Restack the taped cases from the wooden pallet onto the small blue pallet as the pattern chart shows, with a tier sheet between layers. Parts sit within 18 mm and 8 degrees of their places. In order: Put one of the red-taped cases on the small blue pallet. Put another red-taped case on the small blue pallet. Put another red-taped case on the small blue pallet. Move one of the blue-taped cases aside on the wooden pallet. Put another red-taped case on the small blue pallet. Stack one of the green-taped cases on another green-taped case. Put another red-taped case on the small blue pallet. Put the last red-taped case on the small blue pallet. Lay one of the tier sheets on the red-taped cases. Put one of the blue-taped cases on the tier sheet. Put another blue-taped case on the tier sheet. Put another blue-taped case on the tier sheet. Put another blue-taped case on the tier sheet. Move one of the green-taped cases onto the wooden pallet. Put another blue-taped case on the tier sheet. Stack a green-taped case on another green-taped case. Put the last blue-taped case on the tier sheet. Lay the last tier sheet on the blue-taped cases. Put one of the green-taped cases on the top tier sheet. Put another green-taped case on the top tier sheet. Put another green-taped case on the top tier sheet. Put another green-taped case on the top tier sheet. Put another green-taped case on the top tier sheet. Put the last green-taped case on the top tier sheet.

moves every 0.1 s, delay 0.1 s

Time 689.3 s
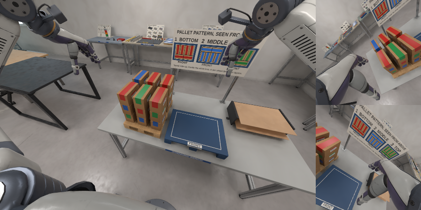C543 R573549359500600500530500595096t515488623i521606624m504606625r487607622l472604602e613540279 L427547362500600500470500405096t515512623i521394624m504394625r487393622l472396602e373552296 E517543

hold
R500497500 L500497500
R500490500e500491500 L500490500e500491501
R500482500e500482500 L500482500e500481499
R500478500e501477500 L500478500e499477498
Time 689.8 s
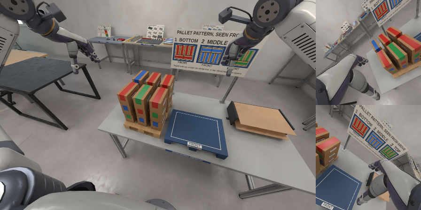C543 R573549359500600500530500595096t515488623i521606624m504606625r487607622l472604602e612541279 L427547362500600500470500405096t515512623i521394624m504394625r487393622l472396602e374553296 E517544

R500482499e501481500 L500482499e499481498
R500489500e500489501 L500490500e501489498
Re499496501
hold
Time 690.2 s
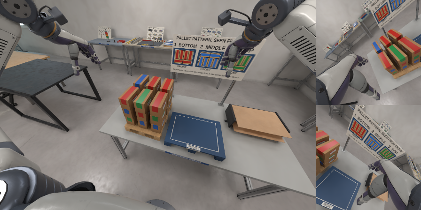C543 R573549359500600500530500595096t515488623i521606624m504606625r487607622l472604602e613540279 L427548362500600500470500405096t515512623i521394624m504394625r487393622l472396602e373553296 E517543

hold
hold
hold
B500500498
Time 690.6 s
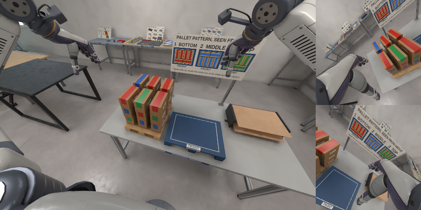C543 R573549359500600500530500595096t515488623i521606624m504606625r487607622l472604602e612540279 L427547362500600500470500405096t515512623i521394624m504394625r487393622l472396602e373552296 E517543

B500502490
B500506478
B500510464
L500500500 B500512451
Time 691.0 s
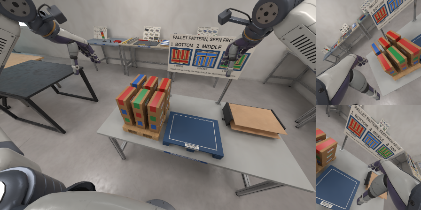C543 R573549359500600500530500595096t515488623i521606624m504606625r487607622l472604602e612540280 L427547362500600500470500405096t515512623i521394624m504394625r487393622l472396602e373552294 E517543

B499515440
B498517432
B498519426
B497520422
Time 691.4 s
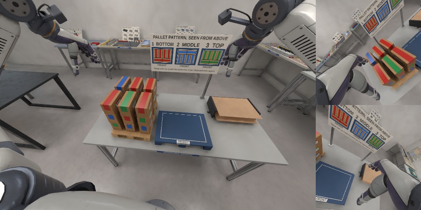C543 R573549359500600500530500595096t515488623i521606624m504606625r487607622l472604602e612540282 L427547362500600500470500405096t515512623i521394624m504394625r487393622l472396602e372552293 E517543

B495520421
B494518423
B494517427
B493515433
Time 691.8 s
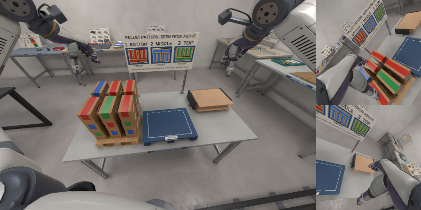C543 R573549359500600500530500595096t515488623i521606624m504606625r487607622l472604602e612540282 L427547362500600500470500405096t515512623i521394624m504394625r487393622l472396602e372552293 E517543

B493513441
B495510453
B496508465
B497504480
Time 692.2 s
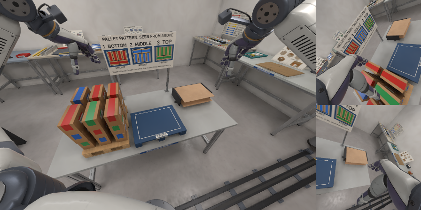C543 R573549359500600500530500595096t515488623i521606624m504606625r487607622l472604602e612540281 L427547362500600500470500405096t515512623i521394624m504394625r487393622l472396602e373552295 E517543

B498501492
hold
hold
hold
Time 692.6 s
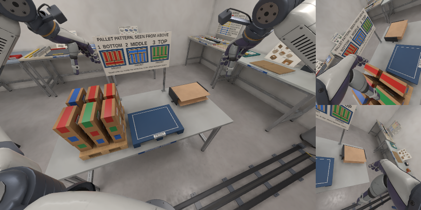C543 R573549359500600500530500595096t515488623i521606624m504606625r487607622l472604602e612540279 L427547362500600500470500405096t515512623i521394624m504394625r487393622l472396602e373552296 E517543

hold
hold
hold
E504502
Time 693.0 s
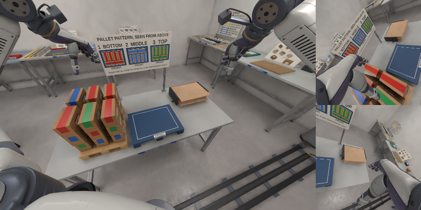C543 R573549359500600500530500595096t515488623i521606624m504606625r487607622l472604602e613540279 L427547362500600500470500405096t515512623i521394624m504394625r487393622l472396602e373552296 E517543

E520508
E542517
E555522
E547519
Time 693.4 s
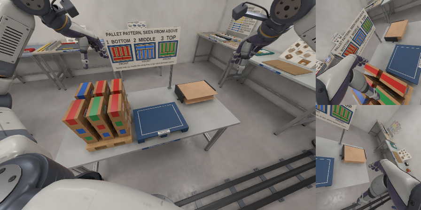C545 R585548352500600500539500592096t515488623i521606624m504606625r487607622l472604602e616539268 L440547368500600500461500408096t515512623i521394624m504394625r487393622l472396602e380552308 E522546

hold
hold
hold
hold
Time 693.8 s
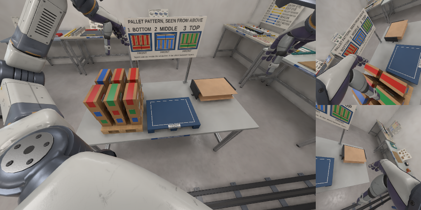C548 R600547340500600500551500586096t515488623i521606624m504606625r487607622l472604602e620538253 L458546375500600500449500414096t515512623i521394624m504394625r487393622l472396602e391551323 E530549

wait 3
L500501500500501500500
L501505500499504502500
L502512500498510504500
L504520499497517505500e497500495
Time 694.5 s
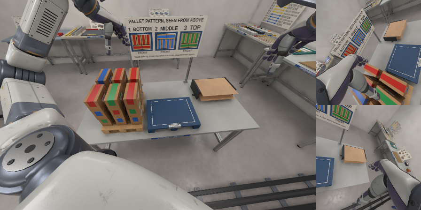C548 R600547340500600500551500586096t515488623i521606624m504606625r487607622l472604602e620538253 L458547375499600499446499416096t515512623i521394624m504394625r487393622l472396602e391551324 E530549

L504527499496523505500e494498492
L504531499496527505500e494498492
L503535498496530504500e495500493
L503538498497531502500e494502492
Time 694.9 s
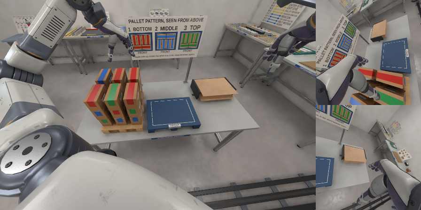C549 R600547340500600500551500586096t515488623i521606624m504606625r487607622l472604602e620538253 L460557375490599496423490437096t515512623i521394624m504394625r487393622l472396602e390550322 E530549

L501539498498530499500e493502491
L500538498498528496500e493502491
L500535498499525494500e494502491
L499531499501521493500e495502492
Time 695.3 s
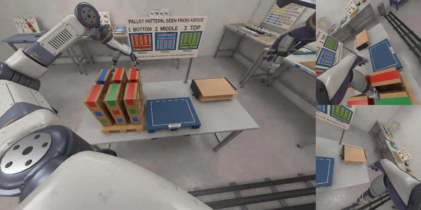C549 R600548340500600500551500586096t515488623i521606624m504606625r487607622l472604602e620539253 L460573374491600497404490473096t515512623i521394624m504394625r487393622l472396602e387551319 E530549

L499526500502517493500e496502493
L499520500501512494500e497501494
L499514500501508496500
hold
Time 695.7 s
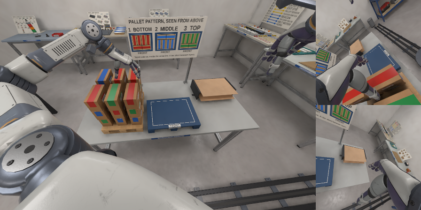C549 R600548340500600500551500586096t515488623i521606624m504606625r487607622l472604602e621539253 L460582374499600499400499494096t515512623i521394624m504394625r487393622l472396602e385552316 E530549

L500502500
hold
L500500500500500500500
hold
R500500499 L500501500t500496501i500505501m500505500r500505500l500503502
R503500495 L500507500
R508500488 L500517499i500507501m500505500r500505500l500503502
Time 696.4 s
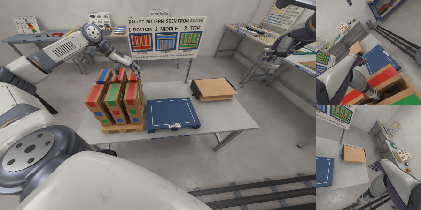C549 R600548340500600500551500586096t515488623i521606624m504606625r487607622l472604602e621539252 L460584374500600500400500496096t515510624i521398625m504396625r488396622l472397603e384553316 E530549

R517500476 L500533499t500494500m500505500r500505500l500504502
R523500465 L500545498t500494501m500501500r500506500l500505503
R529500457 L500551498t500479502i500509501m500505500r500506500l500505502
R531500454 L500548498t500495500i500504500m500505500r500505500
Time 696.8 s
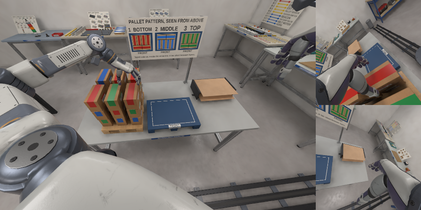C549 R605548332500600500551500586096t515488623i521606624m504606625r487607622l472604602e625541245 L460595374500600500400500496087t515504624i521403626m504401625r488402622l472401605e384553314 E530549

R531500453 L500538499r500505500l500505502
R531500453e515506452 L500526500t500508499i500501499m500505500r500505500l500506501
R531500452e512504450 L500513500i500503499m500505500r500505500l500506501
R532499452 Li500504500m500505500r500505500l500499500
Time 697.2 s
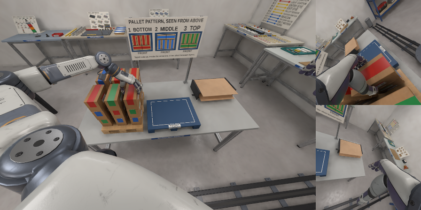C549 R617548313500600500551500586096t515488623i521606624m504606625r487607622l472604602e632544227 L460610373500600500400500496077t515499625i521408626m504406625r488409622l473410609e383554314 E530549

R531500453 Li500505500m500505500r500505500
R531499453 L498502500499500500500t500501500i500506500m500505500r500505500
R529500456 Lm500505500r500505500
R527500460 Li500499500m500505500r500499500
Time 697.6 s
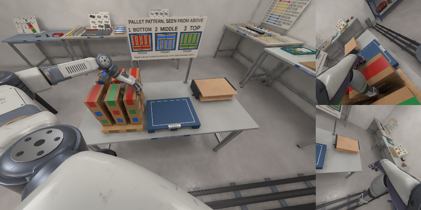C548 R629548295500600500551500586096t515488623i521606624m504606625r487607622l472604602e635547207 L460612373500600500400500496074t515502625i521413625m504413625r488414621l473410609e383554314 E530549

R520500469 Lt500501500m500505500r500498500
R513500480 L500499501t501484502i500509500r500502500l499500500
R505500491 L499496501t501465499i500519498m500508498r500504500l500501500
L499491501t503452494i499526496m500513497r500506500l500502500
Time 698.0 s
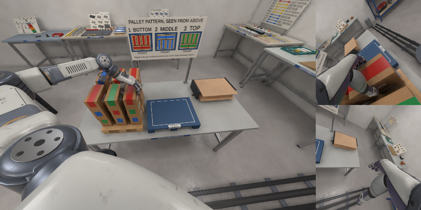C548 R637548282500600500551500586096t515488623i521606624m504606625r487607622l472604602e633549195 L460612373500600500400500496072t515501625i521414625m504415626r488414622l473410609e383555315 E530549

R500499500 L500482500t502456494i499526496m500515497r500507500
L501474500t500457493i499528495m500516496r500507499
L501475499i500528495r501507499
L501481499t498457493m501516497r501507499
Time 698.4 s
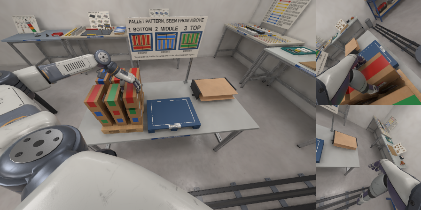C549 R638548281500600500551500586096t515488623i521606624m504606625r487607622l472604602e634549193 L460607373500600499400500496066t518496626i520415625m503416625r487416622l473413610e383554314 E530549

L500488499
hold
hold
Lt497457493m501515497
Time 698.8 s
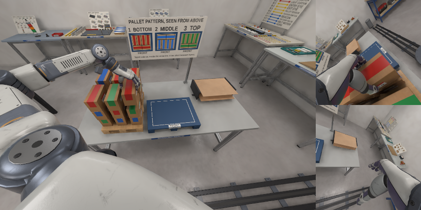C549 R638548281500600500551500586096t515488623i521606624m504606625r487607622l472604602e634549193 L460602373500600500400500496066t517497625i521416625m504416626r488417622l473413610e383554314 E530549

hold
hold
L504493500500498500500
L509488499500496500500
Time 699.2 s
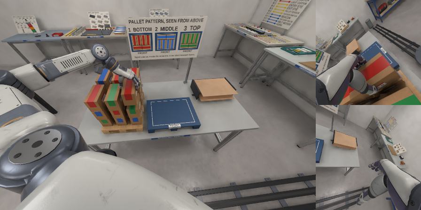C549 R638548281500600500551500586096t515488623i521606624m504606625r487607622l472604602e634549193 L460602373500600500400500496066t516497625i521416625m504416626r488417622l473413610e383554314 E530549

L521487499501491500500
L532492498501486500500t497456493i500526496
L540498497501482500500
L543504497500480500500
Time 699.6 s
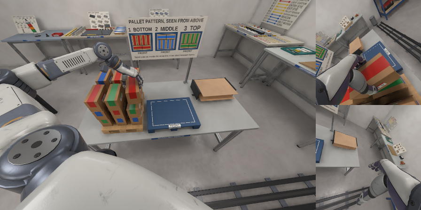C549 R638548281500600500551500586096t515488623i521606624m504606625r487607622l472604602e634549193 L467599373500600500401500485066t516497625i521417625m504417626r488417622l473413610e385554316 E530549

L542507497500479500500
L541509498500479500500
L540510498501479500500e520501523
L541511497501479500500e524503524
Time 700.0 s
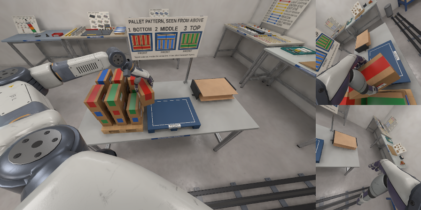C549 R638548281500600500551500586096t515488623i521606624m504606625r487607622l472604602e634549193 L483602372500600500409500458066t515498625i522417626m504417626r488417622l473413610e390556322 E530549

L540510497501479500500e526503525
L539512497500479500500e530507526
L539512498500479500500
L539512498500479500500
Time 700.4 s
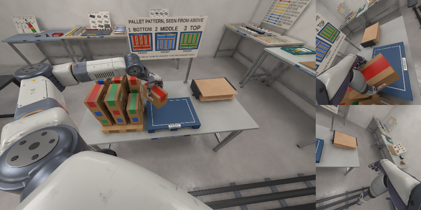C549 R638548281500600500551500586096t515488623i521606624m504606625r487607622l472604602e634549194 L499607371499600501424500435066t515498625i522417626m504417626r488417622l473413610e400557332 E530549

L539512498501479500500
L539513498501479500500
L539513498501480500500
L539514497500480500500
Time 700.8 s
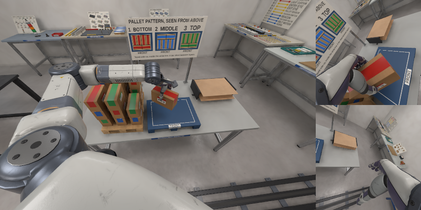C549 R638548281500600500551500586096t515488623i521606624m504606625r487607622l472604602e634549194 L514612370499600501446500416066t515498625i522417626m504417626r488417622l473413610e417562342 E530549

L540516497500480500500
L541517497500479500500
L541521498501479500500e560514507
L541524498501480500500e560516502
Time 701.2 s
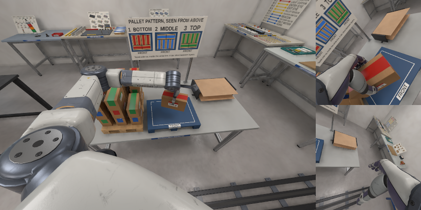C549 R638548281500600500551500586096t515488623i521606624m504606625r487607622l472604602e634549193 L532620369499600500474500403066t515498625i522417626m504417626r488417622l473413610e445569348 E530549

L541531497501481500500e560519497
L538538497500482500500e557523492
L529546498500486500500e545525489
L518551499500491500500e531527487
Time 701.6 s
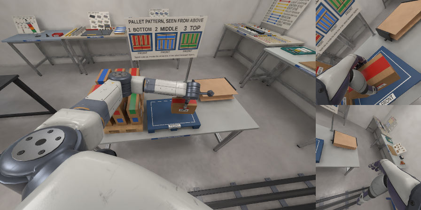C549 R638548281500600500551500586096t515488623i521606624m504606625r487607622l472604602e633549194 L547634368499600501500501400066t515498625i522417626m504417626r488417622l473412610e466578345 E530549

L507549499e517523489
L502541499e509519491
L499530500t500456493m500514497l500499500e504513494
L499519500500500500500t500466497i499519497m500511498r500505500e502509496
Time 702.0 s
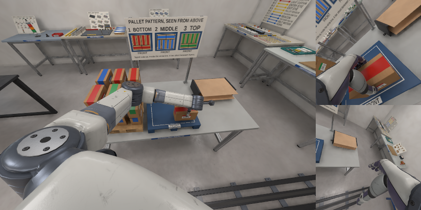C549 R638548281500600500551500586096t515488623i521606624m504606625r487607622l472604602e633549193 L550651368498600501505501400066t514498625i522417626m504417626r488416622l473412610e471585342 E530549

L499509500t500489501i500507500m500504500r500502500e501502499
Lt500501500i500499500m500499500r500499500e500501500
Lt500503500i500497500m500497500r500497500l500498499
L500500500t500504500i500496500m500496500r500496500l500496499
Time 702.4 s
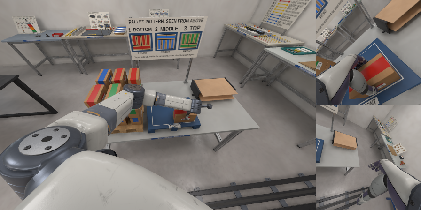C548 R638548281500600500551500586096t515488623i521606624m504606625r487607622l472604602e634549194 L550656368498600501505501400070t515500625i521415626m504415626r488415622l473412609e472587341 E530549

L500500500
hold
hold
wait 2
L500493500
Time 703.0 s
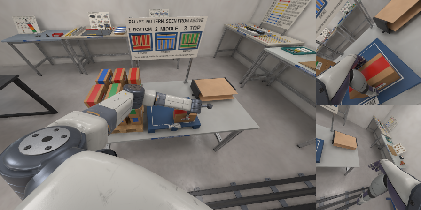C549 R638548281500600500551500586096t515488623i521606624m504606625r487607622l472604602e634549194 L551656368498600501505501400077t514503625i521412626m504412626r488412622l473408608e472587341 E530549

L500484500t500503500i500492500m500491500r500491500l499497499
L499469501l499496498
L497458501500501500500t500500499m500493499l499496498
L490449505500504500500t501497499m500498499l500497499e482475512
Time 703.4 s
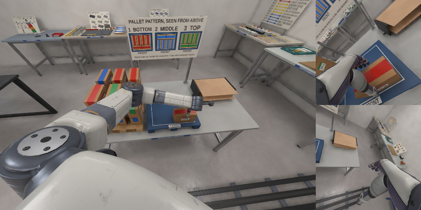C549 R638548281500600500551500586096t515488623i521606624m504606625r487607622l472604602e633549194 L550648368498600501505501400087t514506625i521405626m504404626r488404622l473406607e471585342 E530549

L481449510500508500500t501497500e471470514
L471453516500513500500t500499500
L464459519499516500500
L459465522499518500500
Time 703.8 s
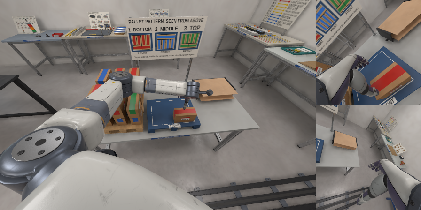C548 R638548281500600500551500586096t515488623i521606624m504606625r487607622l472604602e633549194 L542629373498600501493501400085t515503625i521404626m504403625r488403622l473404606e460574347 E530549

L457468523500519500500
L458474523500520500500e443480495
L459476523500520500500e445481491
L459479523499520500500e449483488
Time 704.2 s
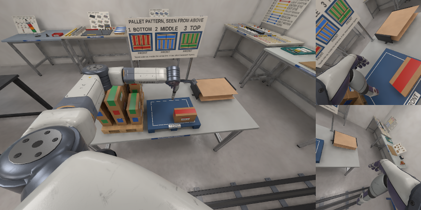C549 R638548281500600500551500586096t515488623i521606624m504606625r487607622l472604602e634549194 L526617382499600501467501406085t515503625i521404626m504403625r488403622l473404606e438566348 E530549

L459480522499520500500
L459481522499520500500
L459481522500521500500
R500500500 L460481522500521500500
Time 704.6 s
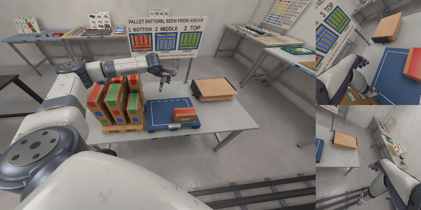C549 R638548281500600500551500586096t515488623i521606624m504606625r487607622l472604602e634549194 L510610391499600501442500418085t515503625i521404626m504403625r488403622l473404606e420561343 E530549

L459481522500520500500
L459481522500520500500
L459482522500520500500
L459482523500521500500
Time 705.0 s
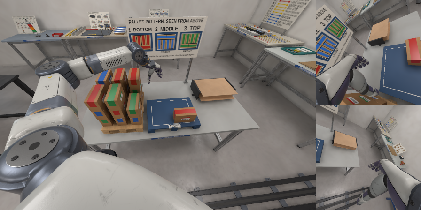C549 R638548281500600500551500586096t515488623i521606624m504606625r487607622l472604602e634549194 L492601401499600501420500440085t515503625i521404626m504403625r488403622l473404606e407558337 E530549

L459483523500521500500
L459484523500520500500
L458486522499520500500e505495503
L457489523499521500500
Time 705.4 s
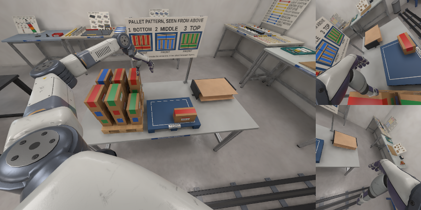C549 R638548281500600500551500586096t515488623i521606624m504606625r487607622l472604602e634549194 L478595409500600501408500460085t515503625i521404626m504403625r488403622l473404606e407557336 E530549

L457493524500521500500
L460504522500519501500
L465514520500516501500
L477519513500510501500
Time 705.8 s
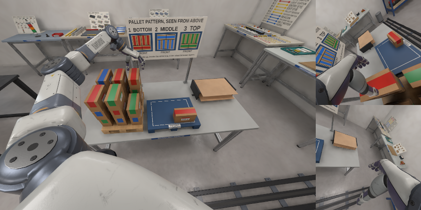C549 R638548281500600500551500586096t515488623i521606624m504606625r487607622l472604602e634549194 L462595418500600500401500486085t515503625i521404626m504403625r488403622l473404606e413557340 E530549

L489518506500505500500
L496511501
hold
hold
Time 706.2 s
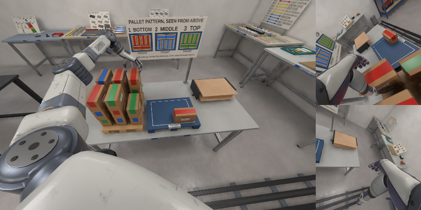C549 R638548281500600500551500586096t515488623i521606624m504606625r487607622l472604602e634549193 L458600420501600500400501493085t515503625i521404626m504403625r488403622l473404606e419558343 E530549

hold
hold
L500506501500500501500
L501512501t500496500i500504500m500505500r500504500l500505502
L501521501
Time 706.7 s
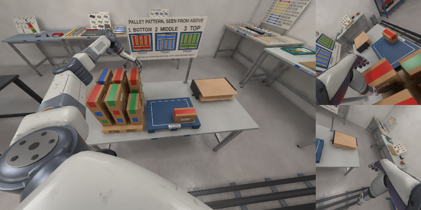C549 R638548281500600500551500586096t515488623i521606624m504606625r487607622l472604602e634549194 L458602420500600500400500493084t515503625i521404626m504403625r488403622l473404606e419558343 E530549

L500526501t500496500m500505500r500505500l500505502
L500525501t500496500i500503500m500505500r500505500l499505501
L500518501t500496500i500504500m500505500r500505500l499504500
L500510500t500496500m500505500r500505500l500499500
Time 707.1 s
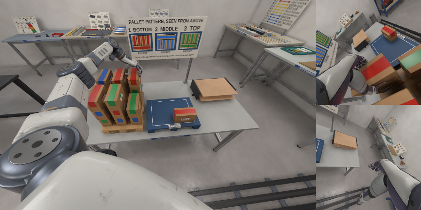C549 R638548281500600500551500586096t515488623i521606624m504606625r487607622l472604602e634549193 L458610421500600500400500493073t515497625i521409626m504410625r488410622l473411609e420562343 E530549

Lt500501500i500504500m500505500r500505500
Li500504500m499500500r499500500
Li500499500m500499500r500499500
Lt501482500i499506500m500504500r500502500
Lt502464496i499516499m500510499r500504500l500502501
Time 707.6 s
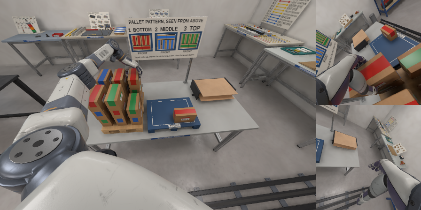C548 R638548281500600500551500586096t515488623i521606624m504606625r487607622l472604602e633549194 L458612421500600500400500493071t515498624i521412626m504412625r487412622l473409609e420563343 E530549

Li499517499m500510499
L500500500t502466495i500518499m500511499r500505500l500503501
L500496500500499500500t502465494i500519498m501512498
L500491500t502464494i500520498l500503501
L500481500t502463493r501506500
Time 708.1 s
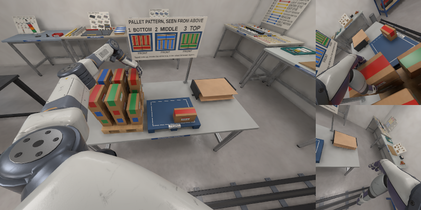C549 R638548281500600500551500586096t515488623i521606624m504606625r487607622l472604602e633549193 L458612420499600500400499493066t516494625i521413625m504413625r487413622l473410609e420563343 E530549

L501473500t500462493i500521498m500512498e499487501
L501474499t499461492m500513498e499486501
L501479499t499460492i499522498
Lt499458491i499523498
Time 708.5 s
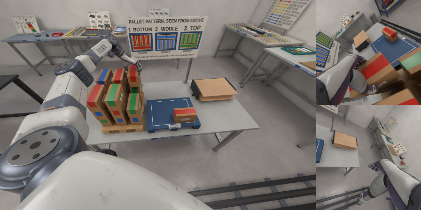C549 R638548281500600500551500586096t515488623i521606624m504606625r487607622l472604602e634549193 L458605420500600500400500492066t517494625i521413625m504413625r488413622l472411609e419559343 E530549

L500494500
Lt499456490i500524497m501514498r500506499l501502500
hold
Lt499454489i500525497
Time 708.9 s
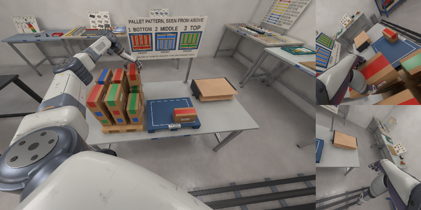C549 R638548281500600500551500586096t515488623i521606624m504606625r487607622l472604602e634549193 L458602420500600500400500492066t517494625i521413625m504413625r487413622l472411609e419558343 E530549

Lm500515498r501507500l500503501
hold
L500497499
hold
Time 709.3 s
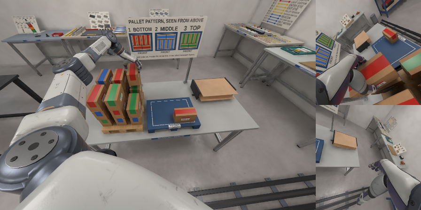C549 R638548281500600500551500586096t515488623i521606624m504606625r487607622l472604602e634549193 L458602420500600500400500492066t515494625i521413625m504413625r488413622l473412609e419558343 E530549

hold
hold
L504495495500498500500
L508493491500494501500
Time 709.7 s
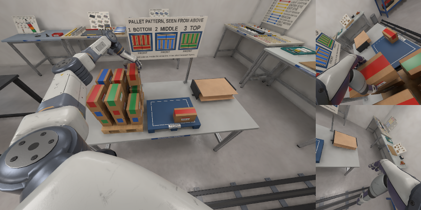C549 R638548281500600500551500586096t515488623i521606624m504606625r487607622l472604602e634549193 L458602420500600500400500492066t515494625i521413625m503413625r488413622l473412609e419558343 E530549

L514493484501489501500
L519495477501484500500l501502500
L524496472500480499500
L525498471500478499500
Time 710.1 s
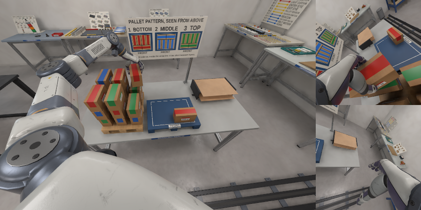C549 R638548281500600500551500586096t515488623i521606624m504606625r487607622l472604602e634549193 L464601414499600500403499476066t515494625i521413625m503413625r488413622l473412609e410558338 E530549

L526498472500479499500
L525500472500479499500
L525499473500479499500
L524499473500478499500
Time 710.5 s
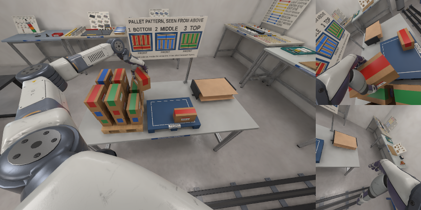C549 R638548281500600500551500586096t515488623i521606624m504606625r487607622l472604602e634549193 L473601403499600500414499449066t515494625i521413625m503413625r488413622l474412609e399558331 E530549

L524499473500478499500t499454489l499502501
L524500473500478500500
L523501474500479500500
L524502475500479500500e506498506
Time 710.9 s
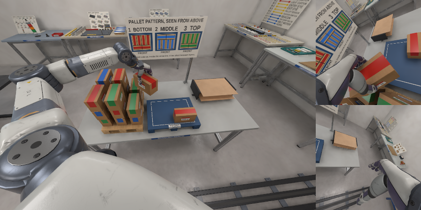C549 R638548281500600500551500586096t515488623i521606624m504606625r487607622l472604602e634549193 L482602392499600500433500426066t515494625i521413625m503413625r488413622l473412609e397557329 E530549

L523504475499478500500
L524505474500478499500
L524508473500478500500
L524511473500479500500
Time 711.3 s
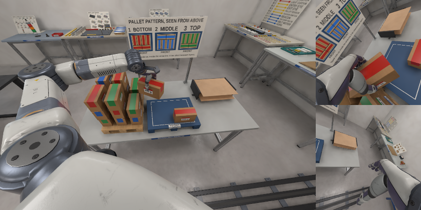C549 R638548281500600500551500586096t515488623i521606624m504606625r487607622l472604602e634549193 L491604382500600500457500410066t515494625i521413625m503413625r488413622l472412609e401557332 E530549

L525516473499479500500
L525523473499478500500
L525532473500479500500e538517519
L524541474500480500500e540520517
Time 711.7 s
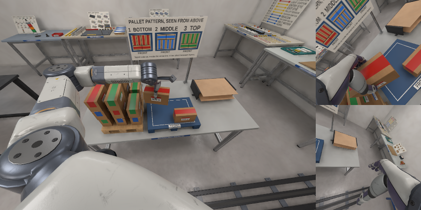C549 R638548281500600500551500586096t515488623i521606624m504606625r487607622l472604602e634549193 L500612372499600500485500401066t515494625i521413625m503413625r488413622l472412609e411561339 E530549

L520550478500484500500e536525512
L515555483500488500500m501515498r500507500l501502500e530530506
L508558490500492500500e521528501
L504558494e515528497
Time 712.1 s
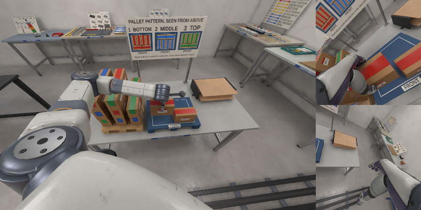C549 R638548281500600500551500586096t515488623i521606624m504606625r487607622l472604602e633549193 L508632364499600500505500400066t515494625i521413625m504413625r487413622l473412609e425571343 E530549

L504553498e513523497
L506545499e513521497
L505531500e510514498
L503521499t499465494i500519499m501511499r500505500e506510498
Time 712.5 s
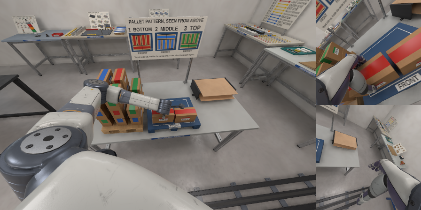C549 R638548281500600500551500586096t515488623i521606624m504606625r487607622l472604602e634549193 L510653363499600500507500400066t515494625i521413625m504413625r487413622l473412609e431581342 E530549

L500509500t499488500i500506500m500504500r500502500l500501500
L500502500500499500500t500501500i500499500m500499500r500499500l501500500
Lt500503500i500497500m500497500r500497500l500498500
Lt500504500i500495500m500495500r500495500l500498500
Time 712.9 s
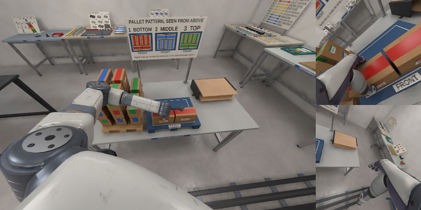C548 R638548281500600500551500586096t515488623i521606624m504606625r487607622l472604602e634549194 L510657364500600500508500400070t514496625i521412626m504412626r487412622l474411609e433583342 E530549

Lt501507500i500491500m500492500r500492500l500495499
Lt501505500i500496500m500496500r500495500l499494498
Lt500502500l499493497
Lt500499500l499497499
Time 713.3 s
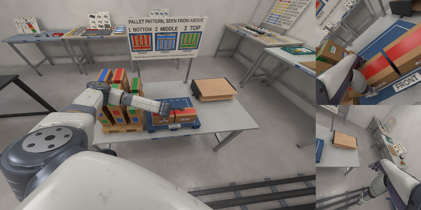C549 R638548281500600500551500586096t515488623i521606624m504606625r487607622l472604602e634549194 L510657364499600500508500400083t515503625i521405626m504405626r487405622l473405607e433583342 E530549

Lt500498500
Ll500501500
hold
hold
hold
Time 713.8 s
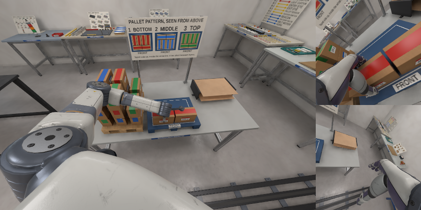C549 R638548281500600500551500586096t515488623i521606624m504606625r487607622l472604602e634549194 L510657364499600500508500400080t515501625i521406626m504406626r487405622l473405606e433583342 E530549

hold
L499500501
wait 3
L500493500
L500484500t500503500i500497500m500498500r500498500l500498499
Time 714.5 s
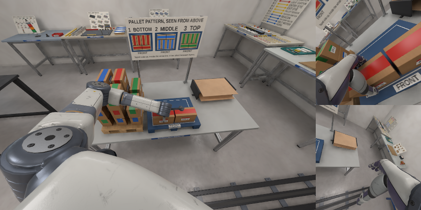C549 R638548281500600500551500586096t515488623i521606624m504606625r487607622l472604602e634549194 L510657364499600500508500400080t515501625i521406626m504406626r487405622l473405606e432583342 E530549

L500467501500501500500
L497455502500502500500t500502500e490478504
L490447506501505500500e482470503
L482447511501509501500e471469498
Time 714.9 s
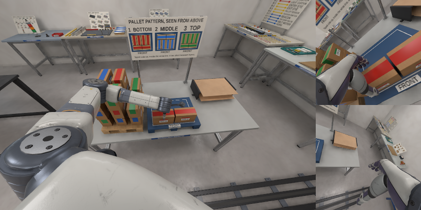C549 R638548281500600500551500586096t515488623i521606624m504606625r487607622l472604602e633549194 L509646364499600500507500400085t515504625i521403626m504404626r487403622l473403605e430579343 E530549

L473451518501514502500e459470491
L467456522502517503500e454471485
L464462524502519503500
L464466524502520503500
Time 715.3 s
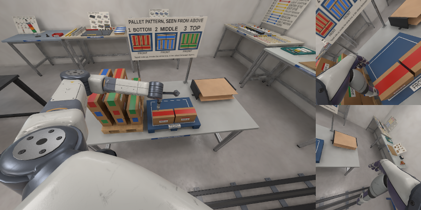C549 R638548281500600500551500586096t515488623i521606624m504606625r487607622l472604602e633549194 L500627370497600502490502401085t515503625i521403626m504404626r487403622l473403605e416567341 E530549

L464470524502521502500
L464474524503521502500
L464475524503521502500
L465478523503520503500
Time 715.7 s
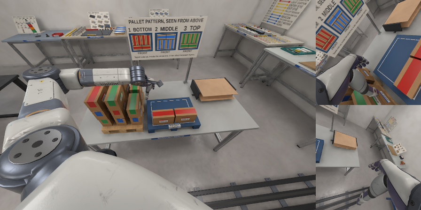C549 R638548281500600500551500586096t515488623i521606624m504606625r487607622l472604602e633549194 L486614380495600506463504407085t515503625i521403626m504404626r487403622l473403605e399559331 E530549

L465478523502520503500
L466479523502521503500
L465478523503521503500
L465479523503521503500
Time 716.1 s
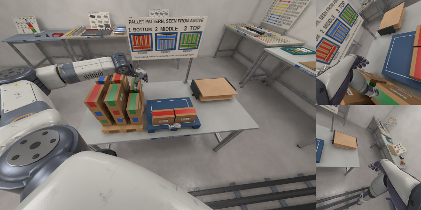C549 R638548281500600500551500586096t515488623i521606624m504606625r487607622l472604602e634549194 L473605389494599511439505421085t515503625i521403626m504404626r487403622l473403605e390555322 E530549

L465479523503521503500
L465479523502521503500
L465480523502521503500
L465482523502521503500
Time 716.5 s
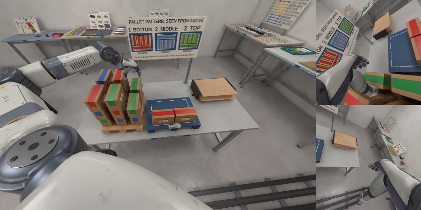C549 R638548281500600500551500586096t515488623i521606624m504606625r487607622l472604602e634549194 L459597399494598516419505442085t515503625i521403626m504404626r487403622l473403605e386554318 E530549

L465484524503521503500
L464486524503521503500
L463492525503520503500e513498516
Re499498498 L463499525502520503500e517497519
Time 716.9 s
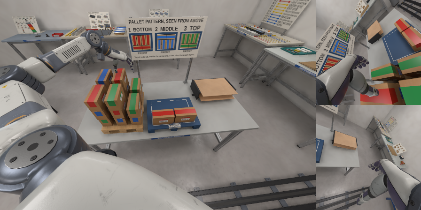C549 R638548281500600500551500586096t515488623i521606624m504606625r487607622l472604602e634549194 L445590409496598521406503467085t515503625i521403626m504404626r487403622l473403605e388554321 E530549

L467513522502518503500
L473526517502514503500
L484529511501508502500
L492523505501504501500
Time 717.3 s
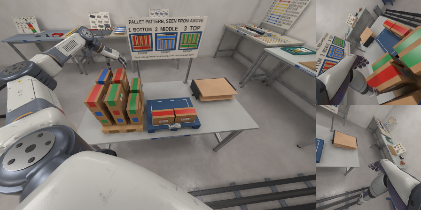C549 R638548281500600500551500586096t515488623i521606624m504606625r487607622l472604602e633548193 L432596418499597525400501492085t515503625i521403626m504404626r487403622l473403605e396555329 E530549

L498512501
hold
hold
hold
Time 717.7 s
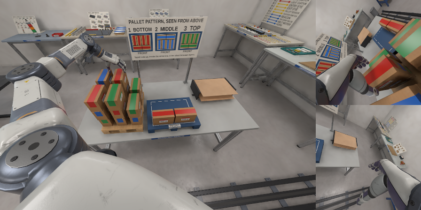C549 R638548281500600500551500586096t515488623i521606624m504606625r487607622l472604602e633548193 L431600419499597525400501494085t515503625i521403626m504404626r487403622l473403605e396556329 E530549

hold
L500505500
L501512500499499501500t500496500i500504500m500504500r500504500l500513504
L501521500l500515504
L501526500t500496500i500504500m500504500r500504500
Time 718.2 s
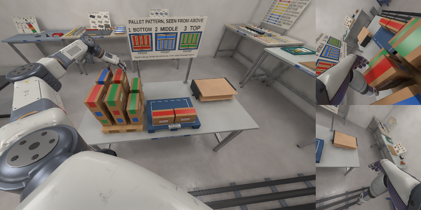C548 R638548281500600500551500586096t515488623i521606624m504606625r487607622l472604602e633548193 L431603419498597525400500493081t515501625i521405626m504406626r487405622l473410608e397557329 E530549

L499524500t500496500i500504500m500505500r500504500l500507500
L499518500i500504500r500504500l500505500
L500509500t500497500i500504500m500505500r500504500l500504500
Lt500497500i500504500m500499500r500504500l500502500
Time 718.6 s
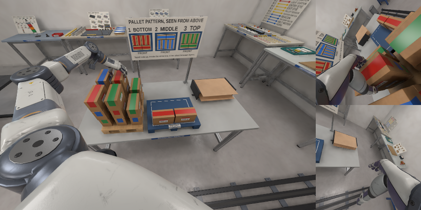C548 R638548281500600500551500586096t515488623i521606624m504606625r487607622l472604602e633548193 L431611419498597525400500493072t515497625i521410626m504411626r487410622l472419609e397559329 E530549

Lt500501500i500504500r500504500l501501500
Li500499500m500500499r500505500l501498500
Lt501483500i500507500m500506499r500501500l501494500
Lt502465496i500517499m500511499r501504500
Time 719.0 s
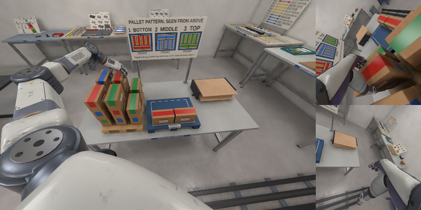C548 R638548281500600500551500586096t515488623i521606624m504606625r487607622l472604602e633548193 L431611419498597525400500493072t515498625i521412626m504410625r487413622l472420609e396559329 E530549

Lt503453490i499525497m500514498r501506499l501496500
L499503500t503456490l501498500
L500499500t503455489i499527496m501516498r500508500l501503500
L500494500t503456489
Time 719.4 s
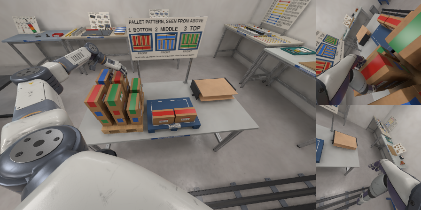C548 R638548281500600500551500586096t515488623i521606624m504606625r487607622l472604602e633548193 L431611419499597526400500493066t515492625i521412625m504411625r488411621l472418610e396559329 E530549

L500484501
L500476500499500500500t502455489l501499500
L500474499
L501479498
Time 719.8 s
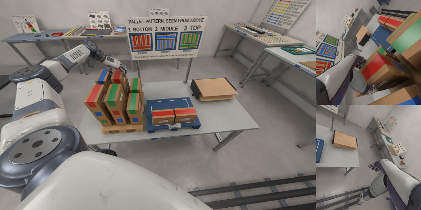C549 R638548281500600500551500586096t515488623i521606624m504606625r487607622l472604602e634548193 L431607419498597524400500493066t517493625i521413625m504413625r487413622l472420609e397558328 E530549

L501487499
hold
L500498500
Lt500455489
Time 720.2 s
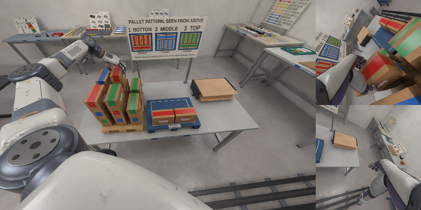C549 R638548281500600500551500586096t515488623i521606624m504606625r487607622l472604602e633548193 L431602419498597524400500493066t517493625i521413625m504412625r487413622l472419609e397557329 E530549

hold
hold
hold
L501497498
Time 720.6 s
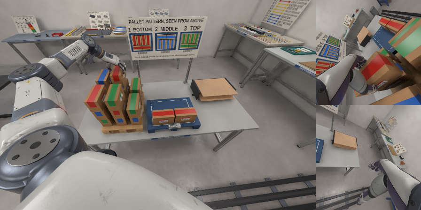C549 R638548281500600500551500586096t515488623i521606624m504606625r487607622l472604602e634548193 L431602419498597524400500493066t517493625i521413625m504412625r487412622l472419609e397557329 E530549

Lt499455489
hold
hold
hold
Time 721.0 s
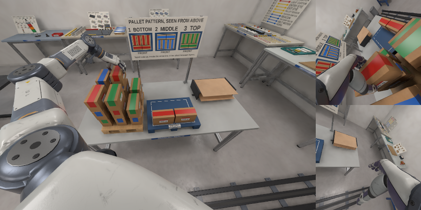C549 R638548281500600500551500586096t515488623i521606624m504606625r487607622l472604602e634548193 L431602418498597524400500493066t516493625i521413625m504412625r487412622l472419609e397557329 E530549

Le499494500
Re499499499 Le499490500
L500497499e498489500
Re500502501 Le501490500
hold
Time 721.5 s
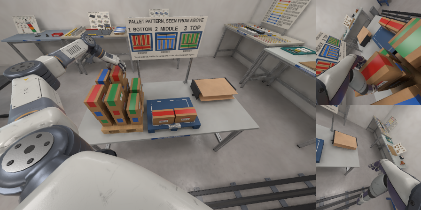C549 R638548281500600500551500586096t515488623i521606624m504606625r487607622l472604602e633548193 L431602418498597524400500493066t516493625i521413625m504412625r487412622l472419609e396553329 E530549

Re500502502 Le501490500
hold
Le501488499
Le501490500
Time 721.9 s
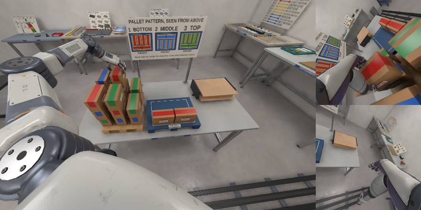C549 R638548281500600500551500586096t515488623i521606624m504606625r487607622l472604602e633548193 L431602418498597524400500493066t516493625i521413625m504412625r487412622l472419609e397550329 E530549

Le502487501
hold
hold
hold
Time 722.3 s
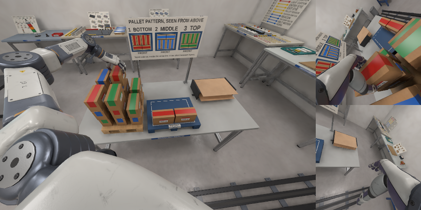C549 R638548281500600500551500586096t515488623i521606624m504606625r487607622l472604602e634548193 L431602418498597524400500493066t516493625i521413625m504412625r487412622l472419609e397546329 E530549

L501490499
L502480498
L506463497
L512453494
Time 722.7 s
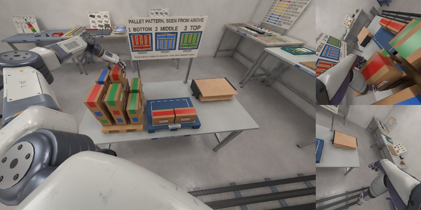C549 R638548281500600500551500586096t515488623i521606624m504606625r487607622l472604602e634548193 L431599418498597524400500493066t516493625i521413625m504412625r487412622l472419609e397546328 E530549

L525451490
L538461485501500500500e497487496
L550478482
L556495480501499500500t499455489i500526497r501507499l502500500
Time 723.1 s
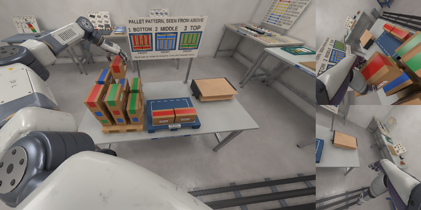C549 R638548281500600500551500586096t515488623i521606624m504606625r487607622l472604602e634548193 L440583415498597525400500493066t515493625i521413625m504412625r487412622l472419609e396542327 E530549

L556510479
L555518479
L552524480501500499500e506499506
L551527481e508498507
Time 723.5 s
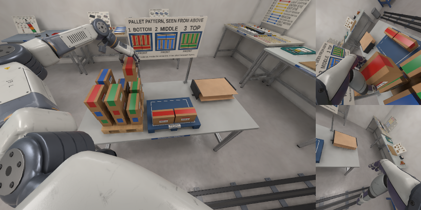C549 R638548281500600500551500586096t515488623i521606624m504606625r487607622l472604602e633548193 L464586406497597525400499492066t514493625i522413625m505412625r488412622l473419609e397541327 E530549

L548532482e511500510
L546536482501500500500e513505512
L542541484e515506513
L537545486501500499500t502455489l500502500e517506514
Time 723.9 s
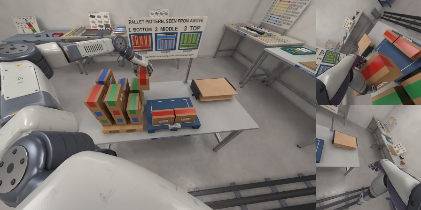C549 R638548281500600500551500586096t515488623i521606624m504606625r487607622l472604602e633548193 L482600399497596526400499492066t514493625i522413625m505412625r488412622l473418609e402542332 E530549

L531549489
L526553490e519514515
L521556492l501499500e518520514
L515558494501499500500e518522513
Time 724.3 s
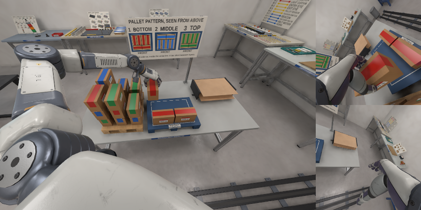C549 R638548281500600500551500586096t515488623i521606624m504606625r487607622l472604602e633548193 L494620395498596527400500492066t515493625i522413625m505412625r488412622l472419609e409547338 E530549

L509559496e519520512
L504558497t502455489r500508500l500501500e519520511
L501553496e518522509
L500545494e513521506
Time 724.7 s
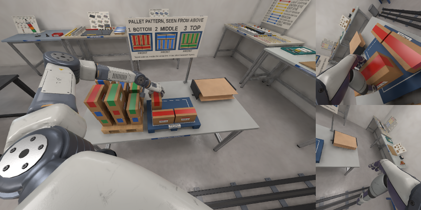C549 R638548281500600500551500586096t515488623i521606624m504606625r487607622l472604602e633548193 L498640393498596527400500491066t515493625i522413625m505412625r488412622l473419609e415553341 E530549

L500531495l501499500e508516503
L499521497t501465494i499520498m500512498r500506500e506510502
L499508500t500488500i500507500m500504500r500502500l501500500
Lt500501500i500499500m500499500r500499500l500499500
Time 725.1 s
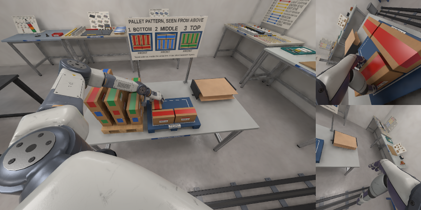C549 R638548281500600500551500586096t515488623i521606624m504606625r487607622l472604602e633548193 L498655391498596527400500491066t515493625i522413625m505412625r488412622l473419609e419560343 E530549

Lt500503500i500497500m500497500r500497500l500498500
L499501500t500504500i500495500m500495500r500495500l500495500
Lt500509499i500491500m500490500r500491500l499485497
Lt500506500i499493500m500494500r500495500l500484496
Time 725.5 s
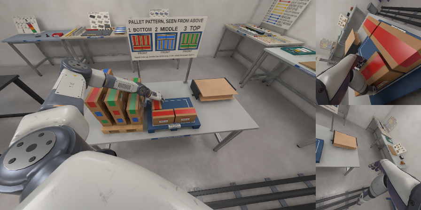C549 R638548281500600500551500586096t515488623i521606624m504606625r487607622l472604602e633548193 L498656392498596528400501491073t515497625i522409625m505409625r488409622l472417610e420560343 E530549

Lt500502500i499499500m500499500r500499499
Ll501498499
Lr500501500l500501501
Lt500499500
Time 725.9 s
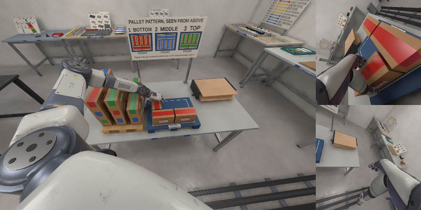C549 R638548281500600500551500586096t515488623i521606624m504606625r487607622l472604602e633548193 L498656392498596528400500491082t515502624i521405626m504405626r488405622l472404607e420560343 E530549

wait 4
L500500501
hold
hold
hold
L500494500
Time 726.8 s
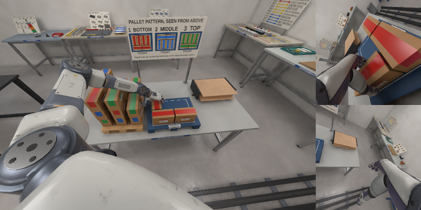C549 R638548281500600500551500586096t515488623i521606624m504606625r487607622l472604602e633548193 L498656392498596528400500491081t515501625i521405626m504405626r488405622l472404607e420560343 E530549

L500484500t500502500i500498500m500498500r500498500l500498499
L499468500
L498455500
L494445501
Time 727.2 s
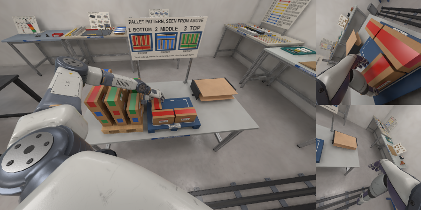C549 R638548281500600500551500586096t515488623i521606624m504606625r487607622l472604602e633548193 L497645392498596528400500491085t515503624i521403625m504403626r488403622l472402606e416555342 E530549

L489443503
L480445506
L472449508499501500500
L463455509
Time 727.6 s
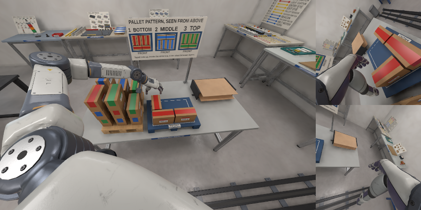C549 R638548281500600500551500586096t515488623i521606624m504606625r487607622l472604602e633548193 L492626394498596528400500491085t515503624i521403625m504403626r488403622l472402606e408550338 E530549

L458460510499501500500
L453466512
L450471513
L447476514499501500500
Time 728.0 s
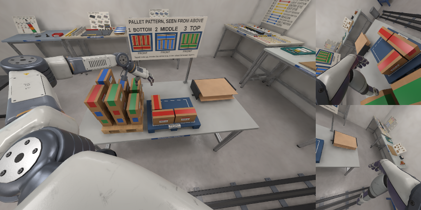C548 R638548281500600500551500586096t515488623i521606624m504606625r487607622l472604602e633548193 L475611398498596527400500492085t515503624i521403625m504403626r488403622l472402606e397549330 E530549

L445479515
L444482515
L445483515499500501500
L444483514499501501500
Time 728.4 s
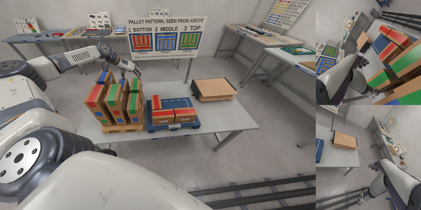C549 R638548281500600500551500586096t515488623i521606624m504606625r487607622l472604602e633548193 L451602405499596526400501493085t515503624i521403625m504403626r488403622l472402606e390551322 E530549

L445484514
L444485514
L444486515e504495504
L443489515499501501500e508492508
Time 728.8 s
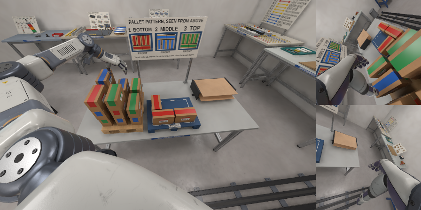C549 R638548281500600500551500586096t515488623i521606624m504606625r487607622l472604602e633548193 L430596410499597526400500494085t515503624i521403625m504403626r488403622l472402606e389551321 E530549

L443492515
L446501514
L453509513499500500500
L468515509
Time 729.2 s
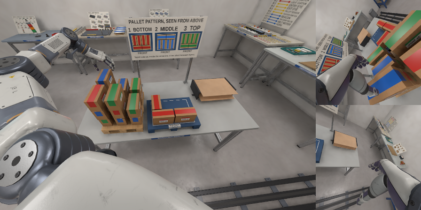C548 R638548281500600500551500586096t515488623i521606624m504606625r487607622l472604602e633548193 L411594415499597525400500496085t515503624i521403625m504403626r488403622l472402606e393548325 E530549

L484516505
L495512501
L499505500500500501500
hold
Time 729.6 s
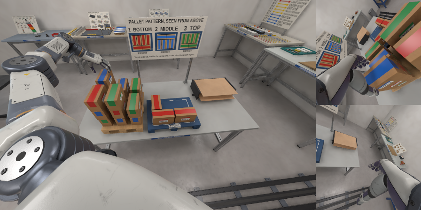C549 R638548281500600500551500586096t515488623i521606624m504606625r487607622l472604602e633548193 L404599417500597524400501496085t515503624i521403625m504403626r488403622l472402606e398550330 E530549

hold
hold
L499505500
L499511500t500495500i500505500m500505500r500504500
L499521500
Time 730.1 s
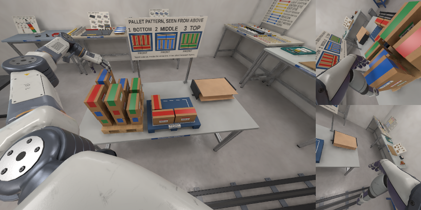C549 R638548281500600500551500586096t515488623i521606624m504606625r487607622l472604602e633548193 L404601417499597524400500496085t515503624i521403626m504403626r488403622l472402606e398551330 E530549

L500526500i500504500r500504500
L500525500t499496500i500504500m500505500r500504500
L500517500t499496500i500505500r500504500
L500509500t500496500i501500500m499500500r500504500
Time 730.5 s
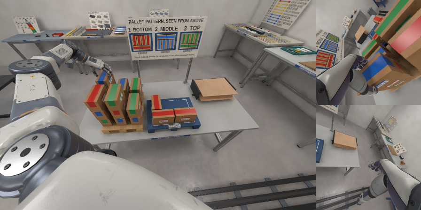C549 R638548281500600500551500586096t515488623i521606624m504606625r487607622l472604602e633548193 L404609417499597524400500496075t515498625i521408625m504408626r488408622l472402606e398553330 E530549

Lt500496500i500499500r500504500l500497498
Lt501500500i500501500m500501500r500499500l500496498
Lt501483499i499511500m500506499r500502500l500506503
Lt502466495i499520499m500511499r500504500l500510504
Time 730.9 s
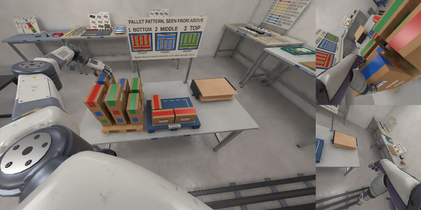C548 R638548281500600500551500586096t515488623i521606624m504606625r487607622l472604602e633548193 L404611417499597525400500496071t515495624i521409625m504409626r488410622l472400604e399554331 E530549

Lt503454489i499526498m500514498r500507500l500499500
Lt503456490r500507500l501505502
Lt504455488i500528497m501516498r500507500l501508502
L500496500l501502501
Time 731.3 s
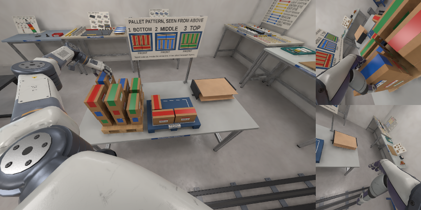C549 R638548281500600500551500586096t515488623i521606624m504606625r487607622l472604602e633548193 L404611417499597524400500496065t515491625i521411625m504411625r487411622l472406608e399554331 E530549

L500491500l500503501
L500481500501499500500r500507500l500503501
L501474500
L501474499t501455488l500502500
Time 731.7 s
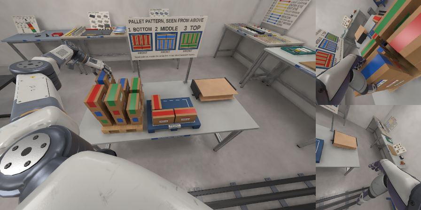C549 R638548281500600500551500586096t515488623i521606624m504606625r487607622l472604602e634548193 L404607417498597525400500495064t517491625i521412625m504412625r487412622l473412610e397552329 E530549

L501481499
hold
Lt499454487r501507500l500502500
L500499500
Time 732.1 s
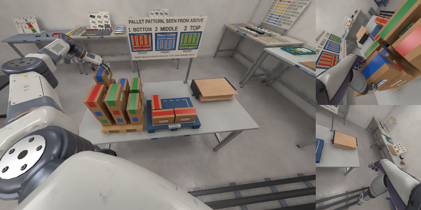C549 R638548281500600500551500586096t515488623i521606624m504606625r487607622l472604602e633548193 L404601417499597525400500495064t517491625i521412625m504412625r487412622l473413609e397551329 E530549

hold
Ll501503501
hold
hold
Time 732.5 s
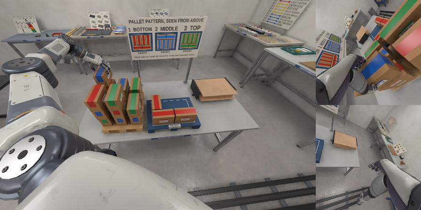C549 R638548281500600500551500586096t515488623i521606624m504606625r487607622l472604602e633548193 L404601417499597525400500495064t517491625i521412625m504412625r488412622l473413609e397551329 E530549

L501498499
hold
hold
Lt498454487l500502500
hold
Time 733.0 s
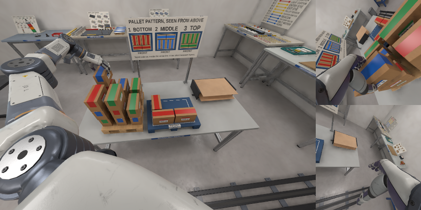C549 R638548281500600500551500586096t515488623i521606624m504606625r487607622l472604602e634548193 L405601417499597525400500495064t517491625i521412625m504412625r488412622l473413609e397551329 E530549

hold
L507497500
L516496501e499494500
L532493502500501500500l501504501
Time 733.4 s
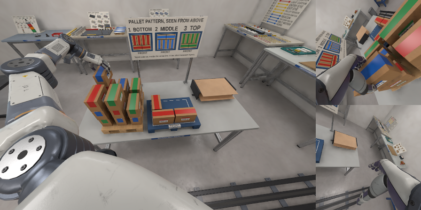C549 R638548281500600500551500586096t515488623i521606624m504606625r487607622l472604602e634548193 L405601417498597525400500495064t515491625i521412626m504412625r488412622l473412609e397551329 E530549

L545490503
L555489503
L559488504
L559490504
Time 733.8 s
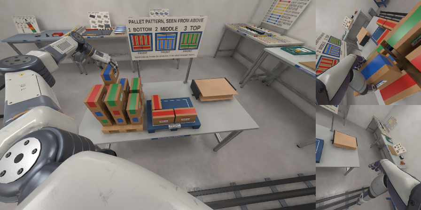C549 R638548281500600500551500586096t515488623i521606624m504606625r487607622l472604602e634548193 L421598418498597525400499496064t515491625i521412626m504412625r488412622l473413609e396549328 E530549

L560491504
L558495504500501500500e516493513
L556499504e518494514
L543507503e516497513
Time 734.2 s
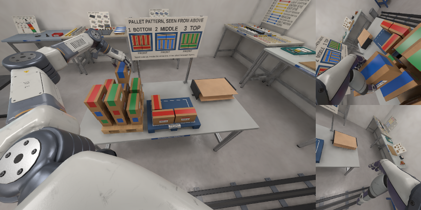C549 R638548281500600500551500586096t515488623i521606624m504606625r487607622l472604602e634548193 L444596420498597525400499496064t515491625i521412626m504412625r488412622l473413609e401547332 E530549

L528517501e510502508
L512528500
L503533499500500499500
L499529499
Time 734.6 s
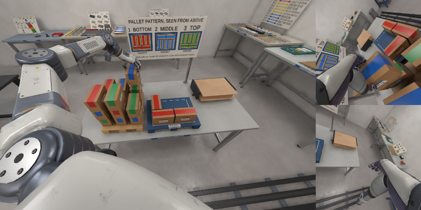C549 R638548281500600500551500586096t515488623i521606624m504606625r487607622l472604602e633548193 L456602420498597525400499497064t515491625i521412626m504412625r488412622l473413609e405547335 E530549

L499519500t500464493i500520498m500511499r500505500l500502501
Lt499488499i500507500m500504500r500502500l500501500
Lt500501500i500499500m500499500r500499500l500499500
Lt500503500i500497500m500497500r500497500l500497499
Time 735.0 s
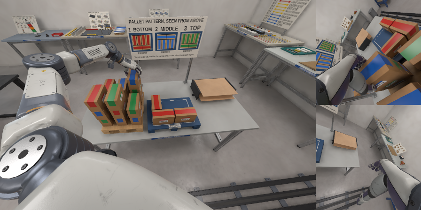C549 R638548281500600500551500586096t515488623i521606624m504606625r487607622l472604602e634548193 L457611420499597524400500497066t515493625i521412626m504412625r488412622l473412609e406551336 E530549

Lt500503500i500495500m500495500r500494500l500496499
Lt500511499i500488500m500488500r500489500l500493498
Lt500509500i500491500m500492500r500493500
Lt500504500i500499500m500499500r500500499
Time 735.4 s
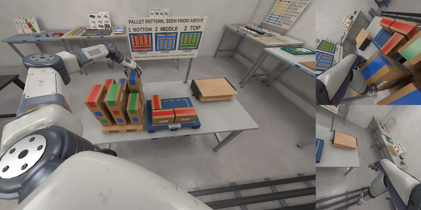C549 R638548281500600500551500586096t515488623i521606624m504606625r487607622l472604602e634548193 L456611421499597524400500497078t515498624i521405626m504405626r488405622l473407608e406551336 E530549

Lt500498500i500506500m500505500
hold
Lt500498500
hold
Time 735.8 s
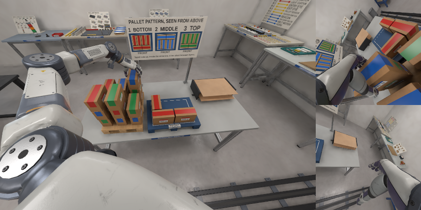C549 R638548281500600500551500586096t515488623i521606624m504606625r487607622l472604602e633548193 L456611420499597524400500497081t515501624i521406626m504406626r488405621l473404607e406551336 E530549

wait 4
L500501501
hold
hold
hold
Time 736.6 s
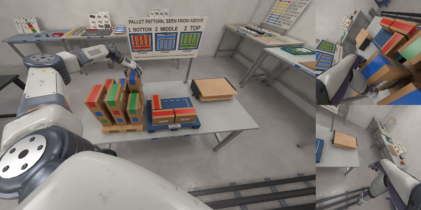C549 R638548281500600500551500586096t515488623i521606624m504606625r487607622l472604602e633548193 L456611421499597524400500497080t515501624i521406626m504406626r488405621l473404607e406551336 E530549

L499493500
L499485500t500502500i500497500m500497500r500498500l499498499
L499471500
L497462499
L484462498502500500500e490488492
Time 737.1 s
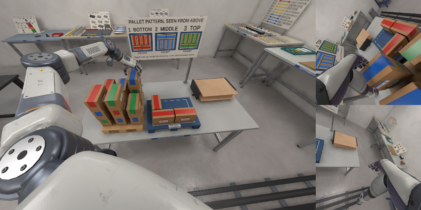C549 R638548281500600500551500586096t515488623i521606624m504606625r487607622l472604602e633548193 L456606421499597524400500497084t515503624i521404626m504404626r488404621l472403606e406549336 E530549

L469471496503500501500e483491485
L454486495505499501500e476498480
L446497494506499500500
L442506494506499500500
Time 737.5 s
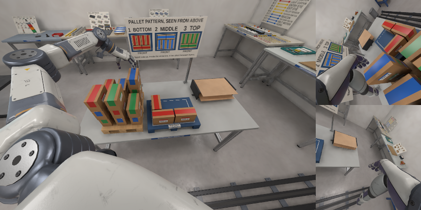C548 R638548281500600500551500586096t515488623i521606624m504606625r487607622l472604602e633548193 L446594420498596528400499496085t515503624i521403626m504403626r488403621l472402606e399546331 E530549

L444511494506500500500
L446517494506500501500
L448522495506499501500
L452530495505499501500
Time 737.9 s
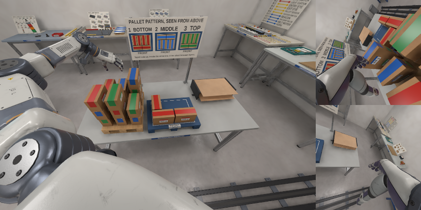C549 R638548281500600500551500586096t515488623i521606624m504606625r487607622l472604602e634548193 L424597418498593537400500496085t515503624i521403626m504403626r488403621l472402606e390550323 E530549

L458537496504499500500
L468543497503500500500
L478544498503500500500
L489536499
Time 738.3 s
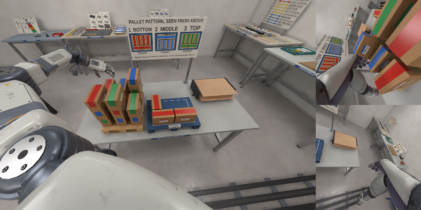C548 R638548281500600500551500586096t515488623i521606624m504606625r487607622l472604602e634548193 L406613417498591542400500495085t515503624i521403626m504403626r488403621l472402606e387554320 E530549

L496524499
L500511500
hold
L500500500
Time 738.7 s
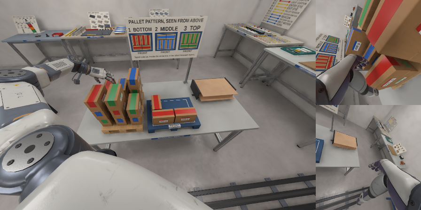C549 R638548281500600500551500586096t515488623i521606624m504606625r487607622l472604602e633548193 L404622416498590543400500495085t515503624i521403626m504403626r488403621l472402606e388556320 E530549

hold
hold
L501505500500499500500
L501512501t500495500i500504500m500504500r500506500
L501521501
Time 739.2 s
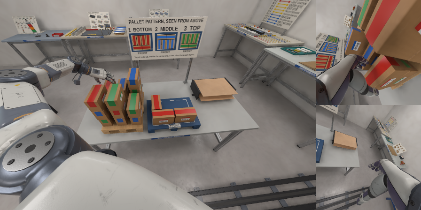C549 R638548281500600500551500586096t515488623i521606624m504606625r487607622l472604602e633548193 L404623417497590544400500494085t515503624i521403626m504403626r488403621l472402606e388556320 E530549

L501527501t500495500i500504500m500504500r500506500
L500525500t500495500i500504500m500504500r500506500
L500518500t500495500m500505500r500506500
L499509499t500495500i500504500m500505500r500501500
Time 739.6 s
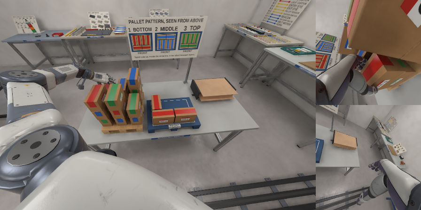C549 R638548281500600500551500586096t515488623i521606624m504606625r487607622l472604602e633548193 L405633417497590544400500494071t515496624i521410626m504410626r488411621l472402606e391559323 E530549

L499504499t500501500i500504500m500505500l500497498
Li500499500m500500499
Lt501483499i499507500m500504499r500503501l501511504
Lt502464496i499516500m500509499r500505500l501514505
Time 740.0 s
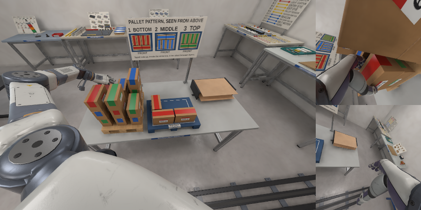C548 R638548281500600500551500586096t515488623i521606624m504606625r487607622l472604602e633548193 L405633417497590544400500494071t515496624i521411626m504411625r488411621l472400604e391559324 E530549

Lt504452489i499525498m500514499r500507500l500513505
Lt504455489m501514498
L500500500t504454488i500526497m501516498r500508500
L500496500
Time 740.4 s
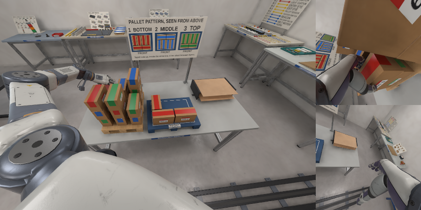C548 R638548281500600500551500586096t515488623i521606624m504606625r487607622l472604602e633548193 L404633417497590544400500494066t515492625i521411626m504411625r487411621l472415610e391559324 E530549

L500491500
L501481501t503455488l500499500
L501473500
L501474499
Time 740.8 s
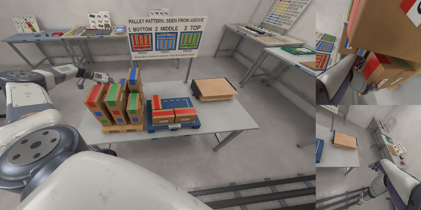C549 R638548281500600500551500586096t515488623i521606624m504606625r487607622l472604602e634548193 L405630416497590543400500494066t518492625i521411626m504411625r487412622l472414610e390558322 E530549

L501480498t499455488r501507500l500499500
L500488500
hold
L500498500
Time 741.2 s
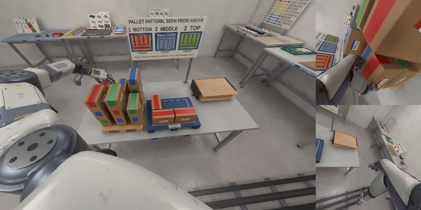C549 R638548281500600500551500586096t515488623i521606624m504606625r487607622l472604602e634548193 L404623417497590543400500494066t517492625i521411626m504411625r488412622l472413610e388556320 E530549

hold
Lt498455488l500499500
hold
hold
L501497499
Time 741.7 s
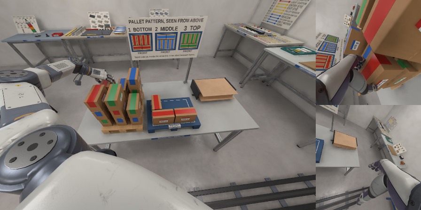C549 R638548281500600500551500586096t515488623i521606624m504606625r487607622l472604602e634548193 L404624417497590543400500494066t516492625i521411626m504411625r488411622l472413610e388556320 E530549

hold
hold
hold
L500491499
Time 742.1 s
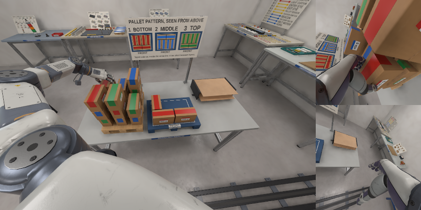C549 R638548281500600500551500586096t515488623i521606624m504606625r487607622l472604602e634548193 L405623417497590543400500494066t516492625i521412626m504411625r488411622l472413610e388556320 E530549

L500482499
L501466499
L502453498
L506443498
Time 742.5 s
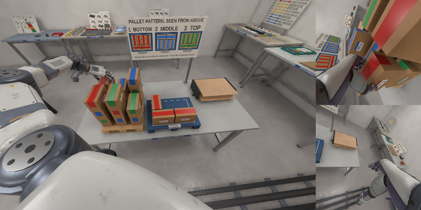C549 R638548281500600500551500586096t515488623i521606624m504606625r487607622l472604602e634548193 L405615416497590543400500494066t516492625i521412626m504411625r488411622l472413610e387555319 E530549

L510440497
L518442496
L526447496t498455488
L536452494500499500500
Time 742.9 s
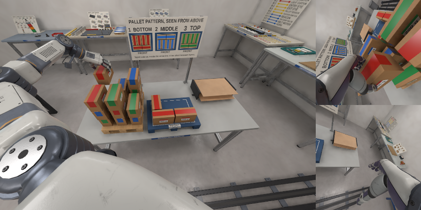C549 R638548281500600500551500586096t515488623i521606624m504606625r487607622l472604602e634548193 L409594415497590543400500494066t515492625i521412626m504411625r488411622l472413610e385553316 E530549

L544460493
L551470491
L555479491
L557488490
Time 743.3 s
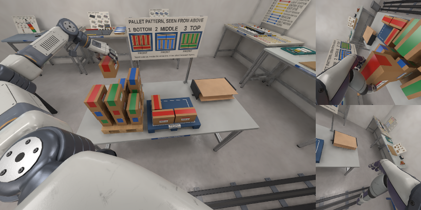C549 R638548281500600500551500586096t515488623i521606624m504606625r487607622l472604602e634548193 L427580413496590543400499493066t514492625i521412626m504411625r488411622l472413610e385551316 E530549

L559494490
L559499490t501454488
L560500490e511494512
L559501490500499500500e513493514
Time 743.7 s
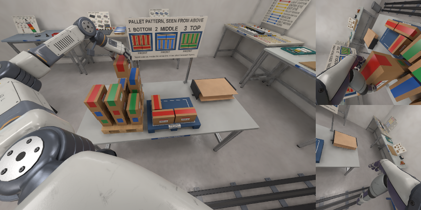C549 R638548281500600500551500586096t515488623i521606624m504606625r487607622l472604602e634548193 L450578409496590543400499493066t514492625i521412626m504411625r488411622l472413610e388551320 E530549

L558501490e516492517
L558502489e518494518
L559501490501500499500e520494519
L559502490t502454488r500507500e523492520
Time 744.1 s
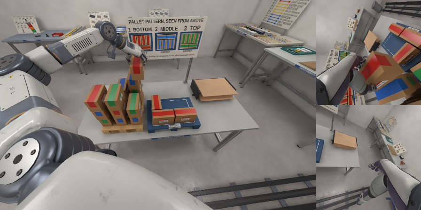C549 R638548281500600500551500586096t515488623i521606624m504606625r487607622l472604602e633548193 L475580405496590543400499491066t514492625i521412626m504411625r488411622l472413610e396547328 E530549

L559504489
L558507489
L557512490500500500500
L554519491500499500500
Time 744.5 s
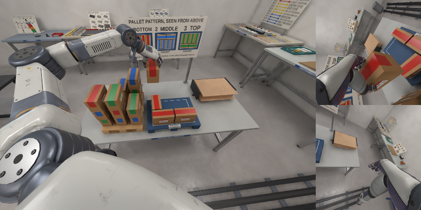C549 R638548281500600500551500586096t515488623i521606624m504606625r487607622l472604602e633548193 L498584401496590543400500491066t514492625i521412626m504411625r488411622l472413610e407545336 E530549

L550526491
L544535492e530503516
L538541493
L529547494
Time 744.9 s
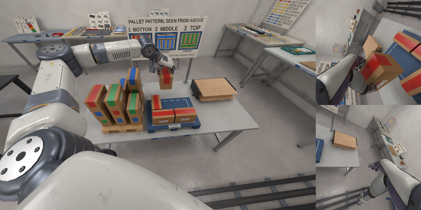C549 R638548281500600500551500586096t515488623i521606624m504606625r487607622l472604602e633548193 L514595398495590543400499490066t514492625i521412626m504411625r488411622l472413610e417546342 E530549

L521552495t503454488
L513555497
L507557498e513520505
L502556499
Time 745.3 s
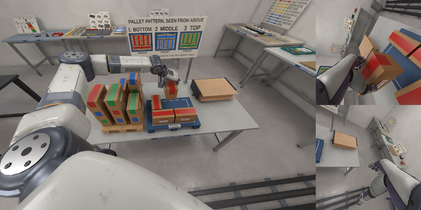C549 R638548281500600500551500586096t515488623i521606624m504606625r487607622l472604602e633548193 L522618396495590543400499490066t515492625i521412626m504411625r488411622l472413610e427554346 E530549

L500557499
L499557499
L499556498
L498549495
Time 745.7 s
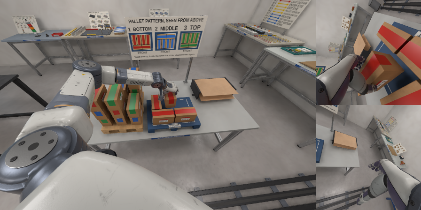C549 R638547281500600500551500586096t515488623i521606624m504606625r487607622l472604602e633548193 L523639396495590543400499491066t515492625i521412626m504411625r488411622l472413610e430562346 E530549

L498540493
L498527494e505516498
L498518497t500465493i500519499m500512499r500505500e505510499
L500508499t500488499i500507500m500504500r500502500e502503499
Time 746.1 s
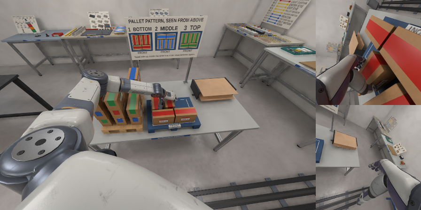C549 R638548281500600500551500586096t515488623i521606624m504606625r487607622l472604602e633548193 L522654395495590543400499490066t515492625i521412626m504411625r488411622l472413610e432572345 E530549

Lt500501500i500499500m500499500r500499500e501502500
L499501499t500503500i500497500m500497500r500497500l500497499
Lt500504500i500495500m500495500r500495500l500495498
Lt500511499i500490500m500489500r500490500l500491497
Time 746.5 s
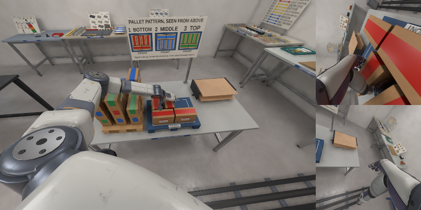C549 R638548281500600500551500586096t515488623i521606624m504606625r487607622l472604602e633548193 L522656395496590544400500491072t515496624i522409626m504409625r488409622l473412610e433573346 E530549

Lt500508500i500492500m500493500r500494500l499494498
Lt500503500i499499500m500500499r500500499l499495498
Li499505500m500504500r500503500
Lt500497500m500504500l500498499
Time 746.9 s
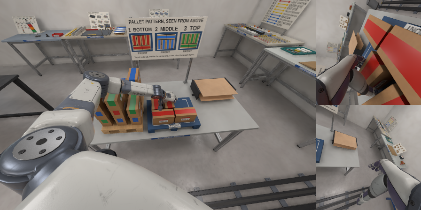C549 R638548281500600500551500586096t515488623i521606624m504606625r487607622l472604602e633548193 L522656395496590543400500491084t515502624i521404626m504404625r488404621l473407608e433573346 E530549

hold
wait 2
L500499499500499502500
L501498498500497504500
L503496496499495507500
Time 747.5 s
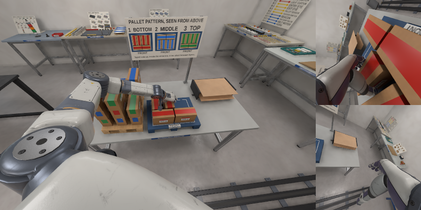C549 R638548281500600500551500586096t515488623i521606624m504606625r487607622l472604602e633548193 L522656394495590543400499490080t515501624i521406626m504406625r488405622l473407608e433573346 E530549

L504495495499493510500
L505494493498492513500
L505494492498491515500
L504495492498490516500
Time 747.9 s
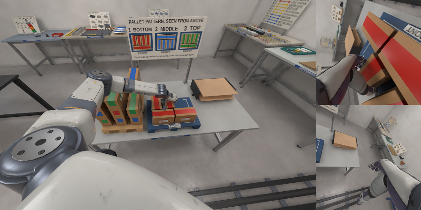C549 R638548281500600500551500586096t515488623i521606624m504606625r487607622l472604602e633548193 L522654392477589540403484480080t515501624i521406626m504406625r488405622l473407608e440571347 E530549

L503494493498490515500
L499495494498492513500
L494495495498493512500e517491503
L491497497499495509500
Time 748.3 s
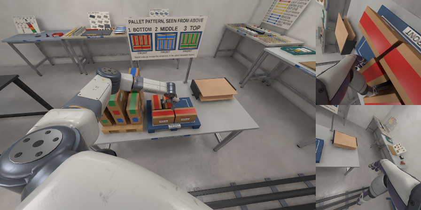C549 R638548281500600500551500586096t515488623i521606624m504606625r487607622l472604602e633548193 L522652389458584535410467471081t515501624i521405626m504404625r488405622l473407608e447570348 E530549

L493498498499497506500
L495499499m500502500
hold
hold
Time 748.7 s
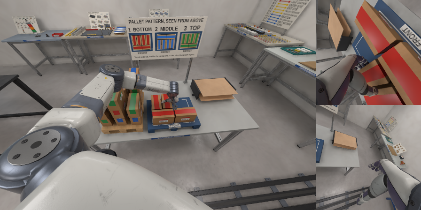C549 R638548281500600500551500586096t515488623i521606624m504606625r487607622l472604602e633548193 L520651388449580532415459467081t515501624i521405626m504404625r488404622l473407608e450568349 E530549

Lm500503500
hold
L500496500
L501490501
L503477501
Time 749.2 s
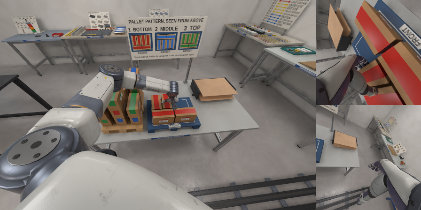C549 R638548281500600500551500586096t515488623i521606624m504606625r487607622l472604602e633548193 L519650388449580532415459467081t515501624i521405626m504405625r488404622l473407608e450568349 E530549

L504462502m499503500
L500451501t500503500i500498500m499499500r500498500l499496498
L492447498500501499500m500497500e481472501
L479450494500502497500m500496500
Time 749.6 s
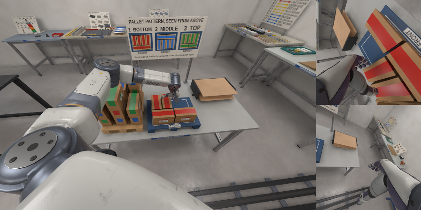C549 R638548281500600500551500586096t515488623i521606624m504606625r487607622l472604602e633548193 L519632389450580532415459467083t515503624i521404626m503405625r488403622l473406607e446559350 E530549

L465454492500503495500i500499500
L455461490500504494500m500499500
L450466489501504494500
L448471488501505493500
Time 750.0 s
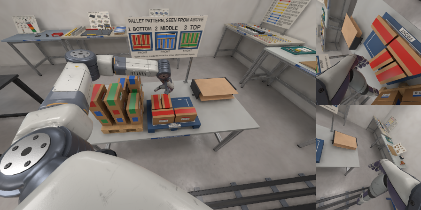C549 R638547281500600500551500586096t515488623i521606624m504606625r487607622l472604602e634548194 L507617386457583535411465471085t515504624i521403626m504403625r488403622l473406607e430552347 E530549

L447473488500505493500e434494467
L446476488500505493500e437494461
L445477488500505493500
L444479488500505493500
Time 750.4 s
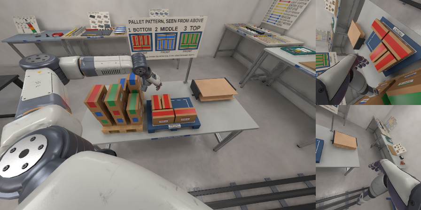C549 R638548281500600500551500586096t515488623i521606624m504606625r487607622l472604602e633548193 L483607381469587539405476478086t515504624i521403626m504403625r488403622l473406607e399551331 E530549

L444477488501505493500
L444478488501505493500
L443479488500505492500
L443482488500505492500
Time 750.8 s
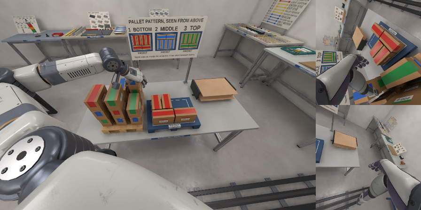C549 R638548281500600500551500586096t515488623i521606624m504606625r487607622l472604602e633548193 L465599377479589542402485484086t515504624i521403626m504403625r488403622l473406607e384553315 E530549

L442485488500505492500
L444491488501506493500
L447499489501505493500e486515452
L458508491500504495500
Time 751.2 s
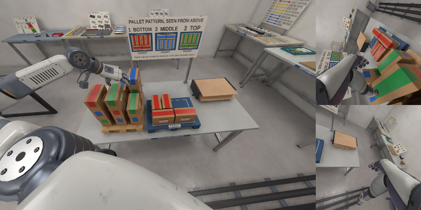C548 R638548281500600500551500586096t515488623i521606624m504606625r487607622l472604602e634548193 L440594372494590544400497492086t515504624i521403626m504403625r488403622l473406607e371558288 E530549

L475515495500502497500
L490514499
hold
L500502500
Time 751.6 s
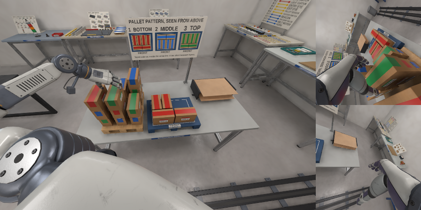C549 R638548281500600500551500586096t515488623i521606624m504606625r487607622l472604602e633548193 L434598371497590544400500494086t515504624i521403626m504403625r488403622l473406607e370560282 E530549

hold
hold
L500500500
hold
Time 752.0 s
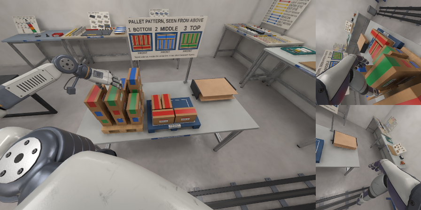C548 R638548281500600500551500586096t515488623i521606624m504606625r487607622l472604602e634548193 L434598371497590544400500494086t515504624i521403626m504403625r488403622l473406607e370560282 E530549

L501501501
hold
L500501501
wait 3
L500505500500501500500
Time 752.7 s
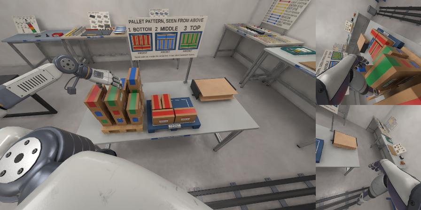C549 R638548281500600500551500586096t515488623i521606624m504606625r487607622l472604602e633548193 L434599371497590544400500494086t515504624i521403626m504403625r488403622l473406607e370560282 E530549

L499511500t500495500i500504500m500505500r500504500l500506502
L499521500499501499500
L499527500t500495500i500504500m500505500r500504500l500506501
L500525500t500495500i500504500m500505500r500504500l499501499
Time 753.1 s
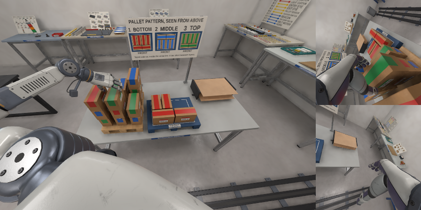C549 R638548281500600500551500586096t515488623i521606624m504606625r487607622l472604602e633548193 L434604371498590543400500495077t515499624i521407626m504408625r488406622l474414610e370560282 E530549

L500518500t500495500i500504500m500505500r500504500l499499499
L500509500t500495500i500504500m500505500r500504500l499497498
Lt500499500i500504500m501500500r500504500l499497498
Lt500492500i500503500m500502500r500505500l499496498
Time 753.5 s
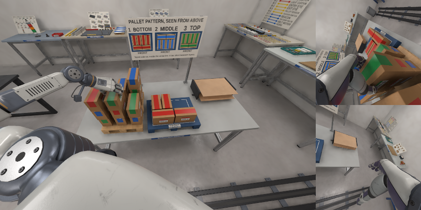C548 R638548281500600500551500586096t515488623i521606624m504606625r487607622l472604602e633548193 L434610371498590543400500495070t515495624i521411626m504411625r488411622l474417611e370560282 E530549

Lt502473498i500511500m500507499r500503500
Lt503457492i500520499m500512499r500505500
Lt504453489i500524498m500514498r500506500
L500501500t504454488i500526497m501516498l499499498
L500500500m501517498r500507500
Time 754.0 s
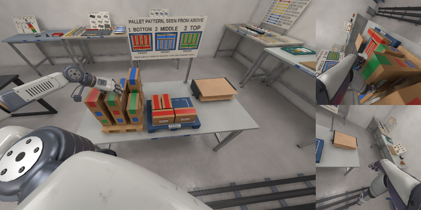C549 R638548281500600500551500586096t515488623i521606624m504606625r487607622l472604602e634548193 L434610371498590543400500495065t515491624i521412625m504411625r488411622l474417611e370560282 E530549

L501497500
L501491500
L500482500
L500476500e501503501
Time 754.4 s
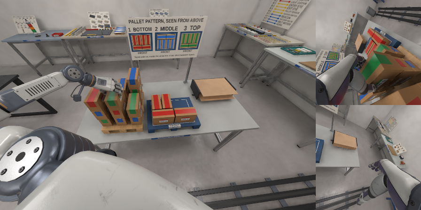C549 R638548281500600500551500586096t515488623i521606624m504606625r487607622l472604602e633548193 L434609371498590543400500495063t516490625i521412625m504412625r488412622l473416609e370560282 E530549

L500477500
L500483500
L500491500
hold
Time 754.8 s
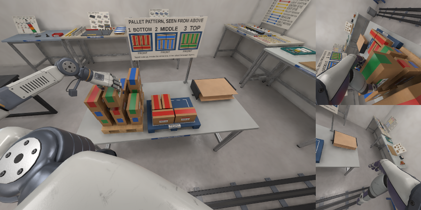C549 R638548281500600500551500586096t515488623i521606624m504606625r487607622l472604602e633548193 L434602371498590543400500495063t517490625i521412625m504412625r488412622l473416609e370561282 E530549

hold
hold
L500493500t501455487i499526497r501507499
L499484501
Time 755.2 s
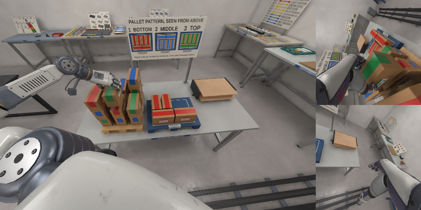C549 R638548281500600500551500586096t515488623i521606624m504606625r487607622l472604602e633548193 L434601371498590543400500495063t517490625i521412625m504412625r488412622l473416609e370561282 E530549

L497469505
L493459510
L487455520t500456487r500507500
L480458530
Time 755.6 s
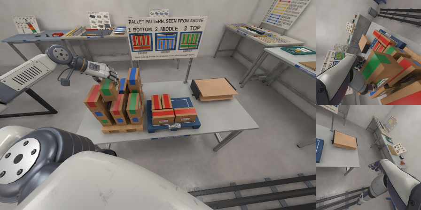C549 R638548281500600500551500586096t515488623i521606624m504606625r487607622l472604602e633548193 L432588374498590543400500495063t517490625i521412625m504412625r488413621l473416609e370560285 E530549

L474467540500500501500
L471477545
L469486547
L468492548501500501500
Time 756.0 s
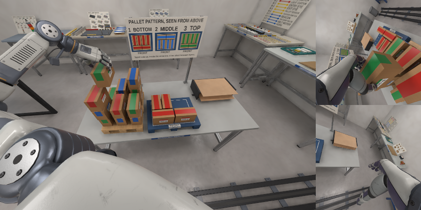C549 R638548281500600500551500586096t515488623i521606624m504606625r487607622l472604602e633548193 L422577389498590543400500495062t516490625i520412625m504412625r488412622l473416609e374557296 E530549

L468503547
L470514545
L474529539
L478540532t499456488i500526497m500516497r501507500
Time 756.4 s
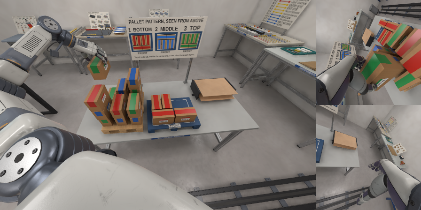C549 R638548281500600500551500586096t515488623i521606624m504606625r487607622l472604602e633548193 L410579408498590543400500496062t516490624i520412625m504412625r488412622l473416609e380553310 E530549

L484550522
L489555514
L494558507
L497558503
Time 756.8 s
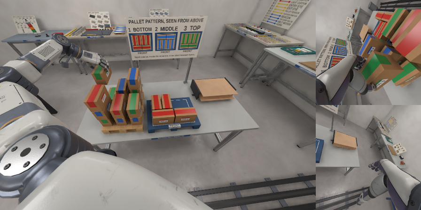C549 R638548281500600500551500586096t515488623i521606624m504606625r487607622l472604602e633548193 L404599416498590543400499495062t515490625i521413625m504412625r488412622l473416609e385553317 E530549

L499559500
L499557500e506507508
L500552499e509508510
L500542500e509507509
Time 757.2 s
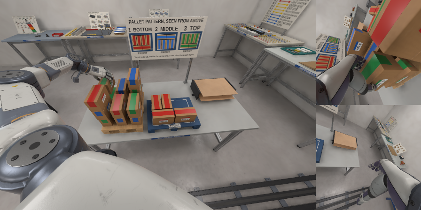C549 R638548281500600500551500586096t515488623i521606624m504606625r487607622l472604602e634548193 L404622417497590544400499495062t514490625i521413625m504412625r488412622l473416609e388556320 E530549

L500530499
L500519500t501466493i500519499m500512499r500505500
L500508500t500488499i500507500m500504500r500502500
Lt500501500i500499500m500499500r500499500l500499500
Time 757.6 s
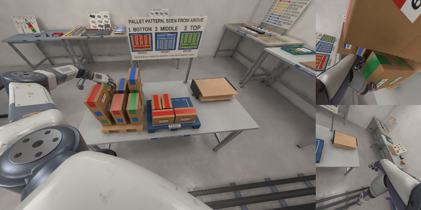C549 R638548281500600500551500586096t515488623i521606624m504606625r487607622l472604602e633548193 L404633417497590544400499495064t515491625i521412625m504412625r488412622l473416609e391559324 E530549

Lt500503500i500497500m500497500r500497500l500497500
Lt500503500i500495500m500495500r500495500l500495500
Lt500514499i500490500m500487500r500488500l500491498
Lt500512499i500490500m500491500r500492500
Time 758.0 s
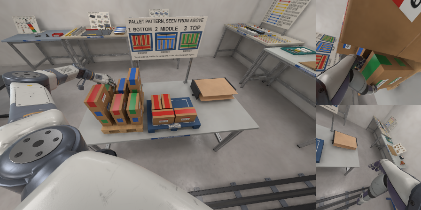C549 R638548281500600500551500586096t515488623i521606624m504606625r487607622l472604602e633548193 L404633417497590544400499495072t515495625i521408626m504408626r488408622l473411609e391559324 E530549

Lt500506500i500497500m500498500r500499500l500496499
Lt500498500i500505500m500505500r500504500
hold
Lt500497500l500499500
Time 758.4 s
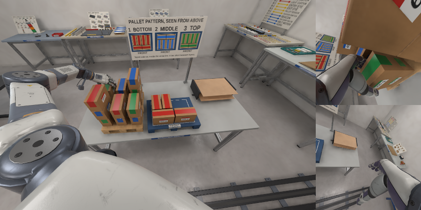C549 R638548281500600500551500586096t515488623i521606624m504606625r487607622l472604602e633548193 L404633417497590544400499495084t515503624i521405626m504404626r488404622l473406607e391559324 E530549

hold
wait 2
L500494500
L500486500t500502500i500497500m500498500r500498500l499496498
L500472499
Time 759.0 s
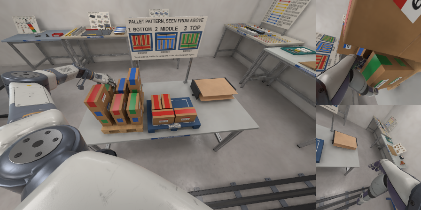C549 R638548281500600500551500586096t515488623i521606624m504606625r487607622l472604602e633548193 L404631417497590544400499495081t515501624i521406626m504405626r488405622l473406607e391559323 E530549

L500460498
L501451495499500500500
L501448490497500500500
L501450480494500500500
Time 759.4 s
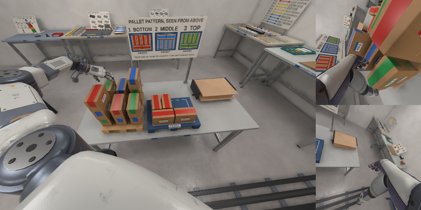C549 R638548281500600500551500586096t515488623i521606624m504606625r487607622l472604602e633548193 L404615416497590543400499495085t515503624i521403626m504403626r488403622l473405607e387555319 E530549

L502455471492500499500
L503463462489500499500
L504471456487500499500
L504477452486500499500
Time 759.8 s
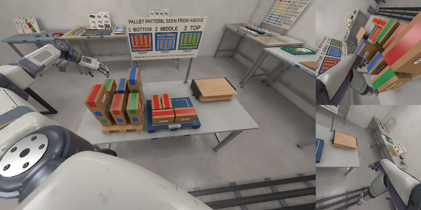C549 R638548281500600500551500586096t515488623i521606624m504606625r487607622l472604602e633548193 L405598401497595530400499495085t515503624i521403626m504403626r488403622l473405607e380554308 E530549

L504481450485501498500
L504486449484501498500
L504492449484501499500
L504504454486500499500
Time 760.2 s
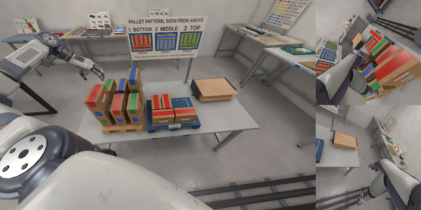C549 R638548281500600500551500586096t515488623i521606624m504606625r487607622l472604602e633548193 L406592383499599514400499496085t515503624i521403626m504403626r488403622l473405607e376554301 E530549

L503515463489500499500
L502521477492500499500
L501518490
L501511498
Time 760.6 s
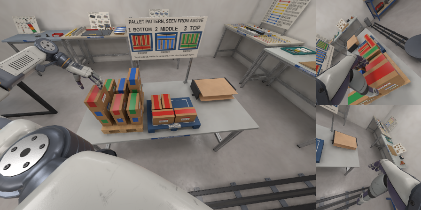C548 R638548281500600500551500586096t515488623i521606624m504606625r487607622l472604602e634548194 L407597370499600501400499496085t515503624i521403626m504403626r488403622l473405607e372554293 E530549

hold
hold
L500500500
hold
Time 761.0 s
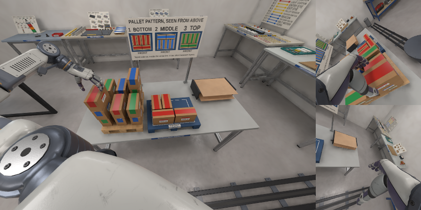C549 R638548281500600500551500586096t515488623i521606624m504606625r487607622l472604602e633548193 L407599369499600500400499496085t515503624i521403626m504403626r488403622l473405607e372554292 E530549

L500503501500500499500
L499508501
L499516501t500494500i500504500m500504500r500504500l500506502
L499524500
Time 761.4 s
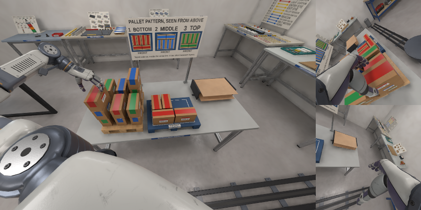C549 R638548281500600500551500586096t515488623i521606624m504606625r487607622l472604602e633548193 L407602370500600500400500496083t515502624i521404626m504404626r488404622l473407608e372554293 E530549

L500526500t500494500i500504500m500504500r500504500l500506501
L500521500t500495500i500504500m500505500r500504500l499502500
L500513500t500495500i500504500r500504500l499500499
Lt500495500i500504500m500505500r500504500l498499499
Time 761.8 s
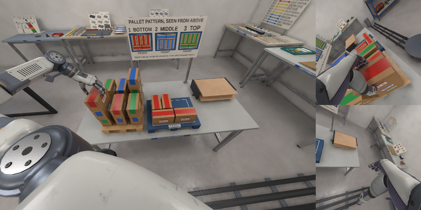C548 R638548281500600500551500586096t515488623i521606624m504606625r487607622l472604602e633548194 L407608370501600501400501496071t515495624i521409626m504409626r488409622l474415610e372554293 E530549

L498509500498501501500t500499500i500499500m500499500r500504500l498499499
Lt501483499i500507500m501504499r500501500l499498499
Lt502465495i500517500m501509499r500503500
Lt504453489i500525498m500514498r500506500
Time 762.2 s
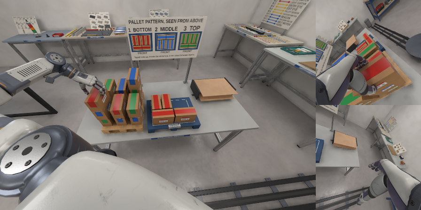C548 R638548281500600500551500586096t515488623i521606624m504606625r487607622l472604602e633548194 L407609370502600502400502497068t515493624i521411625m504410625r488410622l474414610e372554293 E530549

Lt503455489l498500500
Lt503454488i499527497m500516498l498503499
L499505500
L499501500l499504500
L499493500
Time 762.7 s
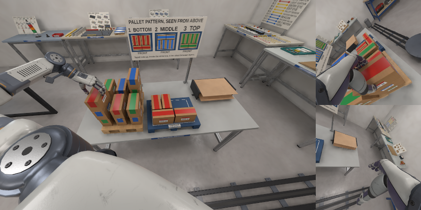C548 R638548281500600500551500586096t515488623i521606624m504606625r487607622l472604602e633548194 L407609370502600502400502497066t515491624i521411625m504411625r488410622l473414609e372554293 E530549

L499483500
L500477500
L501477499t502453487r500506500l501502500
L502483499
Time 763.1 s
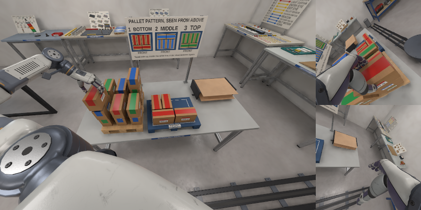C549 R638548281500600500551500586096t515488623i521606624m504606625r487607622l472604602e634548193 L407604369501600500400501497066t516492625i520411625m503411625r487411622l473415609e373554292 E530549

hold
hold
hold
hold
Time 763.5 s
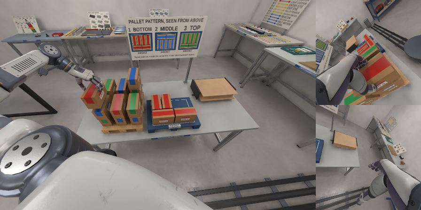C549 R638548281500600500551500586096t515488623i521606624m504606625r487607622l472604602e633548193 L407601370500600500400500497066t516492625i520411625m503411625r487411622l474415609e372554293 E530549

hold
Lt500453487r501506500
L501497499
hold
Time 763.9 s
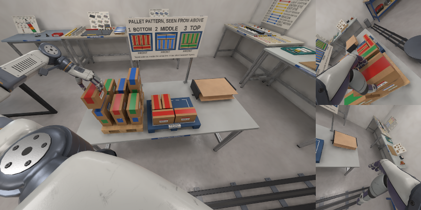C549 R638548281500600500551500586096t515488623i521606624m504606625r487607622l472604602e634548193 L407601370500600500400500497066t516492625i520411625m503411625r487411622l474415609e372554293 E530549

L500497498
hold
hold
hold
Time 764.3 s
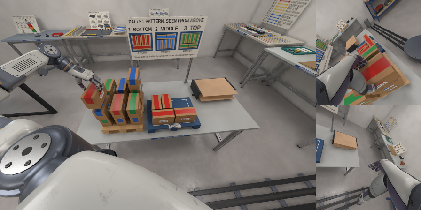C549 R638548281500600500551500586096t515488623i521606624m504606625r487607622l472604602e634548193 L407600369500600500400500497066t515492625i520411625m503411625r488411622l474415609e372554292 E530549

L501490500
L502481500
L507465501
L514454502
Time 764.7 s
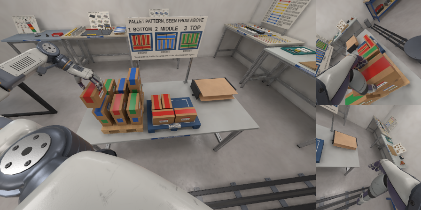C549 R638548281500600500551500586096t515488623i521606624m504606625r487607622l472604602e634548193 L407596369501600500400501497066t515492625i520411625m503411625r488411622l474415609e373554293 E530549

L527449506
L539455508500499500500
L550466511
L555477512501499500500
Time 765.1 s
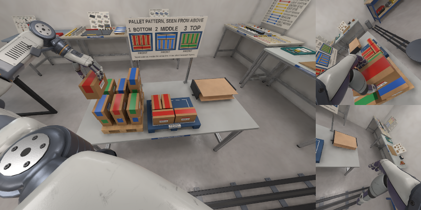C549 R638548281500600500551500586096t515488623i521606624m504606625r487607622l472604602e634548193 L416580371500600500400500497066t515492625i520411625m503411625r488411622l474415609e375553298 E530549

L559487513
L561494513
L561500513500499499500
L561504513501499499500
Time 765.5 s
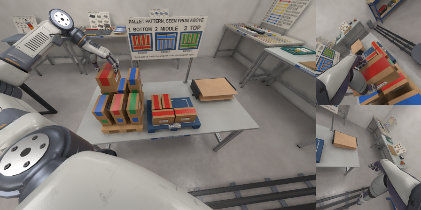C549 R638548281500600500551500586096t515488623i521606624m504606625r487607622l472604602e634548193 L439575376500600501400500496066t515492625i520411625m503411625r488411622l474415609e380552310 E530549

L560505513e522497529
L560505513501499500500e526495530
L561505513e528495531
L561505513501499499500e531496531
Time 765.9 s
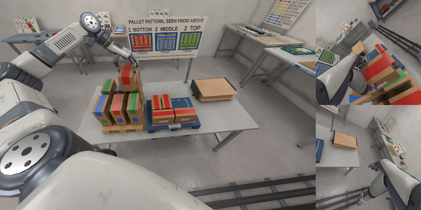C549 R638548281500600500551500586096t515488623i521606624m504606625r487607622l472604602e634548193 L462578381500600501400500495066t515492625i520411625m503411625r488411622l474415609e389551321 E530549

L561505514501499499500t500453487i500526497l501502500e533497530
L559504514e536496529
L559505513501499500500
L560505513
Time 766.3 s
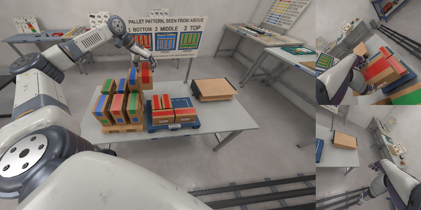C549 R638548281500600500551500586096t515488623i521606624m504606625r487607622l472604602e633548193 L489581387501600501400501493066t514492625i521411625m504411625r488410622l474416609e407549336 E530549

L561506513
L559508513501499499500
L558512513e547500519
L556518512502499500500e547502516
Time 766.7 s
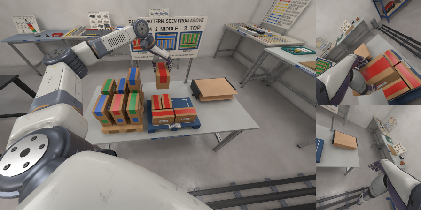C549 R638548281500600500551500586096t515488623i521606624m504606625r487607622l472604602e633548193 L510583391501600502400501492066t514492624i521411625m504411625r488410622l474416609e421549344 E530549

L553525512e547505513
L548533511e544513510
L541542510501499499500e539518507
L533548508t503453487l499501501e534521505
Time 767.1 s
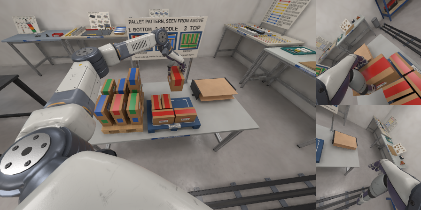C549 R638548281500600500551500586096t515488623i521606624m504606625r487607622l472604602e633548193 L531593396500600503400501492066t513492624i521411625m504411625r488410622l474416609e440552349 E530549

L524554506e527524502
L516556504e520527499
L509558502e514529497
L504560501e512530496
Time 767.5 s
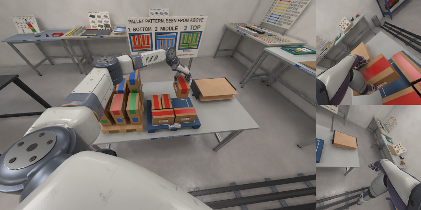C549 R638548281500600500551500586096t515488623i521606624m504606625r487607622l472604602e633548193 L542614398501600503400501491066t514492625i521411625m504411625r488410622l474416610e451561350 E530549

L501560500e511530495
L499559499e510531493
L498552496e507527493
L497544493e505523494
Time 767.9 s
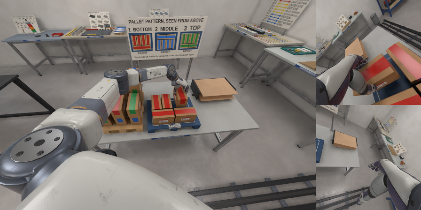C549 R638548281500600500551500586096t515488623i521606624m504606625r487607622l472604602e633548193 L543638398501600503400502491066t514492625i521411625m504411625r488410622l474416610e456573347 E530549

L497530495e503516495
L498520497t502464493i500520499m500512499r500505500l500501500e504510497
L500509499t500487499i500507500m500504500r500502500
L500503499t500501500i500499500m500499500r500499500l500499500
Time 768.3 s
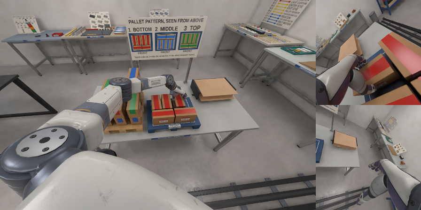C549 R638548281500600500551500586096t515488623i521606624m504606625r487607622l472604602e633548193 L543653397502600504400502491066t514492624i521411625m504411626r488410622l474416610e459581345 E530549

Lt500503500i500497500m500497500r500496500l500498500
Lt500504500i500495500m500495500r500495500l500496500
Lt501512499i500490500m500489500r500490500l500490498
Lt501509500i500492500m500493500r500495500l499489497
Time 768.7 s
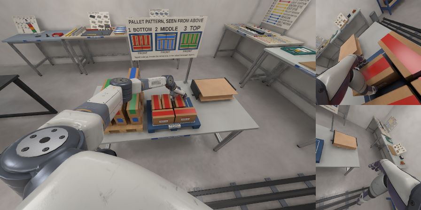C548 R638548281500600500551500586096t515488623i521606624m504606625r487607622l472604602e633548193 L543653397502600504400502491073t514496624i521408625m503408626r488407622l474415610e459581346 E530549

Lt501504500i500499500m501500500r500500499l498489496
Lt500498500i500505500m501505499r500504499l499496498
Lt500497500r500503500
Lt500498500m500502500
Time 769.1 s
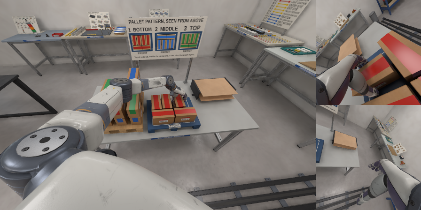C549 R638548281500600500551500586096t515488623i521606624m504606625r487607622l472604602e633548193 L543654397501600504400502491083t515502624i521405626m504405625r488404621l473405607e459581345 E530549

hold
L500500500500500501500l499497499
L501500499500499503500
L502499498499499506500
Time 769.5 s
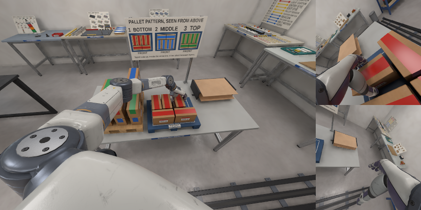C549 R638548281500600500551500586096t515488623i521606624m504606625r487607622l472604602e633548193 L543654397501600504400501491081t515501624i521406625m504406625r488405622l473406607e459581345 E530549

L503497495498498511500
L504496494498497515500
L505496493498496519500
L503495493498496520500
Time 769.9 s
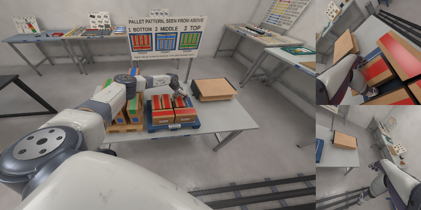C549 R638548281500600500551500586096t515488623i521606624m504606625r487607622l472604602e634548193 L543653395485599502402485488081t515501624i521406625m504406625r488405622l472404607e464577346 E530549

L498495495498497517500
L491496496498499513500
L488498498498499509500
L488498499499500507500m500502500
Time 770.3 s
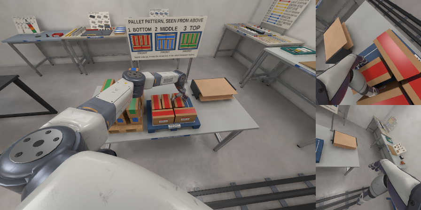C549 R638548281500600500551500586096t515488623i521606624m504606625r487607622l472604602e633548193 L541651393464593498408464485082t515501624i521405625m504404625r488404622l472404607e473573345 E530549

L493499500
Li500501500m500503500r500502500
Lr500501500
hold
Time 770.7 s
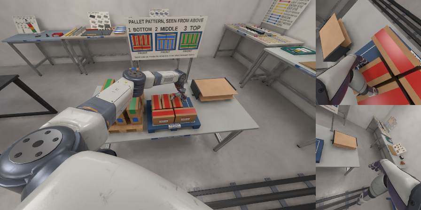C549 R638548281500600500551500586096t515488623i521606624m504606625r487607622l472604602e633548193 L538650393460592498409460485081t515501624i521405625m504405625r488405622l472404607e474572345 E530549

hold
L500492500
L501483500m500503500
L503469501
L503462500t500502500i500497500m500499500r500498500l500498499e494478505
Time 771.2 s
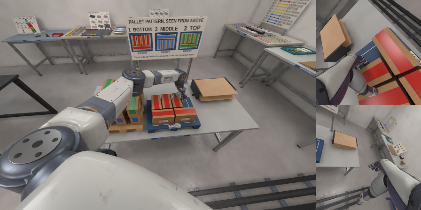C549 R638548281500600500551500586096t515488623i521606624m504606625r487607622l472604602e633548193 L539647393460592498409460485081t515501624i521406625m504406625r488405622l472404607e473569346 E530549

L498463499501500499500e486476507
L487473496501500499500i500498500m500497500r500498500
L468480494503501497500m500498500
L453482491505502496500
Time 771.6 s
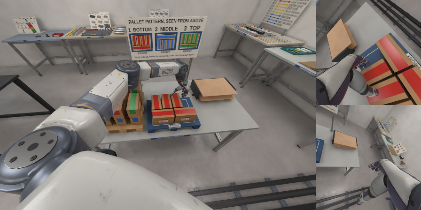C548 R638548281500600500551500586096t515488623i521606624m504606625r487607622l472604602e633548193 L537635393461592499409461485084t515503624i521403625m504405625r488403622l473404606e467562349 E530549

L442484487507502495500m500499500
L441486485507503494500
L440487484506503494500e425488486
L441487485506503495500
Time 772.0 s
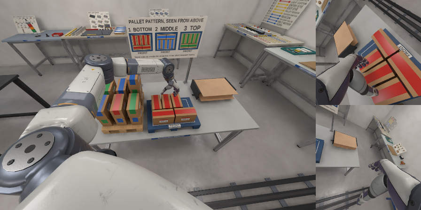C549 R638548281500600500551500586096t515488623i521606624m504606625r487607622l472604602e634548193 L518628389467594508406469485085t515503624i521403625m504403625r488403622l473404606e439557349 E530549

L441487485506502495500
L440487486507502495500
L440487486507503495500
L441487486507503495500
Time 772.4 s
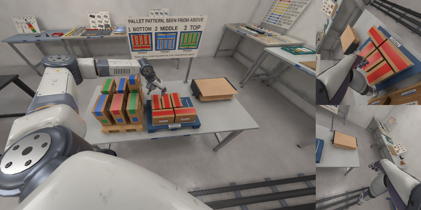C549 R638548281500600500551500586096t515488623i521606624m504606625r487607622l472604602e633548193 L494623384475595518404477485085t515503624i521403625m504403625r488403622l473404606e411554339 E530549

L441487486506503495500
L441487486506502495500
L440489486506503495500
L440490486507503494500
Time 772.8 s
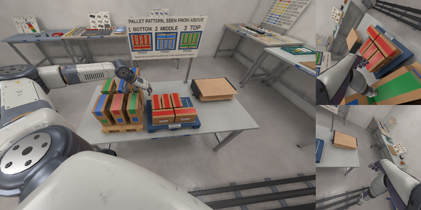C549 R638547281500600500551500586096t515488623i521606624m504606625r487607622l472604602e633548193 L471617379483594528402486487085t515503624i521403625m504403625r488403622l473404606e388554321 E530549

L439493486507503494500
L439497486507502495500
L444505487506502496500
L450513489505502496500e487506454
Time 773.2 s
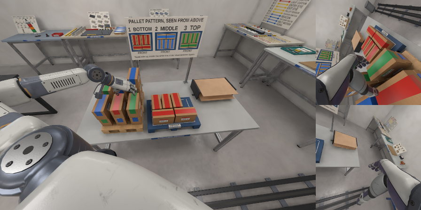C548 R638547281500600500551500586096t515488623i521606624m504606625r487607622l472604602e634548194 L448614374492592538401495490085t515503624i521403625m504403625r488403622l473404606e374554297 E530549

L466517493504502497500
L482518497
L495512499
hold
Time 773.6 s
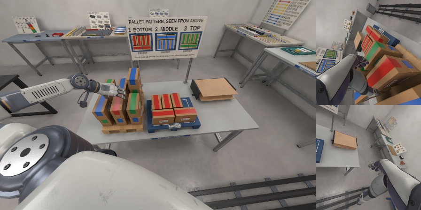C548 R638548281500600500551500586096t515488623i521606624m504606625r487607622l472604602e634548193 L434620371497590543400500492085t515503624i521403625m504403625r488403622l473404606e370557284 E530549

hold
hold
hold
hold
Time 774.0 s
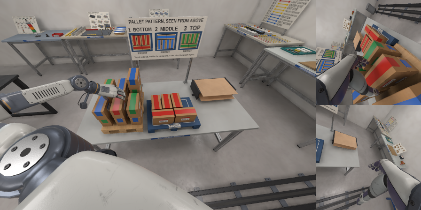C549 R638548281500600500551500586096t515488623i521606624m504606625r487607622l472604602e633548193 L433621371496590543400500492085t515503624i521403625m504403625r488403622l473404606e370557284 E530549

hold
L499501501
hold
hold
hold
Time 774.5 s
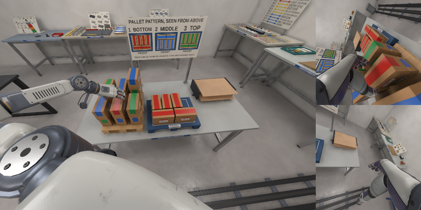C549 R638548281500600500551500586096t515488623i521606624m504606625r487607622l472604602e633548193 L433622371496590543400500492085t515503624i521403625m504403625r488403622l473404606e370557284 E530549

L501505501
L501511502t500494500i500505500m500505500r500504500l500505502
L501521501
L500526501t500495500i500505500m500505500r500504500l500505502
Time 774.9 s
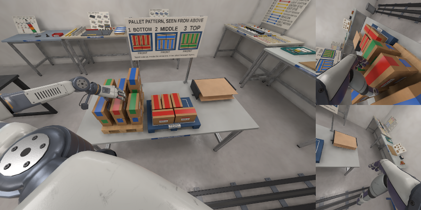C548 R638548281500600500551500586096t515488623i521606624m504606625r487607622l472604602e633548193 L433624372496590543400500492079t515500624i521406625m504406625r488405622l473407608e370557285 E530549

L500525500t500495500i500505500m500505500r500504500l500506501
L500518500t500495500i500506500m500505500r500504500
L500509499t500495500i500501500m500505500r500505500
Lt501500500m500501500r500505500l499503500
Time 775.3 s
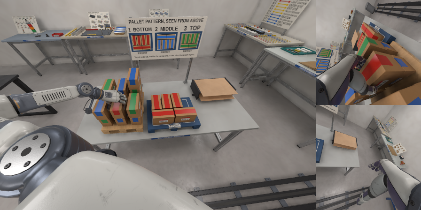C549 R638548281500600500551500586096t515488623i521606624m504606625r487607622l472604602e633548193 L434633372497590543400500492069t515495624i521411625m504411625r488410622l473415610e371557288 E530549

L499501500t501483499i500509500m500504499r500506500l499500500
Lt503465495i500519499m500510499r500504500
Lt504452489i500526498m500514498r500506500
hold
Lt504452488i499527497m501516498l500502500
L500500500500500499500
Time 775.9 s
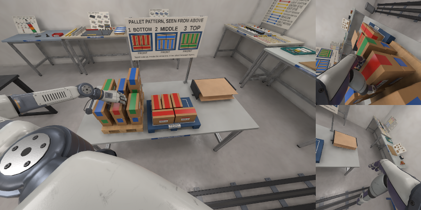C548 R638548281500600500551500586096t515488623i521606624m504606625r487607622l472604602e633548193 L433633372496590543400500493066t515492624i521412625m504411625r487411622l472415610e371557289 E530549

L500497500
L500492500
L500482500
L501474500501500500500
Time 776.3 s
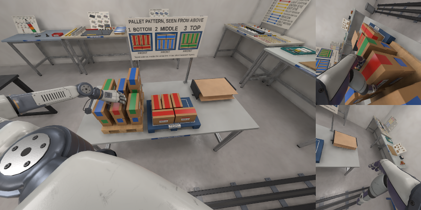C549 R638548281500600500551500586096t515488623i521606624m504606625r487607622l472604602e634548193 L433632371497590543400500493066t516492625i521412625m504412625r487412622l472417610e371557288 E530549

L501475499
L501481499
L500488500
hold
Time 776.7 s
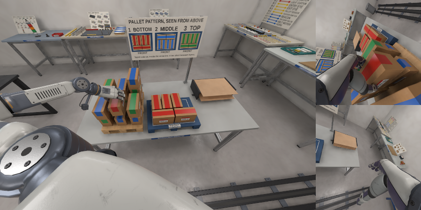C549 R638548281500600500551500586096t515488623i521606624m504606625r487607622l472604602e633548193 L433624372497590543400500493066t517492625i521412625m504412625r487412622l472417610e370556285 E530549

Lt501453487
hold
L501498499
hold
Lt500453487r501506500
L501498499
hold
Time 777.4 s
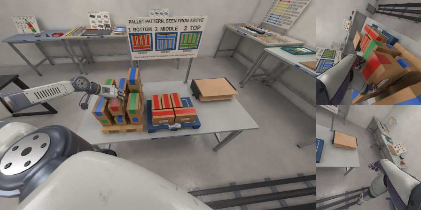C549 R638548281500600500551500586096t515488623i521606624m504606625r487607622l472604602e634548193 L434623372497590543400500493066t516492625i521412625m504412625r488412622l472417610e370556285 E530549

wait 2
L500491499
L500482499t499453487e499504494
L501466499
L501453499
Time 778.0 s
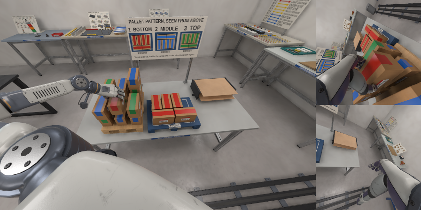C549 R638548281500600500551500586096t515488623i521606624m504606625r487607622l472604602e634548193 L434621371497590543400500493066t516492625i521412625m504412625r488412622l472417610e370556284 E530549

L504443500
L508441501
L515441503
L523445505
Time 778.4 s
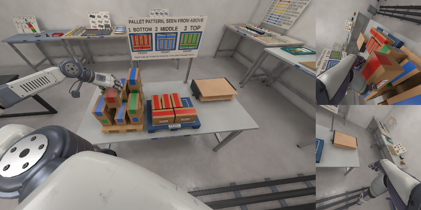C549 R638548281500600500551500586096t515488623i521606624m504606625r487607622l472604602e634548193 L435601372497590544400500493066t515492624i521412625m504411625r488411622l472417610e370556283 E530549

L534452507
L544461509
L552473511
L556484513
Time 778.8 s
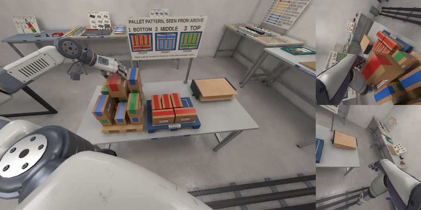C549 R638548281500600500551500586096t515488623i521606624m504606625r487607622l472604602e634548193 L447583374497590543400500493066t515492624i521412625m504411625r488411622l472417610e373554294 E530549

L557495513
L558501513
L558506512
L558508512e534495542
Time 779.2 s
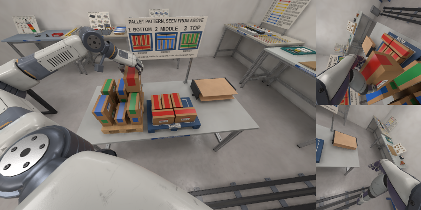C549 R638548281500600500551500586096t515488623i521606624m504606625r487607622l472604602e633548193 L469580379496590543400500493066t515492624i521412625m504411625r488411622l472417610e382552312 E530549

L557509512e537495541
L558508513e539496539
L558509513e542498537
L558509513e546498535
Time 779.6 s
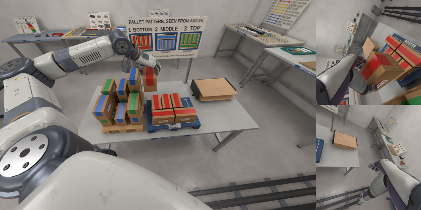C549 R638548281500600500551500586096t515488623i521606624m504606625r487607622l472604602e633548193 L491584384496590543400499493066t515492624i521412625m504411625r488411622l472417610e396551329 E530549

L557509512500499500500e546499531
L557509512e551499529
L557509512e551500525
L557510513e554500522
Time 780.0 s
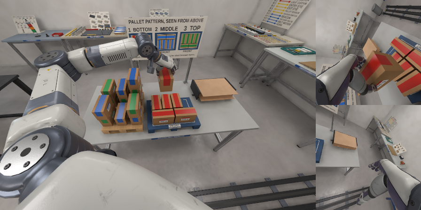C549 R638548281500600500551500586096t515488623i521606624m504606625r487607622l472604602e633548193 L517589390496591542400499492066t515492624i521412625m504411625r488411622l472417610e421550344 E530549

L557512513
L555516513
L551523512
L548529512
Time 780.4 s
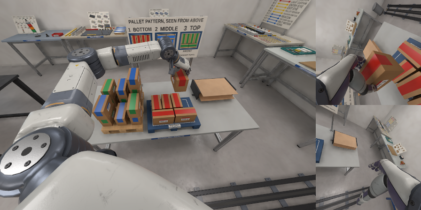C549 R638548281500600500551500586096t515488623i521606624m504606625r487607622l472604602e633548193 L539595394496591542400499492066t515492624i521412625m504411625r488411622l472417610e442553349 E530549

L543536510
L538541509
L531547507e536521498
L524551506501500501500e533522496
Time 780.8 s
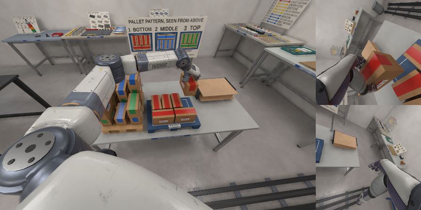C549 R638548281500600500551500586096t515488623i521606624m504606625r487607622l472604602e633548193 L555608397496591542400499492066t515492624i521412625m504411625r488411622l472417610e455558350 E530549

L516554505e526526494
L510556503e521529493
L504558502e516530492
L500557500e512529491
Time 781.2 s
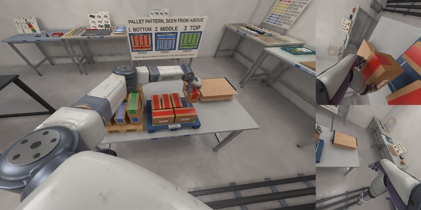C549 R638548281500600500551500586096t515488623i521606624m504606625r487607622l472604602e633548193 L563629399495590542400498491066t515492624i521412625m504411625r488411622l472417610e467569347 E530549

L496551497e507526492
L495542494e503522493
L496529495e502515495
L498520498t500464493i500521499m500512499r500505500e504508496
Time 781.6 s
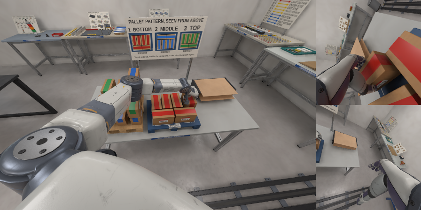C549 R638548281500600500551500586096t515488623i521606624m504606625r487607622l472604602e633548193 L562650398495590543400498492066t515492624i521412625m504411625r488411622l472417610e471579344 E530549

Lt500487499i500507500m500504500r500502500e503504498
L499503500t500501500i500499500m500499500r500499500l500499500
Lt500503500i500497500m500497500r500497500l500498500
L499500500500500500500t500504500i500495500m500495500r500495500l500494500
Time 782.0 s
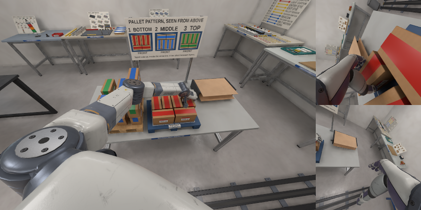C549 R638548281500600500551500586096t515488623i521606624m504606625r487607622l472604602e633548193 L562655398495590543400499492070t515495624i521410625m504410626r488410622l472416610e472582343 E530549

Lt500512499i500490500m500489500r500489500l501491498
Lt500508500i500492500m500493500r500494500
Lt500503500i500499500m500500499r500500499l500495498
Lt500498500i500505500m500504500l499495498
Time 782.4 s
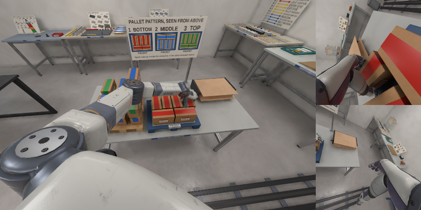C549 R638548281500600500551500586096t515488623i521606624m504606625r487607622l472604602e633548193 L562655398496590543400499492088t515504624i521401625m504401626r488401622l473410609e472582343 E530549

Lt500497500l499495498
hold
Lm500501500
hold
L500500499500499502500
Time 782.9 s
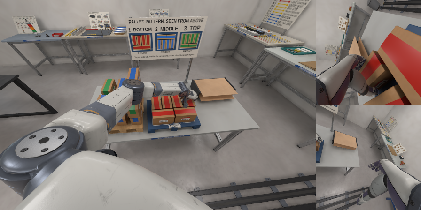C549 R638548281500600500551500586096t515488623i521606624m504606625r487607622l472604602e633548193 L562655398495590543400499492081t515501624i521406625m504405626r488405621l473407608e472582343 E530549

L501499498500498504500
L503497495499495507500
L504496494498493510500
L505495492498491513500
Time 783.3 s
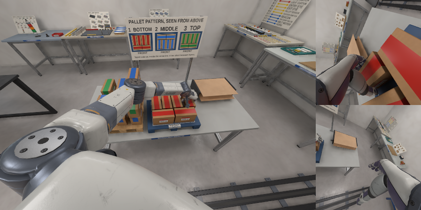C549 R638548281500600500551500586096t515488623i521606624m504606625r487607622l472604602e634548193 L562655397488590542401492487080t515501624i521406625m504406625r488405621l473407608e474581343 E530549

L504494492498490515500
L504494491498489516500
L503494492498490516500
L499494493499492513500
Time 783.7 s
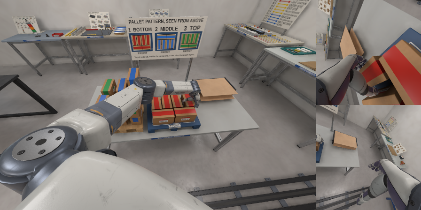C549 R638548281500600500551500586096t515488623i521606624m504606625r487607622l472604602e633548193 L563652393462585536408470473081t515501624i521406625m504405625r488405621l473407608e488577339 E530549

L493496495499494511500
L490497497499496508500
L491498499499497506500m500502500
L494499499
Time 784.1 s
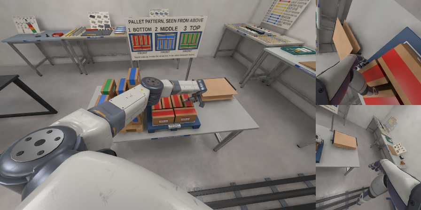C549 R638548281500600500551500586096t515488623i521606624m504606625r487607622l472604602e633548193 L560651392451581532414460468082t515501624i521405625m504404625r488405621l473407608e492576337 E530549

Lm500503500
hold
hold
L501492501
L502483501m500503499
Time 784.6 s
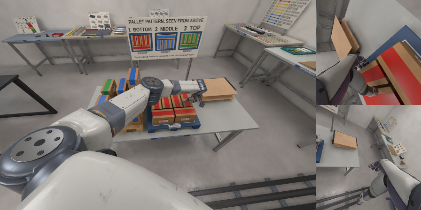C549 R638548281500600500551500586096t515488623i521606624m504606625r487607622l472604602e633548193 L559651391449580531415458468081t515501624i521405625m504404625r488405621l473407608e493575337 E530549

L503470502m500504499
L503464501t500502500i500498500m500499500r500498500l500496498e495478507
L499466500500500499500
L490475498499500499500i500498500m500496501
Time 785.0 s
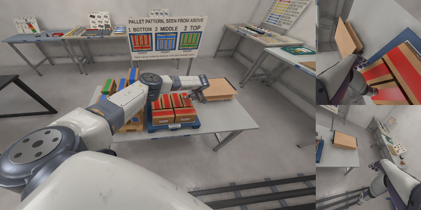C549 R638548281500600500551500586096t515488623i521606624m504606625r487607622l472604602e633548193 L560639392449580532415459468082t515502624i521405625m504406625r488404621l473406607e491568340 E530549

L472483496497501497500
L456484495496502496500
L443487493496502495500
L441487491495502494500e425489513
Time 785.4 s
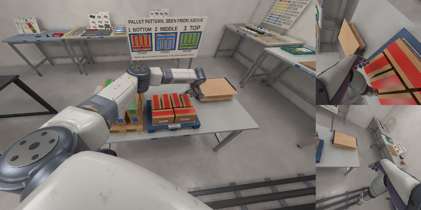C549 R638548281500600500551500586096t515488623i521606624m504606625r487607622l472604602e633548193 L551633391452583530413461470085t515503624i521403625m504404626r488403621l473406607e476565346 E530549

L439488490495502494500e426489507
L440488490495502494500
L439490490494502494500
L439489491494502494500
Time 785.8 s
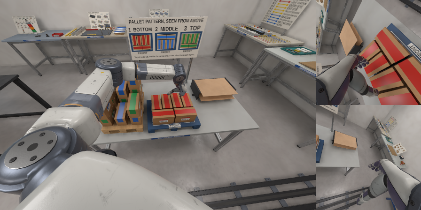C548 R638548281500600500551500586096t515488623i521606624m504606625r487607622l472604602e633548193 L528628387460588527409466475085t515503624i521403625m504404626r488403621l473406607e448561350 E530549

L437490491494502494500
L438489490495502494500
L439489490495503494500
L440490490495503494500
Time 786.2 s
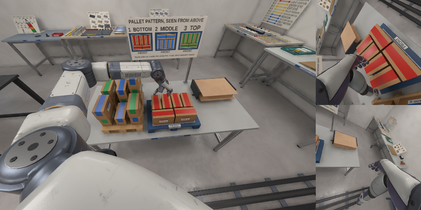C549 R638548281500600500551500586096t515488623i521606624m504606625r487607622l472604602e634548193 L505624384468592522406473480085t515503624i521403625m504404626r488403621l473406607e421559344 E530549

L440490491494502494500
L439490492494502494500
L439489492495502494500
L439490491495502494500
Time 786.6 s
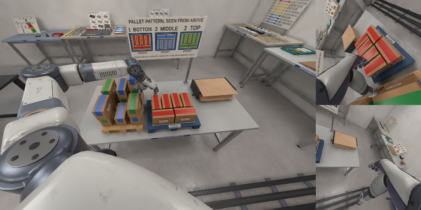C549 R638548281500600500551500586096t515488623i521606624m504606625r487607622l472604602e633548193 L481620380477596516403479485085t515503624i521403625m504404626r488403621l473406607e399558331 E530549

L439490490495502494500
L440490491495503494500
L439490491495503494500
L439492491495502494500
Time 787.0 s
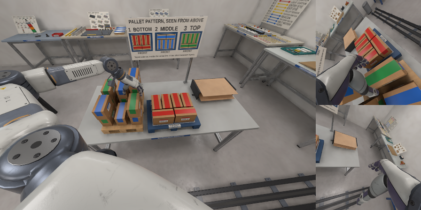C549 R638548281500600500551500586096t515488623i521606624m504606625r487607622l472604602e633548193 L458615377486598511401487489085t515503624i521403625m504404626r488403621l473406607e384554315 E530549

L439494491495502494500
Re501500500 L439496491495503494500e486498472
L441501491495503494500
L447507492495502495500
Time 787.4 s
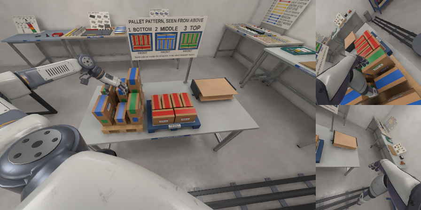C549 R638548281500600500551500586096t515488623i521606624m504606625r487607622l472604602e633549193 L431613373496600504400496494085t515503624i521403625m504404626r488403621l473406607e375552299 E530549

L463513494496501497500
L480514498
L493510500
hold
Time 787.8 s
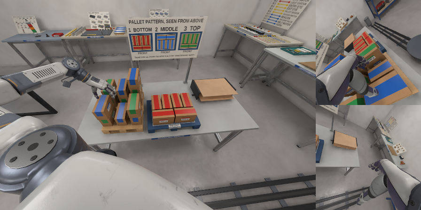C549 R638548281500600500551500586096t515488623i521606624m504606625r487607622l472604602e634549193 L419617371500600500400500495085t515503624i521403625m504404626r488403621l473406607e374552297 E530549

hold
hold
hold
hold
hold
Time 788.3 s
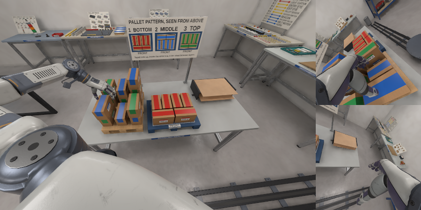C549 R638548281500600500551500586096t515488623i521606624m504606625r487607622l472604602e634549193 L418618371500600500400500495085t515503624i521403625m504404626r488403621l473406607e374552297 E530549

L499501500
hold
hold
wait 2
B503496504
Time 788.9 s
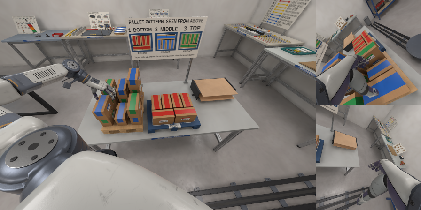C549 R638548281500600500551500586096t515488623i521606624m504606625r487607622l472604602e634549193 L418618371500600500400500495085t515503624i521403625m504404626r488403621l473406607e374552297 E530549

B508490510
B514481517
L503499501 B519473523
B523465529
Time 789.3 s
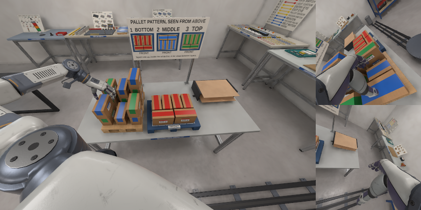C549 R638548281500600500551500586096t515488623i521606624m504606625r487607622l472604602e633549192 L418619371500600500400500495085t515503624i521403625m504404626r488403621l473406607e374552298 E530549

B527459535
B530452541
B531446544
B532441548
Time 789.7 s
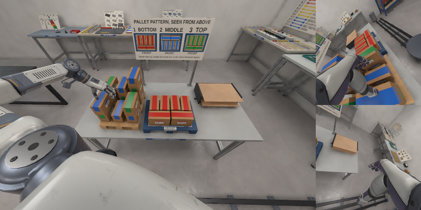C549 R638548281500600500551500586096t515488623i521606624m504606625r487607622l472604602e630549191 L418618371500600500400500495085t515503624i521403625m504404626r488403621l473406607e372552299 E530549

B532438549
B530435550
B527433551
B524434550
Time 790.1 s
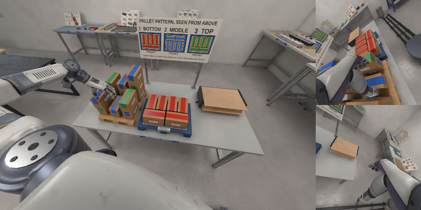C549 R638548281500600500551500586096t515488623i521606624m504606625r487607622l472604602e629549191 L418618371500600500400500495085t515503624i521403625m504404626r488403621l473406607e371552300 E530549

B521436548
B518439545
B515444541
B511451536
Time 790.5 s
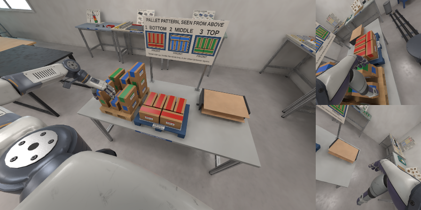C548 R638548281500600500551500586096t515488623i521606624m504606625r487607622l472604602e630549192 L418618371500600500400500495085t515503624i521403625m504404626r488403621l473406607e372552300 E530549

B507458531
B505466525
B504475519
B502485511
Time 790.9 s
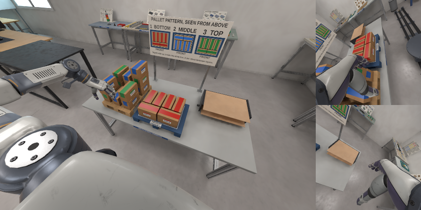C548 R638548281500600500551500586096t515488623i521606624m504606625r487607622l472604602e632549194 L418618371500600500400500495085t515503624i521403625m504404626r488403621l473406607e373552299 E530549

hold
hold
hold
hold
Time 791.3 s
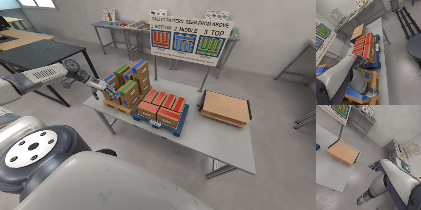C549 R638548281500600500551500586096t515488623i521606624m504606625r487607622l472604602e634549193 L418618371500600500400500495085t515503624i521403625m504404626r488403621l473406607e374552297 E530549

hold
hold
hold
hold
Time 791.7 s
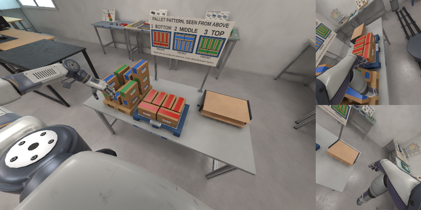C549 R638549281500600500551500586096t515488623i521606624m504606625r487607622l472604602e633549193 L418618371500600500400500495085t515503624i521403625m504404626r488403621l473406607e373552297 E530549

hold
E490500
E465500
E433500
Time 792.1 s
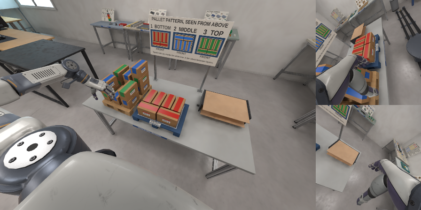C549 R637548283500600500549500587096t515488623i521606624m504606625r487607622l472604602e634549196 L416618369500600500400500494085t515503624i521403625m504404626r488403621l473406607e373552295 E529549

E405500
E396500
E407500
E437500
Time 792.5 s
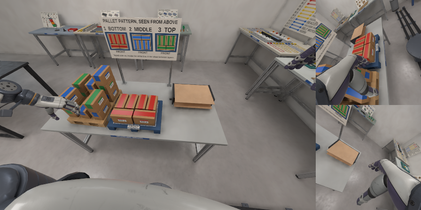C549 R609548329500600500515500599096t515488623i521606624m504606625r487607622l472604602e638549247 L372618331500600500409500458085t515503624i521403625m504404626r488403621l473406607e359552246 E508549

hold
hold
hold
hold
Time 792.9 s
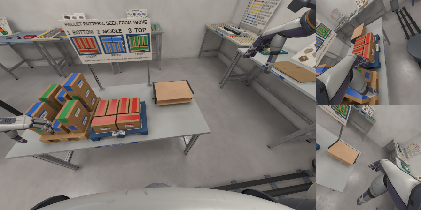C549 R592548346500600500499500600096t515488623i521606624m504606625r487607622l472604602e634549269 L358618309500600500417500444085t515503624i521403625m504404626r488403621l473406607e358552223 E498549

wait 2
R498503501500498498500t500504501i500496501m500495500r500495500l500497502
R496506502500496496500t500512501i500488501m500488500r500488500l500491505
R492512505501492492500t500510501i500486501m500488500r500488500
R489516507501488489500t500513500i500489500m500488500r500488500l501491504
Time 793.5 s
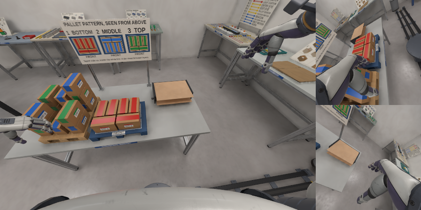C548 R591549347502600500496500600092t515493624i521600626m504601625r488601622l472601604e634549270 L357618308500600500417500444085t515503624i521403625m504404626r488403621l473406607e358552222 E498549

R487520508501486487500t500512500i500489500m500488500r500488500l501490503
R486521507501485486500t500512500i500489500m500488500r500488500l500490502
R486522507501485485500t500512500i500489500m500488500r500488500l500486501
R486521507501484485500t500511500i500489500m500488500r500488500l500488500
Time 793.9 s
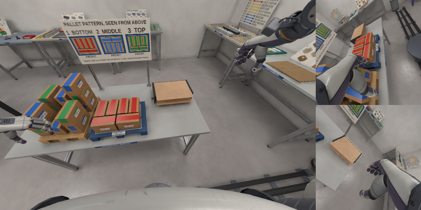C549 R588556349519598503479501598061t515508624i521584626m504585625r488585622l473587609e633550273 L358618308500600500417500444085t515503624i521403625m504404626r488403621l473406607e358552222 E498549

R486521507501484486500t500510500i500489500m500488500r500488500l500489500
R486521507502484486500t500509500i500494500m500495500r500495500l500496500
R487521507502485486500t500503500i500496500m500496500r500496500l500496500
R488522507502485485500t500503500l500498500
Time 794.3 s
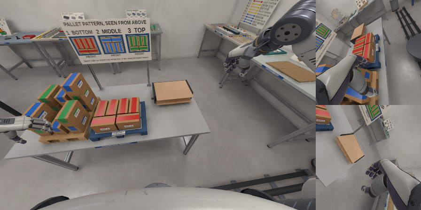C549 R582565353538592511457507590034t515522625i521571626m504572625r488571622l472574609e631553277 L358618308500600500417500444085t515503624i521403625m504404626r488403621l473406607e358552222 E498549

R487521507501485486500t500502499i500496499
R487521506501485486500t501510498i500494499m500496499
R488521506501484486500t500501500i500501500m500499500
R488521506501484485500i500502501
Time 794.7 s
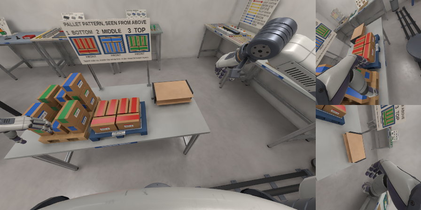C549 R578572356551584520444514581027t515526624i521567625m504569625r488570622l472572609e629555280 L358618308500600500417500444085t515503624i521403625m504404626r488403621l473406607e358552222 E498549

R488521506501485485500
R488521506502485486500i500501500m500501500
R488521506502484486500e497503505
R489521506501485486500
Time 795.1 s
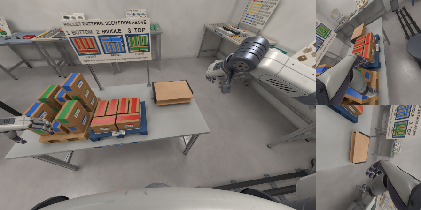C549 R574580359561572533432526568029t515525624i521569626m504569625r488570622l472572609e627557283 L358618308500600500417500444085t515503624i521403625m504404626r488403621l473406607e358552222 E498549

R489520505501485485500
R488521506501484486500
R489521506501484486500
R490522506501485486500
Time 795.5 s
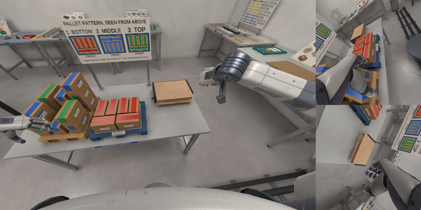C549 R570587362565559548425540553030t515525624i521569625m504569625r488570622l472572609e625558286 L358617308500600500417500444085t515503624i521403625m504404626r488403621l473406607e358552222 E498549

R490521505502485485500
R489522506502484485500
R489521506501484486500
R490521506501485486500
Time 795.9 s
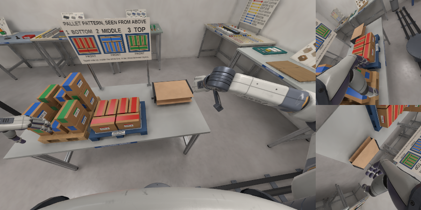C549 R565596365564543564426556536030t515525624i521569625m504569625r488570622l472572609e623562289 L358617308500600500417500444085t515503624i521403625m504404626r488403621l473406607e358552222 E498549

R490521506501485486500
R490521506501485486500
R490521506501484485500
R490521506501484485500
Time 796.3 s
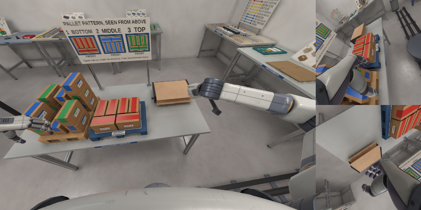C549 R561603368558532575431568524030t515525624i521569625m504569625r488570622l472572609e621564291 L358617308500600500417500444085t515503624i521403625m504404626r488403621l473406607e358552222 E498549

R491522506501484485500
R491521507502485486500
R491521507502485486500
R491521507501485486500
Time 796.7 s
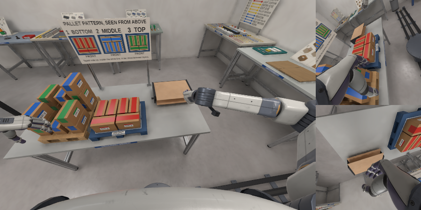C549 R557611371546520587442581511030t515525624i521569625m504569625r488570622l472572609e619567293 L358617308500600500417500444085t515503624i521403625m504404626r488403621l473406607e358552222 E498549

R491521506501484486500e493500506
R490521506501484486500e494499506
R491520507501484485500e493502506
R491522507501485485500e493506506
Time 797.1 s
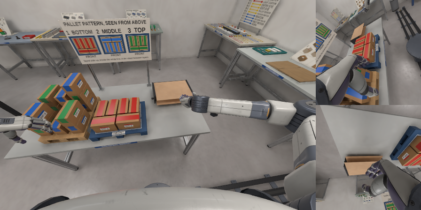C549 R553619374529511595458590502030t515525624i521569625m504569625r488570622l472572609e617568295 L358618308500600500417500444085t515503624i521403625m504404626r488403621l473406607e358552222 E498549

R491521507501485485500
R491521508501484486500
R491523510501484486500
R491528514501485486500
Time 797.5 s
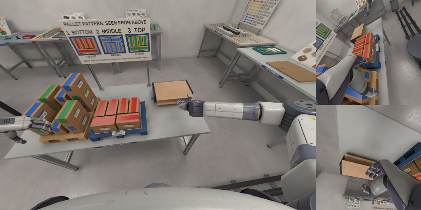C549 R549627377511506599477597496030t515525624i521570625m504569625r488570622l472572609e614570297 L358618308500600500417500444085t515503624i521403625m504404626r488403621l473406607e358552222 E498549

R489536521501486487500
R489543527501487488500
R490548532500491491500
R492548535500495495500
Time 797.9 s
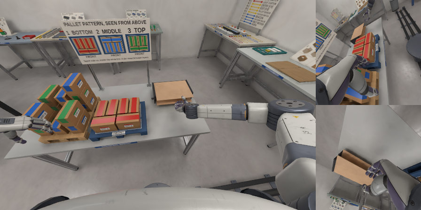C548 R544641385492504600496600495030t515525624i521569625m504569625r488570622l472572609e607575302 L357618308500600500417500444085t515503624i521403625m504404626r488403621l473406607e358552222 E498549

R494546536
R495543533
R497532526499500500500
R498521517
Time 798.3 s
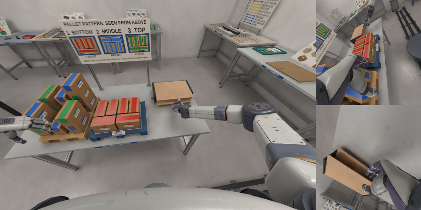C549 R541659398488505599501600496030t515525624i521570625m504569625r488570622l472572609e593585307 L358618308500600500417500444085t515503624i521403625m504404626r488403621l473406607e358552222 E498549

R500510509
hold
hold
R500500499500500500500
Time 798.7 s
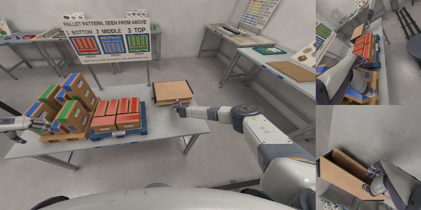C549 R541664403488505599501600495030t515525624i521570625m504569625r488570622l472572609e587588309 L358618308500600500417500444085t515503624i521403625m504404626r488403621l473406607e358552222 E498549

R500500500
R500500500
R500500504
R499500510
R498500519
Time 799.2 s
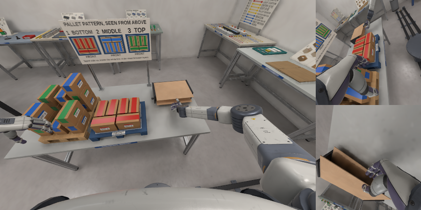C548 R541664404488505599501600495030t515525624i521570625m504569625r488570622l472572609e587588309 L357618308500600500417500444085t515503624i521403625m504404626r488403621l473406607e358552222 E498549

R496501528
R495501530t500505500i500495500m500495500r500495500l500495500
R496500525
R498499515i500495500m500495500r500495500l500495500
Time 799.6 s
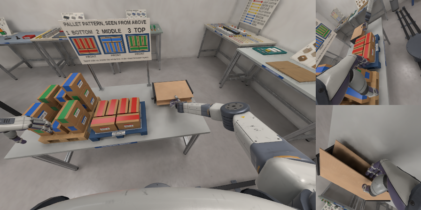C549 R540665414488505599501600495025t515527624i521567626m504567625r488567622l472569609e578589312 L358618308500600500417500444085t515503624i521403625m504404626r488403621l473406607e358552222 E498549

R500499507t500504500i500495500m500495500r500495500l500495500
Rt500504500i500495500m500495500r500495500l500494500
Ri500494500m500495500r500494500l500494500
Rt500504500i500494500m500495500r500494500l500494500
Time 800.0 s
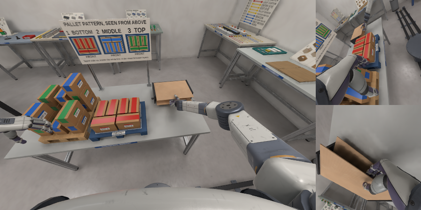C549 R539665417488505599501600495014t515532624i521561626m504561625r488561622l472563609e574589313 L357618308500600500417500444085t515503624i521403625m504404626r488403621l473406607e358552222 E498549

Rt500504500i500494500m500495500r500494500l500494500
Rt500504500i500494500m500495500r500494500l500494500
R499496500501500500500t500504500i500494500m500495500r500495500l501495500
R499489499503500501500t500504500m500495500
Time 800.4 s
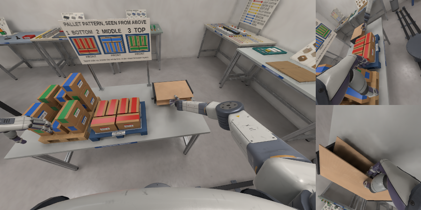C549 R539665417488505599501600495003t515536624i521554626m504554626r487554622l472555609e574589313 L358618308500600500417500444085t515503624i521403625m504404626r488403621l473406607e358552222 E498549

R494481494504499501500t500501500m500499500r500495499l500496500
R485475484504497501500t501517494i499490496m500497498r500495499l500495500
R472472474503494500500t504532484i498483492m501493495r501495498
R464474466502492500500t506542474i498477487m501489493r502493497e519483500
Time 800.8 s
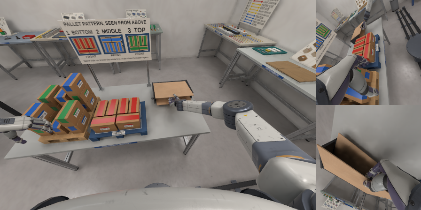C549 R535657413485500599500600499000t515537625i521551626m504552625r487551623l472550610e579586313 L357618308500600500417500444085t515503624i521403625m504404626r488403621l473406607e358552222 E498549

R460476463501490500500t506541475e514484501
R459479461500490500500i495475487m500489495
R459479462500490500500t504538477i497472486r500496498
R459479461500490500500i497471485
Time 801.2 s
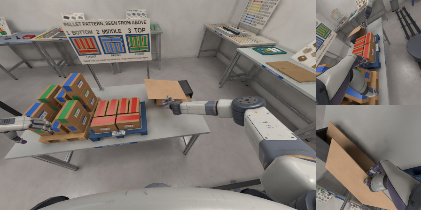C549 R519648398473500596500600500000t517541623i521553626m504551624r488548621l473548609e586581313 L358618308500600500417500444085t515503624i521403625m504404626r488403621l473406607e358552222 E498549

R459478462500491500500
R460479462500491500500
R459479462501490500500
R459480461501490500500
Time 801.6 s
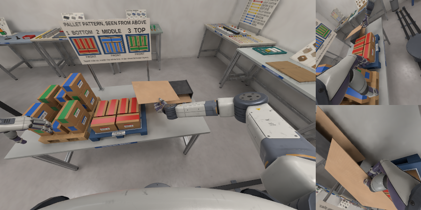C549 R503639383461500592500600500000t517541623i521553626m503550625r488547621l473548609e586577314 L358618308500600500417500444085t515503624i521403625m504404626r488403621l473406607e358552222 E498549

R458481461500490501500
R457482461500490501500
R458486462500491500500
R459492461500491500500
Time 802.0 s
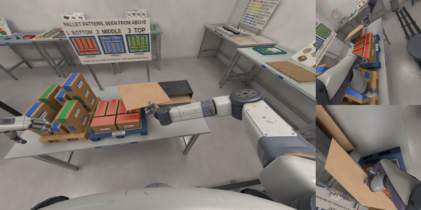C549 R486632368449500586500600500000t517541623i521553626m503550625r488547621l473548609e582575316 L357618308500600500417500444085t515503624i521403625m504404626r488403621l473406607e358552222 E498549

R467500469500493500500
R480508481501495500500
R491510491
R497507497
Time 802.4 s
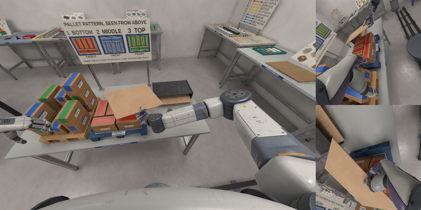C548 R474633358442500581500600500000t517541623i521553626m503550625r488547621l473548609e574577318 L358619308500600500417500444085t515503624i521403625m504404626r488403621l473406607e359552222 E498549

hold
Rt503538477i497471484
hold
hold
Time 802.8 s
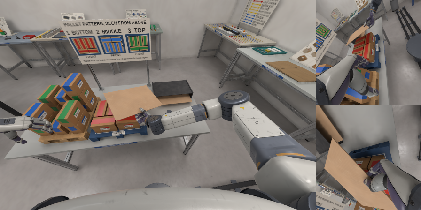C549 R474634357442499581500600501000t517540623i521553626m503550625r488547621l473548609e573578317 L358618308500600500417500444085t515503624i521403625m504404626r488403621l473406607e358552222 E498549

B500505497
B499512492
B498522486
B497530480
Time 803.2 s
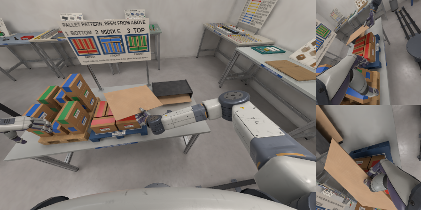C549 R473634357442499581500600501000t516540623i521553626m503550625r488547621l473548609e573578318 L357618308499600500417499444085t515503624i521403625m504404626r488403621l473406607e358552222 E498549

B495539474
Rt502538477 B493547470
B491554465
B489559462
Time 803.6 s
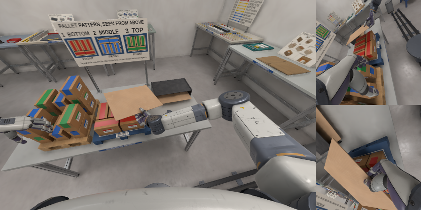C549 R473634357442499581500600501000t516540623i521553626m503550625r487547621l473548609e574578319 L357618308500600500417500444085t515503624i521403625m504404626r488403621l473406607e361552221 E498549

B487563459
B484567456
B481569454
B478569453
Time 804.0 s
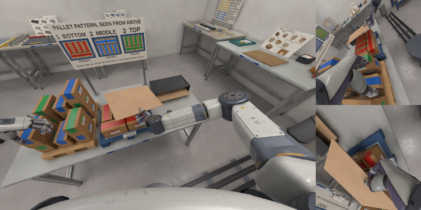C549 R474634357442499581500600501000t516540623i521553626m503550625r487547621l473548609e575578320 L357618308500600500417500444085t515503624i521403625m504404626r488403621l473406607e362552221 E498549

B476569454
B475566455
B473563456
B472559458
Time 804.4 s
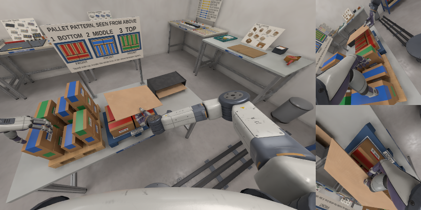C548 R474634357442499581500600501000t516540623i521553626m503550625r487547621l473548609e575578320 L358619308500600500417500444085t515503624i521403625m504404626r488403621l473406607e362552222 E498549

B473554461
B474548465
Rt501538478i497470484r501498499 B477540470
B480533475
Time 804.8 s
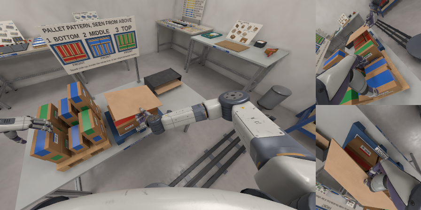C548 R474634357442499581500600501000t516540623i521553626m503550625r487548621l473548609e575578320 L358619308500600500417500444085t515503624i521403625m504404626r488403621l473406607e361552223 E498549

B483526480
B488518485
B493511491
hold
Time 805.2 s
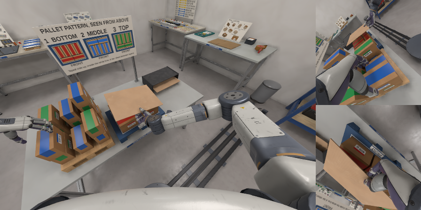C548 R474634357442499581500600501000t516540624i521552626m503550625r488548621l473548609e574578319 L358619309500600500417500444085t515503624i521403625m504404626r488403621l473406607e359553223 E498549

hold
hold
hold
hold
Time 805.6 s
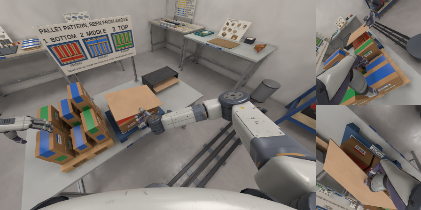C549 R473634357442499581500600501000t516540624i521552626m503550625r488548621l473548609e573578317 L357618308500600500417500444085t515503624i521403625m504404626r488403621l473406607e358552222 E498549

E501500
E515500
E542500
E573500
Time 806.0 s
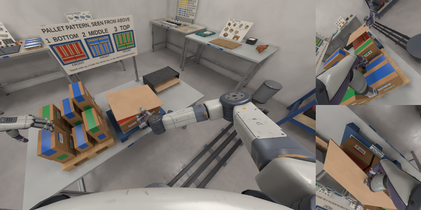C549 R480634358446499584500600501000t516540624i521552626m503550625r488548621l473548609e578578313 L362618316500600500414500448085t515503624i521403625m504404626r488403621l473406607e358552230 E501549

E594500
E594500
E572500
hold
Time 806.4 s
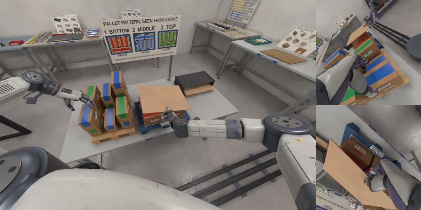C549 R522634357477499597500600501000t516540624i521552626m503550625r488548621l473548609e600578283 L396618356500600500402500479085t515503624i521403625m504404626r488403621l473406607e365552276 E520549

hold
hold
hold
hold
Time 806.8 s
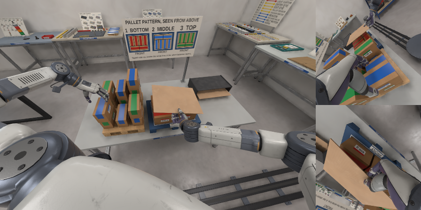C549 R535634354486499599500600501000t516540624i521552626m503550625r488548621l473548609e604578273 L409618365500600500401500489085t515503624i521403625m504404626r488403621l473406607e370552289 E526549

Ri497470483r500498499
hold
R500502500500500499500
R500506500500499498500
R501515499499498494500
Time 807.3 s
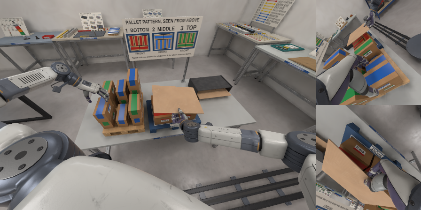C549 R535634354486500599501600501000t515540624i521552626m503550625r487549622l473548609e604578273 L409618365500600500401500489085t515503624i521403625m504404626r488403621l473406607e370552289 E526549

R501524499499496491500
R501530499499496489500
R502533499499496490500
R501528499499497492500
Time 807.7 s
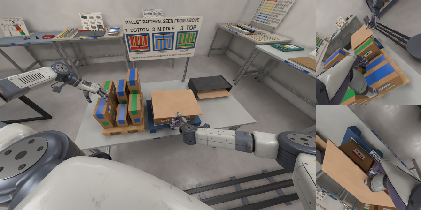C549 R535644354482503598513599499000t515540624i521552626m503550625r487549622l473548609e602581274 L409618365500600500401500489085t515503624i521403625m504404626r488403621l473406607e370552289 E526549

R500521499t501537479i497473486m501491495
R500511500t500519492i499486494m501496498r500499500
Rt500499500i500501500m501500500r500501500
Rt500498500i499502500m500502500r500503500l500503500
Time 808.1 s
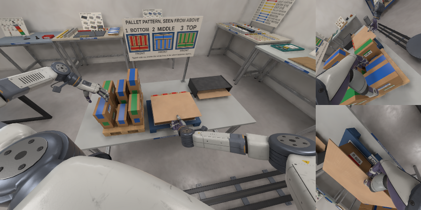C549 R535651354480505598518598499000t516539624i522552626m503550625r487549622l473548609e599584275 L409618365500600500401500489085t515503624i521403625m504404626r488403621l473406607e370552289 E526549

Rt499496500i499504500m499504500r500505500l500505500
Rt499489500i500513500m500509499r500514500l500515500
Rt499489500i500516499m500513500l499513500
Rt500495500i500508499m501510500r500509500l500508500
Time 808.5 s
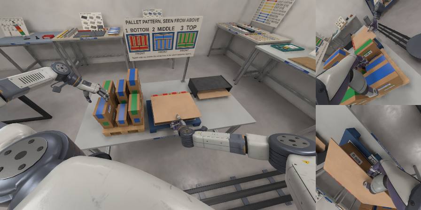C549 R535651354480505598518598499013t515531624i521561626m503557624r487558622l472558610e599585274 L409618365500600500401500489085t515503624i521403625m504404626r488403621l473406607e370552289 E526549

Ri500501499r500504500l500506500
Ri500497500
hold
R501500497500500501500
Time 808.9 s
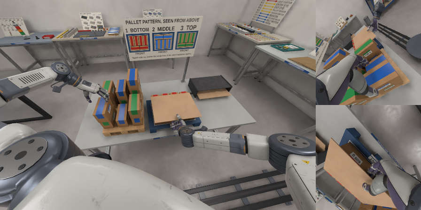C549 R535651354480505598518598499021t515529624i521565626m504565625r487565622l472566610e599585274 L409618365500600500401500489085t515503624i521403625m504404626r488403621l473406607e370552289 E526549

R502500494500501503500
R504501487500502507500
R505501479501504511500
R506497477501504511500
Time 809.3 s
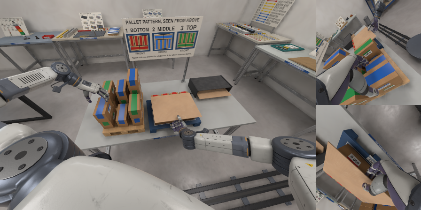C549 R536651351481503598512599499021t515529624i521565626m504565625r487565622l472567610e601586272 L409618365500600500401500489085t515503624i521403625m504404626r488403621l473406607e370552289 E526549

R505491481501503510500
R503489494501502506500
R499492507
R497495517
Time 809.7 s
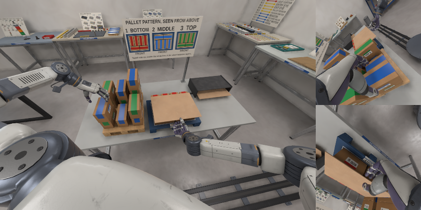C548 R537648345485500599500600500021t515529624i521565626m504565625r487565622l472567610e607588266 L409618365500600500401500489085t515503624i521403625m504404626r488403621l473406607e370552289 E526549

R497498520
R497500518
R498500515
Rm500500501
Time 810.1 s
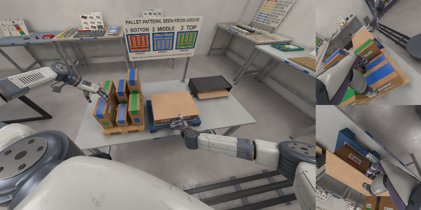C549 R537647352485500599500600500021t515529624i521565626m504565625r487565622l472567610e604587269 L409618365500600500401500489085t515503624i521403625m504404626r488403621l473406607e370552289 E526549

R501499499
R502500489
R503500482
R503500481
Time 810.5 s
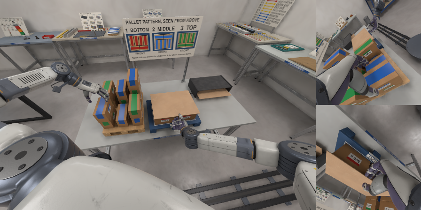C549 R537647351485500599500600500021t515529624i521565626m504565626r487565622l472567610e604587269 L409618365500600500401500489085t515503624i521403625m504404626r488403621l473406607e370552289 E526549

R502500485
R502501491
R500501496
hold
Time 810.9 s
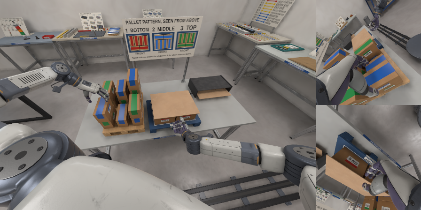C549 R538647346485500599500600500021t515529624i521565626m504565626r487565622l472567610e607587266 L409618365500600500401500489085t515503624i521403625m504404626r488403621l473406607e370552289 E526549

hold
R502500493500501500500t500493501i500507500m500507500r500508500l500508500 L500504500
R506500485t500488501i500512500m500512500r500512500l500512500 L500507500
R518500475500503500500i500510500 L500510499
R530498470500504500500t500494500 L500509499
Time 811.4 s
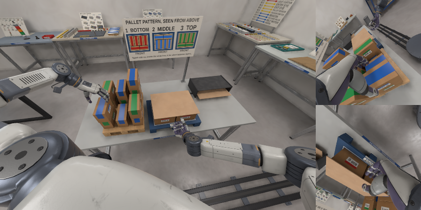C549 R538647343486500599500600500033t515523625i521571626m504571626r487572622l472574610e608588265 L409620365500600500401500489085t515503624i521403625m504404626r488403621l473406607e370552289 E526549

R543498470500506501500
R551497475500505501500e531487464 L500502500
R555498479500505500500e531483462
R556498482501505500500e528483461
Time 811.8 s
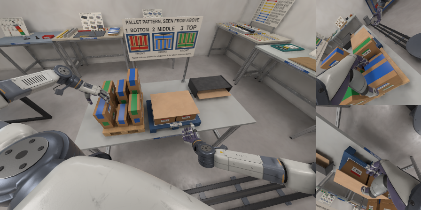C548 R553647332493500600499600499044t515518625i521576626m504577626r487577622l472579610e619586252 L409622365500600500401500489085t515503624i521403625m504404626r488403621l473406607e370552290 E526549

R556498482501505500500e525484458
R556498481500505500500e522484457
R556497481500505500500
R556498481500505500500
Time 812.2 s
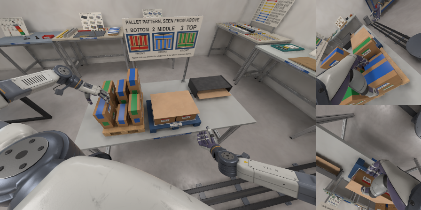C549 R578646323500500600500600500044t515518625i521576626m504577626r487577622l472579610e630577231 L409622365500600500401500489085t515503624i521403625m504404626r488403621l473406607e370553290 E526549

R556498481500506500500
R556498482500506500500
R553497483500505500500
R549497484500504500500
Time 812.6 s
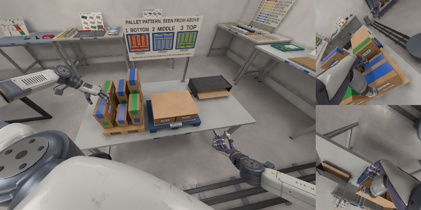C549 R597645316507500600499600500044t515518625i521576626m504577626r487577622l472579610e634573219 L409622365500600500401500489085t515503624i521403625m504404626r488403621l473406607e370552290 E526549

R538498487500503500500
R524500491500502500500
R512500496
hold
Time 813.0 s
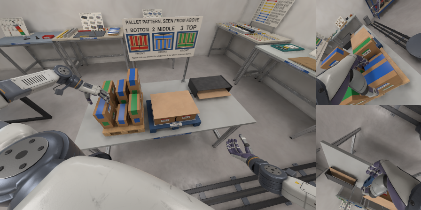C548 R613644311511500599499600500044t515518625i521576626m504577626r487577622l472579610e635569208 L409622365500600500401500489085t515503624i521403625m504404626r488403621l473406607e370553290 E526549

hold
hold
R500500500 L500505500
L500511500500501500500t500494500i500505500m500504500r500506500l499506502
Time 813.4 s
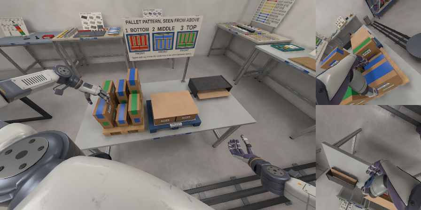C549 R614644310511500599499600500044t515518625i521576626m504577626r487577622l472579610e635568207 L409622365500600500401500489085t515503624i521403625m504404626r488403621l473406607e370553290 E526549

L500521500
L501527500t500494500i500505500m500504500r500506500l499506501
L501526500t500494500i500505500m500505500r500506500l499501499
L500518500t500494500i500505500r500506500l499499499
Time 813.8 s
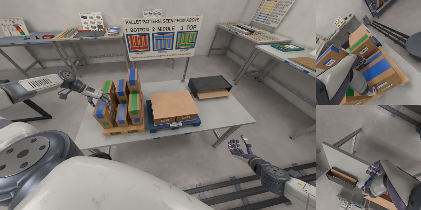C549 R614644310511500599499600500044t515518625i521576626m504577626r487577622l472579610e635568207 L409630365500600500401500490074t515497624i521409625m504408626r488409621l473416610e371553292 E526549

L499512499499500500500t500499500i500505500m500505500r500506500l499499499
L498510499i499500500m500505500r500500501l499494498
Li500499500m500505499
Li500501500m500500499r500501500
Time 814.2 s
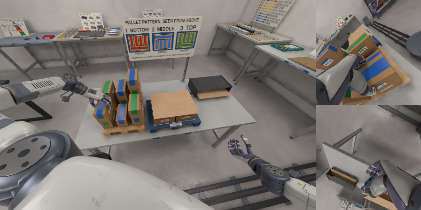C548 R614644310511500599499600500044t515518625i521576626m504577626r487577622l472579610e635569207 L409633366501600501400501490070t515497624i521412625m504413626r488412622l474412610e371553294 E526549

Lt501480500i500510500m500504500l498499500
Lt502463495i500519498m500509499r500504500l498501500
Lt504452489i500526497m500514498r500507500l499502501
Lm500515498l500504501
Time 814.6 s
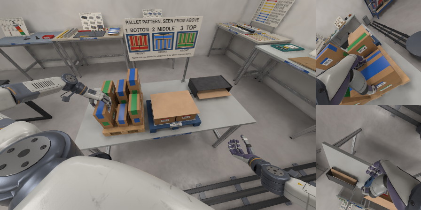C548 R614644310511500599499600500044t515518625i521576626m504577626r487577622l472579610e635568207 L409633366500600500401500490066t515493624i521413625m504413625r488412622l473411609e372553294 E526549

L499497499t504454489i499527497m500516498l500505501
L499492499i499527496l500504501
L499483500t502454488r501507499
L500475500
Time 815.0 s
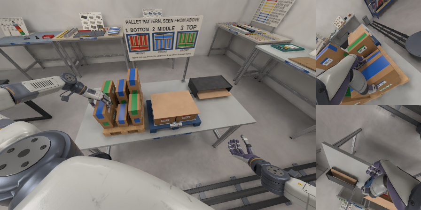C549 R614644310511500599499600500044t515518625i521576626m504577626r487577622l472579610e635568207 L409632365500600500401500490064t517493625i520413625m504414625r487414622l473414610e372553293 E526549

L501476500
L501481500
L500489500
Lt499454488r500507500
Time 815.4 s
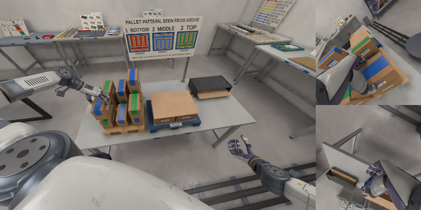C549 R614644310511500599499600500044t515518625i521576626m504577626r487577622l472579610e635568207 L409624365500600500401500490064t517493625i520414625m504414625r488415621l473414610e371552291 E526549

hold
hold
hold
hold
L501499500
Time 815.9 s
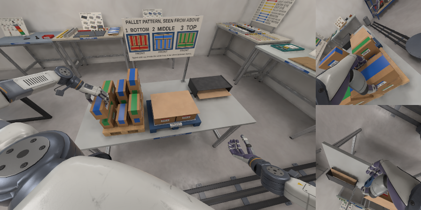C549 R614644310511500599499600500044t515518625i521576626m504577626r487577622l472579610e635568207 L409624365500600500401500490064t516493625i520414625m503414625r487414622l473414610e371552290 E526549

Lt498453488l501501500
hold
L501498499
hold
hold
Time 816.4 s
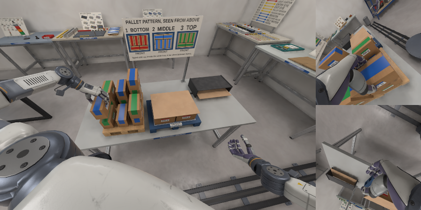C549 R614644310511500599499600500044t515518625i521576626m504577626r487577622l472579610e635568207 L409624365500600500401500490064t515493625i520414625m503414625r487414622l473413610e371552290 E526549

L500491500
L501481500
L503465501500499500500
L505452501500498500500
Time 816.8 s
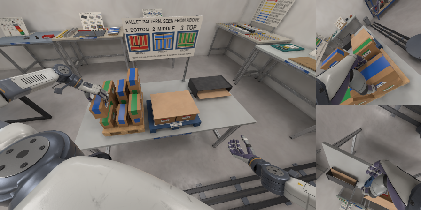C549 R614644310511500599499600500044t515518625i521576626m504577626r487577622l472579610e635568207 L410619365500600500401500490064t514493625i520414625m503414625r487414622l473413610e370552289 E526549

L511444503500497500500
L518442506500495500500
L528446510500492500500
L536451512500489500500
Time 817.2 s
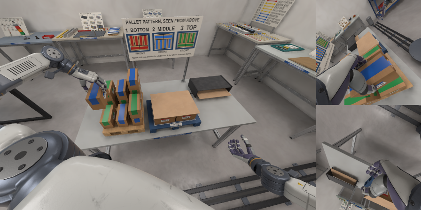C549 R614644310511500599499600500044t515518625i521576626m504577626r487577622l472579610e635568207 L415598367500600500401500484064t514493625i520414625m503414625r487414622l473413610e370551288 E526549

L544460515500486500500
L549469517500484500500
L554478519500482500500
L556486519500481500500
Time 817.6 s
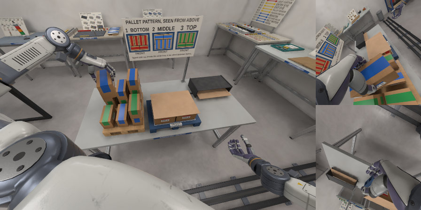C549 R614644310511500599499600500044t515518625i521576626m504577626r487577622l472579610e635568207 L432584373500600500406500466064t514493625i520414625m503414625r487414622l473413610e372552295 E526549

L559492520500480500500
L559496520500480500500
Re500500500 L559497520500480499500e524499538
L559498520501479499500t499454488m501515498l500503501
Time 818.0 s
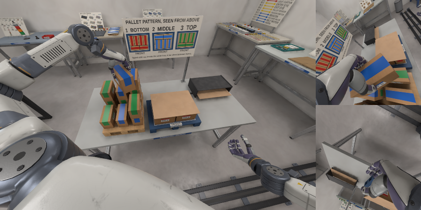C549 R614644310511500599499600500044t515518625i521576626m504577626r487577622l472579610e635568207 L455582380499600499418499442064t514493625i520414625m503414625r487414622l473413610e379553308 E526549

L559498520501479500500
L559499520500479500500
L559499521500479500500
L558498521501479500500t500453488m501514498l500502500
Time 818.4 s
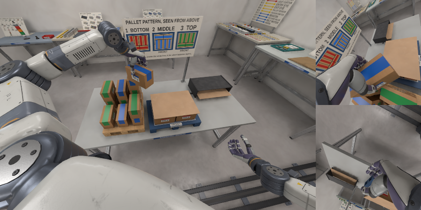C549 R614644310511500599499600500044t515518625i521576626m504577626r487577622l472579610e635569207 L478582388500600499438499422064t514493624i520414625m504414625r487414622l473413610e392552324 E526549

L559498520501479500500
L559498520500479500500e559491534
L558499520500479501500l500503501
L558499520500479501500
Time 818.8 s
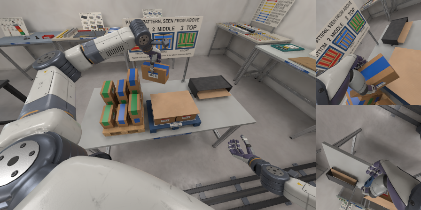C549 R614644310511500599499600500044t515518625i521576626m504577626r487577622l472579610e635569207 L501582396500600499462499408064t514493624i520414625m504414625r487414622l473413609e413551338 E526549

L558503520500480500500
L557507520501481500500
L554515519501482501500
L552522518500482501500
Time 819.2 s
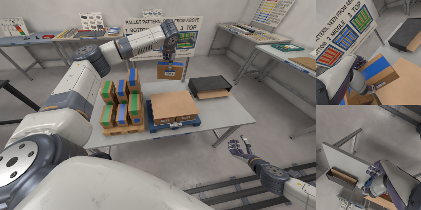C549 R614645310511500599499600500044t515518625i521576626m504577626r487577622l472579610e635569207 L523584403500600499488499401064t514493624i520414625m504414625r487414622l473413610e440548346 E526549

L546533516500485500500e566509498
L539542514500487500500e559514494
L529551511501490500500e546520492
L521555508501493500500
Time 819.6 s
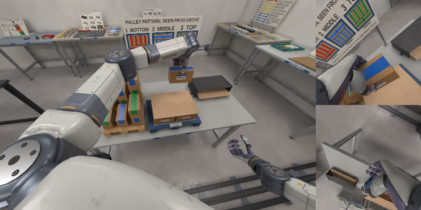C549 R614644310511500599499600500044t515518625i521576626m504577626r487577622l472579610e635569207 L541597409500600498508498400064t514493624i520414625m504414625r487414622l473413610e466552346 E526549

L511560505501496500500
L505560503500497500500
L501555501t502453488l500502500
L499546500
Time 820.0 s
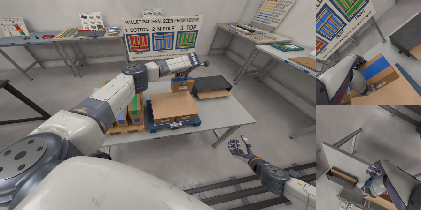C549 R614644310511500599499600500044t515518625i521576626m504577626r487577622l472579610e635569207 L546623411500600499514499401064t514493624i520414625m504414625r487414622l473413610e480565341 E526549

L499533499
L499522499t500464493i500520498m500511498r501505500
L500509500t500487500i500507500m500504500r500502500l500501500
Lt500501500i500499500m500499500r500499500l500499500
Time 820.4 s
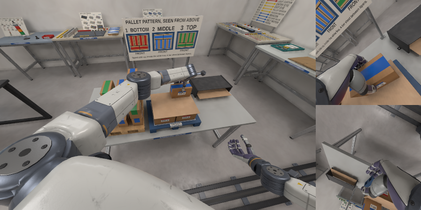C549 R614644310511500599499600500044t515518625i521576626m504577626r487577622l472579610e635569207 L546632411500600499514499401066t514494624i520414625m504414625r487414622l473414609e481571340 E526549

Lt500502500i500497500m500497500r500497500l500496500
Lt500503500i500495500m500495500r500494500l500495499
Lt500509499i500488500m500488500r500489500l499492497
Lt501508499i500492500m500492500r500494500l499495498
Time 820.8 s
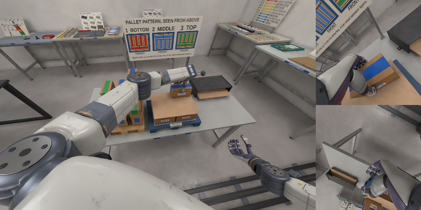C549 R614644310511500599499600500044t515518625i521576626m504577626r487577622l472579610e635569207 L546633411500600499513499401074t514499624i520410625m504410625r487409622l473409609e481571340 E526549

Lt501503500i500498500m500498500
Lt501498501
Lt500496501
Ll500497499
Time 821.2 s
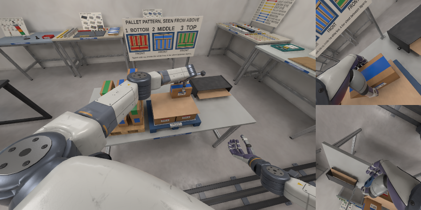C549 R614644310511500599499600500044t515518625i521576626m504577626r487577622l472579610e635569207 L546633411500600499514499401083t515503624i520405625m504405625r487405622l473407608e481571340 E526549

Lt500498500
hold
Li501501500
L500496500
L500489500e496491502
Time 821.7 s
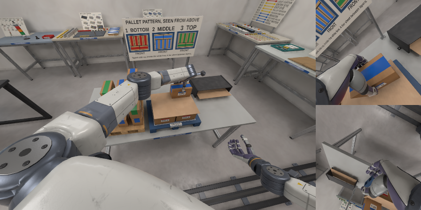C549 R614644310511500599499600500044t515518625i521576626m504577626r487577622l472579610e635569207 L546633411500600499514499401080t515500624i521405625m504405626r487405622l473404607e481571340 E526549

L499477500500501500500t500503500i500497500m500498500r500498500l500498499e492485505
L498465500e489481506
L489461500500505500500e476481511
L475464502500512500500e455483514
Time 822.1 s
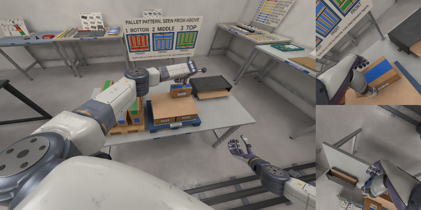C549 R614644310511500599499600500044t515518625i521576626m504577626r487577622l472579610e635569207 L546623411500600499512499401085t515503624i521403625m504404626r487403622l473404606e477564342 E526549

L461472503500518500500e440487515
L455479504500520500500e437492510
L455483504500521500500e438494504
L457485503500522500500e442493500
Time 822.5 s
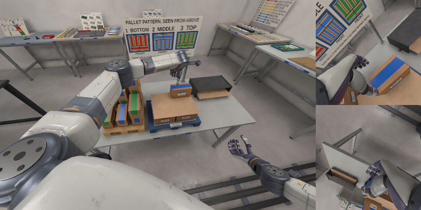C549 R614644310511500599499600500044t515518625i521576626m504577626r487577622l472579610e635569207 L534613412500600500493500400085t515503624i521403625m504404626r487403622l473404606e459561346 E526549

L459486503499522500500
L459487503499521500500
L459487504499521499500
L460488503500521499500
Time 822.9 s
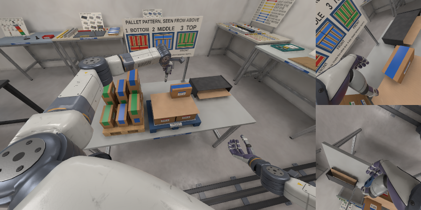C548 R614644310511500599499600500044t515518625i521576626m504577626r487577622l472579610e635569207 L517607414499600500464499407085t515503624i521403625m504404626r487403622l473404606e438558346 E526549

L460488503500521500500
L460487503500522500500
L460487504500522500500
L460487504500522500500
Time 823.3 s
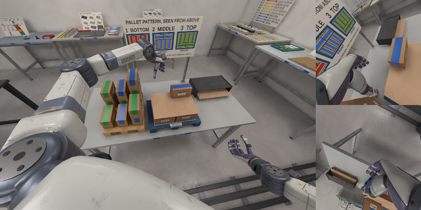C549 R614644310511500599499600500044t515518625i521576626m504577626r487577622l472579610e635569207 L499602415500600500436500423085t515503624i521403625m504404626r487403622l473404606e421558342 E526549

L460488503500521500500
L459489503500521500500
L459490503500521500500
L459491503500522500500e495495499
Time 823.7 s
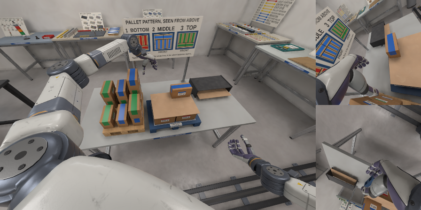C549 R614644310511500599499600500044t515518625i521576626m504577626r487577622l472579610e635569207 L486598417500600500419500442085t515503624i521403625m504404626r487403622l473404606e416559340 E526549

L458492503500522500500
L457493504500522500500
L457499504500521501500
L458505504500520501500
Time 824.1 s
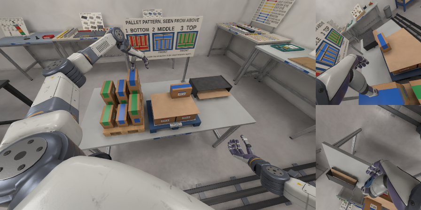C549 R614644310511500599499600500044t515518625i521576626m504577626r487577622l472579610e635569207 L469595418500600500405500468085t515503624i521403625m504404626r487403622l473404606e415557339 E526549

L467512503500516501500
L480516502500510500500
L491514500500505500500
L497508500
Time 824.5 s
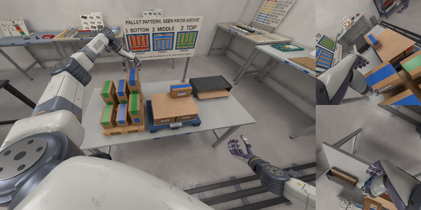C549 R614644310511500599499600500044t515518625i521576626m504577626r487577622l472579610e635569207 L456598419500600500401500489085t515503624i521403625m504404626r487403622l473404606e419558341 E526549

hold
hold
hold
L500505500500500501500
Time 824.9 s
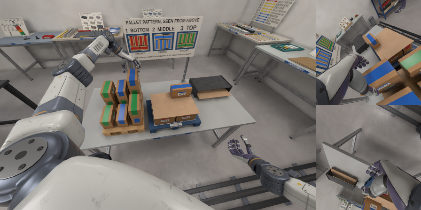C549 R614644310511500599499600500044t515518625i521576626m504577626r487577622l472579610e635569207 L455600419500600500400500491085t515503624i521403625m504404626r487403622l473404606e420558341 E526549

L500512499t500495500i500505500m500505500r500504500l499505502
L500521499499499501500
L500526500i500505500m500505500r500504500l500505502
L500525500t500496500i500505500m500505500r500504500l500505501
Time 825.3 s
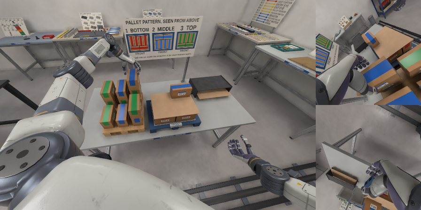C548 R614644310511500599499600500044t515518625i521576626m504577626r487577622l472579610e635569207 L455607419499600499401499490076t515499624i521408625m504408626r487407622l473411609e420561341 E526549

L500518500t500496500i500505500m500505500r500504500
L499509500t500496500i500505500m500505500r500504500l500499500
Lt500501500i500505500m500501500r500504500
L499502500t500492500i500504500m500502499r500507500l500501500
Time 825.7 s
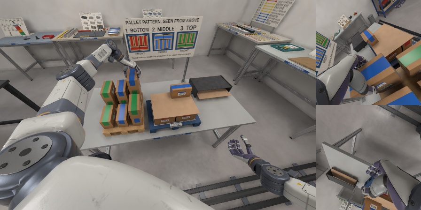C548 R614645310511500599499600500044t515518625i521576626m504577626r487577622l472579610e635569207 L455611419499600500401499490070t515497624i521412625m504412626r487411622l473411609e420563341 E526549

Lt501473498i500513500m500507499l500502501
Lt503456492i499521498m500511498l500502501
Lt504453490i499524498m500513499r501506499l500503501
Lt504453488i499526496m501515498l500502501
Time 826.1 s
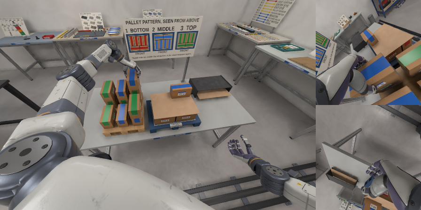C548 R614644310511500599499600500044t515518625i521576626m504577626r487577622l472579610e635569207 L455612419499600500401499490065t515493624i521414625m504413625r487413622l473411609e420564341 E526549

L500501500500500500500i500527496
L500497500t503453488i500526496r500507500l500501500
L500492500
L500482500
L501474500l500502501
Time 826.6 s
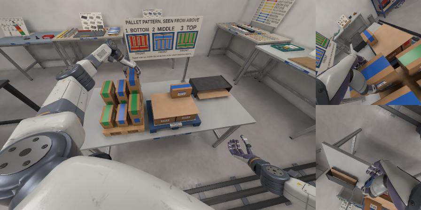C549 R614645310511500599499600500044t515518625i521576626m504577626r487577622l472579610e635569207 L455611419499600499400499490064t516493625i521414625m504414625r487414622l473412609e420563341 E526549

L501475499
L501481499
L500489500t501453488l501500500
hold
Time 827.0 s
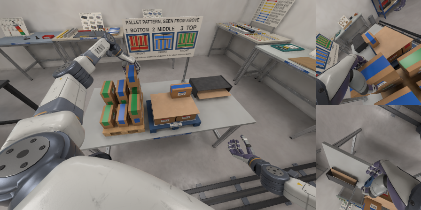C549 R614644310511500599499600500044t515518625i521576626m504577626r487577622l472579610e635569207 L455603419499600500401499490064t517493625i521414625m504414625r487414622l473412610e419560341 E526549

hold
hold
hold
hold
L503498499500498500500e495496498
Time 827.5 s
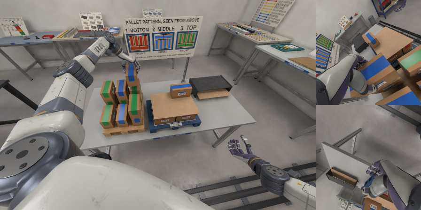C549 R614644310511500599499600500044t515518625i521576626m504577626r487577622l472579610e635569207 L455602419499600500401499490064t517493625i521414625m504414625r487414622l473412609e420560341 E526549

L507498498500494500500t499453488l500501500
L512497496500489500500
L517497494500485500500
L521497493500482500500r501507499l500502501
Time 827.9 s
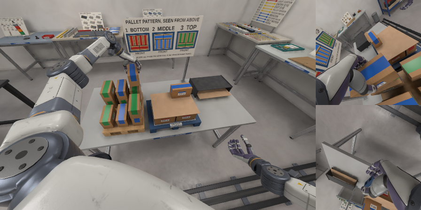C549 R614644310511500599499600500044t515518625i521576626m504577626r487577622l472579610e635568207 L458601418499600499402499480064t515493625i521414625m504414625r487414622l473412609e416559339 E526549

L522497493500480500500
L523497493501479500500
L522497493501479500500l500501500
L522497493500480499500
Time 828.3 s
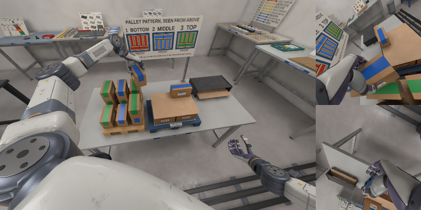C549 R614644310511500599499600500044t515518625i521576626m504577626r487577622l472579610e635568207 L467601416499600500411499455064t515493625i521414625m504414625r488414622l473411609e409559336 E526549

L522497494500480499500
L522497494500480499500
L522497494500479500500
L521497493500479500500
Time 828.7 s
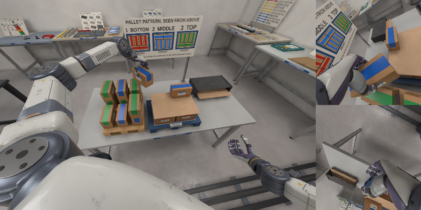C549 R614644310511500599499600500044t515518625i521576626m504577626r487577622l472579610e635568207 L476601413499600499429499430064t515493625i521414625m504414625r488414621l473412609e406558334 E526549

L522497493500479500500
L522498493500480499500e507493505
Re500498503 L521499494500480499500e510494506
L520499494500479500500
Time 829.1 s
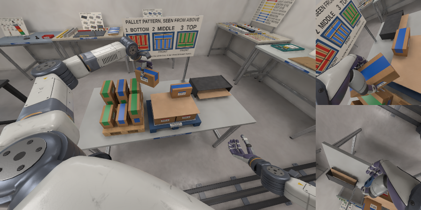C549 R614644310511500599499600500044t515518625i521576626m504577626r487577622l472579610e635568207 L484600411500600499448499415064t515493625i521414625m504414625r488414621l473412609e408557336 E526549

L522500494500479500500
L522503494500479500500
L523504494500480500500
L522507493501480500500
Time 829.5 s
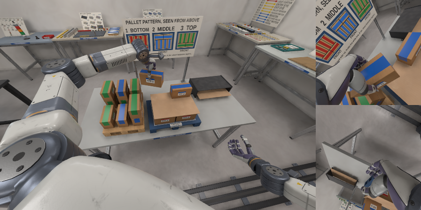C549 R614645310511500599499600500044t515518625i521576626m504577626r487577622l472579610e635568207 L492602408500600499474499403064t515493625i521414625m504414625r488414621l473412609e414557339 E526549

L522511493501479500500
L522519493500479500500
L522528493499481500500e531509510
L518541495499485500500e527515507
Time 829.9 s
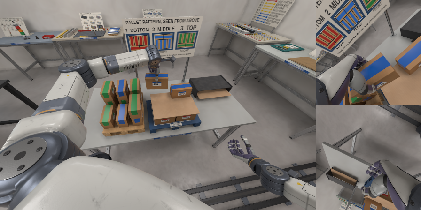C549 R614644310511500599499600500044t515518625i521576626m504577626r487577622l472579610e635568207 L501608406501600500501500400064t515493625i521414625m504414625r488414621l473412609e424559343 E526549

L513549497500491500500e521519504
L508549499500496500500e514520501
L507541500
L504528500
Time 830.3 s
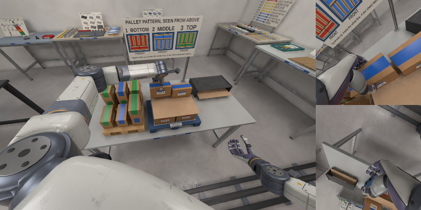C549 R614644310511500599499600500044t515518625i521576626m504577626r487577622l472579610e635568207 L506626405501600499513499401064t515493625i521414625m504414625r488414621l473412609e433566344 E526549

L502519499t500464493i500519498m500511498r500505500l501500500
L500509499501499500500t499487500i500507500m500504500r500502500l501500500
Lt500501500i500499500m500499500r500499500l500499500
Lt500503500i500497500m500497500r500497500l499497499
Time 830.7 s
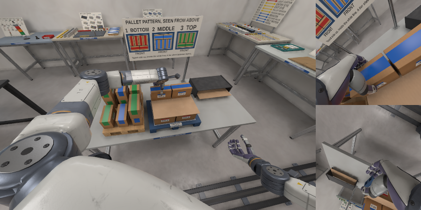C549 R614644310511500599499600500044t515518625i521576626m504577626r487577622l472579610e635568207 L506633405501600500514500401067t515495625i521414625m504414625r487414622l474411609e435570344 E526549

Lt500503500i500495500m500495500r500495500l499495498
Lt500509499i500489500m500488500r500489500l499492497
Lt500506500i500492500m500492500r500494500l500492497
Lt500502500i500498500m500498500l499491496
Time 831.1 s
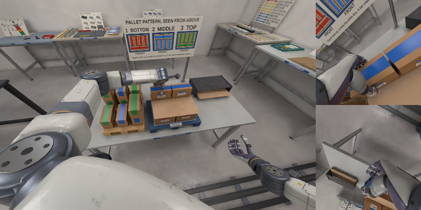C549 R614644310511500599499600500044t515518625i521576626m504577626r487577622l472579610e635568207 L506633405501600500514500401086t515503624i521403626m504403626r487404622l473404607e435570344 E526549

Ll499498499
Lt500497500l499502501
hold
L500499500
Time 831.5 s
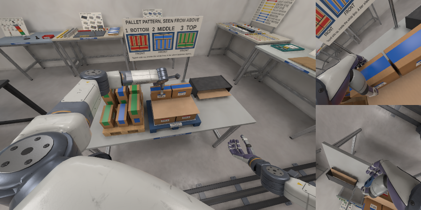C549 R614644310511500599499600500044t515518625i521576626m504577626r487577622l472579610e635568207 L506633405501600500514500401081t515501624i521405626m504405626r487405622l472405607e435570344 E526549

hold
hold
hold
L500493500
L500484500t500503500i500498500m500498500r500498500l500497499
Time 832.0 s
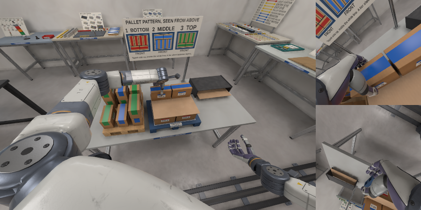C549 R614644310511500599499600500044t515518625i521576626m504577626r487577622l472579610e635568207 L506633405501600500514500401081t515501624i521405626m504405626r487405622l472405607e435570344 E526549

L499471501500501500500
L496464501500503500500t500502500
L486467502501508501500e481482498
L475477503501514502500
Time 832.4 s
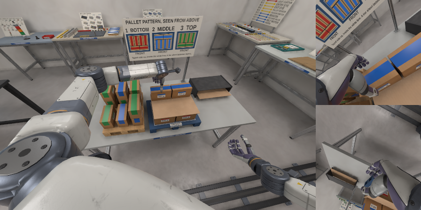C549 R614644310511500599499600500044t515518625i521576626m504577626r487577622l472579610e635568207 L505621405501600500511500401085t515503624i521403626m504403626r487403622l472402606e433566344 E526549

L466487504502518503500
L464492504502520503500
L464496504502521503500
L465498504502521503500
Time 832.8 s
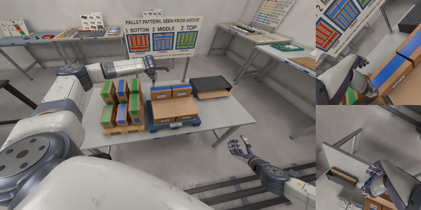C549 R614644310511500599499600500044t515518625i521576626m504577626r487577622l472579610e635568207 L493616407497600503487503401085t515503624i521403626m504403626r487403622l472402606e420562341 E526549

L466498505502520503500
L466499504502520503500
L466498504502521502500
L466499504502521502500
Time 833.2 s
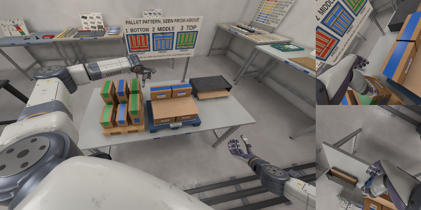C549 R614644310511500599499600500044t515518625i521576626m504577626r487577622l472579610e635568207 L479616409494600507460504409085t515503624i521403626m504403626r487403622l472402606e407561335 E526549

L466498505502521503500
L466499504502521503500
L466499504503521503500
L466500504503521503500
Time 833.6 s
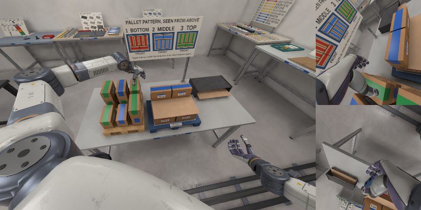C549 R614644310511500599499600500044t515518625i521576626m504577626r487577622l472579610e635568207 L466615411494599512435505424085t515503624i521403626m504403626r487403622l472402606e398559328 E526549

L466500504502521503500
L466500504502521503500
L466501504502521503500
L465502504502521503500e497498498
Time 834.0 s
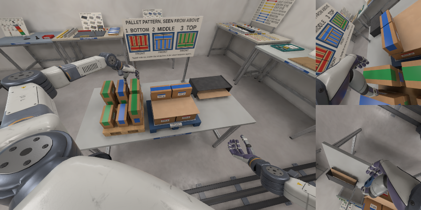C549 R614644310511500599499600500044t515518625i521576626m504577626r487577622l472579610e635568207 L451615413494598517415504448085t515503624i521403626m504403626r487403622l472402606e392560324 E526549

L464503505502521503500e500500500
L464505505503521503500
L465510504503521503500
L467513504502519503500
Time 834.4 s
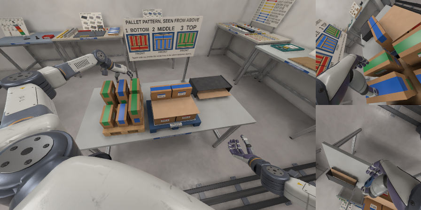C549 R614644310511500599499600500044t515518625i521576626m504577626r487577622l472579610e635568207 L439616415496598522404502471085t515503624i521403626m504403626r487403622l472402606e392560324 E526549

L475516503501514503500
L486515502501508502500
L494510501
hold
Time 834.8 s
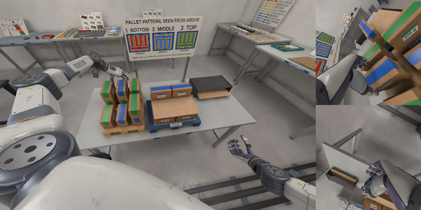C549 R614644310511500599499600500044t515518625i521576626m504577626r487577622l472579610e635568207 L430622416497597524401500487085t515503624i521403626m504403626r487403622l472402606e395563326 E526549

hold
hold
L500505499
L500512499t500494500i500505500m500504500r500505500l500502501
L500521498
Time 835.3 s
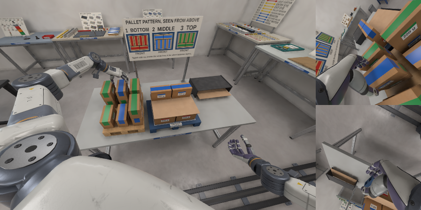C549 R614644310511500599499600500044t515518625i521576626m504577626r487577622l472579610e635568207 L430623416497597524401500487085t515503624i521403626m504403626r487403622l472402606e395563326 E526549

L500526499t500494500m500504500r500505500l500503501
L500524499t500495500i500504500m500505500r500505500l500504502
L500518500t500495500i500504500m500505500r500505500
L500509500t500495500i500504500m500505500r500505500l500509502
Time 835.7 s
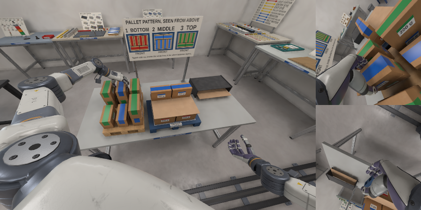C549 R614644310511500599499600500044t515518625i521576626m504577626r487577622l472579610e635568207 L430632416497597524401500487073t515496624i521409626m504408626r487409622l472406607e396566326 E526549

Lt500498500i499500500m500500499r500501500l500506502
Lt501481499i499508500m500503499r500502500
Lt502464495i499517500m500508499r500504500l500502500
Lt504453489i500525498m500513499r500507500l500502501
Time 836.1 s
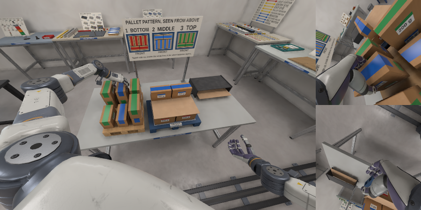C548 R614644310511500599499600500044t515518625i521576626m504577626r487577622l472579610e635568208 L430634416497597524401500487069t515494624i521411625m504410625r487411621l472412609e397567327 E526549

Ll500503501
Lt504454487i500527497m500515498r501507500
Ll501502500
L501497500r501507500
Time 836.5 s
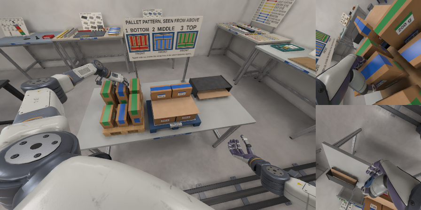C548 R614644310511500599499600500044t515518625i521576626m504577626r487577622l472579610e635568208 L430634416496597525401500487065t515491624i521412626m504411625r487411622l472412610e397567327 E526549

L501492500
L501482500t503455487l500503501
L500474500
L500475500t500455487m501515498r500507500e496488498
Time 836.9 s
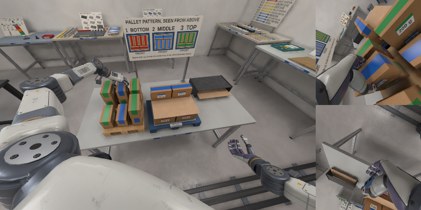C549 R614644310511500599499600500044t515518625i521576626m504577626r487577622l472579610e635568207 L430632415496597524401499487064t518491624i521411626m504412625r488412622l473413609e396566326 E526549

L500481499
Lt499455487l501501500
L500495500
hold
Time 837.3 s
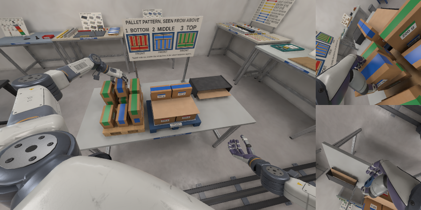C549 R614644310511500599499600500044t515518625i521576626m504577626r487577622l472579610e635568207 L430624416497597524401500487064t518491625i521411626m504412625r487412622l473413610e395563325 E526549

hold
hold
hold
L501492499
L501483499t498454487
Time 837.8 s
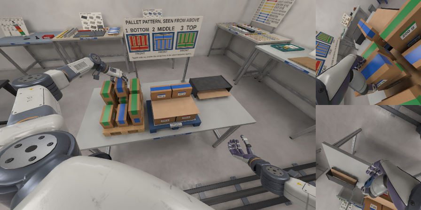C549 R614644310511500599499600500044t515518625i521576626m504577626r487577622l472579610e635568207 L430624416497597524401500487064t517491624i521412626m504412625r487412622l473413610e395563325 E526549

L504467497
L508455494
L517448489
L526450484
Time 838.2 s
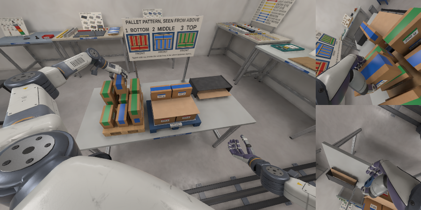C549 R614644310511500599499600500044t515518625i521576626m504577626r487577622l472579610e635568207 L432614414497597524401500487064t516491624i521412626m504412625r487412622l473413609e393560324 E526549

L536459479
L543468475
L547480472
L550487470e496494497
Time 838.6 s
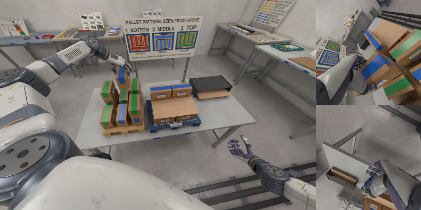C549 R614644310511500599499600500044t515518625i521576626m504577626r487577622l472579610e635568207 L444598407496597524401499487064t515491624i521412626m504412625r487412622l473412609e390556321 E526549

L551495469
L551499469
L551503469500500500500
L551504470
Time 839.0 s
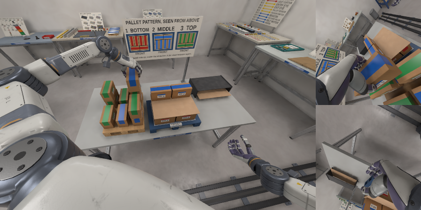C549 R614645310511500599499600500044t515518625i521576626m504577626r487577622l472579610e635568207 L466596394496597524401499487064t515491624i521412626m504412625r487412622l473413609e390555321 E526549

L552504469
L552505469e514500514
L551509469e516501515
L547515472e518501516
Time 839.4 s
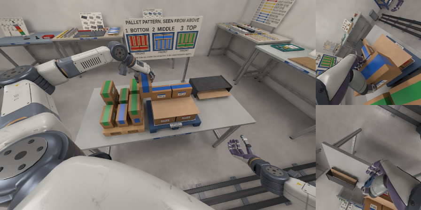C549 R614645310511500599499600500044t515518625i521576626m504577626r487577622l472579610e635568207 L486598381496597524401499487064t515491624i521412626m504412625r487412622l473413609e395556327 E526549

L540529476
L530540482
L517551489
L508554496
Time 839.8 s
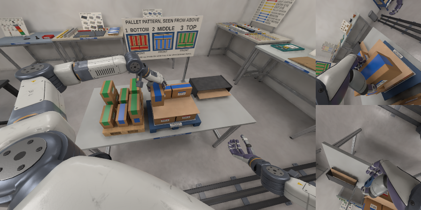C549 R614644310511500599499600500044t515518625i521576626m504577626r487577622l472579610e635568207 L500610373496597524401499487064t515491624i521412626m504412625r487412622l473412609e402559331 E526549

L501551502501500500500
L499542504
L499529504
L500520501t499465493i500520499m500511499r501505500l500501500
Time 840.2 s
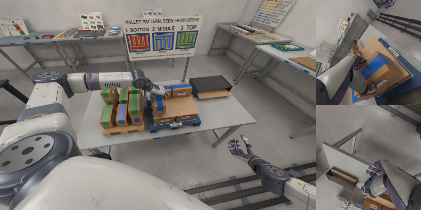C549 R614644310511500599499600500044t515518625i521576626m504577626r487577622l472579610e635568207 L501628373496597525401499487064t515491624i521412626m504412625r487412622l473412609e404565332 E526549

L500509500t499488499i500507500m500504500r500502500
Lt500501500i500499500m500499500r500499500l500499500
L499500500t500503500i500497500m500497500r500497500
Lt500504500i500495500m500495500r500495500l501498500
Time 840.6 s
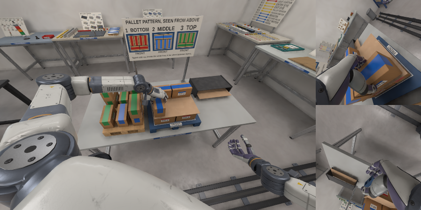C548 R614644310511500599499600500044t515518625i521576626m504577626r487577622l472579610e635568207 L501633374496597525401499487068t515493624i521411625m504411625r487411622l473412609e404567332 E526549

Lt500513499i500489500m500488500r500488500l500491496
Lt500509500m500491500r500492500
Lt500504500i500498500m500499500r500499500l499495498
Lt500498500i500506500m500506500r500505500
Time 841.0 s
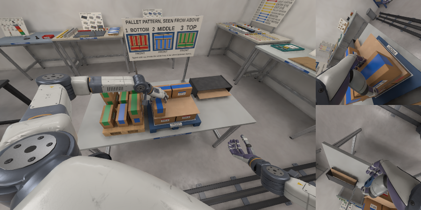C549 R614644310511500599499600500044t515518625i521576626m504577626r487577622l472579610e635568207 L501633374496597525401499487090t515504624i521399626m504400625r487400622l473406607e404567332 E526549

Lt500497500
hold
hold
hold
hold
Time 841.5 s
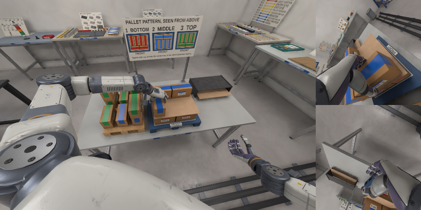C549 R614644310511500599499600500044t515518625i521576626m504577626r487577622l472579610e635568207 L501633374496597525401499487081t515501624i521405626m504406626r487405622l473406607e404567332 E526549

L500493500
L500484500t500502500i500498500m500497500r500498500l499496498
L499470500e495485499
L496462499
L482464498498500498500
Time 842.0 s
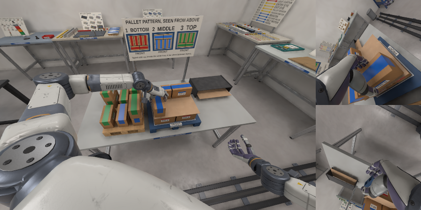C549 R614644310511500599499600500044t515518625i521576626m504577626r487577622l472579610e635568207 L501627374496597525401499487084t515503624i521404626m504404626r487404622l473406607e404564332 E526549

L466474497496501497500
L451485496495501496500
L444492496494501495500
L440496495493501494500
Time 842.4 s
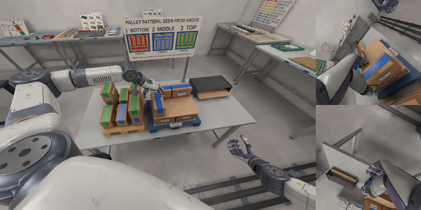C549 R614644310511500599499600500044t515518625i521576626m504577626r487577622l472579610e635568207 L490616373499598522401502488085t515503624i521403626m504403626r487403622l473406607e394559325 E526549

L440496496493501494500
L441495496494502495500
L442496496494502495500
L442498496494502495500
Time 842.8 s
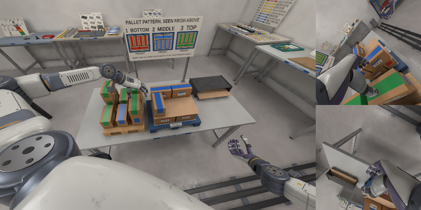C549 R614644310511500599499600500044t515518625i521576626m504577626r487577622l472579610e635568207 L467614371507599513401509489085t515503624i521403626m504403626r487403622l473406607e380556310 E526549

L441502496494501495500
L445513496494501495500
L453526497495501496500
L468542498496501497500
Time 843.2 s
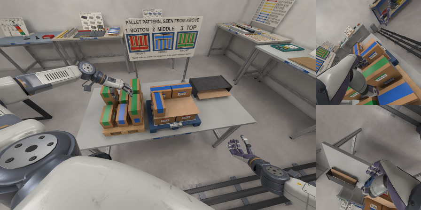C548 R614644310511500599499600500044t515518625i521576626m504577626r487577622l472579610e635568208 L445615369515599506402515490085t515503624i521403626m504403626r487403622l473406607e374552299 E526549

L482552499
L494556499
L499551500
L500539500
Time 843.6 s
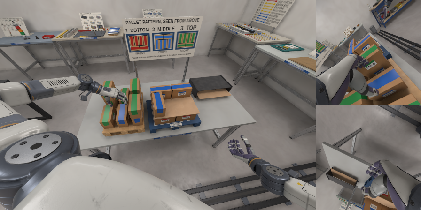C549 R614644310511500599499600500044t515518625i521576626m504577626r487577622l472579610e635568207 L436633369518598502402518490085t515503624i521403626m504403626r487403622l473406607e376554302 E526549

L500525500
L500512500
hold
L500500500
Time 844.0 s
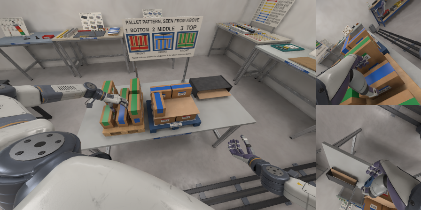C549 R614644310511500599499600500044t515518625i521576626m504577626r487577622l472579610e635568207 L436645369517598502402517490085t515503624i521403626m504403626r487403622l473406607e378557306 E526549

hold
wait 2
L500505500
L500511500499500500500t500494500i500504500m500505500r500504500l500506502
L500521500
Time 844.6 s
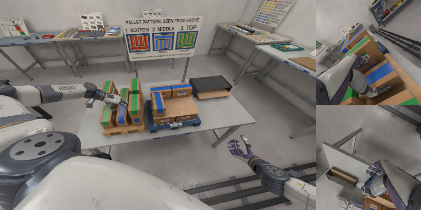C548 R614644310511500599499600500044t515518625i521576626m504577626r487577622l472579610e635568208 L436646369517598502402517490085t515503624i521403626m504403626r487403622l473406607e379558307 E526549

L500527500t500494500i500504500r500504500l500506501
L500525500t500495500i500504500m500505500r500504500l499501499
L500518499t500495500i500504500m500505500r500504500l499499499
Lt500495500i500504500m500505500r500504500l499498499
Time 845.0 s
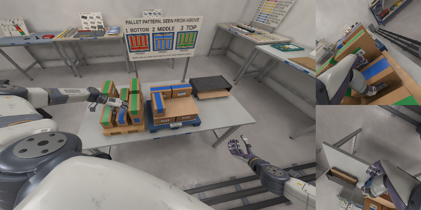C549 R614644310511500599499600500044t515518625i521576626m504577626r487577622l472579610e635568207 L436654369517598501402517490073t515496624i521408626m504409626r487408622l474416611e381561310 E526549

L499507499t500498500i500499500m500500499r500499500l498497499
Lt501481499i500508500m500504499r500502500
Lt502464495i500518500m500509499r501504500l499497499
Lt503453489i499525498m500514499r501506500l499499499
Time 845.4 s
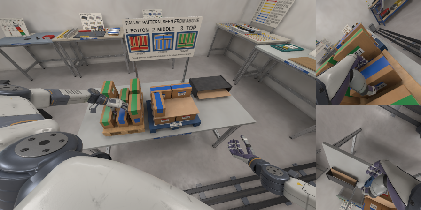C548 R614644311511500599499600500044t515518625i521576626m504577626r487577622l472579610e635568208 L436655369518598503402518490070t515494624i521410625m504409625r487409622l474415610e381562311 E526549

L500506499i499525498r500507500
Lt504454488i499527497m500517498r500507500l498503499
L500505499
L500502499
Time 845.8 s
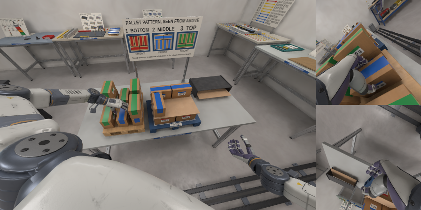C548 R614644311511500599499600500044t515518625i521576626m504577626r487577622l472579610e635568208 L435655369518598503402518490066t515491624i521411625m504410625r487409622l474414610e381562311 E526549

L500496500r501507500l500503500
L500487500
L500477500
L500476500
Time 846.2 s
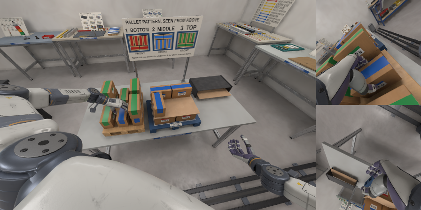C549 R614644310511500599499600500044t515518625i521576626m504577626r487577622l472579610e635568207 L436654368517599501402517490065t517492625i521411625m503411625r487411622l473416609e380561309 E526549

L500480499t501454487m501515498r500506500
L500489499
hold
Lt500454487l501501500
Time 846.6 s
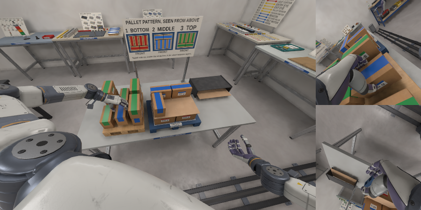C548 R614644310511500599499600500044t515518625i521576626m504577626r487577622l472579610e635568207 L435647369517599501402517490065t517492625i521411625m504411625r487411622l473416609e378558307 E526549

hold
hold
L501491500
L501481500t499454487
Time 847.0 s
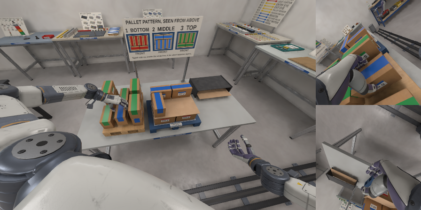C549 R614644310511500599499600500044t515518625i521576626m504577626r487577622l472579610e635568207 L435647369517599501402517490065t517492625i521411625m504411625r487411622l474416609e379558307 E526549

L500464500
L500452499
L500441500
L501438500
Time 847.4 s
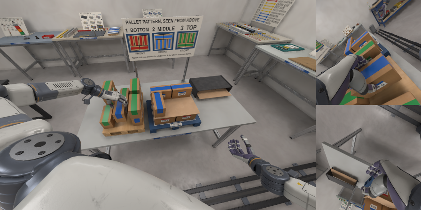C549 R614644310511500599499600500044t515518625i521576626m504577626r487577622l472579610e635568207 L436635369517599501402517490065t516492625i521412625m504411625r487411622l474416609e376555302 E526549

L503437500
L508440500
L521446501500500500500
L535455503
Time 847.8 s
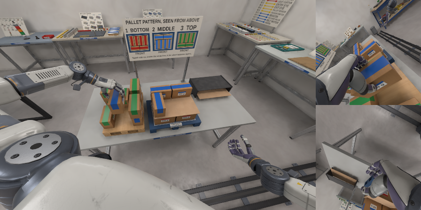C549 R614644310511500599499600500044t515518625i521576626m504577626r487577622l472579610e635568207 L437611369517599501402517490065t516492625i521412625m504411625r487411622l474416609e373550297 E526549

L550471504
L558485506501499500500
L562494506
L562497506
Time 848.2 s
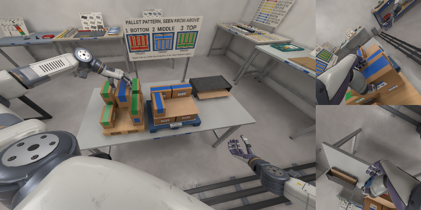C549 R614644310511500599499600500044t515518625i521576626m504577626r487577622l472579610e635568207 L454599370516599502402516489065t516492625i521412625m504411625r487411622l474416609e376553303 E526549

L562498505
L562499504501499500500e527510536
L562498505t499454487e531508536
L561498505e535507536
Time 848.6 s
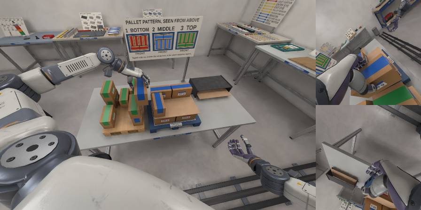C549 R614644310511500599499600500044t515518625i521576626m504577626r487577622l472579610e635568207 L481599372516599503402516488065t516492625i521412625m504411625r487411622l474416609e389559320 E526549

L562498505e538508535
L561499505501499500500e541507533
L561501505e543504531
L559507505
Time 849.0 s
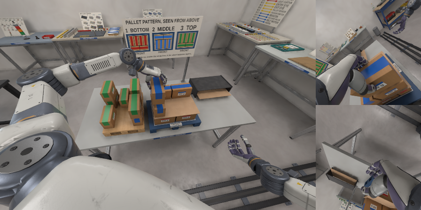C549 R614645310511500599499600500044t515518625i521576626m504577626r487577622l472579610e635568207 L505599374515599503402516488065t514492624i521412625m504411625r487410622l474416609e405562333 E526549

L552520504502500500500
L543535503
L525549502
L511556502t502454487l500502501
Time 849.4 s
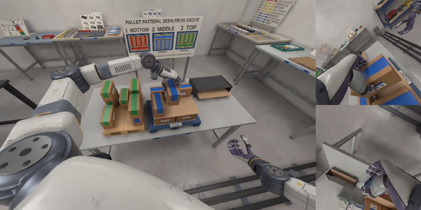C549 R614644310511500599499600500044t515518625i521576626m504577626r487577622l472579610e635568207 L523606375515599505402516488065t514492624i521412625m504411625r487410622l474416609e417565339 E526549

L499554504e504521497
L495546505e502516497
L494532504
L497522501t501464493i500519499m501511499r501505500
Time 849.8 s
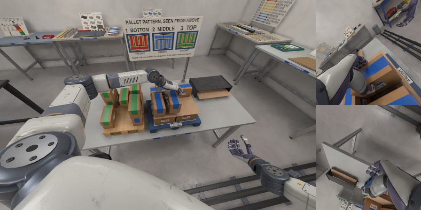C549 R614644310511500599499600500044t515518625i521576626m504577626r487577622l472579610e635568207 L526627377515599505402516488065t514492624i521412625m504411625r487410622l474416609e421573339 E526549

L499510500t500487499i500506500m500504500r500502500l500501500
Lt500501500i500499500m500499500r500499500l500499500
Lt500502500i500497500m500497500r500497500l500497500
L500502500t500504500i500495500m500495500r500495500l500495500
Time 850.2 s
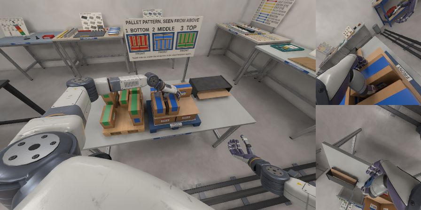C548 R614644311511500599499600500044t515518625i521576626m504577626r487577622l472579610e635568208 L525632378516599505402517488070t514495624i521411625m504410625r487409622l474416609e421575339 E526549

Lt501512499i500489500m500488500r500489500l500492498
Lt501510499i500492500m500492500r500492500l499492497
Li500499500m500499500r500499500l499492497
Lt501503500i500505500m500505500r500505499l498494498
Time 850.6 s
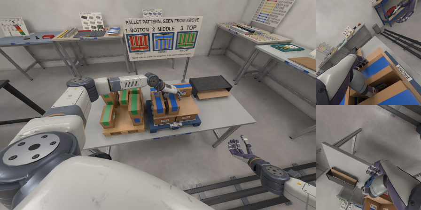C549 R614644310511500599499600500044t515518625i521576626m504577626r487577622l472579610e635568207 L525632377516599505402516488088t514503624i521401625m504400625r487400622l474409609e421575339 E526549

Lt501502500m500505500
Lt501501500
Lt502500500
L500500500500499500500
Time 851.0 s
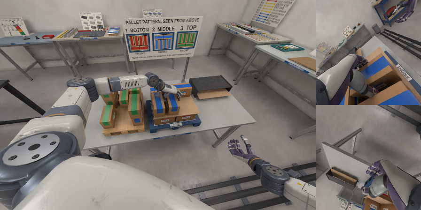C549 R614644310511500599499600500044t515518625i521576626m504577626r487577622l472579610e635568207 L525632377515599505402516488083t515503624i521406625m504405625r487405621l472404607e421575339 E526549

L500500500500499502500
L501499499499499504500t501501500
L502498497498499509500t501500500
L503498497497498514500
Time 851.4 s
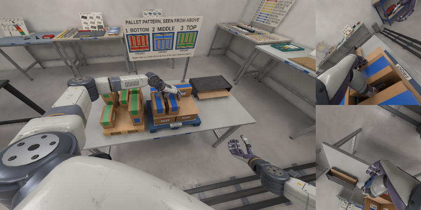C549 R614644310511500599499600500044t515518625i521576626m504577626r487577622l472579610e635568207 L525632377513599505402513487082t516502624i521406625m504405625r487405621l472404607e422575339 E526549

L504498497497497517500
L505498497497497519500t499499500
L505497496497497519500
L505497496496497519500
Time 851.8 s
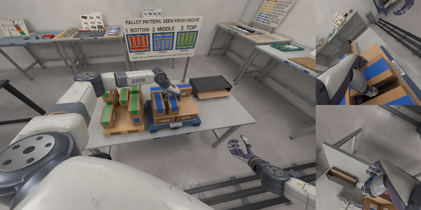C549 R614644310511500599499600500044t515518625i521576626m504577626r487577622l472579610e635568207 L526632376491600501402492484081t516502624i521406625m504405625r487405621l472404607e431570343 E526549

L505498496496497520500
L504498497496498519500
L499498497497499517500
L493498497498499514500
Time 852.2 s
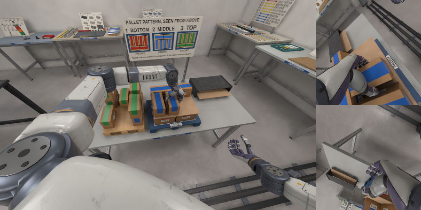C549 R614644310511500599499600500044t515518625i521576626m504577626r487577622l472579610e635568207 L527631374466594495408466481081t515501624i521406625m504406625r487405621l472404607e444566346 E526549

L490498498499499510500e510491502
L490499499499499507500r501501501
L493499500
L497500499499500501500m500502500
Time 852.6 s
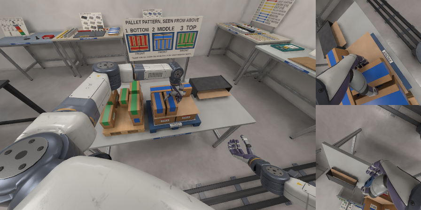C548 R614644310511500599499600500044t515518625i521576626m504577626r487577622l472579610e635568208 L523630373452588493414452481082t515501624i521405625m504404625r487404621l472404607e449563347 E526549

hold
Lm501503500
Lr500502500
L500496500
L501490500m500503500
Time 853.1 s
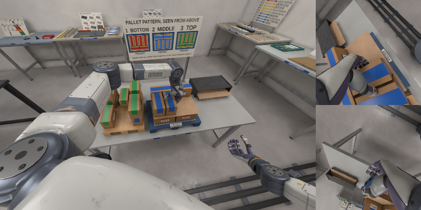C549 R614644310511500599499600500044t515518625i521576626m504577626r487577622l472579610e635568207 L523630373452587493415451481081t515501624i521405625m504405625r488405622l472404607e449563347 E526549

L503477501
L504465501
L500461501500500499500t500502500i500498500m500499500r500497500l500498499
L490468499500501497500m500497500
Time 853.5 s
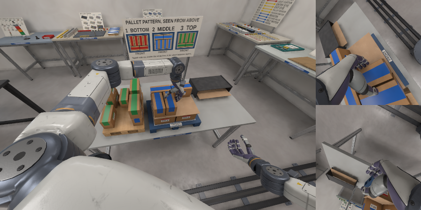C549 R614644310511500599499600500044t515518625i521576626m504577626r487577622l472579610e635568207 L523622373452587492415451481080t515501624i521405625m504407625r488406622l472404607e449560347 E526549

L473480499501501494500m500496500e462490497
L455491499501502490500
L442497499501502488500
L436500497501503486500
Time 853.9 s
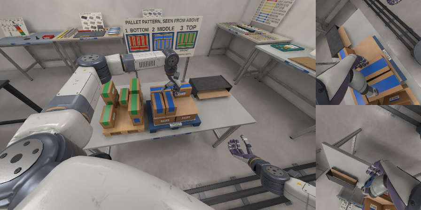C549 R614644310511500599499600500044t515518625i521576626m504577626r487577622l472579610e635568207 L515613373458591494411458482085t515503624i521403625m504404625r488403622l473403606e436556346 E526549

L436501497502503486500
L437502497501503486500
L438504497501503486500
L437506498501503486500
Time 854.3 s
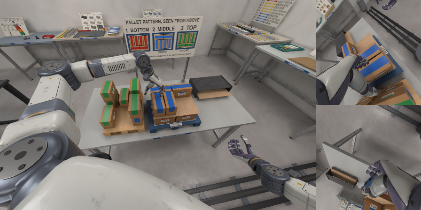C549 R614644310511500599499600500044t515518625i521576626m504577626r487577622l472579610e635568207 L491613373476597498404476485085t515503624i521403625m504403625r488403622l473403606e407559335 E526549

L439510498501503487500
L443515498501502488500
L455518498501502490500
L473518500
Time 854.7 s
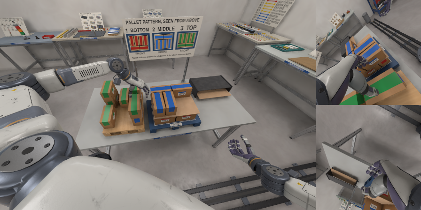C548 R614644310511500599499600500044t515518625i521576626m504577626r487577622l472579610e635568207 L468617372494600500401494489085t515503624i521403625m504403625r488403622l473403606e387559318 E526549

L489514500500501497500
L497508501
hold
hold
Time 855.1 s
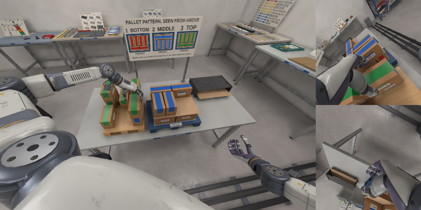C549 R614644310511500599499600500044t515518625i521576626m504577626r487577622l472579610e635568207 L461622372500600500401500490085t515503624i521403625m504403625r488403622l473403606e383558313 E526549

L500500499
hold
hold
L501506500
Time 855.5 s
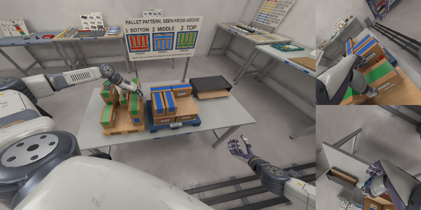C549 R614644310511500599499600500044t515518625i521576626m504577626r487577622l472579610e635568207 L461622372500600500401500490085t515503624i521403625m504403625r488403622l473403606e383558313 E526549

L501512500t500495500i500505500m500505500r500504500l500505502
L501521499500499501500
L500526500i500505500m500505500r500504500l500505502
L500525500t500496500i500505500m500505500r500504500l499506501
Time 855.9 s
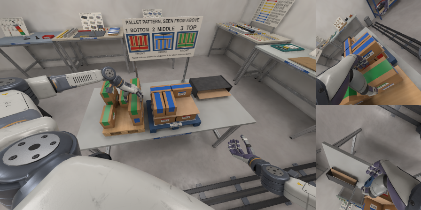C549 R614644310511500599499600500044t515518625i521576626m504577626r487577622l472579610e635568207 L461629372499600500401499489075t515498625i521408625m504408625r488407622l473410609e384560315 E526549

L500518500t500496500i500505500m500505500r500504500e503501504
L500510500t500496500i500505500m500505500r500504500l500499500
Lt500501500i500501500m500505500r500504500
Lt500492500i500504500m500502500r500507500l500501500
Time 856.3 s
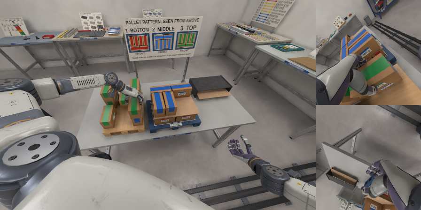C548 R614645310511500599499600500044t515518625i521576626m504577626r487577622l472579610e635568208 L461634372499600500401499489070t515497624i521412625m504412625r488411622l472410609e385560316 E526549

Lt501473498i500513500m500506499l500501500
Lt503456492i500522498m500510498
Lt503452489i500523497m500511498r500506499l500499500
Lt503451488i499525496m500513498l499500500
L500500500i499526496m500514498
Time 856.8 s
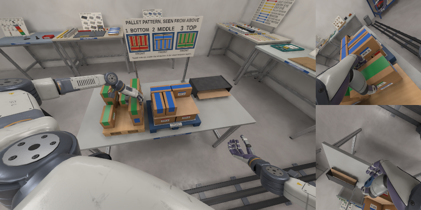C548 R614645310511500599499600500044t515518625i521576626m504577626r487577622l472579610e635568208 L461634372499600500401499489064t516493624i521414625m504414625r488414621l473411609e385560316 E526549

L500496500t503453488r500507500l500501500
L500491500
L500482500
L501475500
L501476500t500454488r501506499l500498499
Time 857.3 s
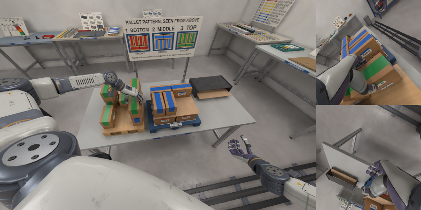C549 R614645310511500599499600500044t515518625i521576626m504577626r487577622l472579610e635568207 L461631372499600500401499489062t518492625i520415625m504415625r487416622l473414610e384560315 E526549

L501484500
L500491500
Lt499454488r500506500
hold
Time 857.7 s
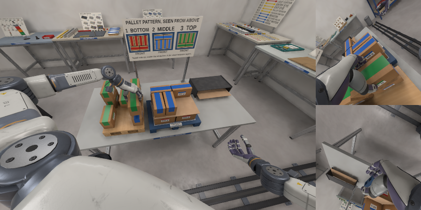C549 R614644310511500599499600500044t515518625i521576626m504577626r487577622l472579610e635568207 L461624372499600500401499489062t518492625i520415625m504415625r488416621l473414610e383558314 E526549

hold
L493500499500501499500
L483500498t498454488
L466502496499502498500
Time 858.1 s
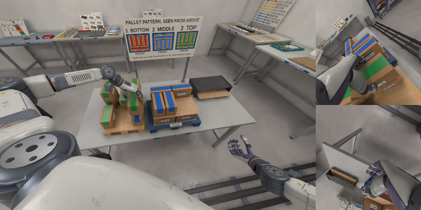C549 R614645310511500599499600500044t515518625i521576626m504577626r487577622l472579610e635568207 L461624372500600500401500490062t517492625i520415625m504415625r487416622l473413610e383558313 E526549

L455506493499502497500
L450518493500502497500
L455531493500502498500
L467546496500502499500
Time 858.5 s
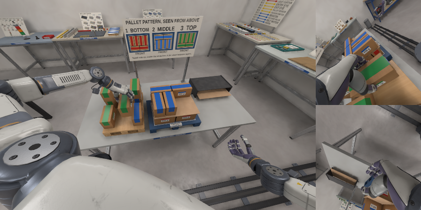C549 R614644310511500599499600500044t515518625i521576626m504577626r487577622l472579610e635568207 L445627370503600500400503492062t515492624i520415625m504415625r487416622l473413610e378556306 E526549

L481553498
L493553499
L498546499500500500500
L500532499
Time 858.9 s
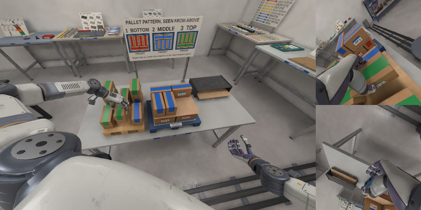C549 R614645310511500599499600500044t515518625i521576626m504577626r487577622l472579610e635568207 L436646369504600499400504494062t515492624i520415625m504415625r487416622l473413610e379559308 E526549

L500521499t498465493i500519498m501510499r501505499
L501509500t499488500i500506500m500503500r500502500l500499500
L500503500500500500500t500501500i500499500m500499500r500499500
L500500500t500503500i500497500m500497500r500497500l500497499
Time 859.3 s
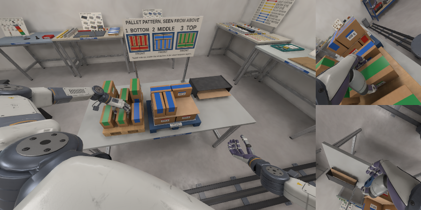C549 R614644310511500599499600500044t515518625i521576626m504577626r487577622l472579610e635568207 L436656369505600499400504494063t515493624i520415625m504415625r487415622l473413610e382562311 E526549

Lt500504500i500495500m500495500r500495500l500495498
Lt500511499i500488500m500487500r500487500l500488495
Lt500508499m500490500r500491500l499487495
Lt500503500i501497500m500497500r500496500l499492497
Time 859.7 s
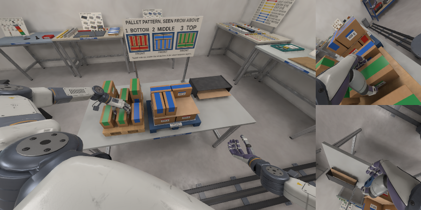C549 R614645310511500599499600500044t515518625i521576626m504577626r487577622l472579610e635568207 L436656369505600499400504494076t515499624i520408626m504408625r487409622l473408608e382562311 E526549

Lt500498500i501503500l499500500
Ll500504502
Lt500498500i500501500
Lm500501500
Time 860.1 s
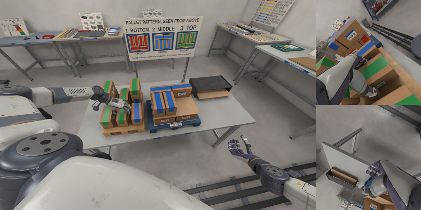C549 R614645310511500599499600500044t515518625i521576626m504577626r487577622l472579610e635568208 L436656369505600499400505494081t515502624i521406626m504405625r487404622l472402606e382562311 E526549

hold
hold
L500494500
L500486500t500502500i500498500m500498500r500498500l500498499
L500472500
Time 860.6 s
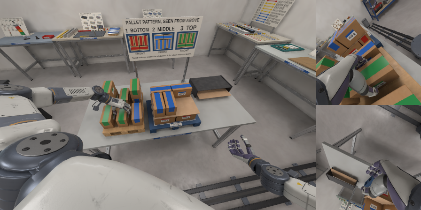C549 R614645310511500599499600500044t515518625i521576626m504577626r487577622l472579610e635568207 L436656369505600499400505494081t515501624i521406626m504406625r487404622l472405607e382562311 E526549

L502464500m500498500
L513463501500499501500
L526470503
L540482504500498502500
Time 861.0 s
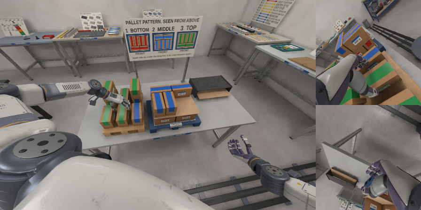C548 R614644310511500599499600500044t515518625i521576626m504577626r487577622l472579610e635568208 L438643369504600500400504493085t515503624i521404626m504404625r487403622l473404607e379558308 E526549

L548492505500497502500
L549504505500497502500e516509523
L543512505500497502500
L528516503
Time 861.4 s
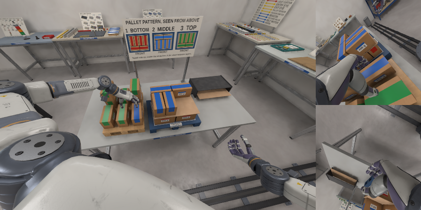C549 R614644310511500599499600500044t515518625i521576626m504577626r487577622l472579610e635568207 L456640371501600500401501489085t515503624i521404626m504404625r487403622l473404607e385561315 E526549

L513515500
L503510500
L500504500
hold
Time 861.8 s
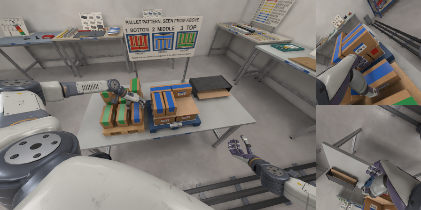C549 R614644310511500599499600500044t515518625i521576626m504577626r487577622l472579610e635568207 L462645371500600499401500488085t515503624i521404626m504404625r487403622l473404607e387563317 E526549

hold
hold
L500505500
L500512500501499500500t500493500i500505500m500505500r500504500l500505502
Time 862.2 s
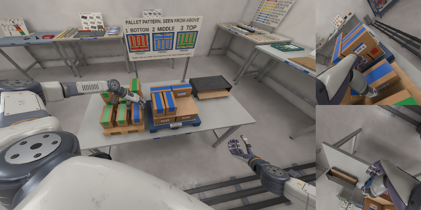C549 R614644310511500599499600500044t515518625i521576626m504577626r487577622l472579610e635568207 L462645371500600500401500488085t515503624i521404626m504404625r487403622l473404607e387563317 E526549

L500521501
L500526501t500493500m500505500l500505502
L501524500t500494500i500504500m500505500r500504500l500505501
L500518500t500494500i500505500m500505500l500504500
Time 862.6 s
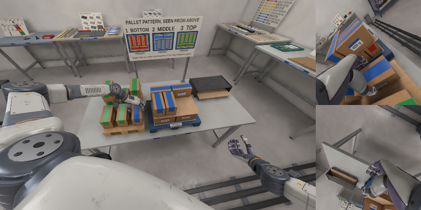C549 R614644310511500599499600500044t515518625i521576626m504577626r487577622l472579610e635568207 L462653371500600500401500487072t515496624i521408625m504409625r487406622l473410609e388565319 E526549

L500509500t500498500m500505500r500504500l499500500
Lt500498500i499500500m500499500r500504500l500498500
L499503500t501481500i500508500m500504500r500507500l500503501
Lt502464495i500517499m500509499l501503501
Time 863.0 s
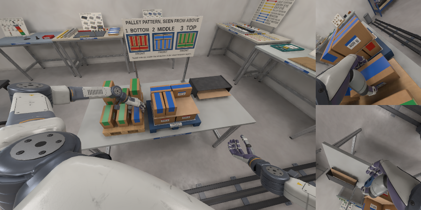C548 R614644311511500599499600500044t515518625i521576626m504577626r487577622l472579610e635568208 L462656371500600501401500488070t515496624i521411625m504411625r487411622l472410609e389567320 E526549

Lt503451488i500525497m500514498l500504501
Li499524498r500506499
Lt503452487i499525497m501515498
L500501500r501507500l500504501
L500497500
L500492500
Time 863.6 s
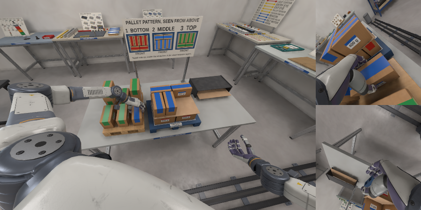C548 R614644310511500599499600500044t515518625i521576626m504577626r487577622l472579610e635568208 L462656371500600501401500488064t515492624i521413625m504412625r487412621l472411609e390567320 E526549

L500483500
L500475500
L500475499500500500500
L501481499
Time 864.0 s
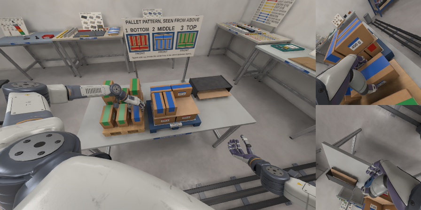C549 R614644310511500599499600500044t515518625i521576626m504577626r487577622l472579610e635568207 L462651371500600501401500488064t517492624i521413625m504413625r488413622l472413610e388565318 E526549

hold
Lt500453487i500526497l501502500
L500499500
hold
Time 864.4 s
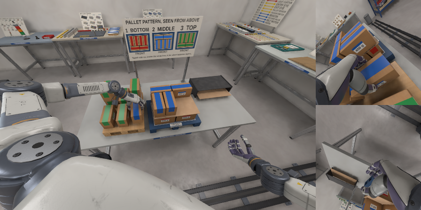C549 R614644310511500599499600500044t515518625i521576626m504577626r487577622l472579610e635568207 L462647371500600500401500488064t517492624i521413625m504413625r488413622l473413609e387564317 E526549

hold
L500491500t499453487l501503501
L500481500
L501464500
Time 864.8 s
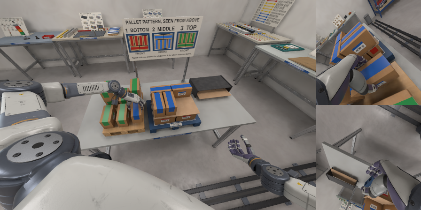C549 R614644310511500599499600500044t515518625i521576626m504577626r487577622l472579610e635568207 L462645371500600500401500488064t516492624i521413625m504413625r488413622l473412609e387564317 E526549

L502451499
L506441501
L511439501
L520440502e503490506
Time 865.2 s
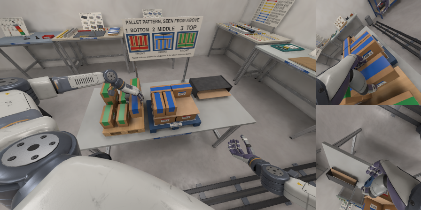C549 R614644310511500599499600500044t515518625i521576626m504577626r487577622l472579610e635568207 L464623371500600501401500488064t516492624i521413625m504413625r488413622l473412609e384559314 E526549

L527444503e509491512
L537449504e516493520
L544456504e523496526
L551464505e529495531
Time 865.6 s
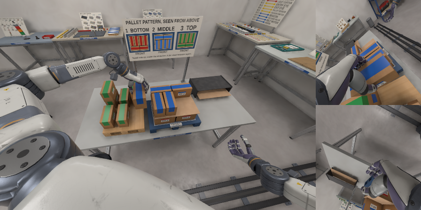C549 R614645310511500599499600500044t515518625i521576626m504577626r487577622l472579610e635568207 L475606372500600500401500488064t516492624i521413625m504413625r488413622l473412609e387556318 E526549

L554472506
L558480506500499500500
L561486506
L562490506
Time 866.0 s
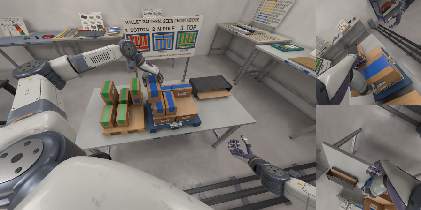C549 R614644310511500599499600500044t515518625i521576626m504577626r487577622l472579610e635568207 L496595374500600500401499487064t516492624i521413625m504413625r488413622l473412609e400554330 E526549

L562493506
L561498506e550497524
L561503506t498453487l500502501e552497520
L559511506e551500516
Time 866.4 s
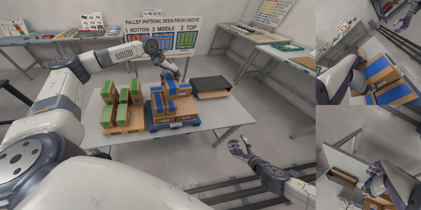C549 R614644310511500599499600500044t515518625i521576626m504577626r487577622l472579610e635568207 L521594377500600500401499487064t516492624i521413625m504413625r488413622l473412609e420554341 E526549

L556520505
L549533504l501502501
L539544504
L524554503
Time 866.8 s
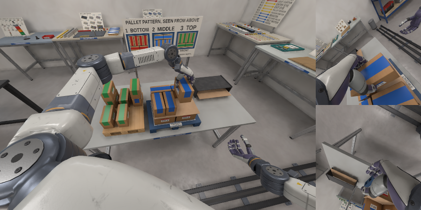C549 R614645310511500599499600500044t515518625i521576626m504577626r487577622l472579610e635568207 L542604378499600500401499487064t515492624i521413625m504412625r488412622l473411609e440556346 E526549

L512557502e515525499
L500554504e504523497
L495545505e502522497
L495533504e500517497
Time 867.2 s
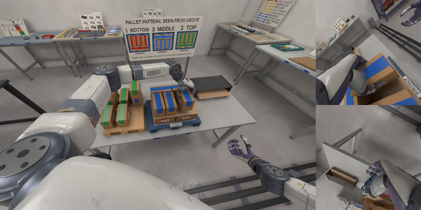C549 R614644310511500599499600500044t515518625i521576626m504577626r487577622l472579610e635568207 L546625379500600500401500487064t515492624i521413625m504413625r488412622l473411609e448566346 E526549

L498522501501500500500t499464493i500519499m500511499r500505500e501510498
L499511500t499487499i500506500m500504500r500502500l500501500
Lt500501500i500499500m500499500r500499500l500499500
Lt500502500i500497500m500497500r500496500l500497499
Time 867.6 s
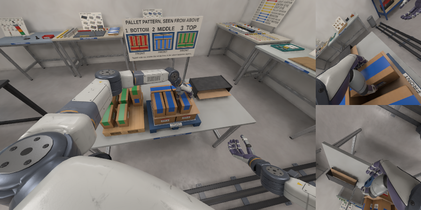C549 R614644310511500599499600500044t515518625i521576626m504577626r487577622l472579610e635568207 L546633380500600501401500487066t515494624i521413625m504412626r488412622l473411609e448571345 E526549

L499501500t500503500i500495500m500495500r500494500l500496499
Lt500512499i500489500m500488500r500488500l500493497
Lt500509500m500491500r500494500l499490496
Lt500504500i500498500m500498500r500500499l499492496
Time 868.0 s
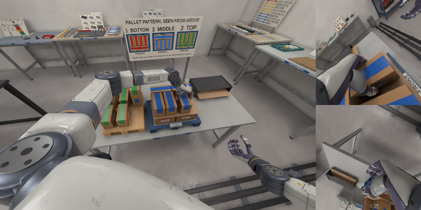C549 R614644310511500599499600500044t515518625i521576626m504577626r487577622l472579610e635568207 L545633380500600501401500487084t515502624i521403626m504403626r487402622l474407608e448571345 E526549

Lt500497501i500504500m500504500l499496498
Lt500496500l499501501
Li500502500l499502501
hold
hold
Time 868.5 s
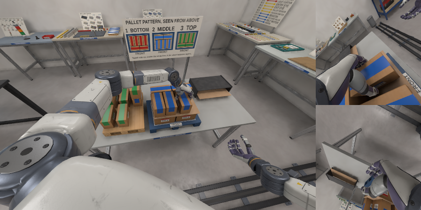C549 R614644310511500599499600500044t515518625i521576626m504577626r487577622l472579610e635568207 L545633380500600501401500487081t515501624i521405626m504405626r488405621l472404607e448571345 E526549

L501499500500499502500
L501499499499499505500
L503498498498498509500
L504497496497498513500
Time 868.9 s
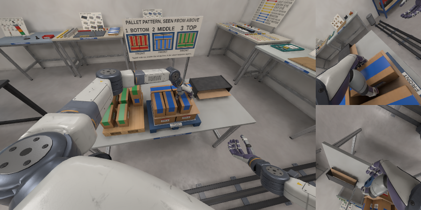C549 R614644310511500599499600500044t515518625i521576626m504577626r487577622l472579610e635568207 L546633380495600500401496486081t515501624i521406626m504405626r488405621l472405607e450570346 E526549

L505496495497497517500
L505496495497497519500
L504496495497497519500
L502496496497497518500
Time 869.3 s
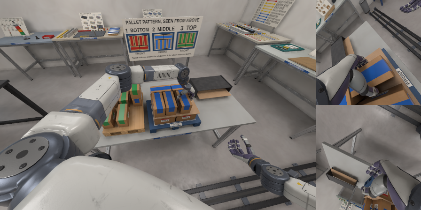C549 R614644310511500599499600500044t515518625i521576626m504577626r487577622l472579610e635568208 L546631378470595495406470482081t515501624i521406626m504405626r488405621l472405607e464564345 E526549

L497496497497498515500
L492497497498499512500
L489498498498500509500m500502500
L490499498499500506500
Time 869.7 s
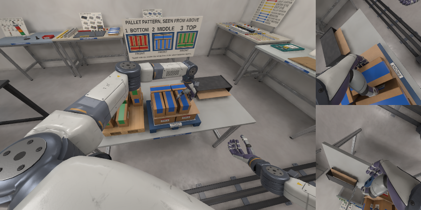C549 R614644310511500599499600500044t515518625i521576626m504577626r487577622l472579610e635568207 L543629377455589491413454482081t515501624i521405626m504404626r488405621l472405607e471562344 E526549

L494500499
L497500500
L499500500500500501500m500503499
Lr500501501
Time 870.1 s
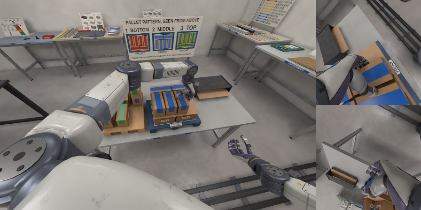C549 R614644310511500599499600500044t515518625i521576626m504577626r487577622l472579610e635568207 L542629376452588491414452482081t515501624i521405626m504404625r488405621l472405607e471561344 E526549

hold
Lm500503500
L500495500
L501487500r500501499
L503474501e500484500
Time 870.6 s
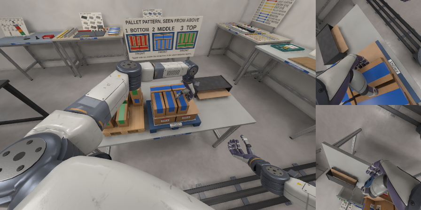C549 R614644310511500599499600500044t515518625i521576626m504577626r487577622l472579610e635568207 L542629376452587491415451482081t515501624i521405626m504405625r488405622l472405607e472561344 E526549

L504463501t500502500i500498500m500501501r500498500l500498499e503479501
L499462503500500499500m500499501r500497500e496479502
L490471505500500498500t500502500m500497500l500498499
L474482513500501496500m500497500
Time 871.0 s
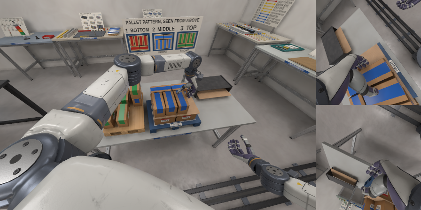C548 R614644310511500599499600500044t515518625i521576626m504577626r487577622l472579610e635568208 L543617377452587491415451482082t515502624i521404626m504406626r488404622l472403606e472554345 E526549

L458493520501501493500
L447499524501501492500
L443500525501501491500e441503502
L443500525501502491500e445503498
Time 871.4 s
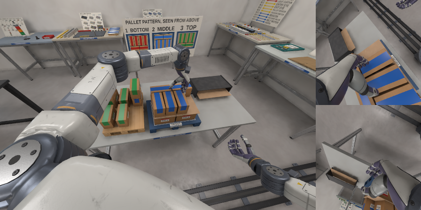C549 R614644310511500599499600500044t515518625i521576626m504577626r487577622l472579610e635568207 L529612384459591493411458482085t515503624i521403626m504403625r488403621l472402606e455553347 E526549

L444500525501502491500e449504495
L444501525501502491500
L444500525501502491500
L443501525501501491500
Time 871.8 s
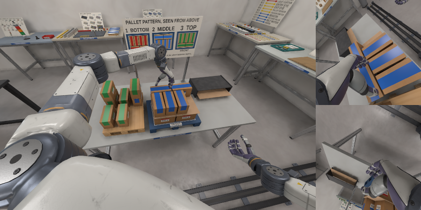C548 R614644310511500599499600500044t515518625i521576626m504577626r487577622l472579610e635568207 L508612394470595495406470484085t515503624i521403626m504403626r488403621l472402606e435555346 E526549

L444501525501501491500
L444502525501501492500e472506489
L445502525502502492500e477504490
L444504525502502492500e483504493
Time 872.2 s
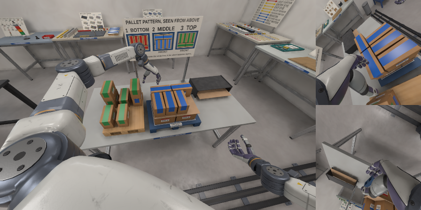C549 R614644310511500599499600500044t515518625i521576626m504577626r487577622l472579610e635568207 L487613404483598497403482486085t515503624i521403626m504403626r488403621l472402606e421559342 E526549

L444506525501502491500
L448510523501502491500
L452516522501501492500
L464519516501501495500
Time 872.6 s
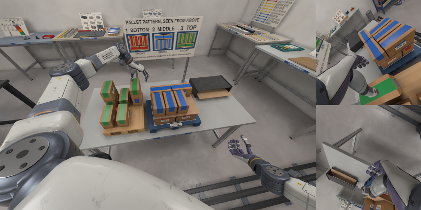C549 R614644310511500599499600500044t515518625i521576626m504577626r487577622l472579610e635568207 L466615414495600499401495488085t515503624i521403626m504403626r488403621l472402606e416561340 E526549

L479518509
L492512504
L498506501500500500500
hold
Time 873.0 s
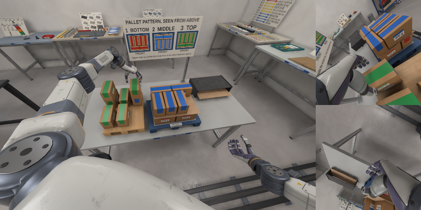C549 R614644310511500599499600500044t515518625i521576626m504577626r487577622l472579610e635568207 L455622419499600500401499489085t515503624i521403626m504403626r488403621l472402606e420565341 E526549

hold
hold
hold
L500505501501500500500
L500512501t500494500i500504500m500505500r500506500
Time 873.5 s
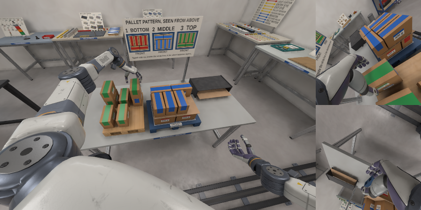C549 R614644310511500599499600500044t515518625i521576626m504577626r487577622l472579610e635568207 L456622419500600500401500489085t515503624i521403626m504403626r488403621l472402606e421565341 E526549

L500522501
L501527501t500494500i500504500m500505500r500506500
L500525501t500494500i500504500m500505500r500506500
L500518500t500494500i500504500m500505500r500505500
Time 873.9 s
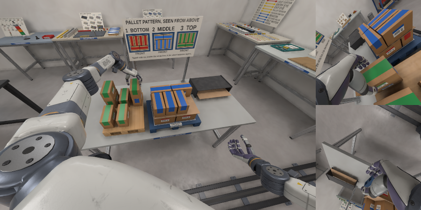C549 R614644310511500599499600500044t515518625i521576626m504577626r487577622l472579610e635568207 L456629419500600500401500489075t515497624i521407626m504408626r488409621l472402606e423569341 E526549

L500509500t500494500i500504500m500505500r500506500
Lt500499500i500504500m500499500r500500501l500497498
Lt500492500m500502499r500501500
Lt501473498i500511500m500506499r500503500l500511504
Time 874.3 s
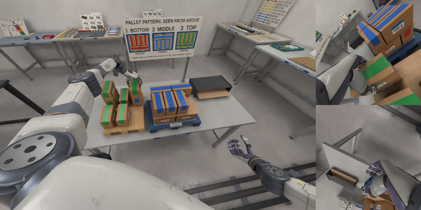C548 R614644311511500599499600500044t515518625i521576626m504577626r487577622l472579610e635568208 L456633420500600501401500489069t515496624i521411625m504411626r487412621l472402605e425571342 E526549

Lt503457492i499520499m500512499r500505500l500515505
Lt504452489i499524498m500513499r500507500
Lt504453488i499526497m500515498
L500501500t504453487m501515498r501508500
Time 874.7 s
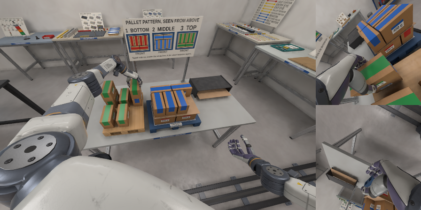C548 R614644311511500599499600500044t515518625i521576626m504577626r487577622l472579610e635568208 L456634420500600501401500489065t515492624i521412625m504412625r487412622l472412609e425571342 E526549

L500498500
L500492500
L500483500
L500475500
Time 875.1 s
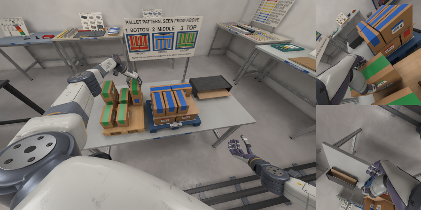C549 R614644310511500599499600500044t515518625i521576626m504577626r487577622l472579610e635568207 L456633419499600500401500490064t517491625i521413625m504413625r488413622l472414609e425571341 E526549

L500477499e491487499
L501482500t500453487i500526497
L500491500
hold
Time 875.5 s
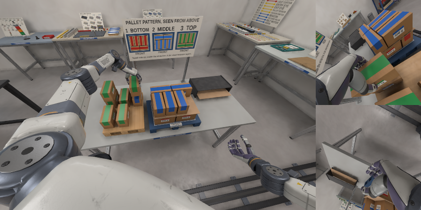C548 R614645310511500599499600500044t515518625i521576626m504577626r487577622l472579610e635568208 L456625419500600501401500489064t518491625i521413625m504413625r488413622l472414609e421567341 E526549

hold
Lt499453487l501502500
hold
L500496499
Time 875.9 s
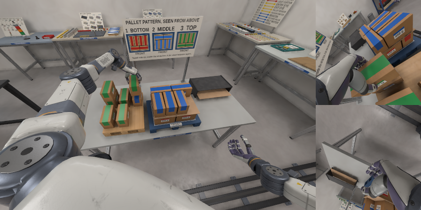C549 R614645310511500599499600500044t515518625i521576626m504577626r487577622l472579610e635568207 L456624419500600500401500489064t517491625i521413625m504413625r488413622l472414609e421566341 E526549

L498490498
L492481491
L484474481
L475470471
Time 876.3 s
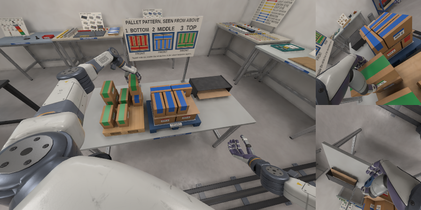C549 R614645310511500599499600500044t515518625i521576626m504577626r487577622l472579610e635568207 L455621418500600500401500489064t516491625i521413625m504413625r488413622l473414609e418565339 E526549

L469471464
L466474460t499453487l500503501
L465478459499501499500
L465480458
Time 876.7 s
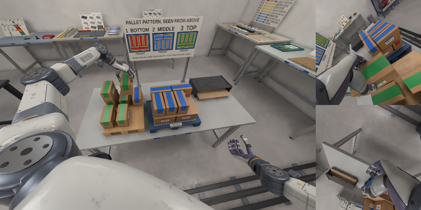C549 R614645310511500599499600500044t515518625i521576626m504577626r487577622l472579610e635568207 L443610406499600501401500489064t516491625i521413625m504413625r488413622l472413609e398561328 E526549

L464482458
L463484457
L463488457t499453487l501502500e470491457
L463494456e473491456
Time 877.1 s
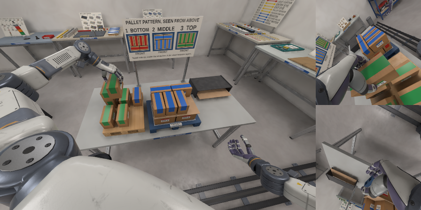C549 R614645310511500599499600500044t515518625i521576626m504577626r487577622l472579610e635568207 L429603389500600501401500490064t516491625i521413625m504413625r488413622l472413609e382556313 E526549

L464502457499501499500e476491456
L467514461e481491461
L471530467
L479543476
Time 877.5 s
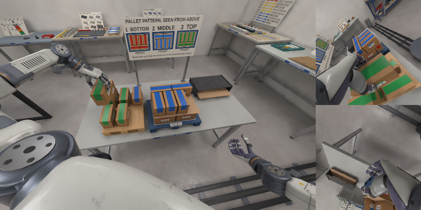C549 R614643310511500599499600500044t515518625i521576626m504577626r487577622l472579610e635567207 L415602373501600500400501491064t515491625i521413625m504413625r488413622l473413609e373551296 E526549

L488552486
L495552494
L499546499
L500535500
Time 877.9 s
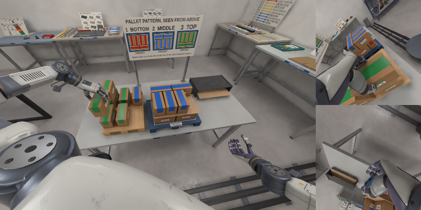C549 R614643310511500599499600500044t515518625i521576626m504577626r487577622l472579610e635567207 L409623366501600500400501491064t515491625i521413625m504413625r488413622l473413609e372550293 E526549

L500523500l500503501
L500512500t499475497i500513500m500507500r500504500l500502500
Lt501500500i500501500m500501500r500501500l501500500
Lt500502500i500498500m500498500r500498500l500498500
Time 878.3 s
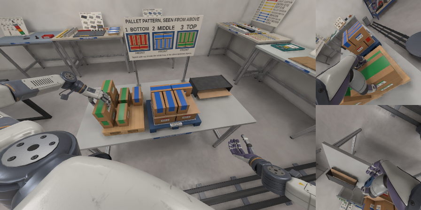C549 R614643310511500599499600500044t515518625i521576626m504577626r487577622l472579610e635567207 L409632366501600500400501491064t515492625i521413625m504412625r488413622l472413609e372551295 E526549

Lt500503500i500496500m500496500r500496500l500497500
Lt500511499i500489500m500489500r500489500l500494499
Lt500511499i500489500m500489500r500489500l500495499
Lt500506500i500495500m500495500r500495500l500496499
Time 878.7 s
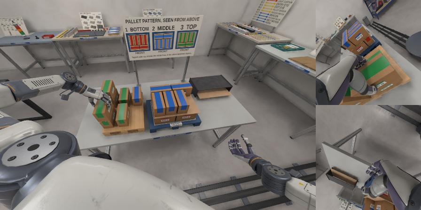C549 R614643310511500599499600500044t515518625i521576626m504577626r487577622l472579610e635567207 L409632366501600500400501491076t515498624i521407626m504407626r487407622l473409608e372551295 E526549

Lt500499500i500504500m500503500r500503500l500498499
Lt500496501
Lt500497500
hold
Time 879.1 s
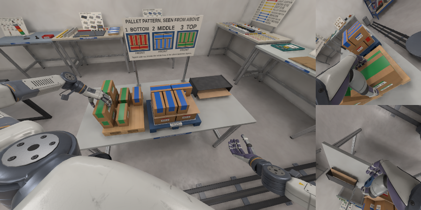C549 R614643310511500599499600500044t515518625i521576626m504577626r487577622l472579610e635567207 L409632366501600500400501491083t515503624i521405626m504404626r487405622l473406608e372551295 E526549

hold
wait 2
L500493500
L500484500t500502501i500498500m500498500r500497500l499496498
L501470501t500502501
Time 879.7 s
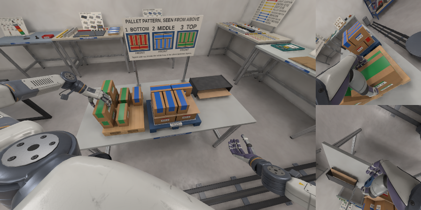C549 R614643310511500599499600500044t515518625i521576626m504577626r487577622l472579610e635567207 L409630366501600500400501491081t515501624i521405626m504405626r487405622l473407608e372551295 E526549

L503461503t500502500
L513463514502500501500
L524474527504500501500
L534488538505500501500
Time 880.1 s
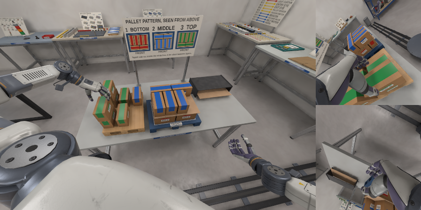C548 R614643311511500599499600500044t515518625i521576626m504577626r487577622l472579610e635567207 L412617370500600502400501491085t515503625i521403626m504403626r487403622l473406607e371550293 E526549

L538498543505500501500
L540505544506499501500
L540509543506499501500
L539512542507499501500
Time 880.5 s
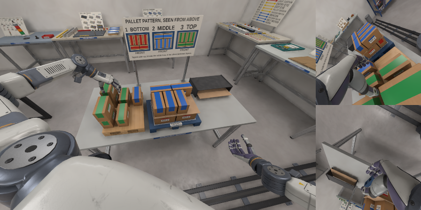C549 R614643310511500599499600500044t515518625i521576626m504577626r487577622l472579610e635567207 L429617388499600509401500490086t515504624i521403626m504403626r487402622l473406607e380556309 E526549

L539514543507500501500e527512536
L538517542506500501500e530510535
L537520541506500501500
L536527539506500501500
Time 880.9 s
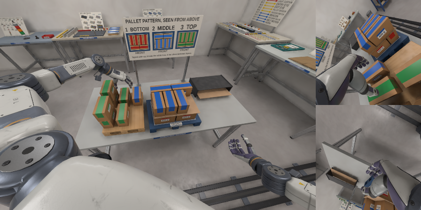C549 R614643310511500599499600500044t515518625i521576626m504577626r487577622l472579610e635567207 L442622403498599516401500490086t515504624i521403626m504403626r487402622l473406607e388559320 E526549

L532532536506499501500
L526539529505499501500
L519542522504500500500
L511537512
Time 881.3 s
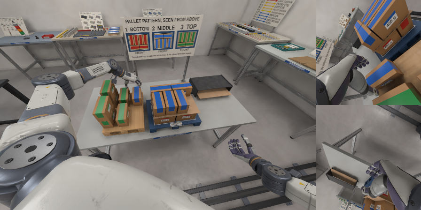C549 R614643310511500599499600500044t515518625i521576626m504577626r487577622l472579610e635567207 L454635416497597523401499489086t515504624i521403626m504403626r487402622l473406607e403566331 E526549

L504525505502500500500
L500513501
hold
hold
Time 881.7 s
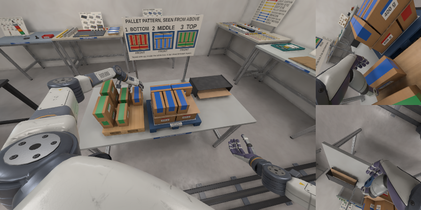C549 R614643310511500599499600500044t515518625i521576626m504577626r487577622l472579610e635567207 L456644418497597525401500489086t515504624i521403626m504403626r487402622l473406607e409572334 E526549

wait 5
L499500500
hold
hold
hold
L500505501
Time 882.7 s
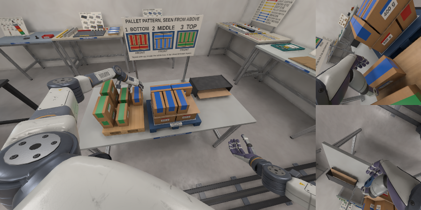C549 R614643310511500599499600500044t515518625i521576626m504577626r487577622l472579610e635567207 L456644418497597525401500489086t515504624i521403626m504403626r487402622l473406607e409572334 E526549

L501511501t500495500i500504500m500504500r500504500l499506502
L501520500499500500500
L500526500t500495500i500504500m500504500l499506501e512510504
L500525500t500496500i500504500m500504500r500504500l499501499
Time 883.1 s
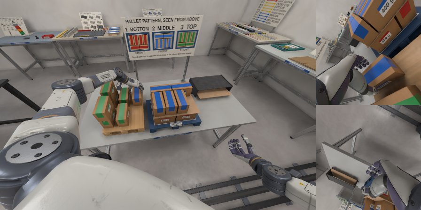C549 R614643310511500599499600500044t515518625i521576626m504577626r487577622l472579610e635567207 L456649419497597524401500489078t515499625i521407626m504407626r488406622l473415610e411574334 E526549

L500517501t500496500i500504500m500505500l499498499
L500509500t500496500i500504500m500505500r500504500l499497498
Lt500496500i500504500m500505500r500504500l499497498
Lt500499500i500499500m500500499r500506500l500496498
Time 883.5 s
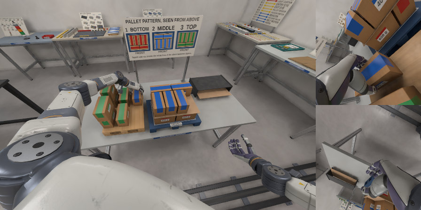C548 R614643311511500599499600500044t515518625i521576626m504577626r487577622l472579610e635567207 L456654419498597525401501489070t515495624i521410626m504411626r488410622l473417611e414578335 E526549

Lt501482499i500508500m500504499
Lt502464495i499517499m500509499r500503500
Lt503453489i499525498m500514498r500505500
Lr500506500l500497499
Lt504455488i500527497m501517498l500501499
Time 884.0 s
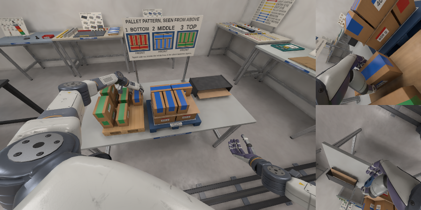C548 R614643311511500599499600500044t515518625i521576626m504577626r487577622l472579610e635567207 L456654419498597525401501489065t515491624i521412625m503411625r487411622l473417611e414578335 E526549

L500499500l500501499
L500494500l500501499
L500485500r500507500l500500498
L500476500
L500475499t500455487l500499498
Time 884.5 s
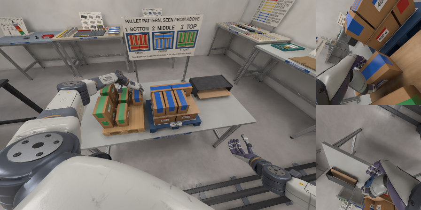C549 R614643310511500599499600500044t515518625i521576626m504577626r487577622l472579610e635567207 L456653418497597524401500490064t518491625i521412625m504412625r487412622l473418611e413576334 E526549

L500479499
hold
L500495501
Lt499455488r501506499l500499500
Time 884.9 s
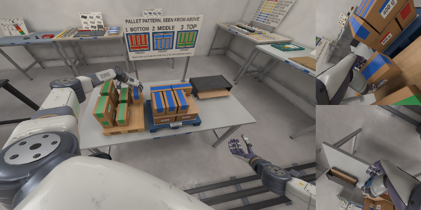C549 R614643310511500599499600500044t515518625i521576626m504577626r487577622l472579610e635567207 L456645419497597524401500489064t518491625i521412625m504412625r487412622l473418609e410573334 E526549

hold
hold
hold
L500491499
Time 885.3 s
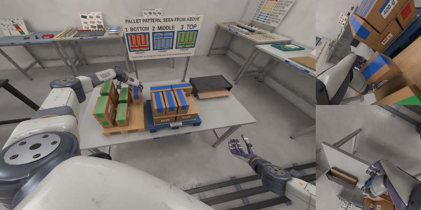C549 R614643310511500599499600500044t515518625i521576626m504577626r487577622l472579610e635567207 L456645419497597524401500489064t517491625i521412625m504412625r488412622l472417609e410573334 E526549

L500482500
L500465500
L501453499
L504443498t499455487r500507500e487474496
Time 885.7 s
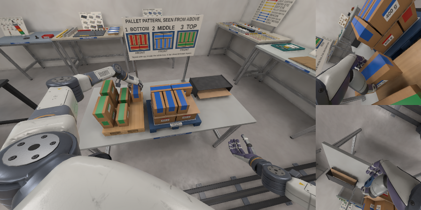C549 R614643310511500599499600500044t515518625i521576626m504577626r487577622l472579610e635567207 L456637419497597524401500489064t517491625i521412625m504412625r488412622l472417609e407568333 E526549

L508440496e490474498
L514440495e493476498
L521443493e496478499
L530449490
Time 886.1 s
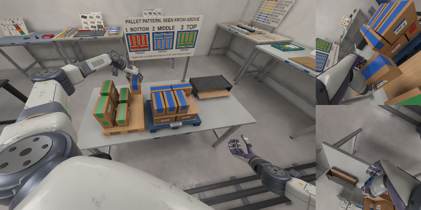C549 R614643310511500599499600500044t515518625i521576626m504577626r487577622l472579610e635568207 L459618418497597524401500489064t515491624i521412626m504412625r488412622l472417609e404561333 E526549

L538455487500499500500
L546465485
L552473483
L555483482e517492510
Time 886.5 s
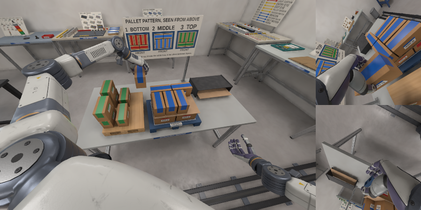C549 R614643310511500599499600500044t515518625i521576626m504577626r487577622l472579610e635567207 L473600413497597524401500488064t515491624i521412626m504412625r488411622l472417609e405555334 E526549

L557489482e519493511
L558495482501500499500e521493511
L558499481e524496512
L558500480e528496513
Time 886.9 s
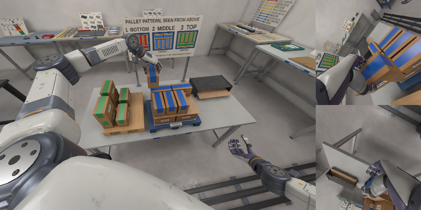C549 R614644310511500599499600500044t515518625i521576626m504577626r487577622l472579610e635568207 L497596405497597525401500488064t515491624i521412626m504412625r488411622l472417609e415552339 E526549

L557500481e531497513
L558499481e535496513
L557501481e537496512
L557500481501499500500e538495510
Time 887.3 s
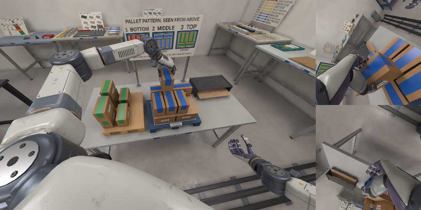C549 R614643310511500599499600500044t515518625i521576626m504577626r487577622l472579610e635567207 L517596398497597525401500488064t515491624i521412626m504412625r488411622l472417609e425550343 E526549

L558499481e542495509
L558500481t502454488l501500500e545494507
L557500481e546496505
L556504481e545499502
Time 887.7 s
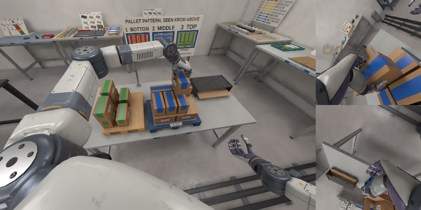C549 R614643310511500599499600500044t515518625i521576626m504577626r487577622l472579610e635567207 L542597390497597525401500487064t515491624i521412626m504412625r488411622l473416609e446548347 E526549

L554510482501500499500e547503501
L546525485e541510499
L536538488e533517498
L521551493e523525498
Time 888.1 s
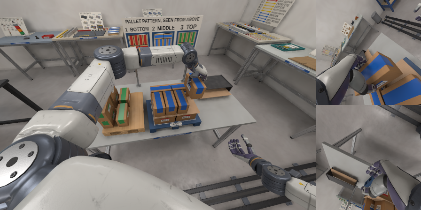C549 R614643310511500599499600500044t515518625i521576626m504577626r487577622l472579610e635568207 L560601384497597526401500487064t515491625i521412626m504412625r488411622l473416609e459550347 E526549

L509555498e513528498
L498551503e504526498
L495543505e502522498
L496529503
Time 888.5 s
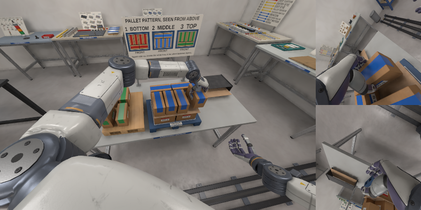C549 R614643310511500599499600500044t515518625i521576626m504577626r487577622l472579610e635567207 L566624383497597526401501487064t515491625i521412626m504412625r488411622l473416609e466561345 E526549

L498521500t502465493i499520498m500512498r500505500l499500500
L500508500t500488499i500507500m500504500r500502500l499500500
L499503500t500501500i500499500m500499500r500499500l500499500
Lt500503500i500497500m500497500r500497500l501498500
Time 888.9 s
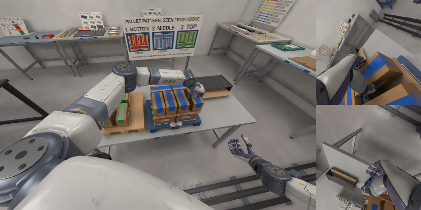C549 R614643310511500599499600500044t515518625i521576626m504577626r487577622l472579610e635567207 L565631383498597526401501487065t515492624i521412625m504412625r488411622l472417609e466565345 E526549

Lt500504500i500495500m500495500r500495500l501494500
Lt500513499i500488500m500488500r500488500l501491498
Lt500509500i500490500m500491500r500492500
Lt500504500i500498500m500498500r500499500l499495498
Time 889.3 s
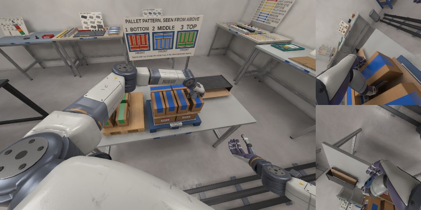C549 R614643310511500599499600500044t515518625i521576626m504577626r487577622l472579610e635567207 L565631383497596526401501487086t515502624i521401626m504402626r487402622l473409608e466565345 E526549

Lt500497501i500506500m500505500r500505500
Lt500497500i500506500
Lt500498500
Lt500499500
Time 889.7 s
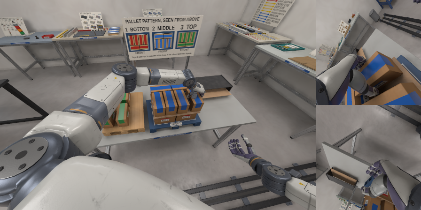C549 R614643310511500599499600500044t515518625i521576626m504577626r487577622l472579610e635567207 L565631383497596526401501487082t515502625i521405626m504405626r488405622l473407608e466565345 E526549

Ll500498499
L501500499500499502500
L502499498499497505500
L503498497498496510500
L504498495497494514500
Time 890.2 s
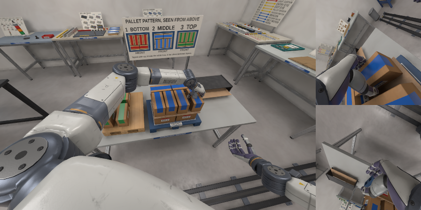C549 R614643310511500599499600500044t515518625i521576626m504577626r487577622l472579610e635567207 L565631383494596526401498486081t515501625i521406626m504405626r488405622l473407608e468564345 E526549

L505498494497493516500
L506497494497492517500
L505497494497492518500
L504497493497492518500
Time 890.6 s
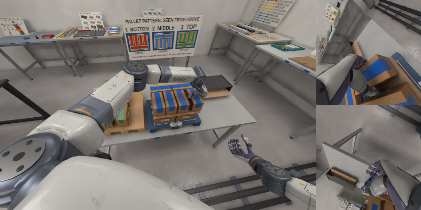C549 R614643310511500599499600500044t515518625i521576626m504577626r487577622l472579610e635567207 L566630381473594521405478477081t515501625i521406626m504405626r488405622l473407608e480561342 E526549

L500497494497493517500
L495497495497495515500
L491498496498497511500
L490499498499498507500m500502500
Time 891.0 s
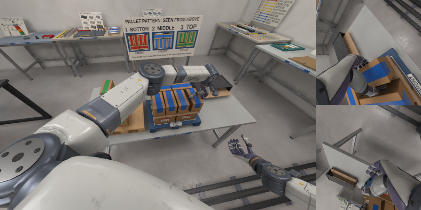C549 R614643310511500599499600500044t515518625i521576626m504577626r487577622l472579610e635567207 L565629379451586513415456470081t515501625i521405626m504404626r487405622l473407608e494560335 E526549

hold
L497500500
Lm501503500
hold
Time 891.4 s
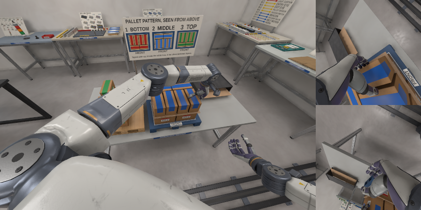C549 R614643310511500599499600500044t515518625i521576626m504577626r487577622l472579610e635567207 L563628378446583512418451469081t515501625i521405626m504404626r487405622l473407608e496559334 E526549

Li500501499m501503499r500501499
L500496500r500501500
L501490500e501501500
L503477501i500499501m500502500e501499500
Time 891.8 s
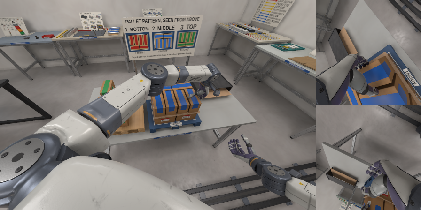C549 R614643310511500599499600500044t515518625i521576626m504577626r487577622l472579610e635567207 L562628378445583512419451469080t515501625i521406625m505406625r487405621l473407608e496559334 E526549

L504465501i500499501e502493499
L499459501t500502500i500497501m499498501r500497500l499495498
L490462499499500499500i500498500m499496501
L473474498499500498500
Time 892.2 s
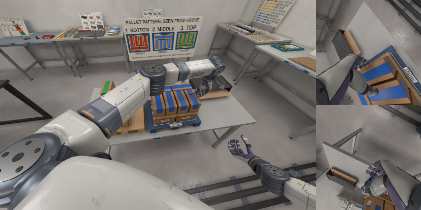C549 R614645311511500599500600500044t515518625i521576626m504577626r487577622l472579610e635568208 L564618378446583512418451469081t515502625i521405626m504407625r487405622l473406607e495559334 E526549

L457483497499501496500
L444491495498501495500e425495526
L439497493498501494500e422497520
L439499492498500494500e424500513
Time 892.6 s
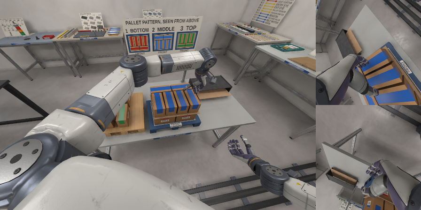C549 R614645310511500599499600500044t515518625i521576626m504577626r487577622l472579610e635568207 L549610377450586512416455471085t515503625i521403626m504403626r487403622l472402606e474555344 E526549

L440499491498500494500e427503506
L441499492497501495500e430503499
L440500493497501495500e431502493
L439501493497501495500
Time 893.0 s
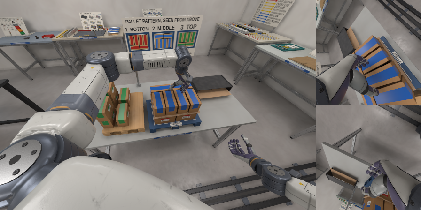C549 R614643310511500599499600500044t515518625i521576626m504577626r487577622l472579610e635567207 L526607374457590510412461472085t515503625i521403626m504403626r487403622l472402606e445553347 E526549

L439500492498501494500
L441499492498501494500
L441500492498501494500
L441500493498501495500
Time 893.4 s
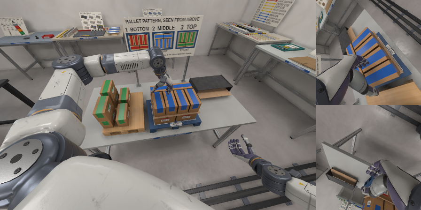C549 R614643310511500599499600500044t515518625i521576626m504577626r487577622l472579610e635567207 L503608372465593509409468475085t515503625i521403626m504403626r487403622l472402606e419555341 E526549

L441500493498501495500
L441500493498500495500
L440500493498500494500
L440500493498501494500
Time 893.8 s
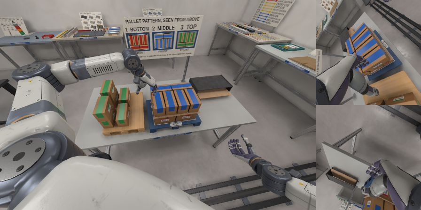C549 R614643310511500599499600500044t515518625i521576626m504577626r487577622l472579610e635567207 L480608369472596507406474477085t515503625i521403626m504403626r487403622l472402606e397556328 E526549

L440499493498501494500
L441499493498501495500
L441499493498501495500
L441500493498501494500
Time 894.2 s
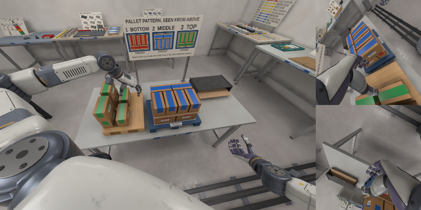C549 R614643310511500599499600500044t515518625i521576626m504577626r487577622l472579610e635567207 L457607367480598505404481478085t515503625i521403626m504403626r487403622l472402606e380554310 E526549

L441500493498501494500
L440501493498501494500e483497462
L440502493498501495500e487500466
L441503493498501495500
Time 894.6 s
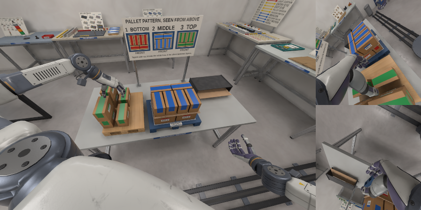C548 R614643310511500599499600500044t515518625i521576626m504577626r487577622l472579610e635567207 L434607364488599503403489480085t515503625i521403626m504403626r487403622l472402606e371551293 E526549

L441505493498501495500
L443510493498501495500
L447515494498501495500
L459517495499501496500
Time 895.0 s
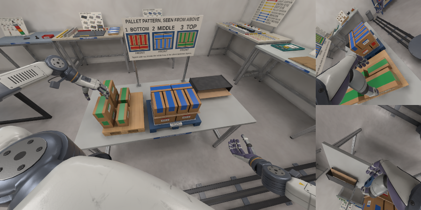C548 R614643310511500599499600500044t515518625i521576626m504577626r487577622l472579610e635567207 L411609361496600501402496481085t515503625i521403626m504403626r487403622l472402606e368551282 E526549

L474517497
L489513499
hold
L500502500
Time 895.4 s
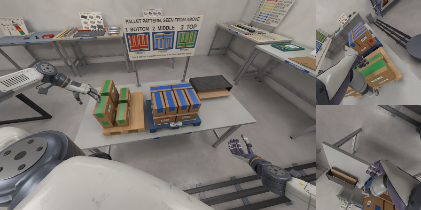C549 R614643310511500599499600500044t515518625i521576626m504577626r487577622l472579610e635567207 L399616360500600500402500482085t515503625i521403626m504403626r487403622l472402606e368552281 E526549

hold
hold
B500499500
B502496503
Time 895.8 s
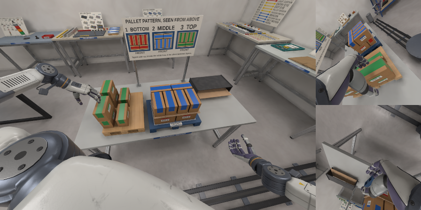C549 R614643310511500599499600500044t515518625i521576626m504577626r487577622l472579610e635567207 L399616360499600500402499482085t515503625i521403626m504403626r487403622l472402606e368552281 E526549

B506491508
B511485515
B516478521
B520472527
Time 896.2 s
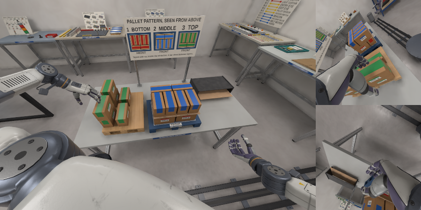C548 R614643310511500599500600500044t515518625i521576626m504577626r487577622l472579610e634567206 L399616360499600500402499482085t515503625i521403626m504403626r487403622l472402606e368552282 E526549

B523465532
B525459537
B527453542
B529448546
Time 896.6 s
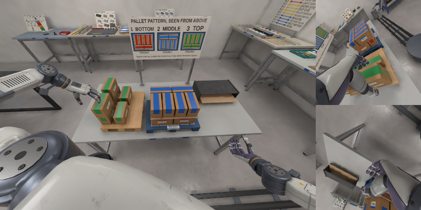C548 R614643310511500599500600500044t515518625i521576626m504577626r487577622l472579610e636567207 L399616360499600500402499482085t515503625i521403626m504403626r487403622l472402606e368552281 E526549

B530443549
B529438552
B528434554
B527431556
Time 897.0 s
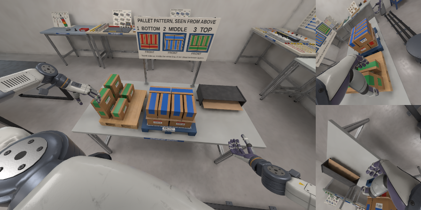C549 R614643310511500599499600500044t515518625i521576626m504577626r487577622l472579610e631567204 L399616360499600500402499482085t515503625i521403626m504403626r487403622l472402606e365551283 E526549

B524428557
B521428556
B518429554
B514431553
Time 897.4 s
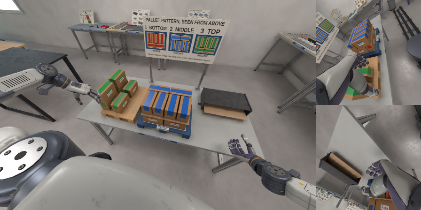C548 R614643311511500599499600500044t515518625i521576626m504577626r487577622l472579610e631567205 L399616360499600500402499482085t515503625i521403626m504403626r487403622l472402606e365552284 E526549

B511433552
B508437549
B505441545
B503447541
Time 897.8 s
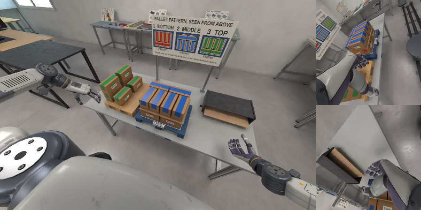C549 R614643310511500599499600500044t515518625i521576626m504577626r487577622l472579610e632567206 L399616360499600500402499482085t515503625i521403626m504403626r487403622l472402606e366552284 E526549

B501454536
B500461531
B499467526
B498475520
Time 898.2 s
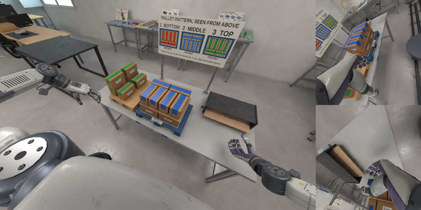C548 R614643311511500599499600500044t515518625i521576626m504577626r487577622l472579610e633567207 L399616360499600500402499482085t515503625i521403626m504403626r487403622l472402606e367552283 E526549

B499483514
B500491507
hold
hold
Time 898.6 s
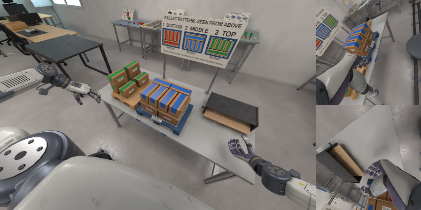C548 R614643311511500599499600500044t515518625i521576626m504577626r487577622l472579610e634567207 L399616360499600500402499482085t515503625i521403626m504403626r487403622l472402606e367552281 E526549

hold
hold
hold
hold
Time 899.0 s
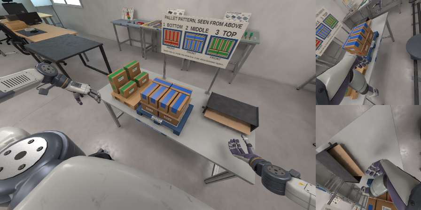C549 R614643310511500599499600500044t515518625i521576626m504577626r487577622l472579610e635567207 L399616360499600500402499482085t515503625i521403626m504403626r487403622l472402606e368552281 E526549

hold
hold
E491500
E467500
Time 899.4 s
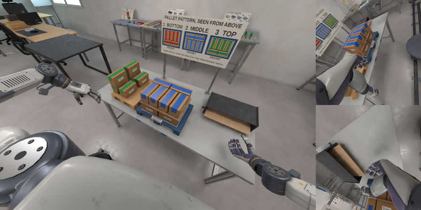C549 R614643310511500599499600500044t515518625i521576626m504577626r487577622l472579610e635567207 L399616360499600500402499482085t515503625i521403626m504403626r487403622l472402606e368552281 E526549

E435500
E405500
E391500
E397500
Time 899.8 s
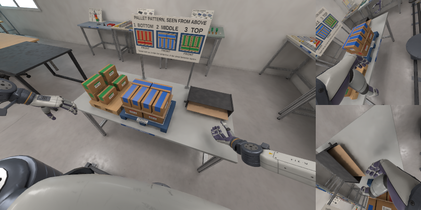C549 R589643338484500599499600500044t515518625i521576626m504577626r487577622l472579610e637567244 L369616329499600500410499457085t515503625i521403626m504403626r487403622l472402606e360552244 E511549

E423500
hold
hold
hold
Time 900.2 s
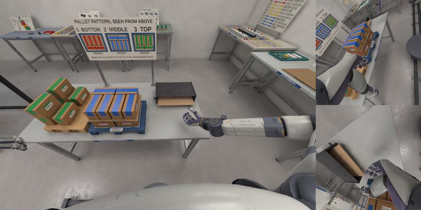C549 R552643361454500589500600500044t515518625i521576626m504577626r487577622l472579610e626567286 L345616284499600499428499431085t515503625i521403626m504403626r487403622l472402606e363552200 E492549

hold
hold
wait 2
R498503503498502499500
R496508507496504499500
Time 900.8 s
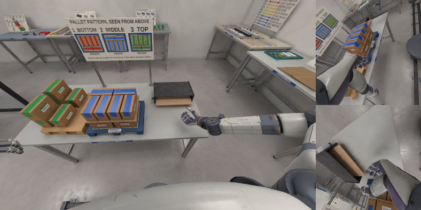C549 R550643362453500589500600499044t515518625i521576626m504577626r487577622l472579610e626567288 L344616282499600499429499430085t515503625i521403626m504403626r487403622l472402606e363552199 E492549

R491515514493508498500
R488523519490511497500
R485527523488514496500
R485529525487515496500
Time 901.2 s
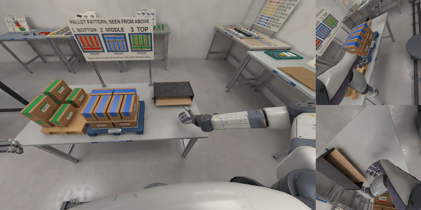C548 R547650368464511593502599489044t515517625i521576626m504577626r487577622l472579610e619569297 L344616282499600499429499430085t515503625i521403626m504403626r487403622l472402606e363552199 E492549

R484529526487516496500
R485529527487516496500
R485530532487515496500
R486531537488513497500
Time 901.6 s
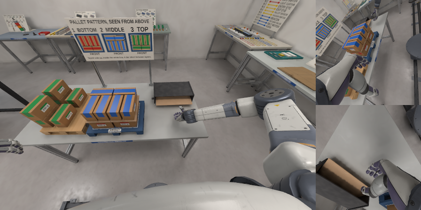C549 R542662378485528595503596472044t515517625i521576626m504577626r487577622l472579610e603571312 L344616282499600499429499430085t515503625i521403626m504403626r487403622l472402606e363552199 E492549

R488529542491509498500
R492525542494506499500
R496518535
R499510523
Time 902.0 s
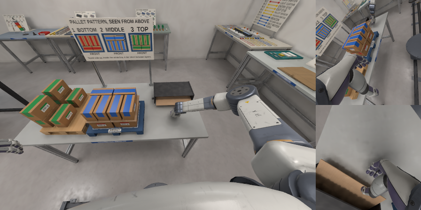C549 R539674396497539592501592461044t515517625i521576626m504577626r487577622l472579610e580577322 L345616282499600499429499430085t515503625i521403626m504403626r487403622l472402606e363551199 E492549

R500505511
hold
hold
hold
R500499507500501500500
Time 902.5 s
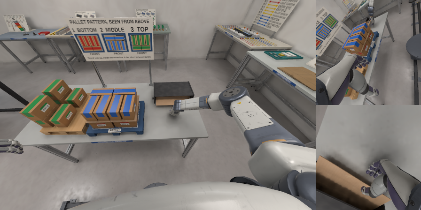C549 R538676399497539592501592461044t515517625i521576626m504577626r487577622l472579610e577578322 L345616282499600499429499430085t515503625i521403626m504403626r487403622l472402606e363552199 E492549

R500499515
R499499525e485510501
R499500530t500508500i500494500m500494500r500495500l500496500
R500500528
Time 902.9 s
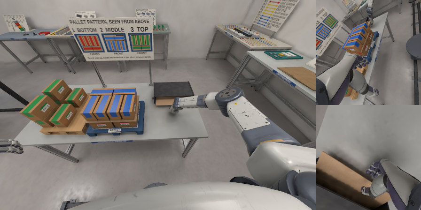C549 R538675406498539592501592461044t515518625i521576626m504577626r487577622l472579610e574579323 L345616282499600499429499430085t515503625i521403626m504403626r487403622l472402606e363552199 E492549

R499500521i500494500m500494500r500495500
R499500511t500506500i500494500m500494500r500495500l500496500
Rt500505500i500494500m500494500r500495500l500496500
Rt500505500i500494500m500494500r500495500l500496500
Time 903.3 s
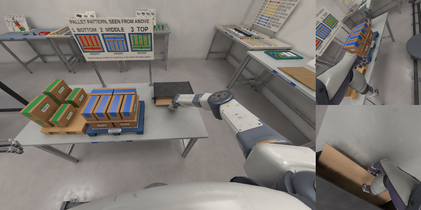C549 R538675413498539592501592461026t515527625i521568626m504568626r487570622l472573610e567584323 L345616282499600499429499430085t515503625i521403626m504403626r487403622l472402606e363552199 E492549

Rt500505500i500494500m500494500r500495500l500495500
Rt500505500i500494500m500494500r500495500l500495500
Rt500505500i500493500m500494500r500495500l500494500
R500500499501500499500t500506499i500493499m500494499r500495500l500494500
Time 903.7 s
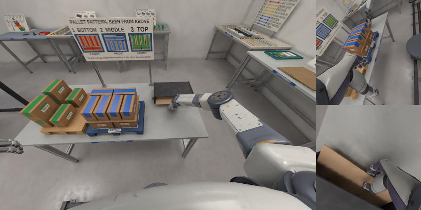C549 R538675413498539592501592461013t516533625i521560626m504561626r487563622l472567610e567584323 L344616282499600499429499430085t515503625i521403626m504403626r487403622l472402606e363552199 E492549

R501499495503500499500t499506499i500493499m500494499r500495500l500494500
R501499489506500500500t499505500i500494500m500494500r500495500l500494500
R502500481509500500500i500495500m500495500r500495500l500494500
R501500473512500501500t500502499i499498499m500500499r500491500l501490500
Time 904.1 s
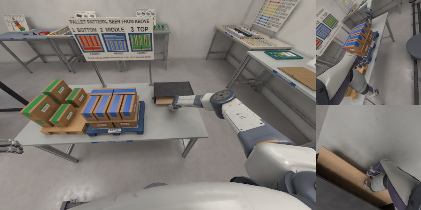C549 R539675409498533595502595468001t515537625i522553626m504554626r487556622l472559610e572582323 L345616282499600499429499430085t515503625i521403626m504403626r487403622l472402606e363552199 E492549

R502499467516500501500t503520491i499490495m500497497
R501498462519500501500t505535481i498483491m501493495
R501498454519499501500t506541475i498479489m501490495r501493497l501497499
R502497448517499501500t505538476i497477488r502492496l500499499
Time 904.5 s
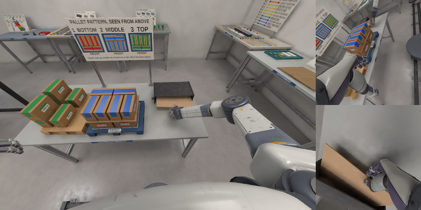C549 R539674397498514599501599486000t516541623i523553625m504553624r487551623l472552610e581586318 L344616282499600499429499430085t515503625i521403626m504403626r487403622l472402606e363552199 E492549

R503497444512500501500m500490495l500498499e526514481
R502499441i497476487r501495498e521509484
R502500441503500500500r501496498e519507485
R503500441l501499500e517508485
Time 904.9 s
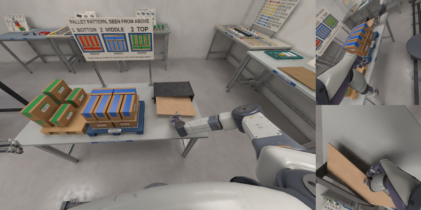C549 R539672375497501600500600499000t516541623i521553625m504551624r487549621l472549609e592591311 L344616282499600499429499430085t515503625i521403626m504403626r487403622l472402606e363552199 E492549

R503494449
R502485460
R500470477
R499456490
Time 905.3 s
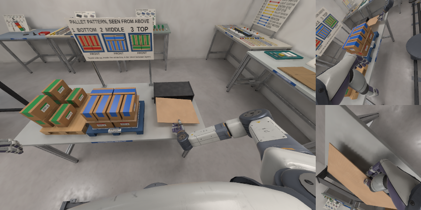C548 R540667355497500600500600500000t516541623i521553625m504551623r488549621l473549609e601591305 L344616282499600499429499430085t515503625i521403626m504403626r487403622l472402606e363552199 E492549

R495445499501499500500
R492442500500498500500e513471504
R486443500500497500500e507472507
R481445499500496500500t504537477i498475487m501492496e502474509
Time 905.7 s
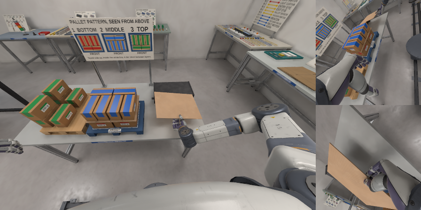C549 R537645355494500600500600500000t516541623i521553625m504551623r488549621l473549609e606580306 L344616282499600499429499430085t515503625i521403626m504403626r487403622l472402606e363552199 E492549

R473448499501494500500
R468451498501492500500
R462457498501490500500
R458461498500489500500
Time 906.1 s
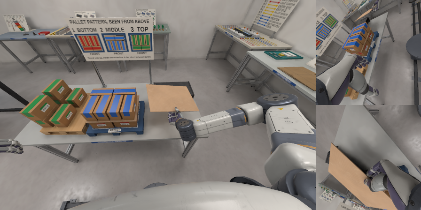C549 R527628354486500599500600500000t516541623i520554626m503551623r488548621l473549609e605574309 L345616282499600499429499430085t515503625i521403626m504403626r487403622l472402606e363552199 E492549

R453467498500488500500
R450472498501487500500t503537477i499474486r500498499
R448478497501486500500e468488520
R446480497501486500500
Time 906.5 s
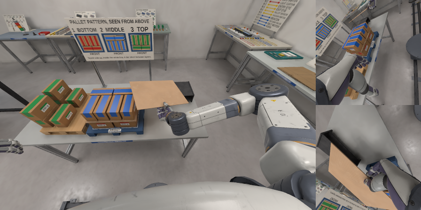C549 R505614353467500595500600500000t516541623i520554626m503551624r488549621l473549609e594568318 L344616282499600499429499430085t515503625i521403626m504403626r487403622l472402606e363552199 E492549

R446482497500486500500
R445483497500486500500
R445484497500485500500
R445485497500485500500
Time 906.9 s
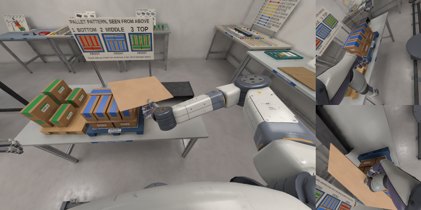C549 R486608352452500588501600500000t516541623i520554626m503551624r488549621l473549609e583565323 L345616282499600499429499430085t515503625i521403626m504403626r487403622l472402606e363551199 E492549

R445488498500485500500
R444490498500485500500
R446498498500486500500
R451506497500487500500
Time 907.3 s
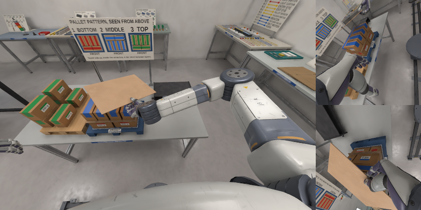C549 R463604351436500577501600501000t516541623i520554626m503551624r488549621l473549609e569561328 L345616282499600499429499430085t515503625i521403626m504403626r487403622l472402606e363552199 E492549

R464514498500490500500t503537478
R481516499
R495513500
R500507499
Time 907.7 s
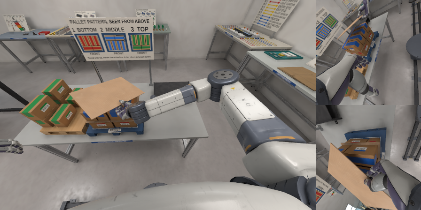C549 R450609350428500569501600501000t516541623i520554625m503551624r488549621l473549609e559563329 L345616282499600499429499430085t515503625i521403626m504403626r487403622l472402606e363551199 E492549

hold
hold
hold
B500503498
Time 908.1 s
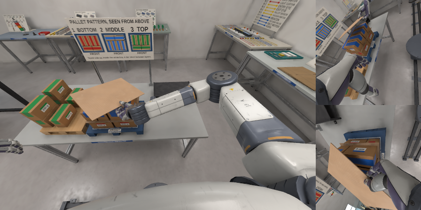C549 R450610350428500569501600501000t516541623i520554625m503551624r488549621l473549609e559564329 L345616282499600499429499430085t515503625i521403626m504403626r487403622l472402606e363552199 E492549

B500508493
Rt502537478i498474486 B501516486
B503524479
B503532472
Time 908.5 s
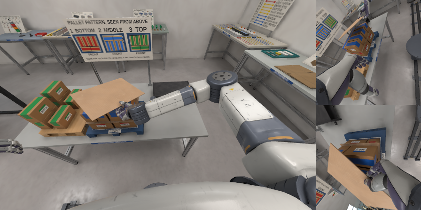C548 R450610350428500569501600501000t516541623i521553626m503551624r488549621l473549609e558564329 L344616282499600499429499430085t515503625i521403626m504403626r487403622l472402606e364552198 E492549

B502539466
B502546460
B501552455
B499558450
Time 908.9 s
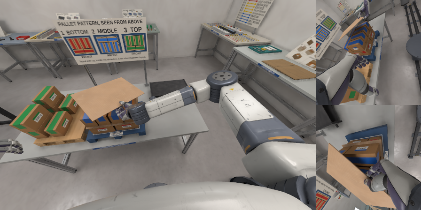C548 R450610350428500569501600501000t516541623i522553625m503551624r487549621l473549609e559564330 L344616282499600499429499430085t515503625i521403626m504403626r487403622l472402606e366552197 E492549

B497563447
B494567443
B491570441
B488572439
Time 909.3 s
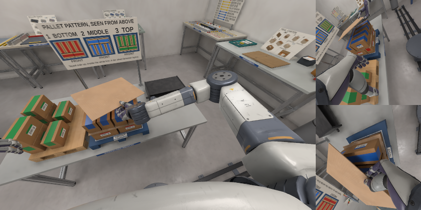C549 R450610350428500569501600501000t516541623i522553625m503551624r487549621l473549609e560564331 L345616282499600499429499430085t515503625i521403626m504403626r487403622l472402606e367551197 E492549

B484574438
B481573437
B478571439
B476567441
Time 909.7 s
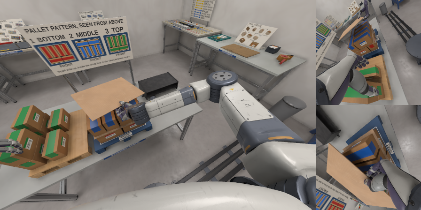C548 R450610350428500569501600501000t516541623i522553625m503551624r487549621l473549609e560564332 L345616282500600499429499430085t515503625i521403626m504403626r487403622l472402606e367552198 E492549

Rt501537478 B474564442
B473558445
B473553449
B474547454
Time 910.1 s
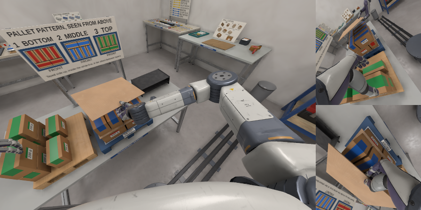C548 R450610350428500569501600501000t515541623i522553625m503551624r487549621l473549609e560564332 L345616282500600499429499430085t515503625i521403626m504403626r487403622l472402606e366552198 E492549

B475540459
B477534465
B481527471
B485521477
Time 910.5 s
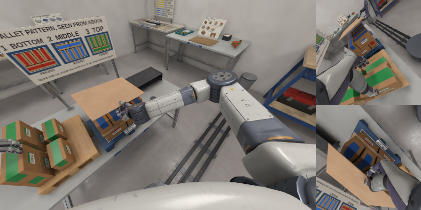C548 R450610350428500569501600501000t515541623i522553625m503551624r487549621l473549609e559564329 L345616282499600499429499430085t515503625i521403626m504403626r487403622l472402606e363552199 E492549

B489515483
B493508490
hold
hold
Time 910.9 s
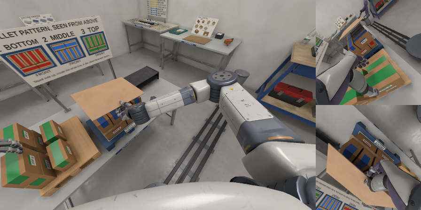C548 R450610350428500569501600501000t515541623i522553625m503551624r487549621l473549609e559564329 L345616282500600499429499430085t515503625i521403626m504403626r487403622l472402606e364552199 E492549

hold
hold
hold
hold
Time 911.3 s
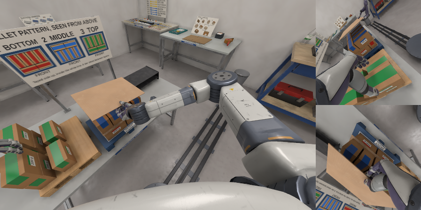C549 R450610350428500569501600501000t515541623i522553625m503551624r487549621l473549609e559564329 L345616282499600499429499430085t515503625i521403626m504403626r487403622l472402606e363552199 E492549

hold
hold
Rt501536479i497474485
hold
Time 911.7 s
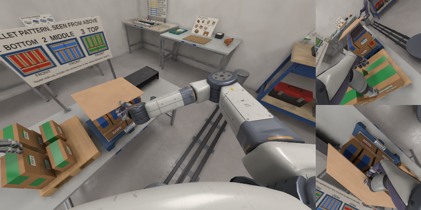C549 R450610350428500569501600501000t515541623i522553625m503551624r487549621l473549609e559564329 L344616282499600499429499430085t515503625i521403626m504403626r487403622l472402606e363551199 E492549

hold
E505500
E526500
E558500
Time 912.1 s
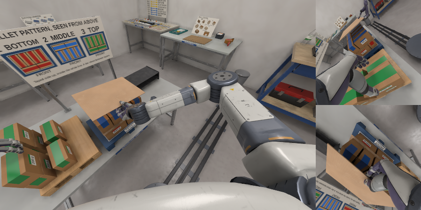C549 R451610351428500570501600501000t515541623i521553625m503551624r487549621l473549609e560564328 L345616283499600499428499431085t515503625i521403626m504403626r487403622l472402606e363552200 E492549

E591500
E613500
E617500
E601500
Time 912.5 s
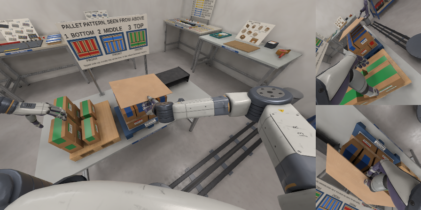C549 R496610360458500591501600500000t515541623i521553625m503551624r487549621l473549609e590564300 L373616334499600500408499461085t515503625i521403626m504403626r487403622l472402606e360551250 E513549

E568500
hold
hold
hold
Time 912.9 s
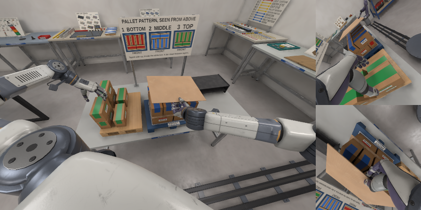C549 R533610355486500599501600500000t515541623i521553625m503551624r487549621l473549609e605564271 L408616366499600500401499489085t515503625i521403626m504403626r487403622l472402606e371551289 E530549

hold
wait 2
R499507499500500498500
R498516499500500495500
R497530498500500492500
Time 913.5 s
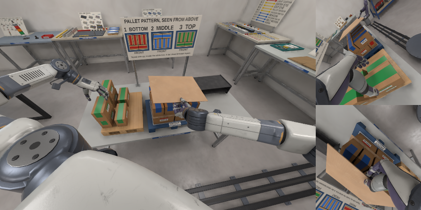C549 R534610355487500599502600500000t515541623i521553625m503551624r487549621l473549609e606565271 L409616367499600500401499490085t515503625i521403626m504403626r487403622l472402606e372552290 E530549

R496537498500501490500
R497535498500501492500
R498525498t499529486i498480490m501494498r500498499
R500513499500500499500t499510496i499493497m500498499r500499500
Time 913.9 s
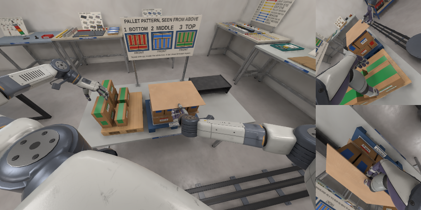C549 R533623354487502599513599500000t515541623i521553625m503551624r487549621l473549609e601571273 L409616367499600500401499490085t515503625i521403626m504403626r487403622l472402606e372552290 E530549

Rt500499500i500501500m500501500r500501500l500501500
Rt500497500i500503500m500503500r500503500l500504500
Rt500496500i500505500m500505500r500504499l499505500
Rt500491500i500511500m500512501r500513500l500512501
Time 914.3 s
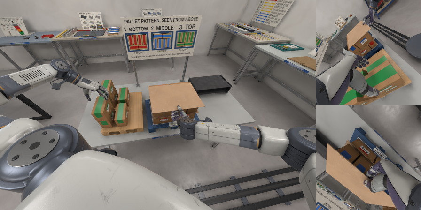C548 R533627354487502599514599500001t515538624i521555625m503553624r487551622l473550609e600573273 L409616367499600500401499490085t515503625i521403626m504403626r487403622l472402606e372552290 E530549

Rm500510501l499511500
Ri500506500r500510501
Rt500498500i500501500l500507500
hold
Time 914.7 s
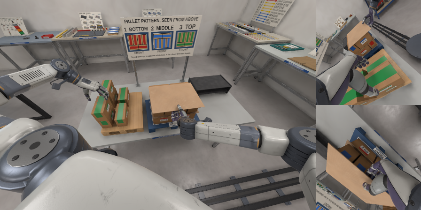C549 R533626354487502599514599500020t515529624i521565625m503564625r487563622l472562609e600573273 L409616367499600500401499490085t515503625i521403626m504403626r487403622l472402606e372552290 E530549

R500500499
R502500495500500502500
R504500490500499505500
R506499482500499509500
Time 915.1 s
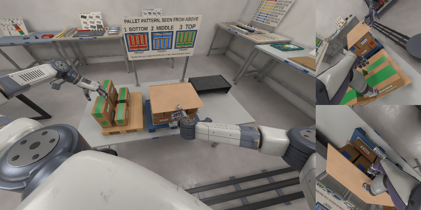C549 R533626353487502599513599500020t515529624i521565625m503564625r487565622l473566609e602573272 L409616367499600500401499490085t515503625i521403626m504403626r487403622l472402606e372552290 E530549

R507497478500498511500
R505492487500499509500
R502488501
R498490513
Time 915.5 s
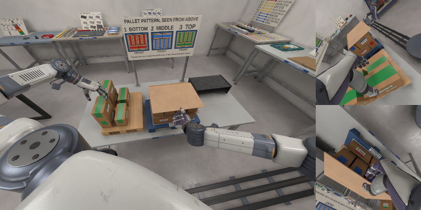C548 R535625347485500599501600500020t515529624i521564625m504564625r487565622l473567609e607574266 L409616367499600500401499490085t515503625i521403626m504403626r487403622l472402606e371552290 E530549

R497496518
R497500517
R498500514
R499500505
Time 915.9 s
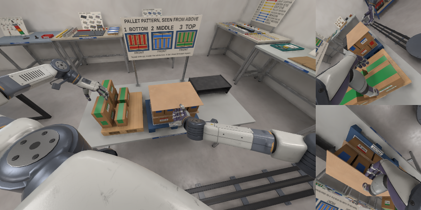C549 R535623352486500599500600500020t515529624i521565625m504564625r487565622l473567609e606572268 L409616367499600500401499490085t515503625i521403626m504403626r487403622l472402606e372552290 E530549

R500500495
R503500485
R504500480
R503500482
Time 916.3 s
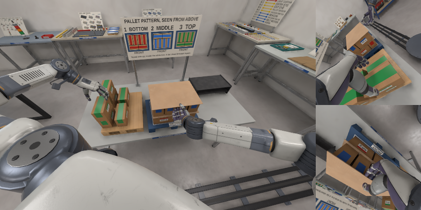C549 R534623351485500599500600500020t515529624i521565625m504564625r487565622l473567609e606572268 L409616367499600500401499490085t515503625i521403626m504403626r487403622l472402606e372551290 E530549

R502500488
R501500494
hold
hold
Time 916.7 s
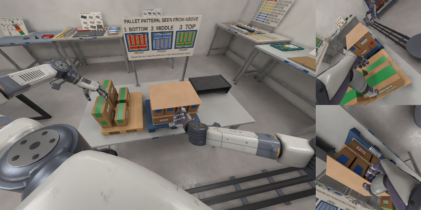C549 R535623346486500599500600500020t515529624i521565625m504564625r487565622l473567609e609573266 L409616367499600500401499490085t515503625i521403626m504403626r487403622l472402606e372552290 E530549

hold
R502500494t500488500i500512500m500512500r500511500l500512500 L498504499
R506500486500501500500 L496509499
R516500474500503500500r500509500 L494512498500499499500
R527499468500505500500i500503500 L495511498
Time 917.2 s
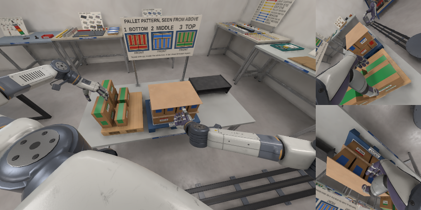C549 R536623343486500599500600500037t515521624i521573625m503573625r487573622l473576610e610573264 L408618367499600500401499490085t515503625i521403626m504403626r487403622l472402606e372552290 E530549

R541499468500506500500 L496507499
R549498472501506500500
R554498476501506500500 L500500500
R553498478500506501500
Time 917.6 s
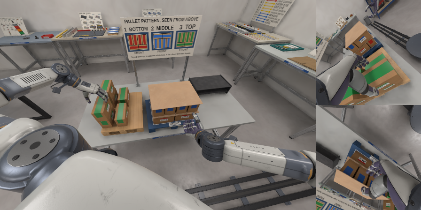C548 R551622331493500600500600500044t515517624i521576625m503576625r487576622l473578609e620573251 L407621367500600500401500489085t515503625i521403626m504403626r487403622l472402606e372552290 E530549

R554498478500506500500
R553498478500506500500
R554498478500506500500
R554498478500506500500
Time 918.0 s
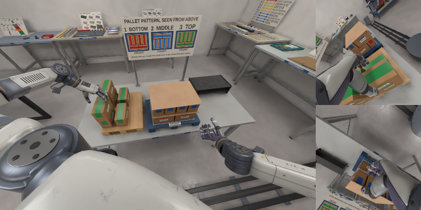C549 R572621322501500600500600500044t515517624i521576625m503576625r487576622l473578609e630568231 L407621366500600500401500489085t515503625i521403626m504403626r487403622l472402606e372552290 E530549

R555499478500506500500
R553499478500506500500e507485449
R554498478500506500500e503485451
R553497478500506500500
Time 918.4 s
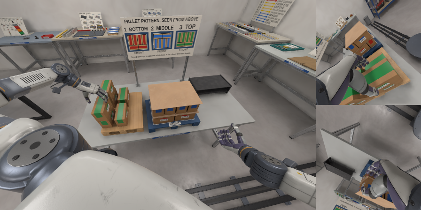C549 R593621313509500600499600500044t515517624i521576625m503576625r487576622l473578609e634563210 L407621366500600500401500489085t515503625i521403626m504403626r487403622l472402606e372552290 E530549

R552499479500506500500
R548499481500505500500
R536499485500504500500
R524499490
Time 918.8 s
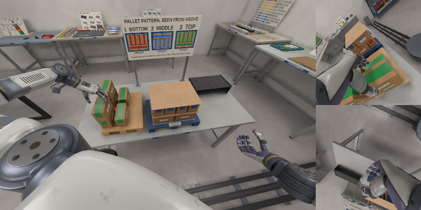C548 R615620304517500599499600500044t515517624i521576625m503576625r487576622l473578609e633558190 L407621366500600500401500489085t515503625i521403626m504403626r487403622l472402606e372552290 E530549

R511499496
hold
hold
hold
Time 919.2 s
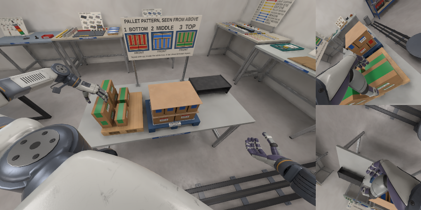C549 R620620302518500598499600500044t515517624i521576625m503576625r487576622l473578609e632558188 L407621366500600500401500489085t515503625i521403626m504403626r487403622l472402606e372552290 E530549

L500505500
L500512500t500496500i500504500m500504500r500504500l500504502
L501521500
L501527501t500496500i500504500m500504500r500505500l501504502
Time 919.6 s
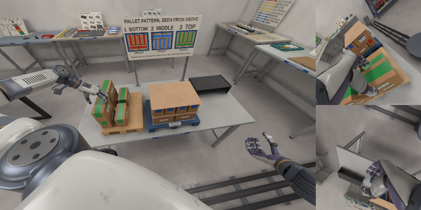C548 R620620302518500598499600500044t515517624i521576625m503576625r487576622l473578609e632558188 L407624366500600500401500489081t515501625i521406626m504405626r487405622l472404607e372552291 E530549

L500525501t500496500i500504500m500505500r500505500l501504502
L499518500t500496500i500504500r500505500l500504501
L499509499t500496500i500504500m500505500r500505500l500504501
Lt500496500i500504500m500499500r500505500l500501500
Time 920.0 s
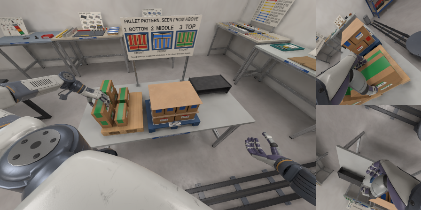C549 R620620302518500598499600500044t515517624i521576625m503576625r487576622l473578609e632558188 L407632366500600500401500489071t516497625i521410626m504411626r488411622l473411609e373552294 E530549

L500501500t499501500i500504500r500505500l500498499
Li500499500r500505500
Lt500483500i500507500m500506499r500502500
Lt502464496i499516499m500512498r500504500l499499500
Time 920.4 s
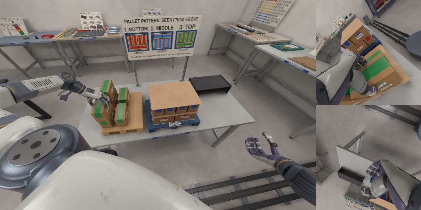C549 R620620302518500598499600500044t515517624i521576625m503576625r487576622l473578609e632558188 L407632367500600500401500489072t515498625i521412626m504409626r487415622l473412610e373552294 E530549

Lt503451490i499524498m500515498r500506499
L500500500i499524497r500507499l499501500
L501496500t503454488i500526496m501514498r501508499
L501491500
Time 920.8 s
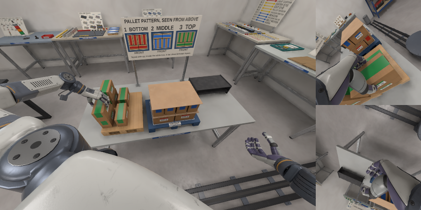C548 R620620302518500598499600500044t515517624i521576625m503576625r487576622l473578609e632558188 L407632367500600500401500489064t516493625i520414626m503414625r487415621l472413610e373552294 E530549

L500482500i500527496l500501500
L500476500t501455489
L500477500
L500484500
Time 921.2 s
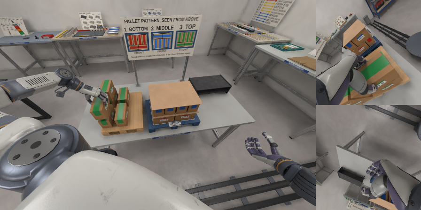C549 R620620302518500598499600500044t515517624i521576625m503576625r487576622l473578609e632558188 L407626366500600500401500489064t517493625i521414626m504414625r488415621l472414610e372552292 E530549

L500492500
R500501500
hold
hold
hold
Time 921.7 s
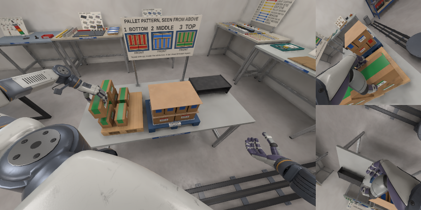C549 R620620302518500598499600500044t515517624i521576625m503576625r487576622l473578609e632558188 L407623366500600500401500489064t517493625i521414626m504414625r488415621l472414610e372551291 E530549

L502492500
L507484500500498500500
L520474501500494500500
L534470501500490500500t500455488l500501500
L547471502500487500500
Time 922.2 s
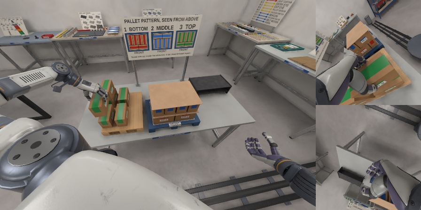C549 R620620302518500598499600500044t515517624i521576625m503576625r487576622l473578609e632558188 L412616367500600500401500484064t517493625i521414626m504414625r488415621l472414610e371550289 E530549

L554476502500484500500
L558482503500482500500e502500507
L560485503500481499500
L560487503500481499500
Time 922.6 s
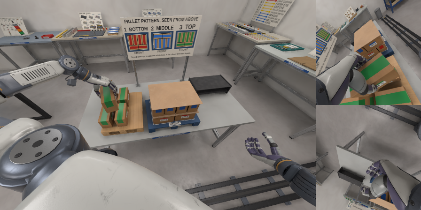C549 R620620302518500598499600500044t515517624i521576625m503576625r487576622l473578609e632558188 L429608367499600500406499466064t516493625i521414626m504414625r488415621l472414610e371549289 E530549

L561489502500481499500
L561490503500481499500
L561490503500480499500
L561490503500479500500
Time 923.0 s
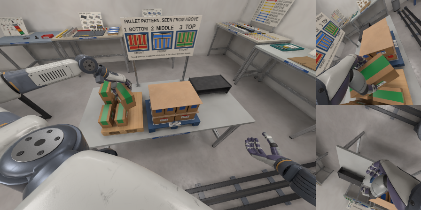C549 R620620302518500598499600500044t515517624i521576625m503576625r487576622l473578609e632558188 L456603368500600500420500441064t516493624i521414626m504414625r488415621l472414610e376550302 E530549

L560490503500479500500
L561490503500479499500
L561490503500480499500
L561490503500480500500e551509556
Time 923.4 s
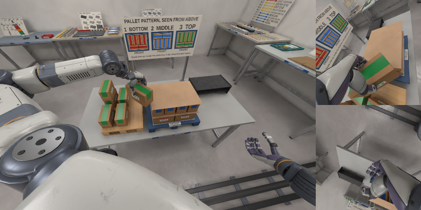C549 R620620302518500598499600500044t515517624i521576625m503576625r487576622l473578609e632558188 L477600369500600499436499423064t516493624i521414626m504414625r488415621l472414610e385554317 E530549

L560490503500480500500e559508553
L561490503500479500500e566505550
L560491502500480500500e570503543
L561491502500480500500
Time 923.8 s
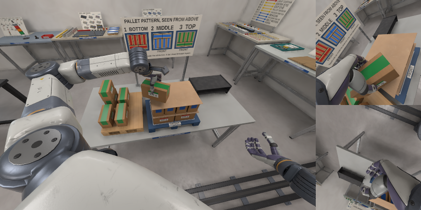C549 R620619302519500598499600500044t515517624i521576625m503576625r487576622l473578609e632558188 L503596370500600499463499407064t516493624i521414626m504414625r488415621l472414610e415558341 E530549

L561491503500481500500
L560493502500481500500
L560493502500481500500t499455489i500526496r500508500l501501500
L560496502500482500500
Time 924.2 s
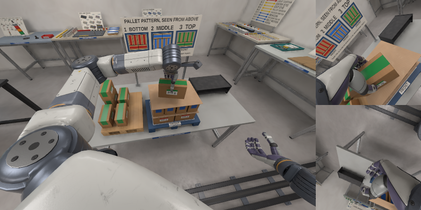C549 R620620302518500598499600500044t515517624i521576625m503576625r487576622l473578609e632558188 L524593371501600499485499401064t516493624i521414626m504414625r488415621l472414610e437558349 E530549

L558501502500483500500e572495501
Re500499501 L545509502501487500500
L531518501501491500500
L514528501
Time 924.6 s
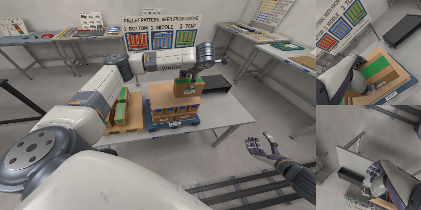C549 R620619302519500598499600500044t515517624i521576625m503576625r487576622l473578609e632557187 L546593371500600499508499400064t515493624i521414625m504414625r488415622l473414609e465556350 E530549

L503535500
L499530501t502454489l500502500
L499520500t501465494i500519498m500511499r500506500
L500510499t500488500i500507500m500504500r500502500l500501500
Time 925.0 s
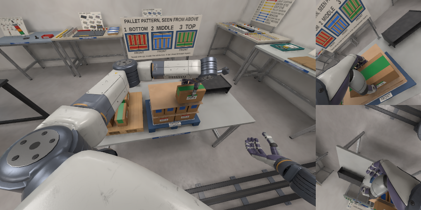C549 R620620302518500598499600500044t515517624i521576625m503576625r487576622l473578609e632558188 L550606371500600499512499401064t515493624i521414625m504414625r488415622l473414609e469562348 E530549

Lt500501500i500499500m500499500r500499500
Lt500502500i500497500m500497500r500496500l500495500
Lt500503499i500495500m500495500r500494500l500492499
Lt500510499i500488500m500488500r500488500l500490497
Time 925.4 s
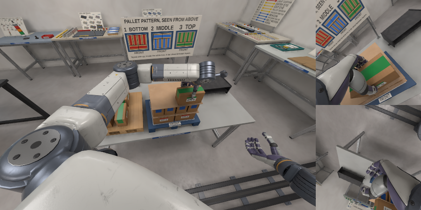C549 R620620302518500598499600500044t515517624i521576625m503576625r487576622l473578609e632558188 L550608371501600499511499401070t515497624i521411625m504412625r487412622l473411609e469564349 E530549

Li500490500m500491500r500494500l500495498
Lt500504500i500498500m500498500
Lt500498501i500504500
Lt500496501
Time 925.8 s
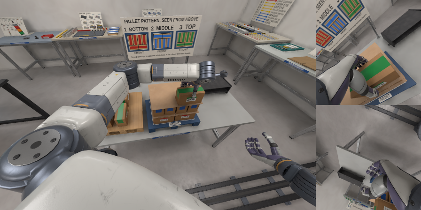C549 R620620302518500598499600500044t515517624i521576625m503576625r487576622l473578609e632558188 L550608371501600499511499401086t515505624i521403626m504404625r487405622l473405607e469564349 E530549

hold
hold
L500492500
L500483500t500502500i500497500m500498500r500498500l499498499
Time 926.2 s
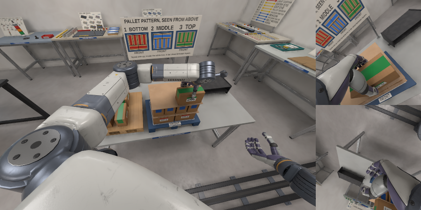C549 R620620302518500598499600500044t515517624i521576625m503576625r487576622l473578609e632558188 L550608371501600499511499401081t515502625i521406626m504405625r487405622l473405607e469564349 E530549

L499469500
L495461500500501500500m500498500
L479465499500506500500
L461477498500512500500
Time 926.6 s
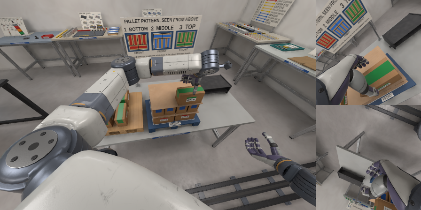C548 R620620302518500598499600500044t515517624i521576625m503576625r487576622l473578609e632558188 L547595371501600499509499400086t515504625i522403626m504403625r487403622l472403606e466558350 E530549

L445492498500516500500e432496503
L439501498500517500500
L438509497500518500500
L440512496500519500500
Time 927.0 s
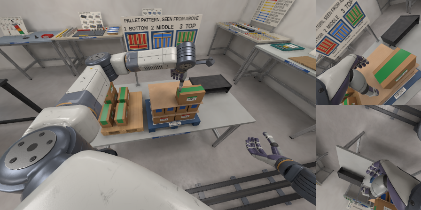C549 R620619302518500598499600500044t515517624i521576625m503576625r487576622l473578609e632557187 L528592371501600500489500401086t515504625i521403626m504403625r487403622l472403606e446556350 E530549

L441515496499519500500
L440516497499519500500e424500467
L440516497500519500500
L440516497500519500500
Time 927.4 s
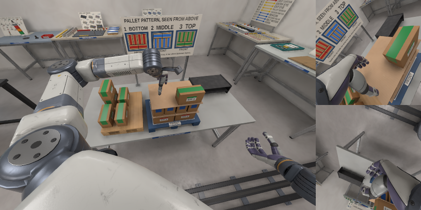C549 R620620302518500598499600500044t515517624i521576625m503576625r487576622l473578609e632557188 L501600370501600500461500408086t515504625i521403626m504403625r487403622l472403606e408559338 E530549

R500501499500501500500 L441517496500519500500
L441516497500519500500
L441516497500520500500
L441516498500520500500
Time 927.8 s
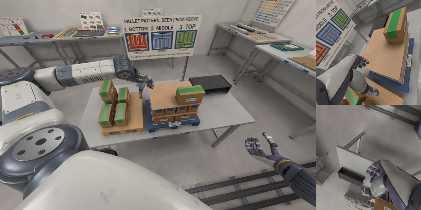C549 R620620302519500598499600500044t515517624i521576625m503576625r487576622l473578609e632558188 L481605369500600500441500419086t515504625i521403626m504403625r487403622l472403606e390556323 E530549

L441516498500520500500
L441516497500519500500
L441517497500519500500
L441517497500519500500e486493467
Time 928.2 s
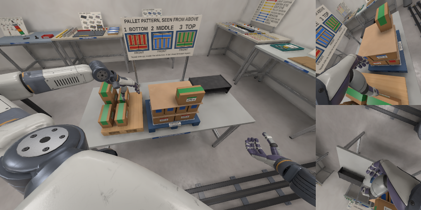C549 R620620302519500598499600500044t515517624i521576625m503576625r487576622l473578609e632558188 L458612368500600500422500438086t515504625i521403626m504403625r487403622l472403606e377550304 E530549

L441517498500519500500
L441518498500520500500
R500499501 L443521497500519500500
L444525497500518500500
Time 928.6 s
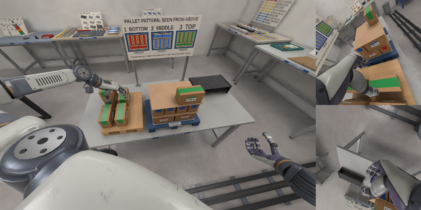C548 R620620302519500598500600500044t515517624i521576625m503576625r487576622l473578609e632558188 L434618367501600500408500460086t515504625i521403626m504403625r487403622l472403606e373548293 E530549

L447529497500517500500
L450533498501516501500
L459540498501513501500
L469543498500510501500
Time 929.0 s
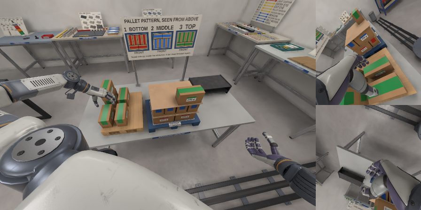C548 R620619302519500598500600500044t515517624i521576625m503576625r487576622l473578609e632557188 L412632366501600500402501482086t515504625i521403626m504403625r487403622l472403606e373550294 E530549

L481537499
L491526500500503501500
L498513500
hold
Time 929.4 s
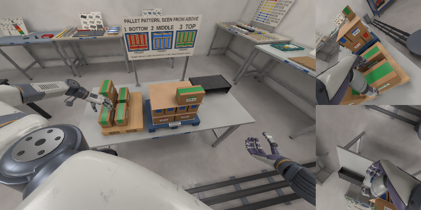C549 R620619302519500598500600500044t515517624i521576625m503576625r487576622l473578609e632557188 L407643366500600500401500488086t515504625i521403626m504403625r487403622l472403606e375552298 E530549

L500500499500500500500
hold
hold
L500505501
L500511501t500496500i500504500m500505500r500505500l501512503
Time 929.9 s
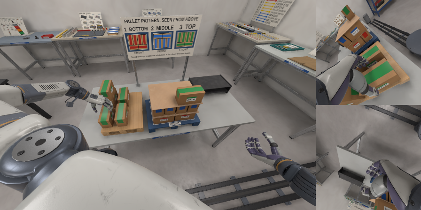C549 R620619302519500598500600500044t515517624i521576625m503576625r487576622l473578609e632557188 L407644366500600500401500488086t515504625i521403626m504403625r487403622l472403606e375552299 E530549

L500520501l501514503
L499525501t500496500i500504500m500505500r500505500l500512502
L500523501t500496500i500504500m500505500r500505500l500508501
L500517500i500504500m500505500r500505500l500507500
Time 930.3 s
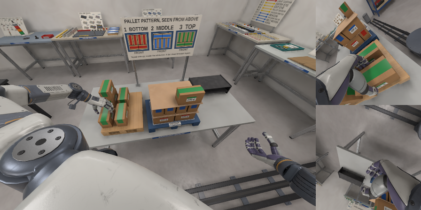C548 R620619302519500598499600500044t515517624i521576625m503576625r487576622l473578609e632557188 L407650366500600500401500488077t515500625i521407626m504408625r487408622l473416609e377554303 E530549

L499511499t500496500i500504500m500505500r500505500l499507501
Lt500497500i500504500m500505500r500505500l499507501
Lt500501500i500504500m500499500r500505500l499508501
Li500504500m500499500r500499500
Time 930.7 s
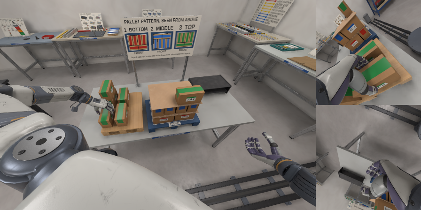C548 R619620302519500598499600500044t515517624i521576625m503576625r487576622l473578609e632558189 L407653368502600502401502488070t515497625i521412626m504413625r487413622l473420609e377554306 E530549

Li500504500
Lt500483500i499507500m500505499r500502500l500495500
Lt502464497i499516499m500510499r500504500
L496508499t503452490i499524497m500514498r500506500
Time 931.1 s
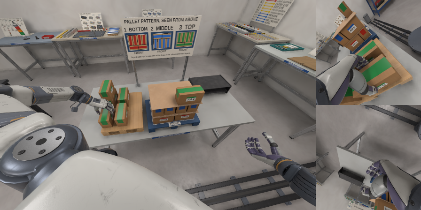C548 R620620302519500598499600500044t515517624i521576625m503576625r487576622l473578609e632558189 L407653368502600503401502488068t515496625i521414626m504413625r487413622l473419609e377554305 E530549

L498504499i499525497r500507500l499499501
L498499499i499527496m500516498l499502501
L498489499l499503501
L498481499t504457489i500528495m501517497
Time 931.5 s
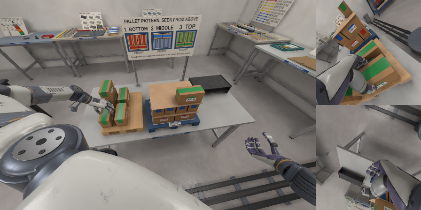C549 R620619302519500598499600500044t515517624i521576625m503576625r487576622l473578609e632557188 L407651366501600502401501488064t515492625i521414626m503413626r487413622l472419609e377554303 E530549

L500478500
L501483500
L501490500
Lt501455489i499526496m500515497r501507499l501499500
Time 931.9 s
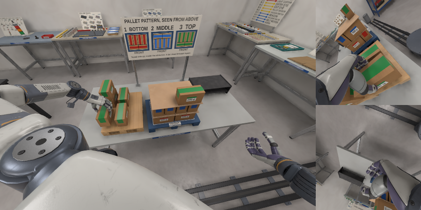C548 R620619302519500598500600500044t515517624i521576625m503576625r487576622l473578609e632557188 L407645367500600500401500488064t517493625i521415625m504415625r487414622l472421610e375553301 E530549

hold
hold
hold
L500492500
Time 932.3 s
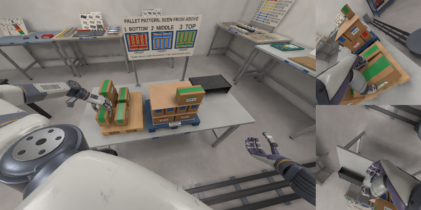C549 R620619302519500598500600500044t515517624i521576625m503576625r487576622l473578609e632557188 L407645366500600500401500488064t516493625i521415625m504415625r488415622l473420610e375553300 E530549

L501482500e495499490
L504467500500498500500e493498482
L510455500500496500500
L520450499500492500500
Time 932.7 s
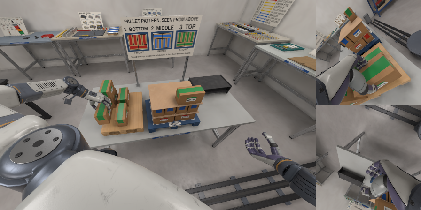C549 R620620302519500598499600500044t515517624i521576625m503576625r487576622l473578609e632558188 L408637366500600500401500486064t516493625i521415625m504415625r488415622l473420610e374552296 E530549

L531453499500487500500t500455489
L540462500500483501500
L546470501500480501500
L547478500500479500500
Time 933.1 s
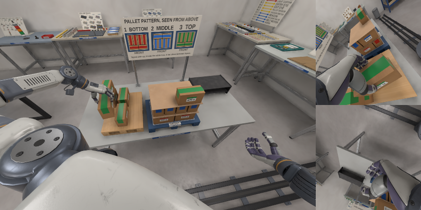C548 R620620302519500598499600500044t515517624i521576625m503576625r487576622l473578609e632558188 L420620366499600500405499469064t515493625i521415625m504415625r488414622l473420610e371549289 E530549

L547481500501479500500
L546483500500479500500
L545483500500479500500
L545483500500479500500
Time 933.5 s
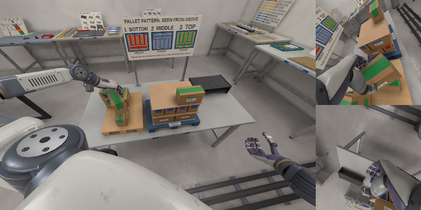C548 R620620302519500598500600500044t515517624i521576625m503576625r487576622l473578609e632558188 L438613366498600500418498443064t515493625i521415625m504415625r488414622l473420610e372545289 E530549

L545483500500479500500e506507521
L544484500500479500500
L543483501501478500500
L543484501501478500500
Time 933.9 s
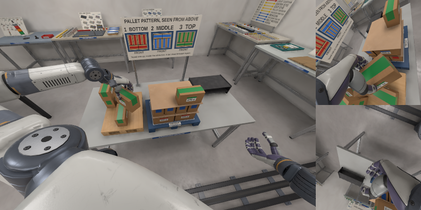C549 R620620302519500598500600500044t515517624i521576625m503576625r487576622l473578609e632558188 L456606366497600500437498423064t515493625i521415625m504415625r488414622l473420610e374547297 E530549

L544483501501478500500
L545484500500479500500
L544483501500479500500
L544484501500479501500
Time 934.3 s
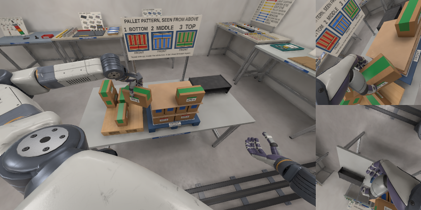C549 R620620302519500598500600500044t515517624i521576625m503576625r487576622l473578609e632558188 L473600366497600500461499408064t515493625i521415625m504415625r488414622l473420610e383553314 E530549

L545485501500479501500
L546486500500479501500e562511551
L548488500500479501500e566506546
L548491500500479501500l502500499
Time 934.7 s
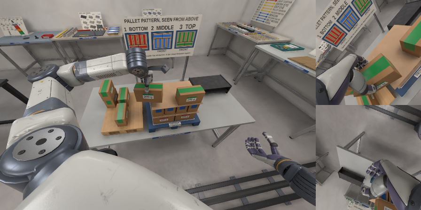C549 R620619302519500598500600500044t515517624i521576625m503576625r487576622l473578609e632557188 L493593366497600499493499400064t515493625i521415625m504415625r488414622l473420610e410560339 E530549

L546496499500480501500e566498531
L537508499500485501500e550495520
L526519500501490501500e532493511
L515532501500495500500e516499505
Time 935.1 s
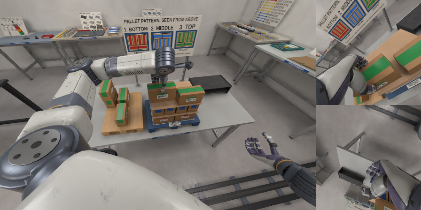C549 R620620302519500598499600500044t515517624i521576625m503576625r487576622l473578609e632558188 L506595366496600498513499401064t515493625i521415625m504415625r488414622l473420609e428561347 E530549

L509536501
L504530500
R500499500 L502519500t500465494i500520498m500511498r500505499l501500500
L500510500500500500500t500488500i500507500m500504500r500502500l500500501
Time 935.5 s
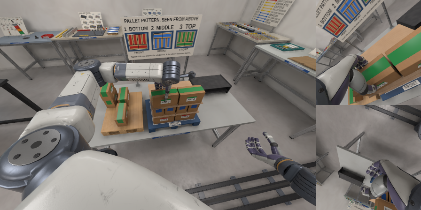C549 R620619302519500598500600500044t515517624i521576625m503576625r487576622l473578609e632557188 L510606366496600499516499401064t515493625i521415625m504415625r488415622l473420609e433562348 E530549

L500509500t500501500i500499500m500499500r500499500l500499500
Lt500503500i500497500m500497500r500497500l500497500
Lt500504500i500495500m500495500r500495500l500495500
Lt501509499i500488500m500488500r500490500l499483497
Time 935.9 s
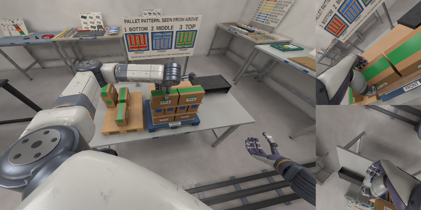C548 R620619302519500598499600500044t515517624i521576625m503576625r487576622l473578609e632558188 L510606366495600500517501401070t515497624i521412625m504412625r487412622l473418609e434562348 E530549

Lt500506500i500489500m500488500r500489500l500485496
Lt500502500i499492499m500491499r500491499l500489496
Li499499500m500500499r500497500l500496498
Lt500498500i500505500m500505500r500504500l499500501
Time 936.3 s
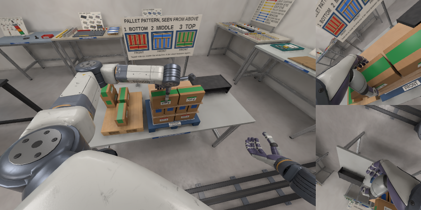C549 R620619302519500598500600500044t515517624i521576625m503576625r487576622l473578609e632557188 L510608366495600499517500401089t515503624i521400625m504399625r487399621l473402605e434563348 E530549

Lt500498500m500506500r500506500l499501501
Lt500498500i500505500l500503502
Lm500502500
hold
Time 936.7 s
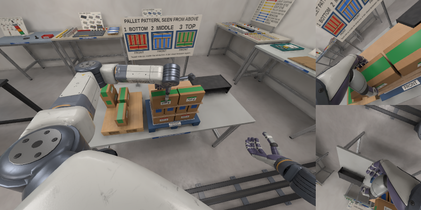C548 R620619302519500598500600500044t515517624i521576625m503576625r487576622l473578609e632557188 L510608366496600498516499401081t515501624i521405625m504405625r487405621l472403606e433563348 E530549

L500496500
L500488500
L499475500t500502500i500497500m500497500r500498500l500498499
L497461500500501500500e498476501
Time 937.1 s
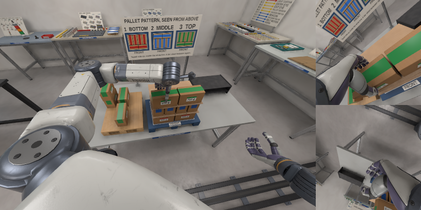C549 R620619302519500598500600500044t515517624i521576625m503576625r487576622l473578609e632557188 L510605366496600498516499401081t515501624i521406625m504406625r487405621l472404607e433562348 E530549

L490459500500505500500t500502500m500498500e486470498
L479468500500512500500e468475490
L469483500500517500500
L463493501500520499500
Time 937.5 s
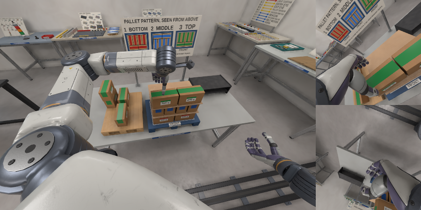C548 R619620302519500598499600500044t515517624i521576625m503576625r487576622l473578609e632558188 L505592366495600499506499400086t515503624i521403625m504403625r487403621l473403606e428553347 E530549

L463501501499521499500
L464505501499521499500
L465507501500522499500
L466509501500521499500
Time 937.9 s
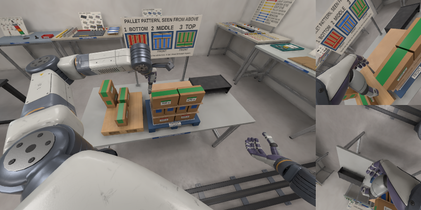C549 R620620302519500598500600500044t515517624i521576625m503576625r487576622l473578609e632558188 L491592367497600499478499402086t515504624i521403625m504403625r487403621l473403606e407553337 E530549

L466511501500521500500
L466511501500521500500
L466512501500522499500
L466512501499521499500
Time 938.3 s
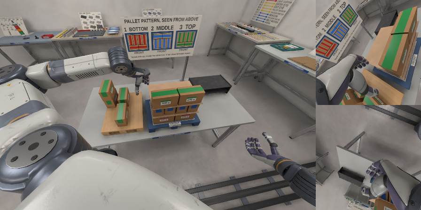C549 R620620302519500598500600500044t515517624i521576625m503576625r487576622l473578609e632558188 L478596367497600501451499413086t515504624i521403625m504403625r487403621l473403606e389554322 E530549

L466513501499521499500
L466514501500521500500
L466516502500522500500
L467517501500522499500
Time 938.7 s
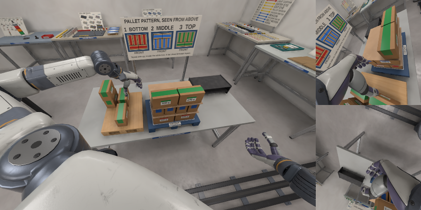C549 R620620302519500598500600500044t515517624i521576625m503576625r487576622l473578609e632558188 L464601368498600501428499431086t515504624i521403625m504403625r487403621l473403606e379552308 E530549

L466520502500521499500
L465522501500521499500
L465527501500522500500
L464532501500522500500
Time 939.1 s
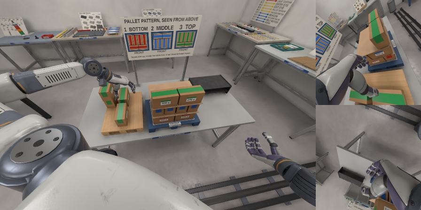C548 R620620302519500598499600500044t515517624i521576625m503576625r487576622l473578609e632558188 L451609368499600501411500454086t515504624i521403625m504403625r487403621l473403606e375551300 E530549

L465539501500521500500
L467546501499519500500
L473552501500516500500
L480554501500512500500
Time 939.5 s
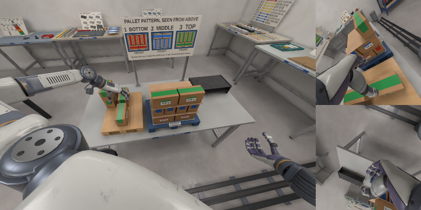C548 R620620302519500598500600500044t515517624i521576625m503576625r487576622l473578609e632558188 L438625369500600500402500480086t515504624i521403625m504403625r487403621l473403606e375551300 E530549

L488548501500507500500
L494535500500504500500
L498520500
L500508500
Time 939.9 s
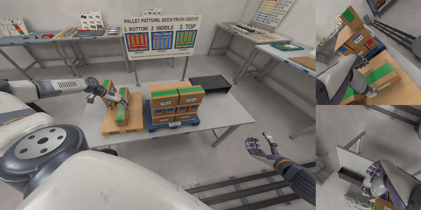C549 R620620302519500598499600500044t515517624i521576625m503576625r487576622l473578609e632558188 L433642369500600500401500489086t515504624i521403625m504403625r487403621l473403606e378553306 E530549

hold
hold
hold
L500505500
L500511500t500494500i500506500m500505500r500506500l500505502
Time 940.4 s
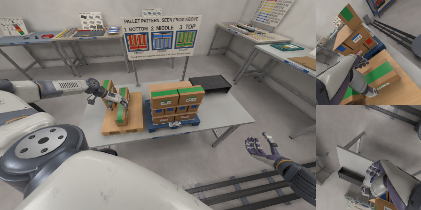C549 R620620302519500598499600500044t515517624i521576625m503576625r487576622l473578609e632558188 L433643369500600500401500489086t515504624i521403625m504403625r487403621l473403606e379554307 E530549

L500521500
L500526500t500494500i500506500m500505500r500506500l500505502
L500525500t500495500i500506500m500505500r500506500l500506501
L499518500t500495500i500506500m500505500r500506500
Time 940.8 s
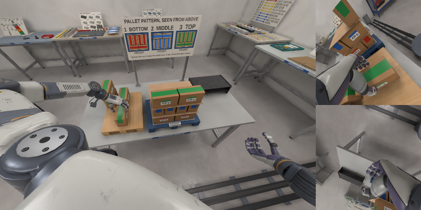C548 R620620302519500598499600500044t515517624i521576625m503576625r487576622l473578609e632558188 L433650369500600500401500489074t515498624i521409625m504408625r487409621l473410609e381555310 E530549

L499509500t500495500i500501500m500505500r500506500l500501500
Lt500499500m500505500r500505500l500497500
Li500501500m500500501r500501500
L500502500t501482499i500511500m500504500r500502500l500501500
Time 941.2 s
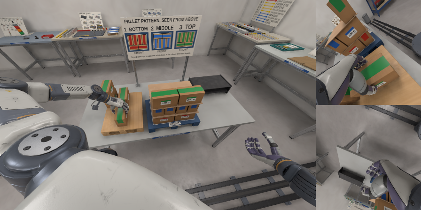C548 R620620302519500598499600500044t515517624i521576625m503576625r487576622l473578609e632558188 L433655369500600500401500489068t515495624i521412625m504413625r487414621l473411609e382556312 E530549

Lt502464495i500520499m500508499r501504500l500501500
Lt504452488i500526497m500513497r501507500l500502501
Ll500502501
L501500500t504453487i499527496m501515497r500507500
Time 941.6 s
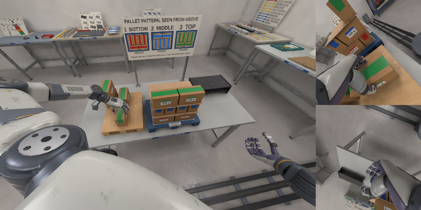C548 R620620302519500598500600500044t515517624i521576625m503576625r487576622l473578609e632558188 L433655369500600500401500489063t515491624i521414625m504414625r488414621l473412609e382556312 E530549

L501496500t503454487r500508500l500501500
L501491500l500499500
L500482500
L500476500
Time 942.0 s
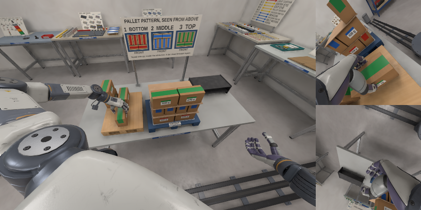C549 R620620302519500598499600500044t515517624i521576625m503576625r487576622l473578609e632558188 L433654369500600500401500489061t517491625i520414625m504415625r487416622l473414610e382556311 E530549

L500477500
L501483500
L500491500
Lt500454487
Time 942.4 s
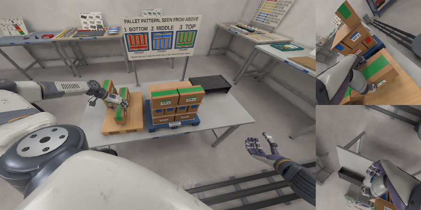C548 R620620302519500598500600500044t515517624i521576625m503576625r487576622l473578609e632558188 L433646369500600500401500489061t517490624i520414625m504415625r487415622l473412610e379554308 E530549

hold
hold
L501492499
L501482500
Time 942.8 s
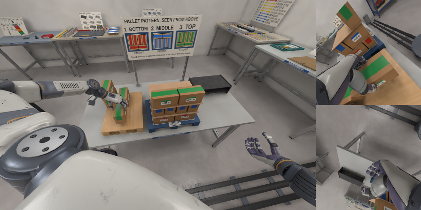C549 R620620302519500598500600500044t515517624i521576625m503576625r487576622l473578609e632558188 L433645369500600500401500489061t516490625i520414625m504415625r487415622l473412610e379554308 E530549

L503466501e493497487
L506453502e491497485
L511444504e493498487
L515442506500500501500t499454487e497499494
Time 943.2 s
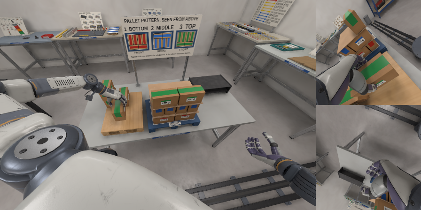C549 R620619302519500598500600500044t515517624i521576625m503576625r487576622l473578609e632557188 L434633369500600500401500489061t516490625i520414625m504415625r487415622l473412610e377552303 E530549

L520443509
L525445511
L531448514500499500500
L535450515
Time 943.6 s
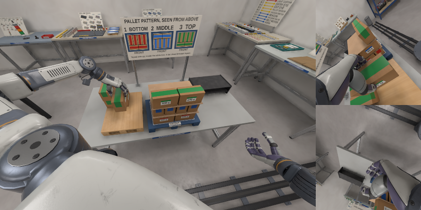C549 R620620302519500598499600500044t515517624i521576625m503576625r487576622l473578609e632558188 L442612372499600500401499489061t515490624i520415625m504415625r487415622l473412610e377553304 E530549

L539453516500500501500
L540457517500500501500
L544460520
L545464520
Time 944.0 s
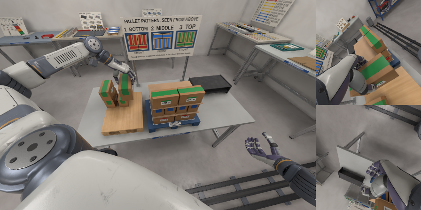C549 R620620302519500598500600500044t515517624i521576625m503576625r487576622l473578609e632558188 L458591379498600501401498488061t515490624i520415625m504415625r487415622l473412610e386553318 E530549

L548467521500500501500
L550470521500499501500e539491538
L552479523e542489536
L552490523501499501500e541492531
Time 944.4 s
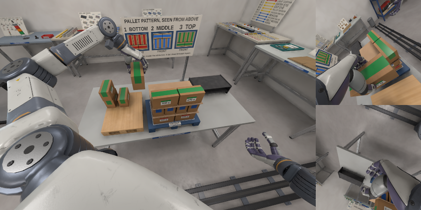C549 R620620302519500598500600500044t515517624i521576625m503576625r487576622l473578609e632558188 L475580386497600500401497488061t515490624i520415625m504415625r487415622l473412610e397551330 E530549

L546512520e536499525
L537532516e527506517
L521550510
L510556504
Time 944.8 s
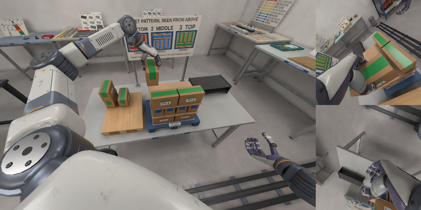C549 R620620302519500598499600500044t515517624i521576625m503576625r487576622l473578609e632558188 L492583394496600500401496487061t514490624i520415625m504415625r487415622l473412610e411550340 E530549

L502553498
L500546494
L500533495
L500521497t501465493i500520498m500511499r501506499l500501500
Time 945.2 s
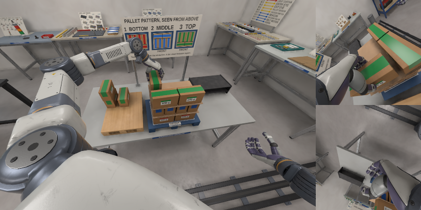C549 R620619302519500598500600500044t515517624i521576625m503576625r487576622l473578609e632557188 L496603394496600501401496487061t514490624i520415625m504415625r487415622l473412610e412557340 E530549

L500510499t500488499i500507500m500504500r500502500l500501500
Lt500501500i500499500m500499500r500499500l500499500
Lt500502500i500496500m500496500r500496500l500497499
Lt500503500i500494500m500494500r500494500
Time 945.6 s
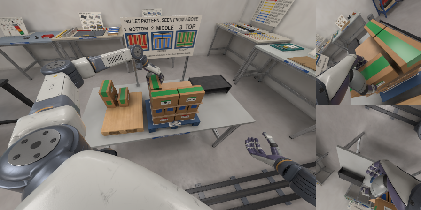C548 R620620302519500598499600500044t515517624i521576625m503576625r487576622l473578609e632558188 L496608394497600501401497487064t515493624i520415625m504415625r487415622l473414610e412559340 E530549

Lt500512499i500488500m500487500r500488500l500490496
Li500492500m500492500r500493500l499484493
Lt500505500i500498500m500498500r500497500
Lt500498500l499494497
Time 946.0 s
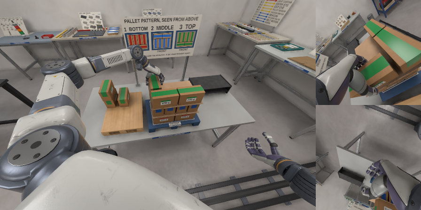C549 R620620302519500598499600500044t515517624i521576625m503576625r487576622l473578609e632558188 L496609394496600501401497487086t515503624i521403625m504403625r487404622l473405607e412559340 E530549

Ll500503502
Ll500506503
hold
hold
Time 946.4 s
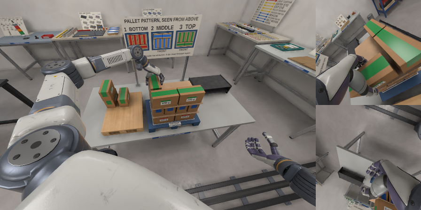C549 R620620302519500598500600500044t515517624i521576625m503576625r487576622l473578609e632558188 L496609394496600501401496487081t515501624i520405625m504405625r487405622l472403606e412559340 E530549

L500493500t500499501
L500484500t500502501i501498500m500498500r500498500l500498499e500490501
L500469500e502487502
L496459501e499486500
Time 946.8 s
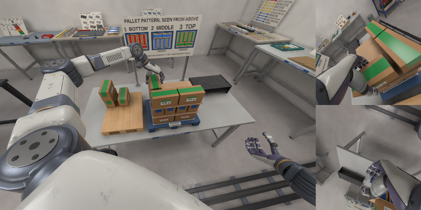C549 R620619302519500598500600500044t515517624i521576625m503576625r487576622l473578609e632557188 L496605394496600501401496487083t514502625i521404626m504404625r487404622l472403606e412557340 E530549

L482460503502500501500
L466469506504500501500
L452484508506501501500
L445496509507501500500
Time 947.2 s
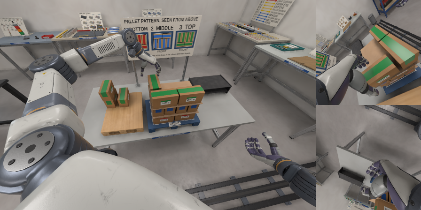C548 R620620302519500598499600500044t515517624i521576625m503576625r487576622l473578609e632558188 L487591396496600505401496487085t514503625i521403626m504404625r487403622l472402606e408553338 E530549

L442506510508500500500
L443510510508500500500
L444513509507501501500
L445515509507501501500
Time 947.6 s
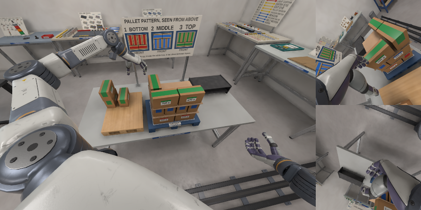C549 R620620302519500598499600500044t515517624i521576625m503576625r487576622l473578609e632558188 L465593400496599515401498487085t515503625i521403626m504404625r487403622l472402606e396554329 E530549

L444516509507500501500
L444517509507500501500
L444517509507500501500
L444517510508501500500
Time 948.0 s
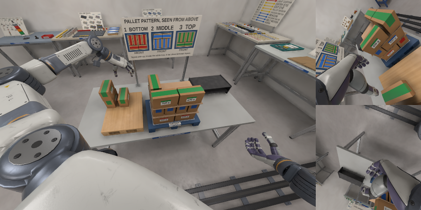C549 R620620302519500598500600500044t515517624i521576625m503576625r487576622l473578609e632558188 L443599404495597525401498488085t515503625i521403626m504404625r487403622l472402606e388554320 E530549

L444518510508501500500
L445519509507501501500
L446521509507500501500
L447523509507500501500
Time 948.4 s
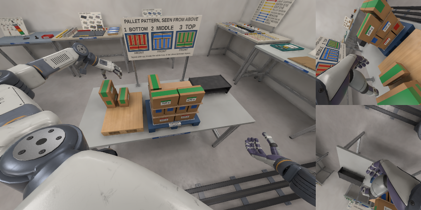C548 R620620302519500598499600500044t515517624i521576625m503576625r487576622l473578609e632558188 L421606409495594534401499489085t515503625i521403626m504404625r487403622l472402606e383554314 E530549

L451527508507500501500
L458529507506500501500
L472526505
L486520503502500500500
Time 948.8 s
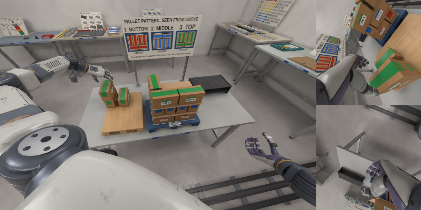C549 R620620302519500598500600500044t515517624i521576625m503576625r487576622l473578609e632558188 L402618413495590542401500488085t515503625i521403626m504404625r487403622l472402606e383555314 E530549

L496511501
hold
hold
hold
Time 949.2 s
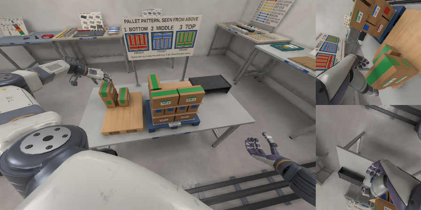C548 R620620302519500598499600500044t515517624i521576625m503576625r487576622l473578609e632558188 L401620413495590543401500488085t515503625i521403626m504404625r487403622l472402606e384556315 E530549

hold
L500505500
L500512500t500497500i500505500m500505500r500505500l500501501
L500522500
L500528500m500505500r500505500l500502501
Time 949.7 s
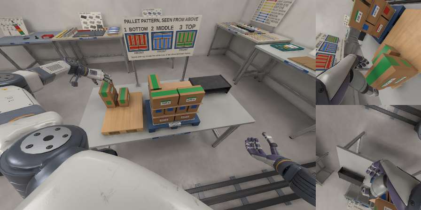C548 R620620302519500598499600500044t515517624i521576625m503576625r487576622l473578609e632558188 L401622413495590543401500488084t515503625i521404626m504404625r487404622l472402606e384556315 E530549

L500526500t500498500i500504500m500505500r500505500l500505502
L500519499t500498500i500505500m500505500r500505500l500505502
L500509500m500505500r500505500
Lt500498500i500505500m500499500r500505500l500507501
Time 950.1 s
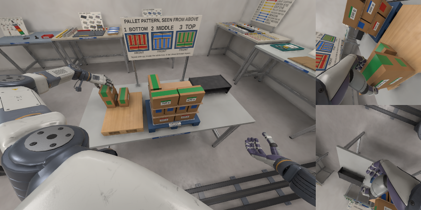C549 R620620302519500598499600500044t515517624i521576625m503576625r487576622l473578609e632558188 L401632413495590543401500488074t515499625i521411625m504411625r487411622l472408608e386558317 E530549

Li500505500r500505500
Lt500498500i500505500r501500500l500505500
Lt500502500i499500500m500501500r501500500
Lt501484500i499508500m500506499r500502500
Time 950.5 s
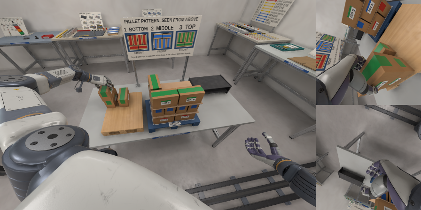C549 R620620302519500598499600500044t515517624i521576625m503576625r487576622l473578609e632558188 L401633413495590543401500488071t515498625i521415625m504410625r487415622l473415609e386559318 E530549

Lt502466497i499517499m501511499r500504500
Lt503454491i500525496m501513498r500507500
L500496500t503457492i500526496
L500490500t503457490i500529495m500514498r500508499l500503500
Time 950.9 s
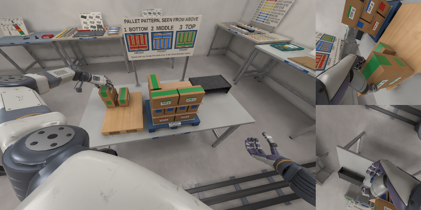C549 R620620302519500598499600500044t515517624i521576625m503576625r487576622l473578609e632558188 L401633413495590543401500488064t515493625i521415626m504414625r488414622l473416609e386559317 E530549

L500481500t502457490
L500476500
L500477500r501507499l500501500
L500483500
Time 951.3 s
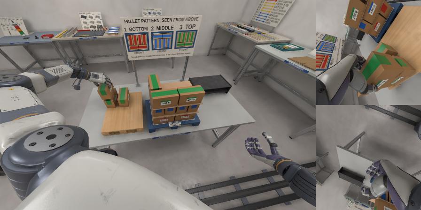C549 R620620302519500598500600500044t515517624i521576625m503576625r487576622l473578609e632558188 L401627413495590543401500488062t516493625i521416625m504416625r487416622l473419609e385557316 E530549

L500491500
hold
hold
L501492499t500456490
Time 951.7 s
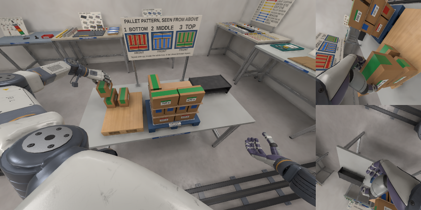C549 R620620302519500598500600500044t515517624i521576625m503576625r487576622l473578609e632558188 L401623413495590543401500488062t516493625i521416625m504416625r488416621l473419609e384556315 E530549

L503483499
L510468499
L518458498
L529453496
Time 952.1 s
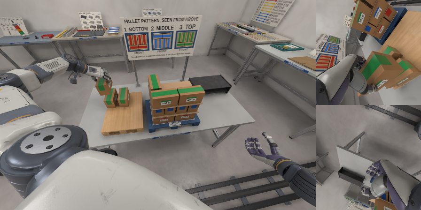C549 R620620302519500598500600500044t515517624i521576625m503576625r487576622l473578609e632558188 L404612412495590543401500488062t516493625i521416626m504416625r488416621l473419609e382554312 E530549

L538456495
L546461495
L551466495
L554472494
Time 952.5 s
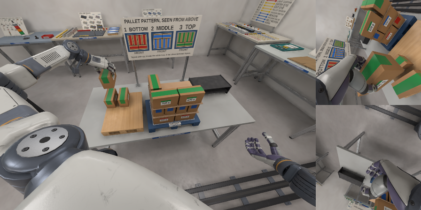C549 R620620302519500598500600500044t515517624i521576625m503576625r487576622l473578609e632558188 L418598411494590543401499488062t516493625i521416626m504416625r488416621l473419609e381552311 E530549

L555475494
L556478494
L557479494
L558480494500500499500
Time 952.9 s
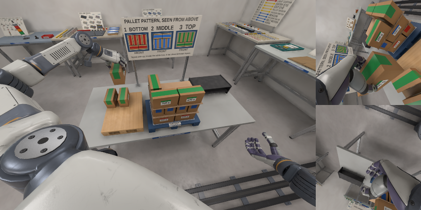C549 R620620302519500598500600500044t515517624i521576625m503576625r487576622l473578609e632558188 L440589408494590543401499488062t516493625i521416626m504416625r488416621l473419609e383553314 E530549

L557480494
Re501500500 L557482493e519500523
L557481493
L558480493500499500500t499456490
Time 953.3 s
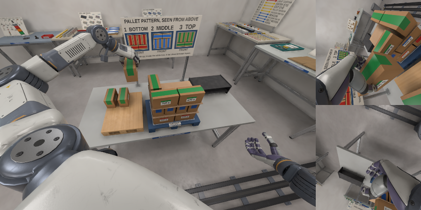C549 R620620302519500598500600500044t515517624i521576625m503576625r487576622l473578609e632558188 L462582405495590543401500488062t516493625i521416626m504416625r488416621l473419609e389555322 E530549

L558481493
L558481494
L558483494
L559487494
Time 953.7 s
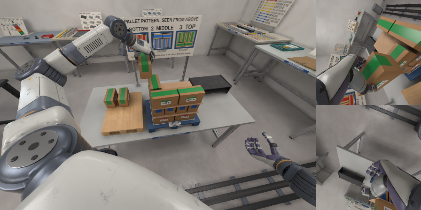C549 R620620302519500598499600500044t515517624i521576625m503576625r487576622l473578609e632558188 L485574402494590543401500487062t514493625i521416626m504415625r488415621l473419609e400554332 E530549

L560493493e538496525
L558504493e537498522
L555515494501499500500e534501517
L545531495e527509512
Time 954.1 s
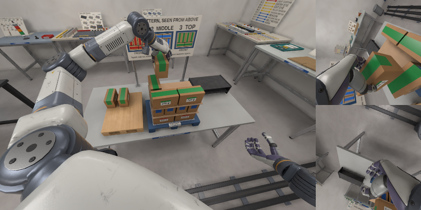C549 R620620302519500598499600500044t515517624i521576625m503576625r487576622l473578609e632558188 L508574400494590543401500487062t514493625i521416626m504415625r488415621l473419609e415553342 E530549

L534543496t502456490e520514508
L520554497e507519502
L509557497
L501552495
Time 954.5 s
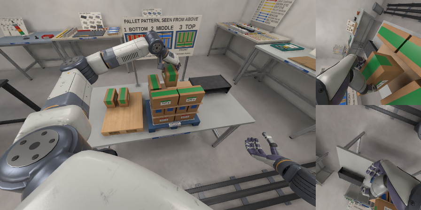C549 R620620302519500598499600500044t515517624i521576625m503576625r487576622l473578609e632557188 L520591398493590543401500486062t514493625i521416626m504415625r488415621l473419609e424558345 E530549

L498544493
L498530494
L499520497t501466494i499521497m500510498r500506500
L500509499t500488500i500507500m500503500r500502500
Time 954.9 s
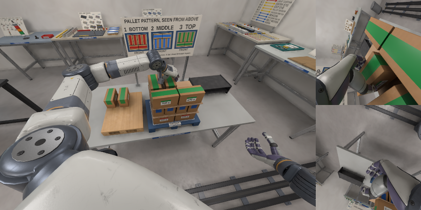C549 R620620302519500598500600500044t515517624i521576625m503576625r487576622l473578609e632558188 L520607396494590543401500486062t514493625i521416626m504415625r488415621l473419609e423565344 E530549

Lt500501500i500499500m500499500r500499500l500499500
Lt500503500i500497500m500497500r500497500l500496500
Lt500504500i500495500m500495500r500495500
Lt500506500i500491500m500491500r500490500l501489499
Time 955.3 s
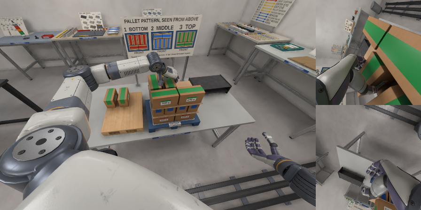C549 R620620302519500598499600500044t515517624i521576625m503576625r487576622l473578609e632558188 L520608396494590543401500486069t515497625i521413626m504413625r488413622l472417609e422566344 E530549

Lm500493500r500493500
Lt500502500i500496500
Ll500497499
L500500500499499502500t501499500l499497499
L501499498499497505500
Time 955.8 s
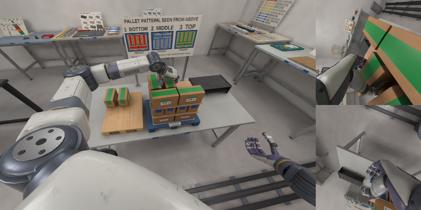C549 R620620302519500598499600500044t515517624i521576625m503576625r487576622l473578609e632558188 L520608396494590543401500486081t514502625i521405626m504405625r488405622l473407608e422565344 E530549

L503498496498494509500
L505498494498492513500
L506497494497490516500
L506497494497489517500
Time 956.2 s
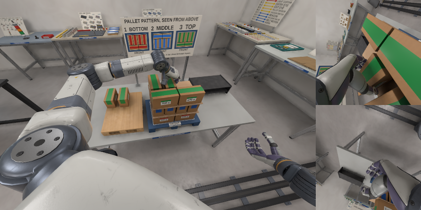C549 R620620302519500598500600500044t515517624i521576625m503576625r487576622l473578609e632558188 L520608394478589540403486478081t515501625i521406626m504405625r488405622l472404607e431563347 E530549

L505496494497489517500
L504497493497490517500
L502497493497490517500
L499497494497491516500
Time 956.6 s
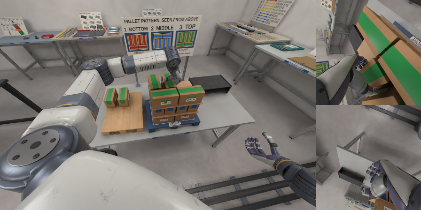C549 R620620302519500598499600500044t515517624i521576625m503576625r487576622l473578609e632558188 L521606392456584533412467467081t515501625i521406626m504405625r488405622l472404607e441561349 E530549

L496497497498493512500
L494498498498496508500m500501500
L495499499499498504500
hold
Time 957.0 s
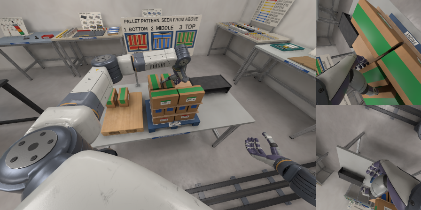C549 R620620302519500598499600500044t515517624i521576625m503576625r487576622l473578609e632558188 L519605390439576525422451460081t515501625i521405626m504405625r488405622l472404607e450558350 E530549

hold
L500500500m500502501
hold
L500496500m500502500e499495500
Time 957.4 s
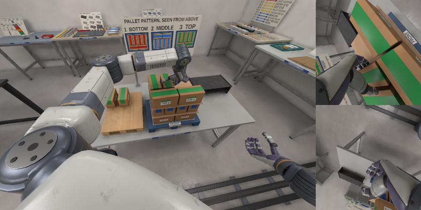C549 R620620302519500598499600500044t515517624i521576625m503576625r487576622l473578609e632558188 L519605390438575524423450460081t515501625i521405626m504405625r488405622l472404607e450558350 E530549

L501489501e503491501
L502476502
L504463502
L498457503500501499500t500502500i500498500m500498500r500497500l500498499
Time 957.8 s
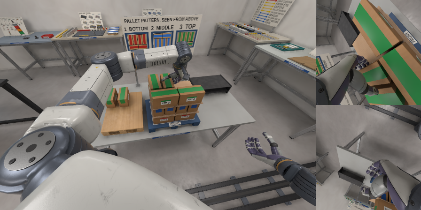C549 R620619302519500598500600500044t515517624i521576625m503576625r487576622l473578609e632557188 L519598390438575525423450460080t515501625i521405626m504406625r488405622l472404607e452553351 E530549

L486465505499502497500m500497500
L467478509499502494500m500497500
L451491513498504492500
L440499515498505490500e434506487
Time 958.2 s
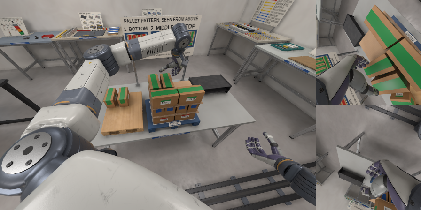C548 R620619302519500598499600500044t515517624i521576625m503576625r487576622l473578609e632557188 L512586393443578525420454462085t515503625i521403626m504404625r488403622l472404606e440550350 E530549

L437504516498505489500e434506482
L438505515498505489500e437506478
L438507515498506489500e443508474
L439506515498506489500e449506473
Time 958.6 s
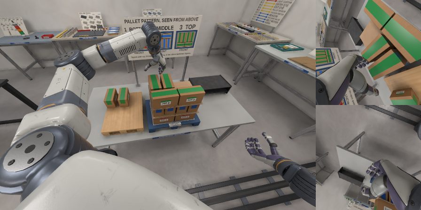C549 R620620302519500598499600500044t515517624i521576625m503576625r487576622l473578609e632558188 L489589399457586527411465470085t515503625i521403626m504403625r488402622l473404606e415554342 E530549

L439507516498505489500
L438508516498505489500
L439509515498505490500
L439513515498505490500
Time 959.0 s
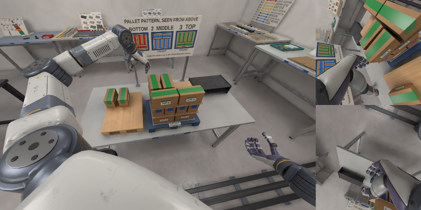C549 R620620302519500598499600500044t515517624i521576625m503576625r487576622l473578609e632558188 L468591405471592527406476477085t515503625i521403626m504403625r488402622l473404606e402555334 E530549

L442518515498505490500
L445526514499505490500
L450534513499505491500
L456542511499504493500
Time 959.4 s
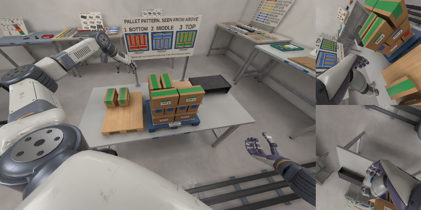C548 R620620302519500598499600500044t515517624i521576625m503576625r487576622l473578609e632558188 L446598411486595526402490484085t515503625i521403626m504403625r488402622l473404606e393557326 E530549

L464548510499503494500
L473554508499502496500
L481559505499502497500
L488560503e511516508
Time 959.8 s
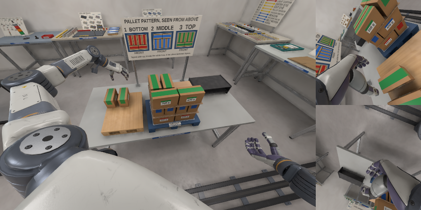C548 R620620302519500598499600500044t515517624i521576625m503576625r487576622l473578609e632558188 L431616415495597525401498488085t515503625i521403626m504403625r488402622l473404606e393561325 E530549

L494558501500501499500e512517509
L497548501
L500535500
L500519500
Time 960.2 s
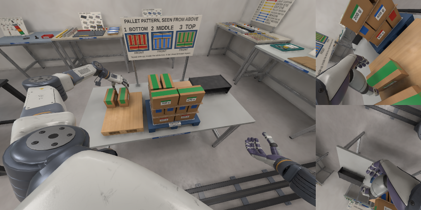C549 R620620302519500598500600500044t515517624i521576625m503576625r487576622l473578609e632557188 L428640416498597524401500490085t515503625i521403626m504403625r488402622l473404606e398569329 E530549

L500509499
hold
hold
hold
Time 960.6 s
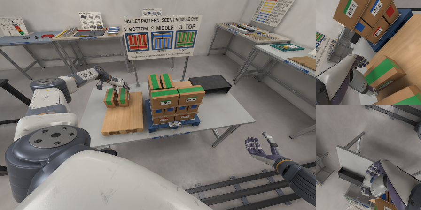C549 R620620302519500598500600500044t515517624i521576625m503576625r487576622l473578609e632558188 L428643416498597524401500490085t515503625i521403626m504403625r488402622l473404606e399570329 E530549

L500505500
L501511500t500497500i500504500m500505500r500505500l500505502
L501521500
L500526501t500497500i500504500m500505500r500505500l500505502
L500525500t500497500i500504500m500505500r500505500l500506501
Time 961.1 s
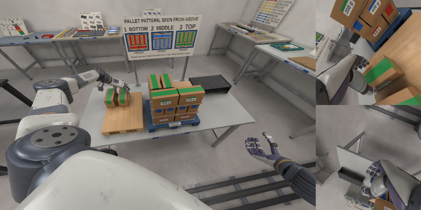C548 R620620302519500598499600500044t515517624i521576625m503576625r487576622l473578609e632558188 L428647416498597524401500490079t515501625i521407626m504407625r488406622l473409608e400572330 E530549

L500518500i500504500m500505500r500505500l500504500
Lt500497500i500504500m500505500r500505500l500504500
L499503500i500504500m500499500r500505500l499500500
Lt500498500i500504500r500505500l500499500
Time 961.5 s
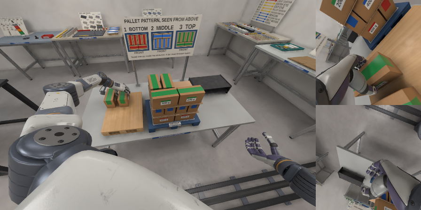C549 R620620302519500598499600500044t515517624i521576625m503576625r487576622l473578609e632557188 L428654416498597524401500490071t515498625i521411626m504412625r488412622l473414609e403576331 E530549

Lt500502500i500499500m500501500r499500500l501500500
Lt500484500i500507500m500506500r500502500l500501500
Lt501466497i499516499m500511499r500504500l500502500
L500500500t503453491i499524497m500513498r500507500l500503501
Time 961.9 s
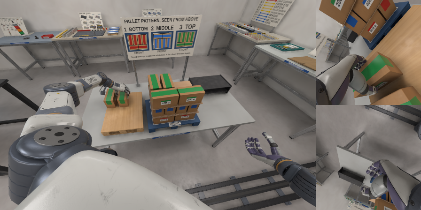C549 R620620302519500598499600500044t515517624i521576625m503576625r487576622l473578609e632558188 L428655416498597524401500490068t515496625i521413626m504413625r487413621l473414609e404576331 E530549

Ll500504501
L501496500t503455489i500526496m501515497r500507500
L501490500r501507500l501502500
L500481500t501456489r501507499
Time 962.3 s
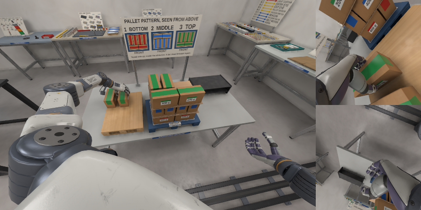C549 R620620302519500598499600500044t515517624i521576625m503576625r487576622l473578609e632558188 L428655416497597524400500490064t517493625i521414625m504414625r487414622l472415610e403576331 E530549

L500475500
L500476500
L500484500
L500491500t499455490m500514498r500507500l500502500
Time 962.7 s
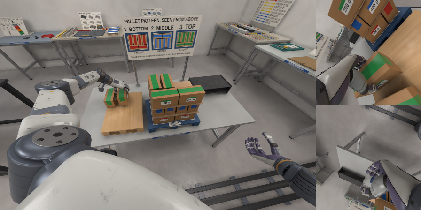C548 R620620302519500598500600500044t515517624i521576625m503576625r487576622l473578609e632558188 L428646416497597524401500490064t518493625i521414625m504415625r488415621l473416609e400571329 E530549

hold
hold
hold
L500492500t498455489l501503500
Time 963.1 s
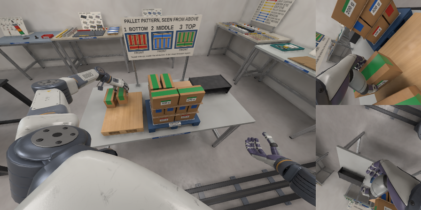C549 R620620302519500598500600500044t515517624i521576625m503576625r487576622l473578609e632557188 L428645416497597524401500490064t517493625i521414625m504415625r487415622l473416609e399571329 E530549

L500483500
L500466500e490482494
L500454499e488477493
L501443499
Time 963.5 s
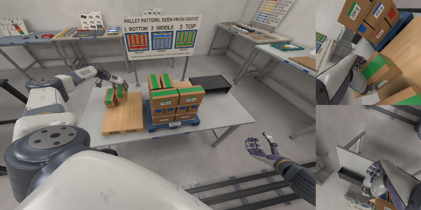C549 R620620302519500598500600500044t515517624i521576625m503576625r487576622l473578609e632558188 L428634416497597525401500490064t516494625i521415625m504415625r487415622l473416609e396565327 E530549

L503441499
L508440499
L512441499
L519443498500499500500
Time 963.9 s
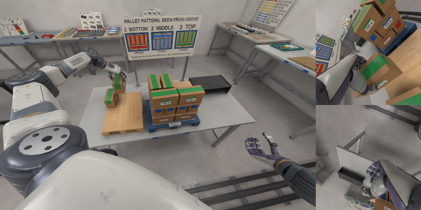C549 R620620302519500598500600500044t515517624i521576625m503576625r487576622l473578609e632558188 L430614416497597525401500490064t516494625i521415625m504415625r487415622l473416609e393560326 E530549

L525445497
L534451496
L541455496t498455490l501504501
L547462495
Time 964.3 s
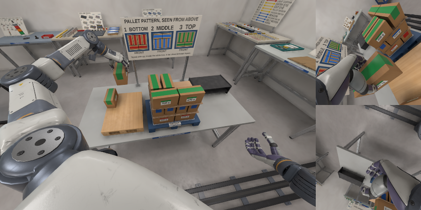C548 R620620302519500598500600500044t515517624i521576625m503576625r487576622l473578609e632558188 L441593414497597525401500489064t516494625i521415625m504415625r487415622l473416609e394557326 E530549

L551467495e513493513
L554474494l501503500e516493514
L556479494
L558484493
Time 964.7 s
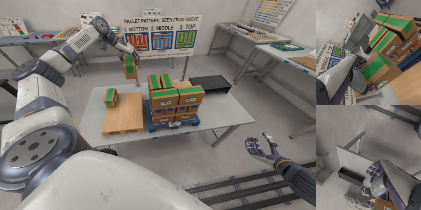C549 R620620302519500598500600500044t515517624i521576625m503576625r487576622l473578609e632558188 L463581412497597524401500489064t516494625i521415625m504415625r487415622l473416609e401554333 E530549

L559485494501500500500
L559486494
L559486494
L558486494500499499500e533493518
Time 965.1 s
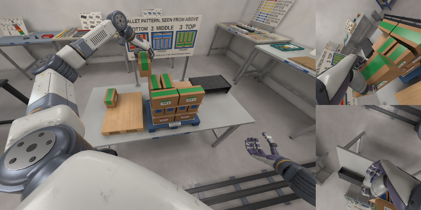C549 R620620302519500598500600500044t515517624i521576625m503576625r487576622l473578609e632558188 L483576409497597525401499489064t516494625i521415625m504415625r487415622l473416609e409553338 E530549

L558486494e534490517
L559488493e538490517
L559489493e539491515
L560495493e542492514
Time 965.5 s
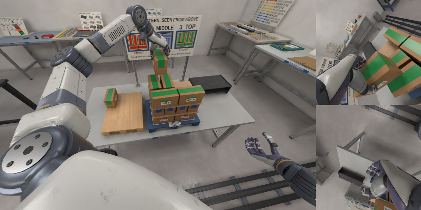C549 R620620302519500598500600500044t515517624i521576625m503576625r487576622l473578609e632557188 L506571407497597525401500488064t516494625i521415625m504415625r487415622l473416609e422550345 E530549

L560500494501500500500
L557512494
L553522495t498455490r501507499l500504501
L542536495
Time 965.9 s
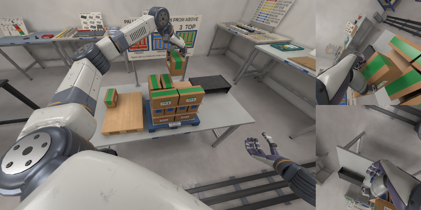C549 R620620302519500598499600500044t515517624i521576625m503576625r487576622l473578609e632558188 L529573404497597525401500488064t516494625i521415625m504415625r487415622l473416609e439549349 E530549

L532547497
L519554498
L509557498e500523499
L501551495i500524497l501503500
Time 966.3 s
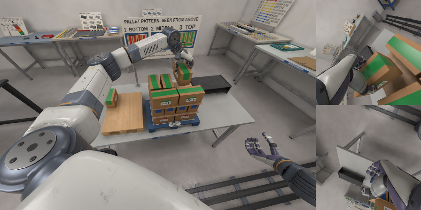C549 R620620302519500598499600500044t515517624i521576625m503576625r487576622l473578609e632558188 L541592403497597525401500488064t515494625i521415625m504415625r488415621l473416609e448556350 E530549

L498543493
L498530494
L499520498500499500500t498465494i500518498m501510498r500505500
L499510500t499488500i500506500m500504500r500502500l500501500
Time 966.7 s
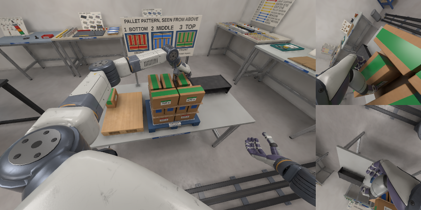C549 R620620302519500598500600500044t515517624i521576625m503576625r487576622l473578609e632558188 L541607401497597526401500488064t515494625i521415625m504415625r488415621l473416609e446563350 E530549

Lt500501500i500499500m500499500r500499500l500499500
Lt500502500i500497500m500497500r500497500l500498500
Lt500503500i500495500m500495500r500495500l500495500
Lt500507500i500490500m500490500r500490500l500492499
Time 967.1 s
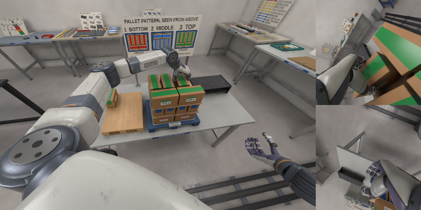C548 R620620302519500598499600500044t515517624i521576625m503576625r487576622l473578609e632558188 L540609401497597526401500487071t515498625i521412625m504412625r487413621l473414609e446564350 E530549

Lt500505500i500492500m500492500r500493500
Lt500502500i500497500m500497500l500495498
Lt500498500
L501499500500499502500
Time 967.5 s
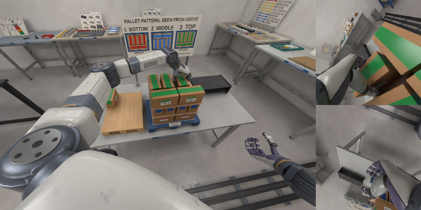C549 R620620302519500598499600500044t515517624i521576625m503576625r487576622l473578609e632558188 L540609401497597525401500487083t515503625i521405625m504405625r487405621l473406607e446564350 E530549

L501498499499498505500
L503497496498496509500
L505497494497494513500l500501500
L506497493497493517500
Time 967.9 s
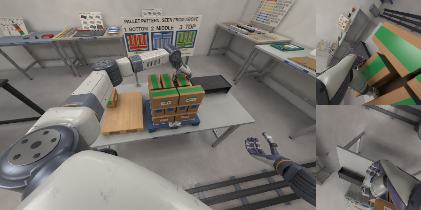C549 R620620302519500598500600500044t515517624i521576625m503576625r487576622l473578609e632558188 L541608400488596523402491483081t515501625i521405625m504405626r487405621l473405607e449562350 E530549

L506496494497492518500l499499500
L505496494497492518500
L503496494497492518500
L499496494497493516500
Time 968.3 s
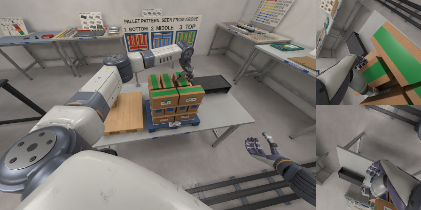C549 R620620302519500598500600500044t515517624i521576625m503576625r487576622l473578609e632558188 L541607397463591517409468474081t515501625i521405625m504405626r487405621l472404606e461557350 E530549

L494497495498495513500
L490498497498497509500
L490498498499498506500
L493499499499499504500
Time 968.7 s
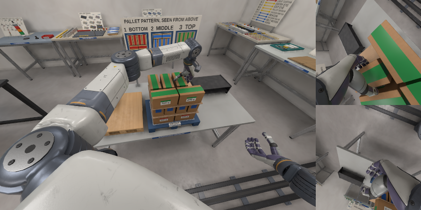C548 R620620302519500598499600500044t515517624i521576625m503576625r487576622l473578609e632558188 L538605395448584512417453470081t515501625i521405625m504405625r487405621l472404607e470554349 E530549

Lm500502500
hold
hold
L501493500e500493499
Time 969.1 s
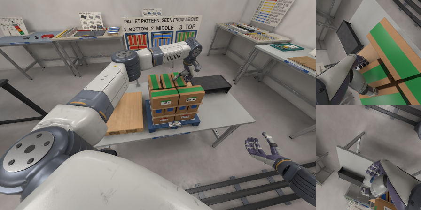C549 R620620302519500598499600500044t515517624i521576625m503576625r487576622l473578609e632558188 L537605395446583511418451470081t515501625i521405625m504405625r487405621l472404607e470553349 E530549

L501484501
L503469502
L503459501t500502500i500498500m500498500r500498500l500498499
L494456502501501499500
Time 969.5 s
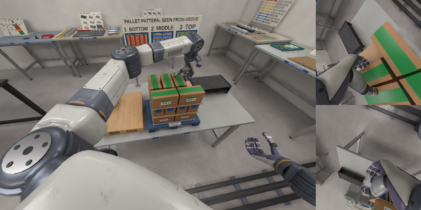C549 R620620302519500598500600500044t515517624i521576625m503576625r487576622l473578609e632558188 L538595396446583511418451470081t515501625i521405625m504406625r487404621l472403606e472548348 E530549

L481461502501501498500
L461474505502502496500m500499500e454489505
L447486506502503495500e440496505
L439496507503503494500e429503501
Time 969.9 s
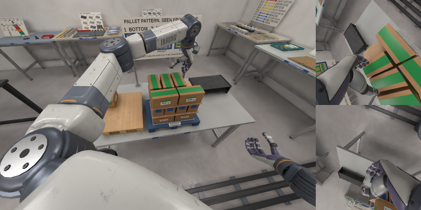C548 R620620302519500598499600500044t515517624i521576625m503576625r487576622l473578609e632558188 L529584397449585514416454470085t515503625i521403625m504404625r487403621l472403606e464543349 E530549

L440501506503503494500
L441506505503503494500
L442507505503504495500
L441509506503504495500
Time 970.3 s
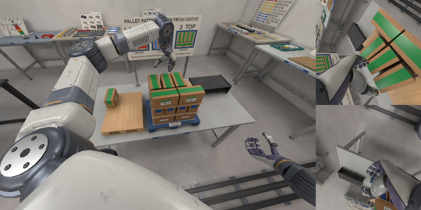C549 R620620302519500598499600500044t515517624i521576625m503576625r487576622l473578609e632558188 L506585400457588520411463473085t515503625i521403625m504404625r487403621l472403606e438546349 E530549

L441509506503503495500
L441510506503503494500e448508477
L441509506503503494500e451506474
L441509506503504494500e453506471
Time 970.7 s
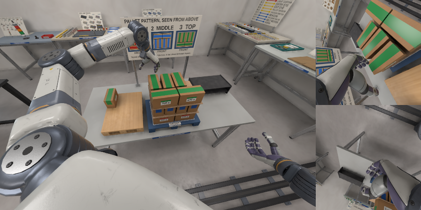C549 R620620302519500598500600500044t515517624i521576625m503576625r487576622l473578609e632558188 L481589403466590527407472476085t515503625i521403625m504404625r487403621l472403606e410551339 E530549

L441509506503504495500e458506470
L442509506503503495500
L441510506503503495500
L441510506503503494500
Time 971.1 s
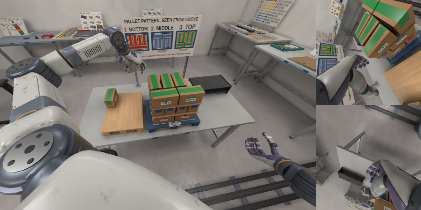C549 R620620302519500598499600500044t515517624i521576625m503576625r487576622l473578609e632558188 L461592406473591531405479479085t515503625i521403625m504404625r487403621l472403606e398553330 E530549

L441510506503504494500
L441511507503504494500
L441513507503503495500
L443517506503503495500
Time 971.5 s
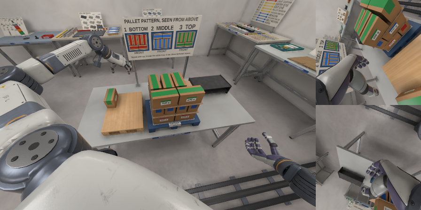C548 R620620302519500598499600500044t515517624i521576625m503576625r487576622l473578609e632558188 L438596409482592536402488483085t515503625i521403625m504404625r487403621l472403606e387554319 E530549

L446521505503503495500
L449528505503503495500
L452535505503503496500
L459542505502503497500
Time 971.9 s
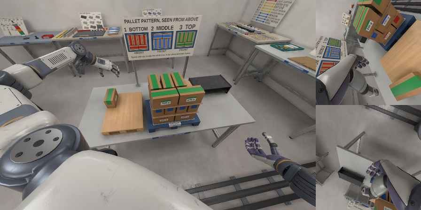C548 R620620302519500598499600500044t515517624i521576625m503576625r487576622l473578609e632558188 L415607411491591541401496487085t515503625i521403625m504404625r487403621l472403606e382554313 E530549

L465547504502502497500
L474552503502502498500
L480555502
L487555502501501499500
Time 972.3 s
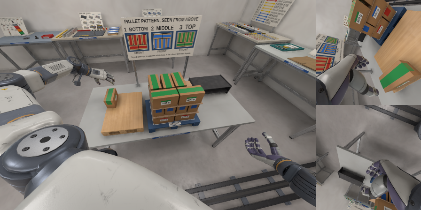C549 R620620302519500598499600500044t515517624i521576625m503576625r487576622l473578609e632558188 L404624413495590543401499490085t515503625i521403625m504404625r487403621l472403606e384556315 E530549

L493551501
L497539501
L499526500
L500512499
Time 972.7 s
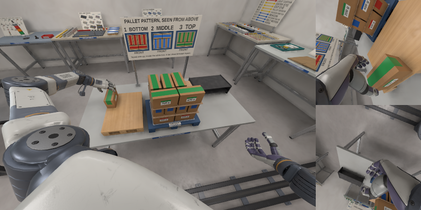C549 R620620302519500598499600500044t515517624i521576625m503576625r487576622l473578609e632558188 L402643413496590543400501490085t515503625i521403625m504404625r487403621l472403606e390563321 E530549

hold
hold
hold
hold
L500505501
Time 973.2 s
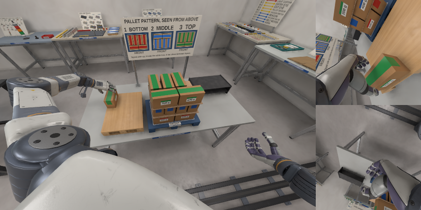C548 R620620302519500598499600500044t515517624i521576625m503576625r487576622l473578609e632558188 L402644413496590543400500490085t515503625i521403625m504404625r487403621l472403606e390564322 E530549

L500511501t500496500i500505500m500505500r500505500l500505502
L500520500
L500525500t500496500i500505500m500505500r500505500l500505502
L500524500t500496500i500505500m500505500r500505500l500506501
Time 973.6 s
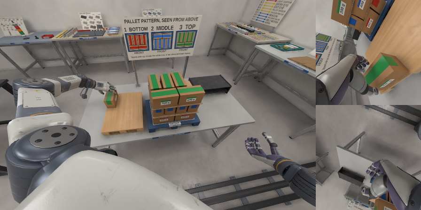C548 R620620302519500598499600500044t515517624i521576625m503576625r487576622l473578609e632558188 L402649413496590543400500490077t515500625i521408625m504408625r487407621l473409609e393568324 E530549

L500517500t500496500i500505500m500505500r500505500l500505500
L499508500t500496500i500505500m500505500r500505500l500503500
Lt500496500i500499500m500499500r500505500l499499499
L499501500t501484500i499508500m500504499r500502500l499497498
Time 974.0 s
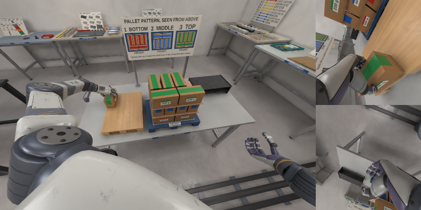C548 R620620302519500598499600500044t515517624i521576625m503576625r487576622l473578609e632558188 L402655413496590543400501490070t515497625i521412625m504412626r487412621l474418611e395571325 E530549

Lt502467496i499517499m500509499r500504500l499497498
L500501500t504454490i499526497m500514498r501507500l499497498
Ll499497498
Lt504454488i500528496m501516497l499500498
Lr500507500
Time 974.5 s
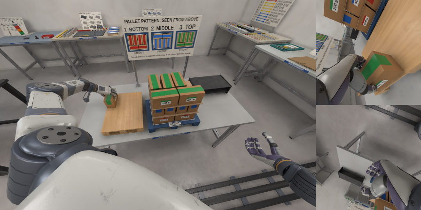C548 R620620302519500598499600500044t515517624i521576625m503576625r487576622l473578609e632558188 L401655413496590544400500490064t515492625i521413625m504413625r488413621l473418611e395571325 E530549

L500497500
L500491500m500516498
L500482500
L500475500500500500500e489489491
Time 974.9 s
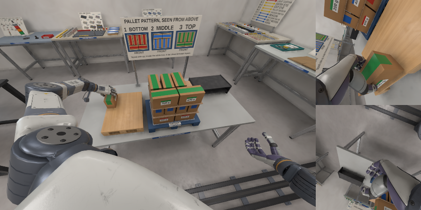C549 R620620302519500598500600500044t515517624i521576625m503576625r487576622l473578609e632558188 L402654413496590543400500490064t517492625i521413625m504413625r487413622l473418609e394570324 E530549

L500476499e490490492
L500483499t500455488r501507500e493494494
L500491501
hold
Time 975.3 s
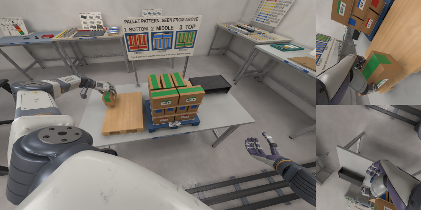C548 R620620302519500598500600500044t515517624i521576625m503576625r487576622l473578609e632558188 L401646413496590543400500490064t517492625i521413625m504413625r487414622l473418609e390567322 E530549

hold
hold
hold
L500491499
L500482500
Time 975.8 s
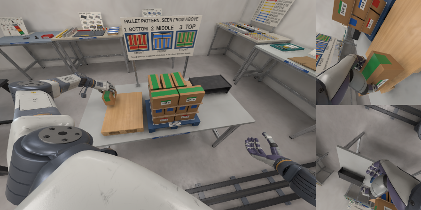C549 R620620302519500598500600500044t515517624i521576625m503576625r487576622l473578609e632558188 L402645413496590543400500490064t517492625i521413625m504413625r488413622l473418609e390566321 E530549

L500465500
L501452500
L502442499t499455488
L504439499
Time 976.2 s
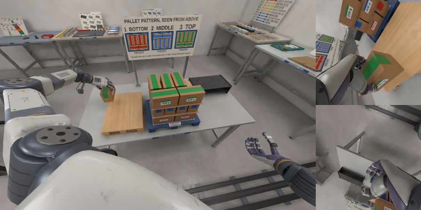C549 R620620302519500598500600500044t515517624i521576625m503576625r487576622l473578609e632558188 L402631413496590543400500490064t517492625i521413625m504413625r488413622l473418609e386559317 E530549

L508439499
L514440499
L522443499
L530446499
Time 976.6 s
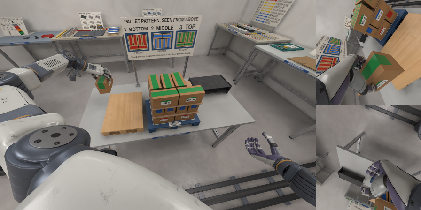C549 R620620302519500598500600500044t515517624i521576625m503576625r487576622l473578609e632558188 L405610413496590543400500490064t515492625i521414625m504413625r488413622l473418609e383554313 E530549

L539452498
L545459498500499500500
L551467498
L556473498
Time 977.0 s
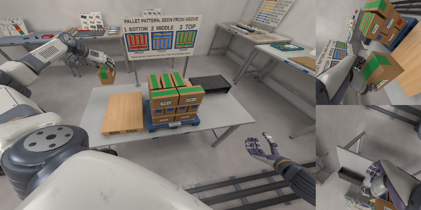C549 R620620302519500598500600500044t515517624i521576625m503576625r487576622l473578609e632558188 L418591412495590543401500490064t515492624i521414625m504413625r488413622l473418609e383553313 E530549

L559481498
L561485498501500499500
L562489498
L562489497e518506522
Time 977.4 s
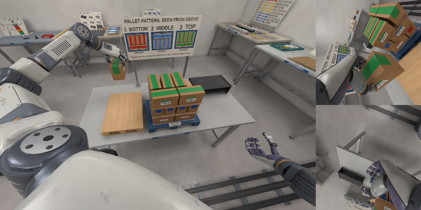C549 R620620302519500598500600500044t515517624i521576625m503576625r487576622l473578609e632558188 L441583411495590543401500489064t515492625i521414625m504413625r488413622l473418609e387555319 E530549

L562491497e522505524
L561490497500499500500e525504525
L562491497e529503527
L561491498
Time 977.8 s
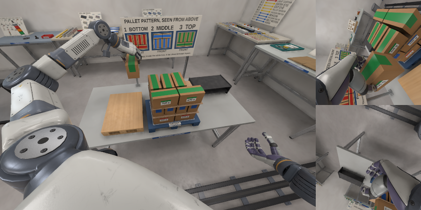C549 R620620302519500598500600500044t515517624i521576625m503576625r487576622l473578609e632558188 L465579410495590544401500489064t515492624i521414625m504413625r488413622l473418609e395558328 E530549

L562491498
L562491497
L561490497
L562490497501499499500
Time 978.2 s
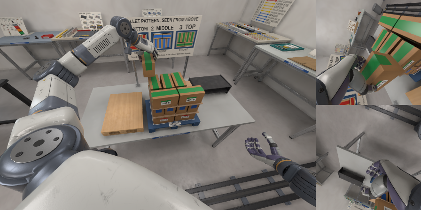C549 R620620302519500598499600500044t515517624i521576625m503576625r487576622l473578609e632558188 L489576409495590543401500488064t515492624i521414625m504413625r488413622l473418609e409559338 E530549

L562490497
L562491497
L561491497e548492516
L561492497e549490513
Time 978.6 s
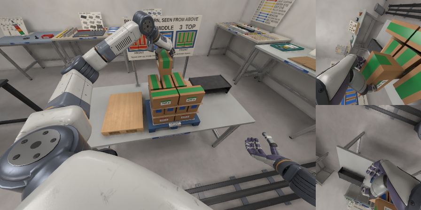C549 R620620302519500598500600500044t515517624i521576625m503576625r487576622l473578609e632558188 L513572408495590544401501487064t515492624i521414625m504413625r488413622l473418609e427558346 E530549

L562495497
L561501497
L560510498501499500500
L557519498
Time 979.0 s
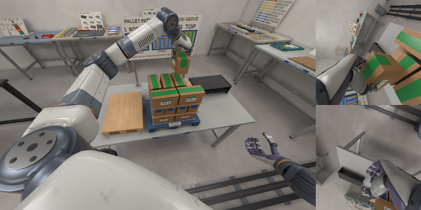C549 R620620302519500598500600500044t515517624i521576625m503576625r487576622l473578609e632558188 L540571406495590544401500487064t515492624i521414625m504413625r488413622l473418609e453555351 E530549

L549532498
L538543498
L524553499e516522497
L512558498e506524498
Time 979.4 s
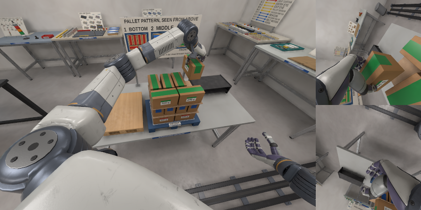C549 R620620302519500598499600500044t515517624i521576625m503576625r487576622l473578609e632558188 L557582405494590544401500486064t515492624i521414625m504413625r488413622l473418609e464558350 E530549

L503554496
L498546493
L498532494
L498522497t501465493i500520498m501512498r500505500
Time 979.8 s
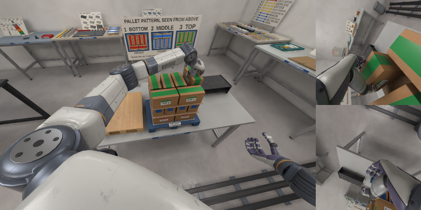C549 R620620302519500598499600500044t515517624i521576625m503576625r487576622l473578609e632558188 L560602404494590544401501486064t515492625i521414625m504413625r488413622l473418609e464568348 E530549

L500510499t500488500i500507500m500504500r500502500
L499504500t500501500i500499500m500499500r500499500l500499500
Lt500503500i500497500m500497500r500497500l500496500
Lt500503500i500495500m500495500r500495500l500494500
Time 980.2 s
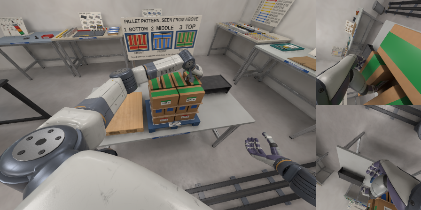C549 R620620302519500598499600500044t515517624i521576625m503576625r487576622l473578609e632558188 L560608403494589544401501486067t515495625i521413625m504413626r488413622l473418609e464571348 E530549

Lt500510499i500489500m500489500r500490500l500488498
L500500500t500507500m500491500r500492500
Lt500503500i499498500m500498500r500498500l500494498
L501500500500500501500t500498500i499504500m500503500
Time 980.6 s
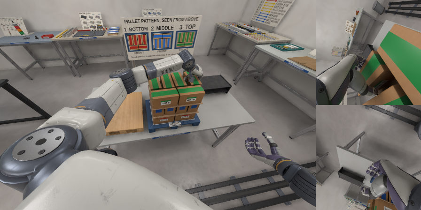C549 R620620302519500598500600500044t515517624i521576625m503576625r487576622l473578609e632558188 L560608403494589544401501486086t515503624i522402626m504402626r488403622l472406607e463571348 E530549

L501499499500498503500
L501499498499497505500
L503498496498494509500
L505498494497491513500
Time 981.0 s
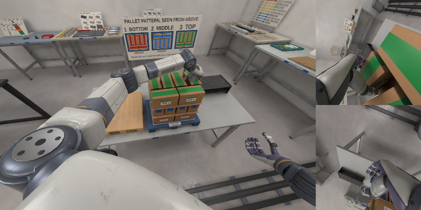C549 R620620302519500598500600500044t515517624i521576625m503576625r487576622l473578609e632558188 L560608403490589544401497484081t515501624i521406626m504405626r488405622l472404607e465570348 E530549

L506496493497489516500
L506497493497489517500
L506497493497489518500
L505497493497489518500
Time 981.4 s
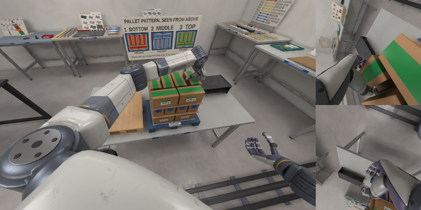C549 R620620302519500598499600500044t515517624i521576625m503576625r487576622l473578609e632558188 L560607400468587538407478472081t515501624i521406626m504405626r488405622l472404607e478565346 E530549

L501496493497490517500
L497497494497491515500
L494497496498493511500
L493498497499496508500
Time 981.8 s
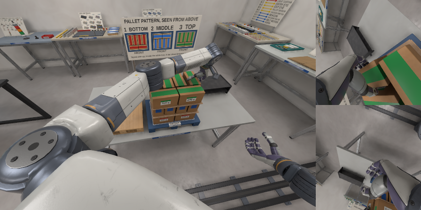C548 R620620302519500598499600500044t515517624i521576625m503576625r487576622l473578609e632558188 L560606397442577527420454460081t515501624i521406625m504405626r488405622l472404607e497558338 E530549

hold
L497500500m500502499
L499500500500499500500
hold
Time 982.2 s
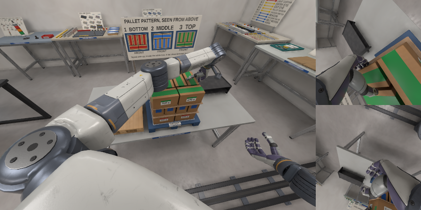C549 R620620302519500598499600500044t515517624i521576625m503576625r487576622l473578609e632558188 L558605397438574525424450459081t515501624i521406625m504405625r488405622l472404607e498558338 E530549

hold
Rt500488500i500512500m501512500r500513500l500512499 L501493500
Rt500476500i500524500m501524500r501518500l500519496 L501485501m500502501
Rt500477500i500523500m500523500r501519500l500518495 L503471502
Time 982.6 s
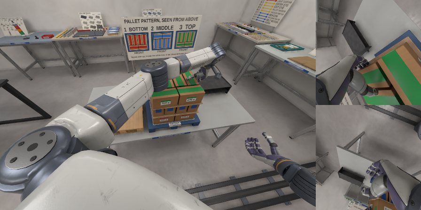C549 R620620302519500598499600500049t515515624i521579626m504579625r487579622l473581609e632558188 L558604397438574525424450458081t515501624i521406625m504405625r488405622l472404607e498558338 E530549

Rr500514499 L503461502
Rm500505500r500509499l500504499 L497458499499501498500
L486465496498501497500t500505500i500495500m500494500r500495500l500496498e474484514
Rl500501500 L469476494497502494500t500511499i500488499m500487500r500491500l500492496
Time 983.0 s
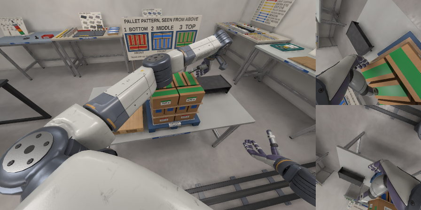C548 R620620302519500598499600500095t515492624i521602625m504601625r488600622l472599605e632558188 L559591397438575525423451459080t515501624i521406625m504407626r488405622l472404607e500551337 E530549

Rl500502499 L457485492496502492500r500491500
L447491489495502490500r500493499l499494497
L444493486494503490500
L443494485493503489500
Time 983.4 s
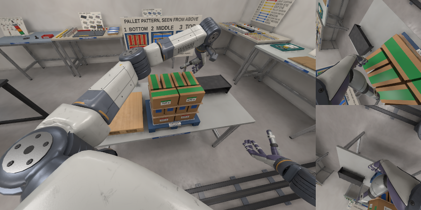C549 R620620302519500598500600500095t515492624i521602625m504602625r488602621l472601604e632558188 L545584394447582523418457463096t515512623i521394624m504395626r488395622l472397603e476551347 E530549

L442496484493503489500
L441496485493503489500e427510498
L441496486493503489500
L442496486493503488500
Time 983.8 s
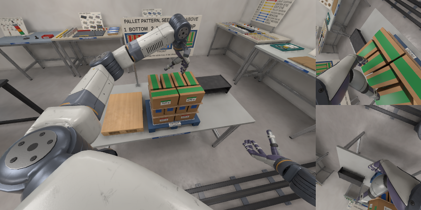C549 R620620302519500598499600500095t515492624i521602625m504602625r488602621l472602604e632558188 L523582388461590519410467471096t515512623i521394624m504394626r487393621l472395602e447556350 E530549

L442497485493503488500
L442496485493503489500
L442496486493503489500
L442496486494503489500
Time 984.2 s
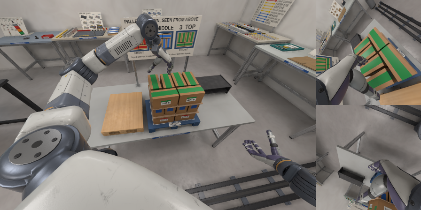C549 R620620302519500598499600500095t515492624i521602625m504602625r488602621l472602604e632558188 L501581383476596512405479477096t515512623i521394624m504394626r487393621l472395602e420560344 E530549

L441496486494503488500
L444496486494503489500
L447496487494503490500
L459497490495502492500
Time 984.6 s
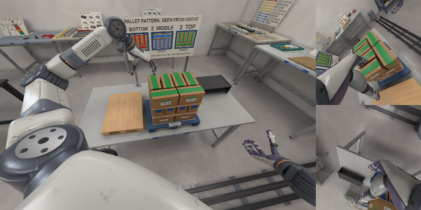C549 R620620302519500598500600500095t515492624i521602625m504602625r488602621l472602604e632558188 L479579377491600505402492483096t515512623i521394624m504394626r487393621l472395602e397559329 E530549

L472498494496501494500
L486500497
L494500499
hold
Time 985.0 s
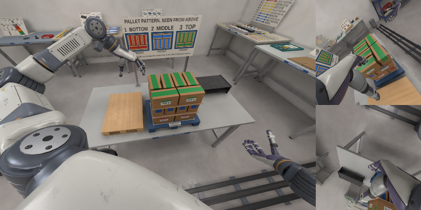C548 R620620302519500598500600500095t515492624i521602625m504602625r488602621l472602604e632558188 L467578374500600500401500485096t515512623i521394624m504394626r487393621l472395602e387555319 E530549

hold
hold
hold
hold
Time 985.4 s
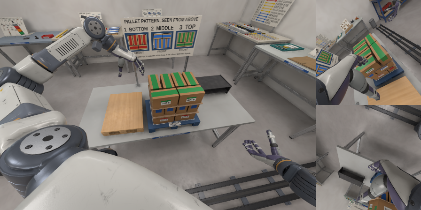C549 R620620302519500598500600500095t515492624i521602625m504602625r488602621l472602604e632558188 L466578374500600500401500485096t515512623i521394624m504394626r487393621l472395602e387555319 E530549

hold
hold
hold
hold
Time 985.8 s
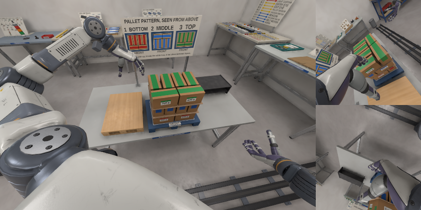C549 R620620302519500598499600500095t515492624i521602625m504602625r488602621l472602604e632558188 L466578374500600500401500485096t515512623i521394624m504394626r487393621l472395602e387555319 E530549

done
